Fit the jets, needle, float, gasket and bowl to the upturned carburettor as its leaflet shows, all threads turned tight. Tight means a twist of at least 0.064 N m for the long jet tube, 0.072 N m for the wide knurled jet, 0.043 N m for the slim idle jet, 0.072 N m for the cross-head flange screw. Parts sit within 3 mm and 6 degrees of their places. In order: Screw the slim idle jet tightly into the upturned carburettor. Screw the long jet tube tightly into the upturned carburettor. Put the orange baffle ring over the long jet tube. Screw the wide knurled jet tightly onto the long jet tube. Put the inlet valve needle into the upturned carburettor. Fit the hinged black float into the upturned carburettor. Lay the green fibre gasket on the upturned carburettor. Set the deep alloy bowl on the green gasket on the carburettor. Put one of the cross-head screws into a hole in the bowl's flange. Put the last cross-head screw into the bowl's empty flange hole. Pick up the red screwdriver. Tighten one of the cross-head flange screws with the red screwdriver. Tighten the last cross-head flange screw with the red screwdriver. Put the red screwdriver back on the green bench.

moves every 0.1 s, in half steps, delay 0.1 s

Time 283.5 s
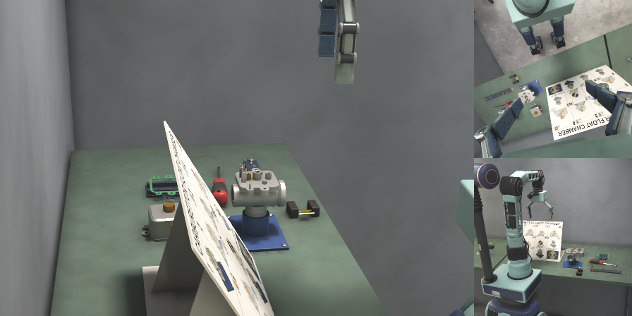C522 R538572514500600501505501400138e625502525

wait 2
Re498500509
hold
Re497502513
hold
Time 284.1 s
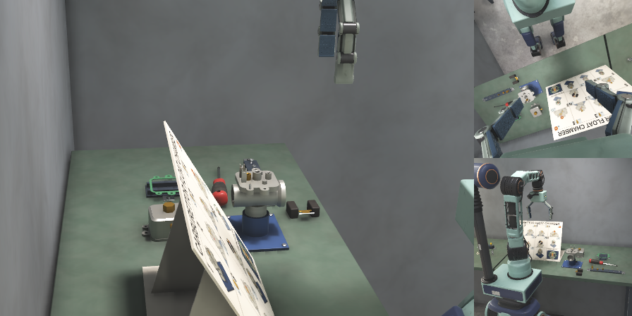C522 R538572514500600501505501400138e625502527

hold
hold
B504498507
B512495522
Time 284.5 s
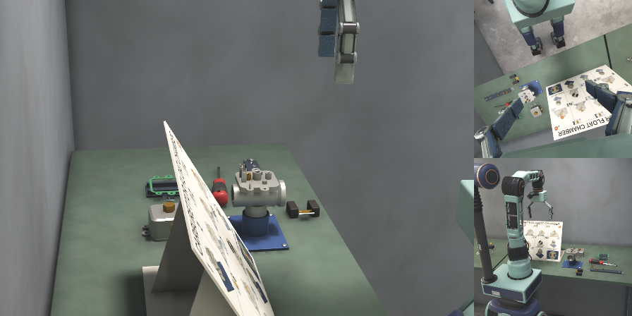C522 R538572514500600501505501400138e624502528

B520493536
B522493538
B517494529
hold
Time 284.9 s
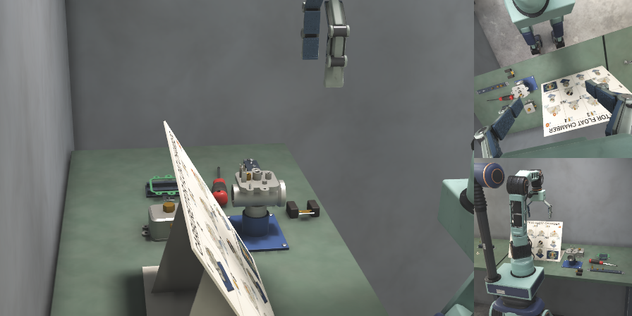C522 R530573507500600501515501401138e615502529

hold
hold
hold
hold
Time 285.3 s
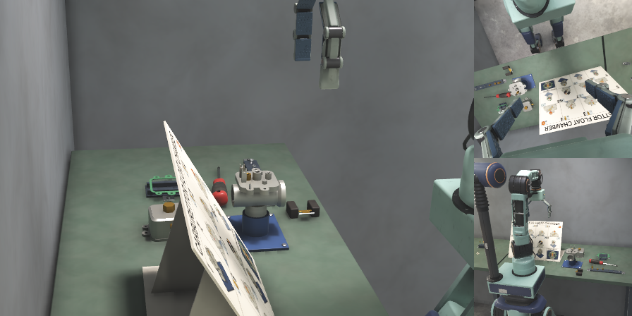C522 R530572507500600501516501401138e615502530

hold
R499510514500494500460
R496522535500488500460
R493536558500482500460
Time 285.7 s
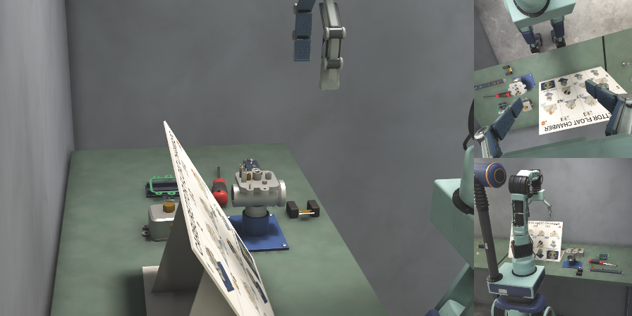C522 R529574509500600501519501402134e615502530

R489548575500476500460
R488558587500470500460
R486562596500466500460
R486562599500466503460
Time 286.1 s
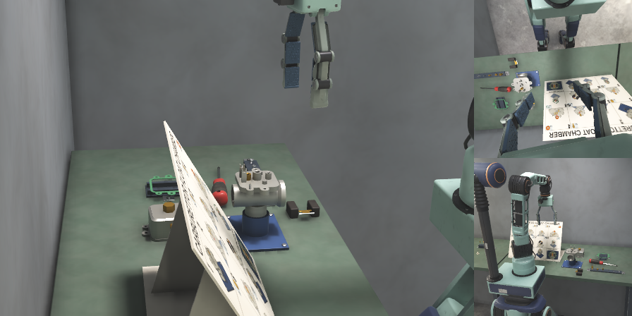C522 R527585526501600500538500407080e613502530

R486564599500466503460
R488564600502466501463
R483564599502466501500
R485564600502466501500
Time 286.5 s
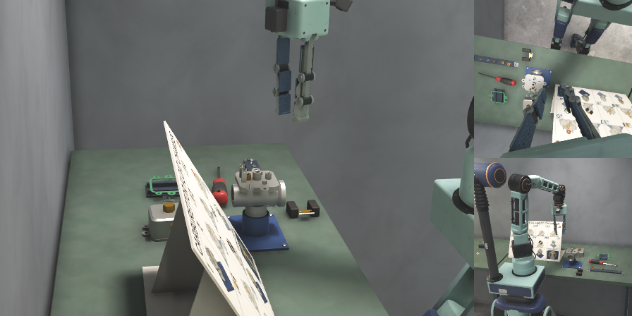C522 R525599548501600499561499420023e602502522

R485564603503464502500
R484564602503464502500
R484566602503466502500
R485568600502466501500
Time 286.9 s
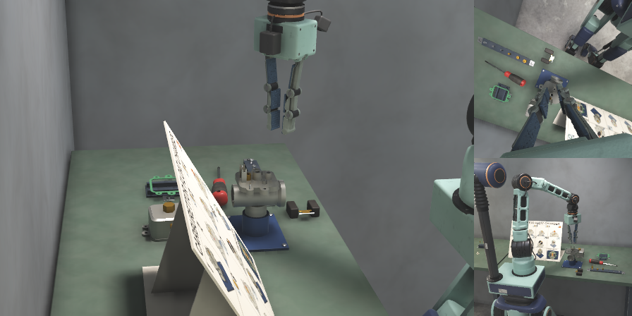C522 R522613570501600500580499440022e578508517

R485566597502466501500
R486570596502466501500
R486572593503468502500e427548560
R486574596502468504500e434554568
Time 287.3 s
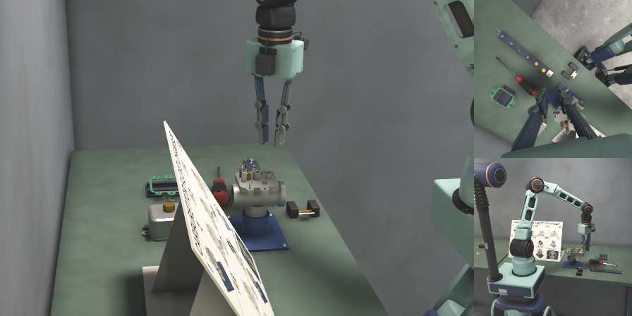C522 R520629592501600500592499462022e559518529

R484572592500468503500
R486564583502470501500
R488556570502474501500
R491546544500484503500
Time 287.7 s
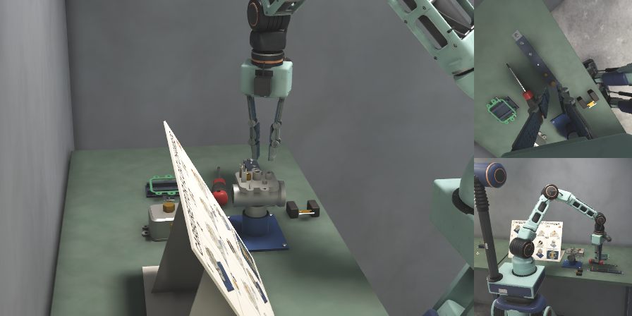C522 R518644611501600499599499484022e549530545

R494534521502492504500
R495516506
hold
hold
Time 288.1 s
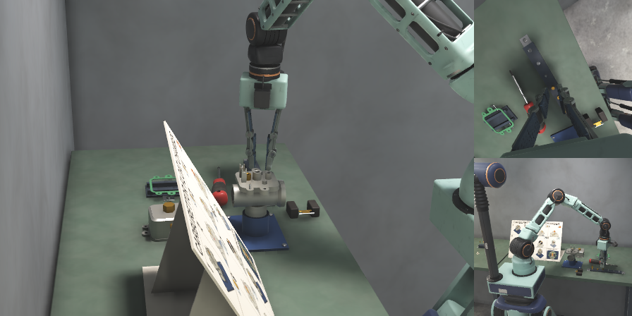C522 R517650616500600500599500490022e548532548

hold
R501514498
R502526497
R500528497
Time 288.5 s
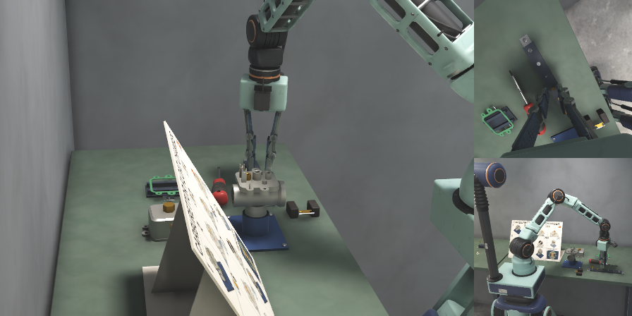C522 R517653615500600500599500490022e548533549

R498522499
R500514500
hold
hold
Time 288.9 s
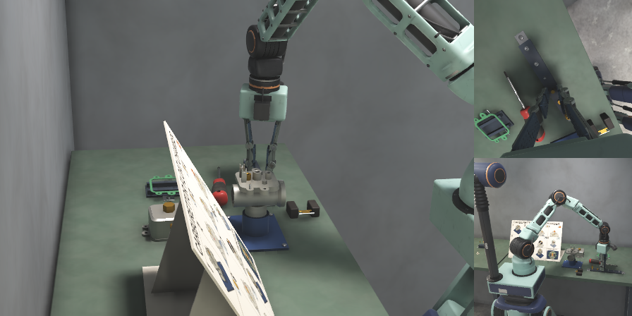C522 R517656615500600500599500490022e547535550

hold
R500500500498500499478
hold
R500500500
hold
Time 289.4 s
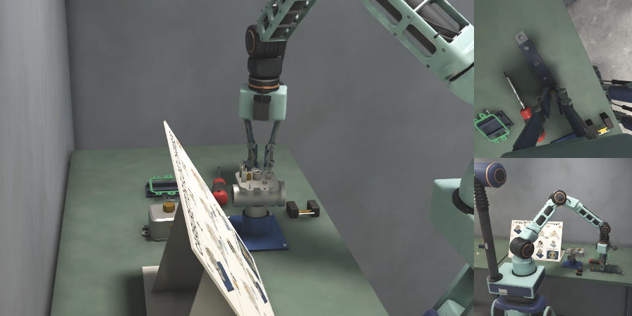C522 R517656615500600499599500490008e547535550

hold
hold
R500494500
R500486500
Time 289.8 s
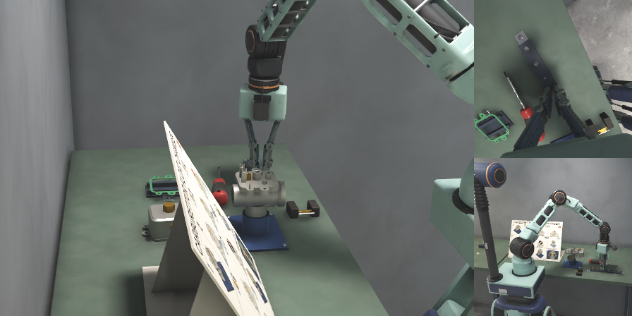C522 R517655615500600499599500490008e547535550

R501476496e502490484
R500468490500496500500
R499458472501484498500
R502446448501472498500
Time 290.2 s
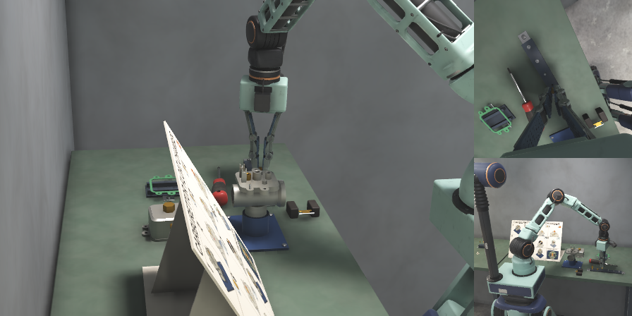C522 R517647611500600500600500498008e549530545

R504434427500460500500
R504428414500454500500
R505426410498452499500
R504424407498450499500
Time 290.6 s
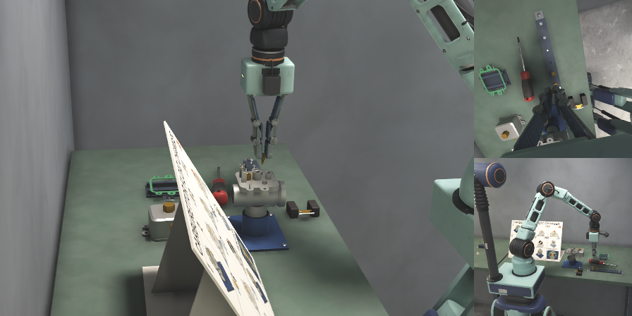C522 R518633595500600501596500527008e562517533

R504426407498450499500
R504430404498448499500e573460458
R503448408497450498500
R503470416498454499500
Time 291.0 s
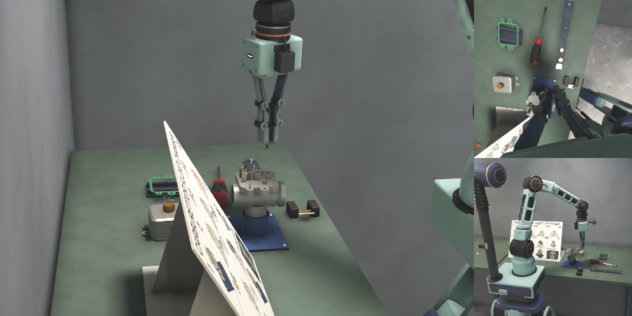C522 R518619574500600500579500561008e579507524

R504492427498460499500
R503508434498466499500
R501520453498476499500e513496506
R501528476500486500500e502500514
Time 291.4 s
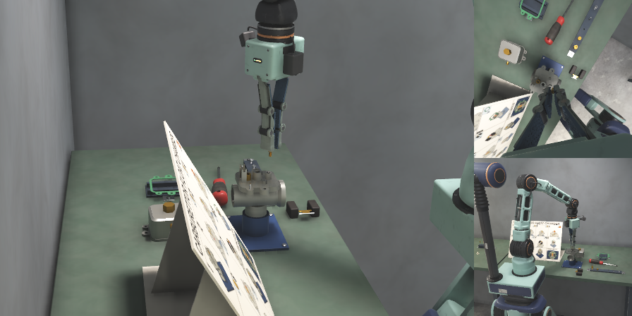C522 R519620560501600500561499580008e585505523

R499522494e497502510
R500510497
hold
R500500500
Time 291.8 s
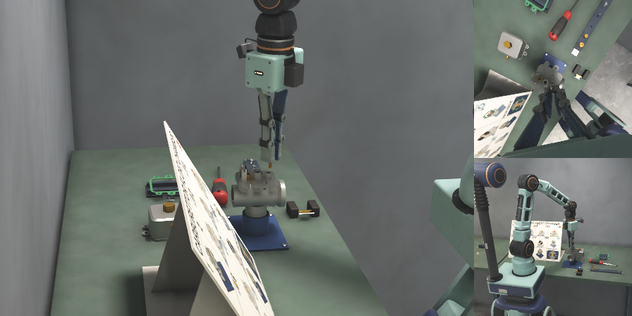C522 R519623559500600500559500581008e585505524

hold
R499502502
R495504503
R495508503
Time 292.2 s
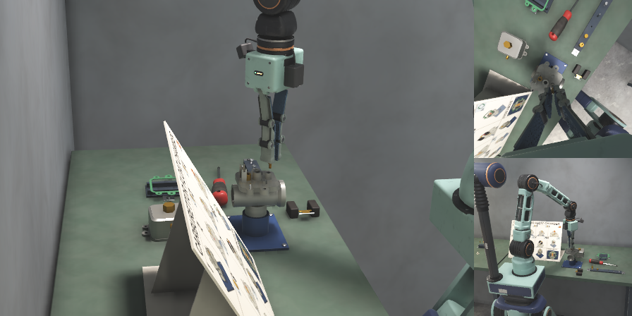C522 R518623559500600500559500581008e584506524

R496510502
R500510500
R501508498
R501508498e498500509
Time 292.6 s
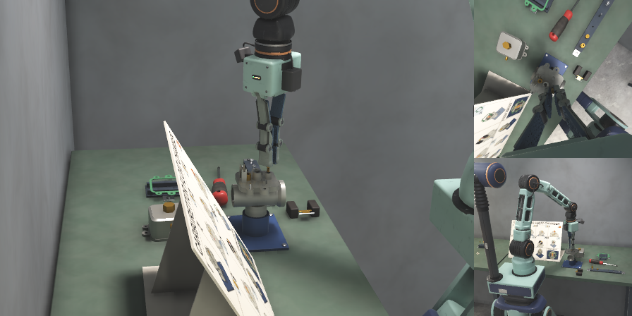C522 R518625559500600500559500581008e582506525

R500512500e496502512
R500514500
R500508500
hold
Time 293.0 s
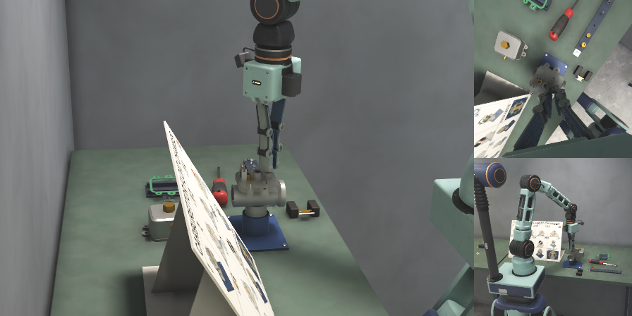C522 R518627559500600500559500581008e582506526

hold
R500502500498548499500
R500502500498598499500
R500502500500616500500
R500502500501618498500
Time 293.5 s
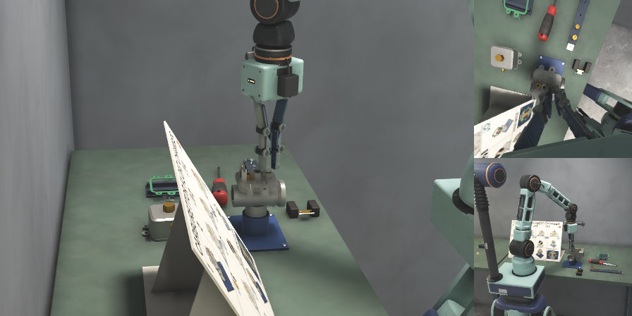C522 R518627559500600500589500546008e581506525

R500502500500618497500
R500502500498618499500
R500502500498616499500
R500502500500616497500e489504481
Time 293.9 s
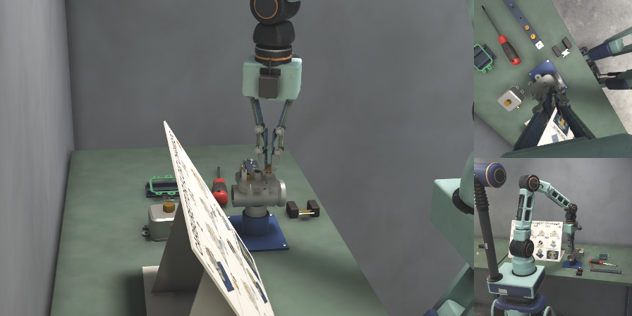C522 R518627559500600500592500460008e580507523

R500502500500616497500
R500502500501616498500
R500502500501616498500
R500502500498616499500
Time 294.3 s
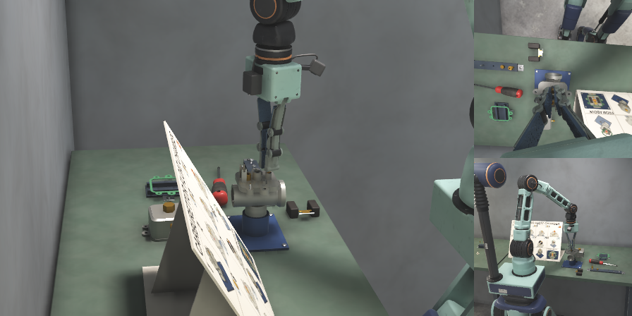C522 R518627559500600500528500404008e579507519

R500502500498616499500
R500504500500618497500e484506475
R500504500500616497500
R500504500500618497500
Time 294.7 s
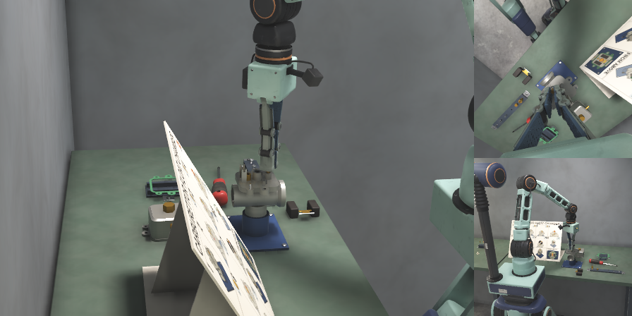C522 R518627559500600500444500417008e576508515

R499504502500616500500
R499504502501616498500e480512467
R499504502500616497500
R499504502501618498500
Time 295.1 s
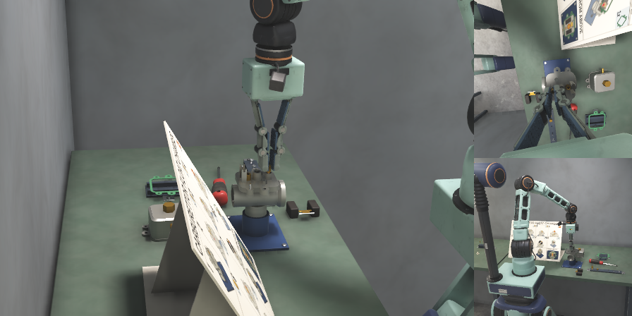C522 R518627559500600499400500490008e572511509

R499504502501616498500e473520456
R499504502501614498500
R499504502501616498500
R499504502501616498500
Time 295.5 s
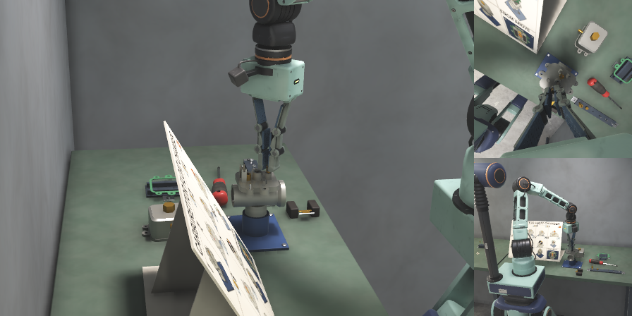C522 R518627559500600499430501571008e567515500

R499504502501616498500e461538449
R499504502501608498500
R499504502501568498500
hold
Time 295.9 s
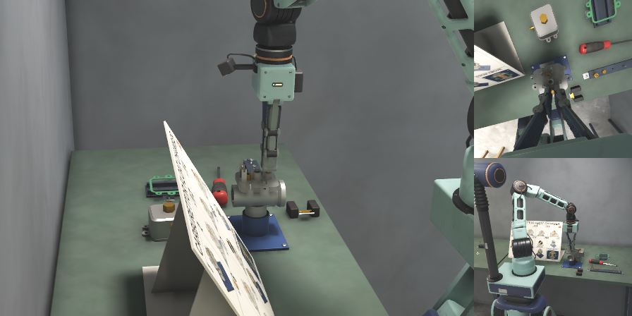C522 R518627559500600500503500600008e561521491

hold
hold
R499502502500500500510
R500498500500492500508
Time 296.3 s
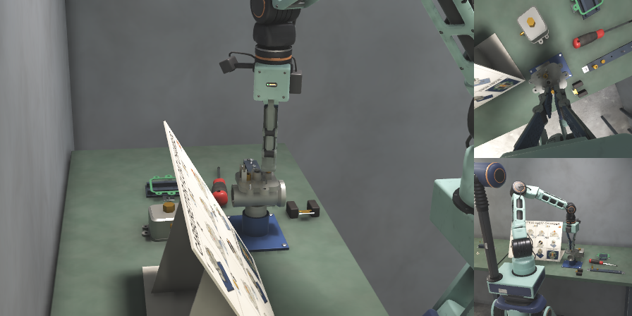C522 R518627559500600500507500600008e560522491

R500498500500450500500
R501498498500406500500
R500498500500390503500
R500500500500386503500
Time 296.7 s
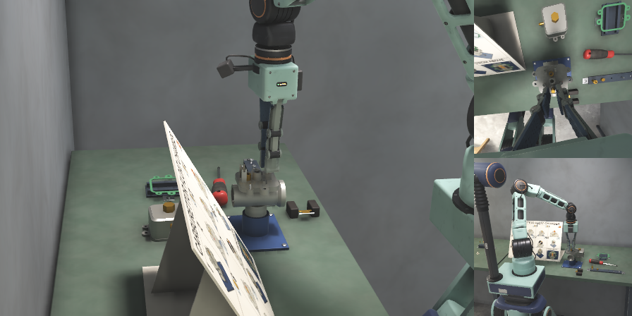C522 R518627559500600500452501587016e566516498

R500500500502384501500
R499500502500386500500e523480539
R500500500499384502500
R500500500499386502500
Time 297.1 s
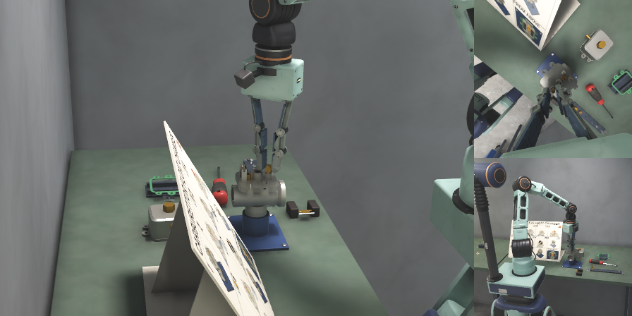C522 R518627559500600500402500518016e572511507

R500498500500384500500
R498498499502382501500
R500500500500384503500
R502500501499384502500
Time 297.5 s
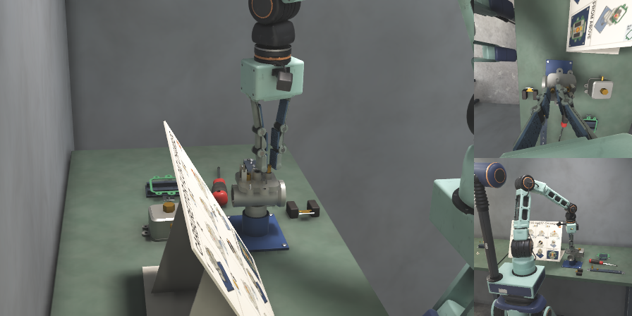C522 R518627559500600500424500435016e576508514

R500500500500384500500
R500500500500386500500
R500500500499386502500e506498512
R500500500499384502500
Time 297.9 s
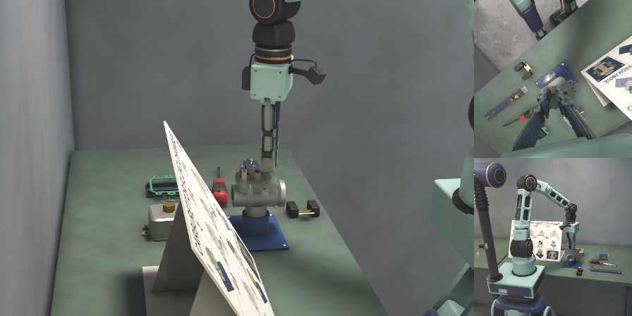C522 R518627560500600499501499400016e578507519

R500500500502384501500
R500500500502384501500
R500502500499384502500
R500500500499386502500
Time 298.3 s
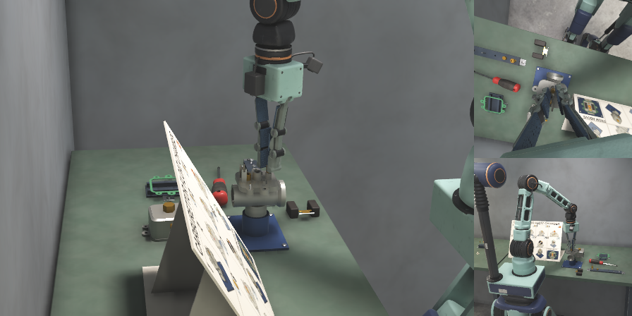C522 R518627559500600499584499446016e580507522

R502500501502384501500
R500500500502384501500
R500500500500386500500
R500500500499386502500
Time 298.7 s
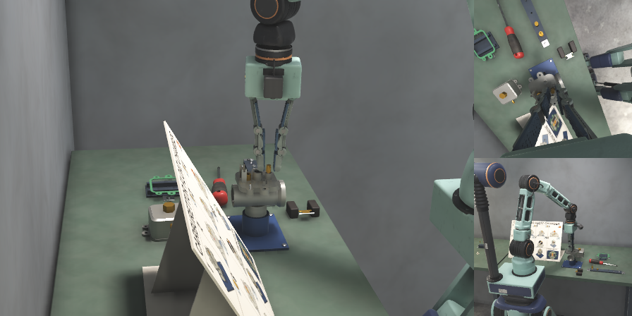C522 R518627560501600500598499520016e581507525

R500502500499384502500
R500504500500392500500
R500502500500432500500
R500500500
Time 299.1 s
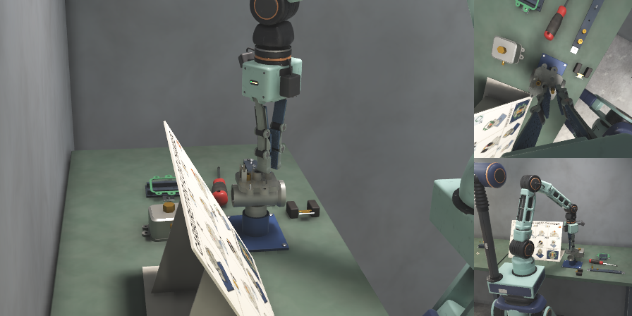C522 R518627560501600500560500580016e582507527

R500500500500496500500
hold
hold
R500500500500500500484
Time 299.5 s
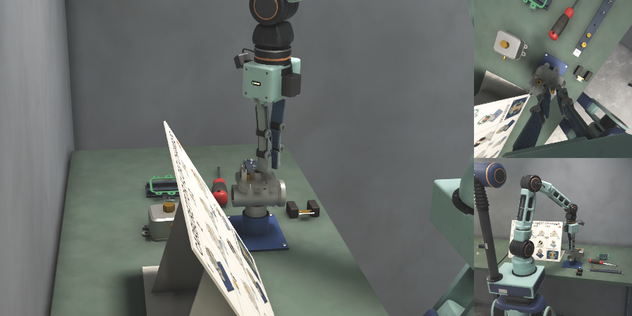C522 R518627560501600500559500581016e582507527

hold
hold
hold
hold
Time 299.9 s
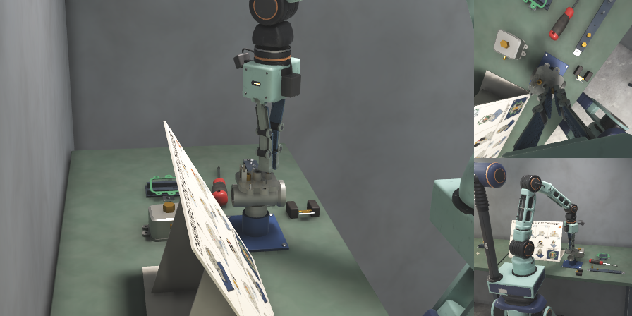C522 R518627559501600500558500581008e582507527

hold
R502500501500510500500
R502500501500550500500
R502500501500592500500
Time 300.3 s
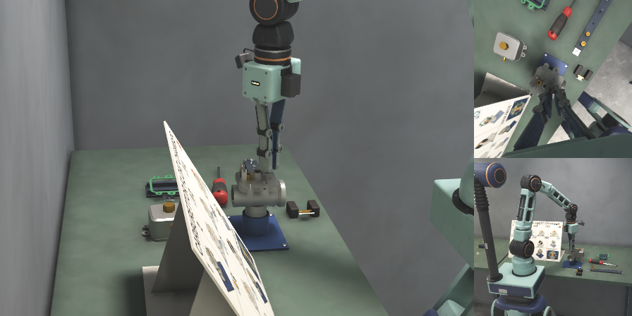C522 R518627559501600499571500571008e582507527

R500500500500612500500e494500482
R500500500501616498500
R500500500500616497500
R500500500500618497500
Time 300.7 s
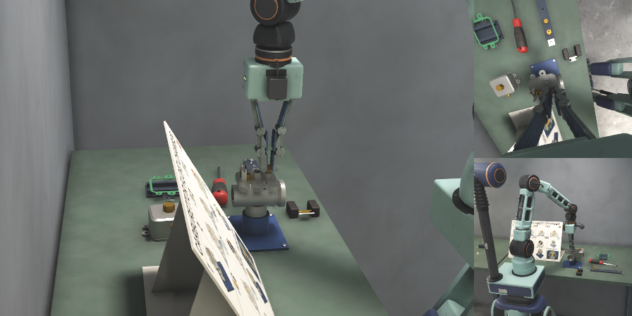C522 R518627559500600500600500493008e580507523

R500500500501616498500
R500500500501614498500
R500500500498616499500
R500500500498616499500
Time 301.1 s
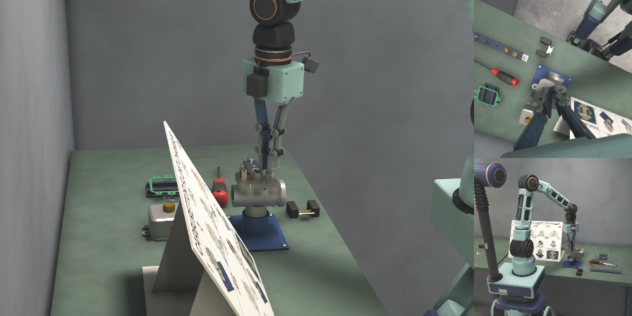C522 R518627559500600500558499418008e579507521

R500500500501616498500
R500500500501616498500e489504479
R500500500498616499500
R500500500498616499500
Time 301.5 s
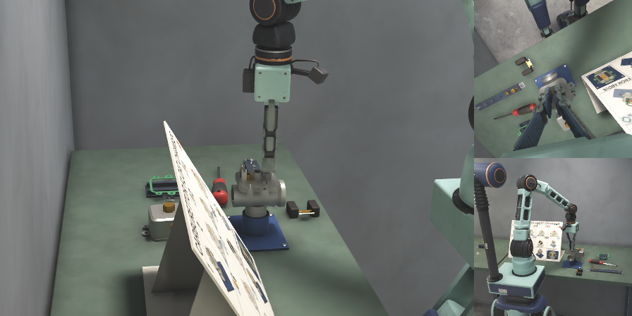C522 R518627559500600500473500404008e577508517

R500500500501614498500
R500500500501616498500
R500500500498616499500e483510469
R500502500498616499500
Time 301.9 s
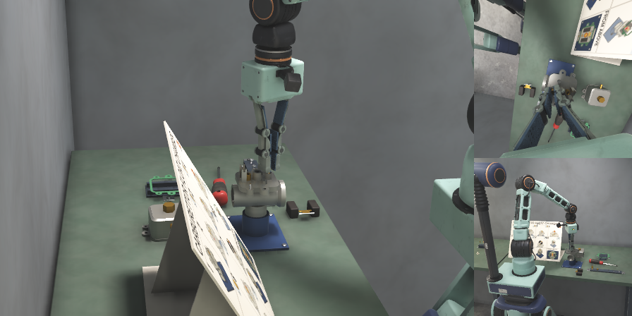C522 R518627559500600499409500459008e574509512

R500502500501616498500
R500502500501618498500
R500502500500616497500
R500502500500614497500e472524455
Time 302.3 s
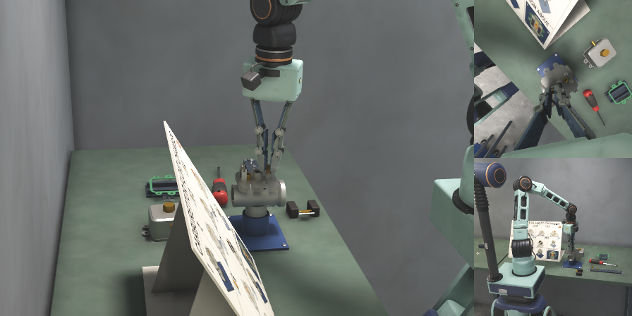C522 R518627559500600499411500545008e570512505

R500502500501614498500
R500502500501616498500
R500502500500616497500
R500502500500608497500
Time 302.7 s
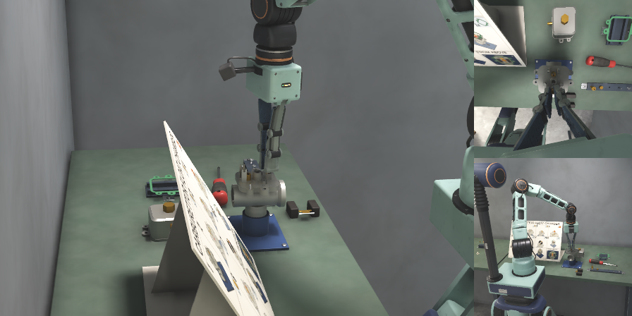C522 R518627559500600499477501597008e563519495

R500502500501568498500
Re487514485
hold
R500502500500500500500
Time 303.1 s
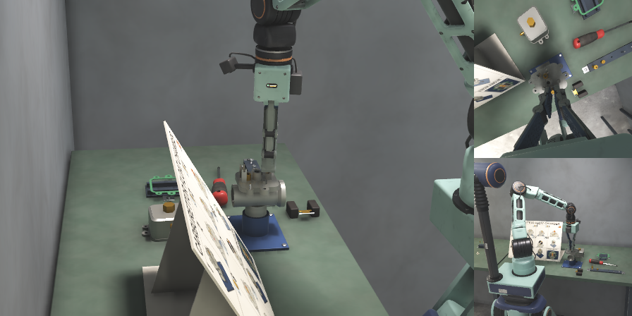C522 R518627559500600500507500600008e560522490

R500500500500500500510
R500498500500500500508
R500496500500492500500
R500498500500452500500
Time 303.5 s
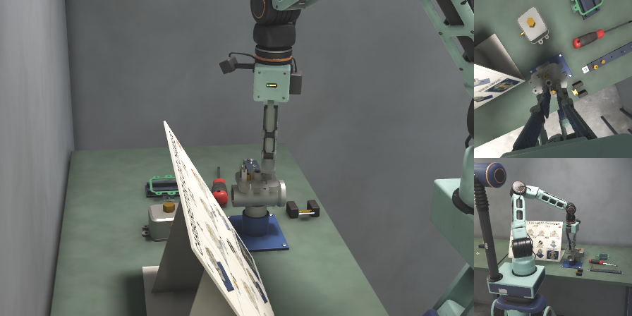C522 R518627559500600500505500600016e561522491

R500500500500408500500
R502500501500388500500
R500498500499384502500
R500498500500384503500
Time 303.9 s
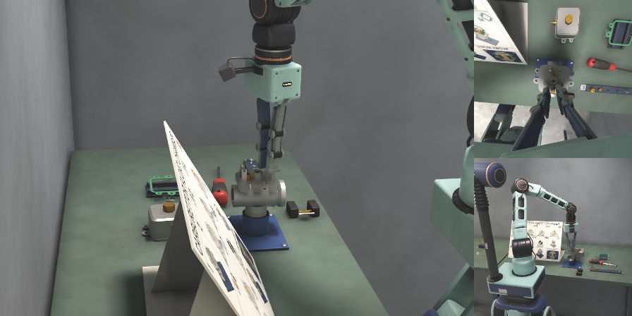C522 R518627559501600499433501575016e567515500

R500500500500384503500
R501500498500386500500
R500500500500384500500
R500500500500386503500
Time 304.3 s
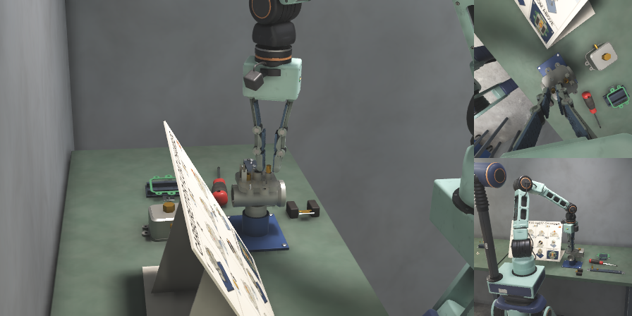C522 R518627559501600500400501496016e573510510

R500500500500386503500
R500500500500382500500e511494521
R500500500500384500500
R500500500499386502500
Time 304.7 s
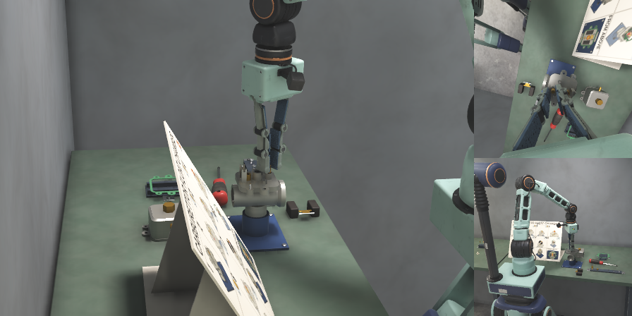C522 R518627559501600500440500420016e576508515

R502498501499386502500
R500500500502384501500
R500500500502384501500
R500500500500384500500
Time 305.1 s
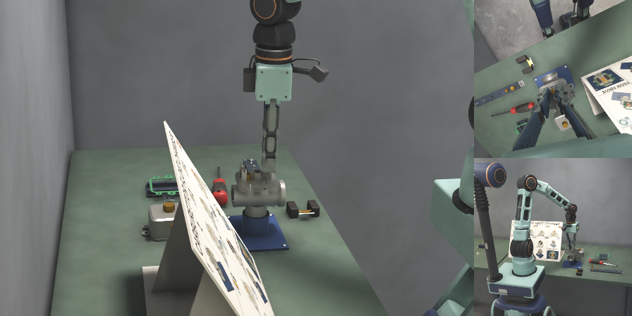C522 R518627559500600500523500403016e579507520

R499500502499384502500
R500500500499386502500
R501500498500386500500
R500500500502384501500
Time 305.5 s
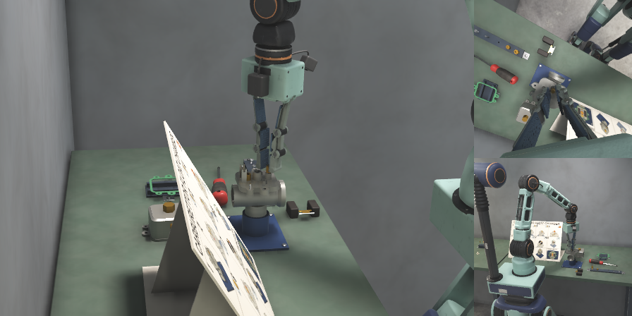C522 R518627559501600500590499456016e580507523

R500500500500384503500
R502500501499384502500
R500500500500384500500e499500504
R499502502502384501500
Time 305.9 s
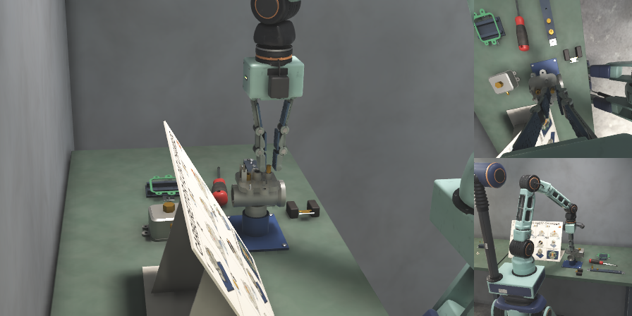C522 R518627560501600500591500542016e581506525

R500504500500394503500
R502502501500434500500
R500500500500476500500
hold
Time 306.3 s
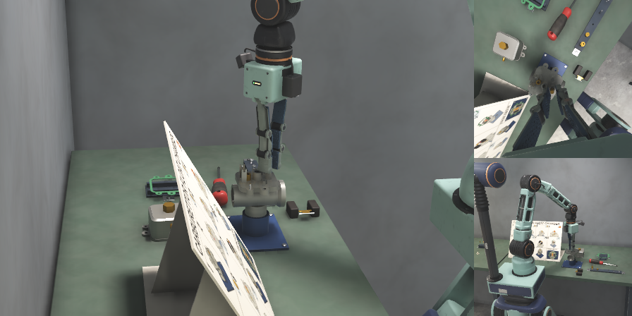C522 R518627560500600500559500581016e582506526

R500500500500500500500
R500500500500500500484
hold
hold
hold
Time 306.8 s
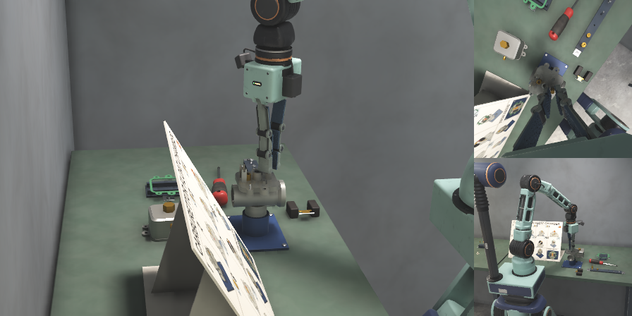C522 R518627559500600500559500581008e582506526

hold
hold
R500500500500508500500
R500500500500548500500
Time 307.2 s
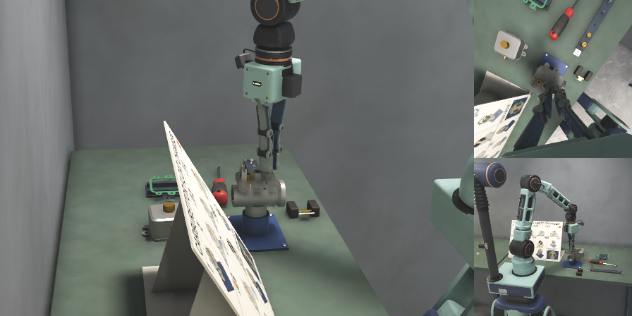C522 R518627559500600500561500580008e582506526

R500500500500592500500
R500502500500612497500
R500502500500616497500
R502502501498618499500
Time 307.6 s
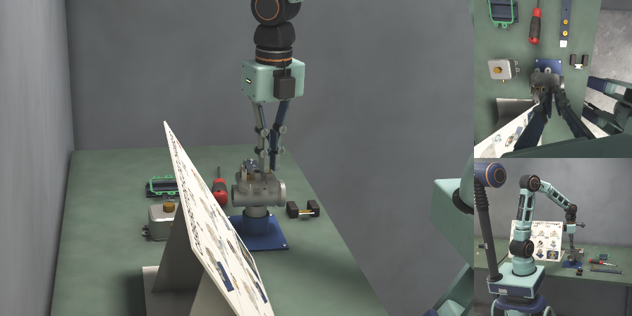C522 R518627559500600500597500525008e581507525

R502502501500616500500
R500502500500614497500
R500502500500616497500e489504481
R500502500500618497500
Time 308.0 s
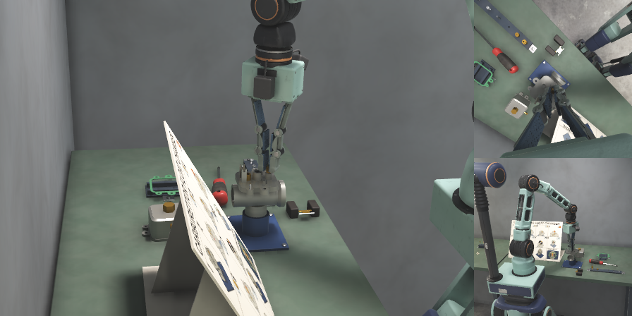C522 R518627559500600499581500441008e579507522

R500502500500616497500
R500502500500614497500
R500502500501616498500
R500502500501616498500e489504479
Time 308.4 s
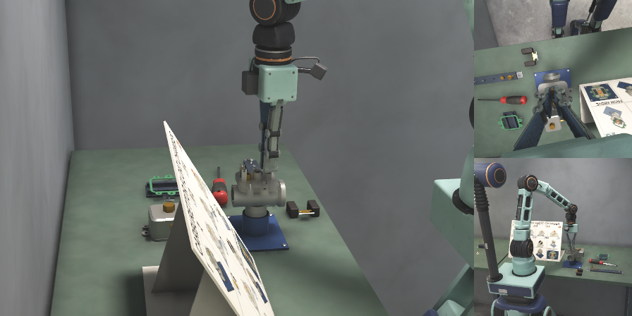C522 R518627559500600500506500400008e578508518

R500502500498616499500
R500502500498616499500
R501502498500616497500e485508473
R501502498501616498500
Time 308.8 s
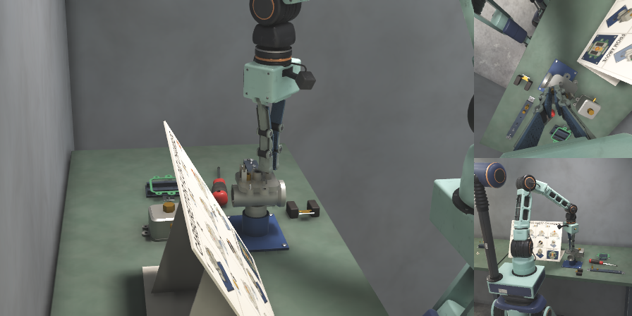C522 R518627559500600499427500432008e575509514

R501502498501616498500
R500502500498616499500e477514464
R500502500498614499500
R500502500500616497500
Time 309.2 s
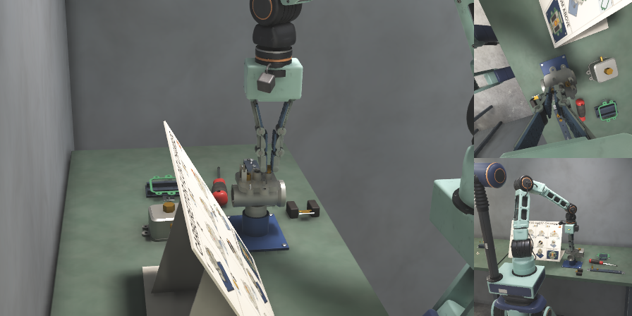C522 R518627559500600499401500513008e571511506

R500502500501616498500
R500502500501614498500
R500502500500616497500e464534449
R500502500500616497500
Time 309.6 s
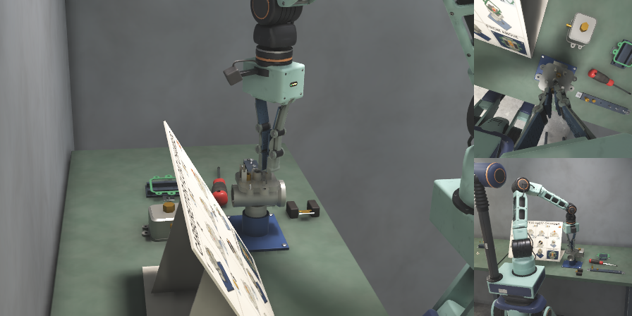C522 R518627559500600499447500585008e565517497

R500502500501608498500
R500502500501566498500
hold
hold
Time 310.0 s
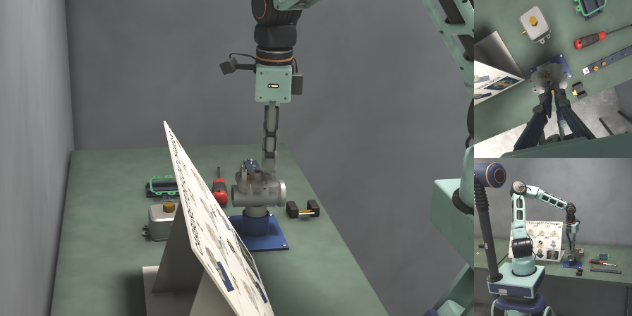C522 R518627559500600500507500600008e560522491

hold
R500500500500500500510
R500498500500492500508
R500498500500454500500
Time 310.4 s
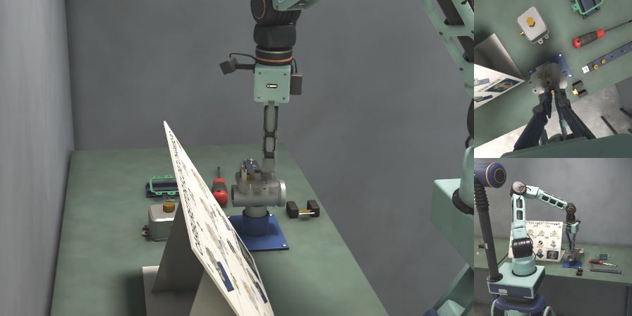C522 R518627559500600500505500600015e561522491

R500498500500414500500
R499498502500396500500
R500500500499392502500
R500500500499394502500
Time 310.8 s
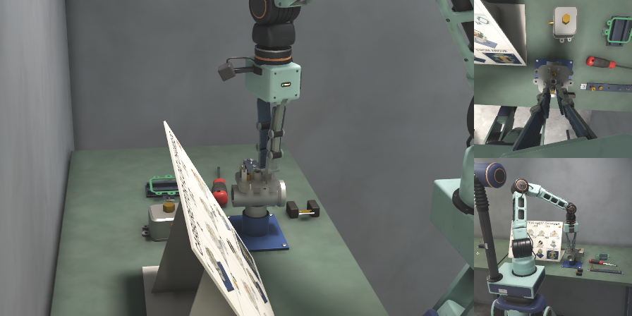C522 R518627559501600499438501578016e567515500

R500500500500394503500e526478535
R500500500502394501500
R501500498502392501500
R500498500499394502500
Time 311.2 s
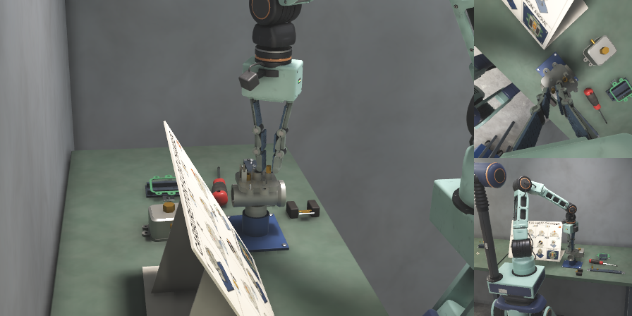C522 R518627559500600500400500508016e572511508

R500500500499394502500
R499502502502394501500
R500502500500400500500
R500500500500438500500
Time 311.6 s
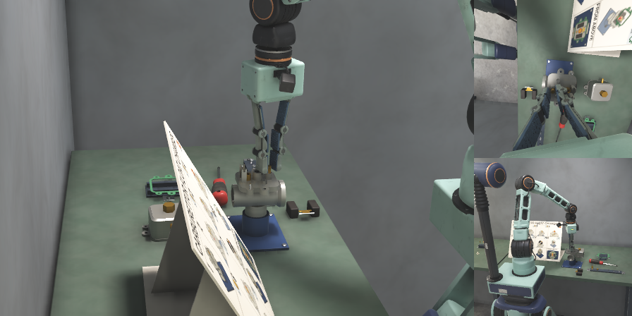C522 R518627559500600500424500435016e575509514

R500500500500480500500
hold
hold
R500500500500500500484
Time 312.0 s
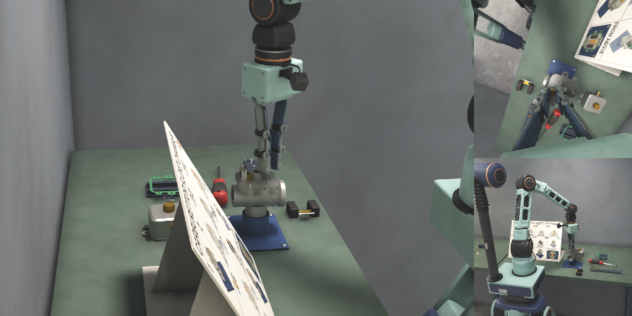C522 R518627559501600500431500428016e576508515

hold
hold
hold
hold
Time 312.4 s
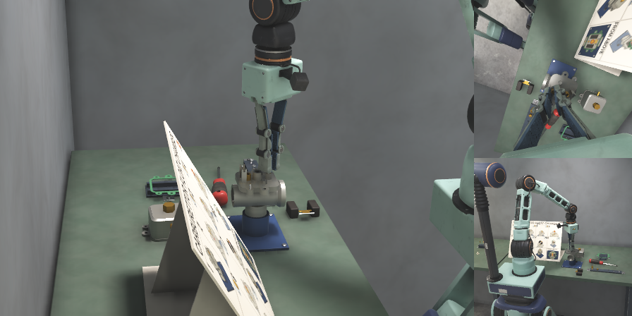C522 R518627559501600500431500428008e576508515

hold
R500500500500508500500
R500502500500546500500
R500502500500586500500e486508476
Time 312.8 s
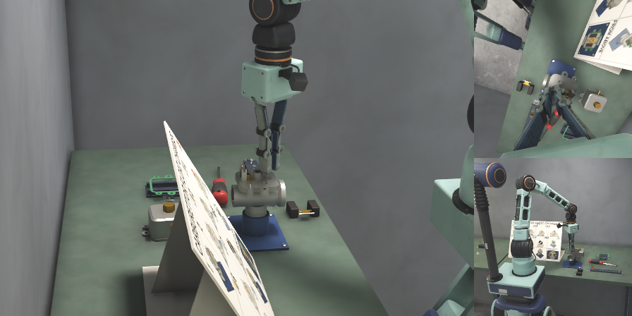C522 R518627559500600500421500439008e575509514

R500504500500604500500
R500504500500606497500
R500504500500608497500
R500504500501608498500
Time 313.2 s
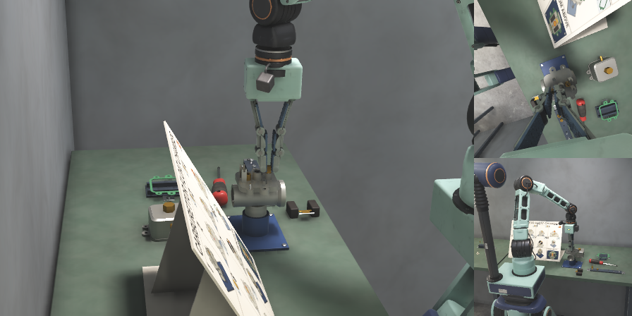C522 R518627559501600499401501514008e571511508

R500504500500608500500e475520457
R500504500500608500500
R500504500500608497500
R500504500500606497500
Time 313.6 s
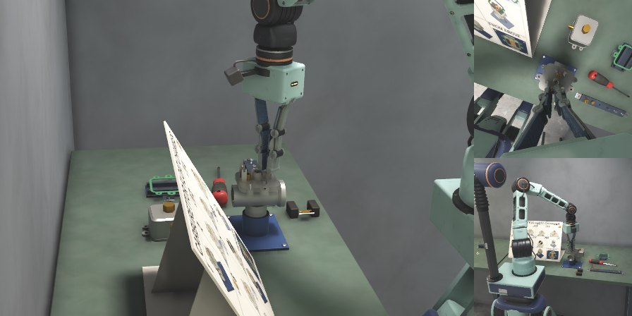C522 R518627559500600499442500582008e566516499

R500504500500608497500
R500502500501602498500
R500502500501564498500
hold
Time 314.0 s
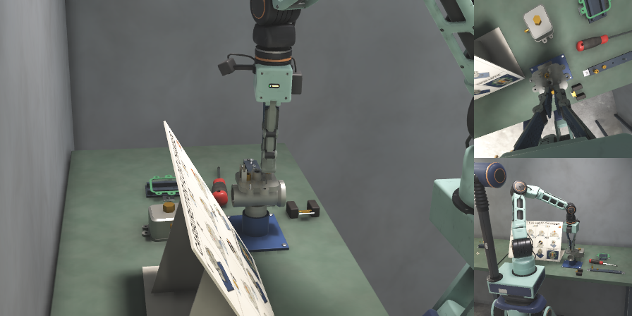C522 R518627559500600500506500600008e560522491

hold
hold
R500502500500500500510
R502502501500500500508
hold
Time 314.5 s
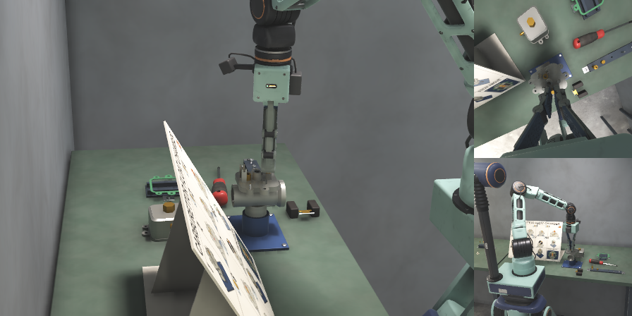C522 R518627559500600500507500600012e560522491

R500500500
R500498500
R500494500
R500494500
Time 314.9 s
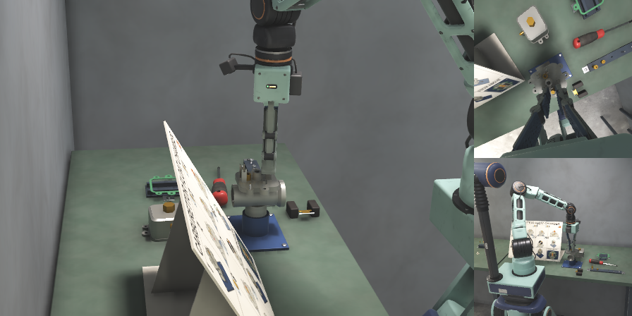C522 R518627559500600500507500600016e561522491

hold
hold
R500484500500498500506
R499470504500492500500
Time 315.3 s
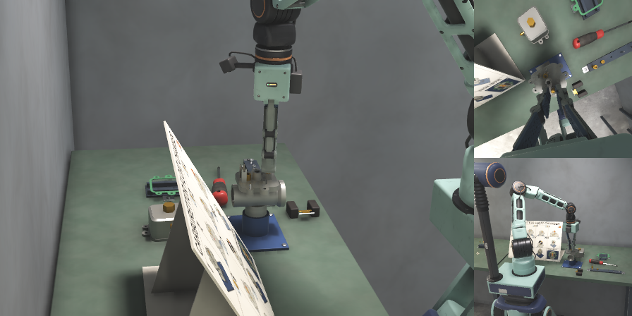C522 R518624559500600500505500600021e561521491

R500474516500468500500
R501484531500440500500e508482539
R501492544500418500500
R503498551500402500500
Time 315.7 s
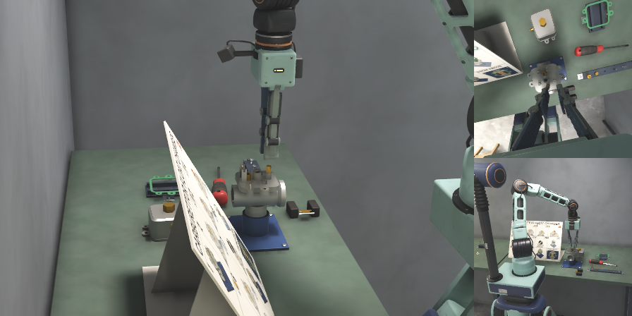C522 R518621565501600500465500594022e564517499

R502502552499396502500
R502506552500394503500
R502514552500394503500
R502522552502396501500
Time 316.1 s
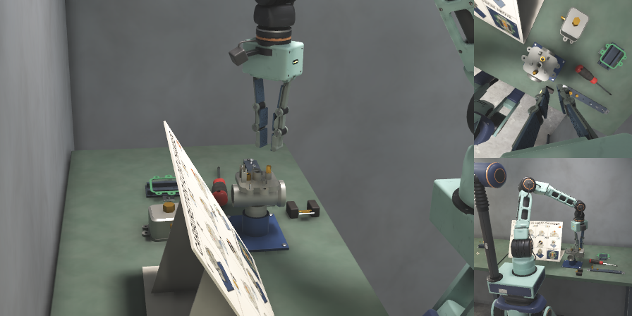C522 R519623577500600499409501541022e565514513

R501538554502396501500
R502552552502396501500
R500564551500396503500e470522555
R502568550500398503500
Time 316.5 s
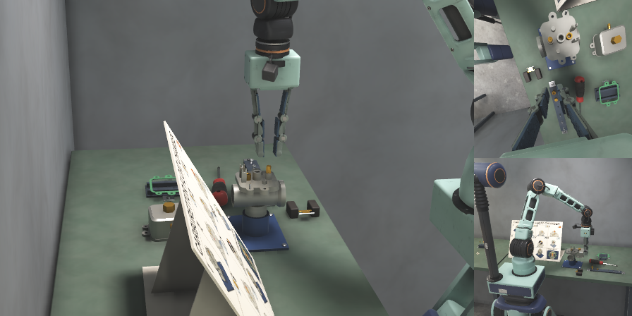C522 R519634589500600499407500463022e559517526

R503564545502408501500
R502556540502422501500
R501542524502452501500
R501530511502478501500
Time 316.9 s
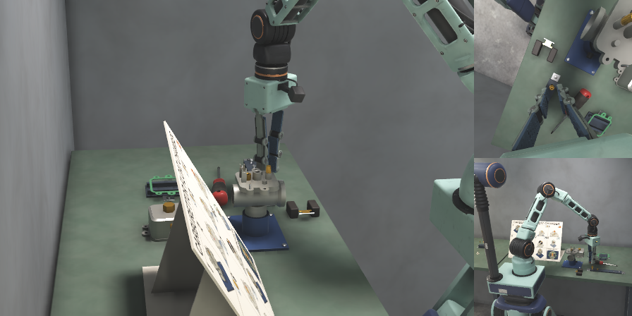C522 R520646597501600499441500419022e555522538

R500516503502492501500
R500506500
R500500497500500500500
hold
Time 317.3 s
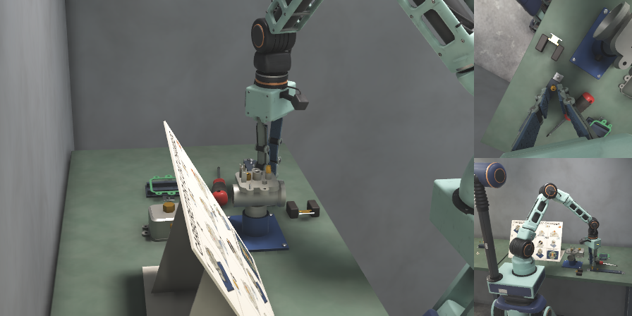C522 R520649597500600500444500417022e554523539

R500500500500500500490
R500508500
R500518500
R498520499
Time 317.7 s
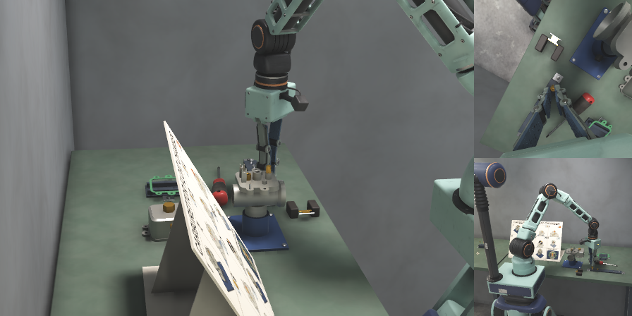C522 R520651597500600500444500417012e554524539

R500516500
R500510500
hold
R500502500
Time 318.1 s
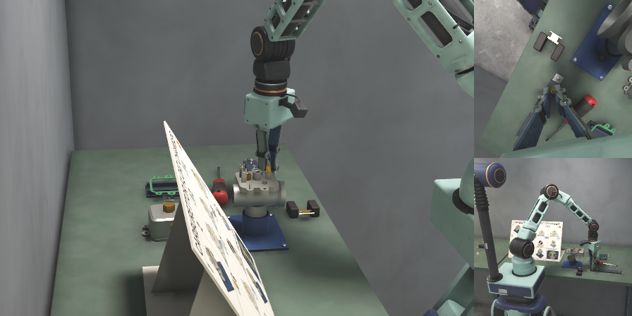C522 R520653597500600500444500417012e553525540

hold
R500502500500500500488
hold
hold
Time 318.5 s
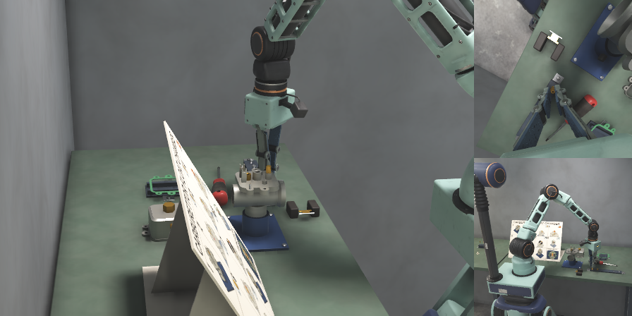C522 R520652597500600500444500417008e553525540

hold
hold
hold
R500500500
R500492500
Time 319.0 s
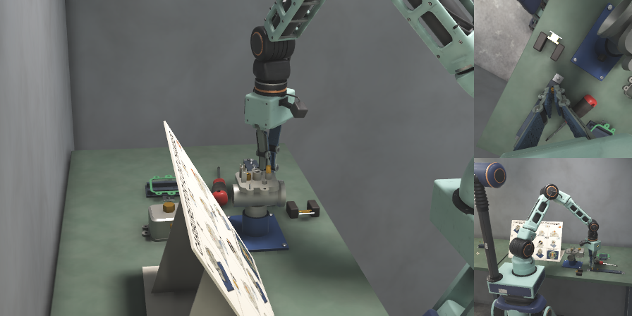C522 R520652597500600500444500417007e553525540

R500482500
R500472497500492500500
R499466492500480500500
R496454479500454500500
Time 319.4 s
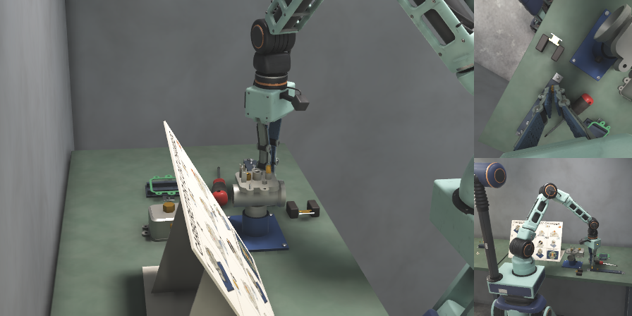C522 R520647597500600500450500413007e556522538

R495444468500428500500
R494436459500410500500
R492434455500400500500
R493434457498398499500
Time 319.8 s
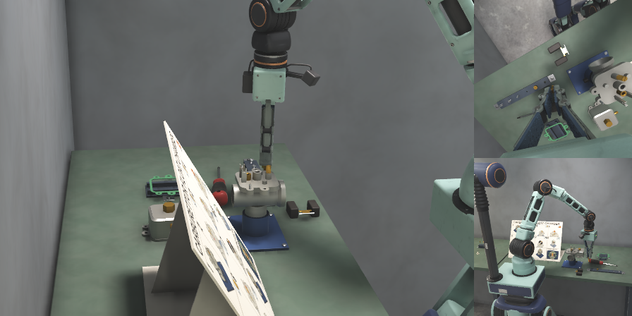C522 R518633588500600501513501401007e567514534

R493432457498398499500
R493434457499398502500
R495442455499398502500
R493454454500396500500
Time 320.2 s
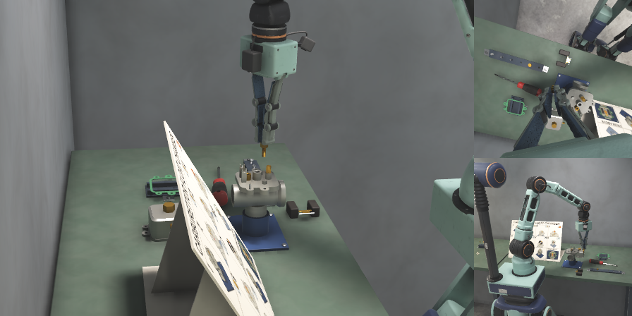C522 R517619579500600500579500439007e579508531

R492470455500400500500
R492482455500398500500
R493490457500398500500
R493496457497398500500
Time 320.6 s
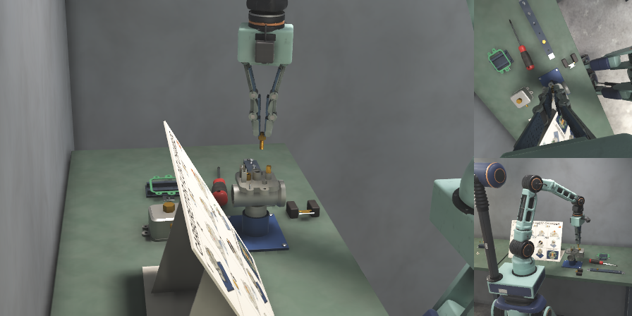C522 R515614569500600500599500512007e584506529

R493500457499398502500
R494508459499406502500
R493514464500418500500
R494520478500446500500
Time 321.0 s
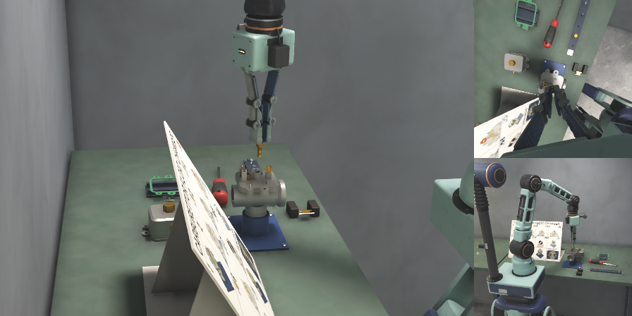C522 R513616560501600500568500573007e585506529

R499522489499474502500
R500514497
R500504500
hold
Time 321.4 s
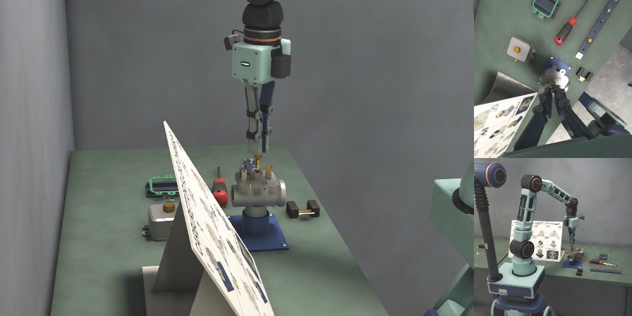C522 R513619559500600499559501581007e584506529

hold
R499502502
R499506502501500498500
R499508502
R500508500
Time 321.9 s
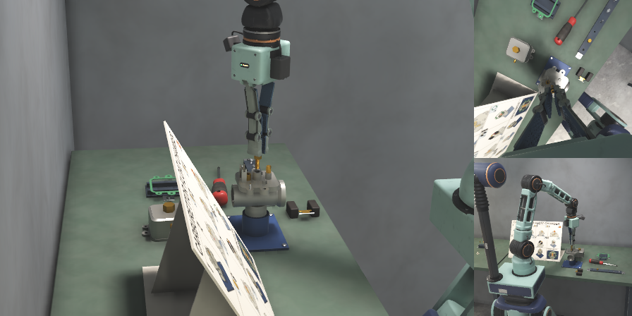C522 R513620559501600500559500581007e583506529

R503508500
R503508500
R500512500
R500518500
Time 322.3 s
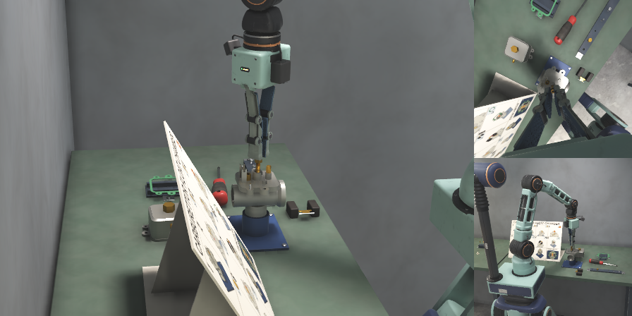C522 R513622559500600500559500581007e582507530

R500522500
R500518500
R500510500
hold
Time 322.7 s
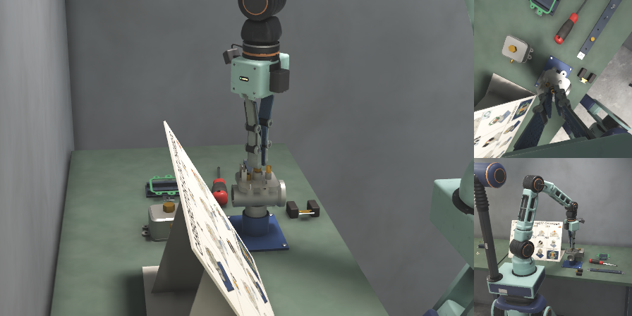C522 R513625559501600500559500581008e581507530

hold
R502502501500548500500
R502502501500598500500
R502502501500614500500e492502484
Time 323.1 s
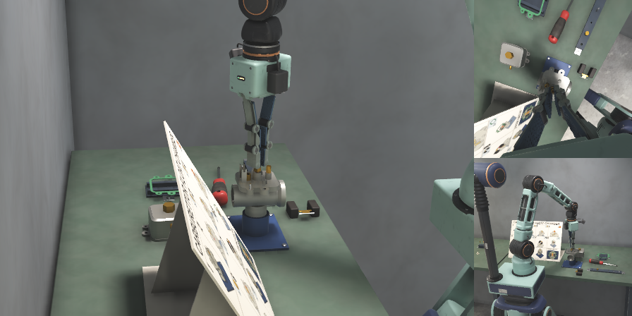C522 R513625559500600500583500555007e580507529

R502502501500616497500
R502502501500618497500
R502502501501616498500
R502502501501616498500
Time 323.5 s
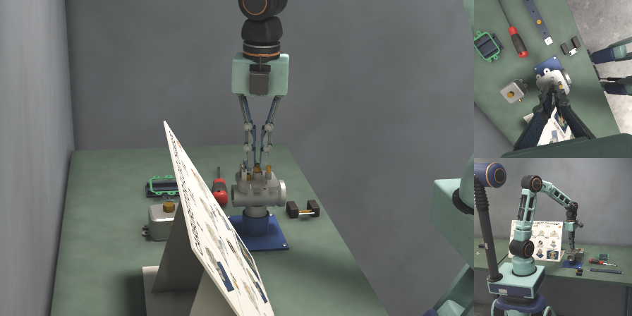C522 R513625559500600500596500471007e579507526

R502502501498616499500
R502502501498616499500
R502502501500616497500
R502502501500618497500
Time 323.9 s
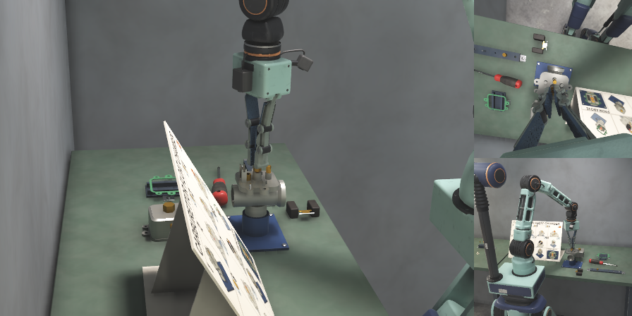C522 R513625559500600500538500408007e578508524

R502502501500616497500
R502502501501618498500
R502502501501614498500e489504479
R502502501498614499500
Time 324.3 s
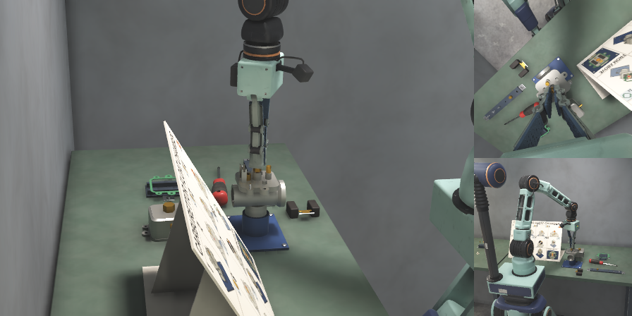C522 R513625559500600500454500411007e577508520

R502502501498618499500
R502502501500616497500
R502502501500614497500
R502502501501618498500
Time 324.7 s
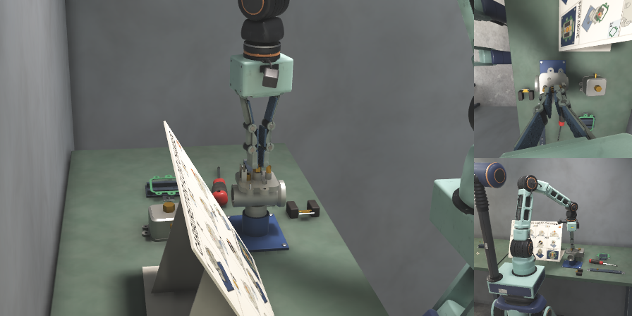C522 R513625559500600499402500479007e575509517

R502502501501618498500
R502502501500618497500
R502504501500616497500e480512467
R502504501500618497500
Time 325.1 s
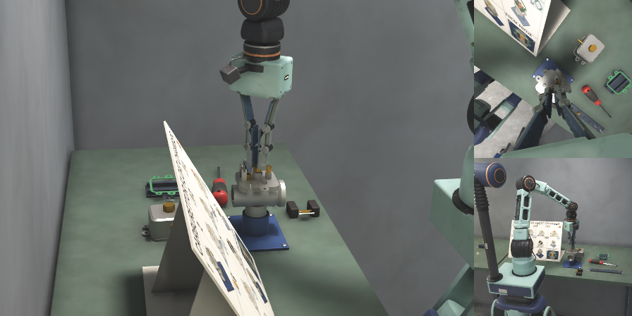C522 R513625559500600499422500563007e572510511

R502504501501616498500
R502504501501616498500
R502504501500608497500
R502504501500570497500
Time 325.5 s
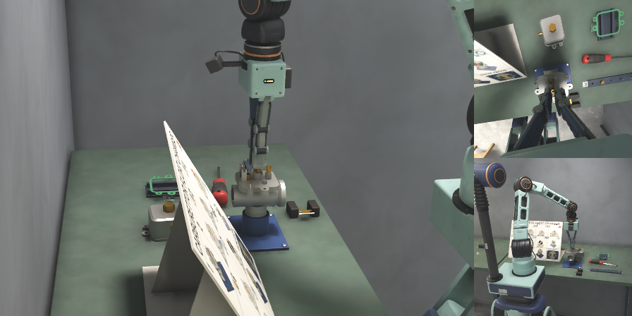C522 R513625559500600499497501600007e568514504

R502502501501524498500
hold
hold
R502496501500500500510
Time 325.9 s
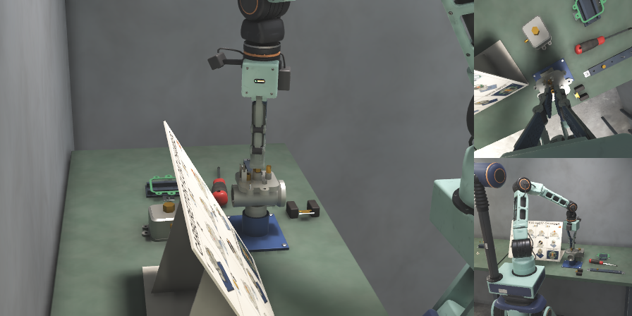C522 R513625559500600500507500600007e567514503

R502490501500492500504
R502490501500450500500
R498496499500406500500
R498500499500386500500
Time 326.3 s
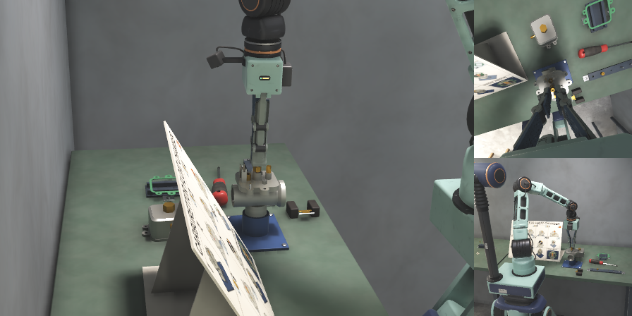C522 R513624559500600500471500596012e570512506

R500500500502384501500
R500498500500384503500
R500498500499386502500
R500500500500384500500
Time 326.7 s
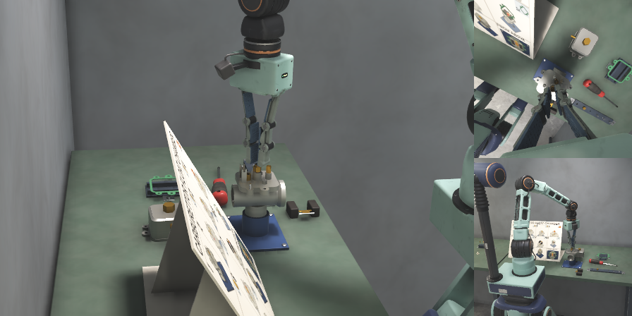C522 R513624559500600500408500540012e574509513

R500500500500382500500
R500500500499384502500
R500500500499384502500
R500500500502384501500
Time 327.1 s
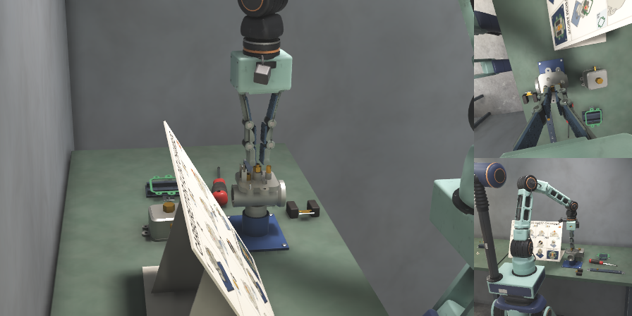C522 R513624559500600499411500454012e576508518

R500500500502384501500
R500500500499386502500
R500500500499384502500
R500500500500384500500
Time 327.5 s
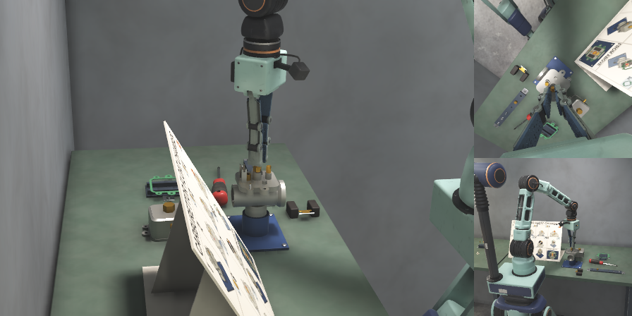C522 R513624559500600500479500402012e578507522

R500500500502384501500
R500500500499386502500
R502500501500386500500
R500500500502384501500
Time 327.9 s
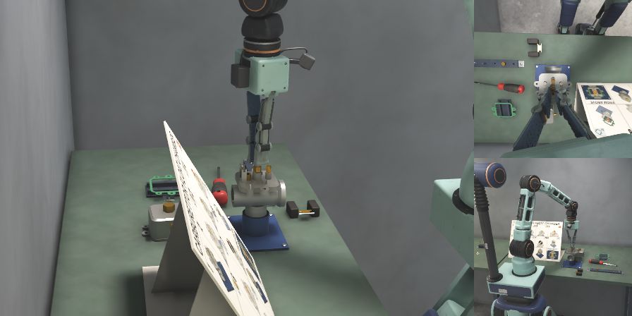C522 R513624559501600500562499421012e579507525

R500500500500382503500
R502500501500384500500
R500500500500382500500e499500504
R498500499500384500500
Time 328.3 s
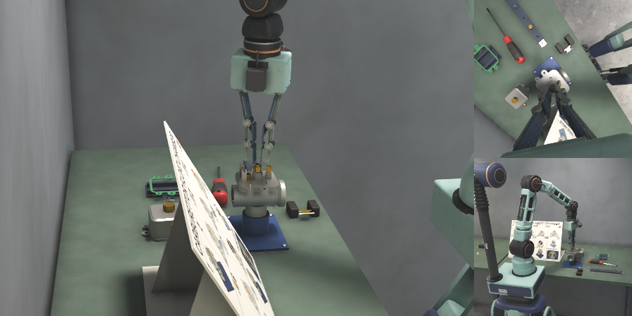C522 R513624559501600500600499498012e580507527

R500500500499384502500
R500502503499386502500
R500504500500392503500
R500508500502432501500
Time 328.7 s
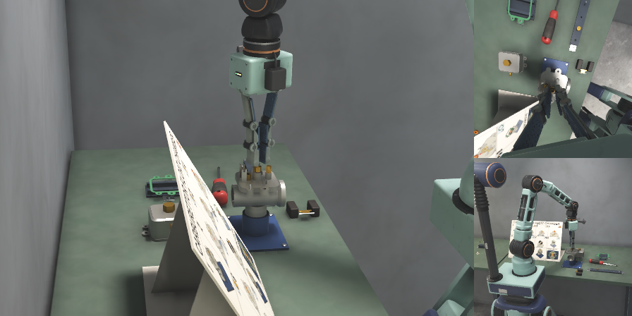C522 R513624559500600500567500574012e581507529

R500510500500474500500
hold
hold
hold
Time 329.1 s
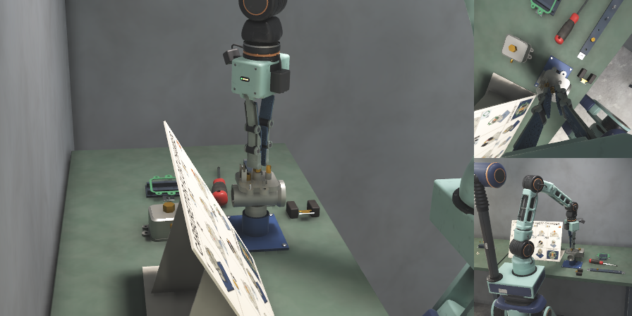C522 R513625559500600500558500581012e580507529

R500502500500502500488
hold
hold
hold
hold
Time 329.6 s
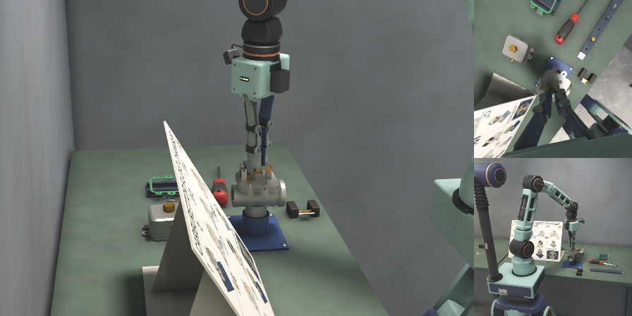C522 R513625559500600499559500581008e580507529

hold
R502502501501508498500
R502502501501550498500
R502502501501594498500
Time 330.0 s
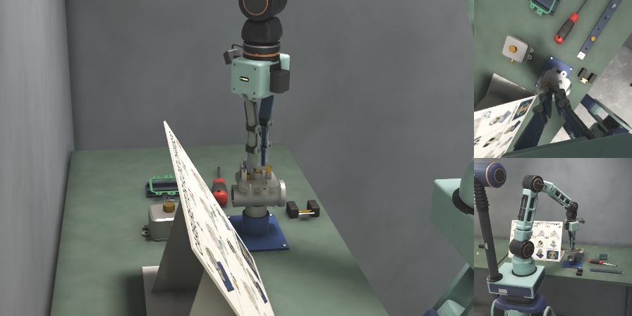C522 R513625559500600500570500571008e580507529

R502502501500614500500
R502502501500616500500
R502502501500616497500
R502502501500616497500
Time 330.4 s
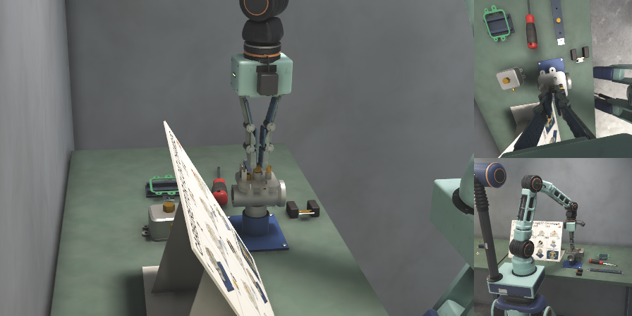C522 R513625559500600500600500503008e579507527

R502502501500616497500
R502502501498614499500
R502502501500616497500
R502502501501618498500e490504480
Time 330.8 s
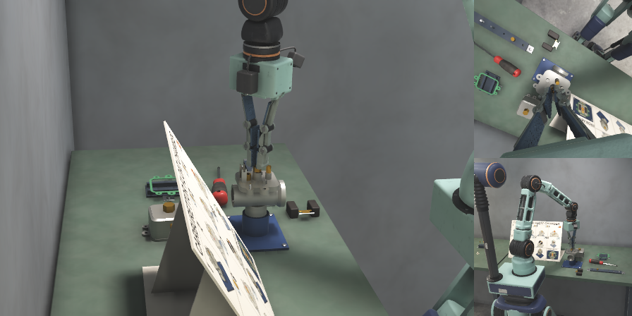C522 R513625559500600499567500425008e578507524

R502502501501618498500
R502502501500616497500
R502502501498614499500
R502502501500614500500
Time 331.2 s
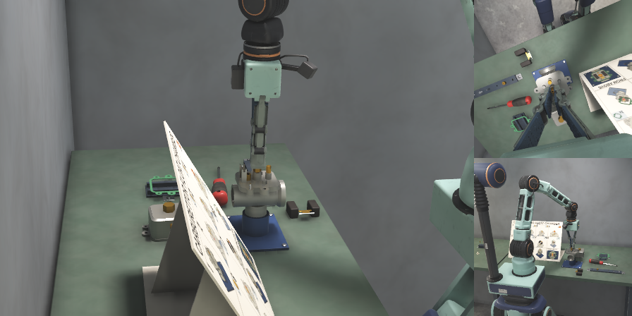C522 R513625559500600500484500401008e577508521

R502502501501616498500
R502502501500616497500
R502502501500616497500
R502502501498618499500e484506475
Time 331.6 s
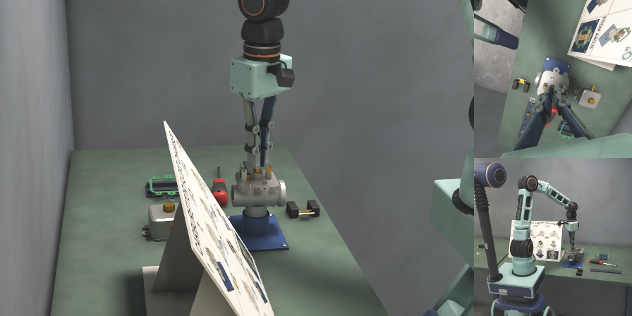C522 R513625559500600500414500449008e575509517

R502502501498616499500
R502502501501614498500
R502502501501616498500
R502502501500616497500
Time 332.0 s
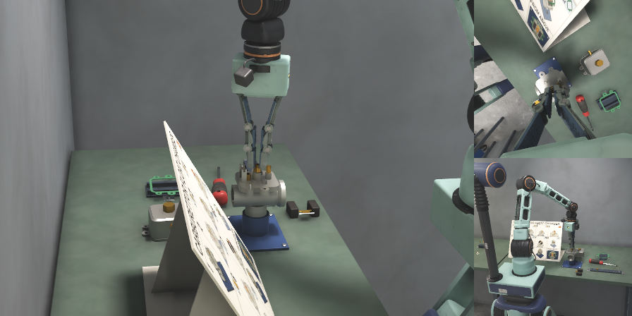C522 R513625559500600500406500534007e572510511

R502502501500616497500
R502504501501618498500e477520459
R502504501501616498500
R502504501500608497500
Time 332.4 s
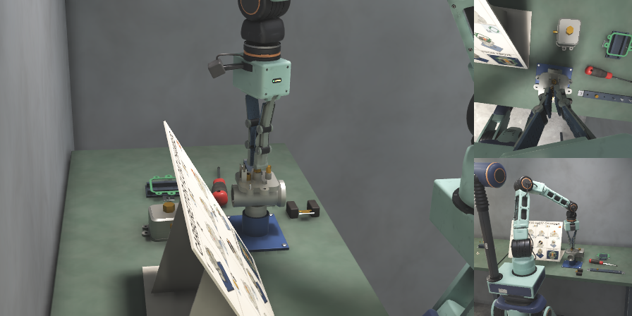C522 R513625559500600500467500594007e568514504

R502502501500568497500
hold
hold
hold
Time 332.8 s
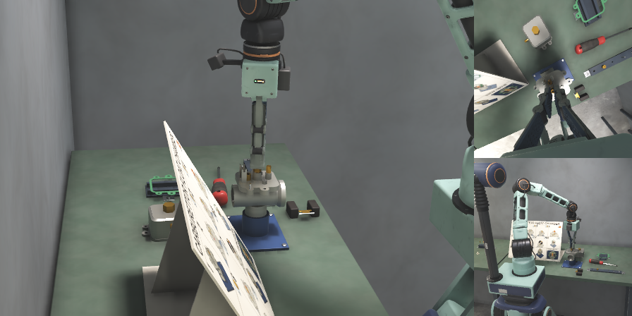C522 R513625559500600500507500600007e565516501

R502496501500500500510
R502490501500492500504
R502488501502450501500
R498496499502406501500
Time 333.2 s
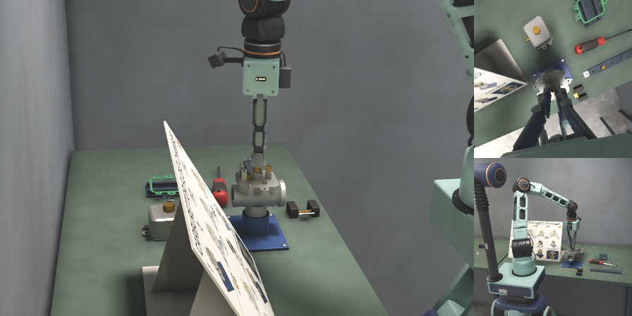C522 R513624559500600500482500598012e568514502

R498500499500386500500
R500500500500384500500
R500500500502384501500
R500500500499386502500
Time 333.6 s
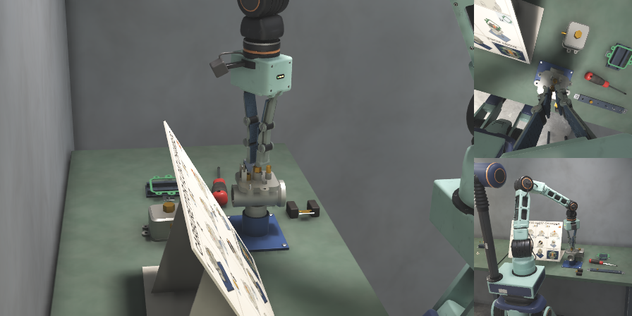C522 R513624559500600500418500557012e572510510

R500500500499386502500
R500498500502384501500
R501498498502384501500
R500500500500384500500
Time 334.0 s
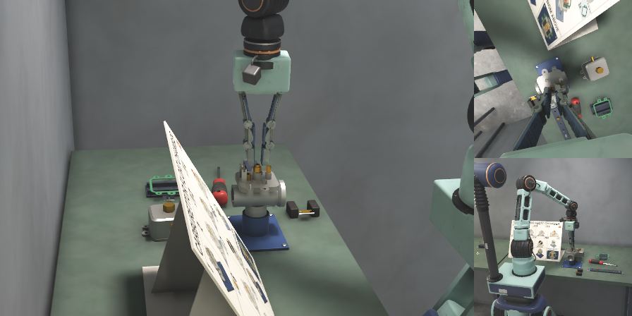C522 R513624559500600500403500474012e576508516

R499502502499386502500
R500500500499384502500
R503500500500384500500
R500500500500386500500
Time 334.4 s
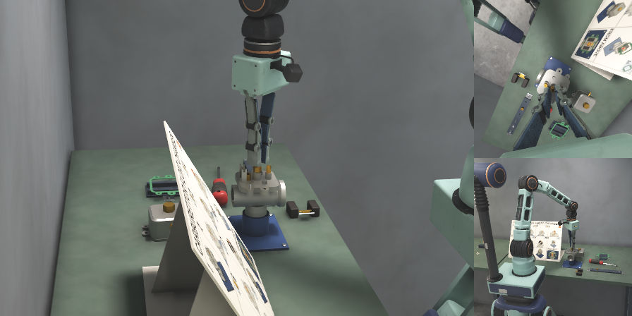C522 R513624559500600500459500409012e577508520

R499500502500386500500
R500500500500382503500
R500500500500384503500
R500500500500386500500
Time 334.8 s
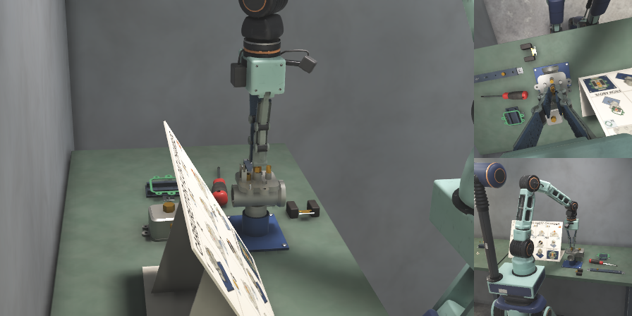C522 R513624559500600500544500410012e579507524

R500500500500384500500
R500500500500384500500
R500500500500384503500
R500500500500386503500e502498504
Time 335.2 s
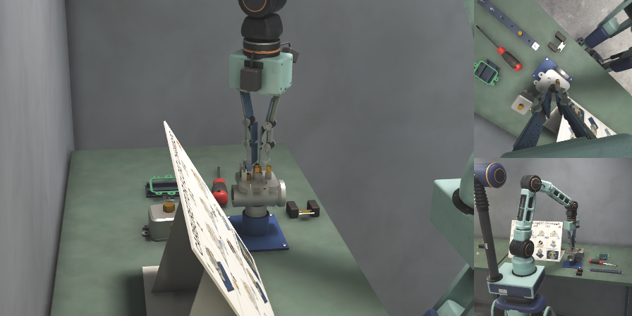C522 R513624559500600500597500477012e580507526

R502500501500386500500
R500502500500384500500
R499504502499386502500
R500504500500392503500
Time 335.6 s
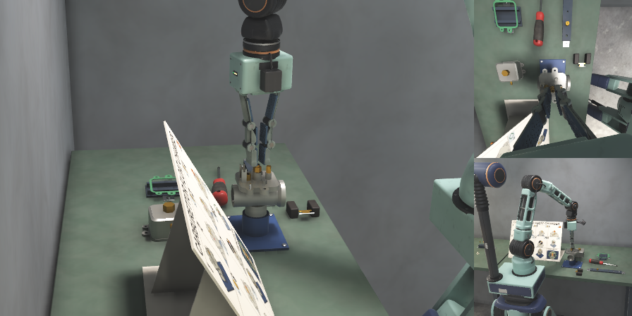C522 R513624559501600499580500560012e580507528

R500508500502432501500
R501510498
hold
R500504500500500500500
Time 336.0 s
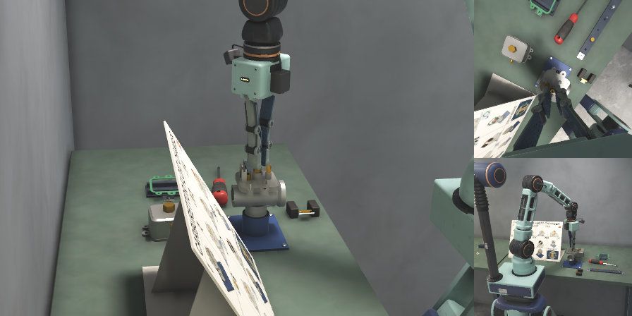C522 R513625559500600500558500581012e580507529

hold
hold
R500504500500502500488
hold
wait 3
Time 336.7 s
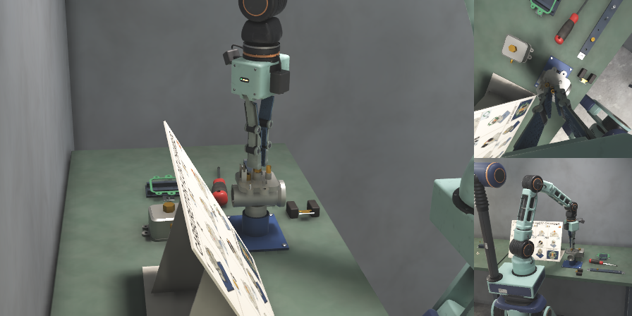C522 R513626559500600500558500581008e580507529

hold
R502504501500526500500
R502504501498574499500
R502504501498606499500
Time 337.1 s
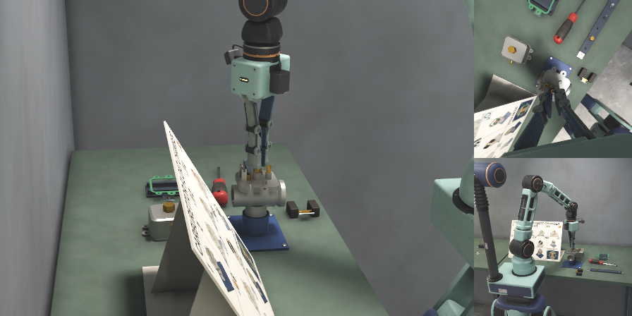C522 R513626559500600500570500572008e580507528

R500504503501618498500
R502504501501618498500
R502504501500618497500
R502504501498618499500
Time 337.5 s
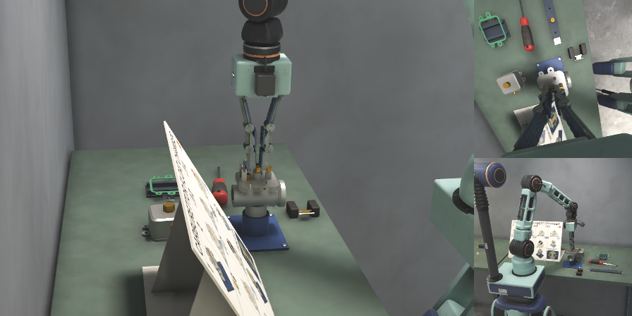C522 R513626559500600500600500493008e579507526

R502504501500618497500
R502504501500618497500
R502504501500620500500
R502504501500618500500e492504478
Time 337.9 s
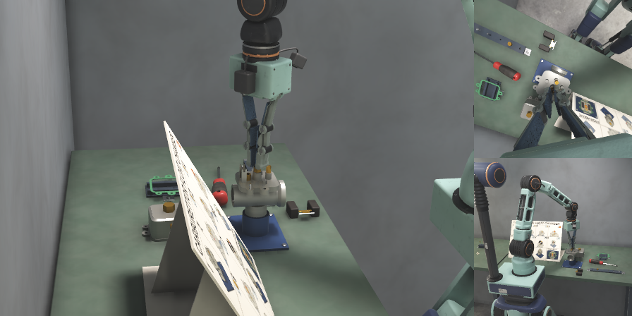C522 R513626559500600500558500419008e578507524

R502504501500618497500
R502504501500620497500
R502504501500620497500
R502504501500620497500
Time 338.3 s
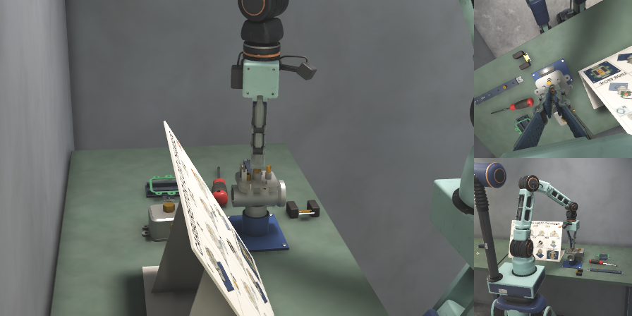C522 R513626559500600500475500403007e576508519

R502504501500620497500
R502504501501620498500
R502504501500620500500
R502504501500620500500
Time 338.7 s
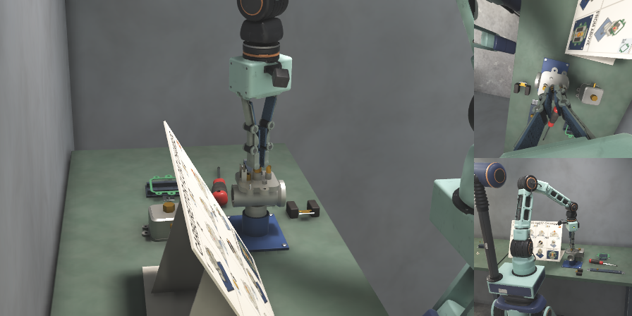C522 R513625559500600500409500457007e574509516

R502504501500620497500e482510468
R502504501500618497500
R502504501500618497500
R502504501501618498500
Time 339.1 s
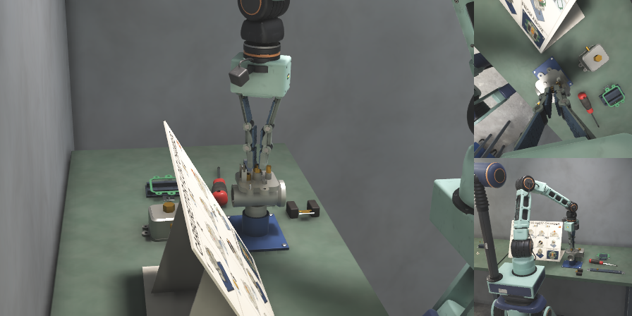C522 R513625559500600499410500543007e570511509

R500506500501620498500
R502506501501620498500e473524453
R500506500500620497500
R500506500501592498500
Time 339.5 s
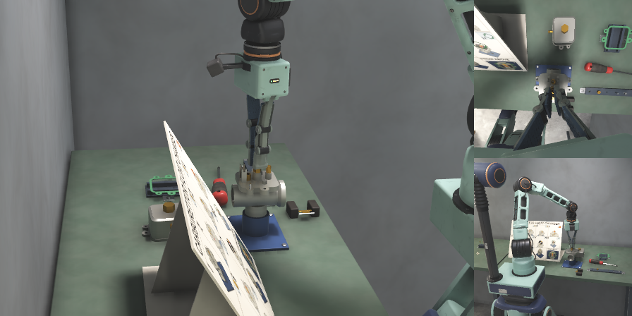C522 R513625559500600499476500597007e565516501

R500506500501546498500
hold
hold
R500498500500502500510
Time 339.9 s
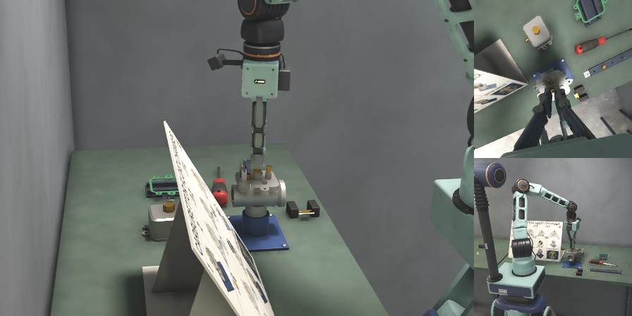C522 R513625559500600500506500600007e564517498

R500492500500494500504
R500492500500456500500
R500496500500416500500
R499498502500398500500
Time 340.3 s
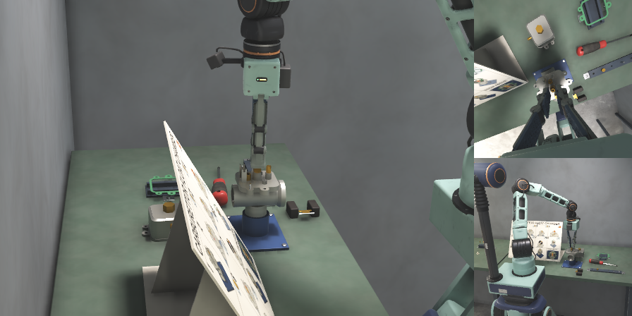C522 R513624558500600500484500599012e567515502

R500498500500394503500
R500500500500394503500
R502500501500394500500
R500500500500394500500
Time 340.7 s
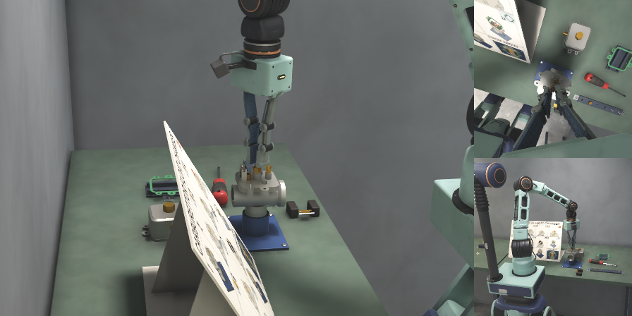C522 R513624559500600500418500557012e572511510

R500500500499394502500
R500500500499396502500
R500500500499392502500
R500500500502392501500
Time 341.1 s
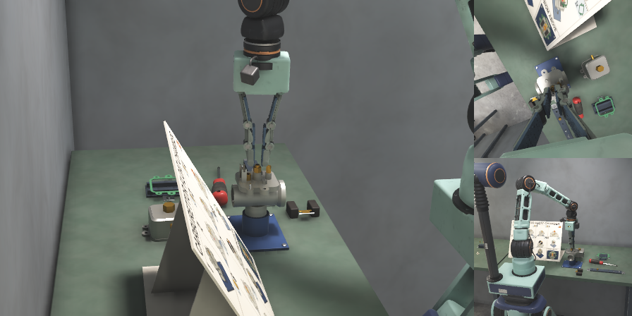C522 R513624559500600500402500480012e575509516

R500500500502394501500
R501502498500394500500
R500504500499402502500
R500508500499438502500
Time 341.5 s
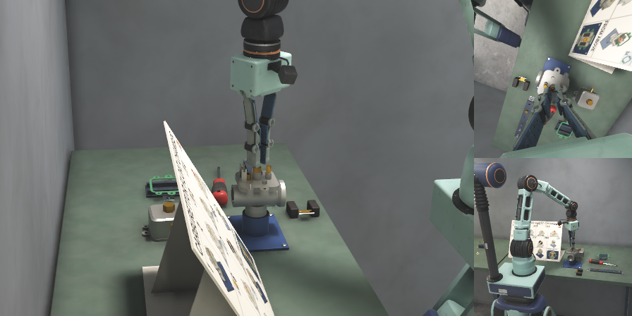C522 R513625559500600500447500415012e577508520

R500510500500480500500
hold
R500504500
hold
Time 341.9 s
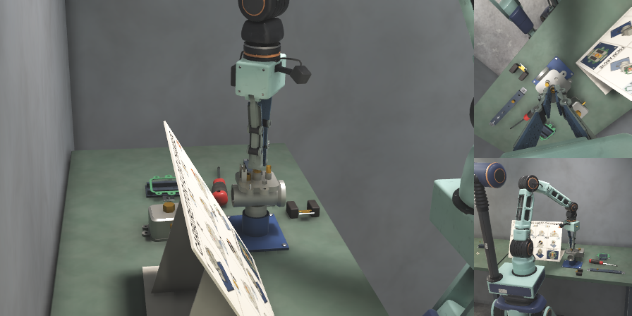C522 R513626559500600500463500407012e576508520

hold
R500504500500500500489
hold
hold
hold
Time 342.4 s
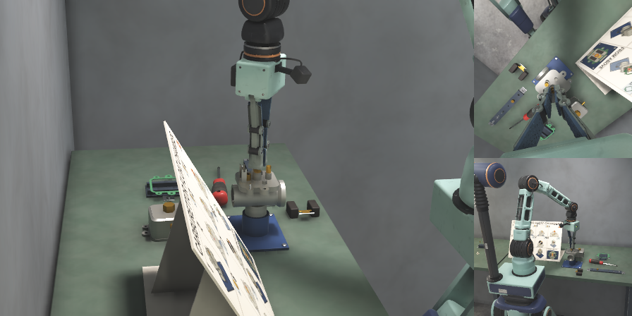C522 R513626559500600500464500407008e576508520

hold
hold
R500504500501526498500e491504488
R500504500501568498500
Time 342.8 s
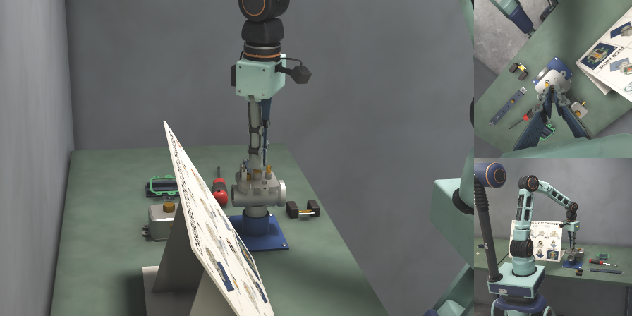C522 R513626559500600500457500410008e576508519

R500504500500598497500
R502504501498608499500
R503506500500608500500
R503504500500608500500
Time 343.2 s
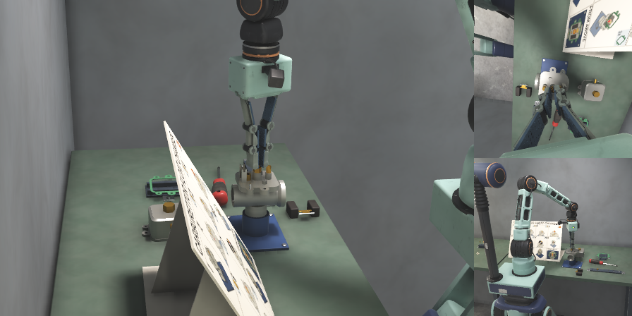C522 R513626559500600500407500464008e574509515

R501504498500610497500e482508471
R501506498500610497500
R501506498500610497500
R501504498500608500500
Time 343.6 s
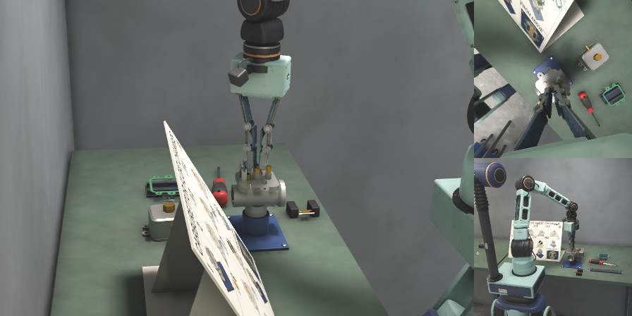C522 R513625559500600500409500542008e571511510

R501506498500610500500
R498506499500610500500e477522459
R498506499498610499500
R498506499501612498500
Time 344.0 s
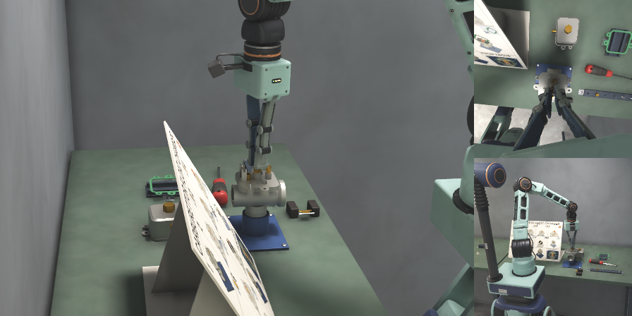C522 R513625559500600499469501595008e566515502

R500504500501584498500
R500504500500542500500
hold
hold
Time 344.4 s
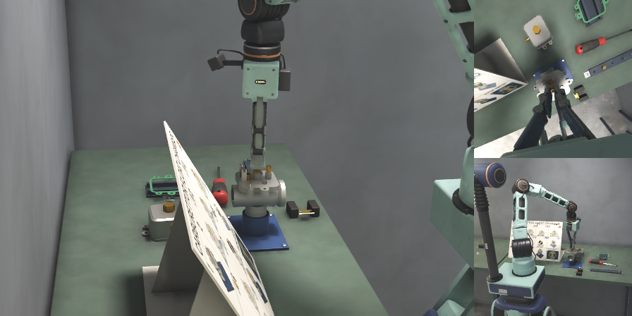C522 R513626559500600500506500600008e564517498

R500504500500502500510
R500504500500502500506
hold
hold
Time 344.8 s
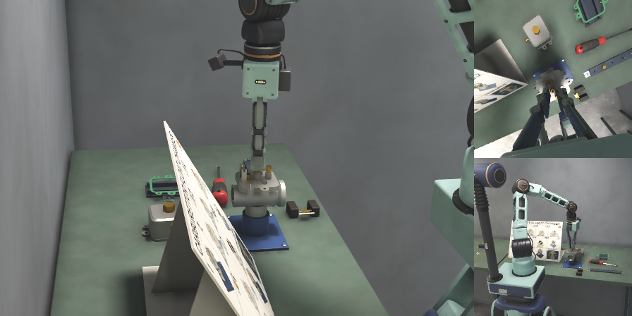C522 R513626559500600500506500600013e564517498

hold
R500500500
R500496500
hold
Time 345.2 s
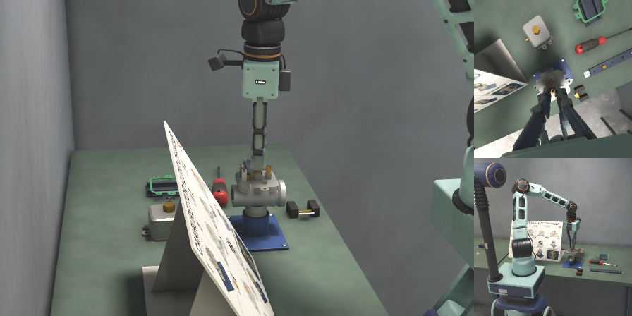C522 R513625559500600500506500600014e564517498

hold
hold
R500496500500456500505
R500492500500410500500
R499494502502392501500
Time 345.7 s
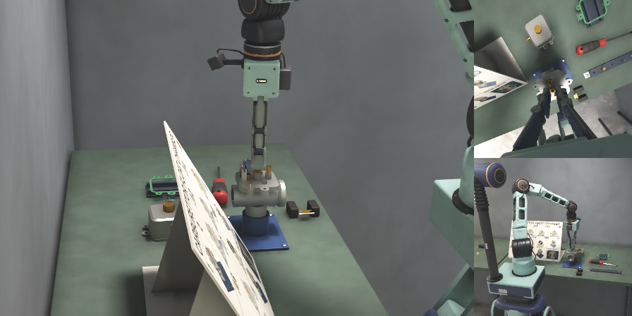C522 R513625558500600500483500599019e567515502

R500498500502392501500
R501500498500392500500
R500500500499394502500
R499500502499392502500
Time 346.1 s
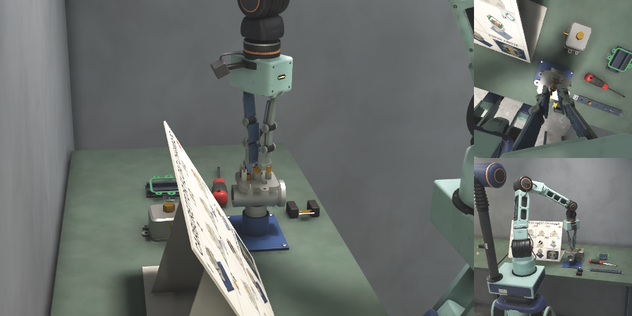C522 R513624559501600500417500555019e572511510

R502500501500390500500
R500500500502390501500
R500500500499392502500
R500500500499392502500
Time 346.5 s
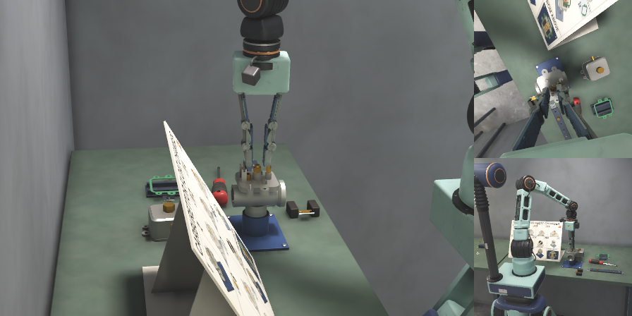C522 R513624559500600500403500476019e575509515

R500500500500392500500
R501500498500390500500
R500500500499392502500
R500500500499392502500
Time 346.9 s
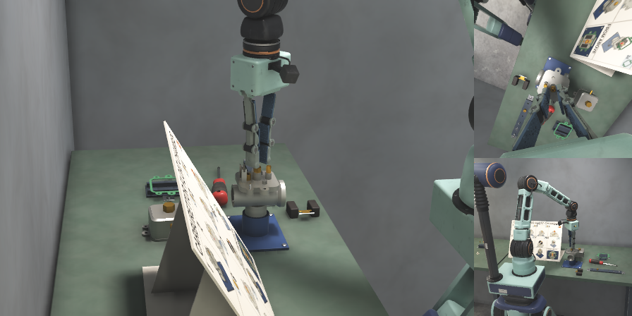C522 R513624559500600500461500408019e577508520

R500502500502400501500
R500506500502438501500
R500510500
R500512500e489504494
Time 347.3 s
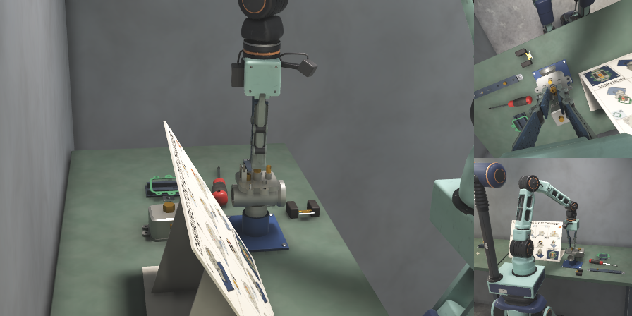C522 R513625559500600500508500400019e577508522

R500510500
hold
hold
hold
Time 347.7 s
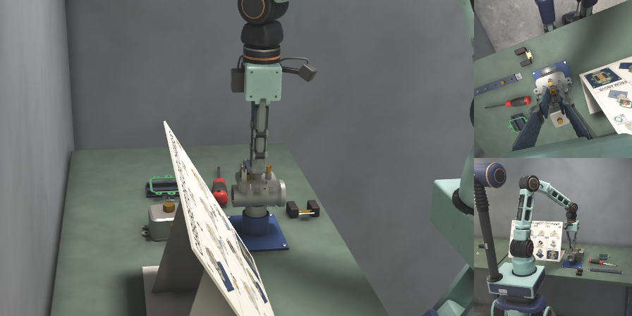C522 R513627559500600500508500400019e576508521

hold
R500500500500500500481
hold
hold
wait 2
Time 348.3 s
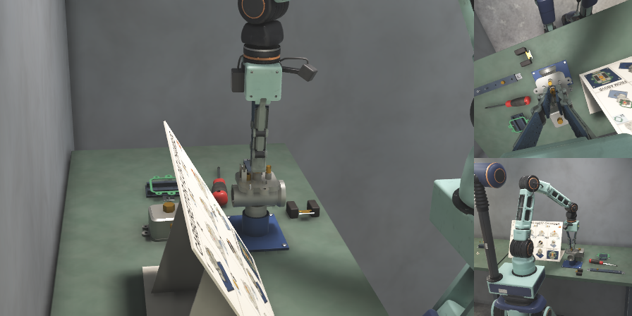C522 R513627559500600500508500400012e576508521

hold
hold
hold
R499500502500506500500
R499500502500520500500
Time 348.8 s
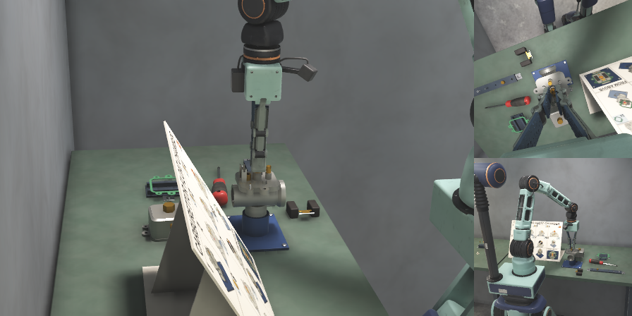C522 R513627559500600500507500400012e576508521

R500500500500530500500
R500500500500532500500
R500500500500532500500
R499502502500532500500
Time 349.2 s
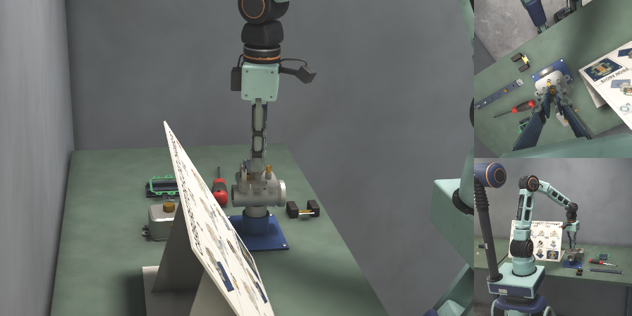C522 R513627559500600500485500401013e576508520

R499502502500524500500
hold
hold
R502502501500502500510
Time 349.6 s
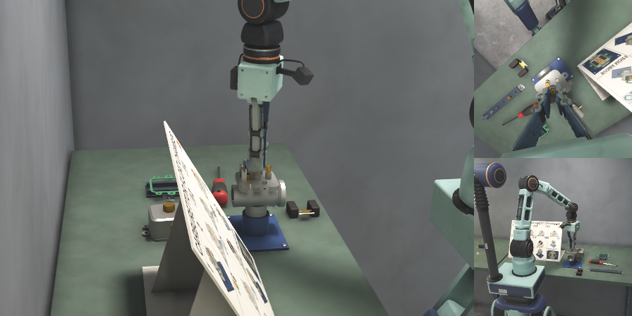C522 R513627559500600500474500403013e575509520

R502502501500502500506
hold
hold
R500498500
R500494500
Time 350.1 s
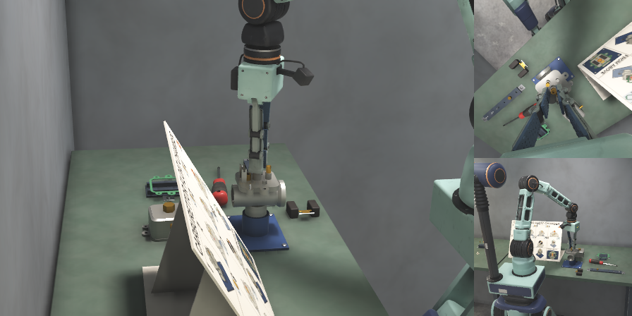C522 R513627559500600500473500404019e575509520

R500490500
R500488500
R500490500
R498494499
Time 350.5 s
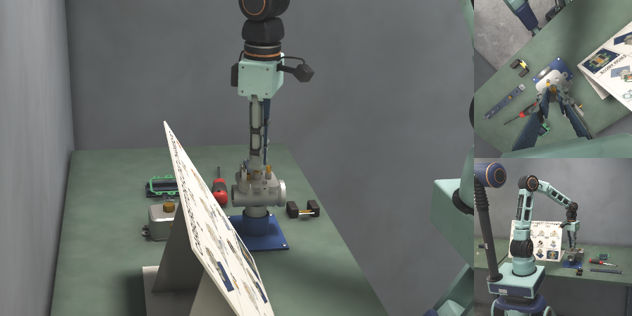C522 R513625559500600500473500404019e577508520

hold
R500500500
hold
R500498500500500500515
R500482500
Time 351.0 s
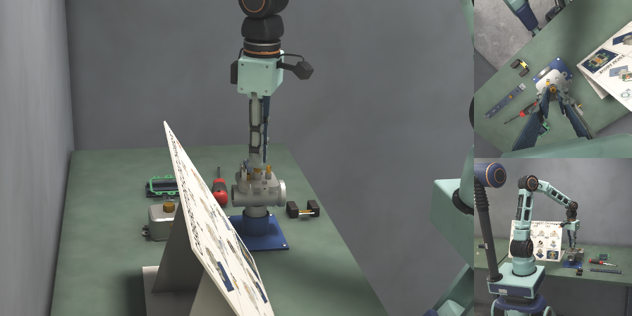C522 R513624559500600500473500404019e577508520

R497464495
R489454476
R476448453502500501500
R465442432502502504500
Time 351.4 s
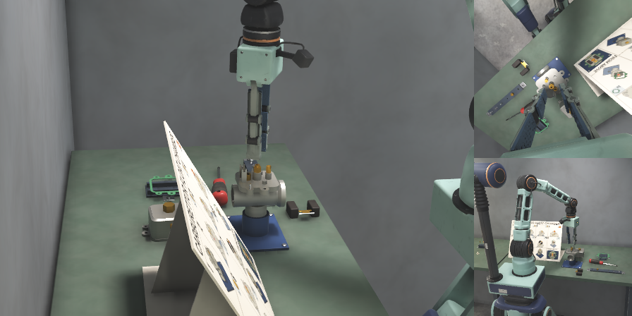C522 R511616555500600500473500404034e582506518

R458434421501502506500
R455432414501502506500
R455432414
R456432417500502503500
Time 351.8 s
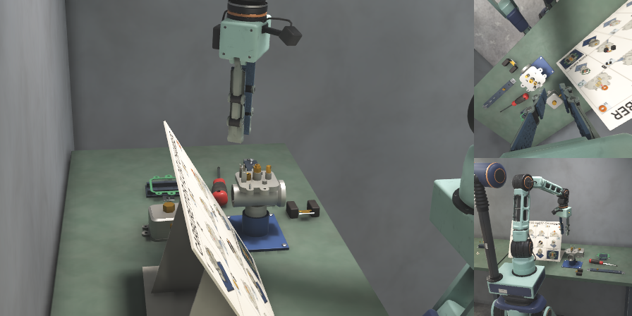C522 R502602538496600502472500404034e586505515

R454434416501502506500
R452440412501502506500
R448450408501502506500
R440466405501502506500
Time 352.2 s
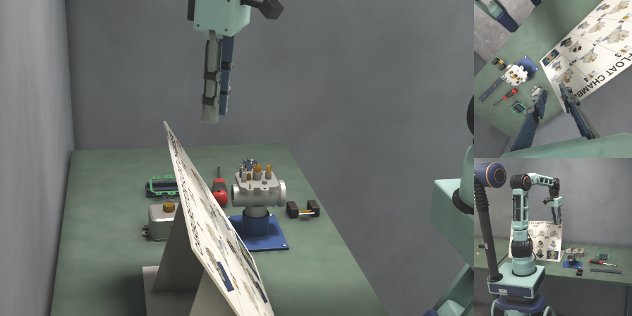C522 R491587519492600503470500405034e583506511

R437484405
R434502405499500504500
R432520408501500506500e446534450
R432530408499500507500
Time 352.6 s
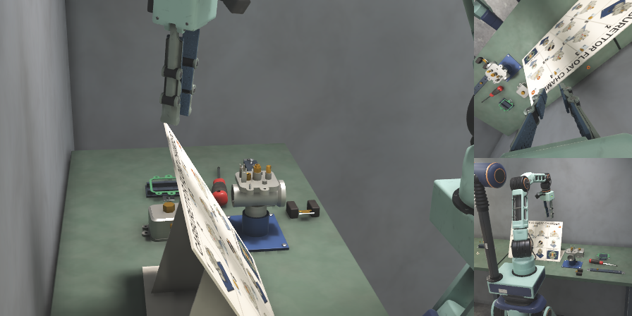C522 R477585498489599504469500405034e570513501

R432536411501500506500
R434544413501500506500
R437554415501500506500
R447568422
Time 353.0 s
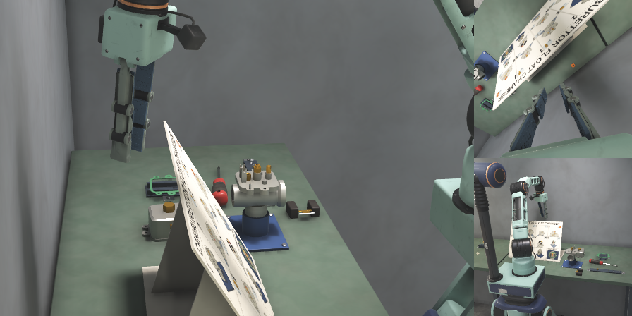C522 R462594479486599505469501405034e557525490

R456580430499500504500
R467584441
R480582454
R485588460
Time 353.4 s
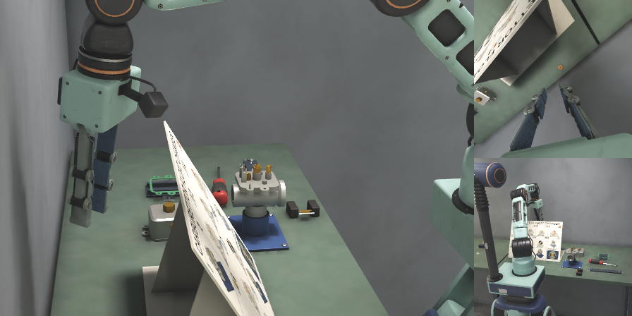C522 R453611464484599506469501405034e548536483

R486594466
R490596474
R494592485
R498580493
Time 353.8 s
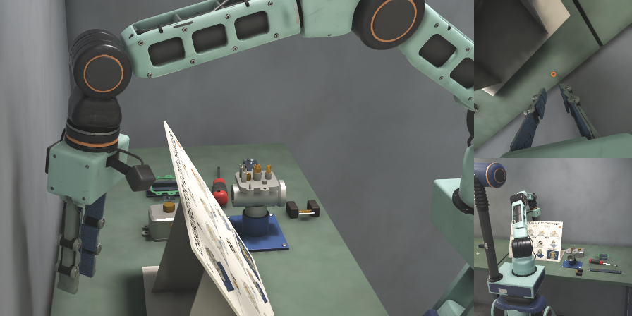C522 R451631458484599505469500405034e544545479

R500564497
R501556498
R500554500
R499548502
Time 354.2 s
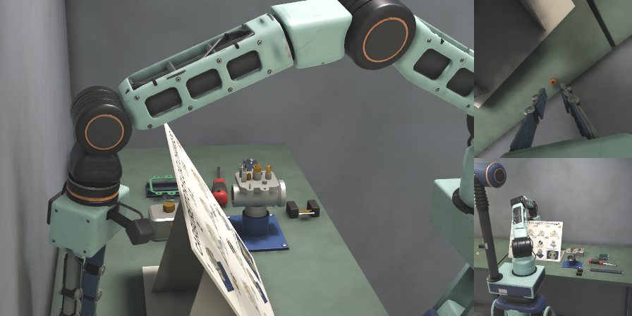C522 R451647457484599505469500405034e542550477

R500538503
R500518500
R500504500
hold
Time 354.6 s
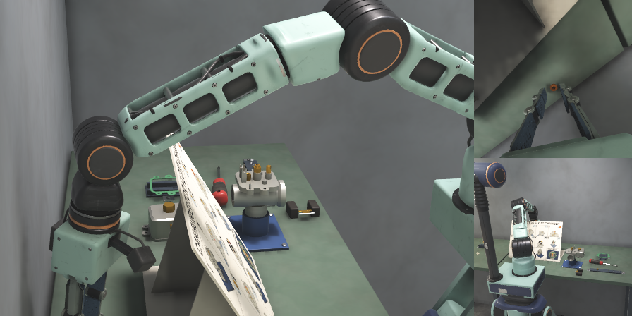C522 R451652457484599505469500405034e541552477

R500500500
R498502499
R493514502
R486526504
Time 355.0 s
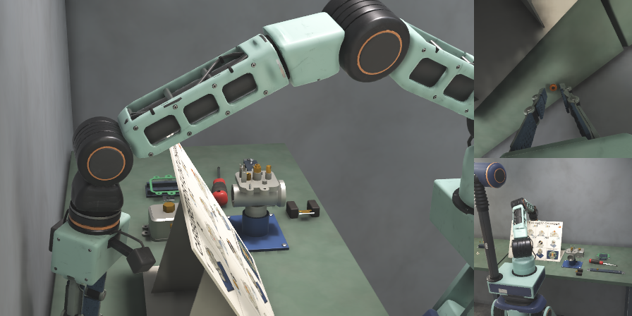C522 R450653457484599505469500405034e540553477

R488532503
R493528502
R497516500
R499506502
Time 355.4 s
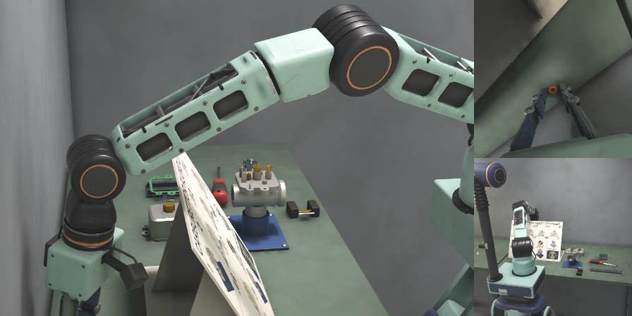C522 R448659458484599505469500405034e538557477

hold
hold
R500502500500500500480
hold
hold
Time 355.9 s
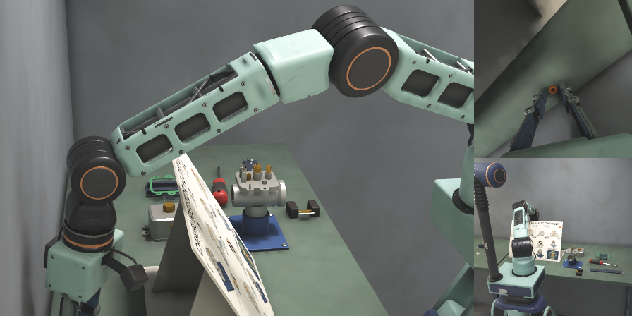C522 R448659458484599505469500405026e538557477

hold
hold
hold
R500490500500500500492
R500470500
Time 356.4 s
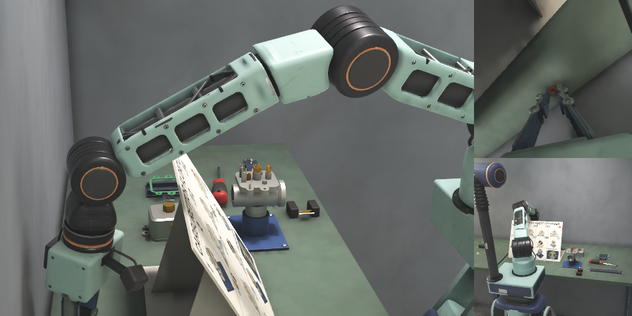C522 R448659458484599505469500405019e538557477

R500446500
R501426498
R501414498
R500406500e518470504
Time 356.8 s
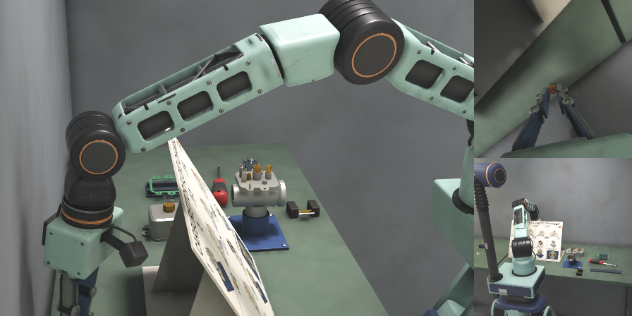C522 R448646458483599505469500405019e541550478

R502400507
R508394516
R511388529
R515390540
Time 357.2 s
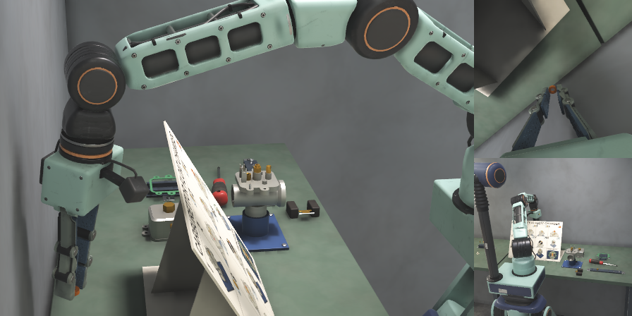C522 R449623460483598505469500405019e546541481

R522398550
R530404559501498498500
R541412568500494500500
R551424578500492500500
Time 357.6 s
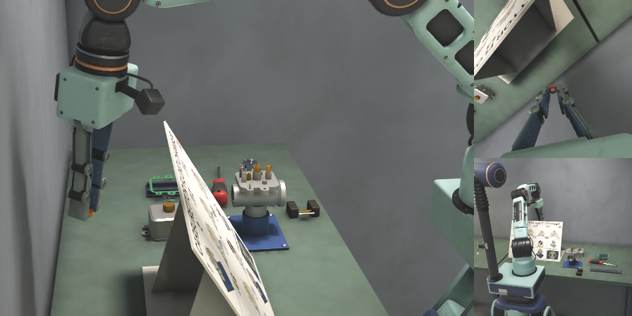C522 R455601471483598505470500404019e554527489

R560436585501490498500
R568452589501488498500
R570462588501486498500
R572466592501486498500
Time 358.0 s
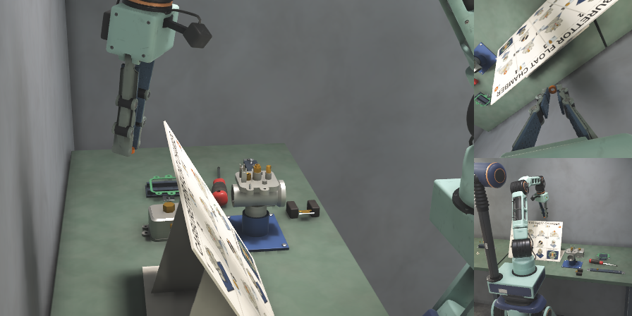C522 R469588490482598503479499402019e571513501

R573476595501486498500
R570492596501484498500
R567510599501484498500
R563526601501486498500
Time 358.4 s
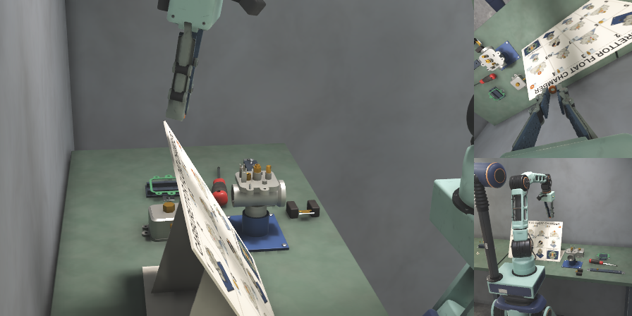C522 R485584511482598501490499400019e587505512

R559542597503486500500
R552556592503486500500
R549564590501486498500
R548564591500486500500
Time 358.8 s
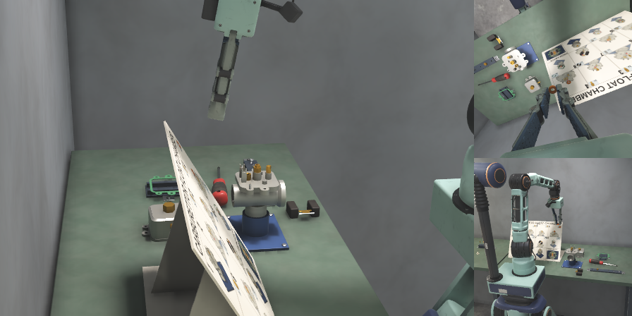C522 R498595532483598500502500400019e595503518

R548562588500488500500
R549564590502488501500
R543566582503488500500
R537570567503490500500
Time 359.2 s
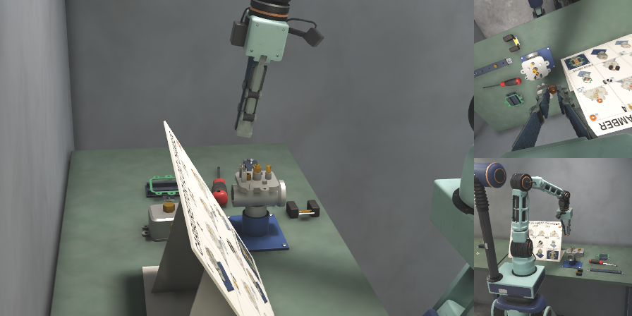C522 R509609551482598497511499401019e594503521

R522562543501494498500
R511548519
R503528505
R500512500502500501500
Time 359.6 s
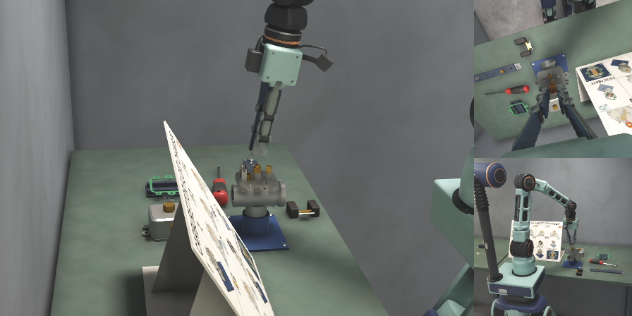C522 R514621559483599497515499401019e588504522

hold
hold
hold
R498502499498498499500
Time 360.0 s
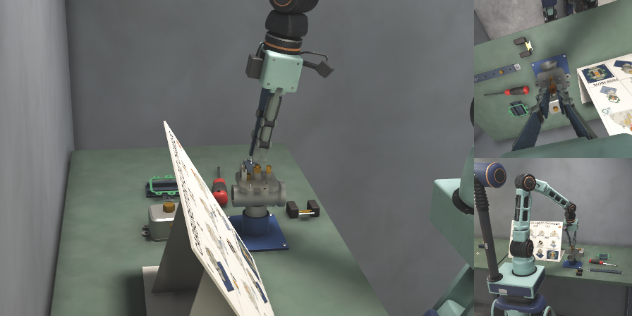C522 R513622559483598497515500401019e588504522

R497506498
R497508498498500499500
R500508500
R500508500
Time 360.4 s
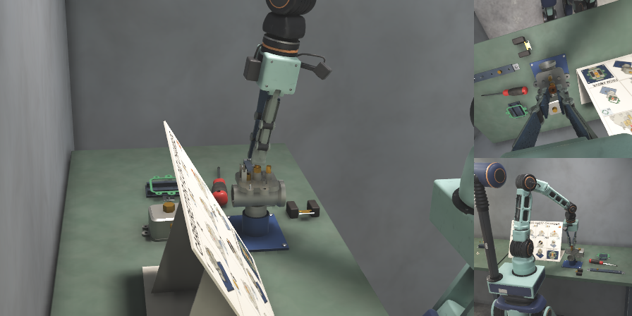C522 R513623559484599496516499401019e586505522

R500508500
R500506500
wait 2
R500502500
R500498500
hold
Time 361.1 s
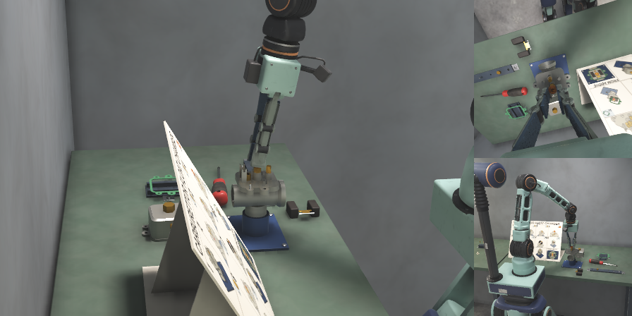C522 R513624559484599496516499401019e586505522

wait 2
R502502501
hold
R502502501
R500502500
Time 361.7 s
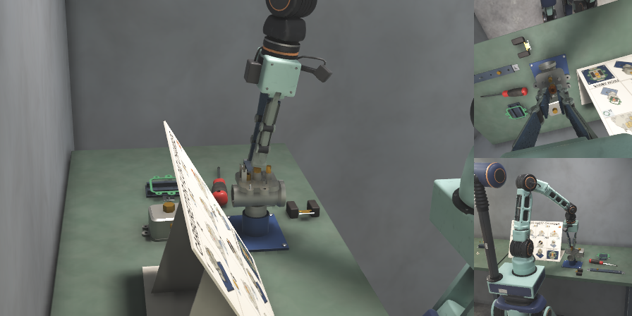C522 R513624559484599496516499401019e586505522

R498504499
hold
hold
hold
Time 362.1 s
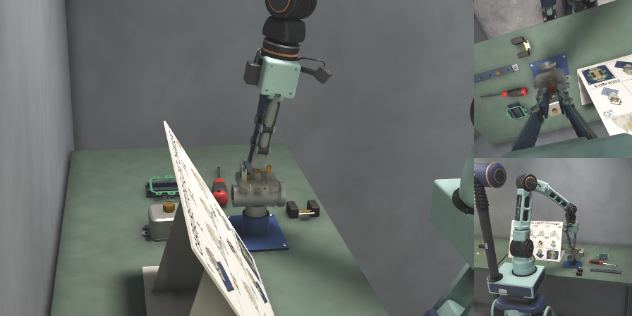C522 R513625559484599496516499401019e585505522

R500500500500500500510
R500500500500500500507
hold
hold
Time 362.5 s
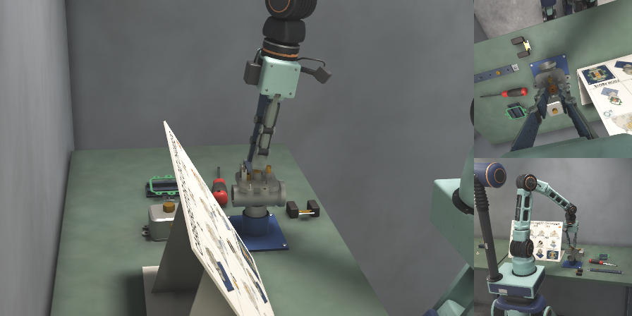C522 R513625559484599496516499401026e585505522

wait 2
R501488508501494498500
R502478517503486500500
R503482541506470499500
R506494563508450496500
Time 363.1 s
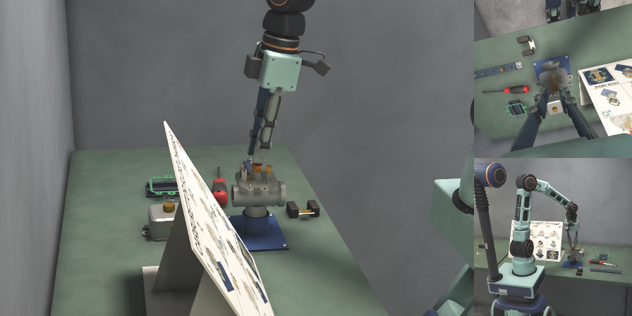C522 R514621563485599497528501404026e585505523

R508510587511432493500e446518521
R508522603512420491500
R508546600511422493500
R509568596511426493500
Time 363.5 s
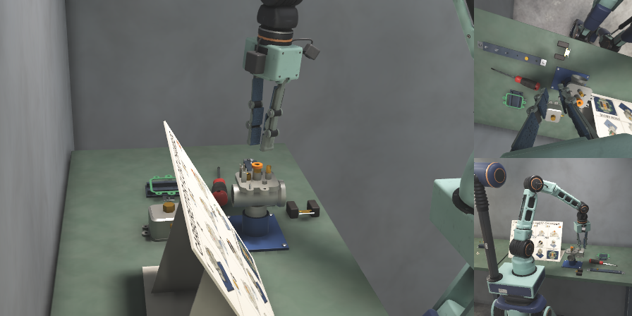C522 R516629586494600497579503438026e572511531

R509582586508430493500
R507586579507436495500
R507578569505446497500
R506568558505454497500
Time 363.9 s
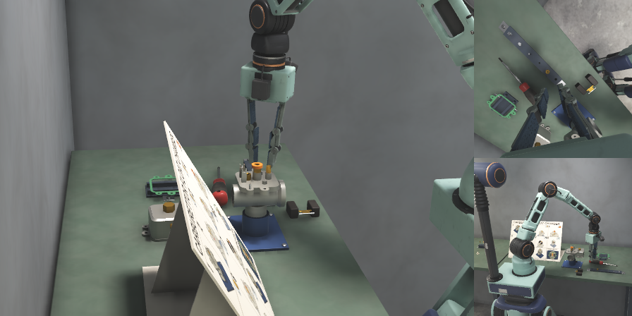C522 R518644601499600498597501475026e560521545

R503552535504470498500
R500536516503486500500
R501518506502494501500
hold
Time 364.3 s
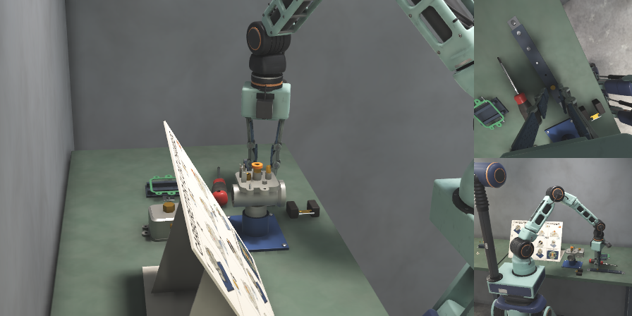C522 R518653606500600500600500490026e557526551

hold
hold
R500510497
R501520498
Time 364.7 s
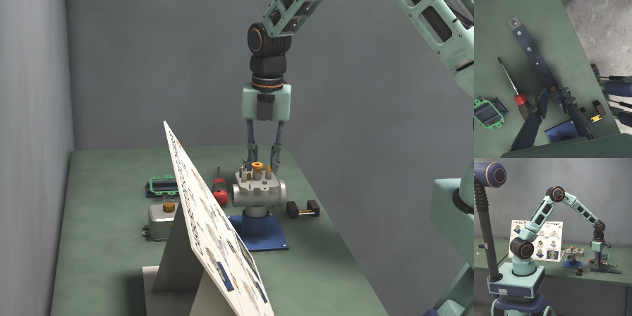C522 R518654606500600500600500490026e557526551

R500522500
R500518500
R500510500
hold
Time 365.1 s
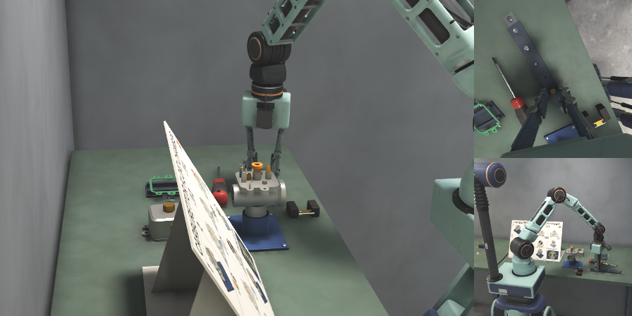C522 R518657606500600500600500490026e555528553

hold
R500500500500500500474
hold
hold
hold
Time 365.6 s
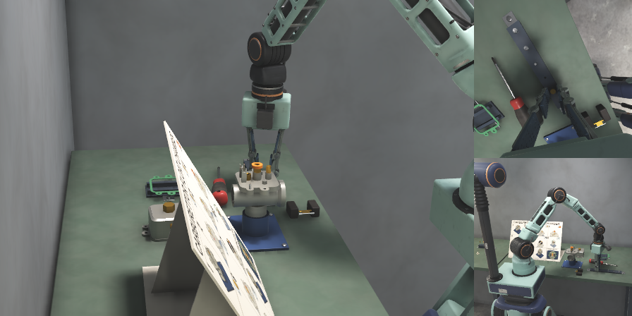C522 R518657606500600500600500490012e555528553

hold
hold
hold
R498492499
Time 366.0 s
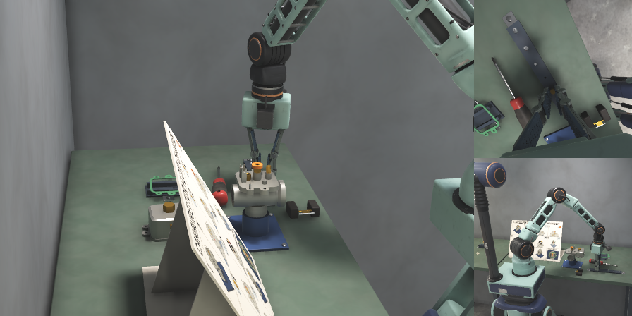C522 R518657606500600500600500490011e555528553

R500480497
R499470492500496500500
R498460483500490500500
R496446463500478500500e523468464
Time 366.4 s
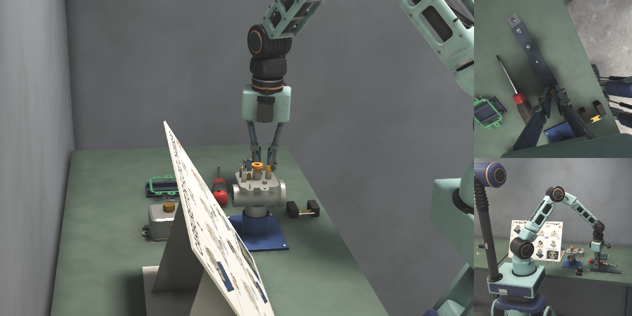C522 R518651604500600500600500494011e558524550

R495430445500464500500
R493418431501456498500
R492412425500452497500
R492412420498450499500
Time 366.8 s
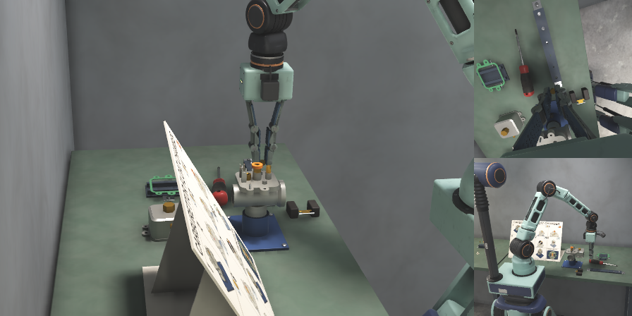C522 R516634590500600501597500525011e568514539

R491418414498446499500
R490438406498442499500
R488456399498438499500
R492476407498442499500
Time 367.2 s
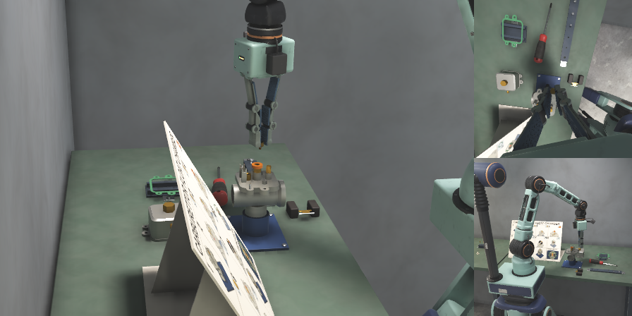C522 R514619570500600501577500564011e580507530

R494490427498452499500
R495506455497472500500
R497514478497486500500
R499512492
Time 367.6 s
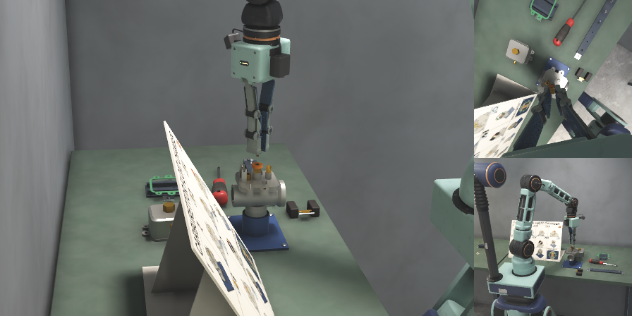C522 R513620559500600500559500581011e583506527

hold
hold
hold
R500502503
R500506503
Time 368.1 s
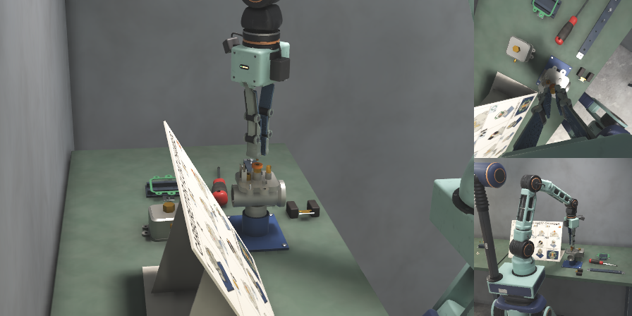C522 R513620559500600499559500581011e582506528

R500510503
R500510500
R501508498
R501506498
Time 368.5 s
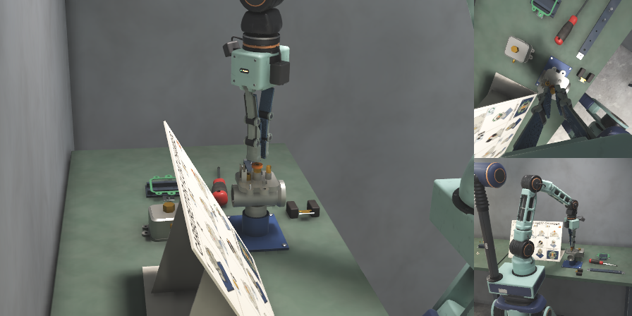C522 R513622559500600499559500581011e581507528

R500506500
R500508500
R500506500
hold
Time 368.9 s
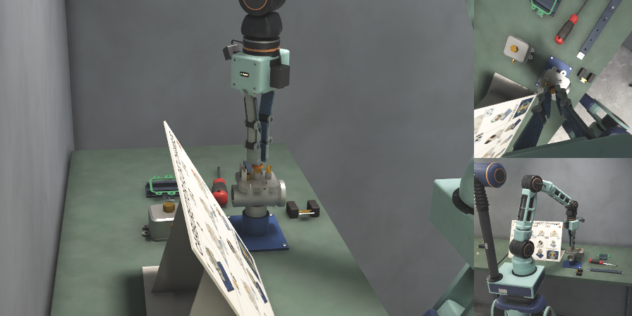C522 R513623559500600499559500581011e581507528

hold
R500502500500548500500
R500502500501598498500
R500502500501616498500
R500502500501618498500
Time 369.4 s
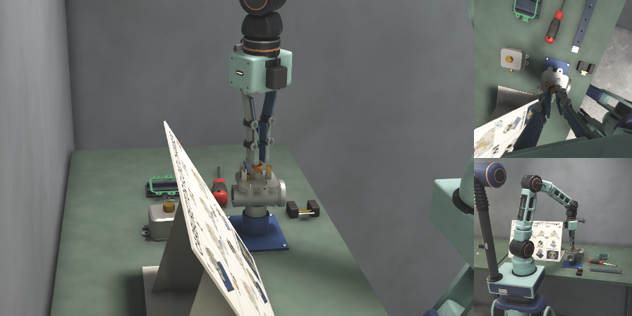C522 R513623559500600500589500546011e580507527

R500502500500616500500
R500502500498618499500
R500502500498616499500e491504483
R500502500500616497500
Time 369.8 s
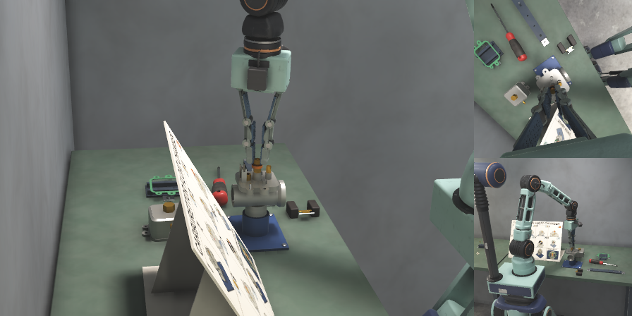C522 R513623559500600500592500460011e579507524

R500502500501614498500
R500502500498616499500
R500502500498616499500
R500502500498618499500
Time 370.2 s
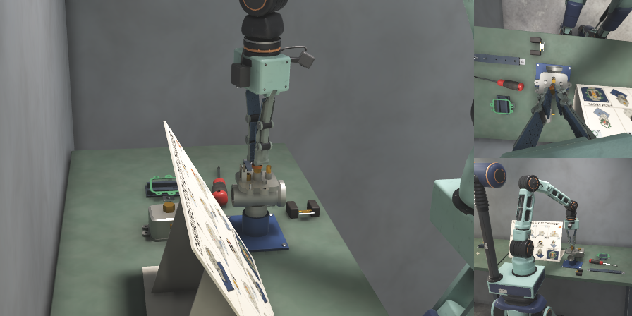C522 R513623559500600500528500404011e578508521

R500502500500614500500
R500502500500616497500
R500502500500616497500
R500502500500616500500e489504476
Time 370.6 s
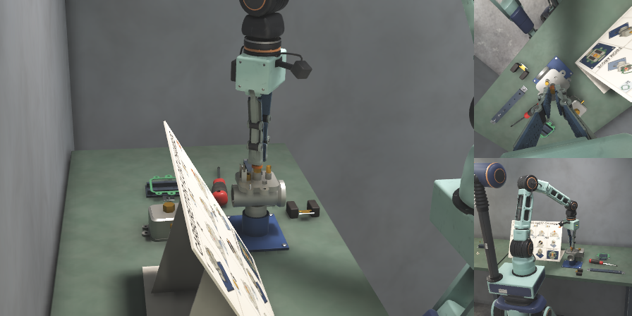C522 R513623559500600500435500424011e576508518

R500502500500616500500
R498502499498616499500
R498502499498616499500
R500502500501614498500
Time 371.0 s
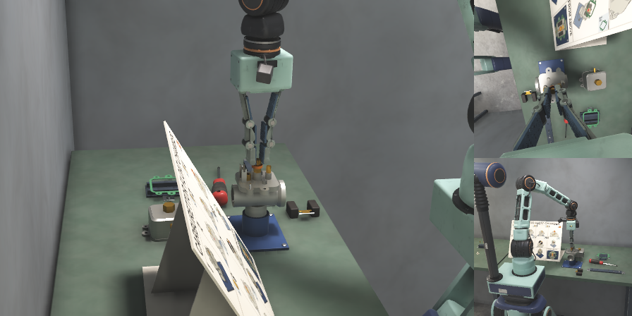C522 R513623559500600500400500491011e574509513

R500502500501616498500
R500502500498616499500e477516464
R500502500498614499500
R500502500500616497500
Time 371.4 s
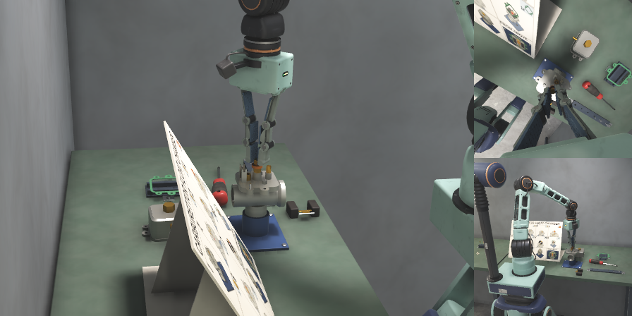C522 R513623559500600499429500571011e570512506

R500502500501616498500
R500502500501606498500
R500502500501566498500
hold
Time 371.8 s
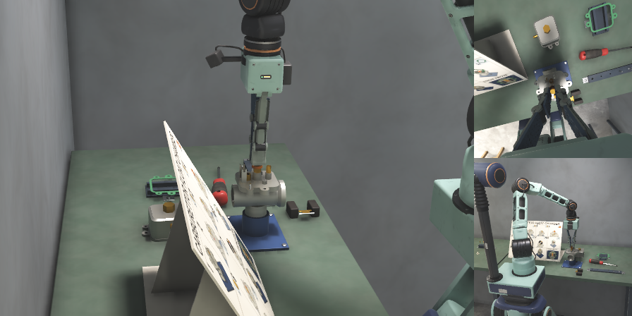C522 R513623559500600500503500600011e565516498

R500502500500502500500
hold
R500502500500500500510
R500500500500500500508
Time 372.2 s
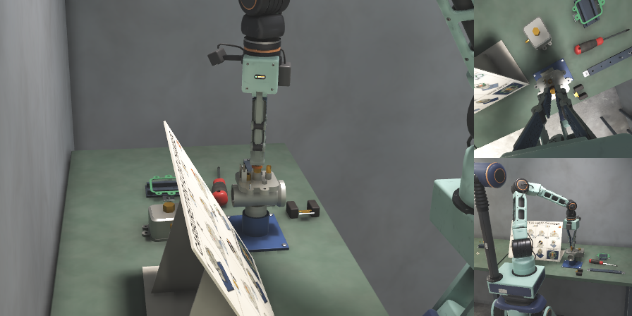C522 R513623559500600500507500600012e565516498

R500498500500492500500
R500498500500450500500
R500498500500408500500
R500498503500388500500
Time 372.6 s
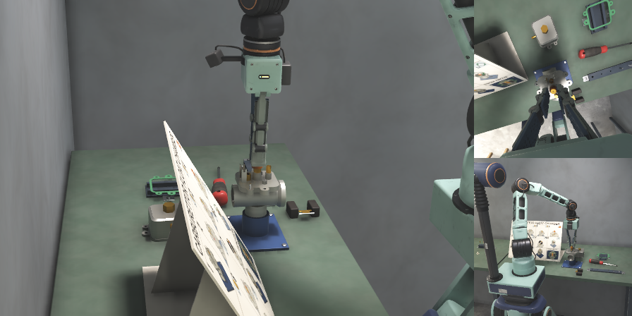C522 R513623558500600500472500596020e568514502

R500500500500382500500
R500500500500384503500
R500500500500384503500
R500500500500386500500
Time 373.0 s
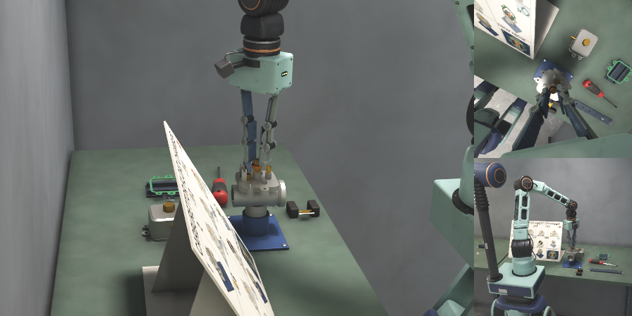C522 R513623559500600500407500538020e573510511

R500500500500386500500
R500500500500384500500
R500498500499384502500
R500500500499384502500
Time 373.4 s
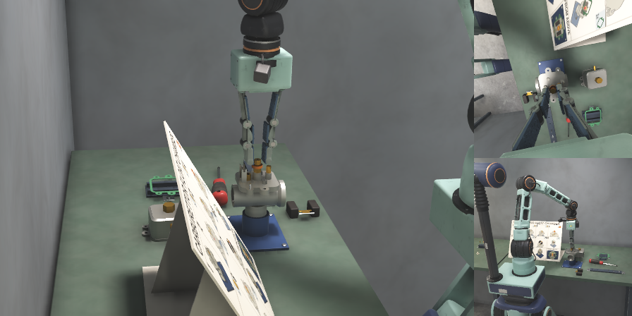C522 R513623559500600500412500453020e576508516

R500500500502384501500
R500500500502386501500
R500500500500384500500
R500500500500384500500
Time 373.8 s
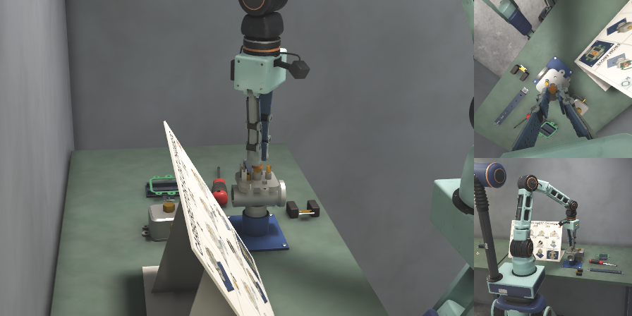C522 R513623559500600500479500402020e578508520

R500500500499384502500
R500500500499386502500
R500500500502382501500e502500507
R500500500502384501500
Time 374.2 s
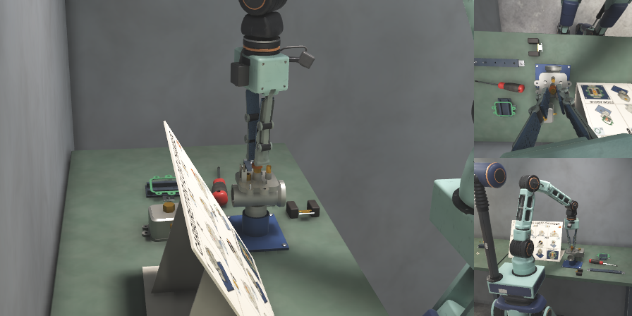C522 R513623559500600500563500422020e579507523

R500500500500386500500
R500500503500384500500
R500500500499384502500
R500500500500386503500
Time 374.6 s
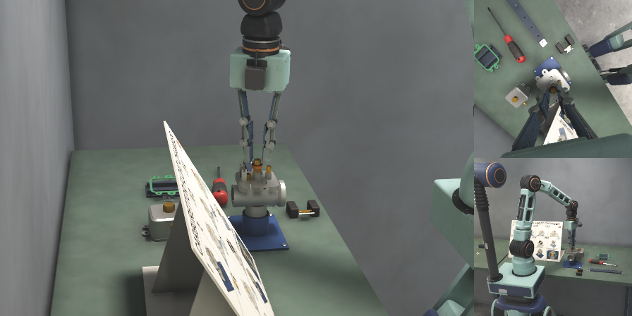C522 R513623559500600500600500498020e580507525

R502500501502382501500
R500502500500384500500
R500504500500394500500
R500502500500436500500
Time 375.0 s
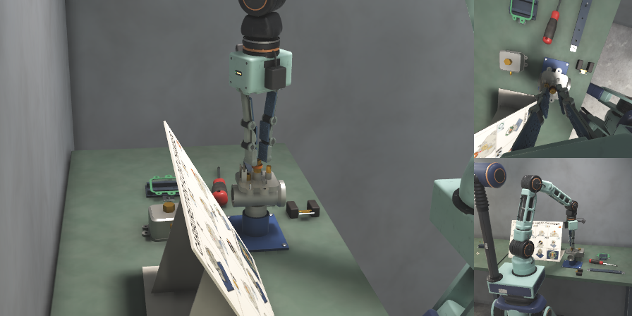C522 R513624559501600500567499575020e580507528

R500500500499476502500
hold
hold
R500500500500502500480
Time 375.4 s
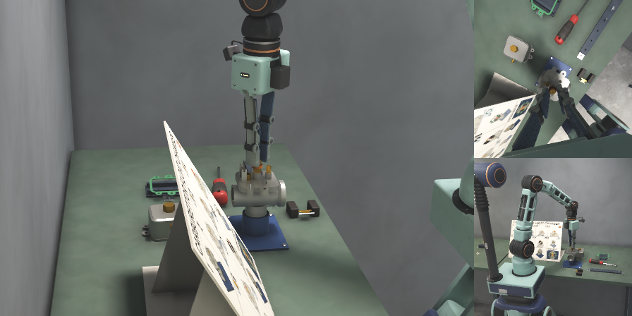C522 R513624559500600500558500581020e581507528

hold
hold
hold
hold
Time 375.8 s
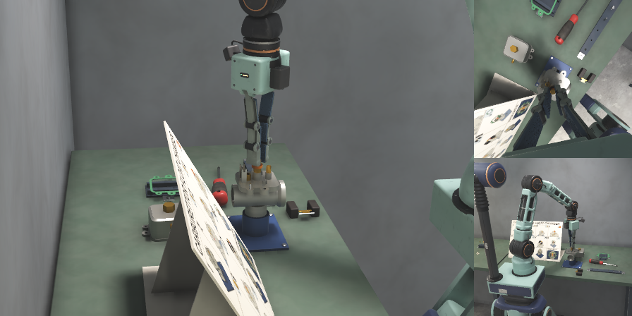C522 R513624559500600499559500581012e581507528

hold
R502500501501508498500
R500500500501548498500
R502500501501592498500
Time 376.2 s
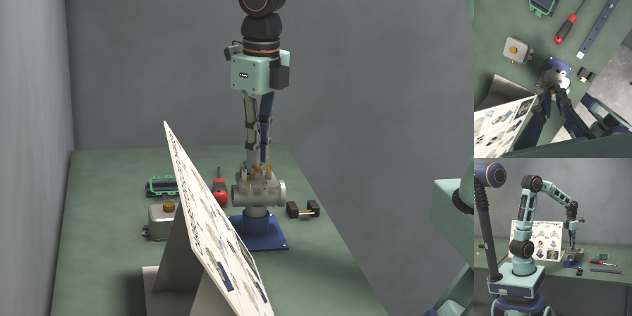C522 R513624559500600500571500571011e580507528

R500500500500612500500
R500500500501614498500
R500500500500616497500
R500500500498614499500e491502483
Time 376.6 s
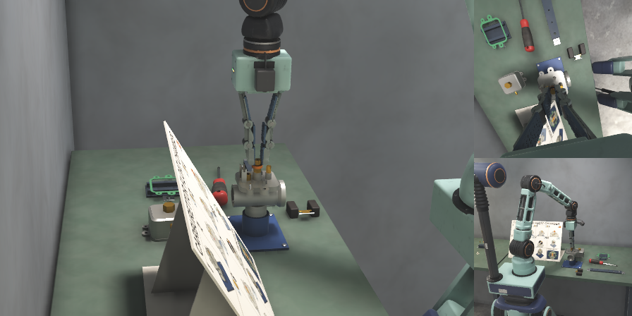C522 R513624559500600500600500493012e580507526

R500500500500618500500
R500500500501618498500
R500500500498616499500
R500500500498616499500
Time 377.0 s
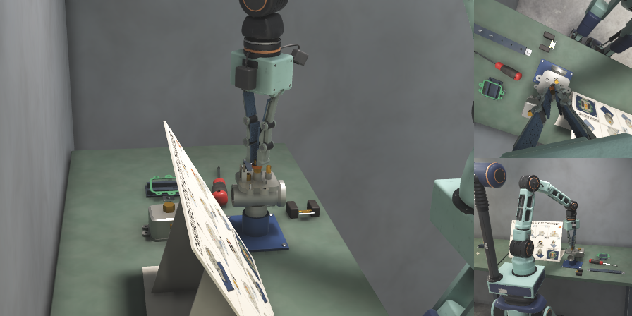C522 R513624559500600500558500419011e579507522

R498500499498616499500
R497500500500618497500
R497500500498618499500
R499500502500616500500
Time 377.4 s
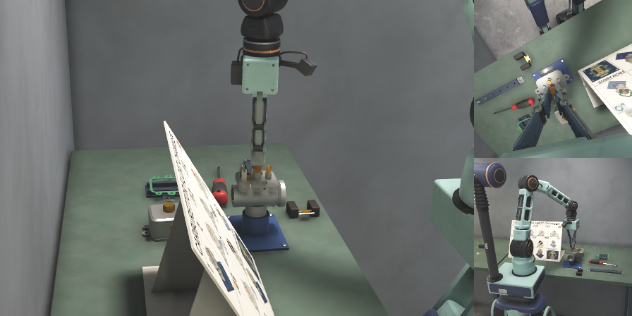C522 R513624559500600500473500404011e577508520

R499500502500614500500
R499502502500614500500e489506476
R499502502500616500500
R499502502501616498500
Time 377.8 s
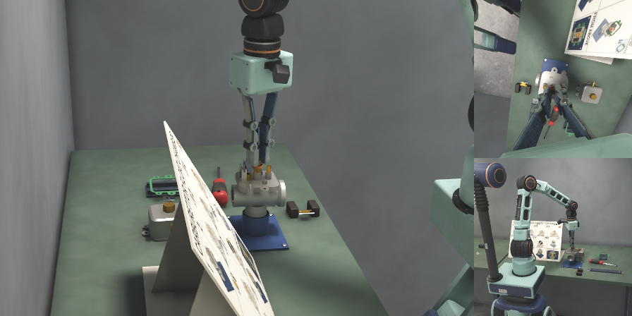C522 R513624558500600500409500458011e575509515

R499502502498616499500
R499502502500616500500
R499502502501616498500
R499502502501616498500
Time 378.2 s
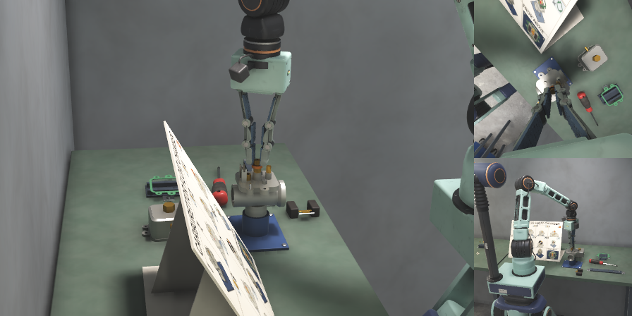C522 R513624558500600500410500544011e572511510

R500502500498616499500e475518460
R500502500498618499500
R500502500500618497500
R500502500501606498500
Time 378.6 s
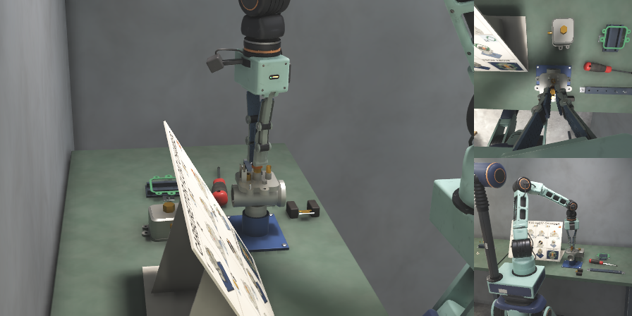C522 R513624559500600499477500597011e567515501

R500502500501566498500
R500502500501522498500
hold
R500502500500500500500
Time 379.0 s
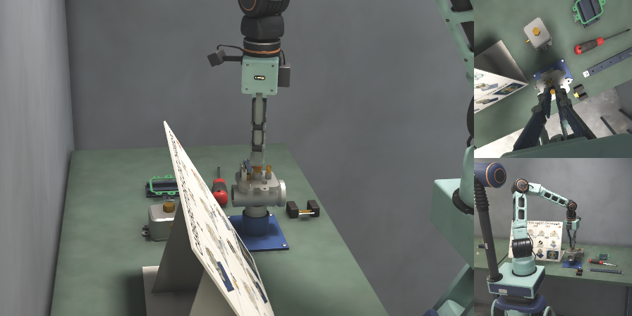C522 R513624559500600500507500600011e565517497

R500502500500500500510
R500498500500500500508
R500496500500492500500
R500496500500452500500
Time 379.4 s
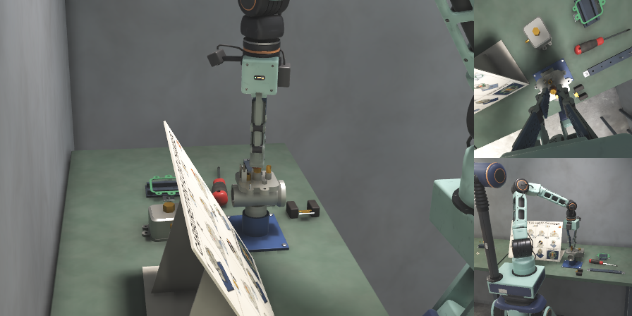C522 R513623558500600500505500600020e565516498

R502500501500408500500
R500500500500388500500
R500500500500382500500
R500498500500384503500
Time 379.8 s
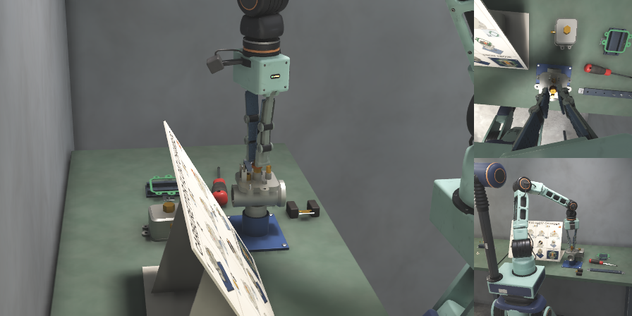C522 R513623559501600500433500574020e570512506

R500498500500386503500
R500500500500384500500
R500500500500384500500
R500500500500384500500
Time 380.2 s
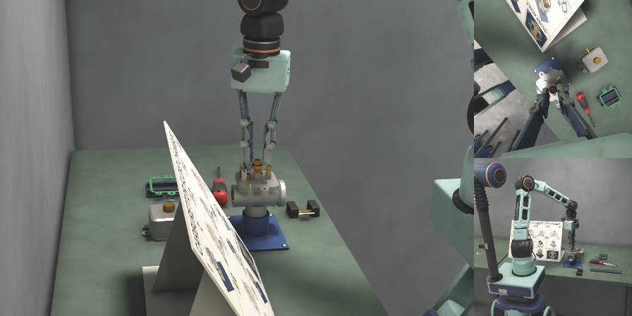C522 R513623559500600500400500495020e574509513

R502500501499384502500
R500500500499384502500
R500500500502386501500
R500500500502384501500
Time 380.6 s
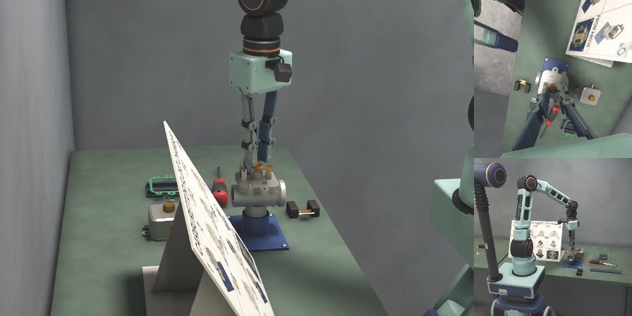C522 R513623559500600500439500421020e577508518

R500500500500382500500
R499500502500384500500
R500500500499384502500
R500500500499384502500
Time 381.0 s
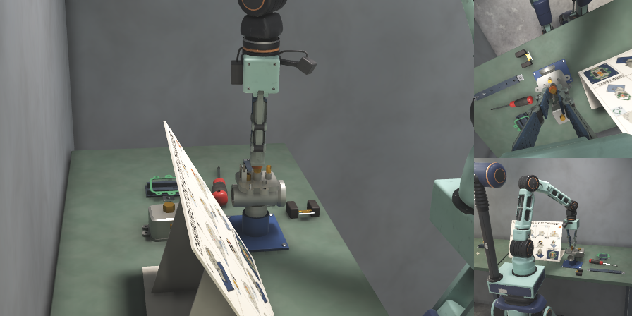C522 R513623559500600500524500403020e578507522

R502500501502386501500e503498505
R500500500502384501500
R500500497500384500500
R500500500500386500500
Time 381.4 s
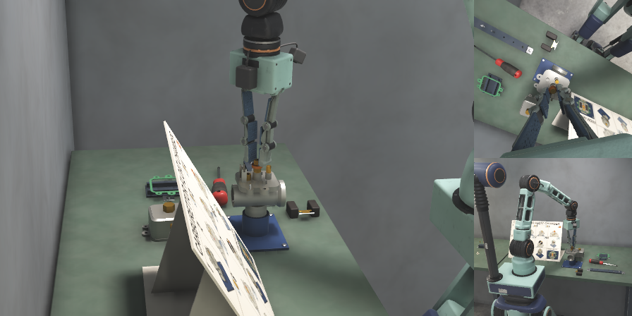C522 R513623559500600500590500456020e579507524

R500500500499384502500
R500500500500382503500
R500500503502382501500
R500502500500384500500
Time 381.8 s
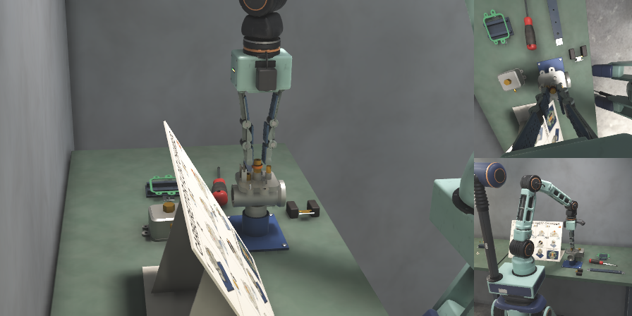C522 R513623559500600500586500552020e580507527

R500504500500394500500
R500502500500434500500
hold
hold
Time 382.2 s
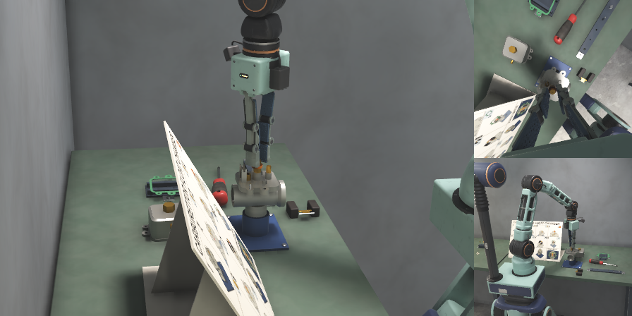C522 R513624559501600500559499581020e580507528

R500500500499500502500
hold
hold
R500500500500500500480
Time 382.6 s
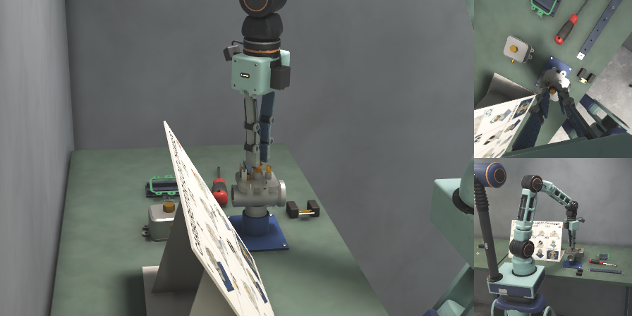C522 R513624559500600500558500581020e581507528

hold
R500500500
hold
hold
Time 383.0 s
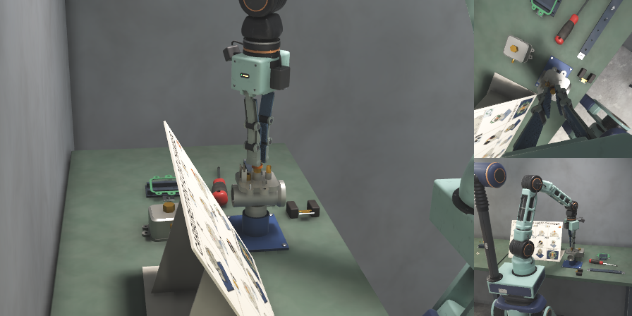C522 R513624559500600500558500581012e581507528

hold
R500500500501508498500
R500500500501550498500
R502502501500592500500
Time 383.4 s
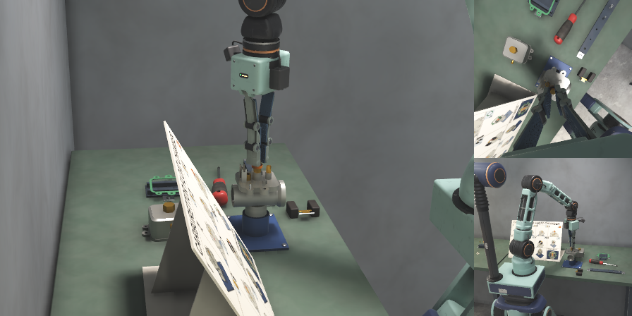C522 R513624559500600500571500570012e580507528

R502502501500610500500
R500502500500614497500
R500502500500616497500
R500502500501616498500
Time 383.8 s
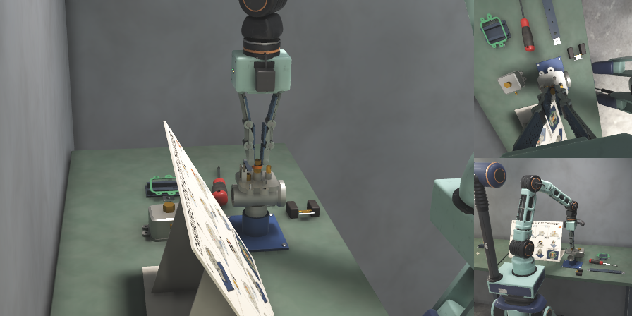C522 R513624559500600500600500493012e580507526

R500502500500618500500e492502481
R500502500498616499500
R500502500500616497500
R500502500500616497500
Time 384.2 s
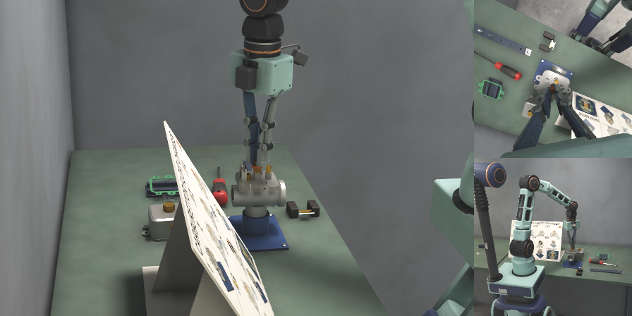C522 R513624559500600500558500418012e578507522

R500502500498616499500
R500502500500616500500
R499502502500614500500
R499502502498616499500
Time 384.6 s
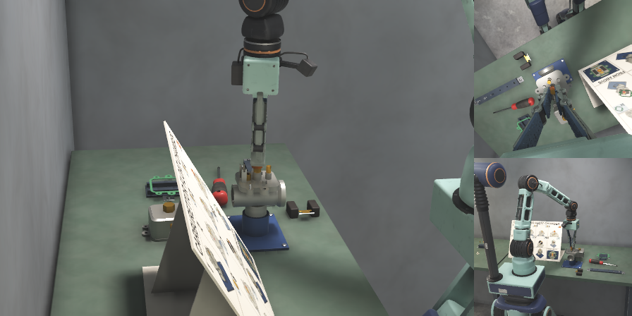C522 R513624559500600500475500403012e577508519

R499502502498618499500
R499502502500618500500e489506476
R499502502500616500500
R499502502500616497500
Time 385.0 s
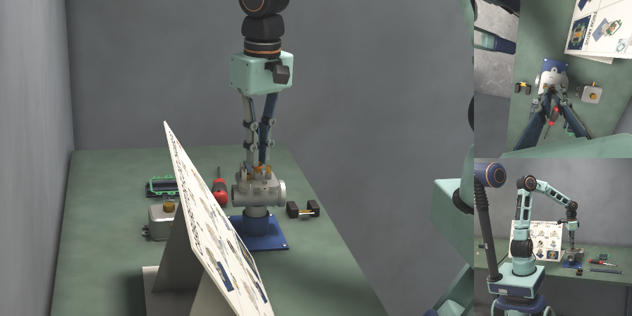C522 R513624559500600500409500458012e575509515

R499502502500618497500
R499502502501616498500
R500502500500616500500
R500502500500616500500e480514464
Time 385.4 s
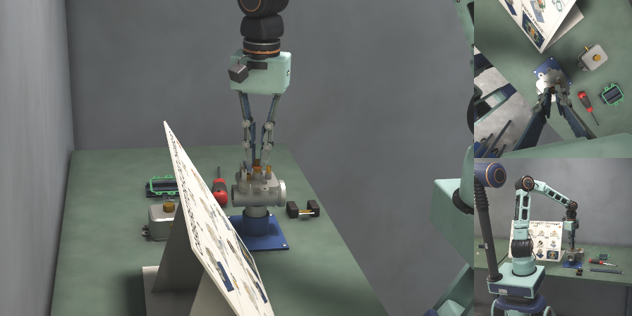C522 R513624559500600500410500544012e572511510

R500502500500616497500
R500502500500614497500
R500502500501614498500
R500502500501608498500
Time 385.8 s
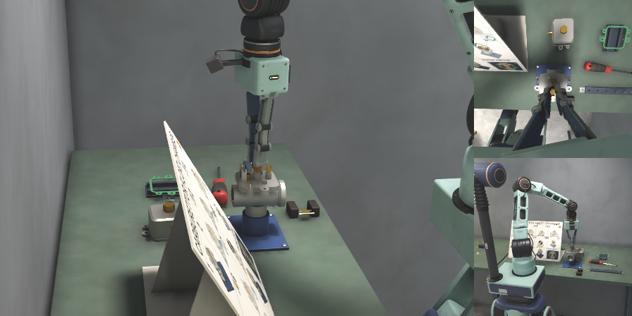C522 R513624559500600500477500597012e567515501

R500502500500566497500
R500502500498522499500
hold
R500502500500500500500
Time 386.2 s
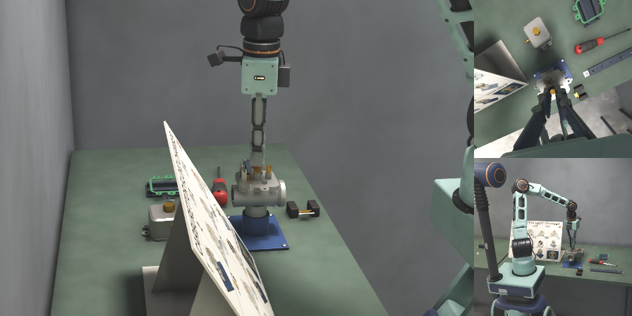C522 R513624559500600500507500600011e564517498

R500502500500500500510
R500500500500500500508
R500498500500492500500
R500496500500454500500
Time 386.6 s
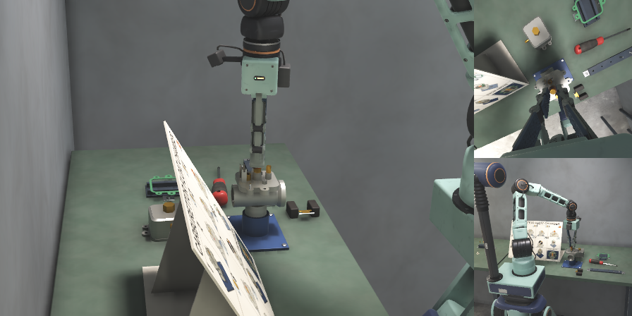C522 R513624558500600500505500600020e565517498

R500498500500416500500
R499500502499398502500
R500500500500394503500
R500498500502392501500
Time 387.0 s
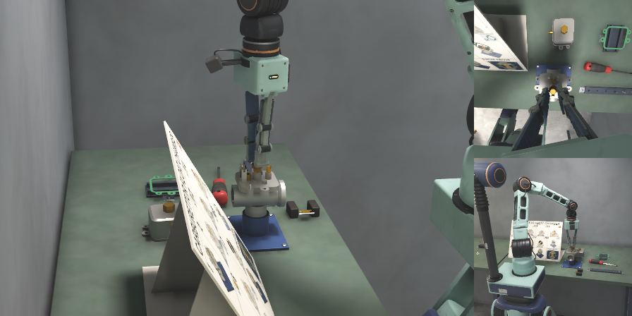C522 R513624559500600500430500572020e570512506

R501498498500394500500
R499500502500396500500
R500500503499396502500
R500500500499392502500
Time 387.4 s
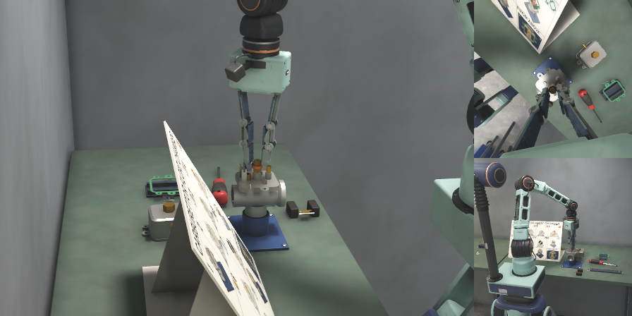C522 R513623559500600500401500510020e573510512

R500500500502392501500
R500500500502394501500
R501500498500394500500
R500502500500394500500e506498512
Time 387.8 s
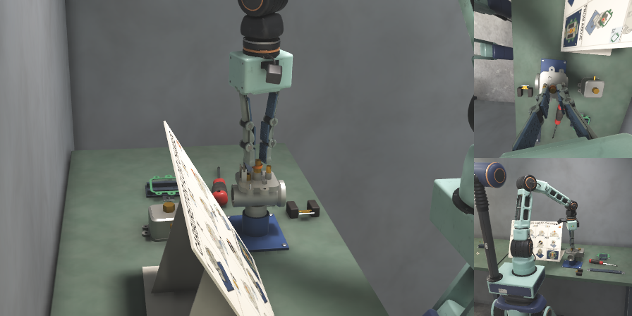C522 R513624559500600500424500435020e576508517

R500502500499402502500
R500502500500438500500
R502500501500478500500
hold
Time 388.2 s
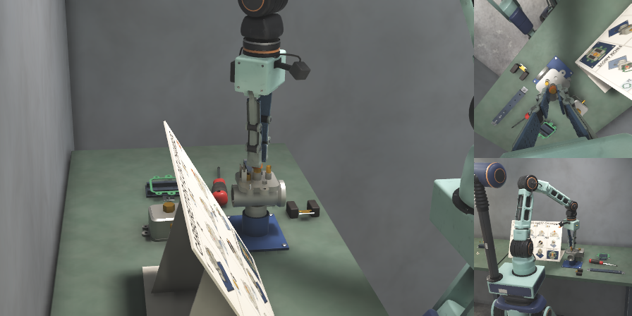C522 R513624559500600500463500407020e577508519

hold
R500502500500500500480
hold
R500500500
hold
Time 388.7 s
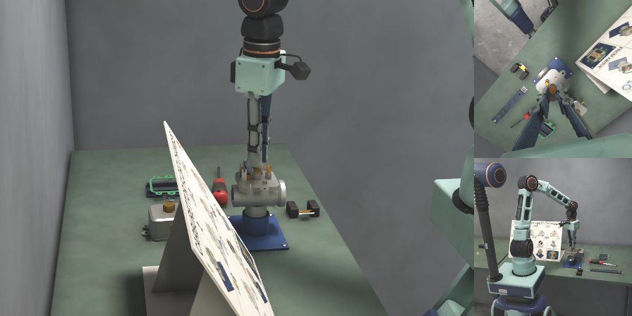C522 R513624559500600500463500407012e576508519

hold
hold
R500500500500508500500
R500500500500546500500
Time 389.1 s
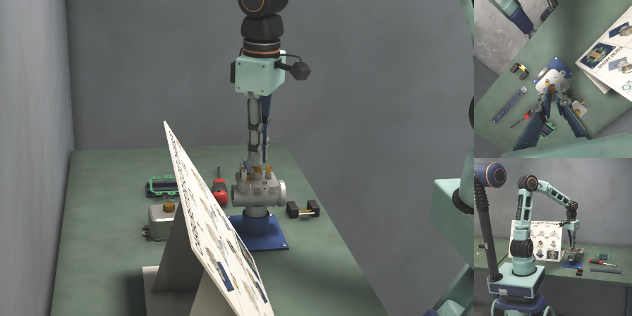C522 R513624559500600500462500407011e576508519

R500500500500584500500
R500502500500602500500
R500502500500606497500
R500502500500604497500e484508475
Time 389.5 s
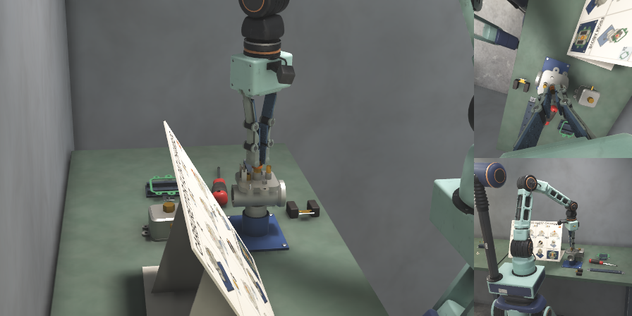C522 R513624559500600500410500456011e575509516

R500502500500608500500
R500502500500608500500
R500502500498606499500
R500502500500604497500e480514467
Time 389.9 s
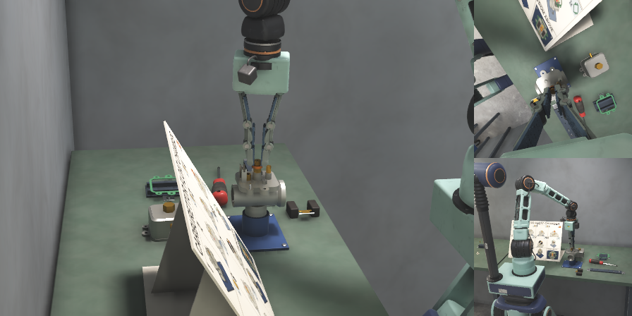C522 R513624559500600500403500525011e572510511

R498502499501606498500
R498502499501608498500
R500502500500608500500
R500502500500608500500
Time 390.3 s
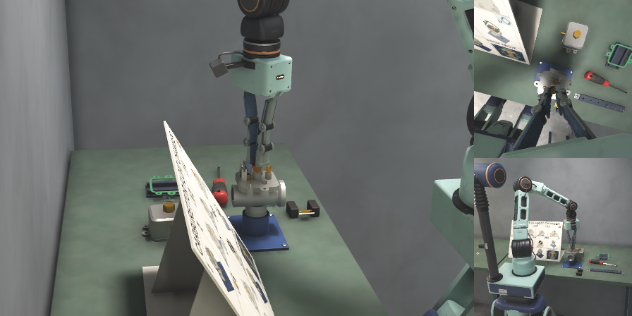C522 R513624559500600500451500587012e568514503

R500502500500598500500
R499502502501562498500
hold
R500502500500504500500
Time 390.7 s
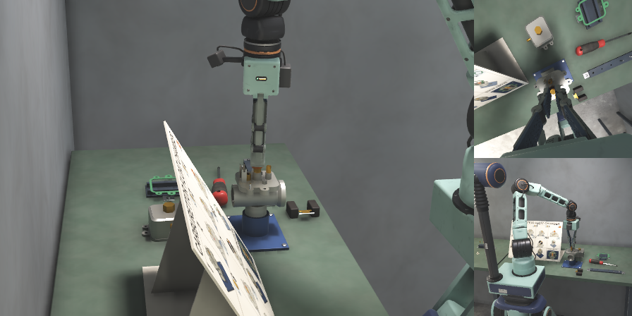C522 R513624559500600500506500600012e564517498

hold
R500502500500500500510
R500502500500500500508
hold
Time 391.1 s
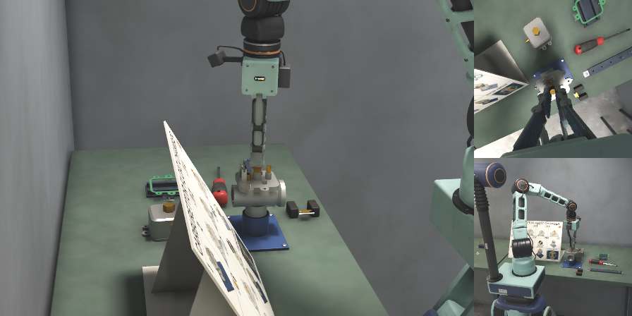C522 R513624559500600500507500600014e565517498

R500500500
hold
R500496500
R500492500
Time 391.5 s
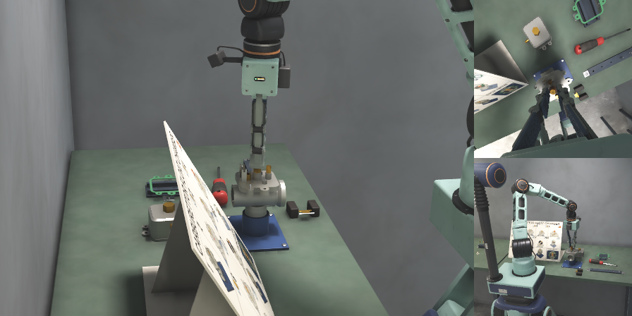C522 R513624559500600500507500600020e565517498

hold
hold
hold
R499488507500494500500
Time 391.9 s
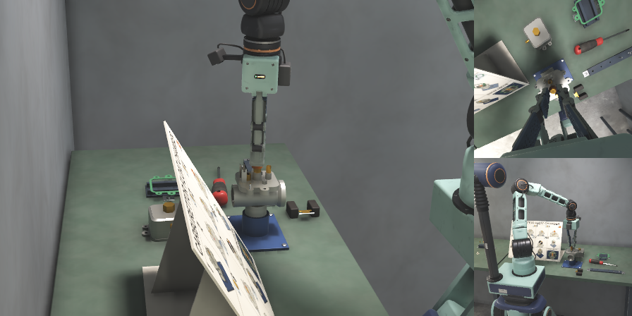C522 R513623559500600500507500600020e565516498

R501476518500486500500
R501482544500468500500
R501494570500448500500
R500508594500428500500
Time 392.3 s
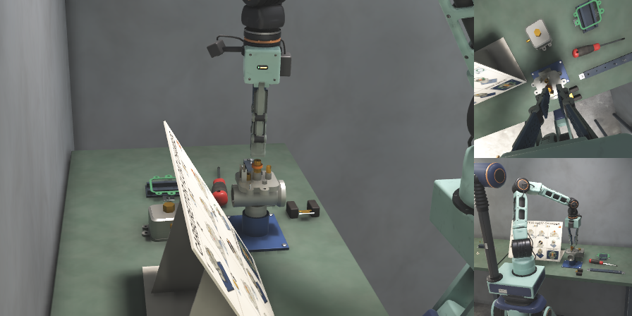C522 R513620565500600500489500599020e564515505

R502518611500416500500
R502536614502414501500
R502552611500414503500
R502560604500418503500
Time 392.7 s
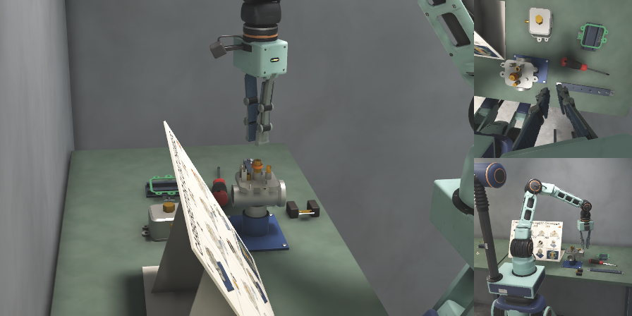C522 R514626589501600500433501574020e555520524

R502566604503420502500
R502568604503420502500
R502566601502422501500e474552589
R502560591502432501500e481550579
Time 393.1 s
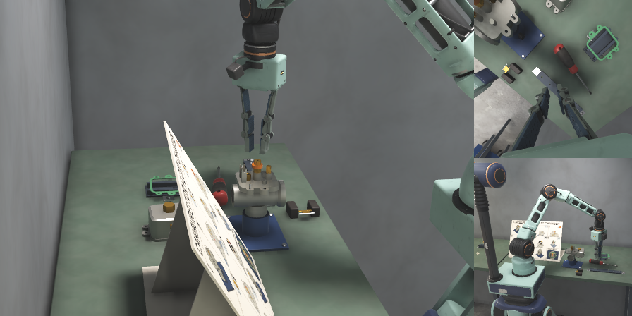C522 R515640611501600499403501522020e548531545

R502552575503442502500e491542569
R502542550503462502500e497530546
R500532523502482501500e497520523
R498516506502494501500e497508508
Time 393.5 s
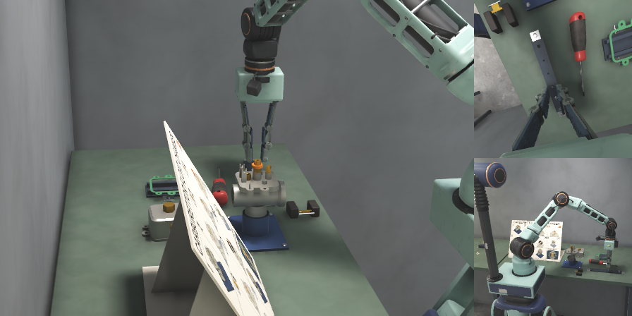C522 R515651625501600500401501486020e547539556

R499504502e498500499
hold
R501500498500500500500
R501502498
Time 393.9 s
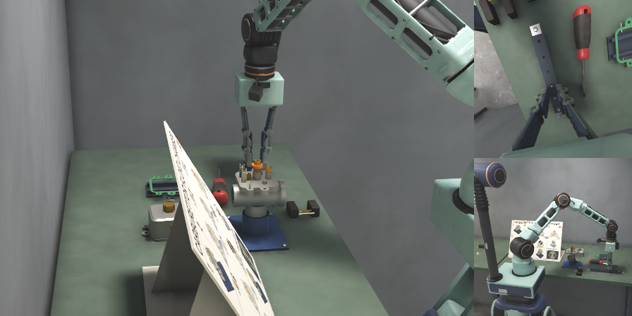C522 R515652626500600500401500484020e547539556

R501510498
R501518498
R502520501
R502518501
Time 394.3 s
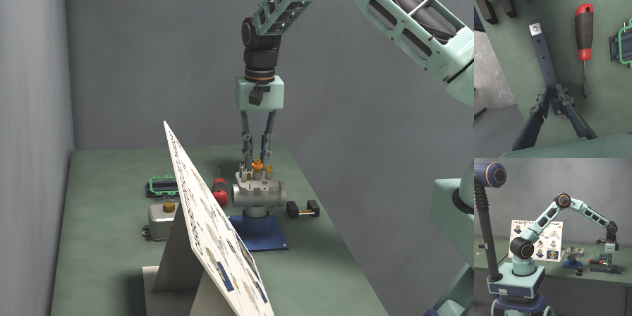C522 R516655626500600500401500484020e546540557

R500510500
hold
R500500500
hold
R500500500500500500480
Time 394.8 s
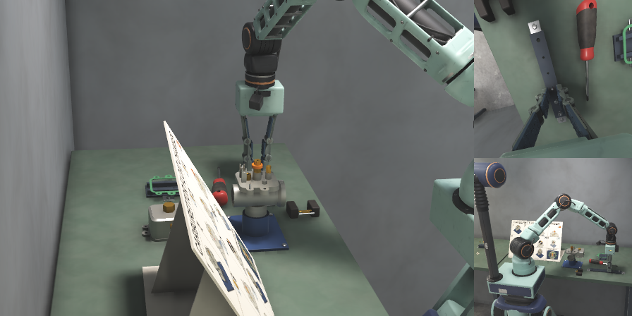C522 R516657626500600500401500484020e546540557

hold
hold
hold
hold
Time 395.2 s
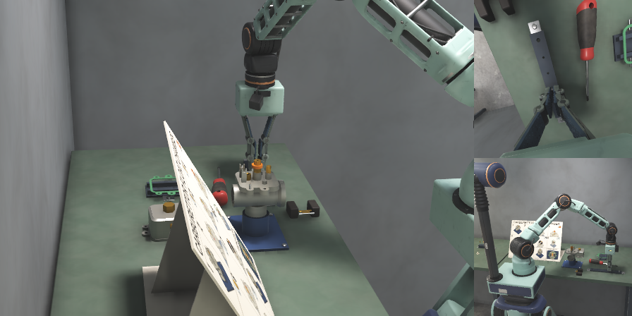C522 R516657626500600500401500484004e546540557

hold
R500498500
R500490500
R500482500500498500500
R499474492500494500500
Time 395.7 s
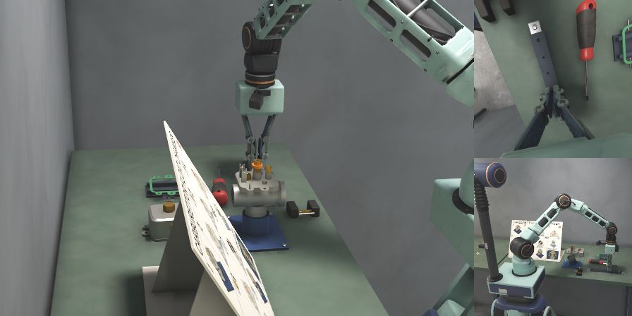C522 R516655626500600500401500484004e547539557

R498468480500486500500
R495458455500472500500
R492450433500456500500
R490440416500444500500
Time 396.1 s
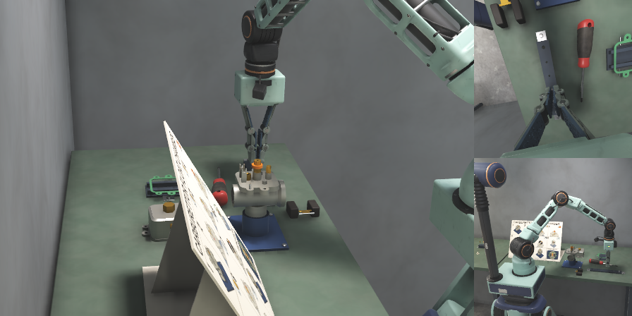C522 R515647619500600500405500469004e551531550

R490434406498438499500
R491432404498438499500
R490432403498436499500
R490432403498436499500
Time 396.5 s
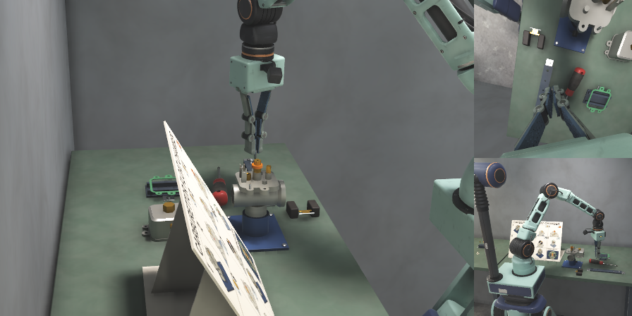C522 R512633599499600501429500429004e562517537

R490434403498436499500
R491444401498434499500
R488454399498434499500
R490472406498438499500
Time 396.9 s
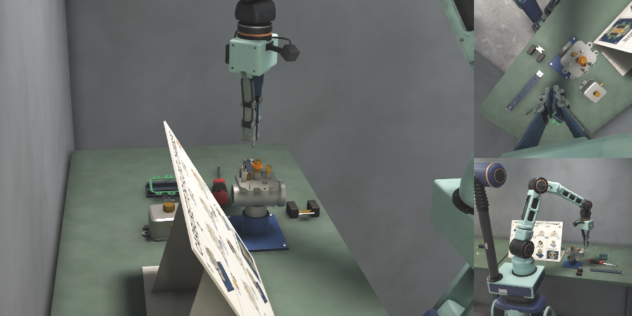C522 R510619577500600500472500404004e574510529

R491490417500444500500
R494510437500458500500
R494524452498468499500
R495532473498482499500
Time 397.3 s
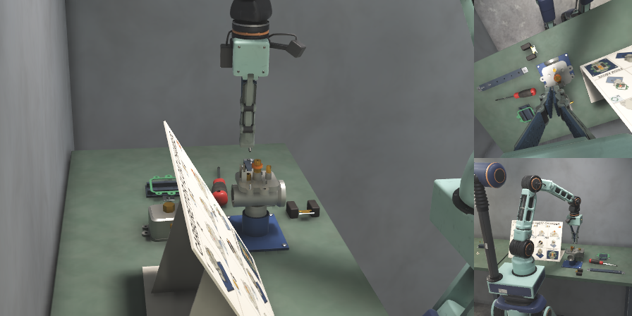C522 R508619560500600500510500401004e577508525

R497530490499494502500
R500518497
R500506500
hold
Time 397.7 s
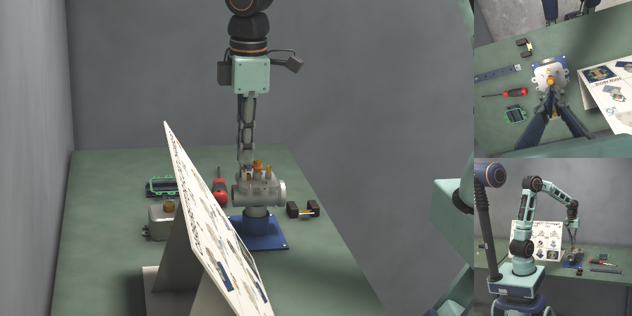C522 R507624558500600500516500401004e576509525

hold
R500506500500500503500
R500510500
R500506500500500503500
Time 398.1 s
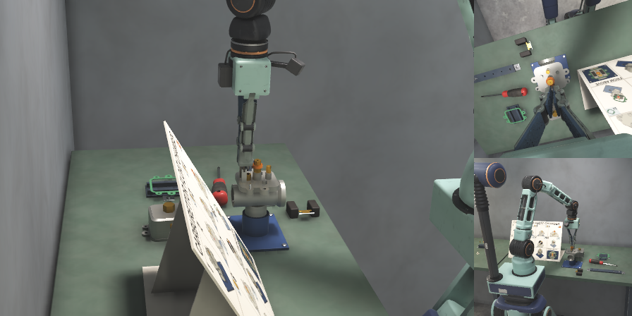C522 R507625558499600500516500401004e576508525

R500502500
hold
hold
R500500500500500500510
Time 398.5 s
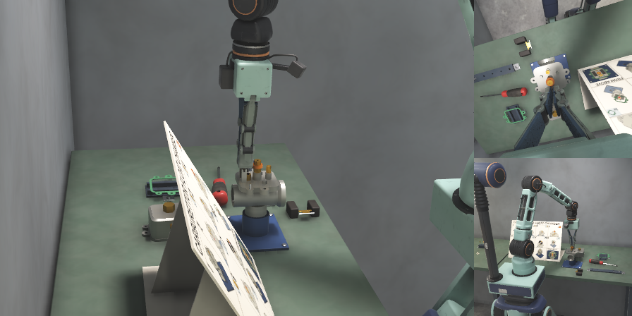C522 R507625558498600500516500401004e576508525

R500500500500500500504
hold
R500498500
hold
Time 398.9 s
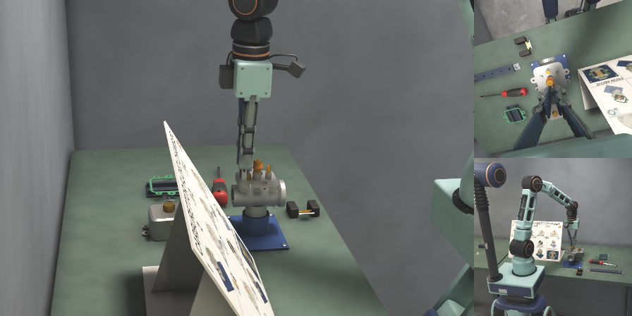C522 R507625558498600500516500401010e576508525

R500498500
hold
hold
hold
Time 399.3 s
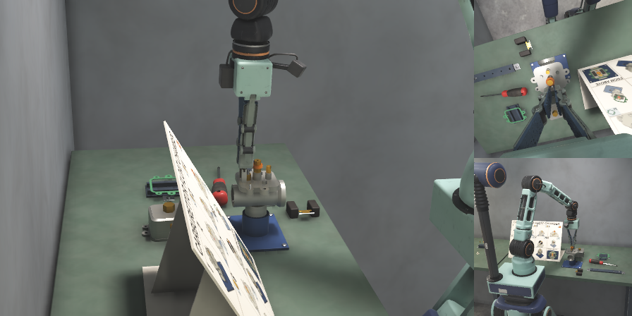C522 R507625558498600500516500401010e576508525

hold
hold
hold
R503486502500504500540
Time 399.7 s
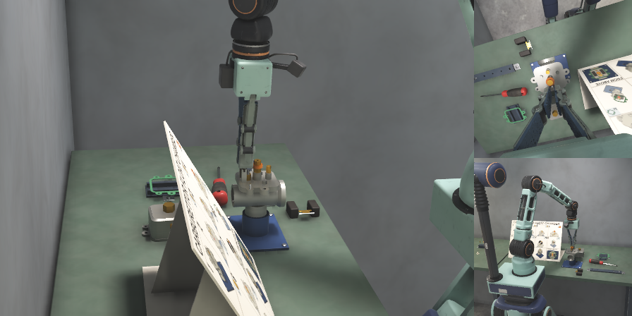C522 R507625558498600500516500401010e576508525

R508474506500512500540
R522478514500532500540
R536490526498554499540
R552498538497574498540
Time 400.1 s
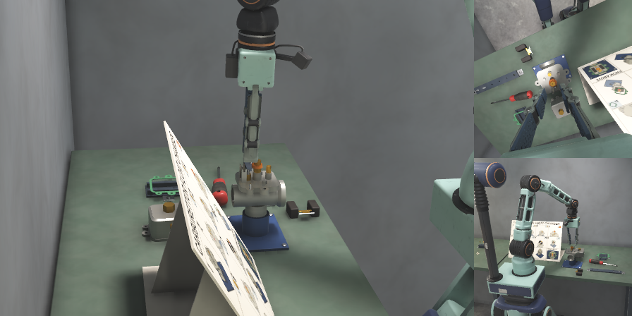C522 R512621561498600500492500400048e581507525

R563498547498590499532
R569500549500600497500
R570500550500602497500
R564500548500596497500
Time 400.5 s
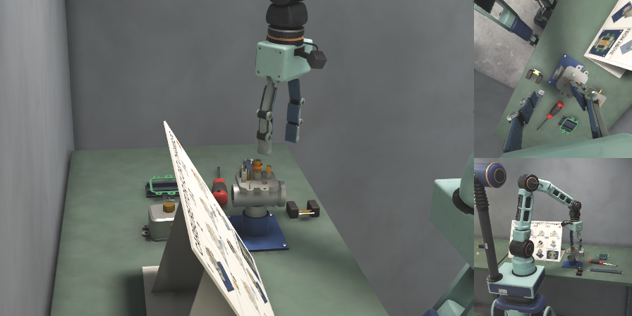C522 R527621571499600500427499432080e587505526

R559504544500590497500
R547518534500570497500
R531530525498548499500
R516540512498524499500
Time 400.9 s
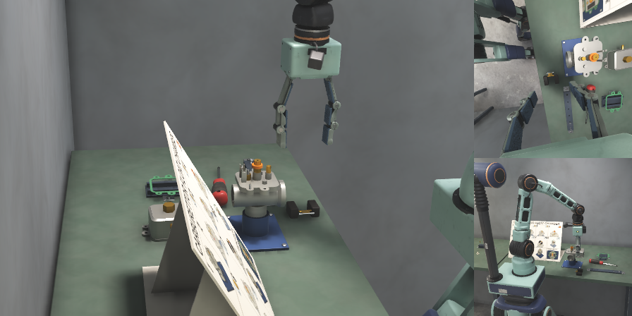C522 R537624579500600500402499479080e588505527

R506546505501508498500
R500548500
R500546500
R499546502
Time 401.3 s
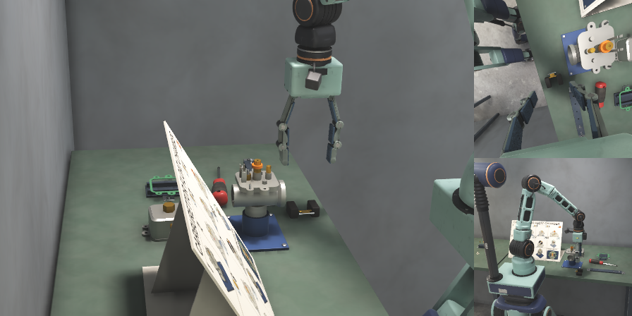C522 R538634580500600500402500483080e581507529

R498544499
R501546498e463516504
R500544500
R500538500
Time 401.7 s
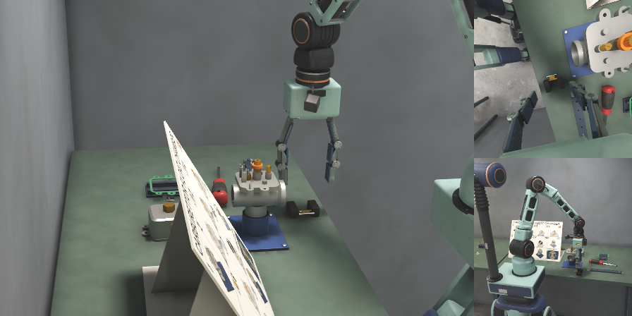C522 R538644579500600500402500482080e573510531

R500530500
R500518500
hold
hold
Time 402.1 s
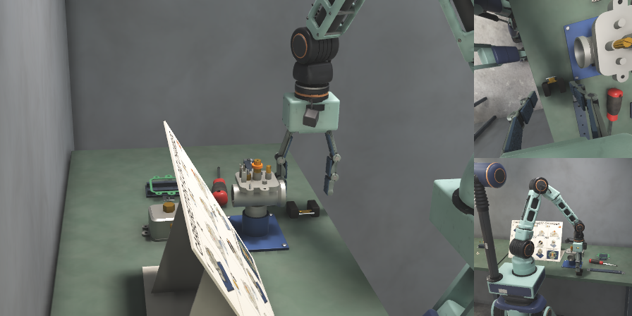C522 R538649579500600500402500482080e570512532

hold
R500512500
R498524499
R497530500
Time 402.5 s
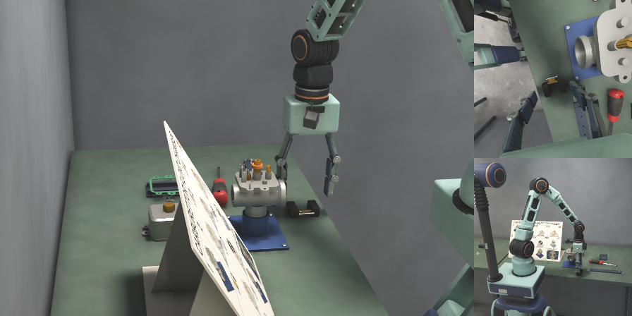C522 R538651579500600500402500482080e568513533

R497532500
R497528500
R500520500
R500510500
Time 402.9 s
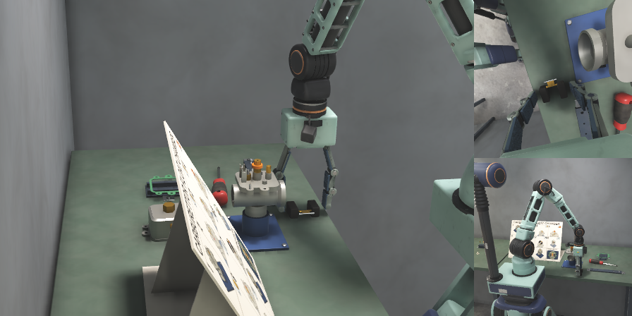C522 R537657579500600500402500482080e564516536

hold
hold
R500500500500500500475
hold
hold
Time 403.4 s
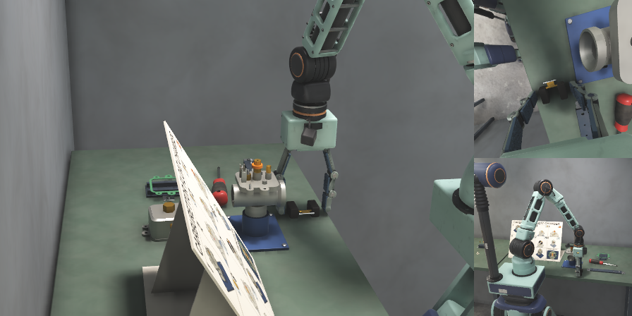C522 R537658579500600500402500482074e564516536

hold
hold
hold
R500498500500500500494
R500482500
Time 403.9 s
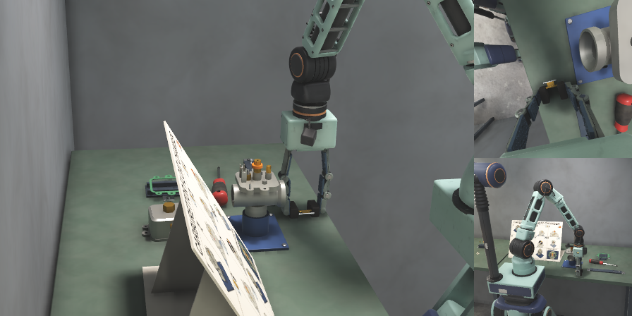C522 R537658579500600500402500482059e564516536

R500462500
R500446500
R501434498
R501430498
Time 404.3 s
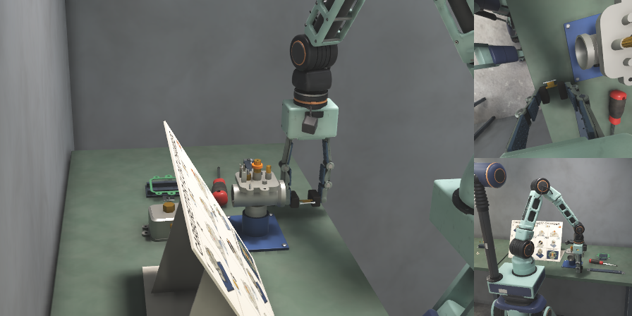C522 R537648579500600500402500482059e572511531

R500432500
R500432500
R500430500
R498430499
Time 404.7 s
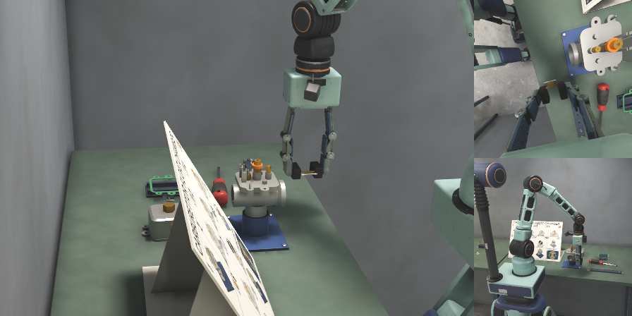C522 R537633579500600500402500482059e583506527

R498434499
R495444496498508499500
R489458491500522500500
R472478478500550500500
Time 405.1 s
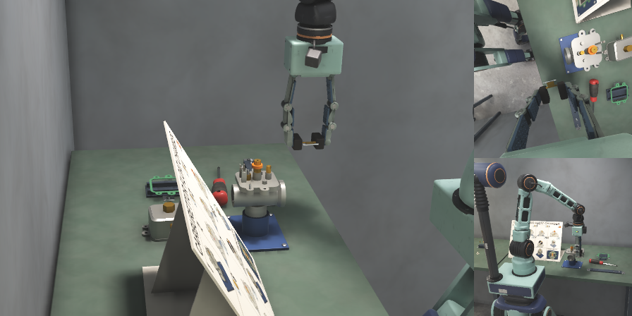C522 R537619579500600500401500487059e591504525

R459492465498576499500
R451500456498592499500
R446502452500602500500
R443500450500608500500
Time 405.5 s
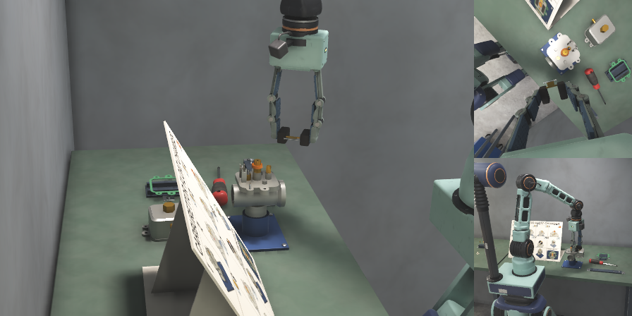C522 R527617571501600500411500545059e587505522

R444500451500606500500
R449502458499596502500
R457504464499582502500
R473510476499556502500
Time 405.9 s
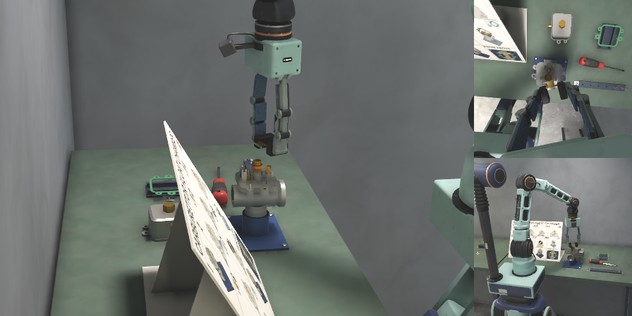C522 R516618561500600500465500594059e580507517

R487514487500526500500
R495512496500510500500
hold
hold
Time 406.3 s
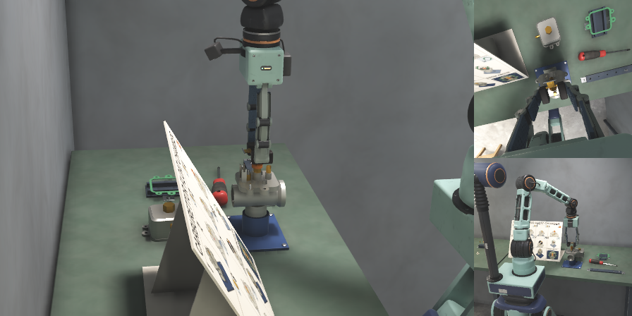C522 R513620559500600500484500599059e577508516

hold
R502514501
R502526501500500503500
R500530500
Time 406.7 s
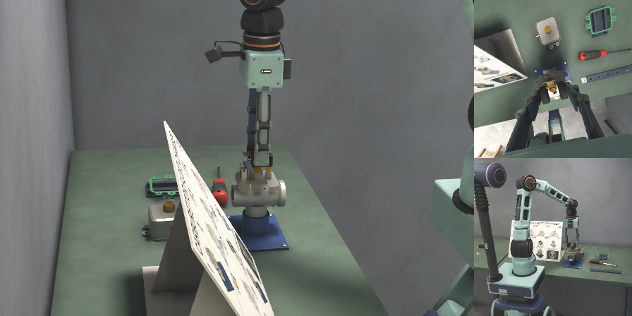C522 R513623559500600500484500599059e576508516

R503526500
R500520500
R500516500
hold
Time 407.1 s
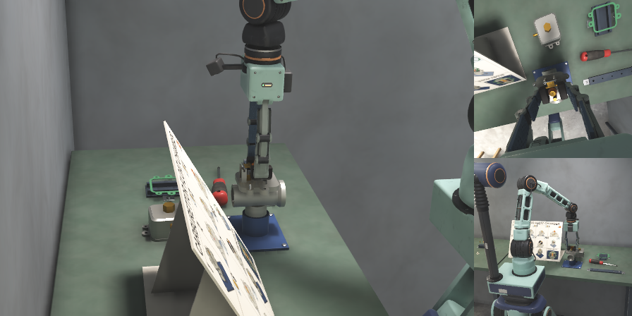C522 R513628559499600500484499599059e574509516

hold
hold
R500500500500500500510
R500500500500500500509
hold
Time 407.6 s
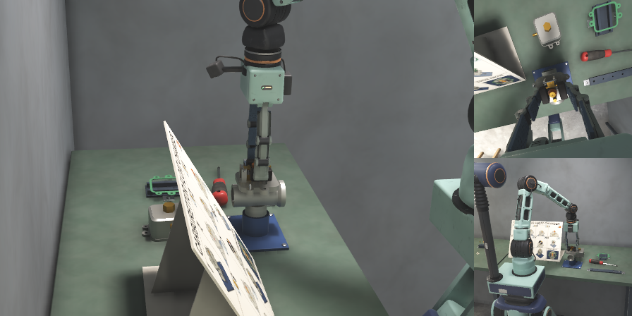C522 R513628559499600500484499599064e574509516

hold
hold
hold
R500484500500500500516
R499468502500498500500
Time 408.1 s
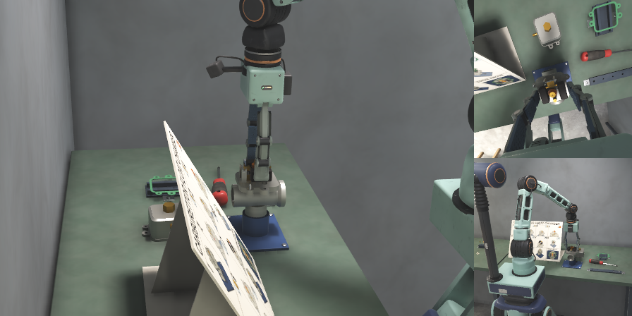C522 R513626559499600500484499599068e574509516

R491464508500490500500
R481472518500480500500
R462486536501464498500
R446496552501448498500
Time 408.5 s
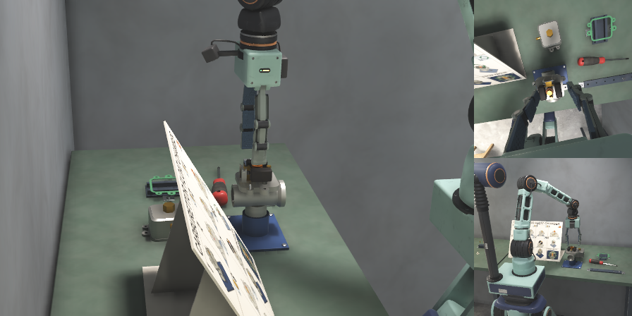C522 R509621563499600501469499595069e573510518

R433506567500434500500
R425512576499426502500
R423524579500424500500
R424538575502426501500
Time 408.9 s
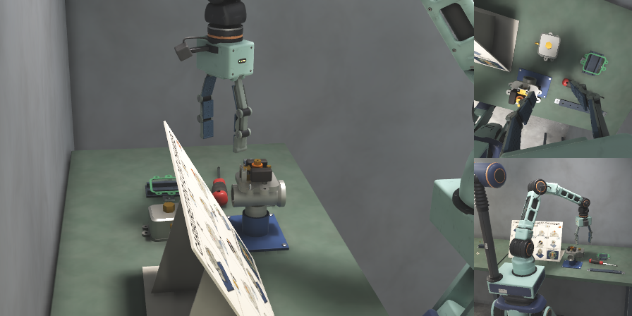C522 R493623579501600500424501565084e556520528

R431554568500430503500
R437564565500434503500
R437570565502434504500
R436570562502438504500
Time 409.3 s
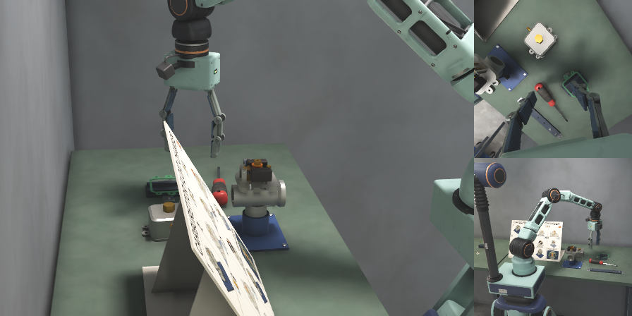C522 R478637594501600499402501519084e543536543

R444562555500446503500
R455554544500456503500
R471540528502472504500
R486528512503488502500
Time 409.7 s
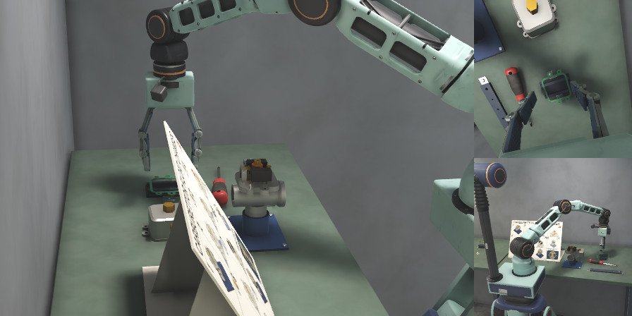C522 R469648604501600499401500486084e536553554

R495516503502496501500
hold
hold
hold
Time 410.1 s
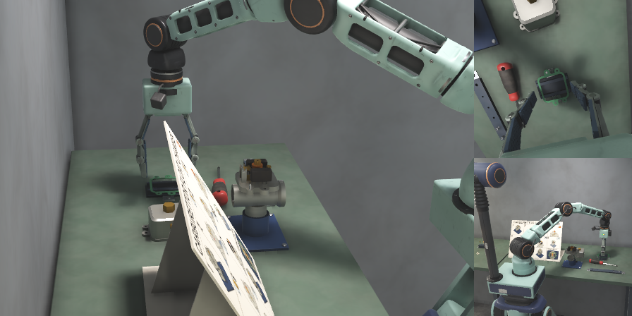C522 R469650604500600500401500484084e535554554

R499514502
R498526503
R498532503
R499526502
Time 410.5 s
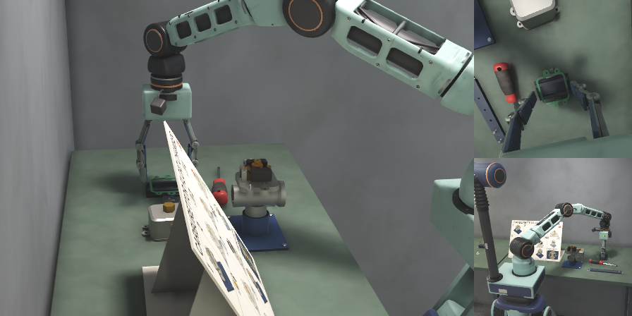C522 R468655605500600500401500484084e535557555

R502514501
hold
R500500500
hold
hold
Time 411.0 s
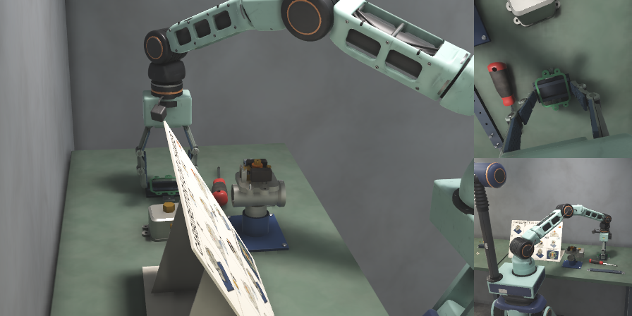C522 R468657605500600500401500484084e534557555

hold
R500502500
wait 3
R500500500500500500484
hold
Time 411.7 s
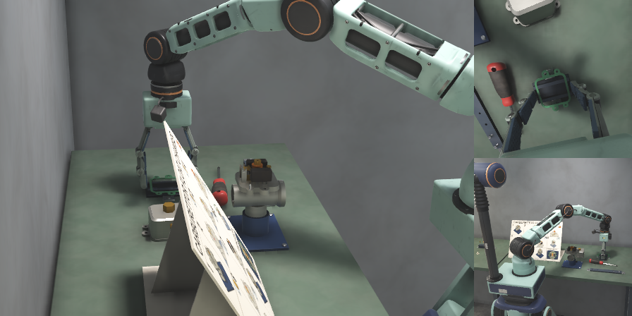C522 R468657605500600500401500484084e534558555

hold
hold
R501490498
R504474495
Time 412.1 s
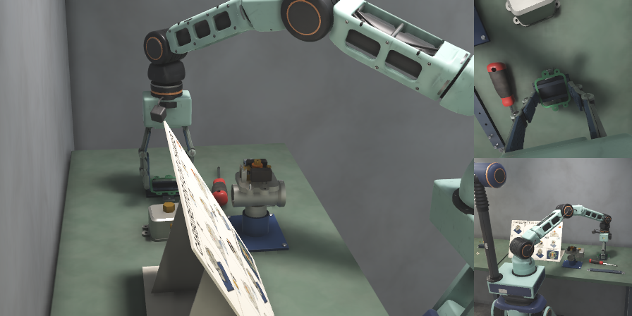C522 R468657605500600500401500484071e534557555

R518454484500500500495
R537436463
R552424447
R558420439
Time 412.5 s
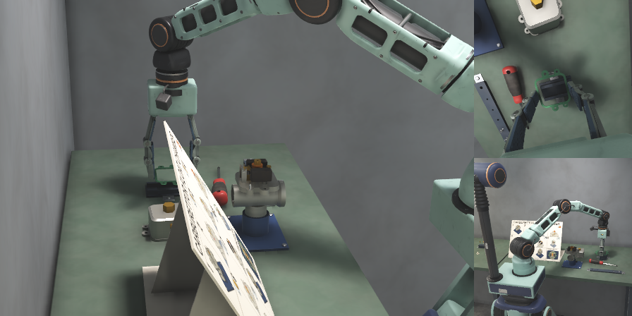C522 R474646599499600500401499484071e541541548

R562418437
R562420437500500497500
R567426433
R572440427
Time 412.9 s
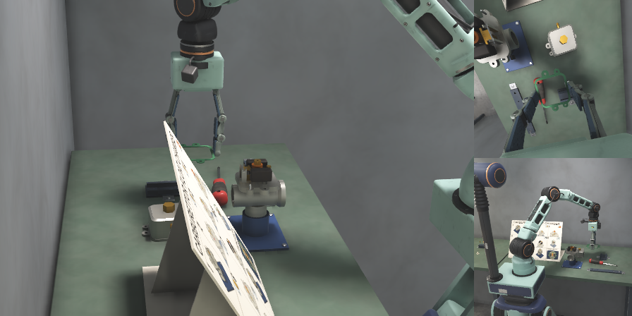C522 R487628585499600501401499484071e556522536

R579458422
R581476419
R577488421
R565494434
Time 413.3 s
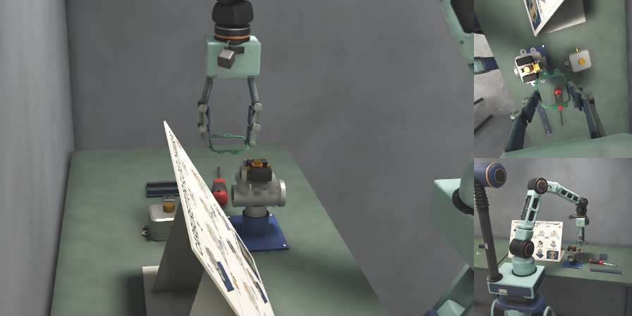C522 R506620566499600501401499484071e574509526

R547504453
R525514474
R510514487
hold
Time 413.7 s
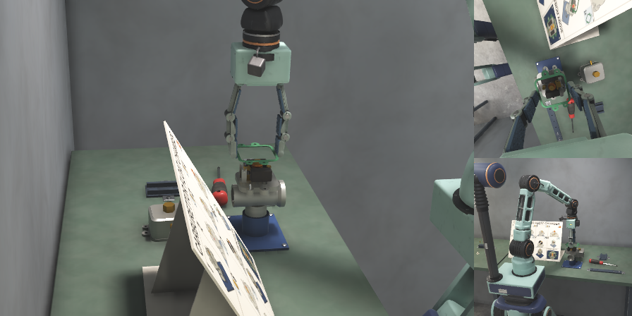C522 R513622559500600500401500484071e580507524

R500502500
hold
hold
hold
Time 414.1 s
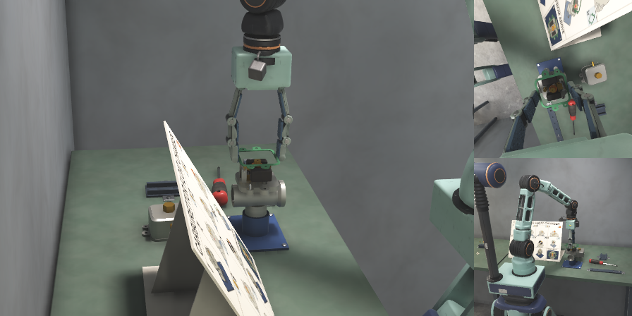C522 R513622559500600500401500484071e580507524

R500514500
R498528499497500500500
R500534500
R502532501
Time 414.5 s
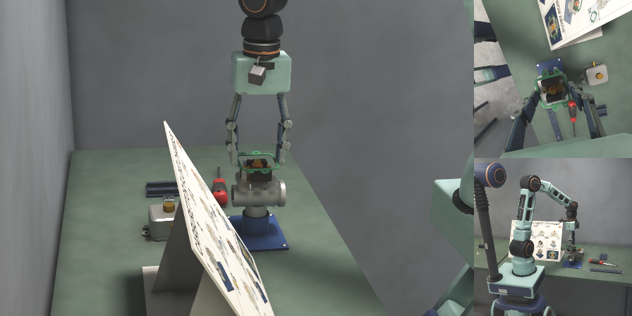C522 R513626559500600499401500484071e577508525

R502526501
R502520501
R500512500
hold
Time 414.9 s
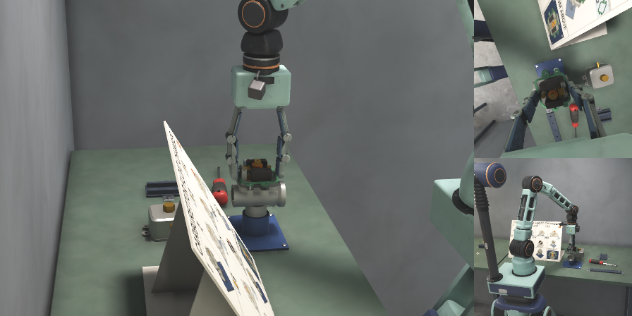C522 R513631559500600499401500484071e575509525

hold
hold
R502500501500500500511
hold
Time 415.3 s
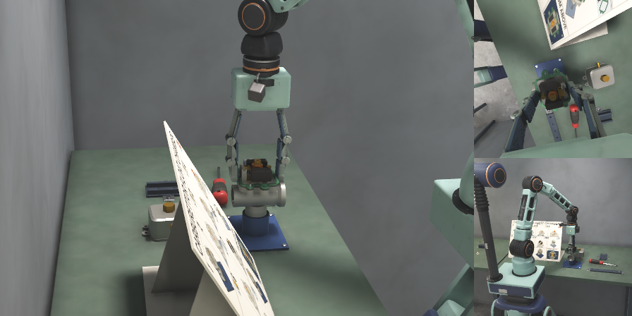C522 R513632559500600499401500484073e575509525

hold
hold
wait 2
R498480499
R498460499
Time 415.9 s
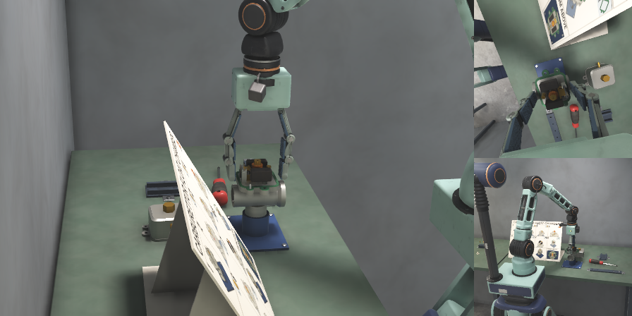C522 R513631559500600499401500484082e576509525

R496450499500502500500
R486452499500506500500
R460470499500512500500
R432490500500522500500
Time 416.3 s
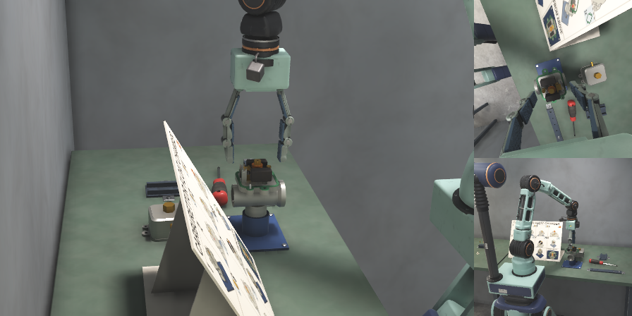C522 R511621559499600499401499488082e578508524

R404502499500532497500
R387508498501536498500
R393528497502534501500
R404550499502532501500
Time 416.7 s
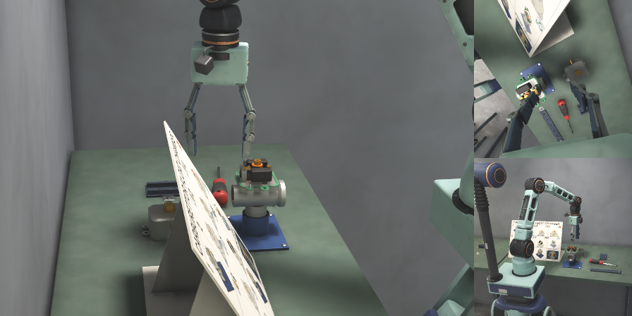C522 R489622559500600500401500511082e559518524

R426566500500526500500
R449572500500518503500
R469560501500510503500
R484542500500504503500
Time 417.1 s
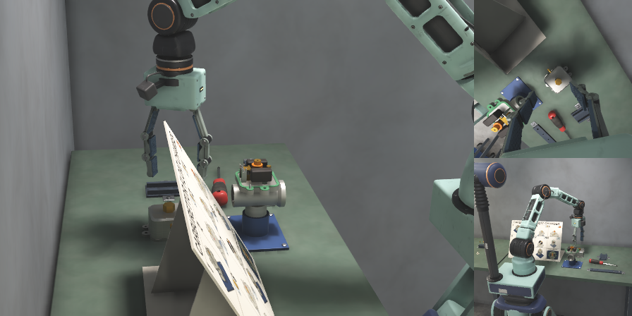C522 R475636558501600500404501528082e545529524

R494522501
hold
hold
hold
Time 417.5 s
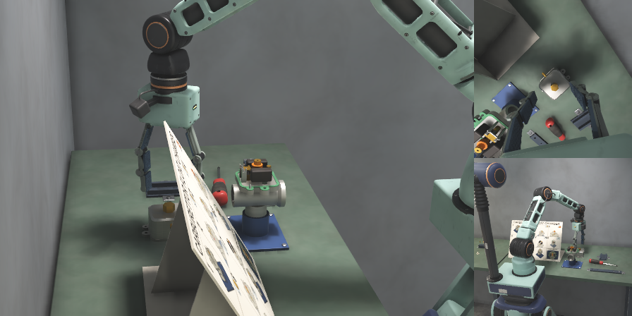C522 R473640559500600500404500529082e544530524

R498516503500502500460
R495534506500502500460
R496540505500500500460
R499532502500500500462
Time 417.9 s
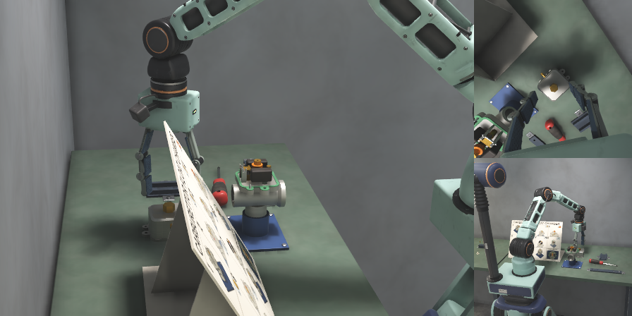C522 R473645559500600500405500530068e542533525

R500518500
hold
hold
hold
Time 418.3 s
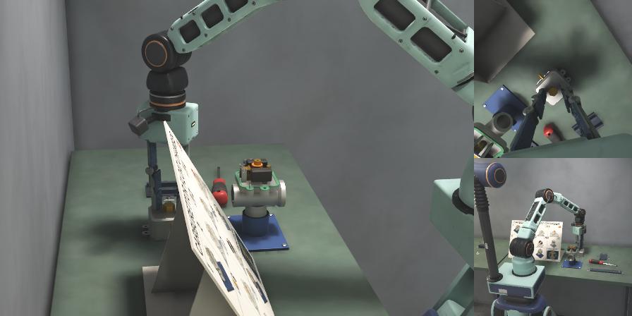C522 R473648559500600500405500530036e541534525

hold
hold
R500500500500500500464
hold
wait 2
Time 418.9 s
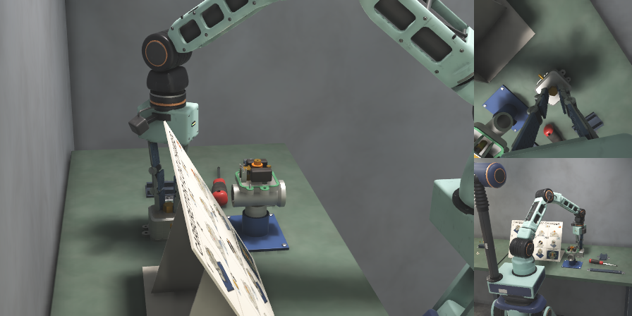C522 R473648559500600500405500530019e541534525

hold
hold
R500490500500498500500
R503476500500496500500
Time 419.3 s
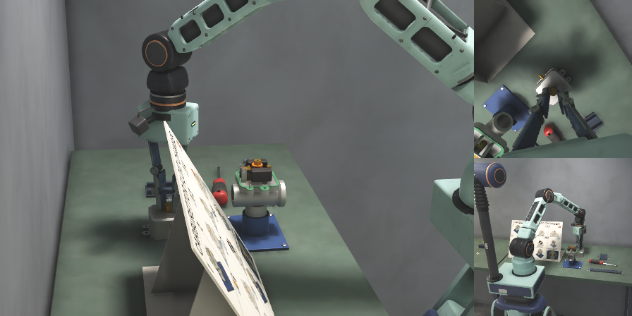C522 R473647559500600500404500529018e541534525

R510452500500490500500
R520430500500480500500
R526408500500472500500
R531400499500466500500
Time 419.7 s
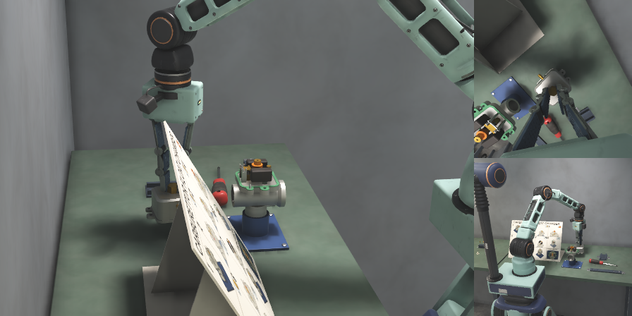C522 R476633559500600500401500516018e549526525

R538398500500458500500
R548402500500448500500
R564416499500434500500
R580436499500416500500
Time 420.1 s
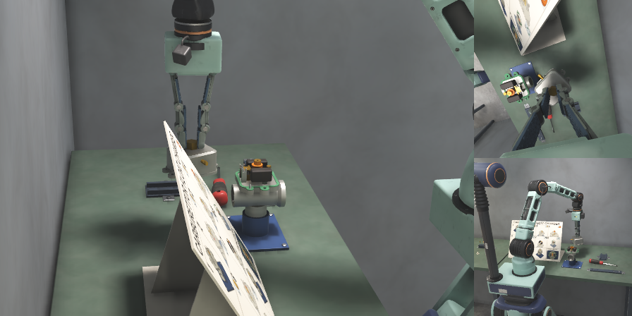C522 R487612559499600500403499476018e564514525

R587462500501406498500
R588480501501404498500
R581492500500412497500
R567496499500428497500
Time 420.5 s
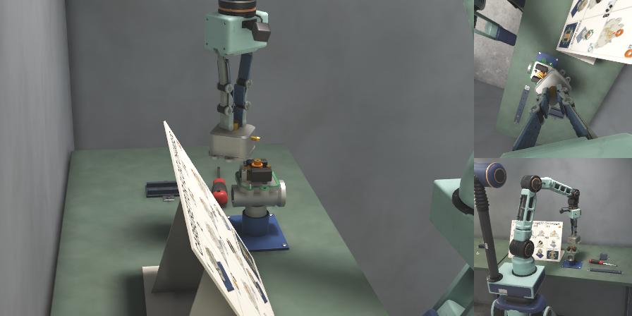C522 R506606559499600500441500420018e582506526

R546504500501448498500
R526512500500472500500
R510514500498488499500
hold
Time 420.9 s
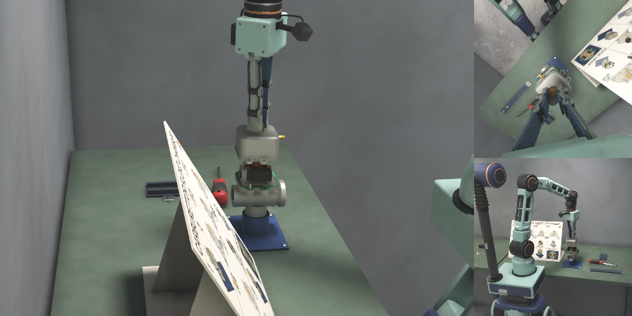C522 R513608559500600500464500407018e587505525

hold
hold
hold
R498514499501500498500
R498530499
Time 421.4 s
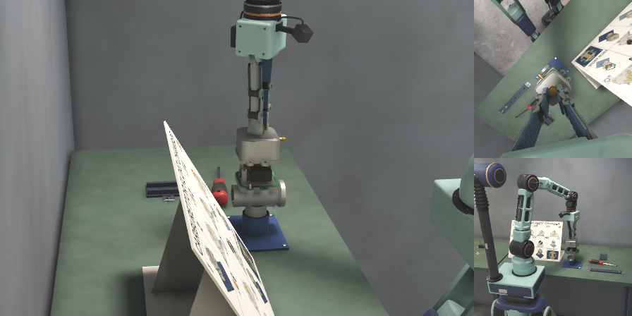C522 R513609559500600500464500407018e586505526

R500534500
R502526501
R502514501
hold
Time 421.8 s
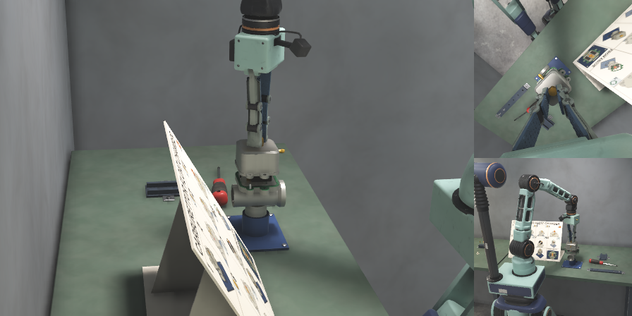C522 R513615559501600500464500407018e584506526

hold
hold
R496506499
R492514501
R492518501500500497500
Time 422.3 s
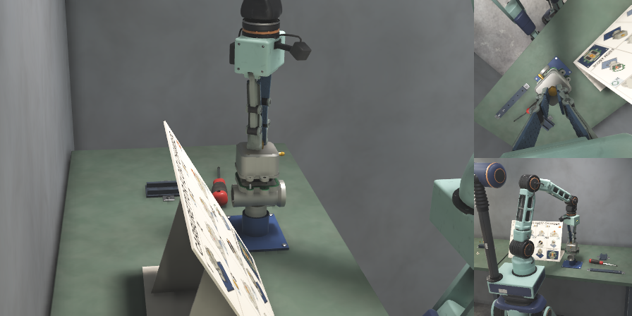C522 R512617559501600500464500407018e582506526

R497516500
R500516500
hold
R500516500500502500500
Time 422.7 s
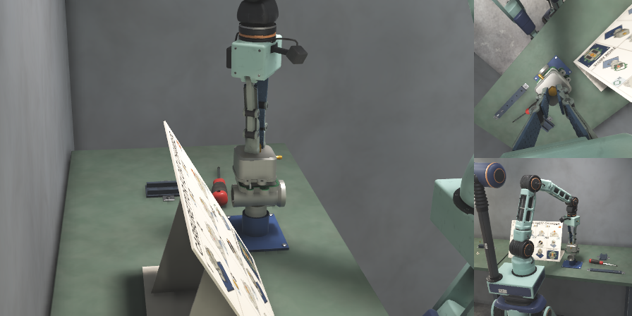C522 R512618559501600500464501407018e581507527

hold
R498514499
hold
R498506499
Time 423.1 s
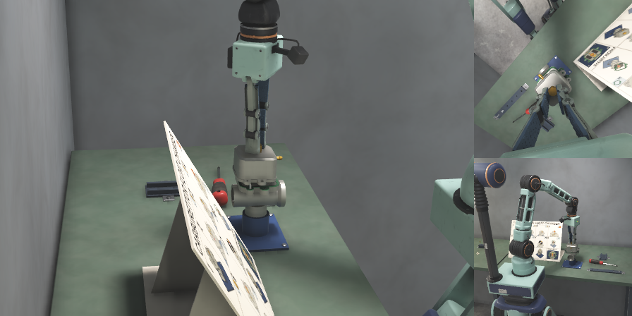C522 R512618559501600500464500407018e581507527

R500496500
R500488500
R501482498
hold
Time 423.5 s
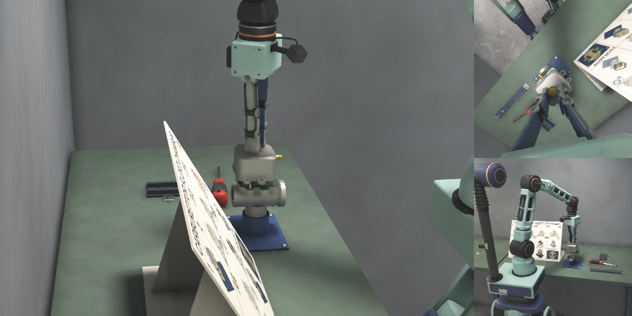C522 R512616559501600500463501407018e583506526

R500496500
hold
hold
R494502501500500497500
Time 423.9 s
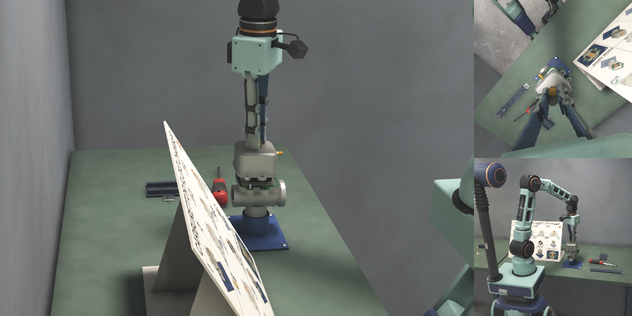C522 R512615559501600500463501407018e583506526

R489506501499500494500
R490512503
R494516501
R497516500
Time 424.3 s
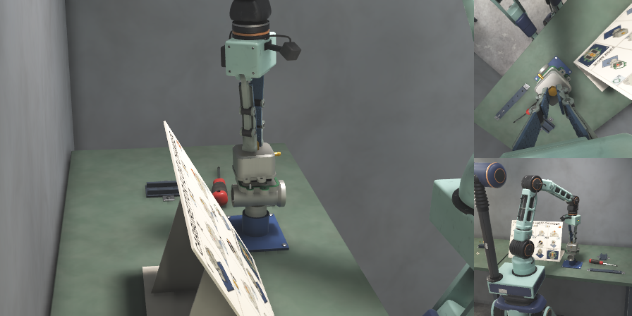C522 R510617559505600500463502407018e579508527

R497516500
R497516500
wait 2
R497508500
R500500500
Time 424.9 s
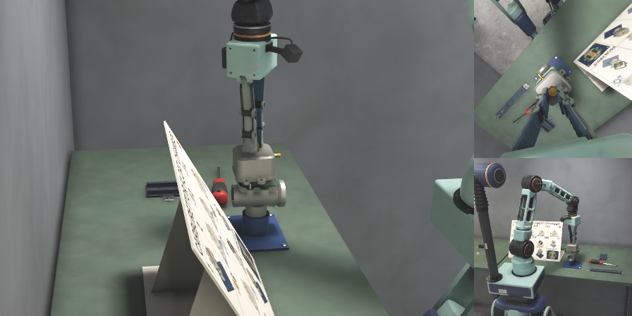C522 R510617559504600500463502407018e579507527

R500492500500500500500
R500484500
R500486500
hold
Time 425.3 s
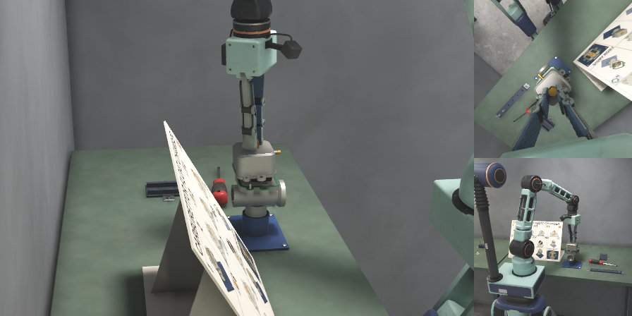C522 R510615559504600500463502407018e580507527

hold
hold
R500510500
R499520502499498502500
R496522502
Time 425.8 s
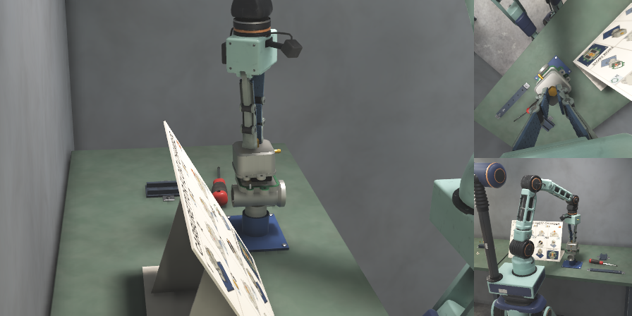C522 R510617559504600500464501407018e579507527

R496518502499500502500
R496520502
hold
hold
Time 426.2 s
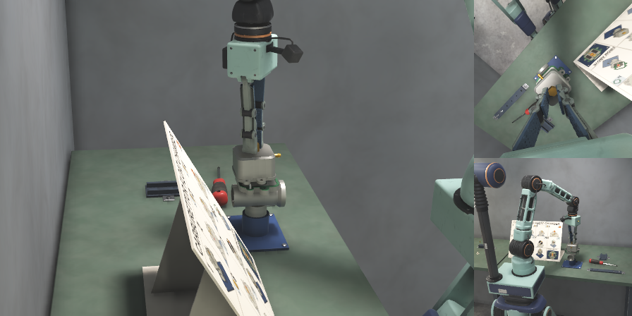C522 R510618559503600499464501407019e579507527

hold
R497508500
R500500500
R500490500
R500484500
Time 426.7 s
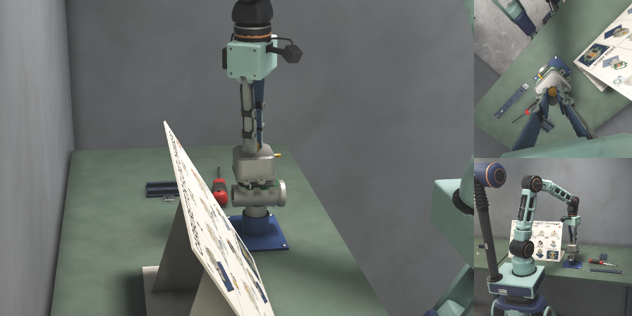C522 R510618559503600499464501407018e580507527

R501488498
hold
R500498500
hold
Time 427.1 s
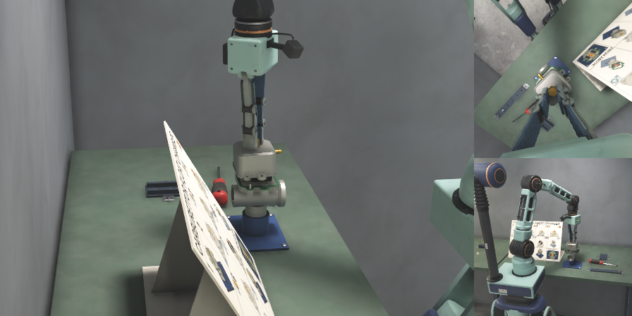C522 R511616559503600499464500407018e580507527

hold
R506502499
R511506499
R508504499
hold
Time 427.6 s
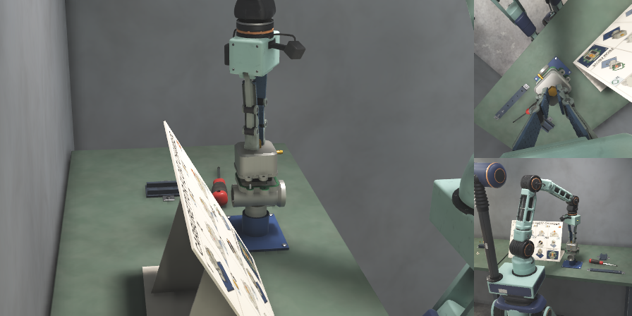C522 R512616559503600499464500407018e581507527

hold
R503504500499500504500
R504508498498500509500
hold
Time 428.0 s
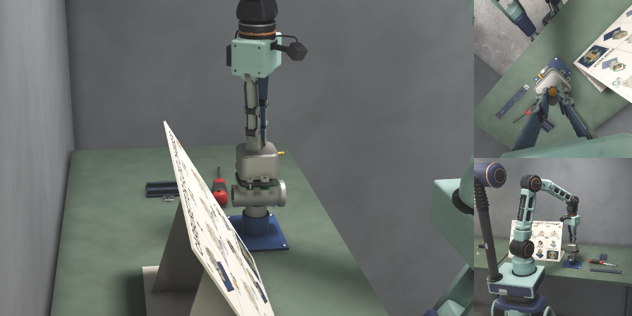C522 R512617559501600499464499407018e583506527

hold
hold
hold
R502504501500498500500
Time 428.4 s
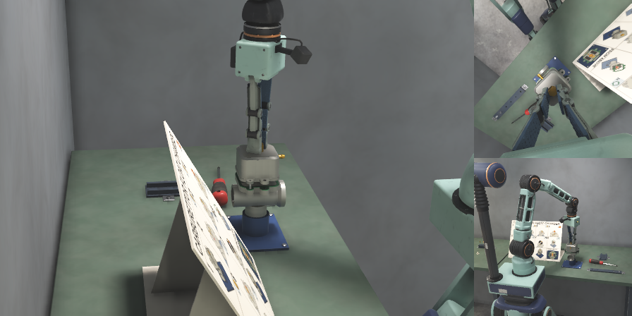C522 R513618559499600498464498407018e583506527

R502510501
R500512500
R501510498
R501506498
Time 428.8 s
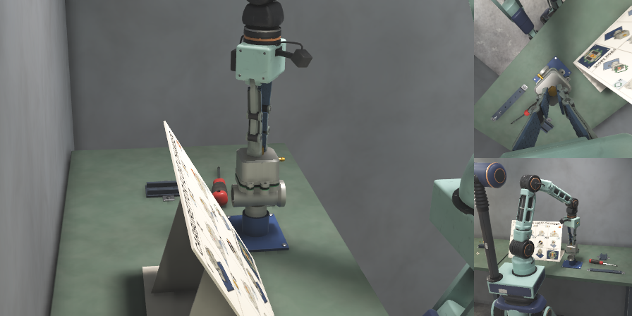C522 R513620559499600498465498406018e582506527

hold
hold
R500502500500500500514
hold
hold
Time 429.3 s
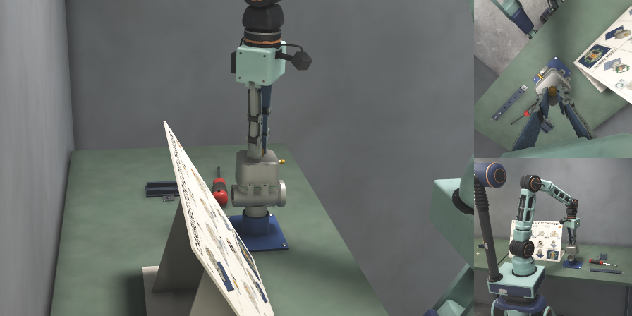C522 R513620559499600499464498407022e582506527

hold
hold
hold
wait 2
R500484503
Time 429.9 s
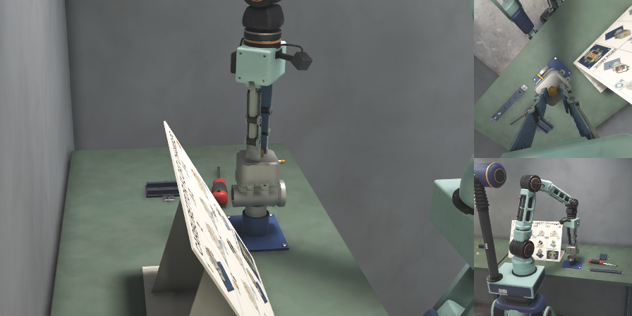C522 R513620559499600499465498407032e582506527

R501468506500498500500
R501468524500494500500
R502482550500490500500
R501496580500484500500
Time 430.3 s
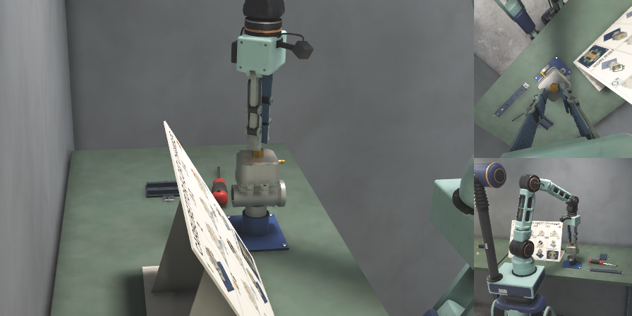C522 R513614563499600499467499405033e583506528

R502506601500480500500
R504522612500478500500
R502538614502478501500
R503556609502478501500
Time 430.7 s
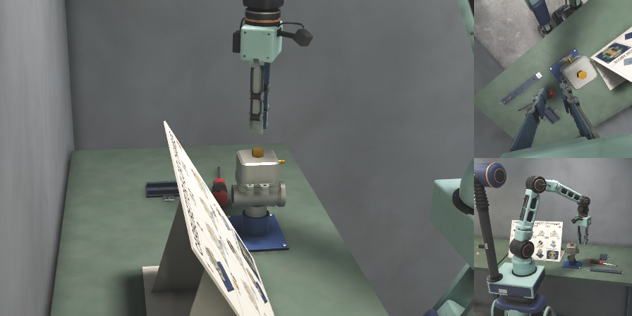C522 R514619588500600498484498401033e575511538

R504566602502480501500
R505572601503480500500
R502572601504480501500
R501572600503480502500
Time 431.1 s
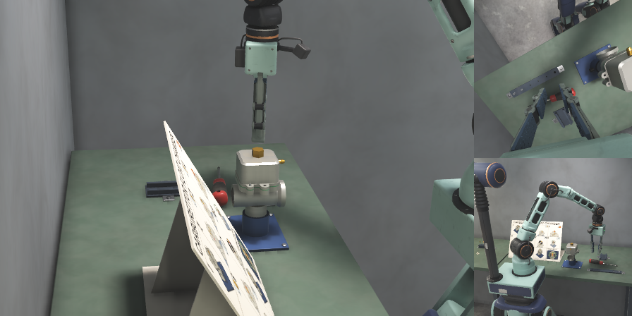C522 R515632608501600498498498400033e565521553

R502570598503480502500
R504564589502482501500
R502558578503484500500
R500546551503490500500
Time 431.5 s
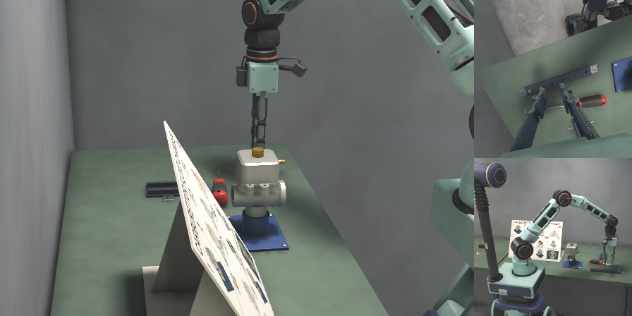C522 R516647628501600498512498401033e560535568

R499534524503496502500
R499516507503498502500
R500506500
hold
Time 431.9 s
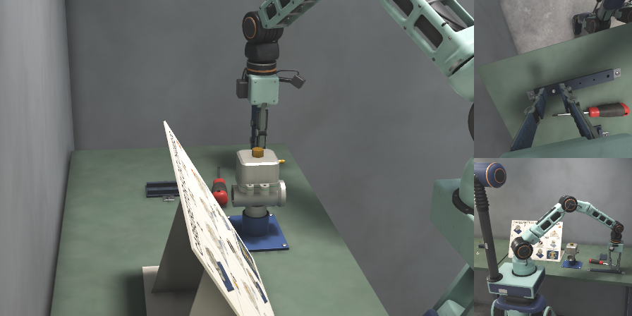C522 R517653633500600499516499401033e559538571

hold
R500508500500500500489
R500518500
R500522500
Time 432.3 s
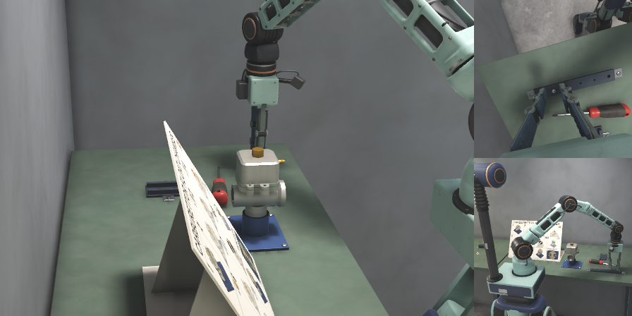C522 R516654633500600500516500401028e559539571

R500516500
R500510500
R500504500
hold
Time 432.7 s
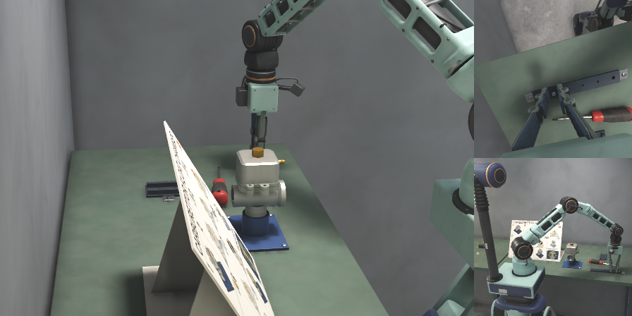C522 R516657633500600500516500401022e558540572

hold
R500500500500500500479
hold
hold
hold
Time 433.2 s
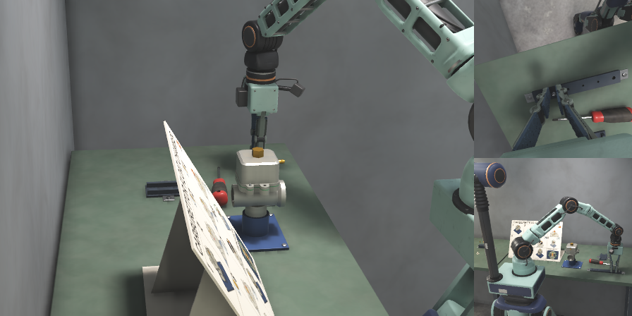C522 R516657633500600500516500401009e558540572

hold
hold
R500494500
R500486500
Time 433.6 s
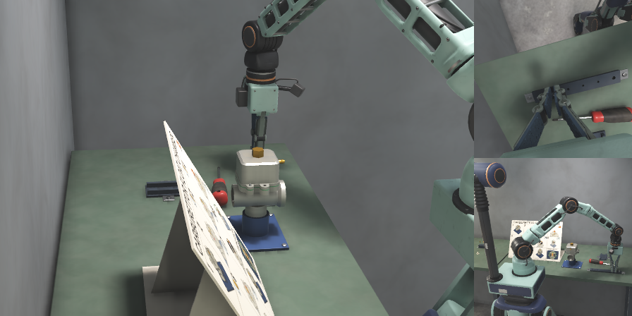C522 R516657633500600500516500401008e558540572

R500478497500498500500
R500470490500494500500
R498462473500480500500
R497456449500460500500
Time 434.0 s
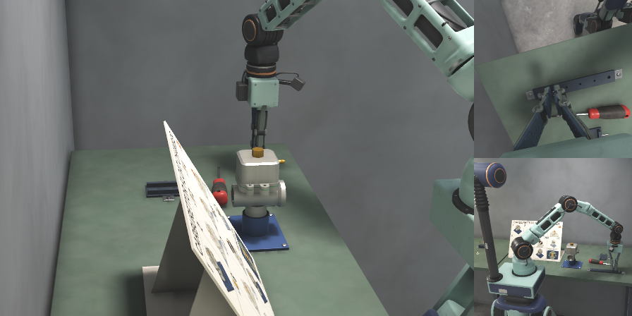C522 R516652632500600500520500402008e560535569

R496448428500444500500
R494442414500436500500
R494436407498430499500
R496434405498428499500
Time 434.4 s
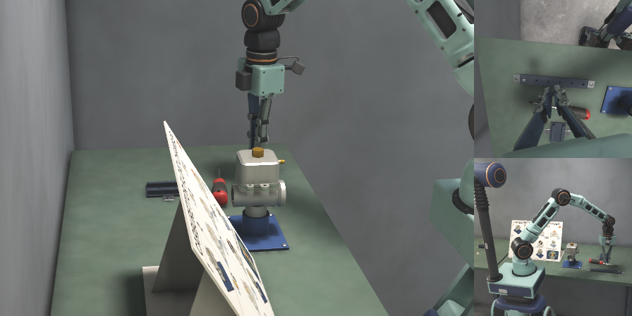C522 R515640615500600501560501420008e568522558

R494434407498426499500
R494436407498428499500
R494436407498428499500
R495438409498430499500
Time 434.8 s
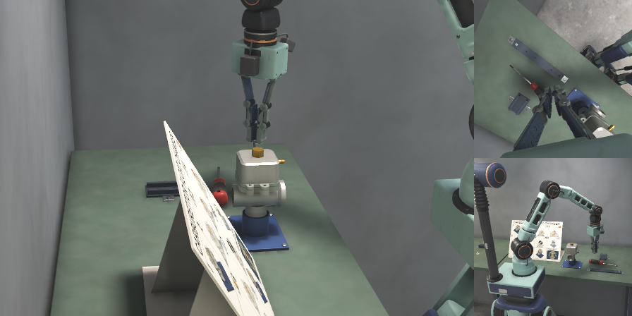C522 R513625595500600501593500464008e577513547

R494444417497436500500
R497456429498448499500
R498482448498462499500
R498510463497476500500
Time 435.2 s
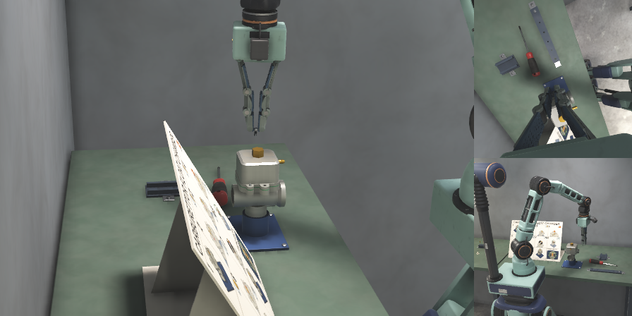C522 R513614577501600500599499510008e583508539

R499532476499488502500
R501542486
R500542490500500500500
R501538493
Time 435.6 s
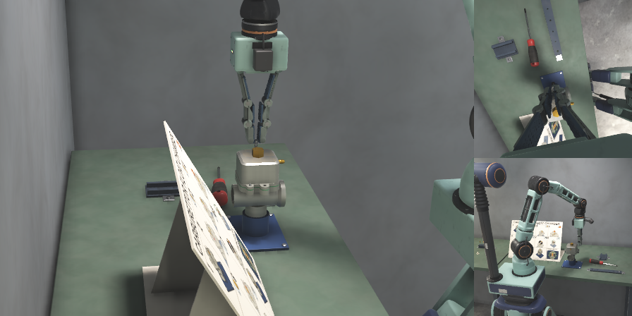C522 R512621573500600500599500516008e581509540

R501524496
R501510498
hold
hold
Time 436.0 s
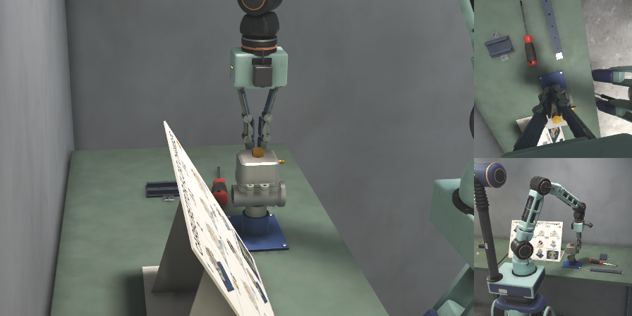C522 R513626572500600500599500516008e580509541

hold
R500502500
R500504500
R500506500
R500508500
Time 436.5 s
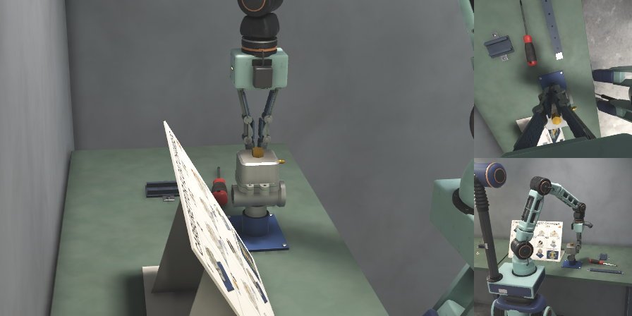C522 R512627572500600500599500516008e580510541

R501508498
R501506498
hold
R500502500
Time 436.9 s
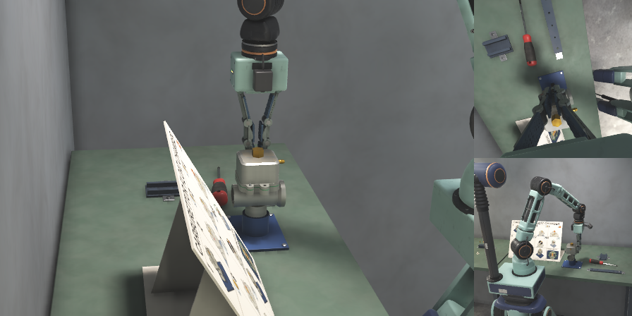C522 R513628572500600500599500516008e579510541

R500502500
hold
hold
hold
R500506500
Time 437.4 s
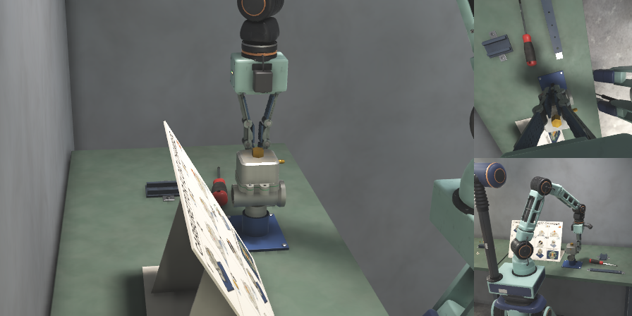C522 R513628572500600500599500516008e579510541

R500512500
R500510500
hold
R502502501
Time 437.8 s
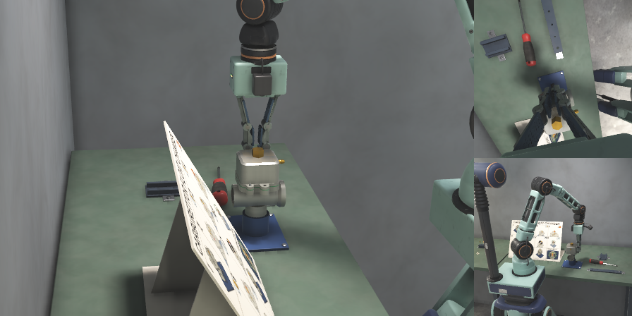C522 R512630572500600500599500516008e579510542

hold
R502502501500500500510
R502502501500500500509
hold
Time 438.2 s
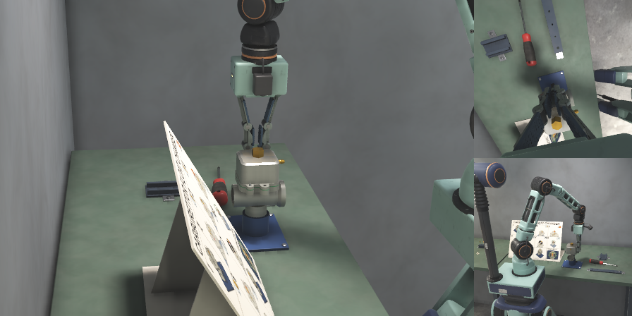C522 R513630572500600499599500516013e579510542

hold
hold
R499500502
hold
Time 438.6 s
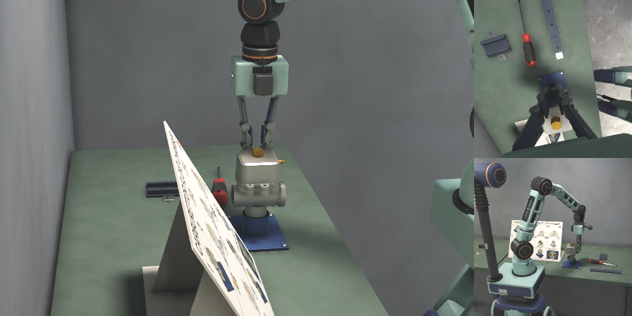C522 R513630572500600499599500516017e579510542

hold
hold
R500480503500500500505
R499460507
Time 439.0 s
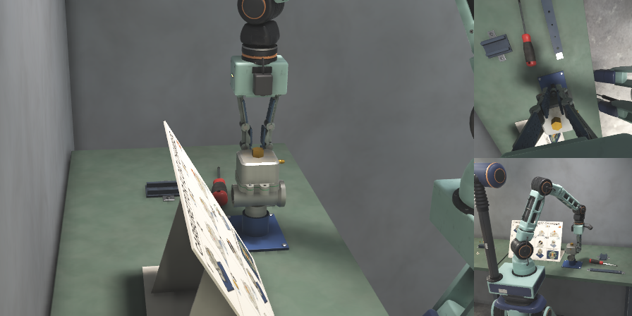C522 R513628572500600499599500516019e579510541

R497444510
R497440513
R498458522500508500500
R500482533500518500500
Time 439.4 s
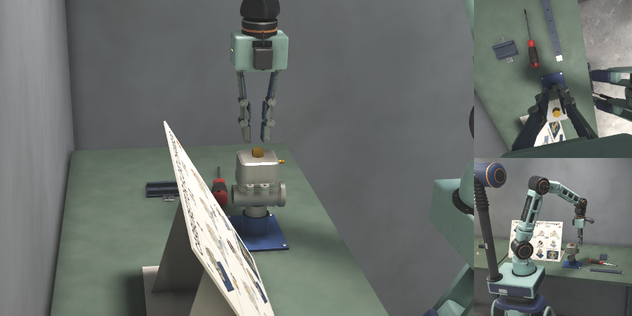C522 R512617575500600500599500513022e583508539

R501510554500534500500
R502532575501548498500
R501546595500562500500
R501550605500570500500
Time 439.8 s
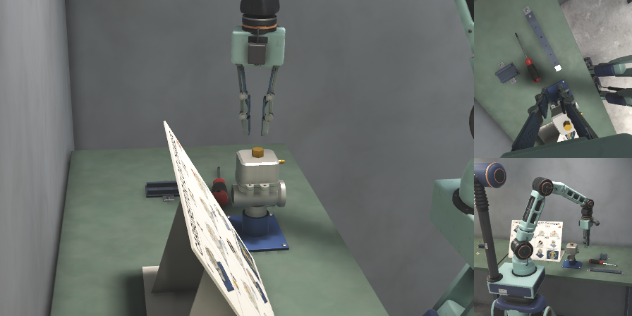C522 R513622591500600500598500479022e577512546

R503552609500574500500
R502554611500574500500
R502554611500574500500
R503552609503574500500
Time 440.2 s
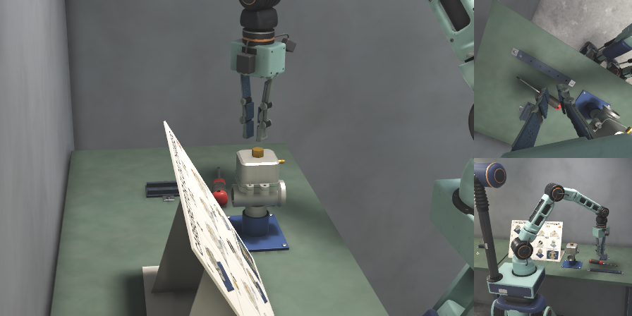C522 R514634615500600498571499430022e568523560

R503552609503572500500
R501552605502570501500
R502552588502560501500
R501552567502544501500
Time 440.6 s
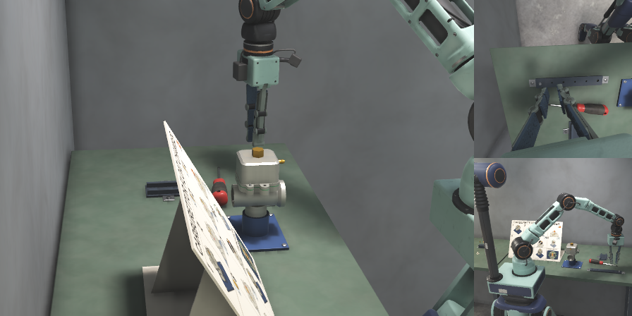C522 R515645637501600499527499404022e561538572

R500544538502524501500
R499536514502510501500
R499518502
hold
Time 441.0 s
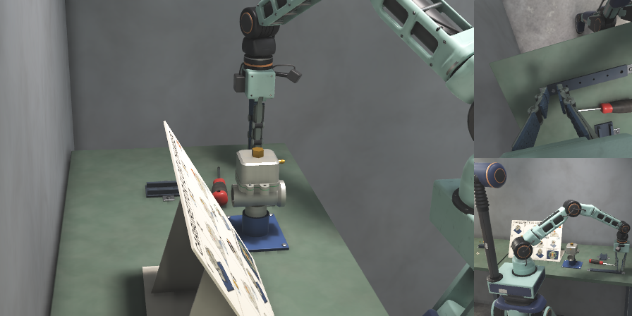C522 R515653642500600499516499401022e559545577

hold
hold
R500508500
R500518500
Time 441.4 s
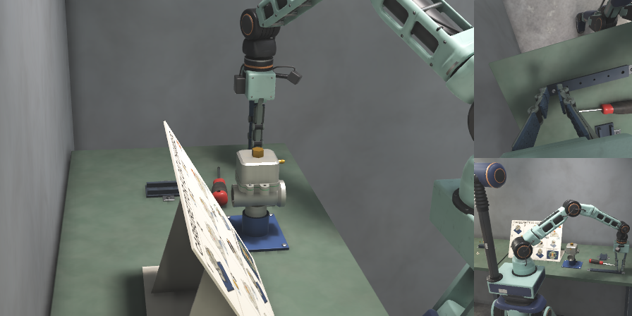C522 R515653642500600500516500401022e559545577

R500522500
R500518500
R500510500
hold
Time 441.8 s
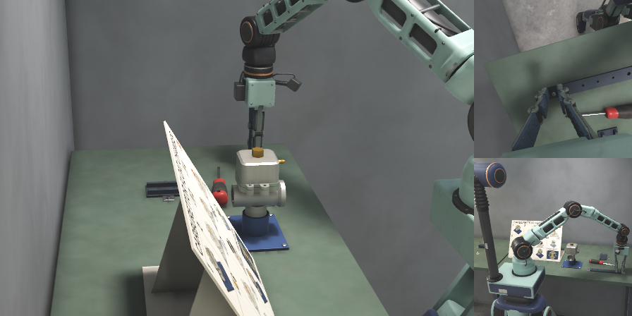C522 R515657642500600499516499401022e558546577

hold
hold
R500500500501500498478
hold
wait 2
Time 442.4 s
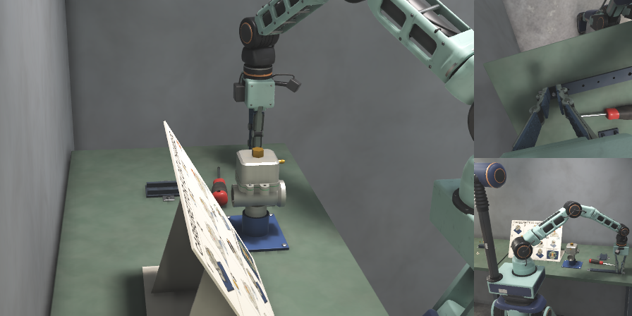C522 R515657642501600500516500401009e558546577

hold
hold
R500494500
R500486500
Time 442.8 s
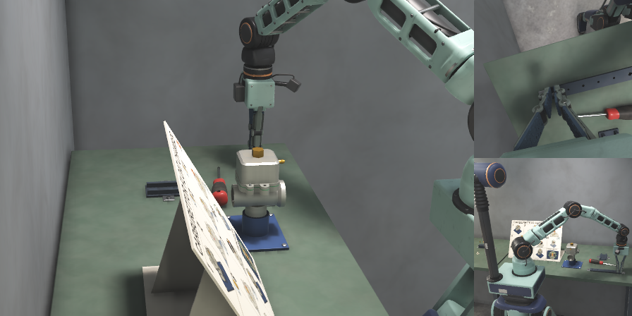C522 R515657642501600500516500401008e558546577

R499476494500504500500
R500470484500508500500
R501464463500516500500
R504454437500528500500
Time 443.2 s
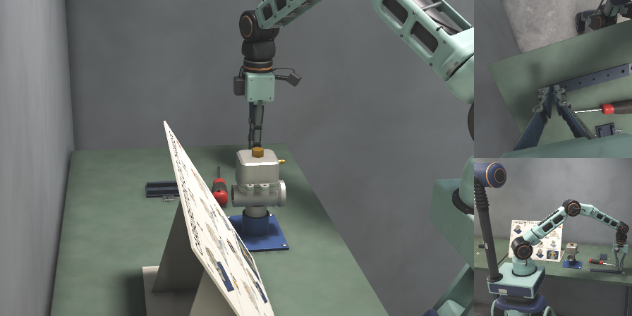C522 R515652640500600500511500401008e559540573

R504446414498538499500
R504438401498544499500
R505436397498546499500
R503436396497548498500
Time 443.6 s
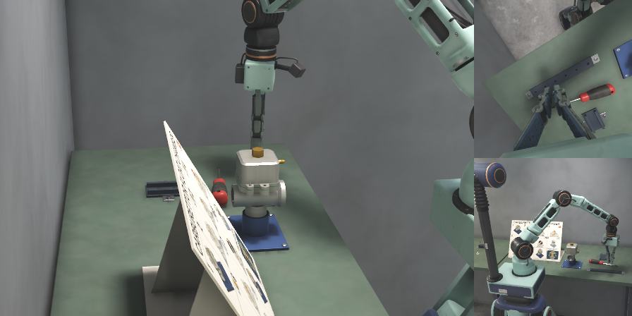C522 R516639621499600501482501402008e562524556

R503436396497548498500
R503436396497548498500
R504436394498548499500
R504438394498548499500
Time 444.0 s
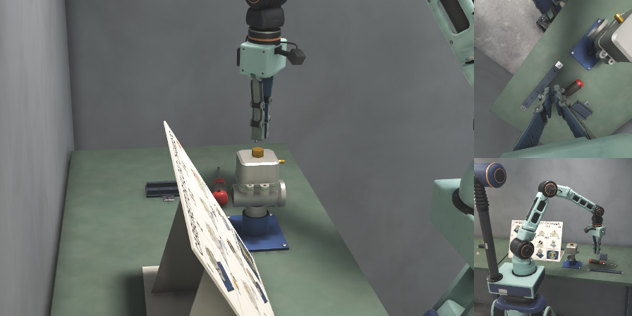C522 R516625598500600501448500415008e571513538

R504444391497550498500
R503452386497552498500
R503466383498554499500
R504480381498554499500
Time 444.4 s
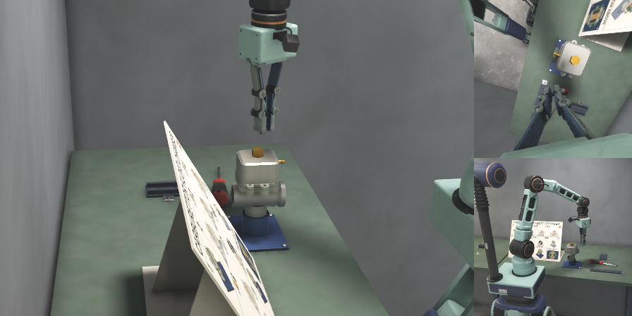C522 R516614573500600501420500440008e584506526

R505490384497554498500
R504496394497548498500
R501510417498540499500
R501528450498528499500
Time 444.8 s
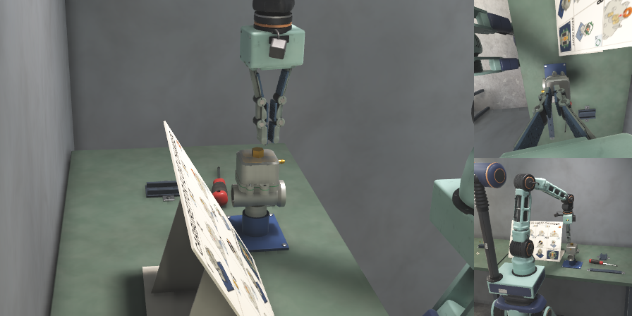C522 R517612549500600500403500475008e591504521

R499542479498516499500
R498546499
R499544507
R498538509
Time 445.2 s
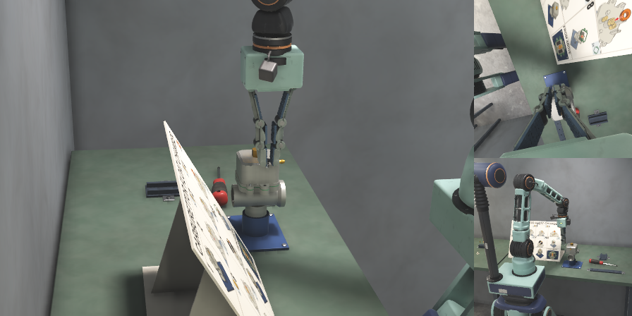C522 R517621545501600500401501485008e586505521

R498528506
hold
R500502500
hold
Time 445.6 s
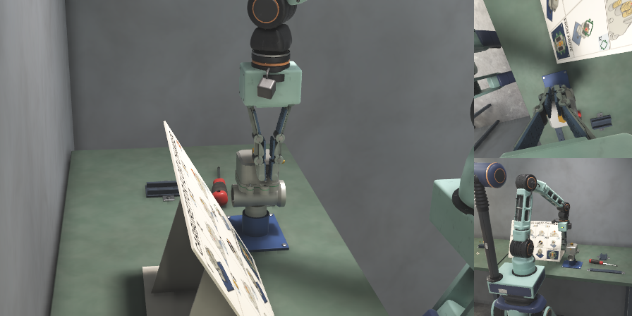C522 R517626546501600500401501485008e584506521

hold
R500502500
R498504499
R498506499
R497508500
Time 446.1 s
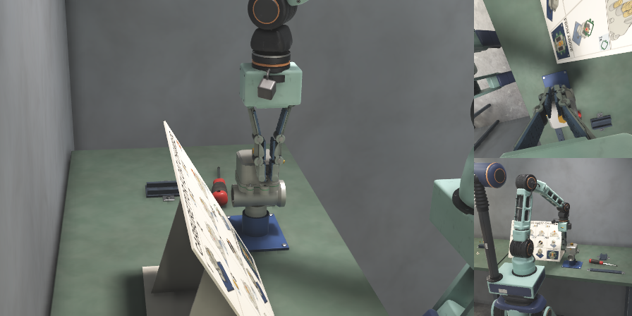C522 R516627546501600500401501484008e583506521

R499508502
R500506503
hold
R500502500
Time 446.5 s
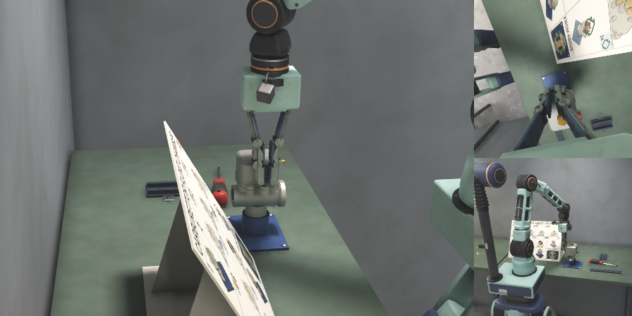C522 R516628546501600500401501484008e582506521

hold
hold
hold
R500506500
R500512500
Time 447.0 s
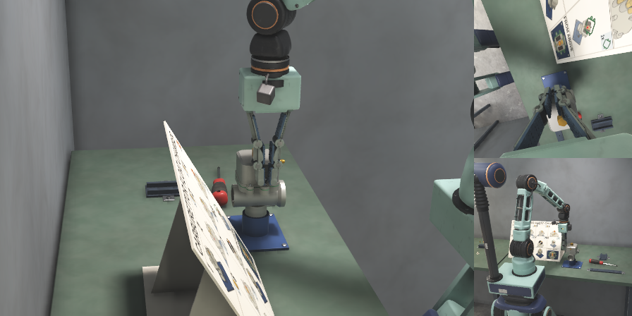C522 R516628546501600500401501484008e582506521

R500510500
hold
hold
hold
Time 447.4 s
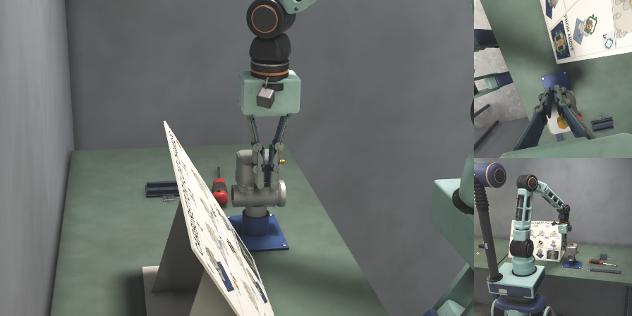C522 R516630546501600500401501484008e581506521

R502502501500500500510
R502502501500500500509
hold
hold
hold
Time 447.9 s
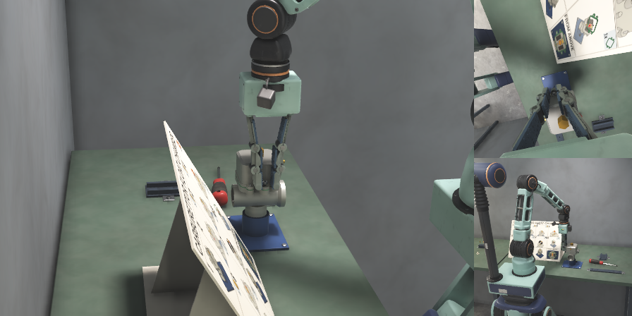C522 R516630546501600500401501484017e581506521

R498498499
R498496499
hold
hold
hold
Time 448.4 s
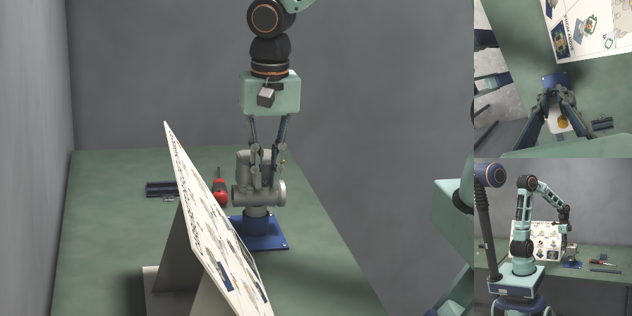C522 R516629546501600500401501484017e581506521

R501482496500500500533
R503464492
R503446490
R500440490500498500500
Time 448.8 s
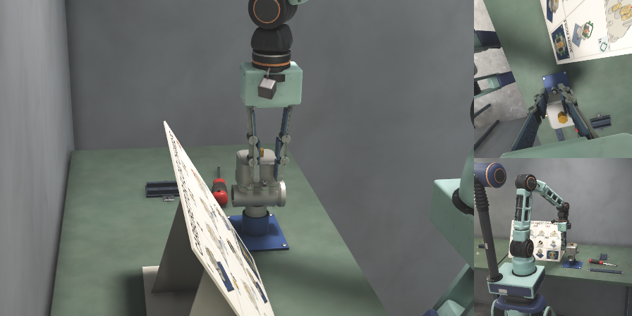C522 R517622545500600500401500484040e586505521

R497450498500486500500
R494466511500470500500
R485484532500442500500
R479496550500418500500
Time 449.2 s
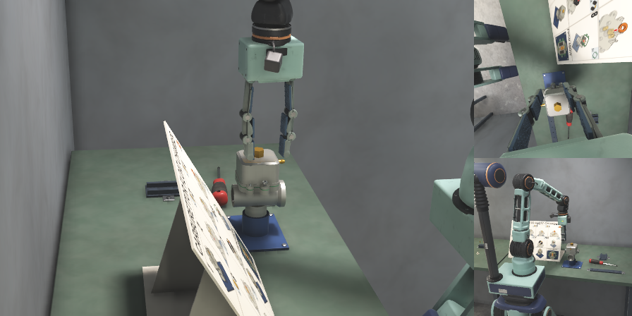C522 R515614547500600500408500460050e589504521

R476502560500404500500
R473500563499398502500
R473500563500396503500
R475500564502392501500
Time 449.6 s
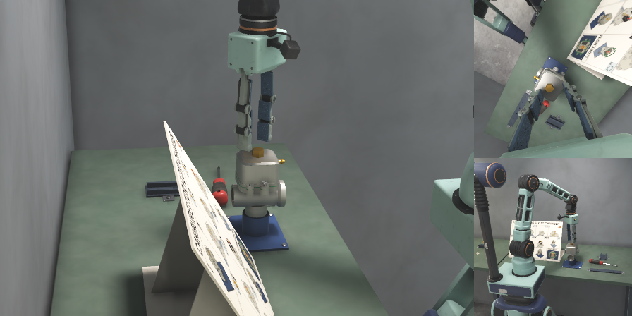C522 R510614561500600499460499408050e581507525

R475502564502392501500
R473506563502394501500
R473514563502394501500
R475524561502396501500
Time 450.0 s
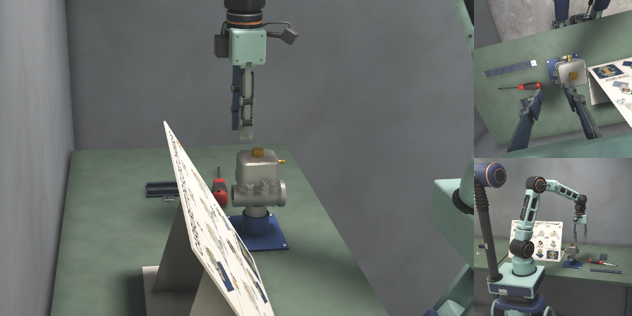C522 R504616575501600500538499408050e573511533

R475542564500394503500
R476558563500396503500
R477574555502408501500
R480584548502418501500
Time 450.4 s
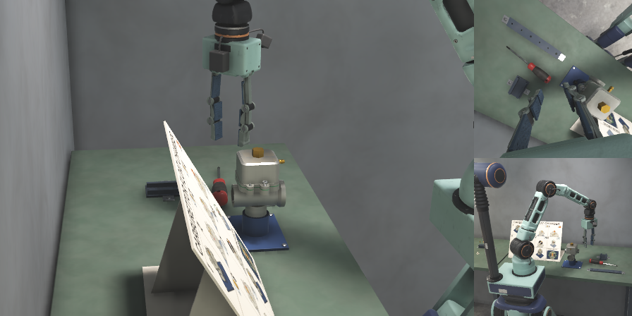C522 R499630590501600499594499467050e564518545

R482584542500428503500
R486572534500442503500
R492554519503464502500
R495538509503484502500
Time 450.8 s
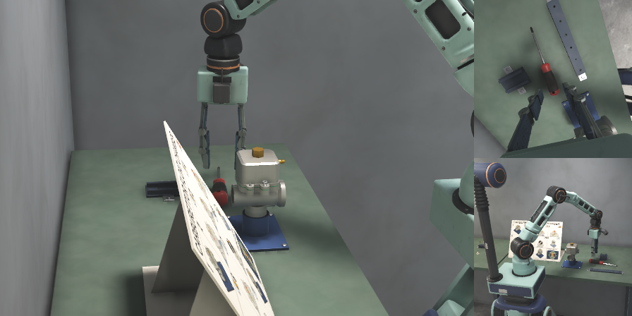C522 R496645596501600500600499503050e558527555

R500518503502496501500
hold
hold
R500498500500500500500
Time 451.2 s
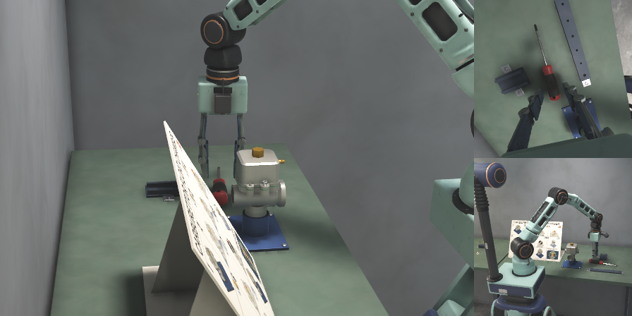C522 R496646596500600500600500504050e558528556

hold
R499502502
R497512500
R496524502
R498534503500498500500
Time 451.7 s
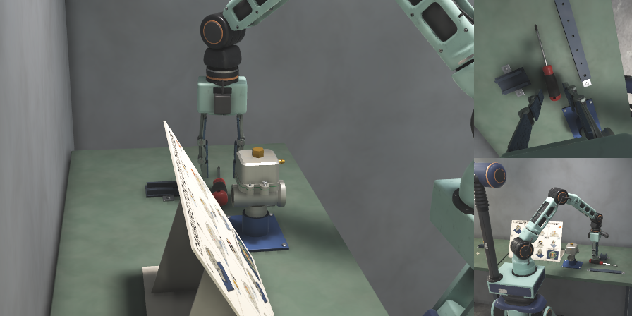C522 R496648596500600500600500504050e556529556

R499536502
R500532500
R500530500
R500526500
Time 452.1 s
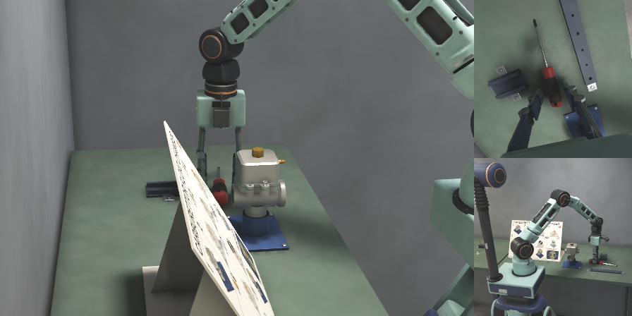C522 R496656597501600500600499505050e554533558

R500522500
hold
R500504500
hold
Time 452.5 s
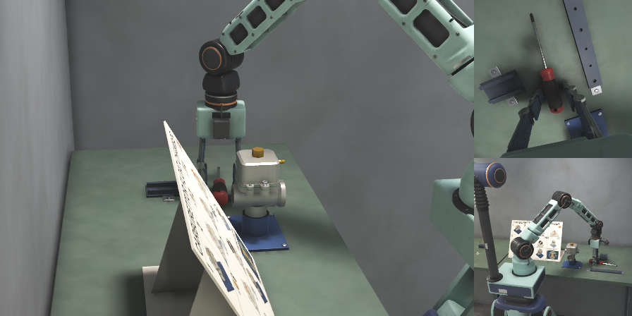C522 R496659597500600500600500505050e553534559

hold
R500500500500500500460
R500500500500500500460
R500500500500500500460
R500500500500500500460
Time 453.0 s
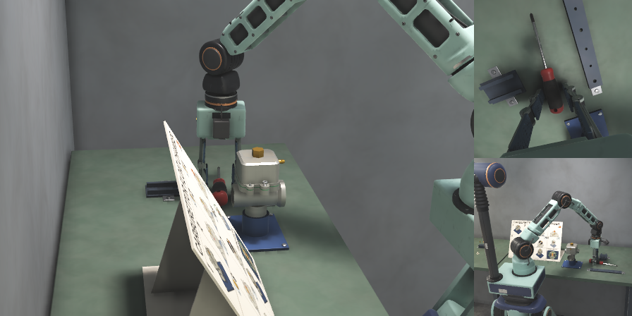C522 R496659597500600500600500505035e553534559

hold
hold
R500490500
R500474500500502500500
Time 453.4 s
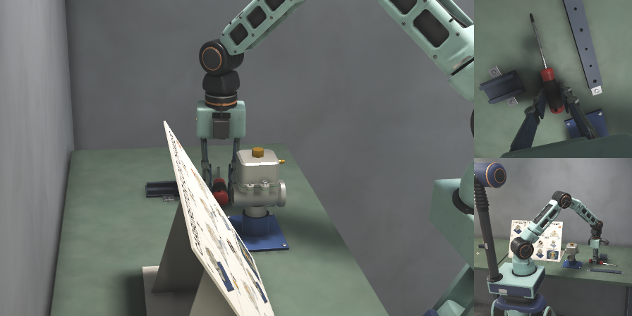C522 R496659597501600500600499505032e553534559

R502462504500520500500
R504460511500552500500
R504466518500580500500
R506474522500600500500
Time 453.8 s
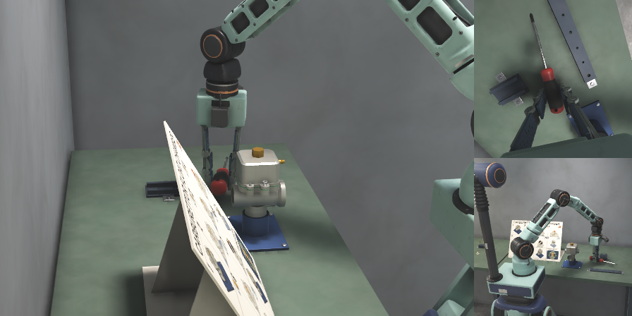C522 R496651598500600500597500478032e555531556

R507480523500608500500
R507480523498612499500
R506480525500612497500e482504478
R507482526500610497500e480506477
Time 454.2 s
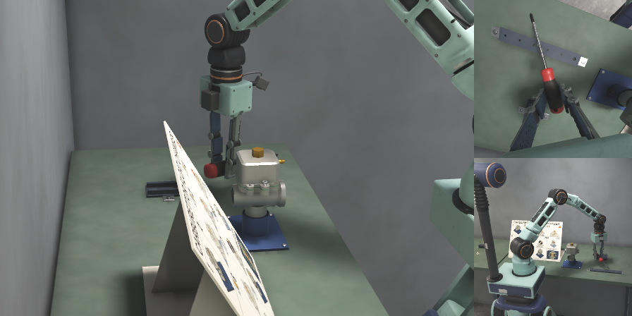C522 R498647603500600499550500413032e552531552

R507482523501610498500
R507482523500610500500
R507482523500610500500
R509482525501610498500
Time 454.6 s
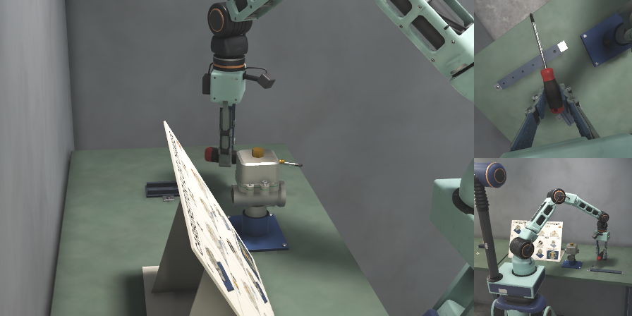C522 R500643609500600500468500405032e549532548

R509482525500610497500
R507482523498610499500
R505486519500592500500
R503488515500568500500
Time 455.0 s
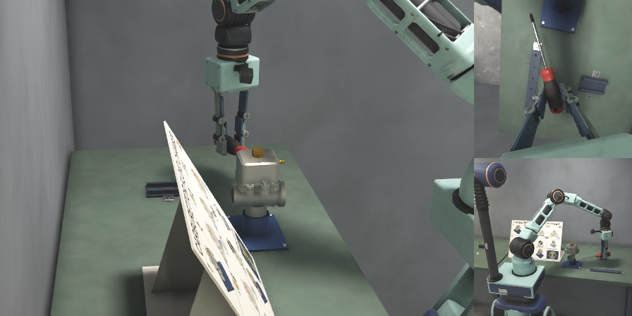C522 R501639614500600500409500459032e546534546

R503494510500542500500
R502498504500518500500
hold
hold
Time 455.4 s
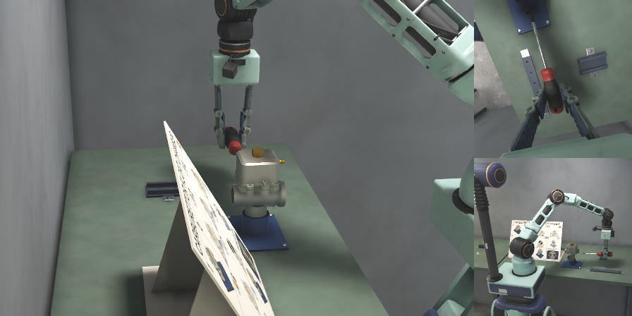C522 R502638615500600500401500485032e545535546

hold
R504498482
R507498465
R509498453e504482465
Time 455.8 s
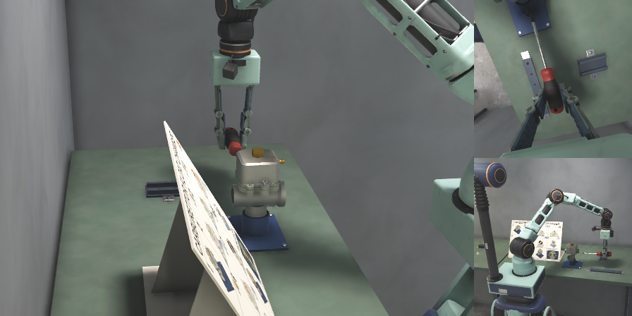C522 R502637612500600500401500484032e546532543

R510498452498500499500
R507490462
R503478477
R501470488
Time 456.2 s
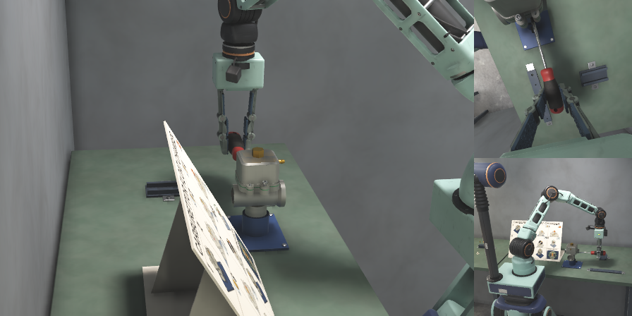C522 R504635604500600501401500484032e548528537

R502464491
R503464492
R501466493
R501472493
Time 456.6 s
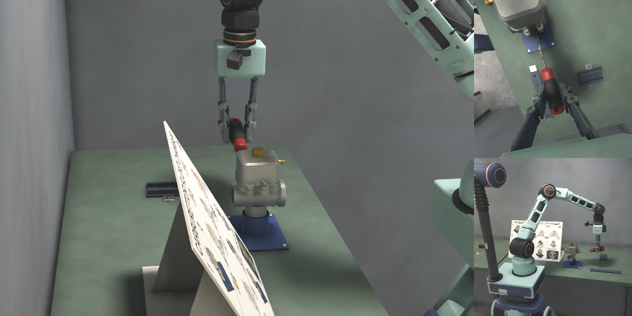C522 R504628602500600500401500484031e551525535

R502476491
R503474490
R503472487
R502470484496500499500
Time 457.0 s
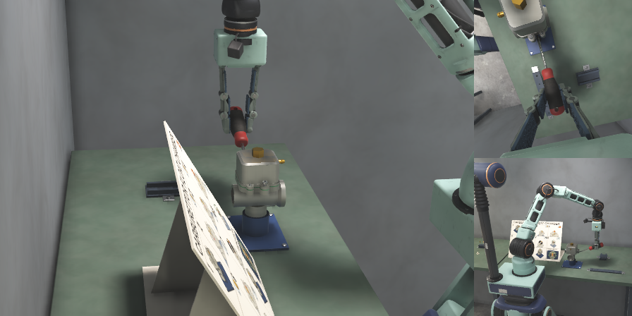C522 R504622600500600501401500484031e554523532

R502470481
R502474481
R504476482
R504478482
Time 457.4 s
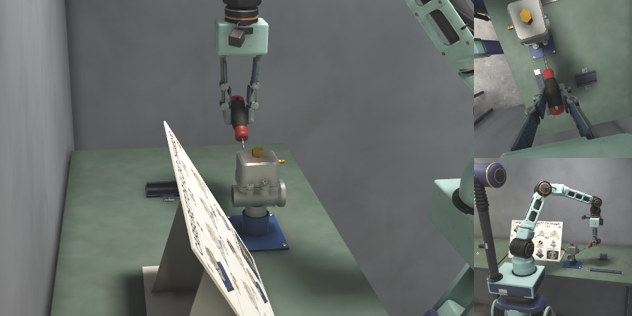C522 R505616596500600500401500484031e557520530

R503478480
R504478475
R507478472
R506478469
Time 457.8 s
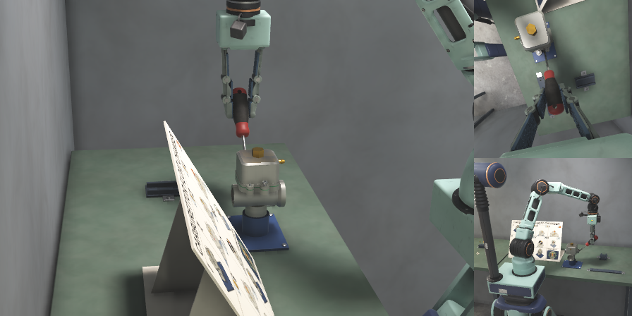C522 R506612592500600501401500484031e561517527

R506480469
R505482471
R505484471
R505486474
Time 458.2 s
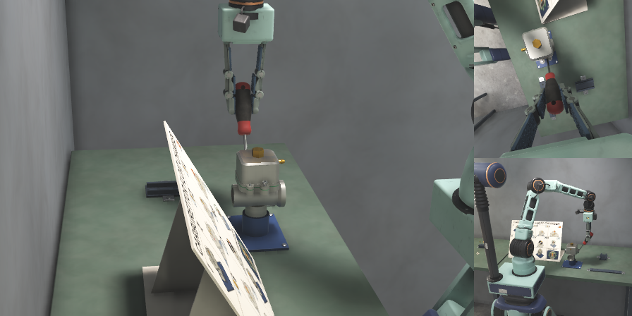C522 R507608585500600500401500484031e565514524

R504490472
R505490471
R506490467
R508492461
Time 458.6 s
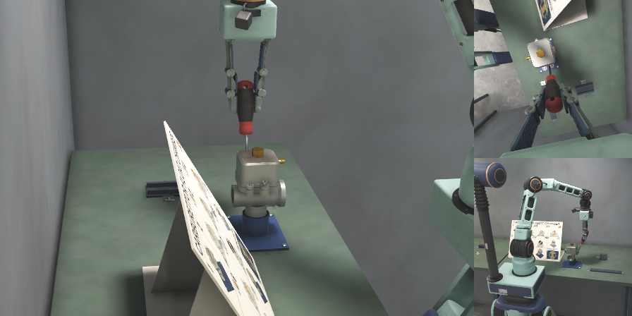C522 R508606579500600500401500484031e570511521

R508494451
R509496453
R507498462
R503500480
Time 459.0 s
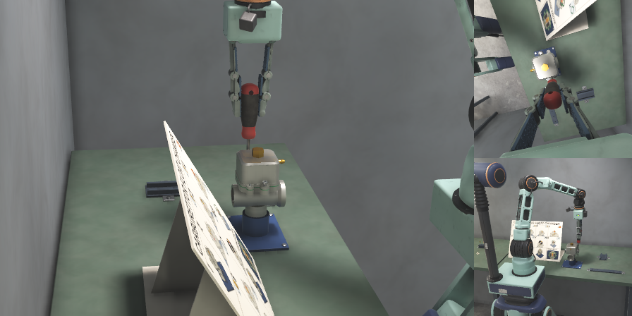C522 R509605570500600500401500484031e576508518

hold
hold
R498490499497484498500
R496478502497464498500
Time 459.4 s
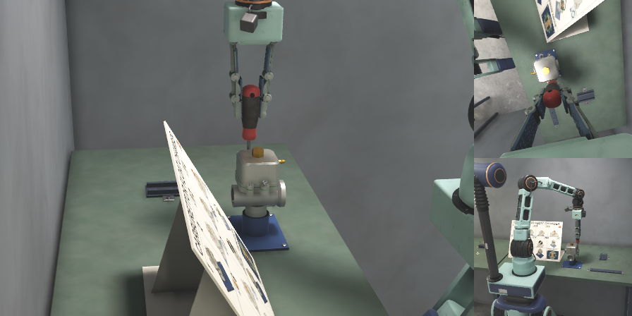C522 R509604569501600500402501480031e576508518

R496462505498440499500
R498448506499420502500
R497438508500412503500
R499438504499416502500
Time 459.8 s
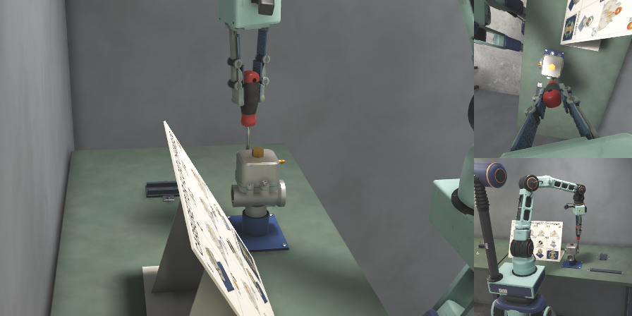C522 R508594570501600500427501432031e579507521

R498462503499420502500
R500480503500422500500
R506488502502412501500
R508494499500402503500
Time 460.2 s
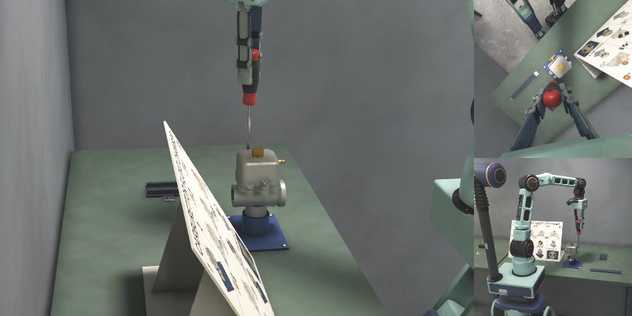C522 R508588571501600500481500402031e581506523

R511496499500396503500
R511500499502398501500
R508500499502398501500
R508502499502398501500
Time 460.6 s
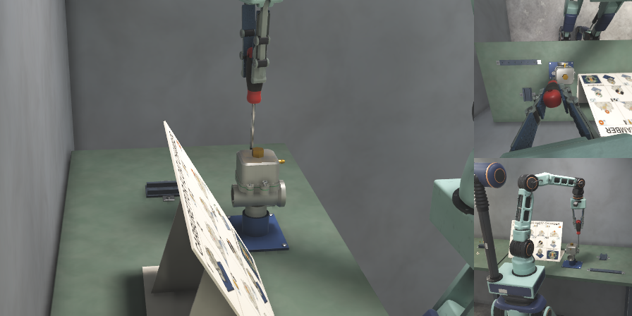C522 R511588570500600501556501417031e585505524

R508504499502396501500
R507506498502396501500
R505508497500400500500
R505508497500406500500
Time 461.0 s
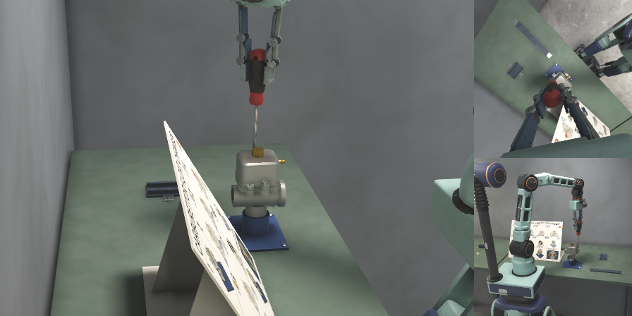C522 R512589570499600500598501481031e587505525

R503506500500428500500
R501504498502452501500
R500502500500476500500
R501500498500492500500
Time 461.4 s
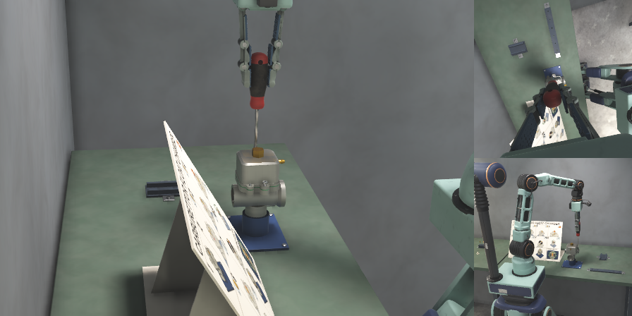C522 R513590570499600500598501520031e588505526

hold
hold
R503502500
R503508500
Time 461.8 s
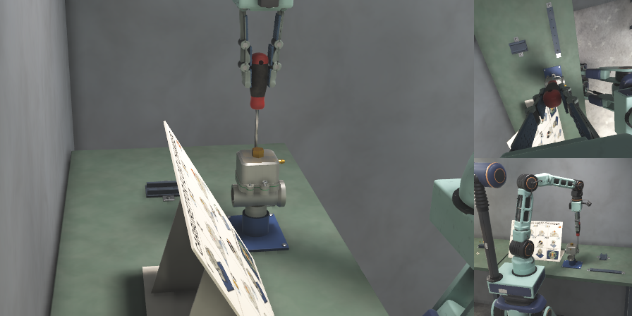C522 R513591569499600501598501521031e588504526

R503510500501500498500
R500508500501502498500
R500506500500514500500
R500504500500530500500
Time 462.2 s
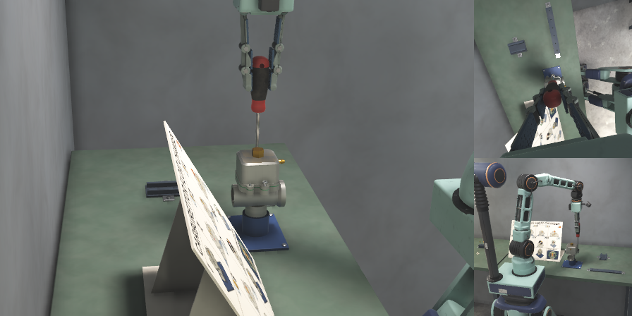C522 R513592569499600501599500517031e588504525

R497504500500564500500
R497504500498594499500e487502490
R496504502498608499500
R497506500500612497500
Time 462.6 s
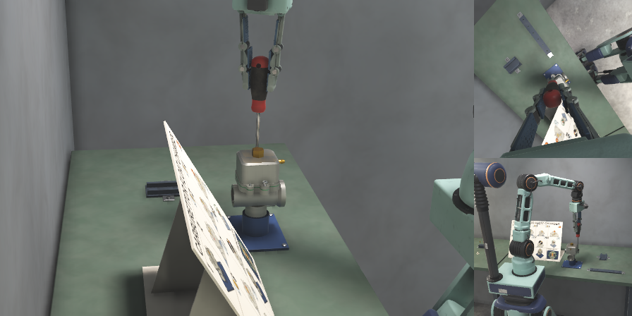C522 R513592570500600501590500456031e587505524

R496506502500614497500
R498506503498614499500
R499506502498612499500
R499506502501612498500
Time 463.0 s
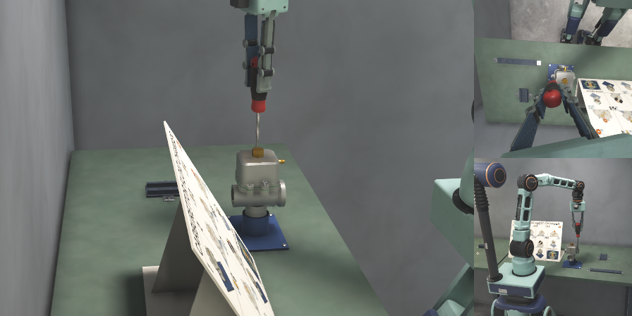C522 R512592570501600500527500404031e584505523

R499506502500612497500
R499506504498612499500
R500506503498612499500
R500506503498612499500
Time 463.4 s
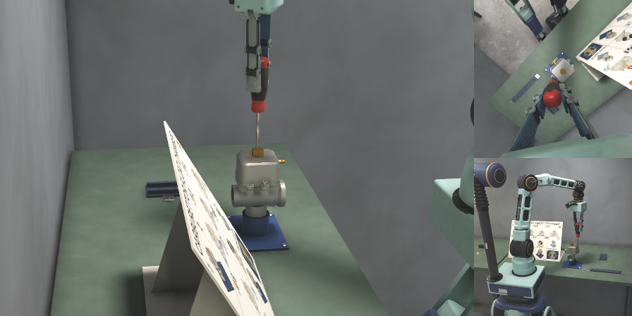C522 R512592571501600499446500416031e583506522

R502506501498610499500
R502506501500612497500
R503506500500612497500e494502485
R503506500498610499500
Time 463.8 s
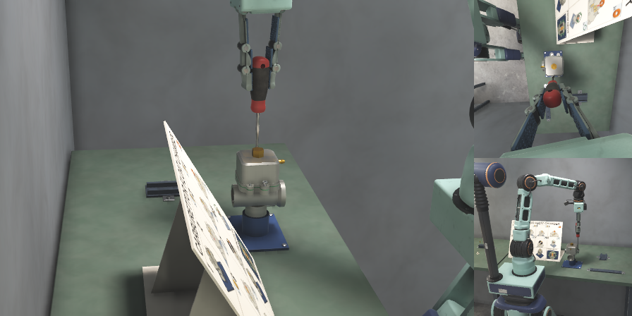C522 R513592571500600498401500484031e582506520

R503506500498612499500
R501506498498614499500
R501506498500610497500
R501506498500610497500
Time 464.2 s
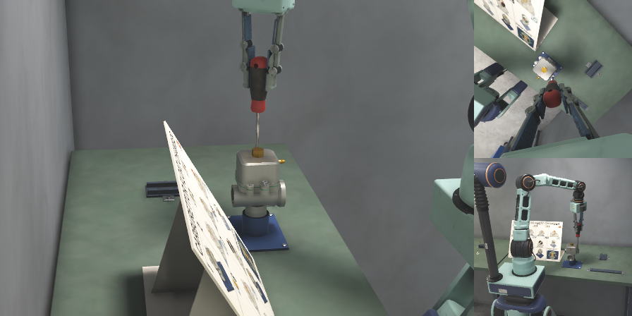C522 R513592571499600499421500562031e581506518

R501506498500614500500e493504477
R501506496500612500500
R498506496500610497500
R498508499500602497500
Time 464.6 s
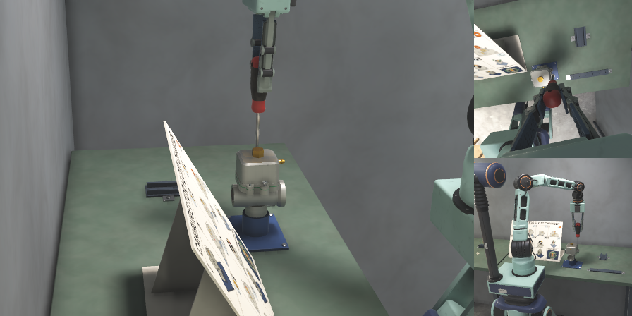C522 R514592570499600499494500600031e579507513

R498506499500566500500
hold
hold
hold
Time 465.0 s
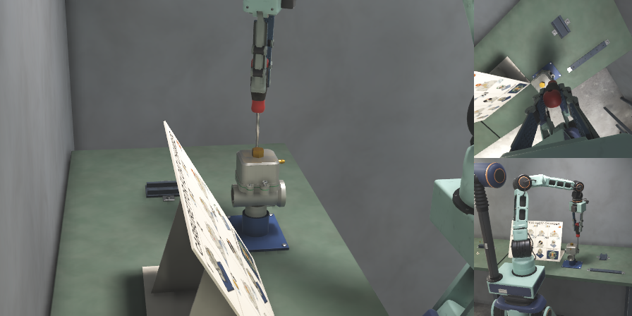C522 R514592570499600500523501597031e578508511

R500500500
R500492500500492500500
R499492502500452500500
R500496503502410501500
R499498504500390503500
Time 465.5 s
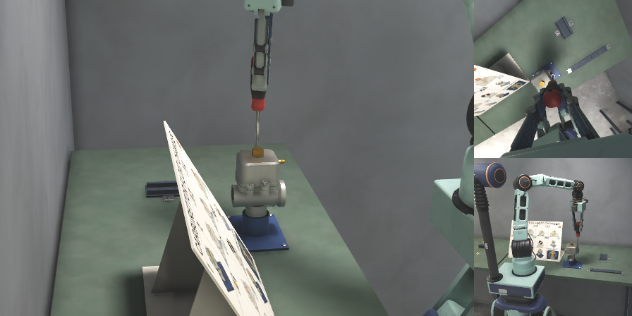C522 R514591570499600500498500600031e580507514

R499498502500386503500
R498498503502384501500
R499500502502384501500
R497500500500386500500
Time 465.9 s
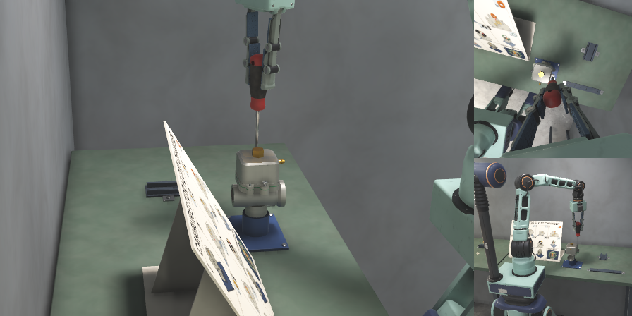C522 R513591571499600499422500563031e582506518

R497500500500384500500
R497500500500384503500
R497498500500384503500
R498498499502384501500
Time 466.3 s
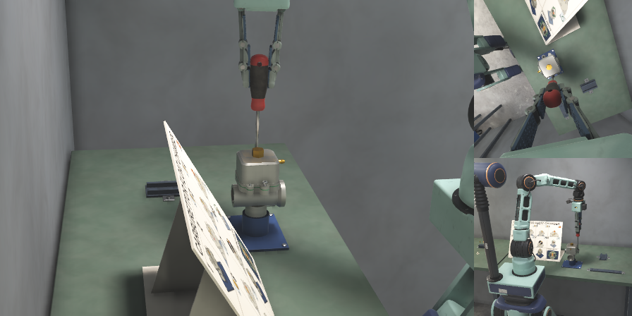C522 R513591571500600499405500469031e583506521

R497500498500386500500
R498500496500384500500
R500500497502382501500
R500500497500386503500
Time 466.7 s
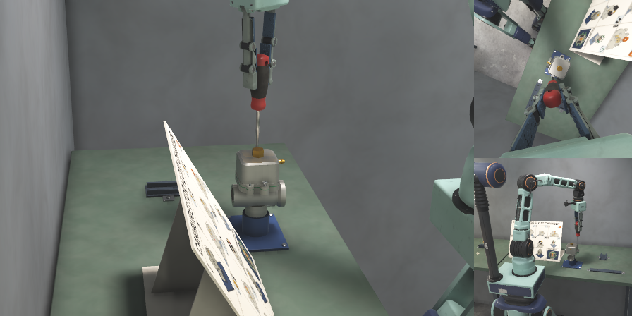C522 R512591570501600499453500412031e584506522

R500500497500386500500
R500500497502384501500
R501500496502384501500
R504498498502384501500
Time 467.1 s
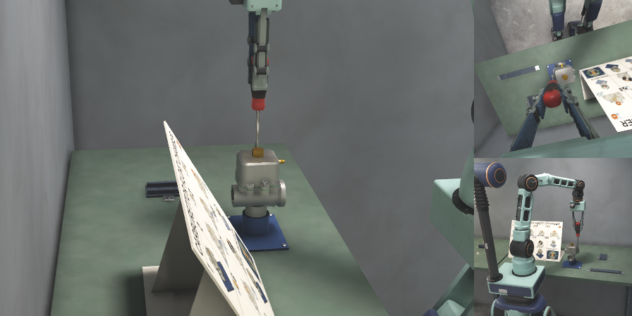C522 R512591570501600501537500407031e585505524

R501498498499384502500
R501500498500384500500
R503500500502394501500
R503500500502434501500
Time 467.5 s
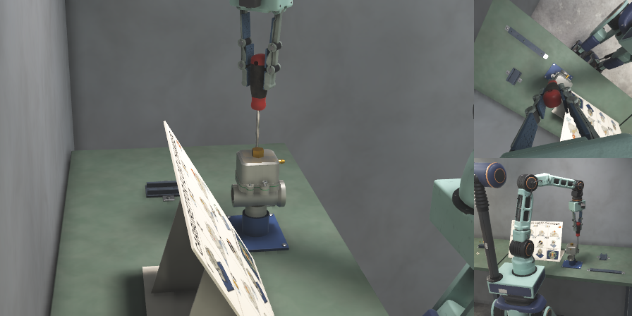C522 R513591569500600501595500469031e588505525

R503500500500476500500
R500500500
hold
hold
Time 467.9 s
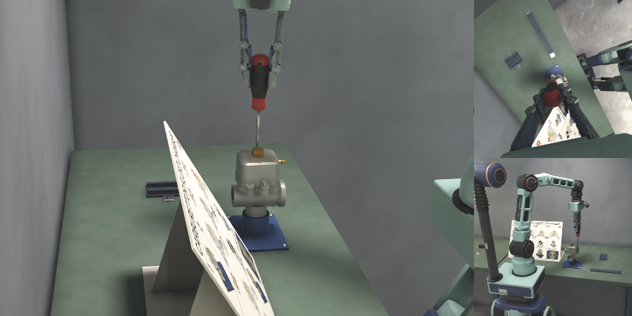C522 R513591569500600501599500488031e588505525

R500500500
R500502500
R500506500
R500508500500502500500
R498504499500512500500
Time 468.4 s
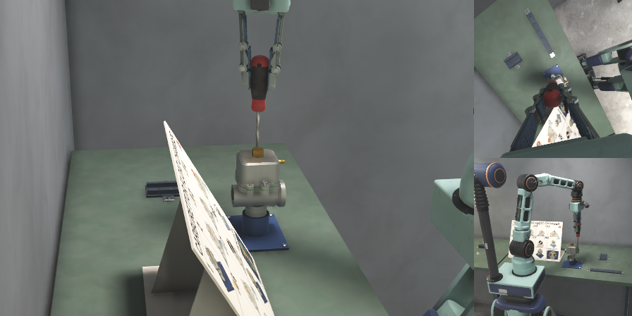C522 R513592569500600501599500488031e588505525

R497502500500530500500
R497502500500566500500
R497502500500596500500
R496502502498610499500e487502490
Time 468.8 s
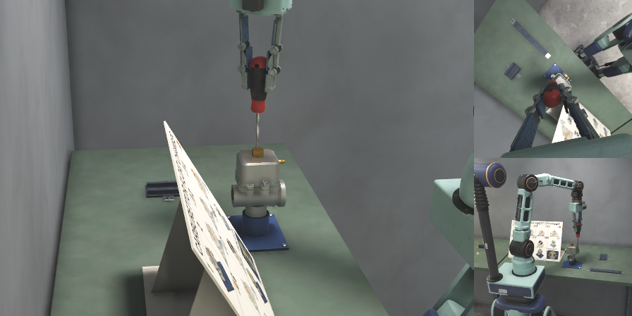C522 R513592569501600501583500444031e586505525

R498502503498612499500
R499502502500612500500
R499502502500612500500
R499502504498610499500
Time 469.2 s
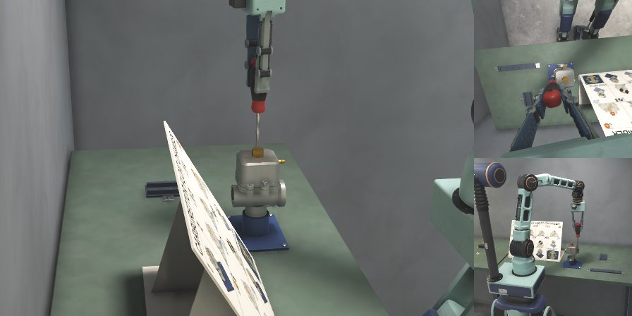C522 R512592570501600500512500401031e584505523

R498502503498612499500
R500502503500612500500
R502502501500612500500
R500502503498612499500
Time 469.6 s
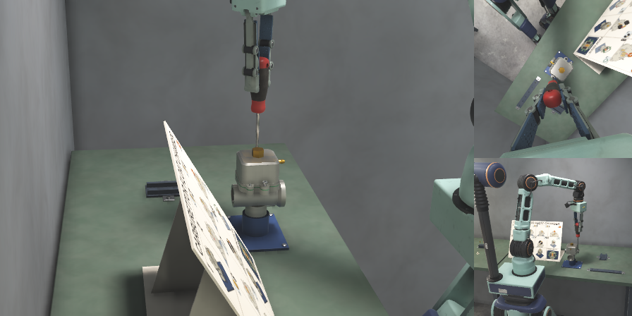C522 R512592571501600499433500426031e583506522

R500502503498612499500e491504485
R502502501500612500500
R501502498501612498500
R503502500500612500500
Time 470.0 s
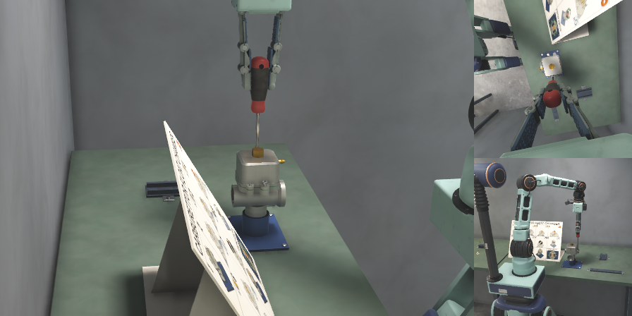C522 R513592571500600498400500502031e581506519

R503502500500612500500
R501502498500612500500
R500502500498614499500
R500502500498614499500e492504478
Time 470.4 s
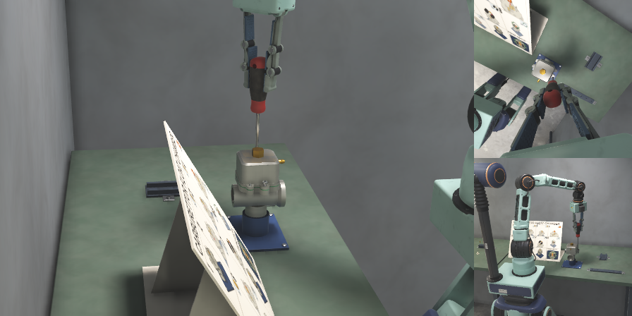C522 R514592571499600498436501577031e581507517

R500502497500612500500
R501504496501612498500
R500504497500606500500
R498504499500564500500
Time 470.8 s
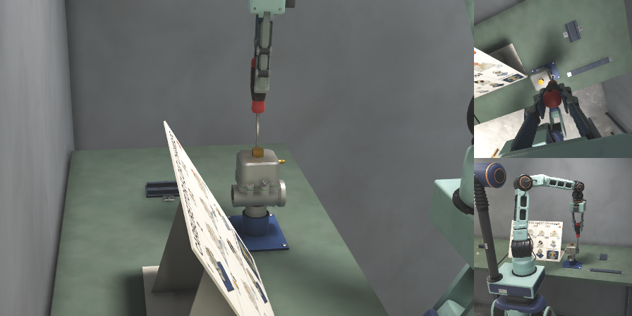C522 R514592570498600500514501599031e579508511

R497504500500522500500
hold
hold
R498498499
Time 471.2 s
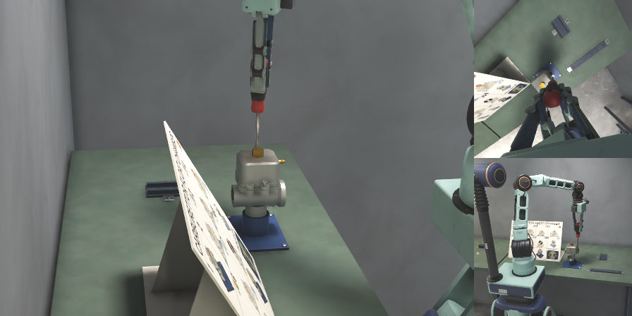C522 R514592570499600499524501597031e578508511

R498492499502492501500
R499492502502450501500
R500496503502406501500
R499498504500388503500
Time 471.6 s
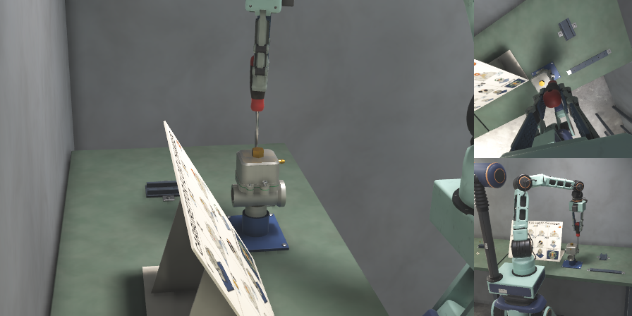C522 R513591570498600500487500599031e580507513

R500498503499386502500
R499498502500384500500
R498500503502384501500
R497500500500386503500
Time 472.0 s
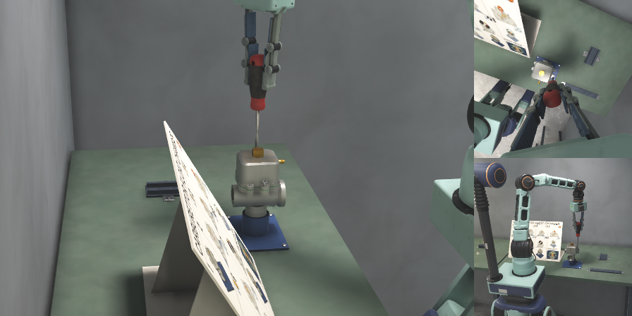C522 R513591571499600498416500554031e582506518

R497498500500386503500
R497498500502386501500
R498500499502384501500
R498500499500384500500
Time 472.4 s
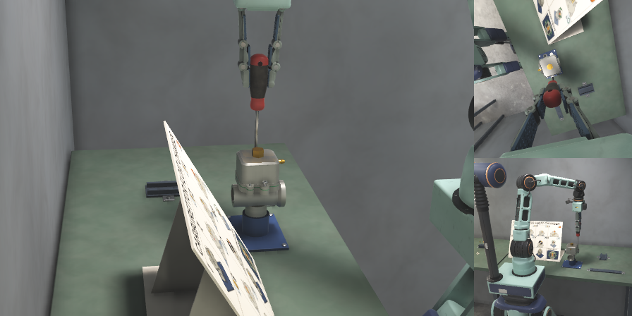C522 R513591571500600498405500470031e583506521

R498500499500384500500
R497500498502384501500
R498500496502384501500
R500500497502384501500
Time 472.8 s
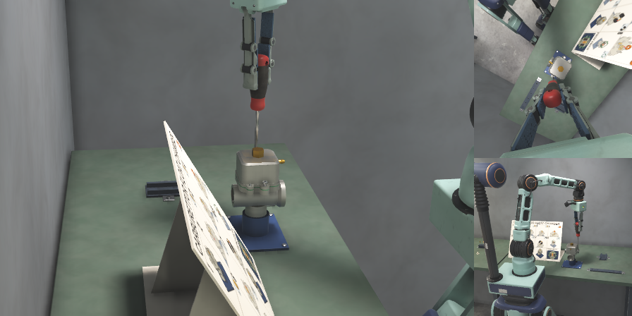C522 R512591570502600500462500407031e583506522

R500500497499384502500
R501498496499384502500
R502500497502384501500
R502500497502384501500
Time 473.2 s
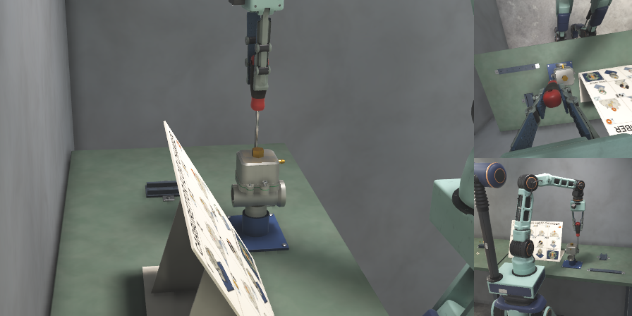C522 R512591570501600501547500412031e585505524

R501500498502384501500
R501498498502384501500
R503498500500392500500
R503500500500436500500
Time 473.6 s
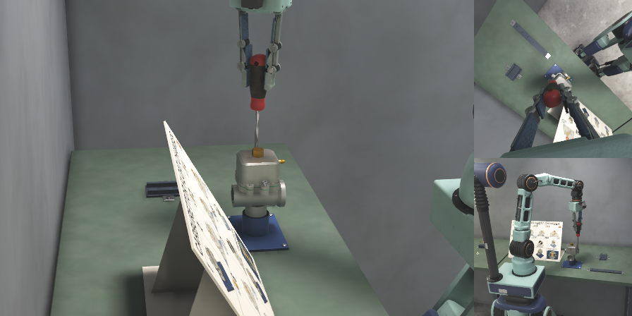C522 R513591570500600501599500484031e587505525

R500500500500478500500
hold
R500500500
hold
R501502498
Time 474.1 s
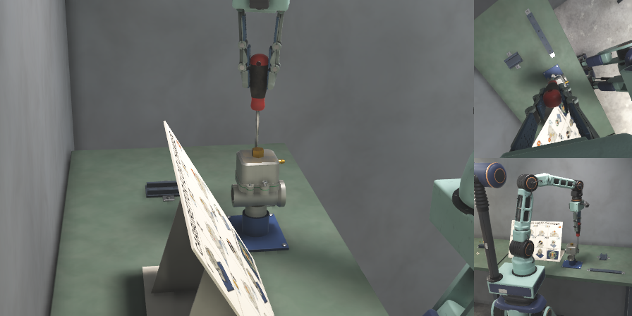C522 R513591569500600502599500488031e587505525

R503504500
R502506501502498501500
R500508500502500501500
R500504500500514500500
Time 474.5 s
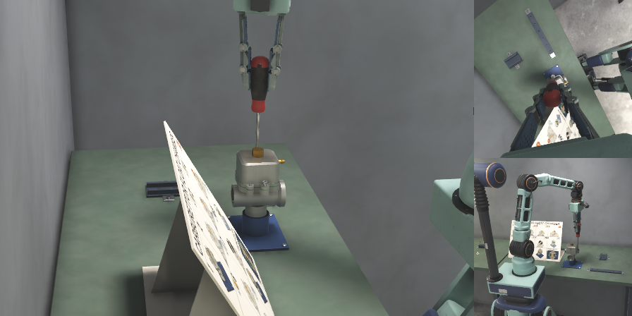C522 R513592569500600502599501488031e588505525

R497502500500532500500
R497502500498566499500
R496502502498596499500e485504490
R496502502500608497500
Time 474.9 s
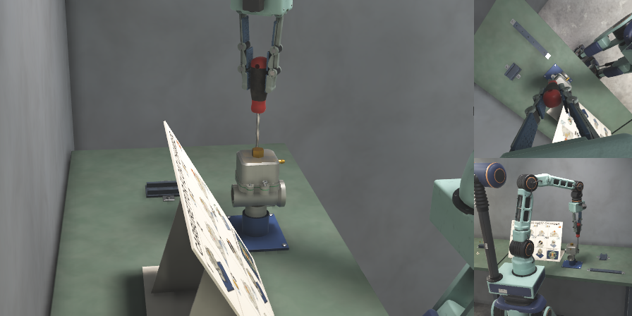C522 R513592570501600501583500445031e586505524

R497502500501614498500
R499502502500612500500
R499502504500612500500
R499502504498612499500
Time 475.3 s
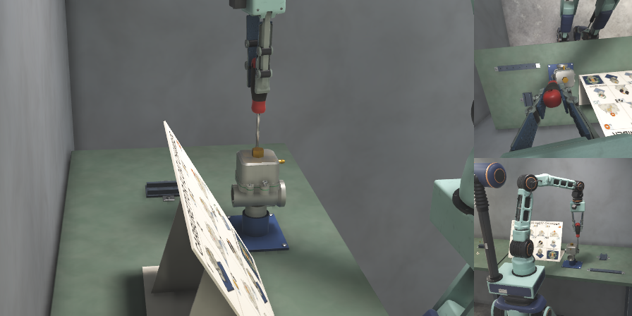C522 R512592570502600500513500401031e583506523

R499504504498614499500
R500504503500612500500
R500504503501612498500
R500504503501614498500
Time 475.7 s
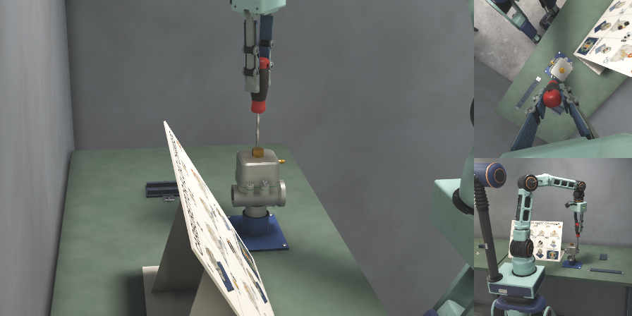C522 R512592571502600498433500426031e582506522

R502504501500612500500
R503504502500612500500e497500485
R502504501500610500500
R500504500500614497500
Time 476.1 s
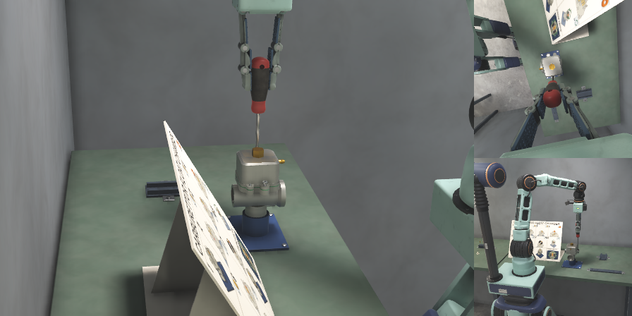C522 R513592571500600497400500501031e581506519

R501504498501614498500
R503504500500612500500
R503504500500612500500
R501504498500614500500
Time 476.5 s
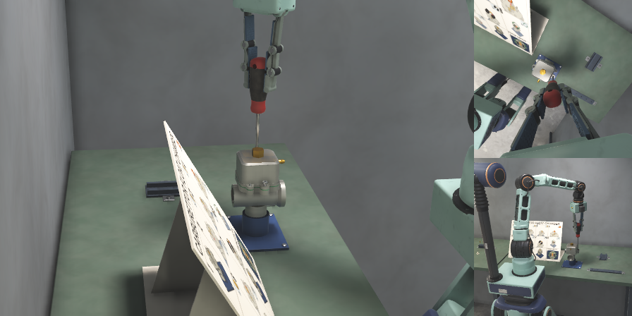C522 R514592571498600498436501576031e581506517

R500504497501612498500
R500504497500614497500e485508470
R498504499498606499500
R498504499500564500500
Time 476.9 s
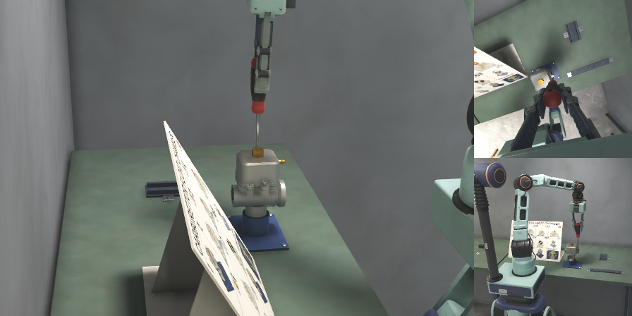C522 R514592570498600499514501599031e578508511

R498504499502522501500
hold
hold
R499498502
R499494502500490500500
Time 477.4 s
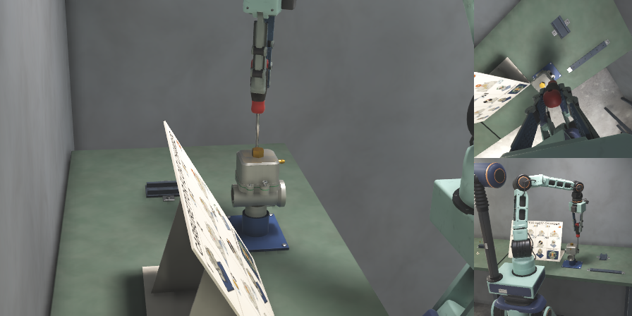C522 R514592570498600500524501597031e578508510

R499492502502450501500
R500496503502408501500
R500498503500388503500
R498498503500384503500
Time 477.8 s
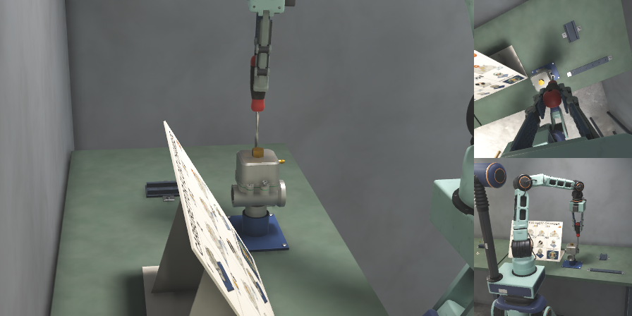C522 R514591570498600499476500597031e581507515

R498498503502386501500
R499500502502386501500
R497500500500386500500
R497500500500384500500
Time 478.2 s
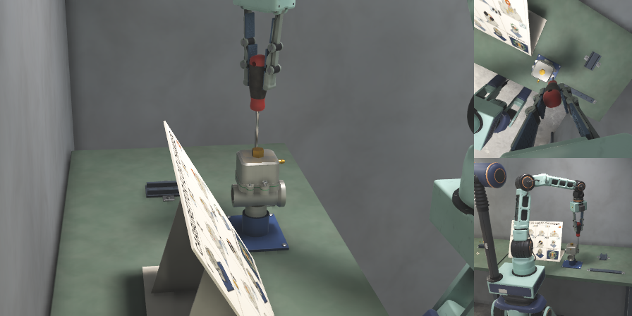C522 R513591571499600498410500544031e582506519

R497500500502386501500
R498498499500384503500
R498498499499384502500
R498500499500386500500
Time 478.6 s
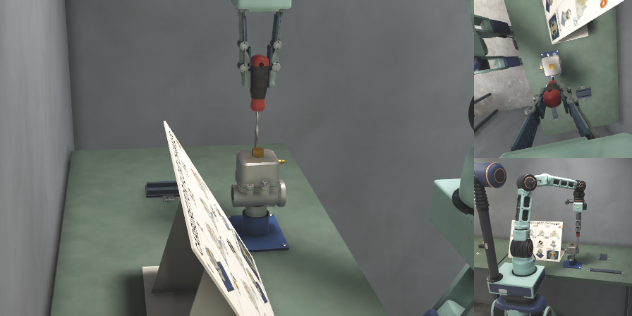C522 R513591571500600498409500459031e582506521

R497502498502384501500
R498500496502384501500
R501500496502386501500
R500498497502384501500
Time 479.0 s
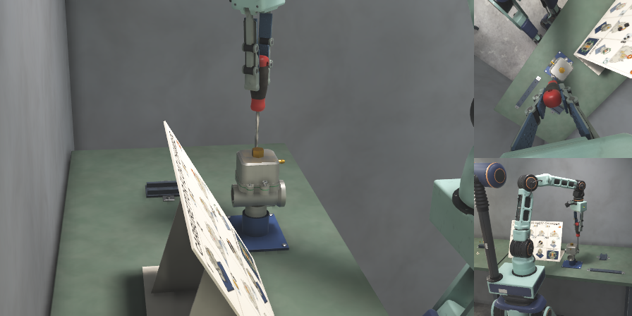C522 R512591570502600499474500404031e583506523

R502498497499386502500
R502500497499384502500
R501500498502382501500
R501500498502384501500
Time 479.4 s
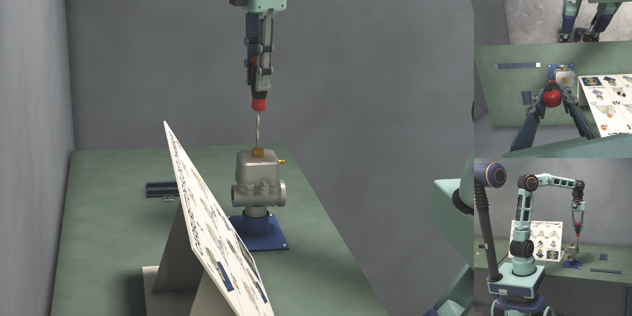C522 R513591570502600501557500418031e586505524

R502500497502384501500
R503498500502392501500
R503498500500434500500
R500500500500476500500
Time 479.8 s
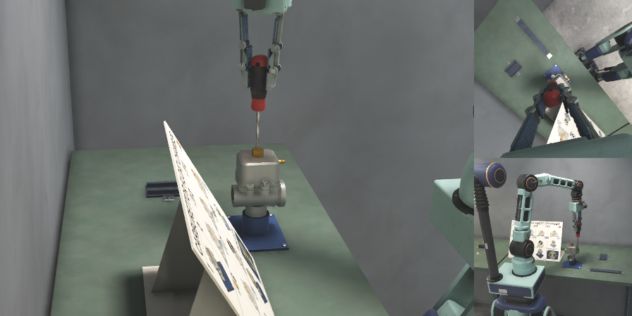C522 R513591569500600502599500485031e588505525

hold
hold
R500500500
R501502498
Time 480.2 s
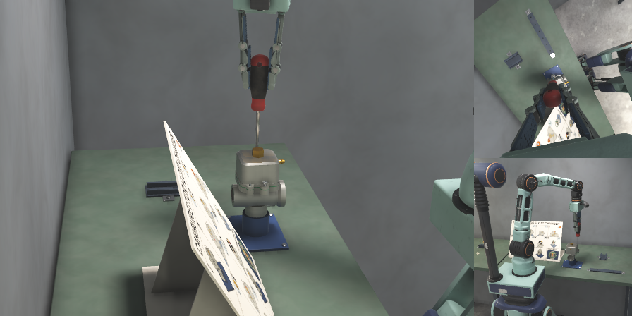C522 R513591569500600502599500489031e588505525

R501506498
R500506500
R499504502500512500500
R499502502500532500500
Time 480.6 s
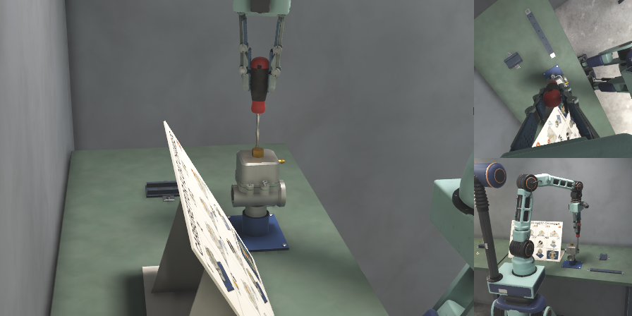C522 R513592569500600502599500485031e588505525

R499502502500566500500
R497502500498596499500e485502490
R497502500498610499500
R497502500500612497500
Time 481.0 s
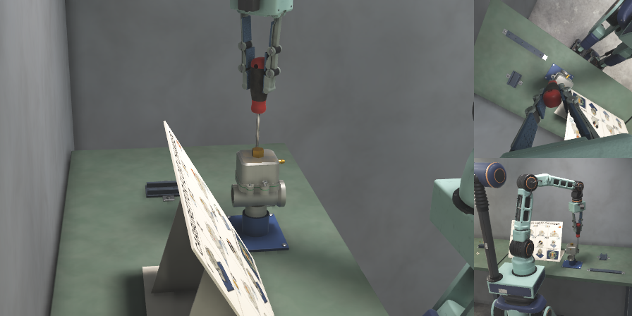C522 R513592570501600501570500429031e585505523

R499502502498614499500
R499502504498614499500
R500502503498612499500
R499502502500612497500
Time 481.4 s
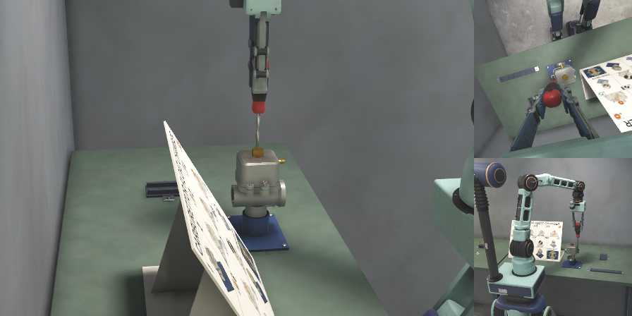C522 R512592570502600499491500400031e583506523

R500502503500610497500
R500502503498612499500
R503502502500614500500
R502502501500612500500
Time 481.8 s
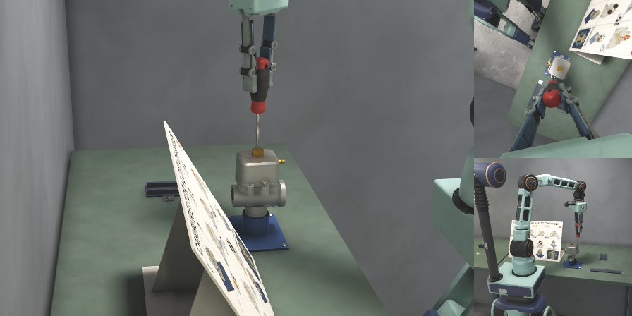C522 R513592571501600498420500440031e581506521

R502502501498614499500e496502486
R502502501498614499500
R503502500498610499500
R503502500500610500500
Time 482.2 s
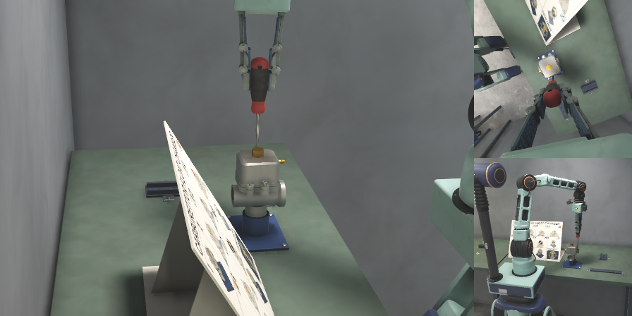C522 R513592571500600497402500522031e581506519

R501502498498614499500
R501502498498614499500
R501504498498612499500e494502478
R500504497500610500500
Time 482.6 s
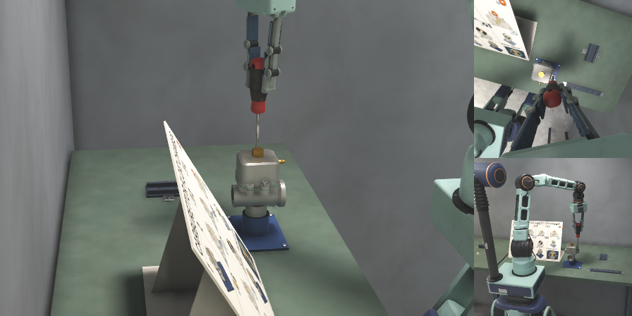C522 R514592571497600498453501588031e581506515

R498504496500612497500
R500504497500606497500
R500504497500564500500
hold
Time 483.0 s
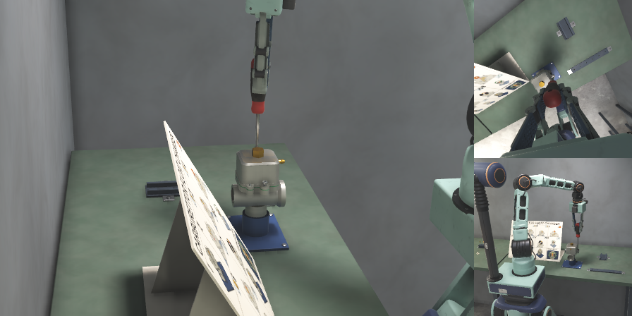C522 R514592570497600500521501598031e579507511

R499504502500504500500
hold
hold
R500498500
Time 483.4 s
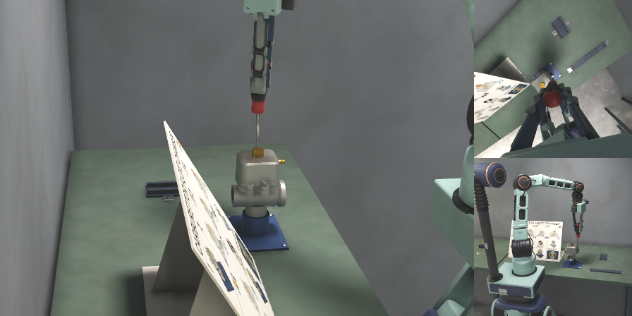C522 R514592570498600500524501597031e578508510

R500492500502490501500
R499492502502450501500
R500496503500406500500
R499498504500388500500
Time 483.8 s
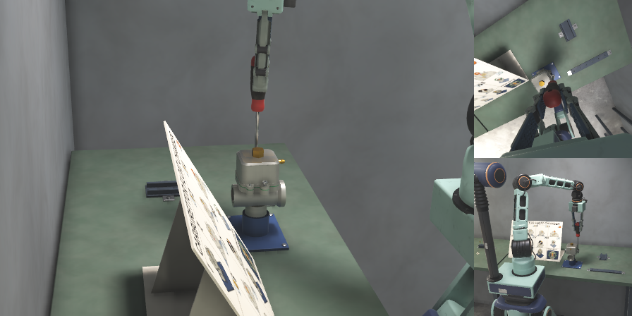C522 R514591570498600499486500599031e580507513

R498498503500386503500
R499498502500386503500
R499500502500386503500
R496500502502386501500
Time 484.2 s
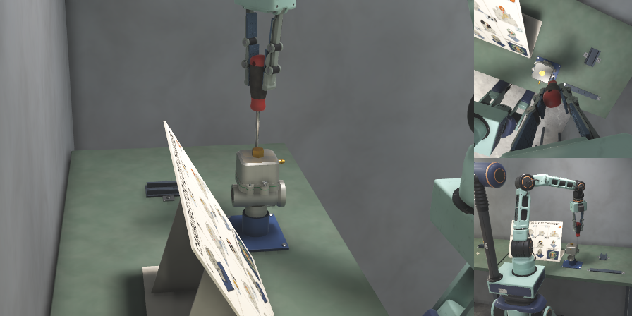C522 R513591571498600497415500553031e582506518

R497500500502386501500
R497500500502384501500
R497498500500384503500
R497498498500386500500
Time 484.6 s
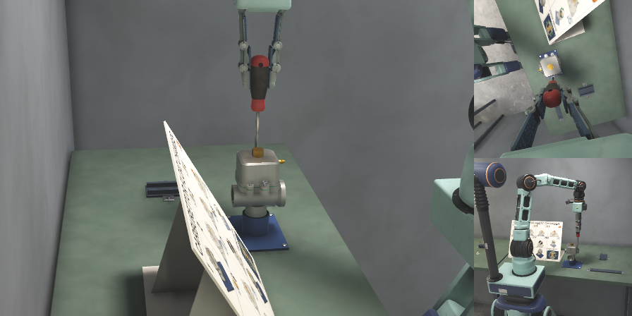C522 R513591571500600497405499469031e582506521

R500500497502384501500
R500502497502384501500
R500500497502384501500
R498500496500384500500
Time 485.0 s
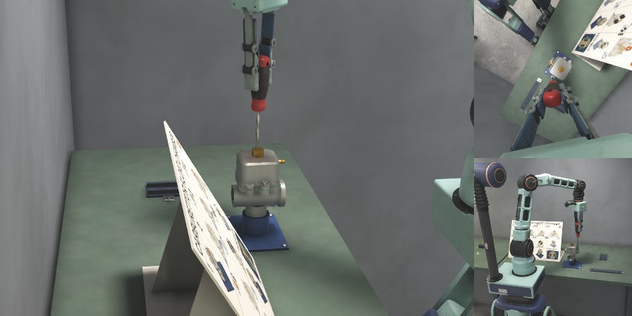C522 R512591570502600499464500407031e583506523

R500500497500386500500
R501498498500386503500
R502498497500386503500
R502500497502384501500
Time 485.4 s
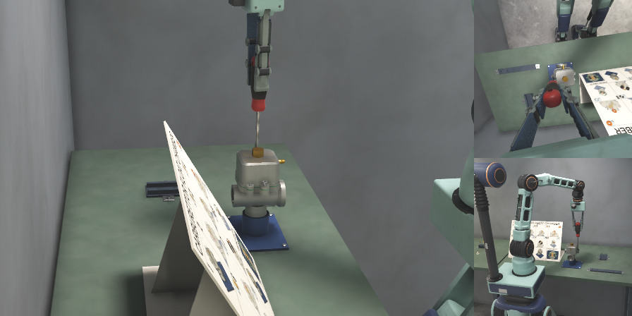C522 R513591570502600501548500412031e585505524

R501500498502384501500
R501498498502384501500
R504498498502392501500
R503500500500434500500
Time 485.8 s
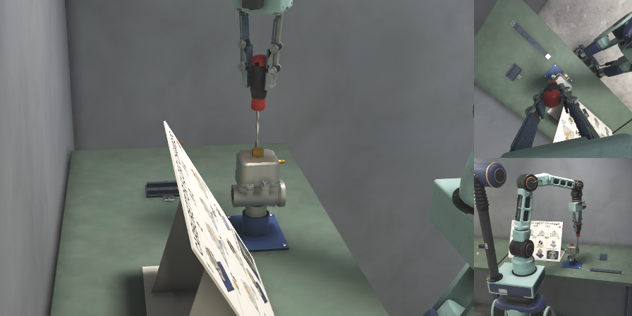C522 R513591569500600502598500479031e588504525

R500500500500478500500
hold
hold
R500500500500500500500
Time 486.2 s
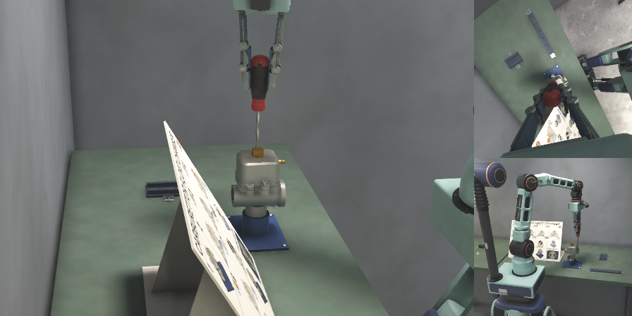C522 R513591569500600502599500489031e588504525

R500502500
R500506500
R500508500500502500500
R500506500500514500500
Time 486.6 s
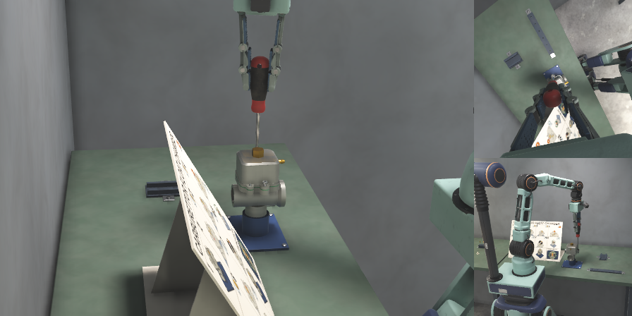C522 R513592569500600502599500489031e588504525

R500502500500530500500
R499502502500564500500
R497502500498596499500e485506490
R496502502500612497500
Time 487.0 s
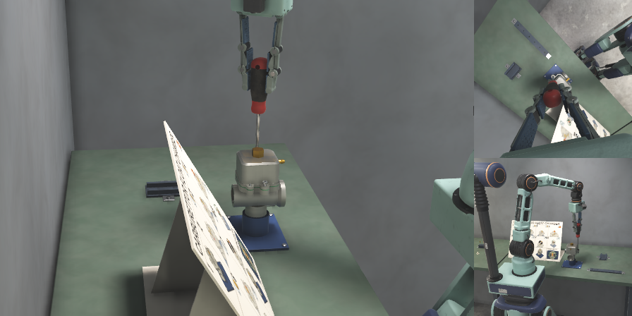C522 R513593570501600502584500445031e586505524

R496502502500612497500
R499502502500614500500
R500502503500614500500
R499502504498612499500
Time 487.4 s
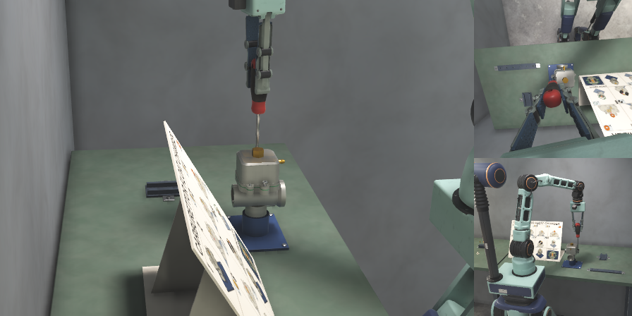C522 R512593570502600500513500401031e583506523

R499502504498610499500
R500502503500614497500
R502502501501614498500
R502502501500612500500
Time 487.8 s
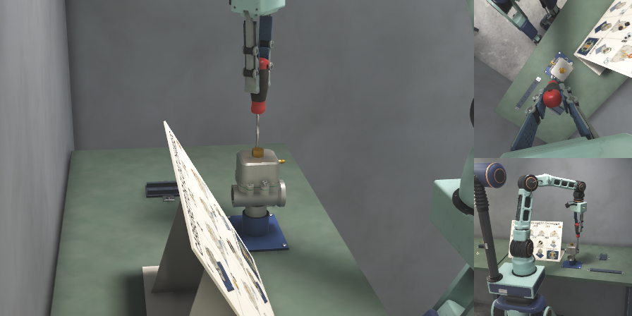C522 R512593571502600498435500424031e582506522

R503502502498614499500
R502502501498612499500e493502487
R502502501498614499500
R503502500501614498500
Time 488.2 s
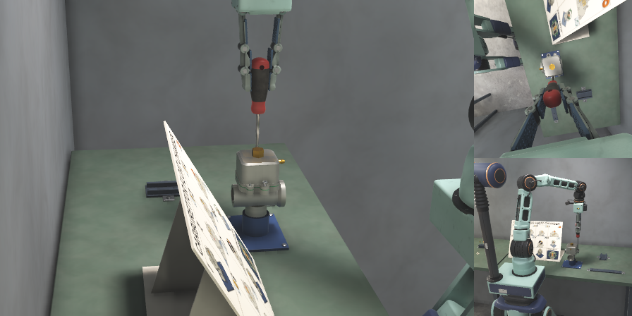C522 R513593571500600497400500501031e581507519

R503502500500612500500
R503502500498610499500
R501502498498612499500
R500504497500614497500e493502477
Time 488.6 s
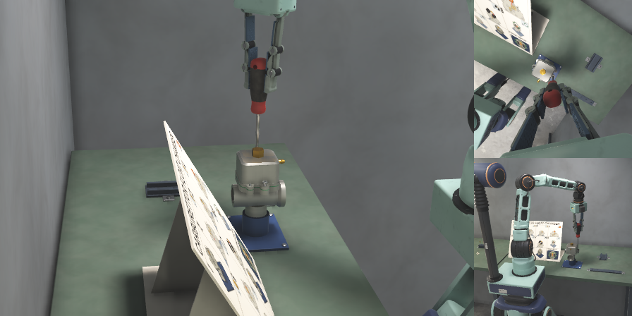C522 R514593571498600498443500582031e581506517

R500504497501614498500
R500504497500612500500
R500504497500604500500
R498504499500566500500e486508476
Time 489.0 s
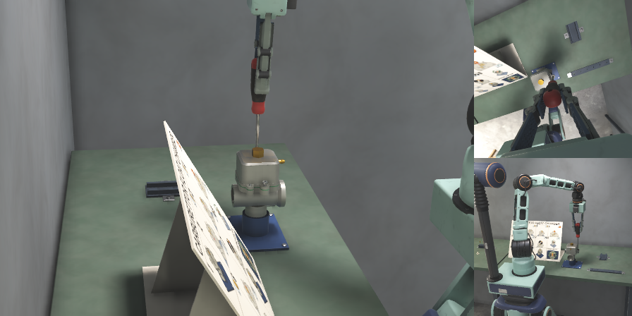C522 R514593570497600500512501599031e579507511

hold
R499504502500502500500
hold
hold
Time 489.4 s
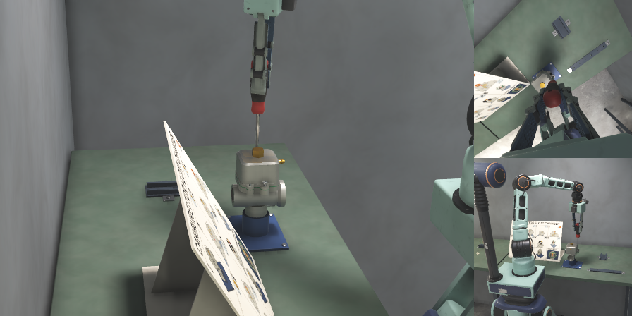C522 R514593570497600500523501597031e578508510

R498498499
R498492499502490501500
R499492502502450501500
R501496506500408500500
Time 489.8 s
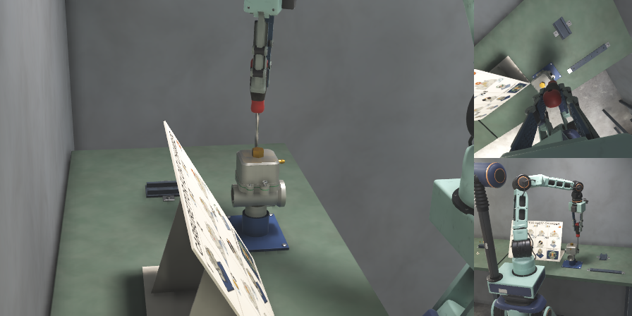C522 R514592570497600500506500600031e579507511

R499498504499390502500
R499498502500386503500
R499498502500382503500
R496500502502384501500
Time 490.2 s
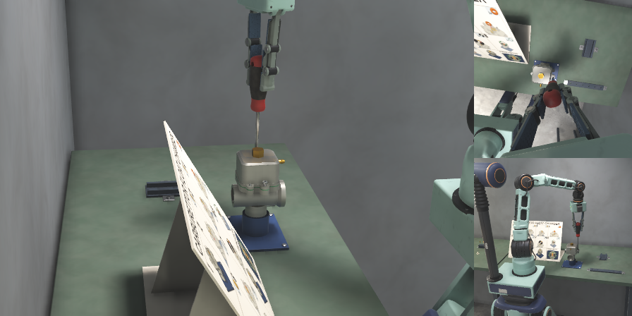C522 R514591571498600498429500570031e581506517

R496500502502384501500
R497500500502384501500
R498498499500384503500
R498498499500386500500
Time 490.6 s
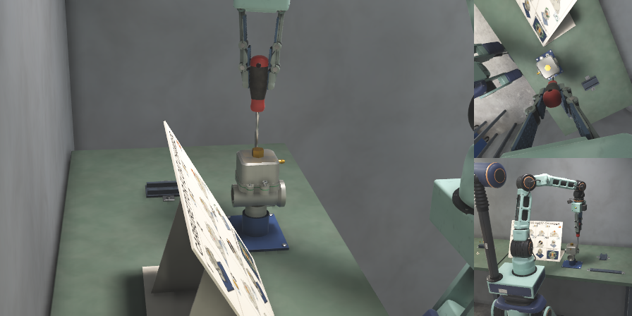C522 R513592571500600497401500490031e582506520

R498500499500386500500
R497502498502386501500
R497500498500386503500
R500498497502384501500
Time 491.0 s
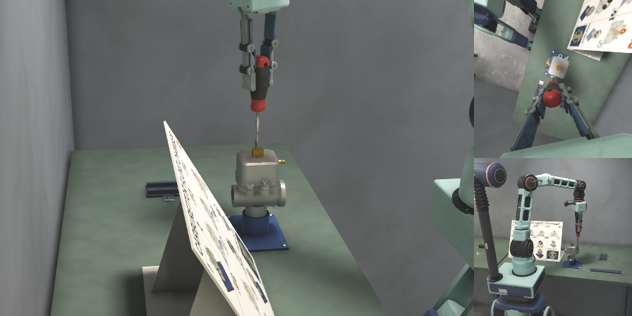C522 R512592570502600498444500417031e582506522

R500500497502384501500
R501500496500386500500
R502500497500386500500
R501498498502384501500
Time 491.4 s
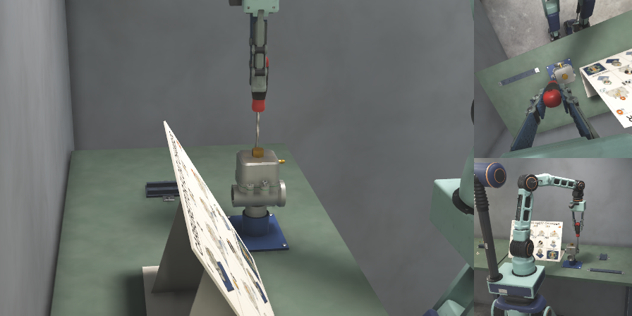C522 R512592570503600501528500404031e584505523

R501498498502384501500
R502500497500384500500
R503500500500384500500
R503498500500392503500
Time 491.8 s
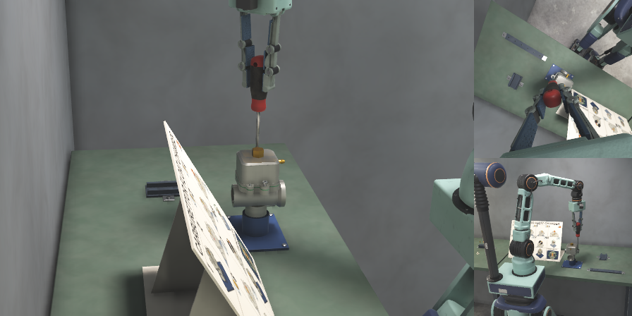C522 R513592570501600502592500461031e587505524

R501500498500434503500
R501500498500476500500
hold
hold
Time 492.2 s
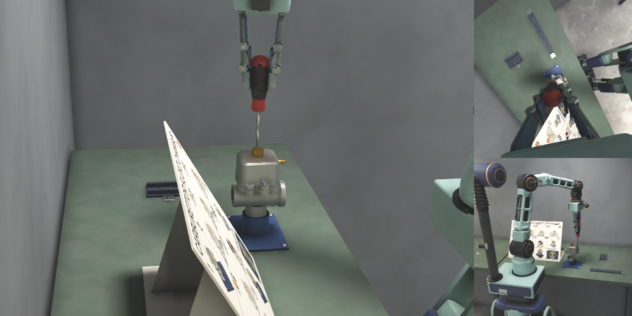C522 R513592569500600502599500490031e588504525

R500500500
R499502502
R499506502
R500508500500502500500
R500506500500514500500
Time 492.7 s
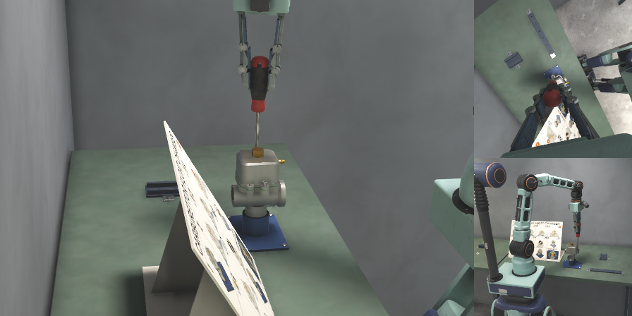C522 R513592570500600502599500490031e588505525

R500502500500532500500
R499502502500564500500
R497502500500596500500
R496502502500608497500e483504489
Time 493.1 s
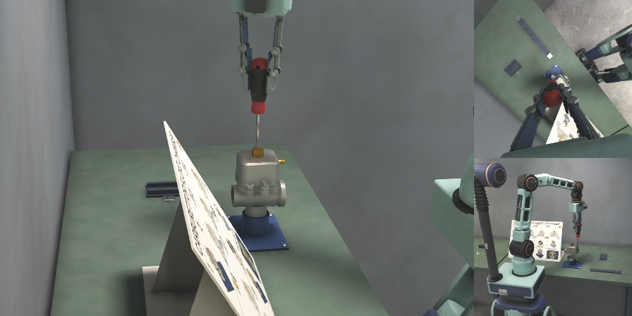C522 R513593570501600502589500455031e586505524

R496502502500612497500
R498502503501612498500
R500502503500614500500
R499502504500614500500
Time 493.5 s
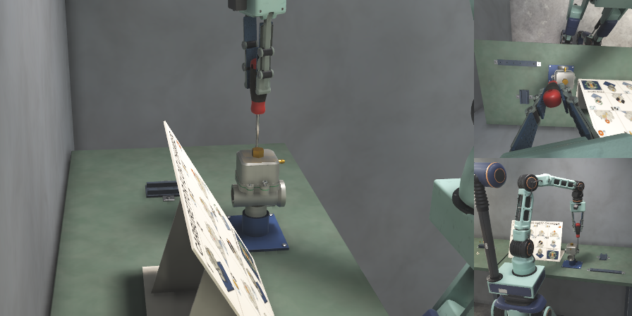C522 R512593570503600501524500403031e583506523

R499502504500612500500
R500502503501614498500
R500502503500612500500
R500502503500612500500e493502487
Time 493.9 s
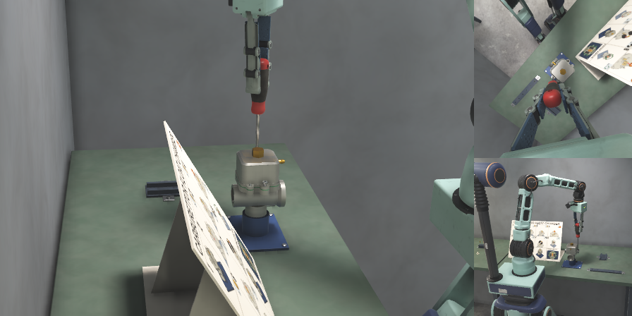C522 R512593571502600498443500418031e581506522

R500502503500614500500
R502502501501614498500
R502502501500614500500
R502502501500612500500
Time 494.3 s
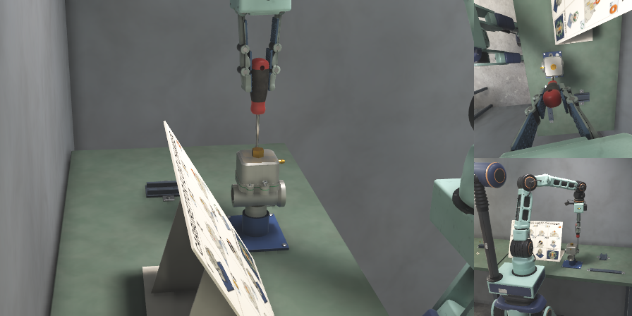C522 R513593571501600497400500490031e580507519

R503502500500612500500
R503502500500614500500
R501502498500612500500
R500502500500612500500e493504477
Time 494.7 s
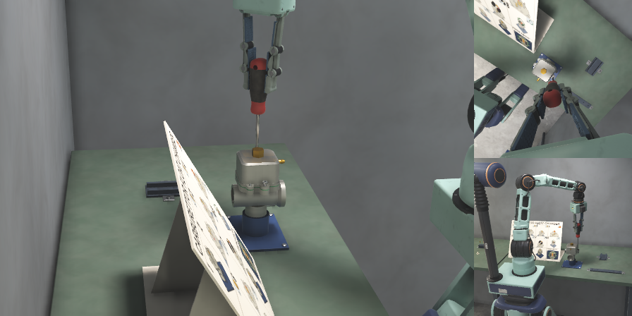C522 R514593571498600497427500569031e581506517

R498502499501612498500
R500504497501612498500
R500504497500606500500
R500504500500568500500
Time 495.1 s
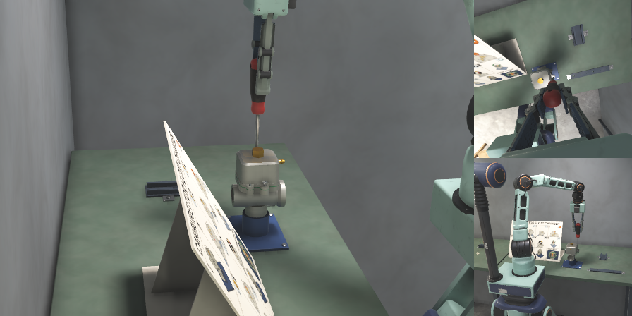C522 R514593570497600500513501599031e578508510

hold
hold
hold
R500498500
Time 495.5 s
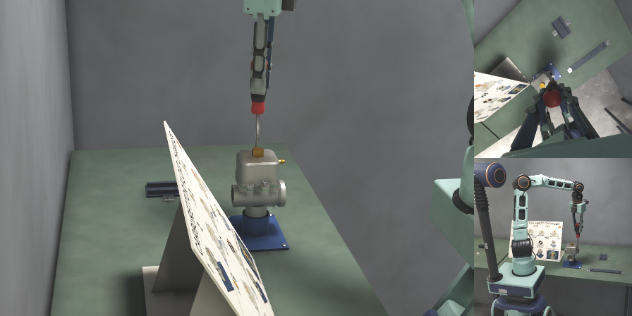C522 R514593570497600500523501597031e578508510

R499492502502492501500
R499492502502450501500
R500496503502406501500
R499498504500390500500
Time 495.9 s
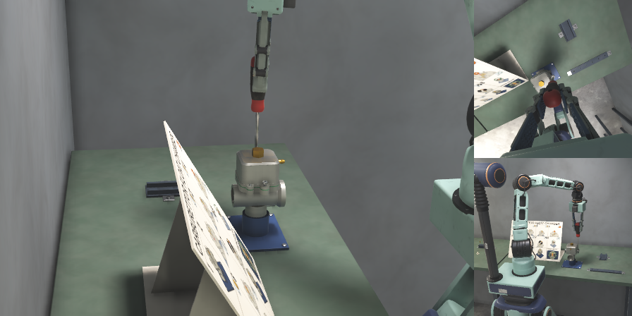C522 R514592570497600500487500599031e580507513

R499498502499384502500
R499500502500386503500
R499498502500386503500
R496498502502386501500
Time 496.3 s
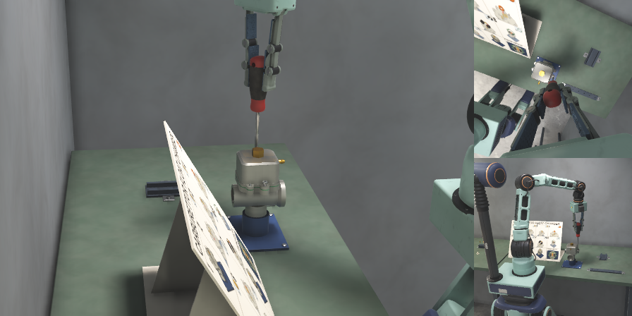C522 R513592571498600497415500553031e581506518

R496500502502384501500
R497500498502384501500
R498500499502384501500
R498500499500386500500
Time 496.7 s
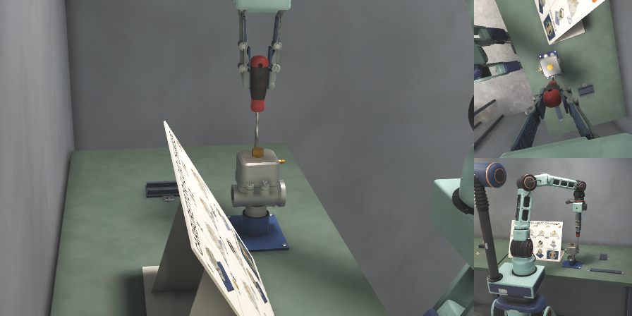C522 R513592571501600498405500468031e581506520

R497500498500386500500
R497500498502384501500
R500498497502386501500
R500498497500384500500
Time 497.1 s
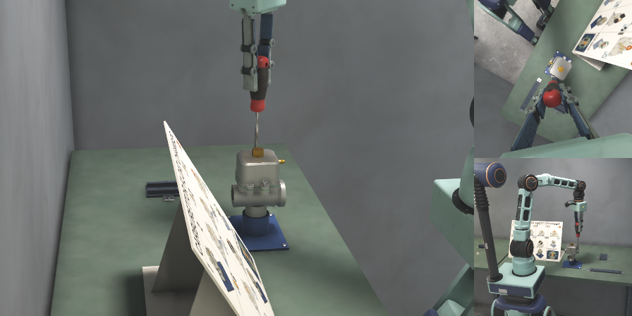C522 R512592571502600500463500407031e582506522

R500500497500384500500
R500500497500382500500
R502500497500384503500
R502500497500386503500
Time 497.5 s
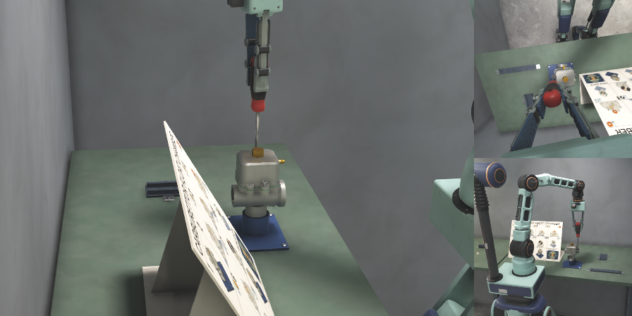C522 R512592570502600501548500412031e584505524

R502498497502382501500
R503498500502386501500
R503500500500392500500
R503500500500432500500
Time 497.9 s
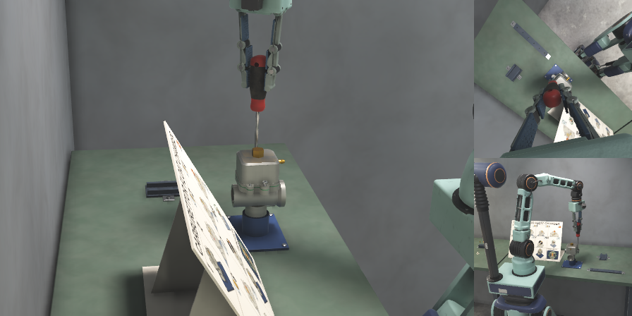C522 R513592570500600503598500479031e587505525

hold
hold
R500500500500500500500
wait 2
R500500500
R500502500
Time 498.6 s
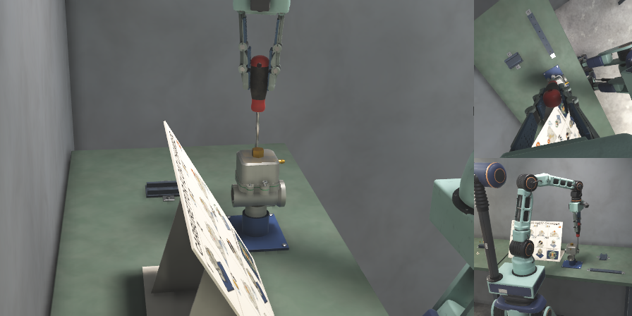C522 R513592569500600503599500489031e588505525

R500506500
R500508500
R500504500500512500500
R500502500500532500500
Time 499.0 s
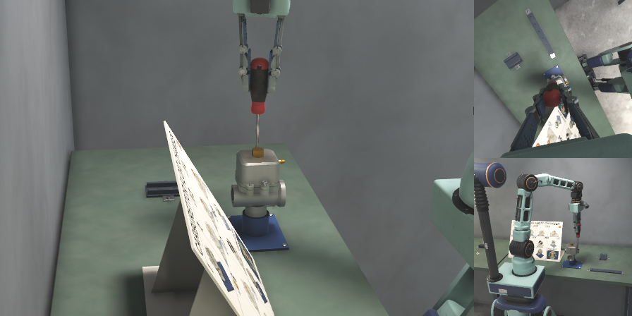C522 R513593570500600503599500485031e587505525

R498500499500562500500
R497502500500590500500
R496502502500602500500e483504489
R498502503500606500500
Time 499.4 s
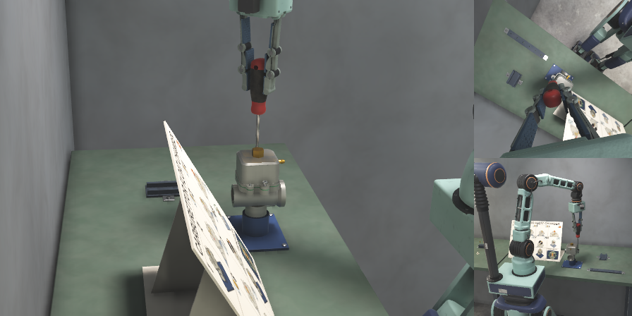C522 R513593570502600502573500432031e585505524

R496502502501608498500
R498502503500606500500
R499502504500606500500
R499502504500604500500
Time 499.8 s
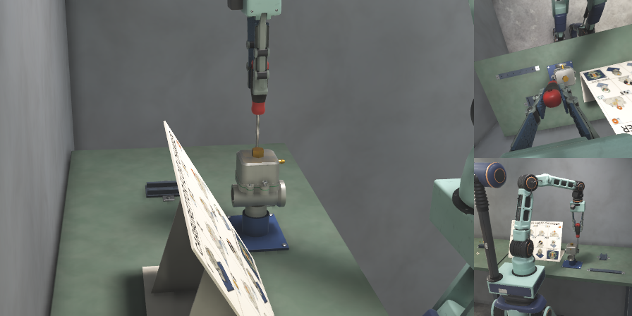C522 R512593570503600500500500400031e582506522

R500502503500604500500
R500502503500608500500
R500502503500608500500
R500502503500604500500
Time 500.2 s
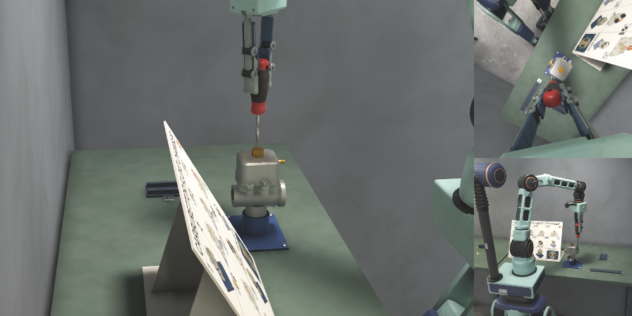C522 R512593571502600498428500430031e581506521

R500502503500606500500
R502502501500606500500e497502485
R502502501500606500500
R503502500501606498500
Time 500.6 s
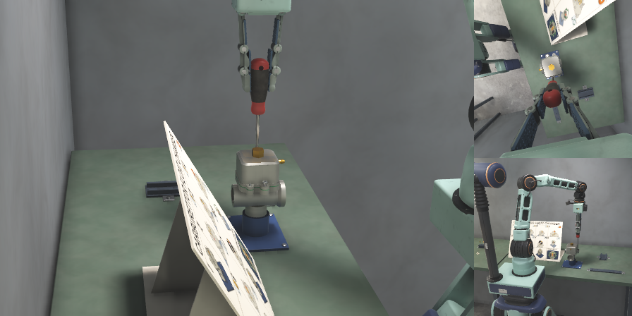C522 R513593571500600497400500504031e580507519

R502502501500606500500
R502502501500600500500
R500502500500562500500
hold
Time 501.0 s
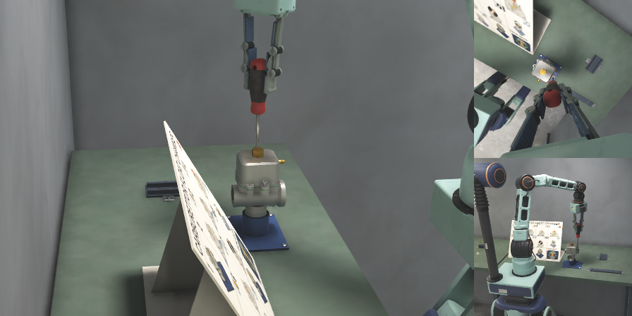C522 R514593571498600497423501564031e580507517

R499502502502506501500
hold
R499502502
R499502502500506500500
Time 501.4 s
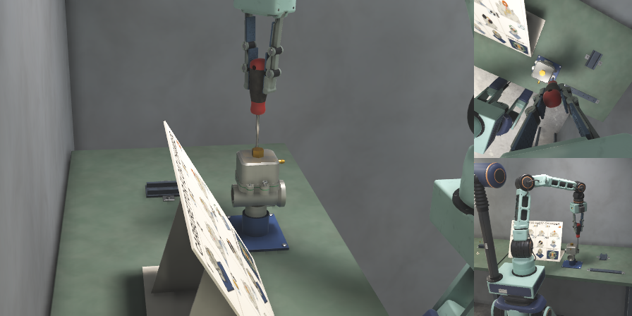C522 R514593571498600497424501566031e580507517

R500502500500534500500
R500502500500564500500
R501502498500578500500
R500502500500578500500
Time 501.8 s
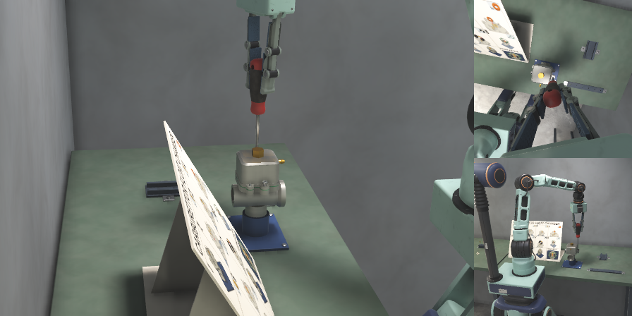C522 R514593571497600498455501589031e580507515

R500502500500550500500
R500502500500520500500
hold
hold
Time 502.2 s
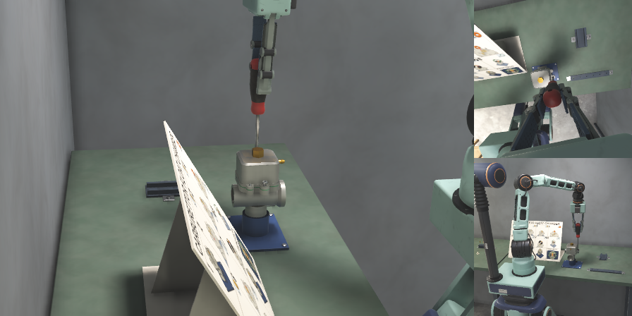C522 R514593571497600498474501597031e580507514

R500492500502498501500
R499482502502488501500
R498470503502460501500
R498468503500428500500
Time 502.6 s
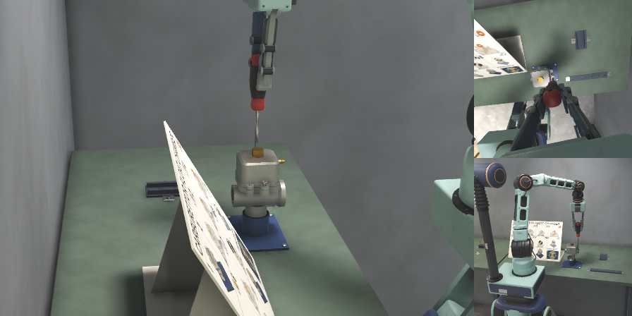C522 R514589571497600499462500592031e582506515

R496464505500408500500
R498460506500398500500
R499460502502392501500
R498466496502394501500
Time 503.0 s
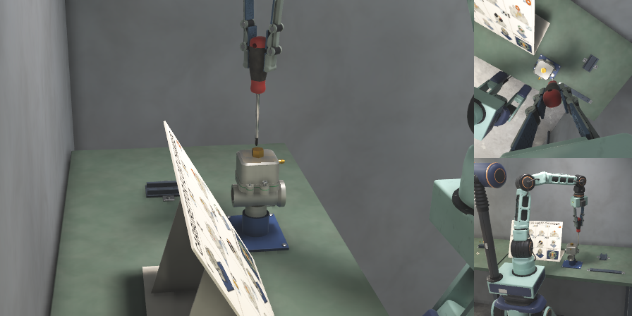C522 R513581572499600497409500541031e583506519

R500478484502392501500
R502492471500392500500
R504496462500392500500
R504498460500392500500
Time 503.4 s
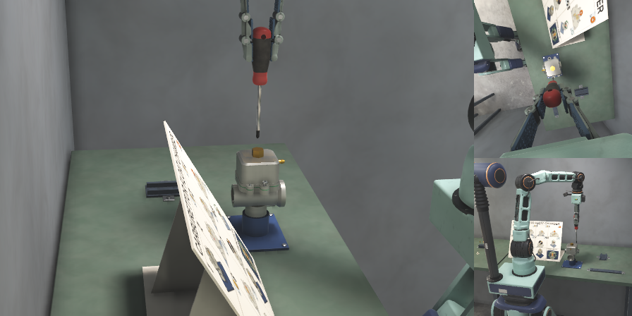C522 R513578566501600498408500461031e586505520

R505500458499392502500
R506500457499392502500
R507500459500394500500
R507500459500394500500
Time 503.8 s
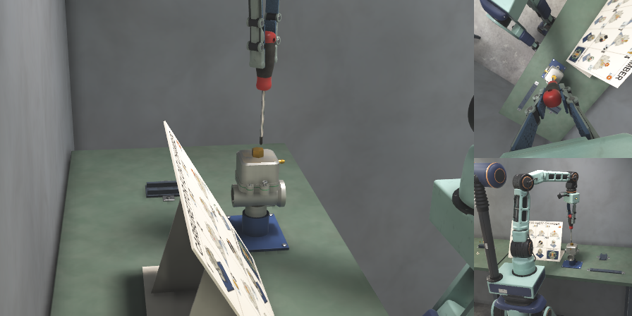C522 R514578557503600499466500406031e592504520

R508500458500392500500
R508500458500392500500
R506508467500394500500
R506518477499392502500
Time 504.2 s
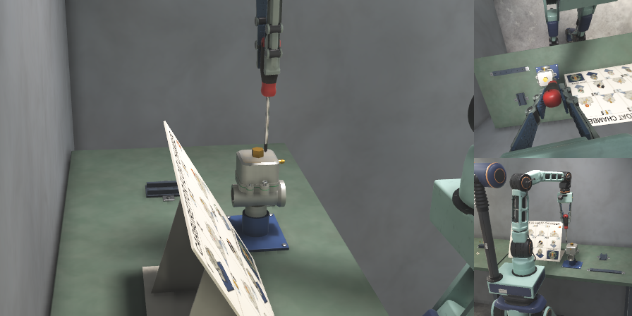C522 R516579548503600502546500411031e597503521

R503526490499392502500
R504532498499394502500
R502538501500396500500
R502536501502402501500
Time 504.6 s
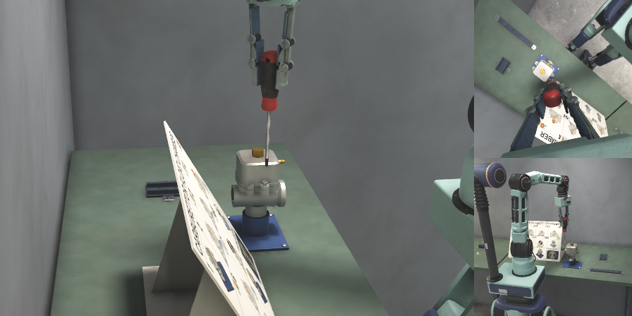C522 R516586547501600502596500472031e599502521

R502526501502424501500
R503516502499450502500
R500508503499474502500
hold
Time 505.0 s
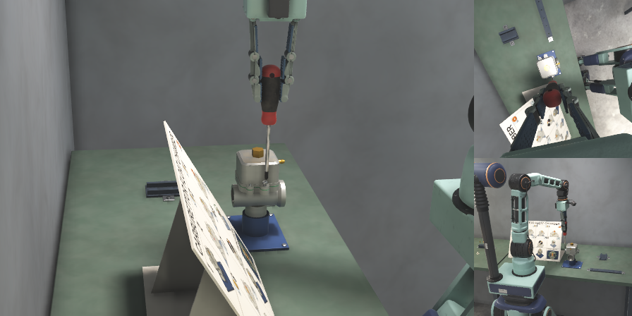C522 R516590548499600502599501513031e600502521

hold
R501498498501500498500
hold
R500500500
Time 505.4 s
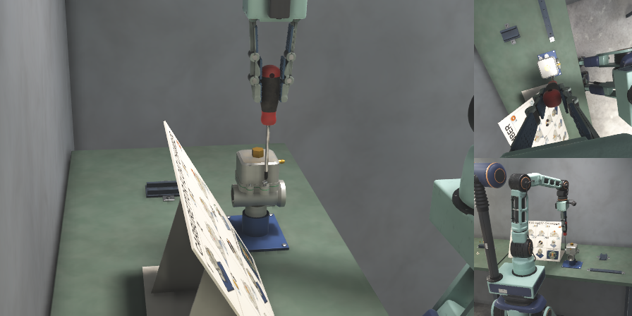C522 R517590547500600503599500513031e600502521

hold
R499504502502500501500
R499510502
R499510502
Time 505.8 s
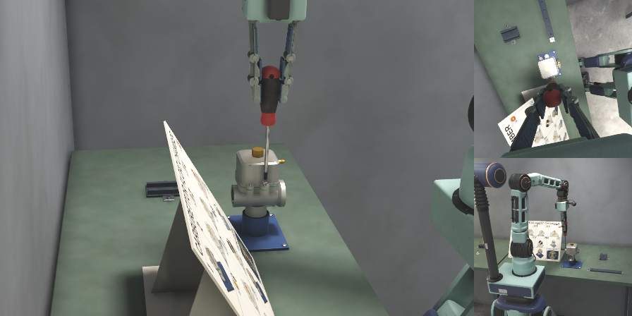C522 R516591548499600504599500513031e599502521

R499510502500502500500
R499506502500514500500
R500506500500532500500
R497506500500564500500
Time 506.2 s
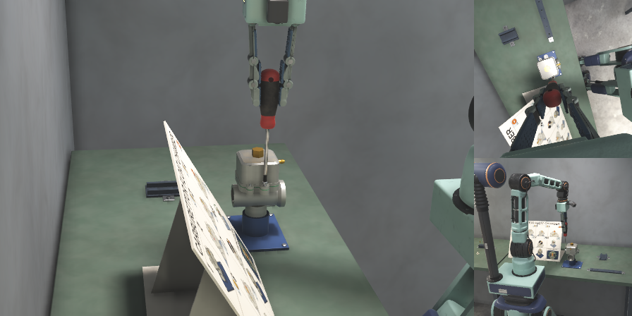C522 R516592548499600503600500501031e599502521

R497506500501596498500
R496506502500610497500
R498506503498614499500
R498506503500614500500
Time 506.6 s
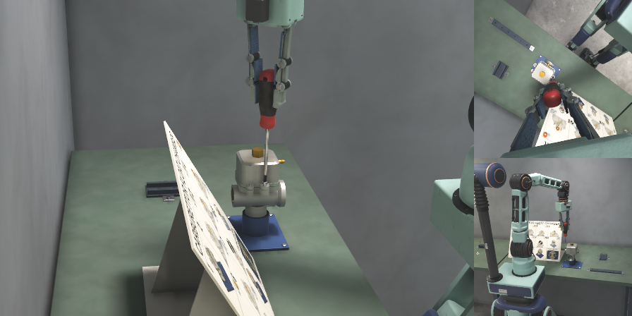C522 R516592548502600502573500431031e596503520

R499506502501614498500
R498506503501612498500e487502490
R499506504500614500500
R500506503501614498500
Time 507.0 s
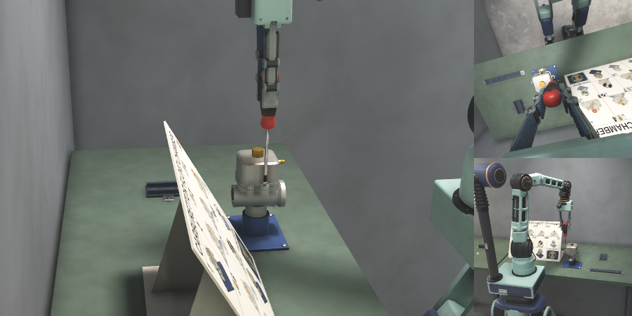C522 R515592549503600499495500400031e594503519

R500506503501614498500
R500506503501616498500
R500506503500614500500
R502506504500614500500
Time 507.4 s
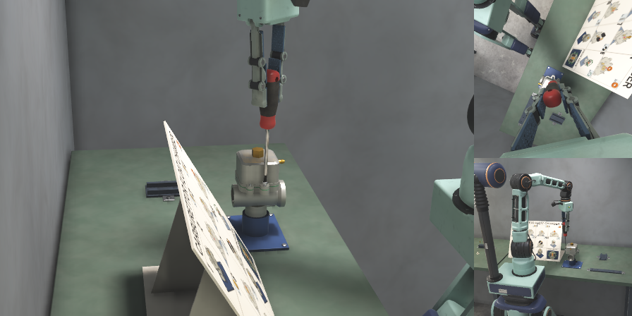C522 R516592549502600497422500438031e594503519

R502506504500614500500
R502506501501612498500
R502506501501616498500
R503506500500614500500
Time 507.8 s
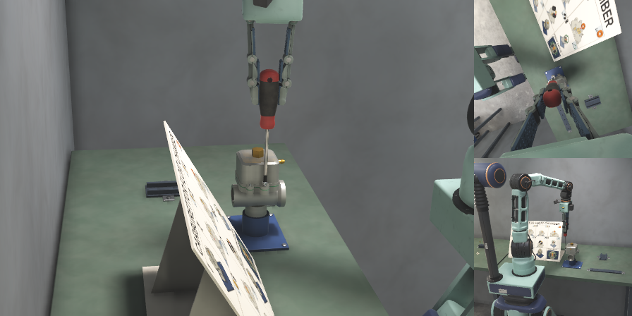C522 R516592549499600496402500519031e596503520

R503506500500614500500
R501506498501614498500
R501506498501616498500
R501506498500612500500
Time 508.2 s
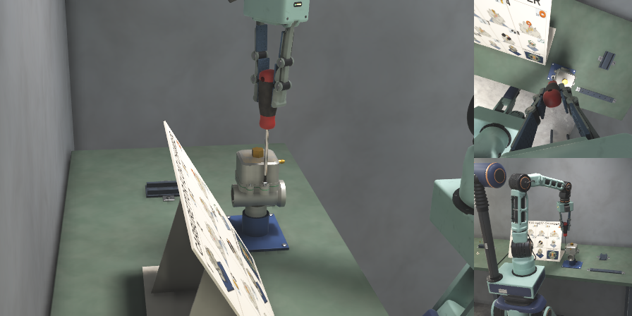C522 R517592549497600498450500587031e600502521

R501506498500604500500
R498506499500566500500
R500506500500526500500
hold
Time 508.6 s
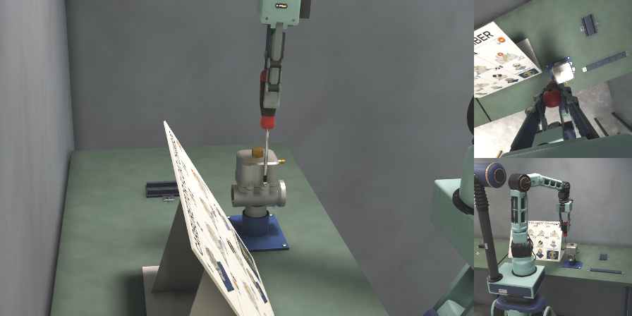C522 R517592549496600499498501600031e601502521

hold
R498500499
R497494500501492498500
R499492502502450501500
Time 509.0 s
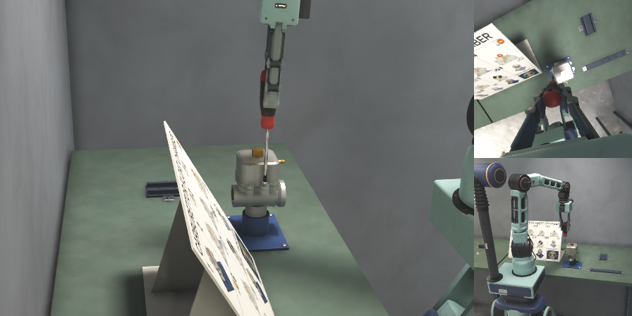C522 R517592549496600500496500600031e601502521

R500496503502408501500
R500498503500390500500
R496500502500386500500
R496500502500384503500
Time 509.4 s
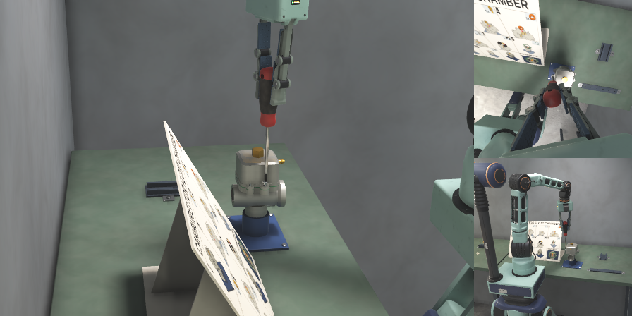C522 R517591549498600497427500568031e599502521

R497500500500386503500
R497500500502384501500
R497500500502384501500
R497498500500386500500
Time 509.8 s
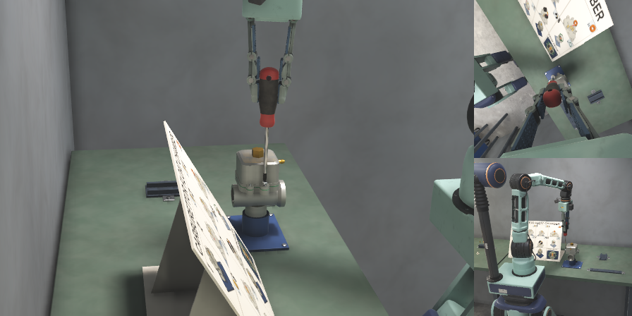C522 R516591549500600497401500487031e596503520

R498498499500386500500
R497500498502384501500
R497500498502384501500
R498500499502386501500
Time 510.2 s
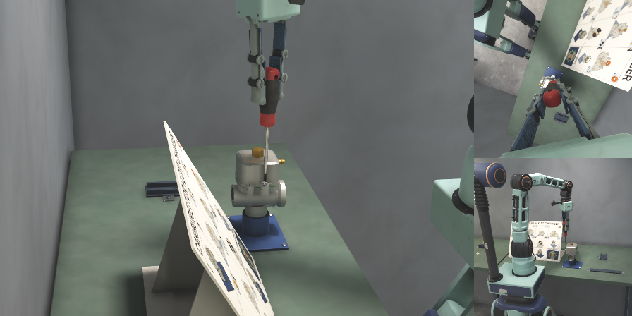C522 R515591549503600498446500416031e594503520

R500500497500386500500
R501500496500384500500
R501500496502384501500
R502500497500386503500
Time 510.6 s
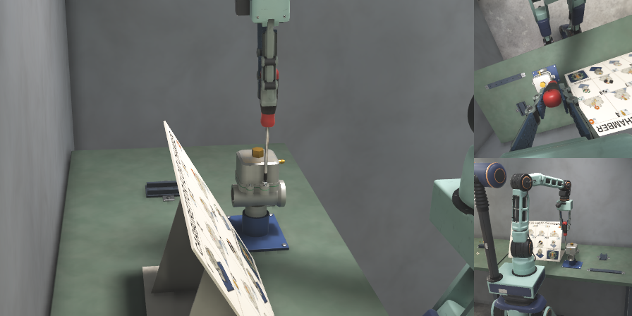C522 R515591548503600502531501405031e595503520

R501498498499386502500
R501500498500386500500
R503500500502386501500
R506500499502384501500
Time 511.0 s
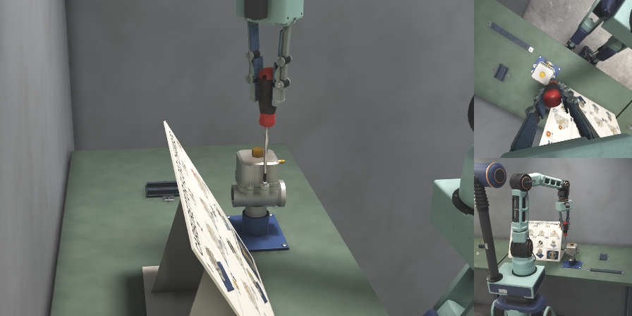C522 R516591548501600503593500462031e598503521

R504498498502392501500
R501500498500434500500
R500500500500474500500
hold
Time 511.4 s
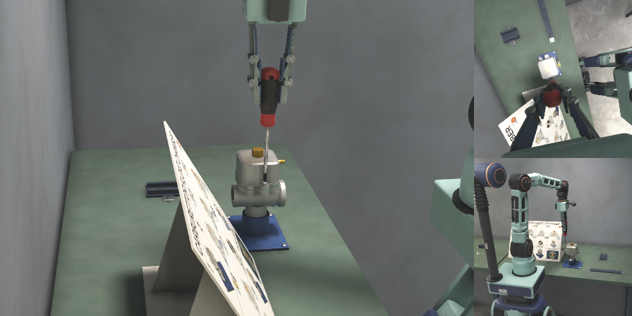C522 R516591548499600504599500514031e599502521

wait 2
R500502500
R500506500
R500508500500502500500
R499504502500514500500
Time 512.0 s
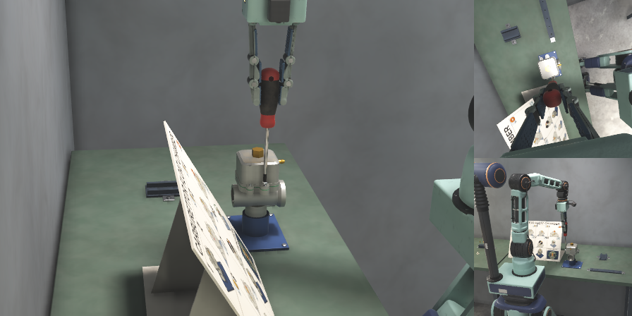C522 R516592548499600503599500514031e599502521

R499502502500532500500
R497502500501566498500
R497502500501596498500
R497502500500610500500
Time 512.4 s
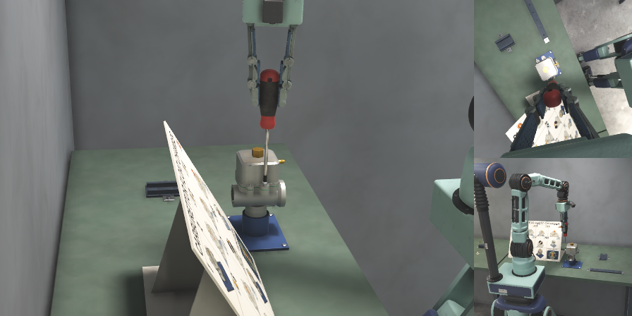C522 R516592548501600503597500477031e597503521

R499502502500612500500
R498502503498614499500e483502489
R498502503500612497500
R497502500501612498500
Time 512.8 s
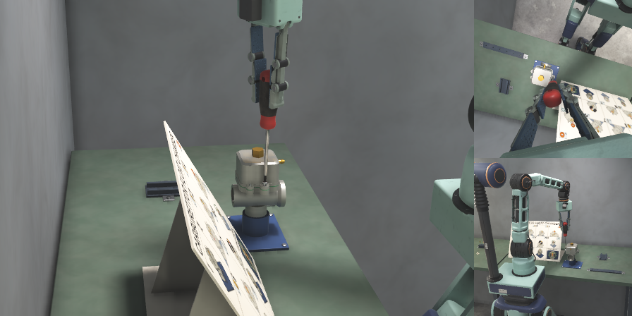C522 R516592548503600501546499411031e594503519

R500502503501612498500
R499502504500612500500
R500502503500612500500
R500502503501612498500
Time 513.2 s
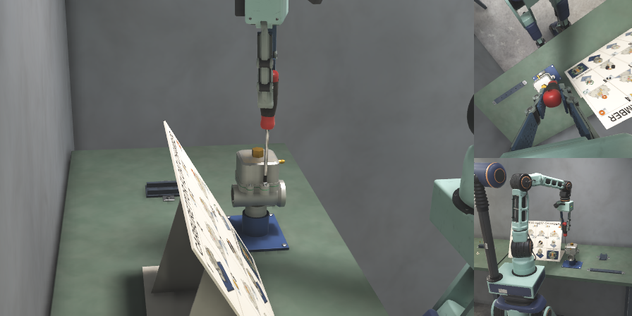C522 R515592549503600498464500407031e593503519

R500502503500614500500
R503502502500612500500
R502502501500612500500
R502502501500612500500
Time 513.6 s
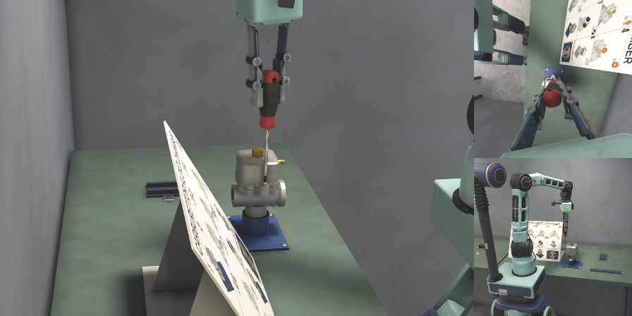C522 R516592549501600497406500466031e595503519

R502502501501614498500
R503502500500610500500
R503502500500610500500
R503502500500612500500
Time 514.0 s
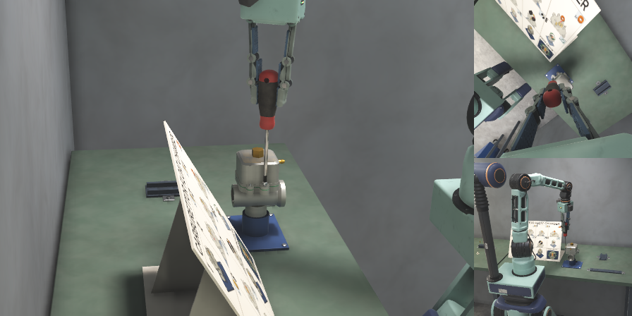C522 R517592549498600497413500549031e598502520

R501504498498614499500
R501504498498614499500
R501504498501602498500
R501504498501566498500
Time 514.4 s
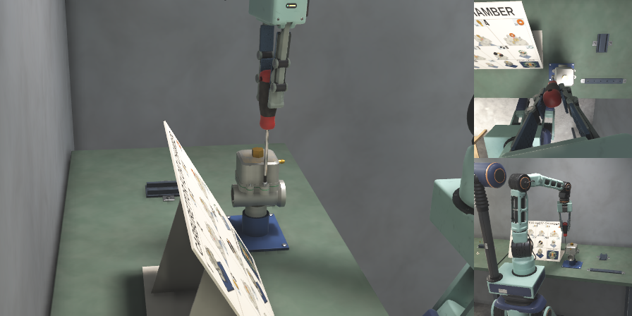C522 R517592549496600499479500598031e601502521

R500504500500524500500
hold
hold
R499498502
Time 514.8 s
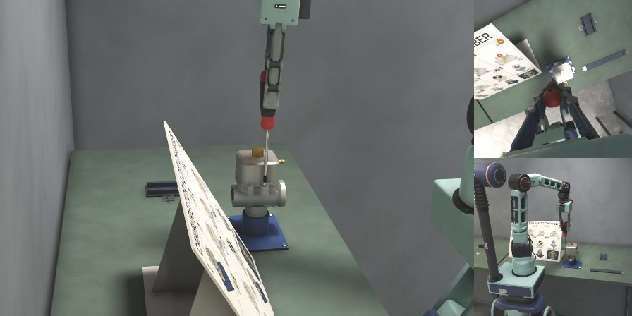C522 R517592549496600500499500600031e601502521

R499492502500490500500
R499492502502450501500
R499496502502408501500
R499498502500390500500
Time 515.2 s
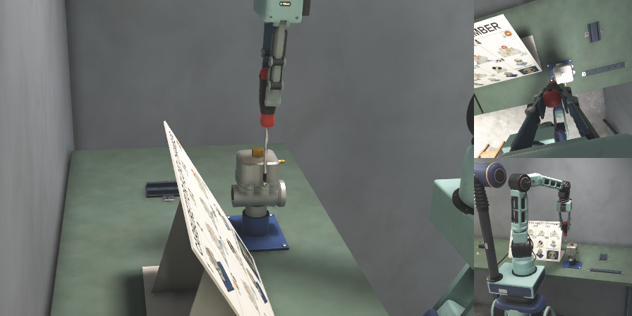C522 R517591549496600499463500593031e601502521

R498500503500386500500
R496500502502384501500
R497500500502384501500
R497500500500384500500
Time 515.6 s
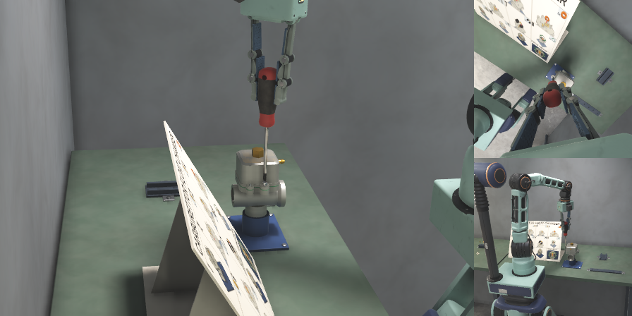C522 R516591549499600497405500531031e597503520

R497500500499386502500
R497498500499386502500
R498498499502386501500
R497500498502386501500
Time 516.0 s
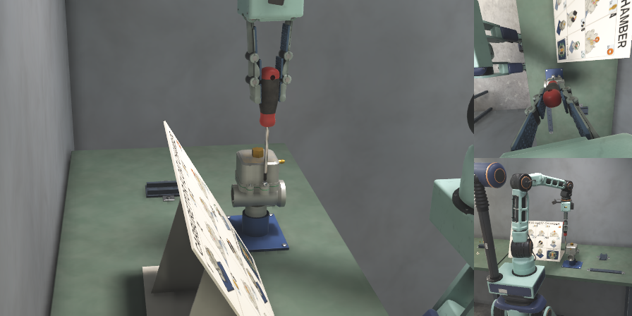C522 R516591549502600497416500446031e594503520

R497500498502384501500e493502492
R500500497499382502500
R501500496500386500500
R501500498502386501500
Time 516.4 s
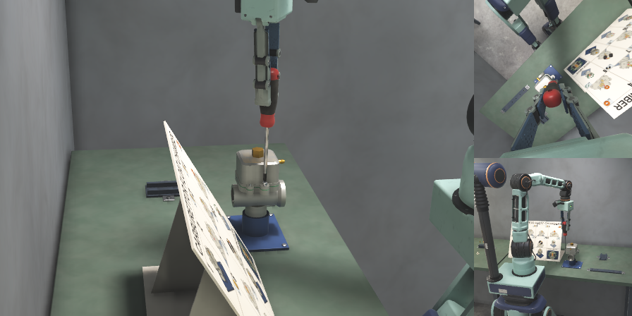C522 R515591549504600499487500401031e594503519

R500500497502386501500
R501498498500384500500
R502498497500382500500
R502500497499384502500
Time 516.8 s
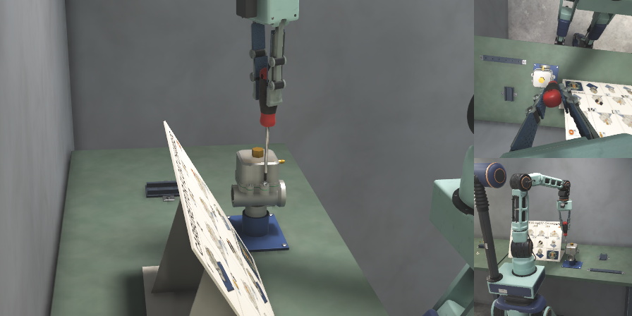C522 R515591548503600503569500427031e596503520

R504500498499386502500
R503500500502384501500
R503500500502392501500
R503500500500434500500
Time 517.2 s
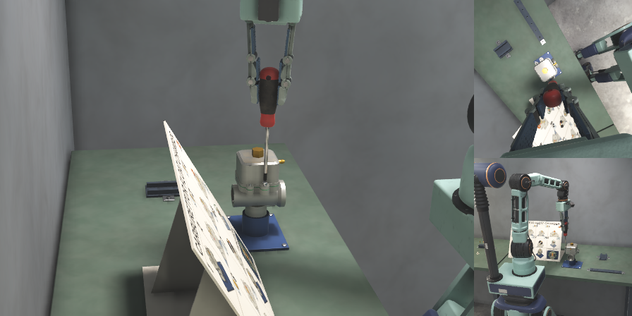C522 R516591548500600504600500503031e599502521

R502500501500476500500
hold
R500498500500500500500
hold
hold
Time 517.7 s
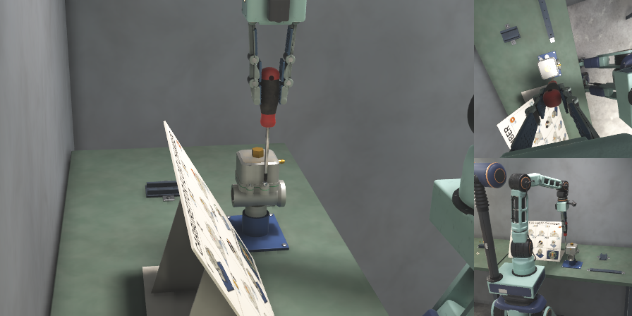C522 R516591548500600504599500514031e599502521

R500502500
hold
R498506499
R500508500500502500500
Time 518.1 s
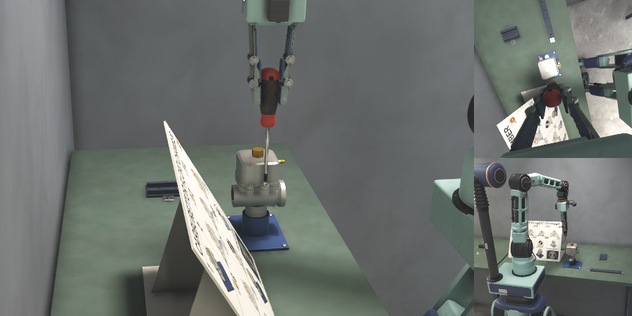C522 R516592548500600504599500514031e599502521

R500506500500512500500
R500502500500530500500
R497502500500566500500
R497502500500598497500
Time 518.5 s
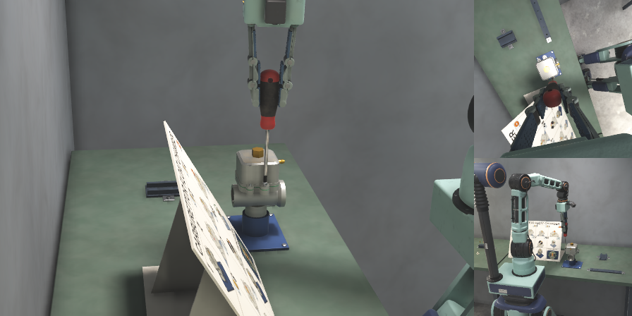C522 R516592548500600503599500487031e598503521

R497502500500610497500
R497502500500610500500
R499502502500612500500
R498502503498612499500
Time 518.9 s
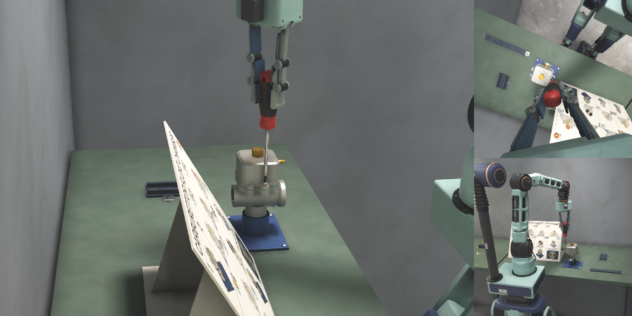C522 R516592548503600502556500417031e595503520

R498502503498612499500
R499502502501612498500
R499502502501614498500e495500491
R500502503500614500500
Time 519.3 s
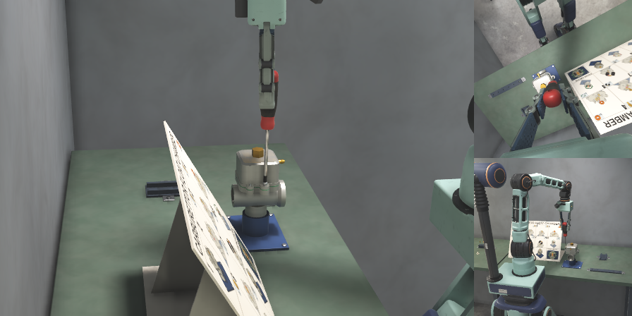C522 R515592549504600499474500403031e593503519

R500502503500612500500
R502502504500612500500
R500502503500612500500
R502502501500614500500
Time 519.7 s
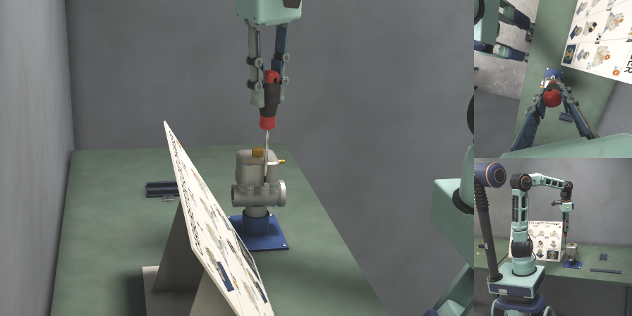C522 R516592549502600496410500456031e594503519

R502502501500612500500
R503502502500612500500
R503502500500612500500
R503502500500612500500
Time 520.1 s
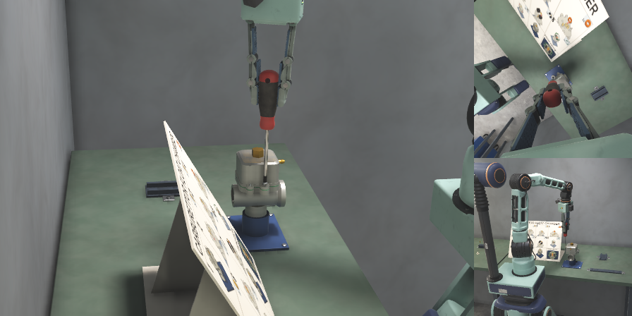C522 R516592549499600496408500539031e597503520

R503502500500614500500
R501502498498614499500
R501502498500614497500
R500502497501604498500
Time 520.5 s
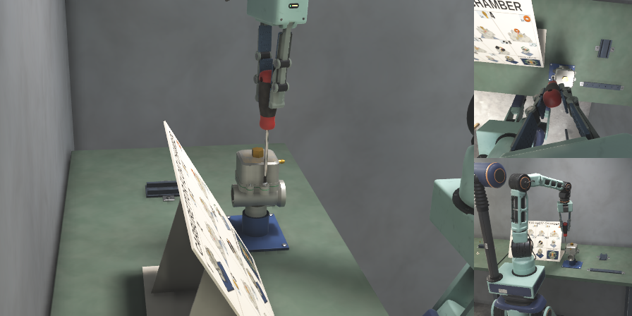C522 R517592549497600499479500598031e600502521

R501502498500566500500
hold
hold
hold
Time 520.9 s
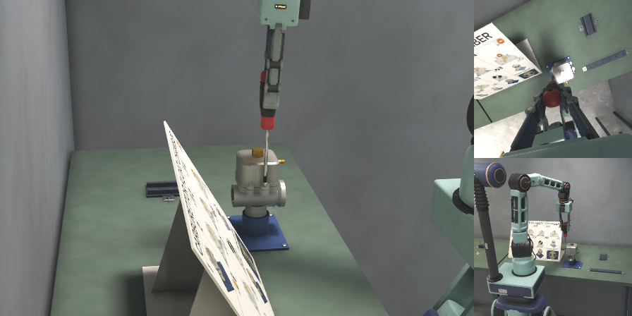C522 R517592549496600499498500600031e601502521

R500498500
R500492500500492500500
R499492502500452500500
R499496502502408501500
R498500503502390501500
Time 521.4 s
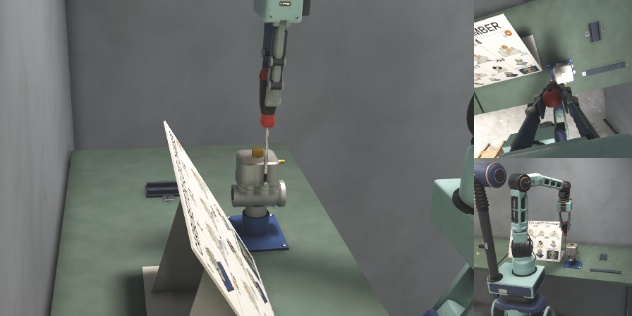C522 R517591549496600498463500593031e600502521

R498498503502384501500
R496498502500384500500
R497500500499384502500
R497502500500384503500
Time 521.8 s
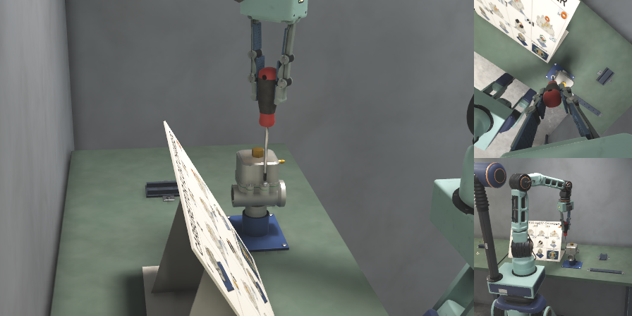C522 R516591549499600496405500531031e597503520

R497500500500386503500
R497498500502386501500
R497500498502384501500e486502489
R500500497502386501500
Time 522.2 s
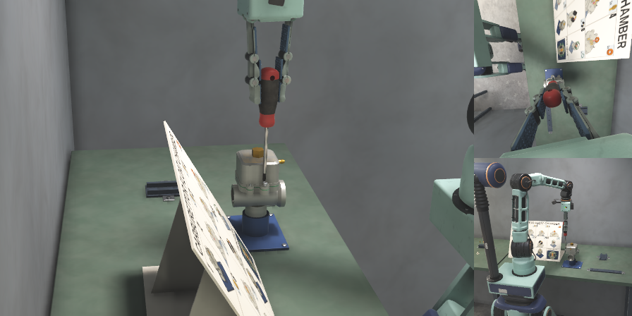C522 R516591549502600497416500446031e594503519

R498498496500386500500
R498498499500386500500
R500500497502382501500
R501500496502382501500
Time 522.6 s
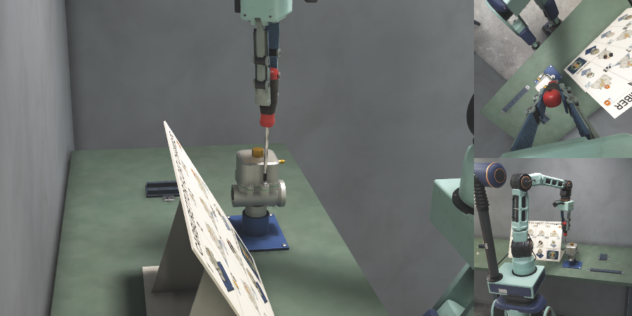C522 R515591549504600500488500401031e594503519

R501500498500386503500
R501500498499386502500
R502500497500384500500
R502500497502382501500
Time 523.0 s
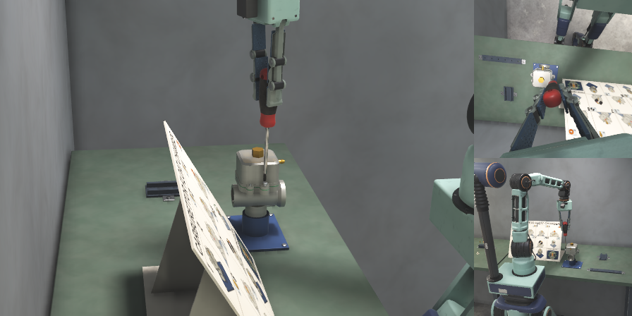C522 R516591548503600502568500427031e596503520

R503500500502384501500
R504498501502384501500
R503498500500394500500
R501500498500434500500
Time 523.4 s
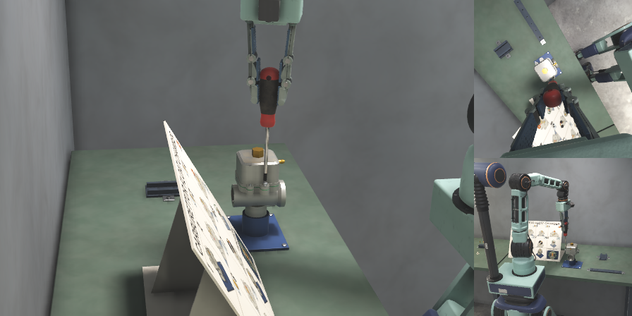C522 R516591548500600504600500503031e599502521

R500500500500476500500
hold
hold
R500502500500500500500
R500504500
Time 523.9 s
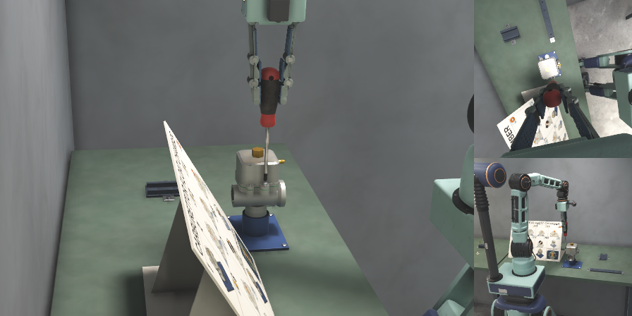C522 R516591548500600504599500514031e599502521

R500506500
R500506500500502500500
R500504500500514500500
R500502500500532500500
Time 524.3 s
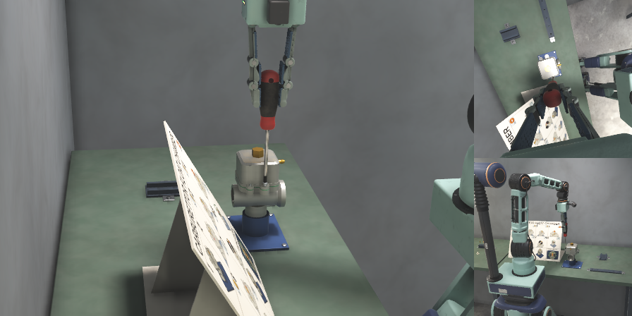C522 R516592548499600503600500510031e599502521

R497504500500564500500
R497504500501596498500
R497504500500610497500
R496504502498614499500
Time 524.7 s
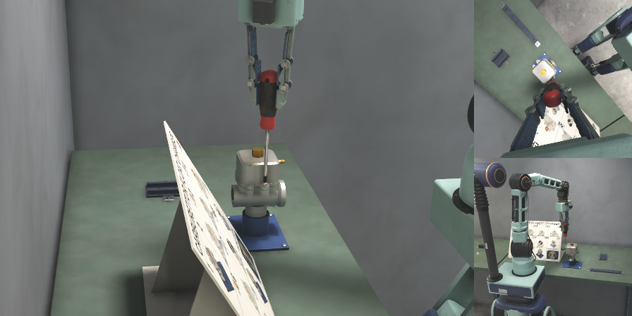C522 R516592548502600503586500449031e596503520

R498504503500614500500
R499504502501612498500
R499504502501614498500
R498504503500614500500
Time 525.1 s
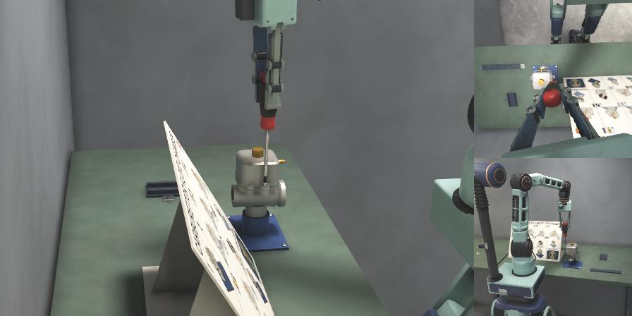C522 R515592548504600501517500401031e594503519

R499504504498612499500
R500504503498614499500e496502492
R500504503501614498500
R502504501501616498500
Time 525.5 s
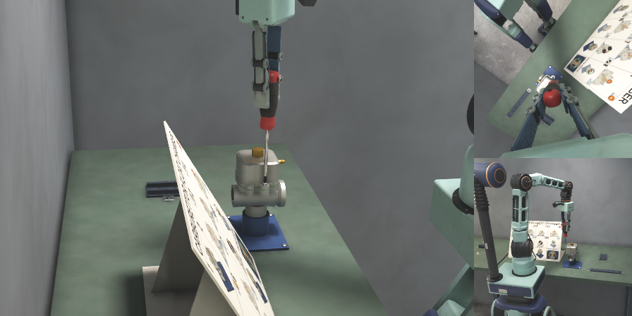C522 R515592549503600497437500422031e593503518

R502504501500616500500
R503504502500614500500
R502504501500614500500
R502504501498616499500
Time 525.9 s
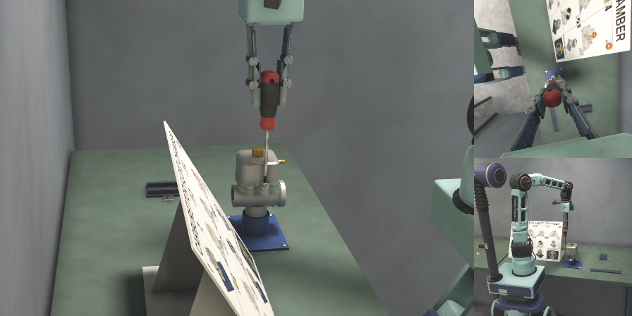C522 R516593549500600496400500497031e595503519

R503504500498614499500
R503504500501614498500
R501504498500614500500
R501504498500614500500
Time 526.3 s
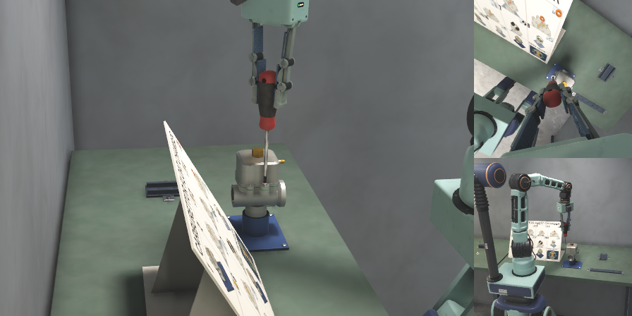C522 R517593549497600497432500574031e599502520

R501504498498614499500
R501504498500606500500
R501504498500568500500
hold
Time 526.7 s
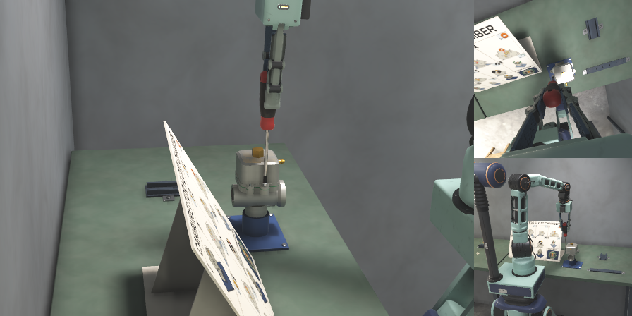C522 R517593549496600500496500600031e601502521

R499504502500504500500
hold
R498502499
R498498499
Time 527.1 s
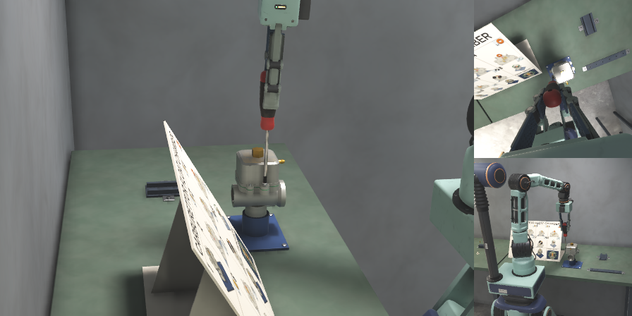C522 R517593549496600500498500600031e601502521

R500492500500492500500
R499492502500452500500
R499496502502408501500
R498500503502388501500
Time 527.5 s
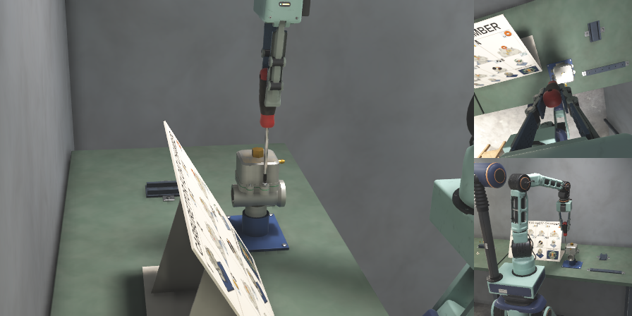C522 R517591549496600499453500589031e600502521

R499500504500384500500
R498500503499384502500
R497500500500384503500
R497500500502384501500
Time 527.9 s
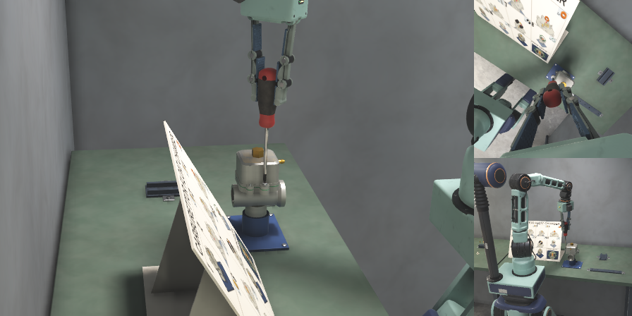C522 R516592549498600496405500532031e597503520

R496500499502382501500
R496500499500384500500
R498500499500386500500
R498500499500384503500
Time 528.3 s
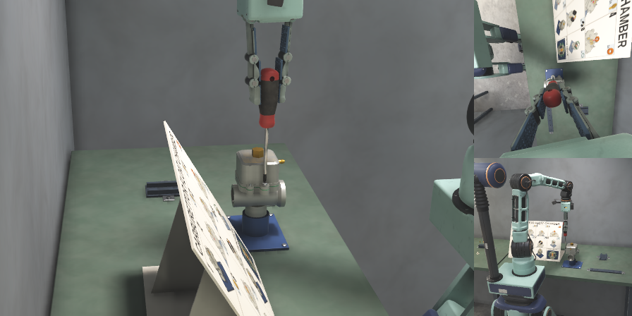C522 R515592549502600497422500438031e594503519

R498498499500382503500
R500498497502386501500
R498500496502384501500
R500500497500384500500
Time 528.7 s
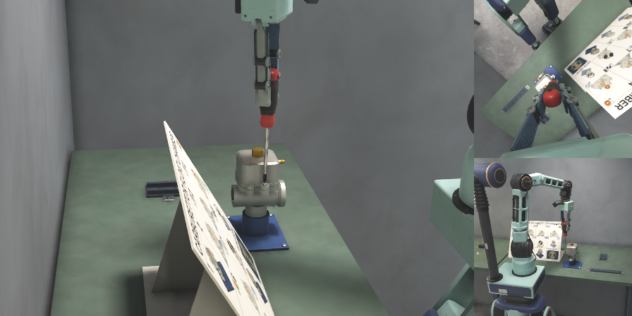C522 R515592549503600500487500401031e594503519

R501500498500386500500
R501500496502384501500
R502498497500384503500
R504498498499386502500
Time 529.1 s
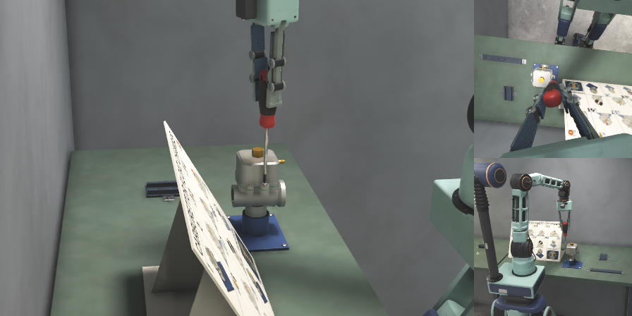C522 R515591548502600502568500427031e596503520

R503500500500386500500
R503500500502384501500
R503500500502392501500
R503500500500434500500
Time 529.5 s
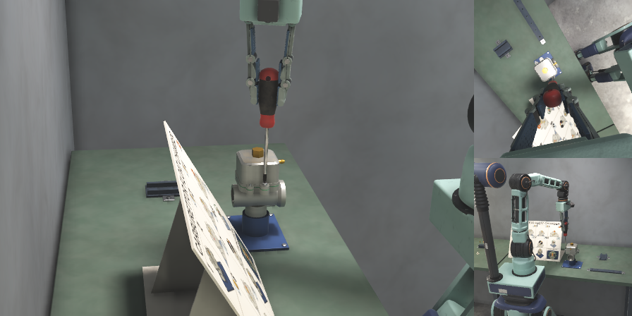C522 R516592548500600504600500504031e599502521

R500500500500476500500
hold
hold
R501500498
R501502498
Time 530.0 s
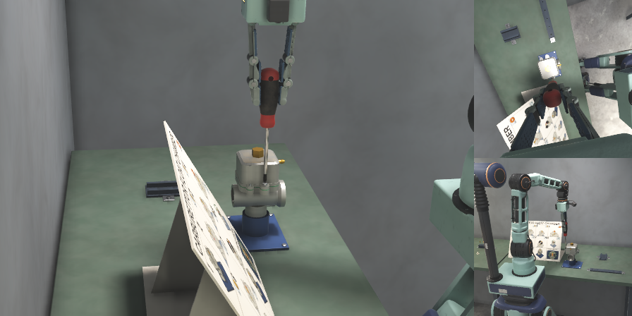C522 R516592548500600504599500514031e599502521

R500504500
R500506500500502500500
R500506500500514500500
R500502500500532500500
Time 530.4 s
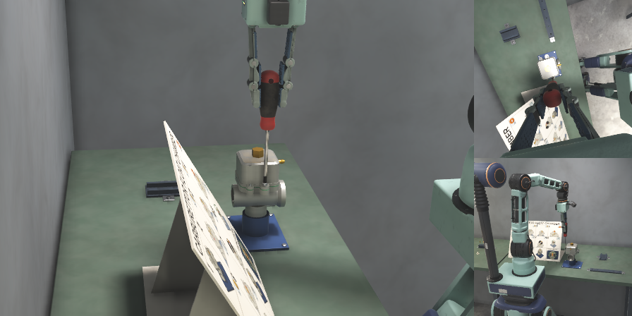C522 R516593548499600504600500510031e599502521

R497502500500564500500
R497502500498596499500
R497502500498612499500
R497502500498614499500e483502489
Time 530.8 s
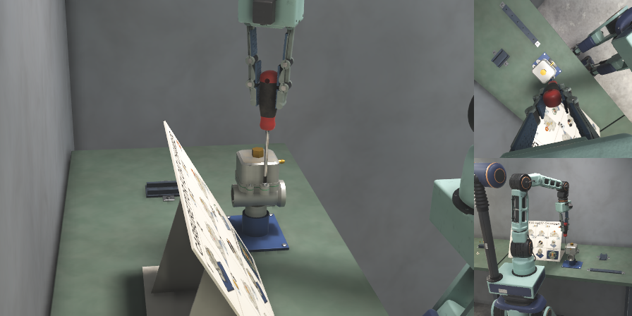C522 R516593548502600503586500448031e597503520

R498502503500614497500
R497502500500614497500
R499502502500612500500
R500502503500614500500
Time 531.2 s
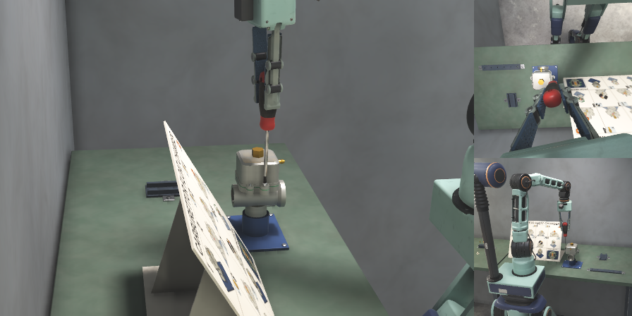C522 R515593548504600501517500401031e594503519

R499502504498614499500
R499502504498612499500
R502502501500614500500
R502502501500614500500
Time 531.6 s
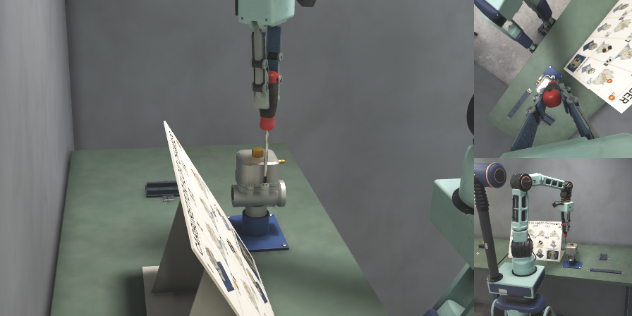C522 R516593549503600497436500423031e593503518

R502502501498612499500
R503502502498612499500
R504502501500614500500
R503502500500612500500
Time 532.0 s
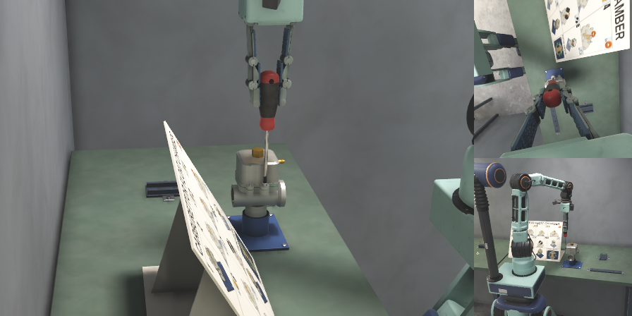C522 R516593549500600496400500498031e596503519

R502502501498612499500
R502502501498612499500
R501502498500612500500
R502502497501612498500
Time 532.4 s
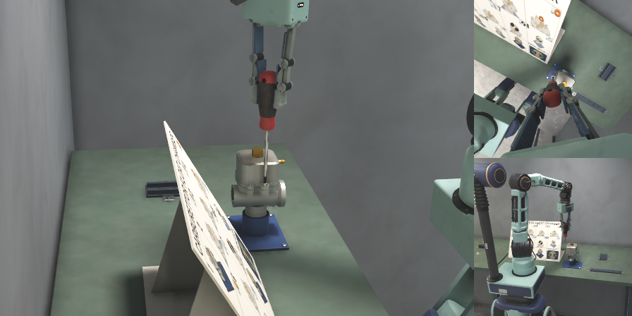C522 R517593549497600498441500581031e599502521

R501504498498612499500
R501504498498606499500
R501504498500566500500
R498504499501522498500
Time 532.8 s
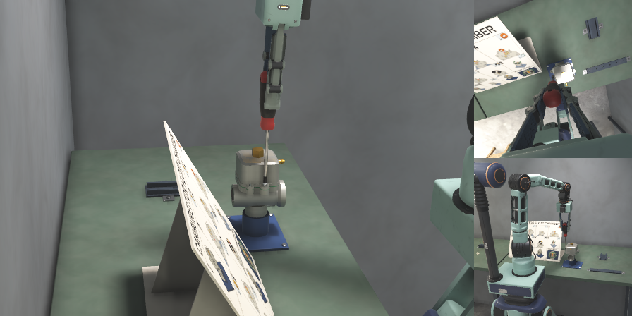C522 R517593549496600500497500600031e601502521

hold
R500504500500500500500
hold
hold
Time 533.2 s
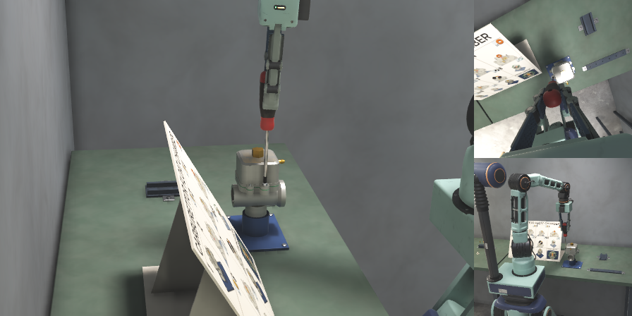C522 R517593549496600500499500600031e601502521

R500498500
R500492500500490500500
R499492502500450500500
R498496503502408501500
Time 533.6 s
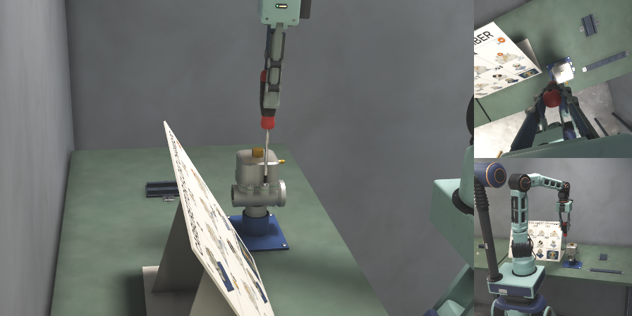C522 R517592549496600499483500599031e601502521

R498500503502388501500
R498500503502384501500
R497498500500384500500
R497498500500386500500
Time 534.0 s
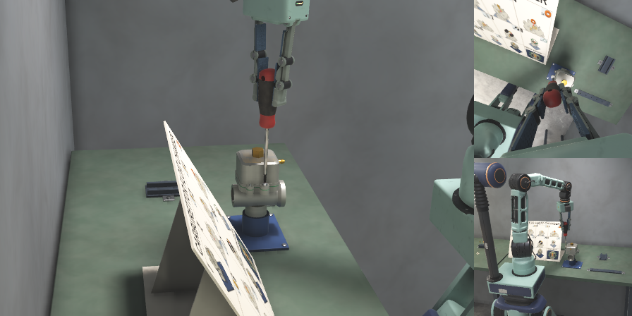C522 R516592549498600497414500551031e598502520

R497500500500384503500e481502488
R497500500500384503500
R497500498502384501500
R497500500502384501500
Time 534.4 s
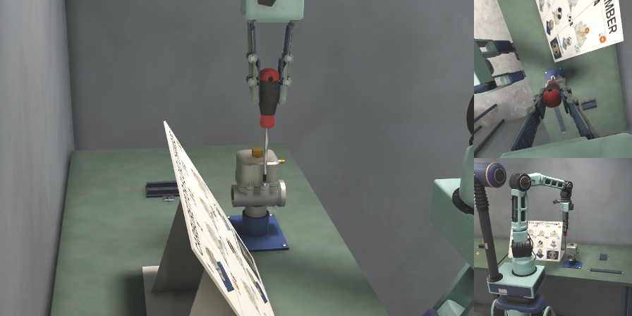C522 R516592549501600496406500467031e595503518

R498500499500384500500
R498500499500384500500
R497500498502386501500
R500500497502384501500
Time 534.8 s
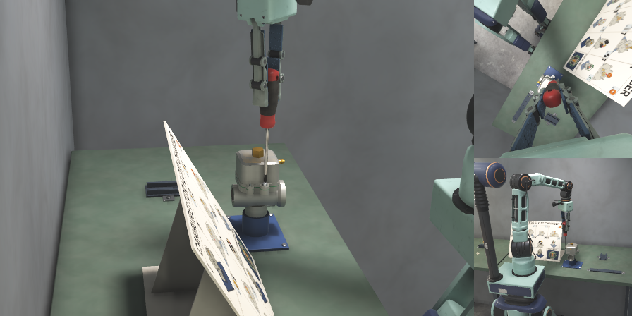C522 R515592549504600499466500406031e593503518

R501498496499384502500
R501498498499386502500
R501500498502384501500
R502500497502384501500
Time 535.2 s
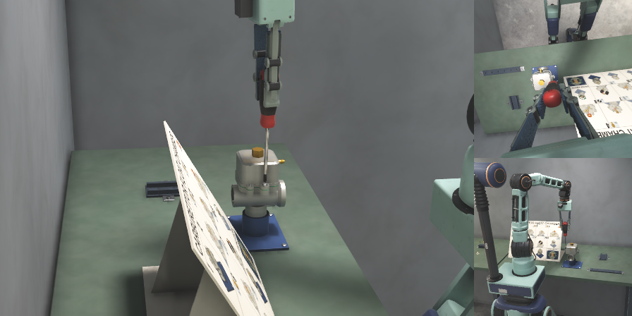C522 R515592548503600502550500413031e595503519

R502500497502384501500
R504500498500386500500
R503498500500386500500
R503498500499392502500
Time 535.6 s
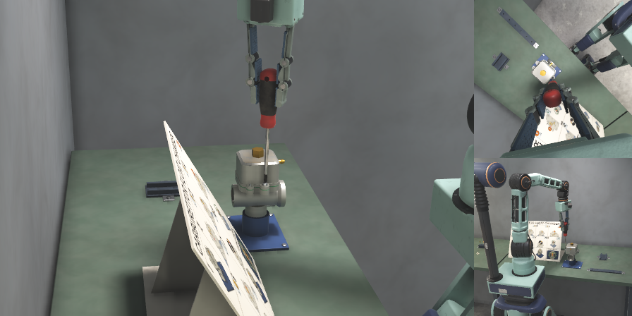C522 R516592548501600504599500483031e598502520

R503500500499432502500
hold
R498500499500496500500
hold
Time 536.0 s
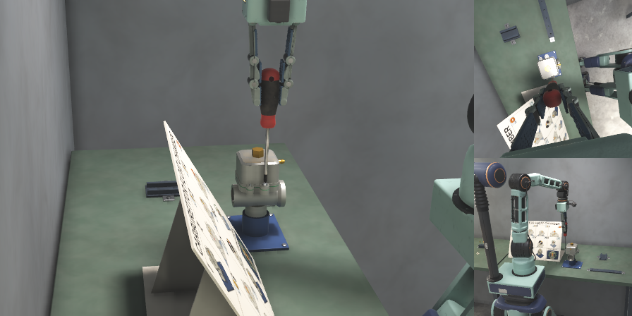C522 R516592548499600503599500514031e599502521

hold
R502500501
R500502503
R499506502
R500508500503502500500
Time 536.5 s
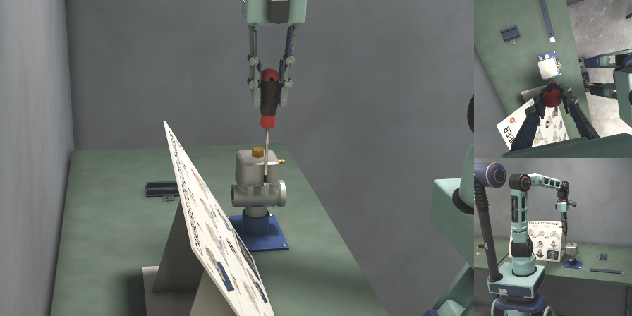C522 R516592548499600503599500514031e599502521

R500506500503514500500
R500502500500532500500
R499502502500566500500
R497502500500596500500
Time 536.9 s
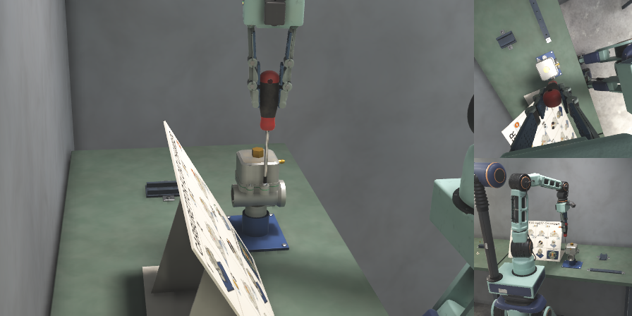C522 R516593548500600504599500486031e598502520

R496502502501608498500
R496502502500614497500
R498502503500614500500
R500502503500612500500
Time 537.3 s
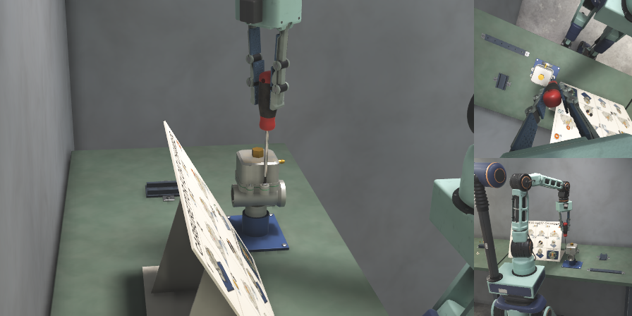C522 R515593548503600502556500417031e594503519

R499502504500612500500
R498502503501614498500e490502490
R498502503501612498500
R500502503501614498500
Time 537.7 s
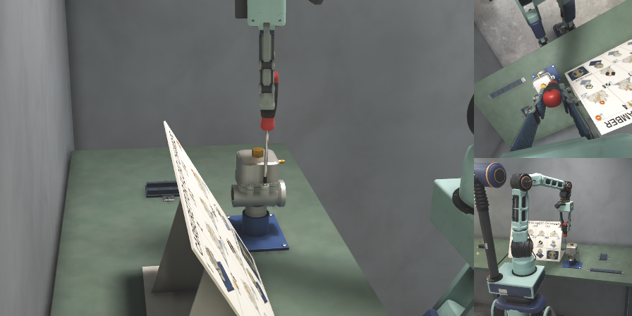C522 R515593549504600499474500403031e592503518

R502502504500614500500
R502502504500612500500
R500502503501612498500
R502504501501614498500
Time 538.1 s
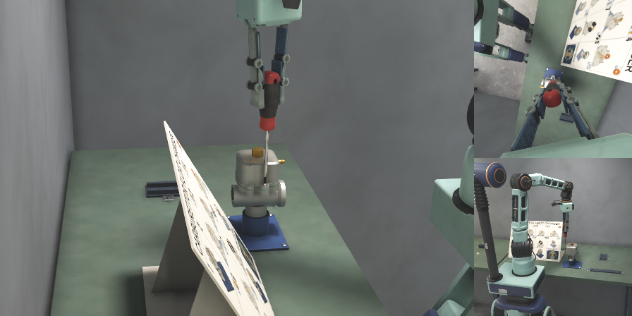C522 R516593549502600496410500457031e593503518

R503504502500612500500
R504504501500614500500
R503504500501614498500
R501504498501612498500
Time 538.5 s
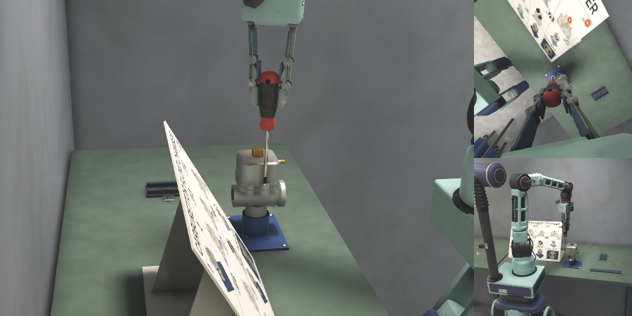C522 R516593549498600496408500540031e597503520

R503504500501614498500
R503504500500612500500
R501504498501612498500
R501504498501604498500
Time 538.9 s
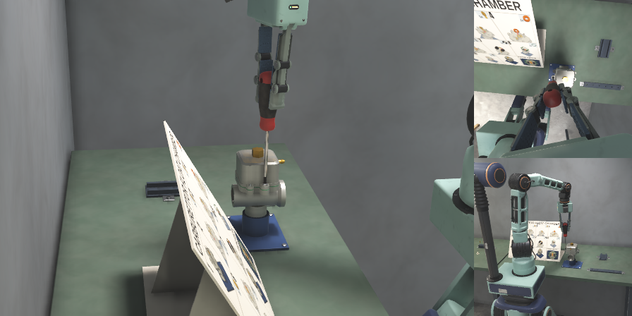C522 R517593549496600499470500595031e600502521

R500504500501566498500
hold
hold
hold
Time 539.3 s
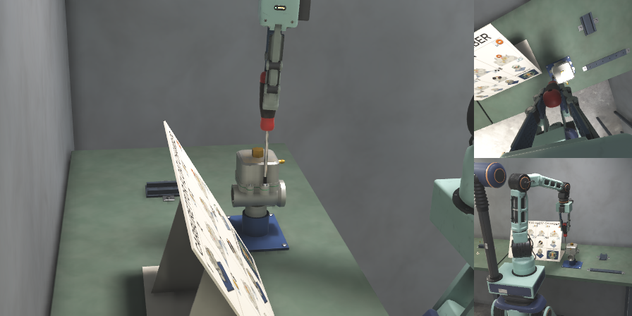C522 R517593549496600500499500600031e601502521

R500498500
R500492500502492501500
R500492503502450501500
R499496504500406500500
R496500502500388500500
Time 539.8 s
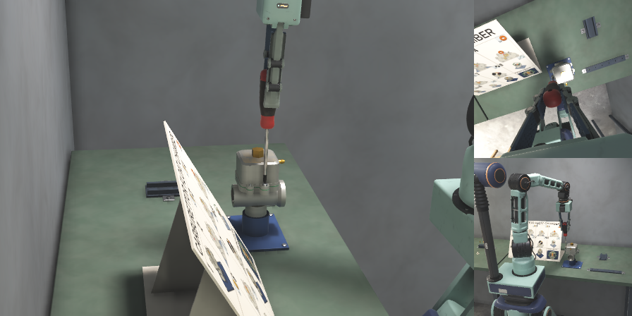C522 R517592549496600499463500593031e600502521

R496500502502386501500
R499498502502386501500
R499498502502386501500
R497500500500384500500e480504487
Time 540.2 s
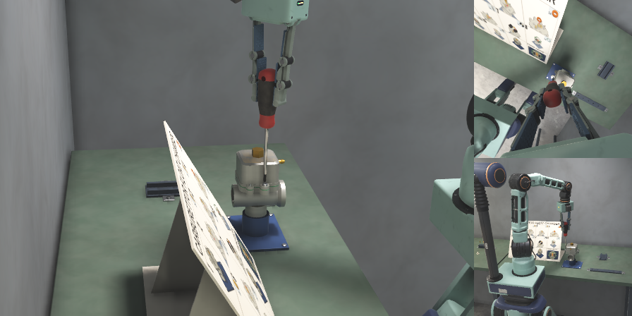C522 R516592549498600497410499543031e597502520

R497500500500382500500
R496500499500384500500
R497500500502384501500
R497500498500384503500
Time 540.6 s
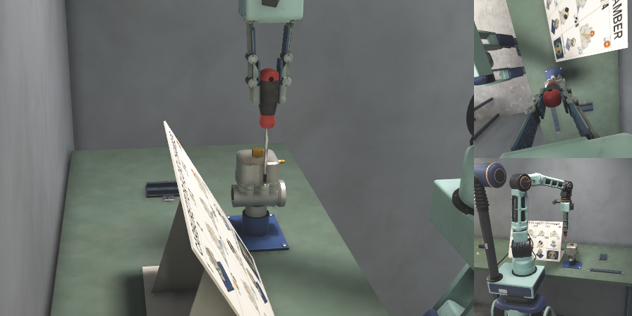C522 R516592550502600497410500457031e594503518

R498498496500384500500
R500500497500384500500
R498500496500384500500
R501500498502386501500
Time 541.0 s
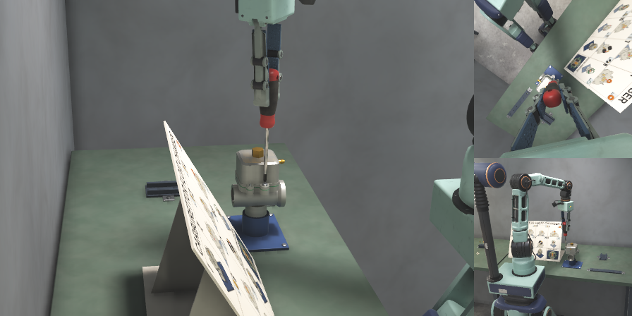C522 R515592549504600499475500403031e593503518

R501500498502384501500
R502500497499384502500
R502498497500384500500
R502498497502384501500
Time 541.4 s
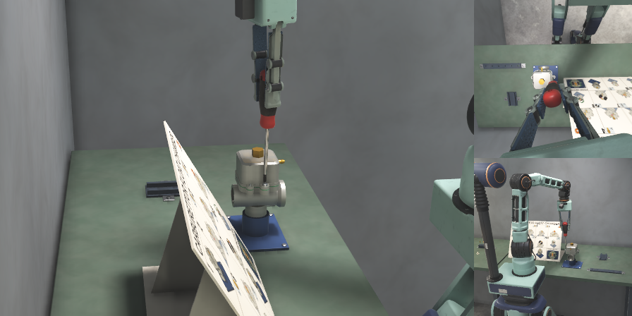C522 R516592548503600502559500419031e595503519

R502500497502384501500
R503500500500386500500
R503500500500392500500
R503500500500434500500
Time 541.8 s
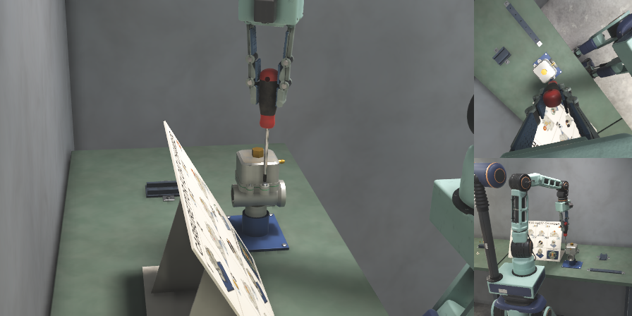C522 R516592548500600504600500493031e599502521

R502500501500476500500
hold
hold
R500500500500500500500
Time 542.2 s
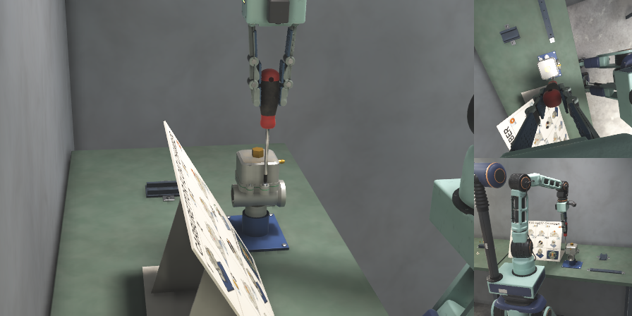C522 R516592548500600504599500513031e599502521

hold
R498504499
R498508499500502500500
R500506500500514500500
R499502502500532500500
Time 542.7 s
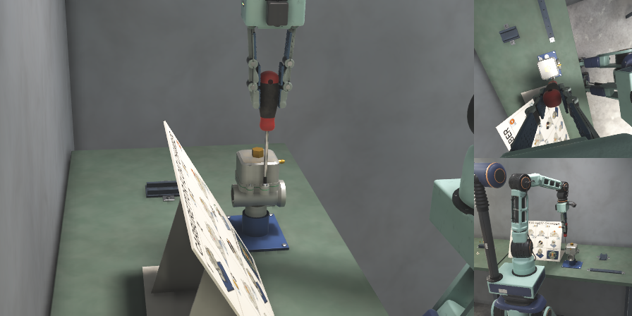C522 R516593548500600504600500509031e598502520

R499502502500566500500
R497502500500598500500
R497502500500614500500
R496502502501616498500
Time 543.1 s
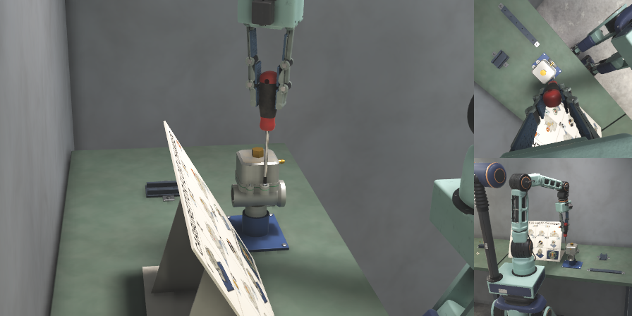C522 R516593548502600503584500446031e596503520

R496502502501614498500
R498502503500614500500e486502489
R499502504500616500500
R499502502501614498500
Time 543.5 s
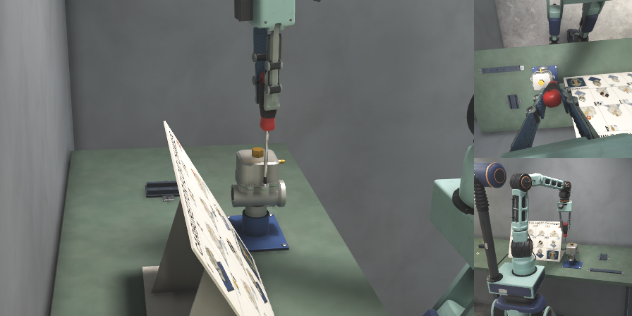C522 R515593549504600500512499401031e593503518

R499502502501614498500
R500502503500614500500
R502502504500616500500
R500502503500614500500
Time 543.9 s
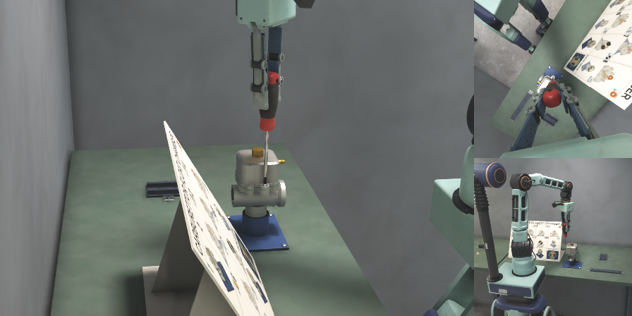C522 R516593549503600497432500427031e592503518

R500502503500616500500
R502502501501616498500
R502502501500616500500
R503502502500616500500
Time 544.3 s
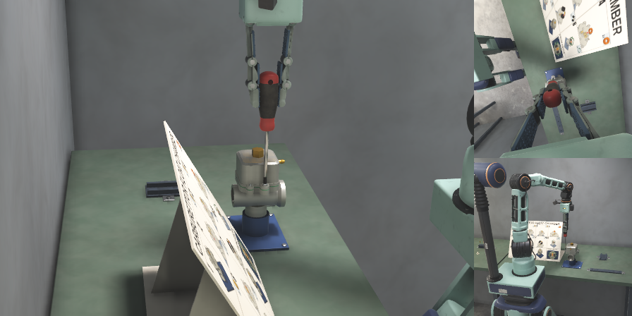C522 R516593549500600496400500505031e595503518

R503502500500616500500
R501502498501608498500
R500502500500570500500
R500502503500526500500
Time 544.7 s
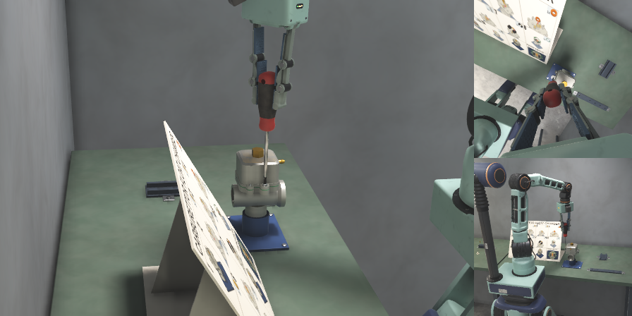C522 R517593549497600497428500569031e598502520

hold
hold
R500502500502526501500
R500502500500552500500
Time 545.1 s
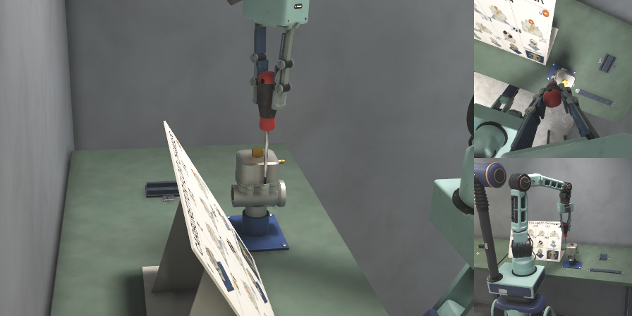C522 R517593549497600497435500576031e599502520

R500502500500558500500
R500502500500554500500
R500502500500536500500
hold
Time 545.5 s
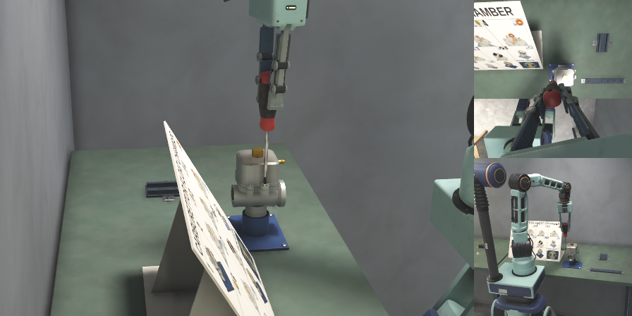C522 R517593549496600498464500593031e600502521

hold
hold
R500488497
R501472493
R503444487
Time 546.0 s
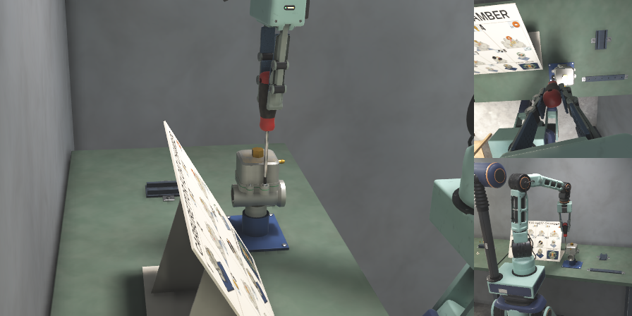C522 R517593549497600499466500594031e601502521

R502418484500500503500
R502434497503488500500
R496450512502470497500
R488470534507440498500
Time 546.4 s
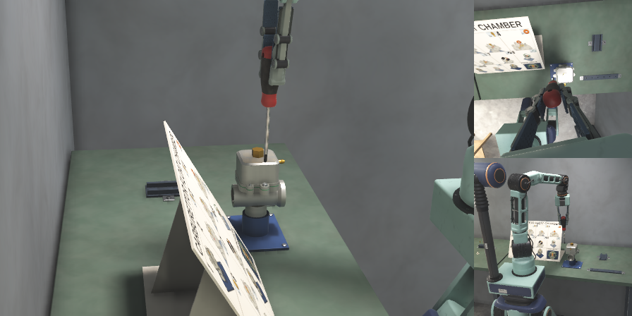C522 R517579547496600500461498592031e604502523

R482486552510412500500
R480498561511400499500e457506474
R481500564514394496500
R479500562515390494500
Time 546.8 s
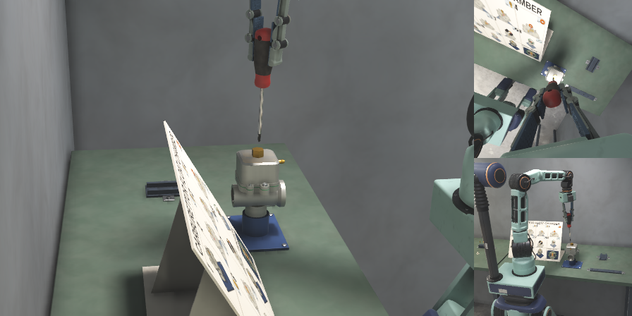C522 R513576559497600504413495548031e594503518

R479500565515390494500
R480500568513390493500
R481500564513392490500
R479500562513392487500
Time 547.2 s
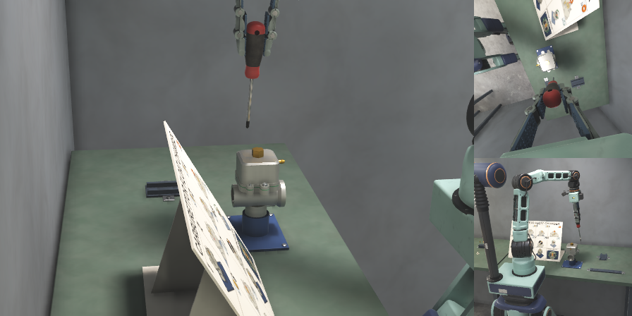C522 R509576573497599511405501468031e584505517

R479498562514392486500
R479500565515392484500
R479500565514390483500
R481498564513392480500
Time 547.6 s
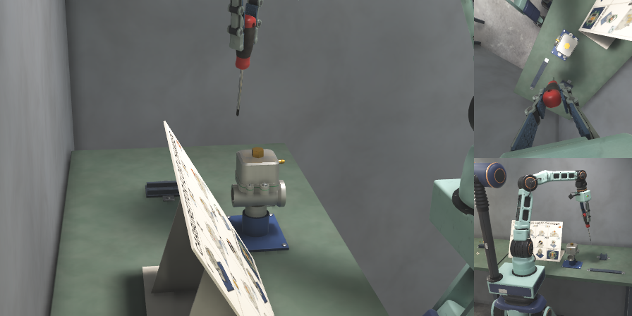C522 R505576587498598518460516410031e576508522

R481498564513394480500
R481500564513394477500
R481500564513394474500
R479500562514396473500
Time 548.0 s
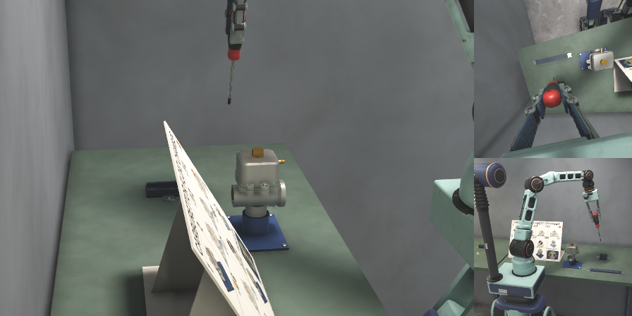C522 R501576601498597524540523411031e569512529

R481500564512394471500
R482506562512396471500
R480516561513400470500
R485536549510420475500e480516520
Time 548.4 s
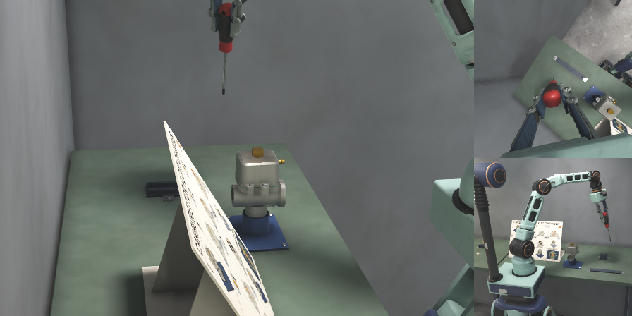C522 R497577615498595531595511469031e564516537

R490558533506444482500
R495584516505472491500
R499606504
R500618497
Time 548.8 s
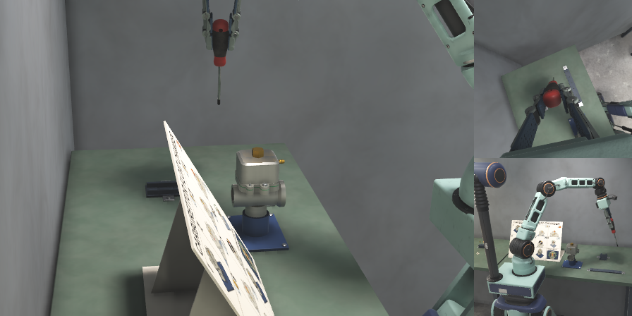C522 R495592622499594534600500504031e560519539

R501618498
R501610498
R501596498
R501570496
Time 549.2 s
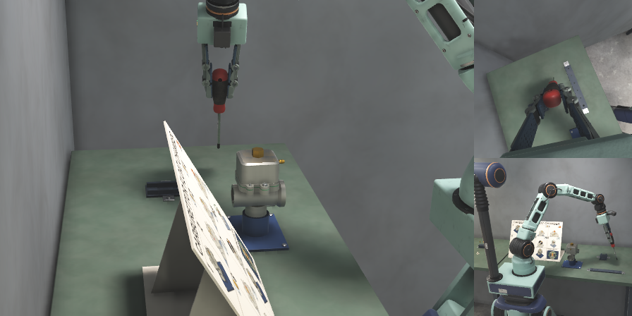C522 R495618621499594534600500504031e555523540

R502546491497500500500
R501532476490500500500
R502528461483500499500
R502532461480500497500
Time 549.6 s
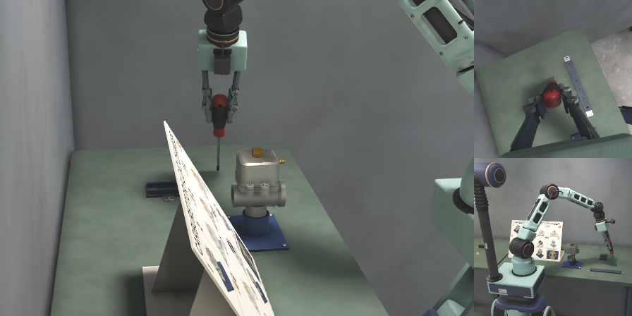C522 R495626618498595531600501504031e555524541

R503532467481500498500
R504530475483500499500
R504526475484500498500e494510511
R503526474484500498500e491512511
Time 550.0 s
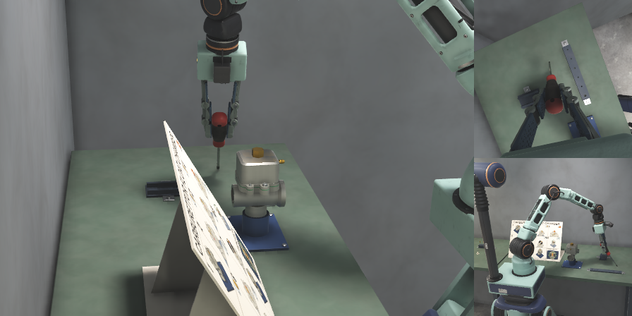C522 R495631611498598520600501504031e554525543

R501530473483500499500
R501530476483500499500
R502528478486500499500
R502526481486500499500
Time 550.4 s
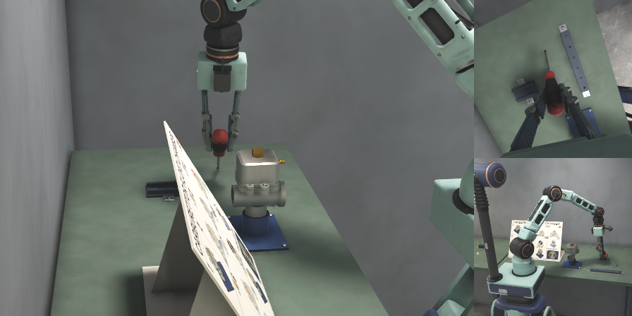C522 R495637605499600509600500504031e553527546

R502528481486500499500
R502532481488500499500
R502536481492500497500
R501538483495500496500
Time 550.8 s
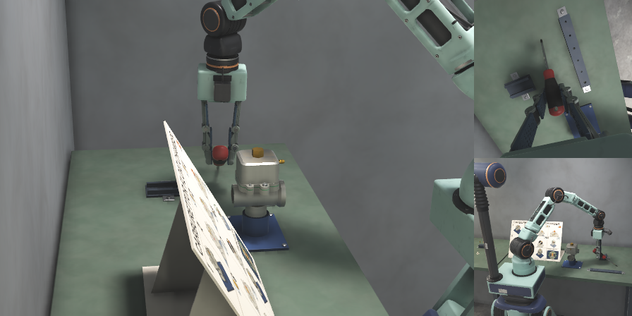C522 R496644601500600502600500504031e552530549

R501536486497502495500
R500530490
R502526491498500496500
R502532491498500493500
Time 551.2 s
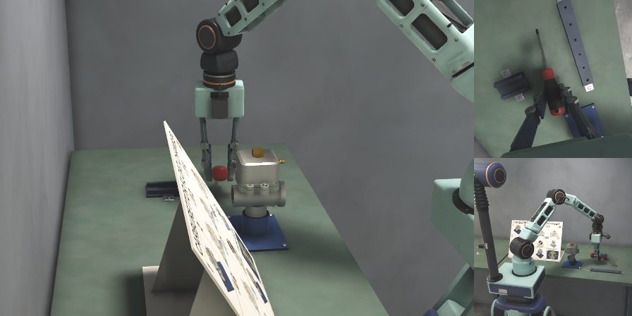C522 R496651598503600501600497504031e549532549

R499538492498500493500
R498536493497500495500
R499526494498500496500
R500514497
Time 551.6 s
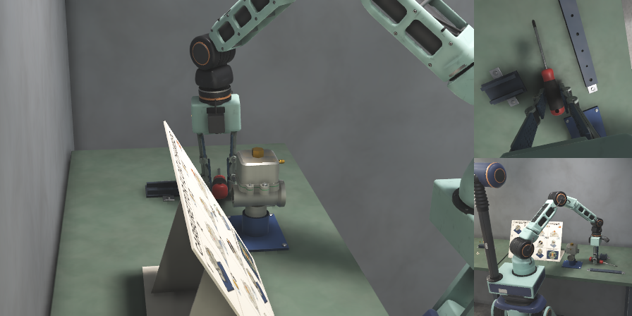C522 R496658597507600501600493504031e544537549

hold
hold
R500502500497500500519
hold
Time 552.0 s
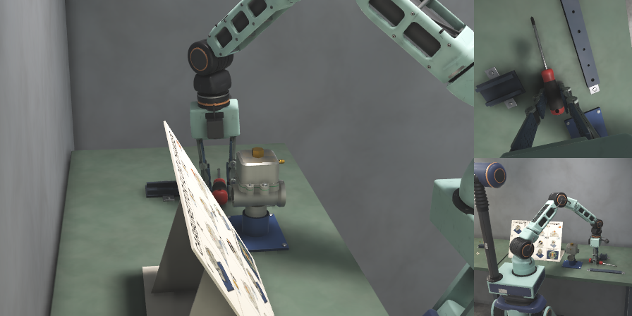C522 R496659597508600501600492504031e544538549

hold
hold
R498498499
R500486500
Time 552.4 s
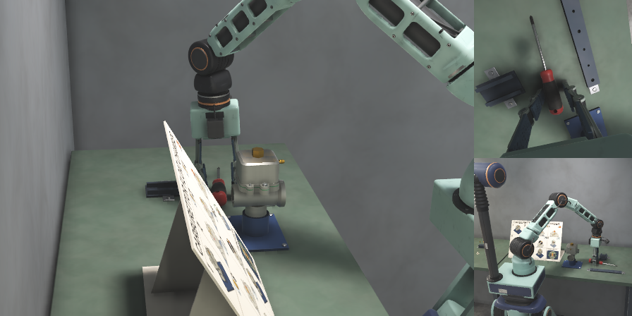C522 R496659597508600500600492504049e544538550

R500470500
R502452501
R503438500e519470482
R512424501499500504500e533458480
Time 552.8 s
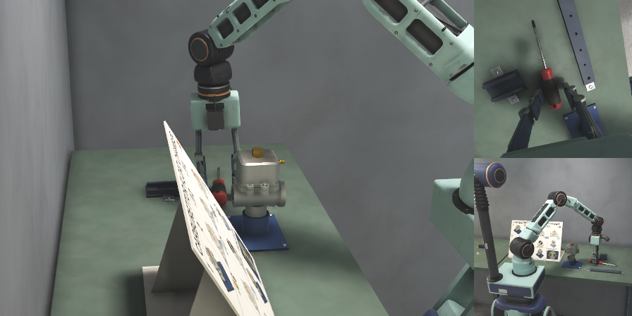C522 R496651597507600500600493504050e547533548

R520414503499500507500
R523414506501500508500
R522426504499500507500
R515446504499500504500
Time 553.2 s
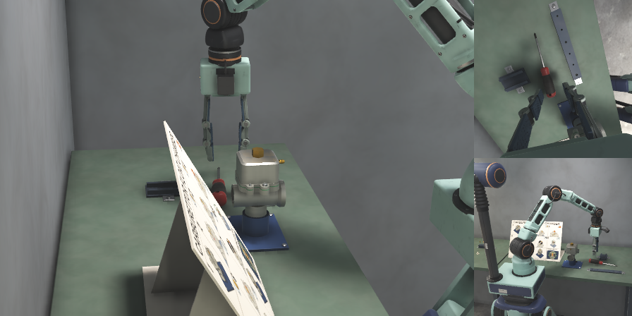C522 R500633597502600501600498504050e558522544

R509464502499500502500
R503486500
R500496500
R500500500500500500500
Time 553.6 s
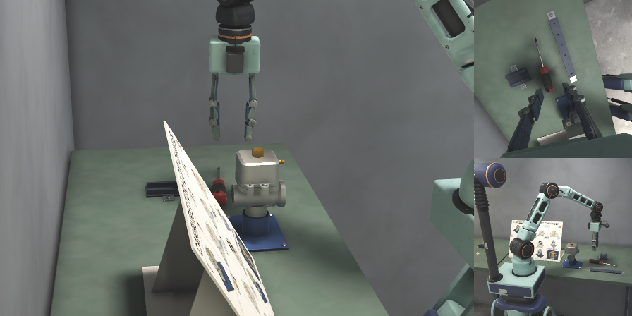C522 R502627597500600500600500504050e561520544

R500500500
hold
hold
hold
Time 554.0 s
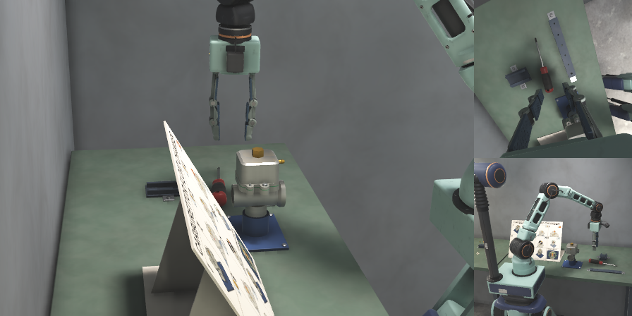C522 R502627597500600500600500504050e561520544

hold
hold
hold
hold
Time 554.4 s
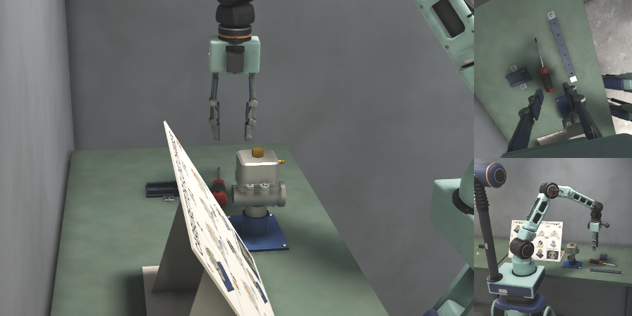C522 R502627597500600500600500504050e561520544

done
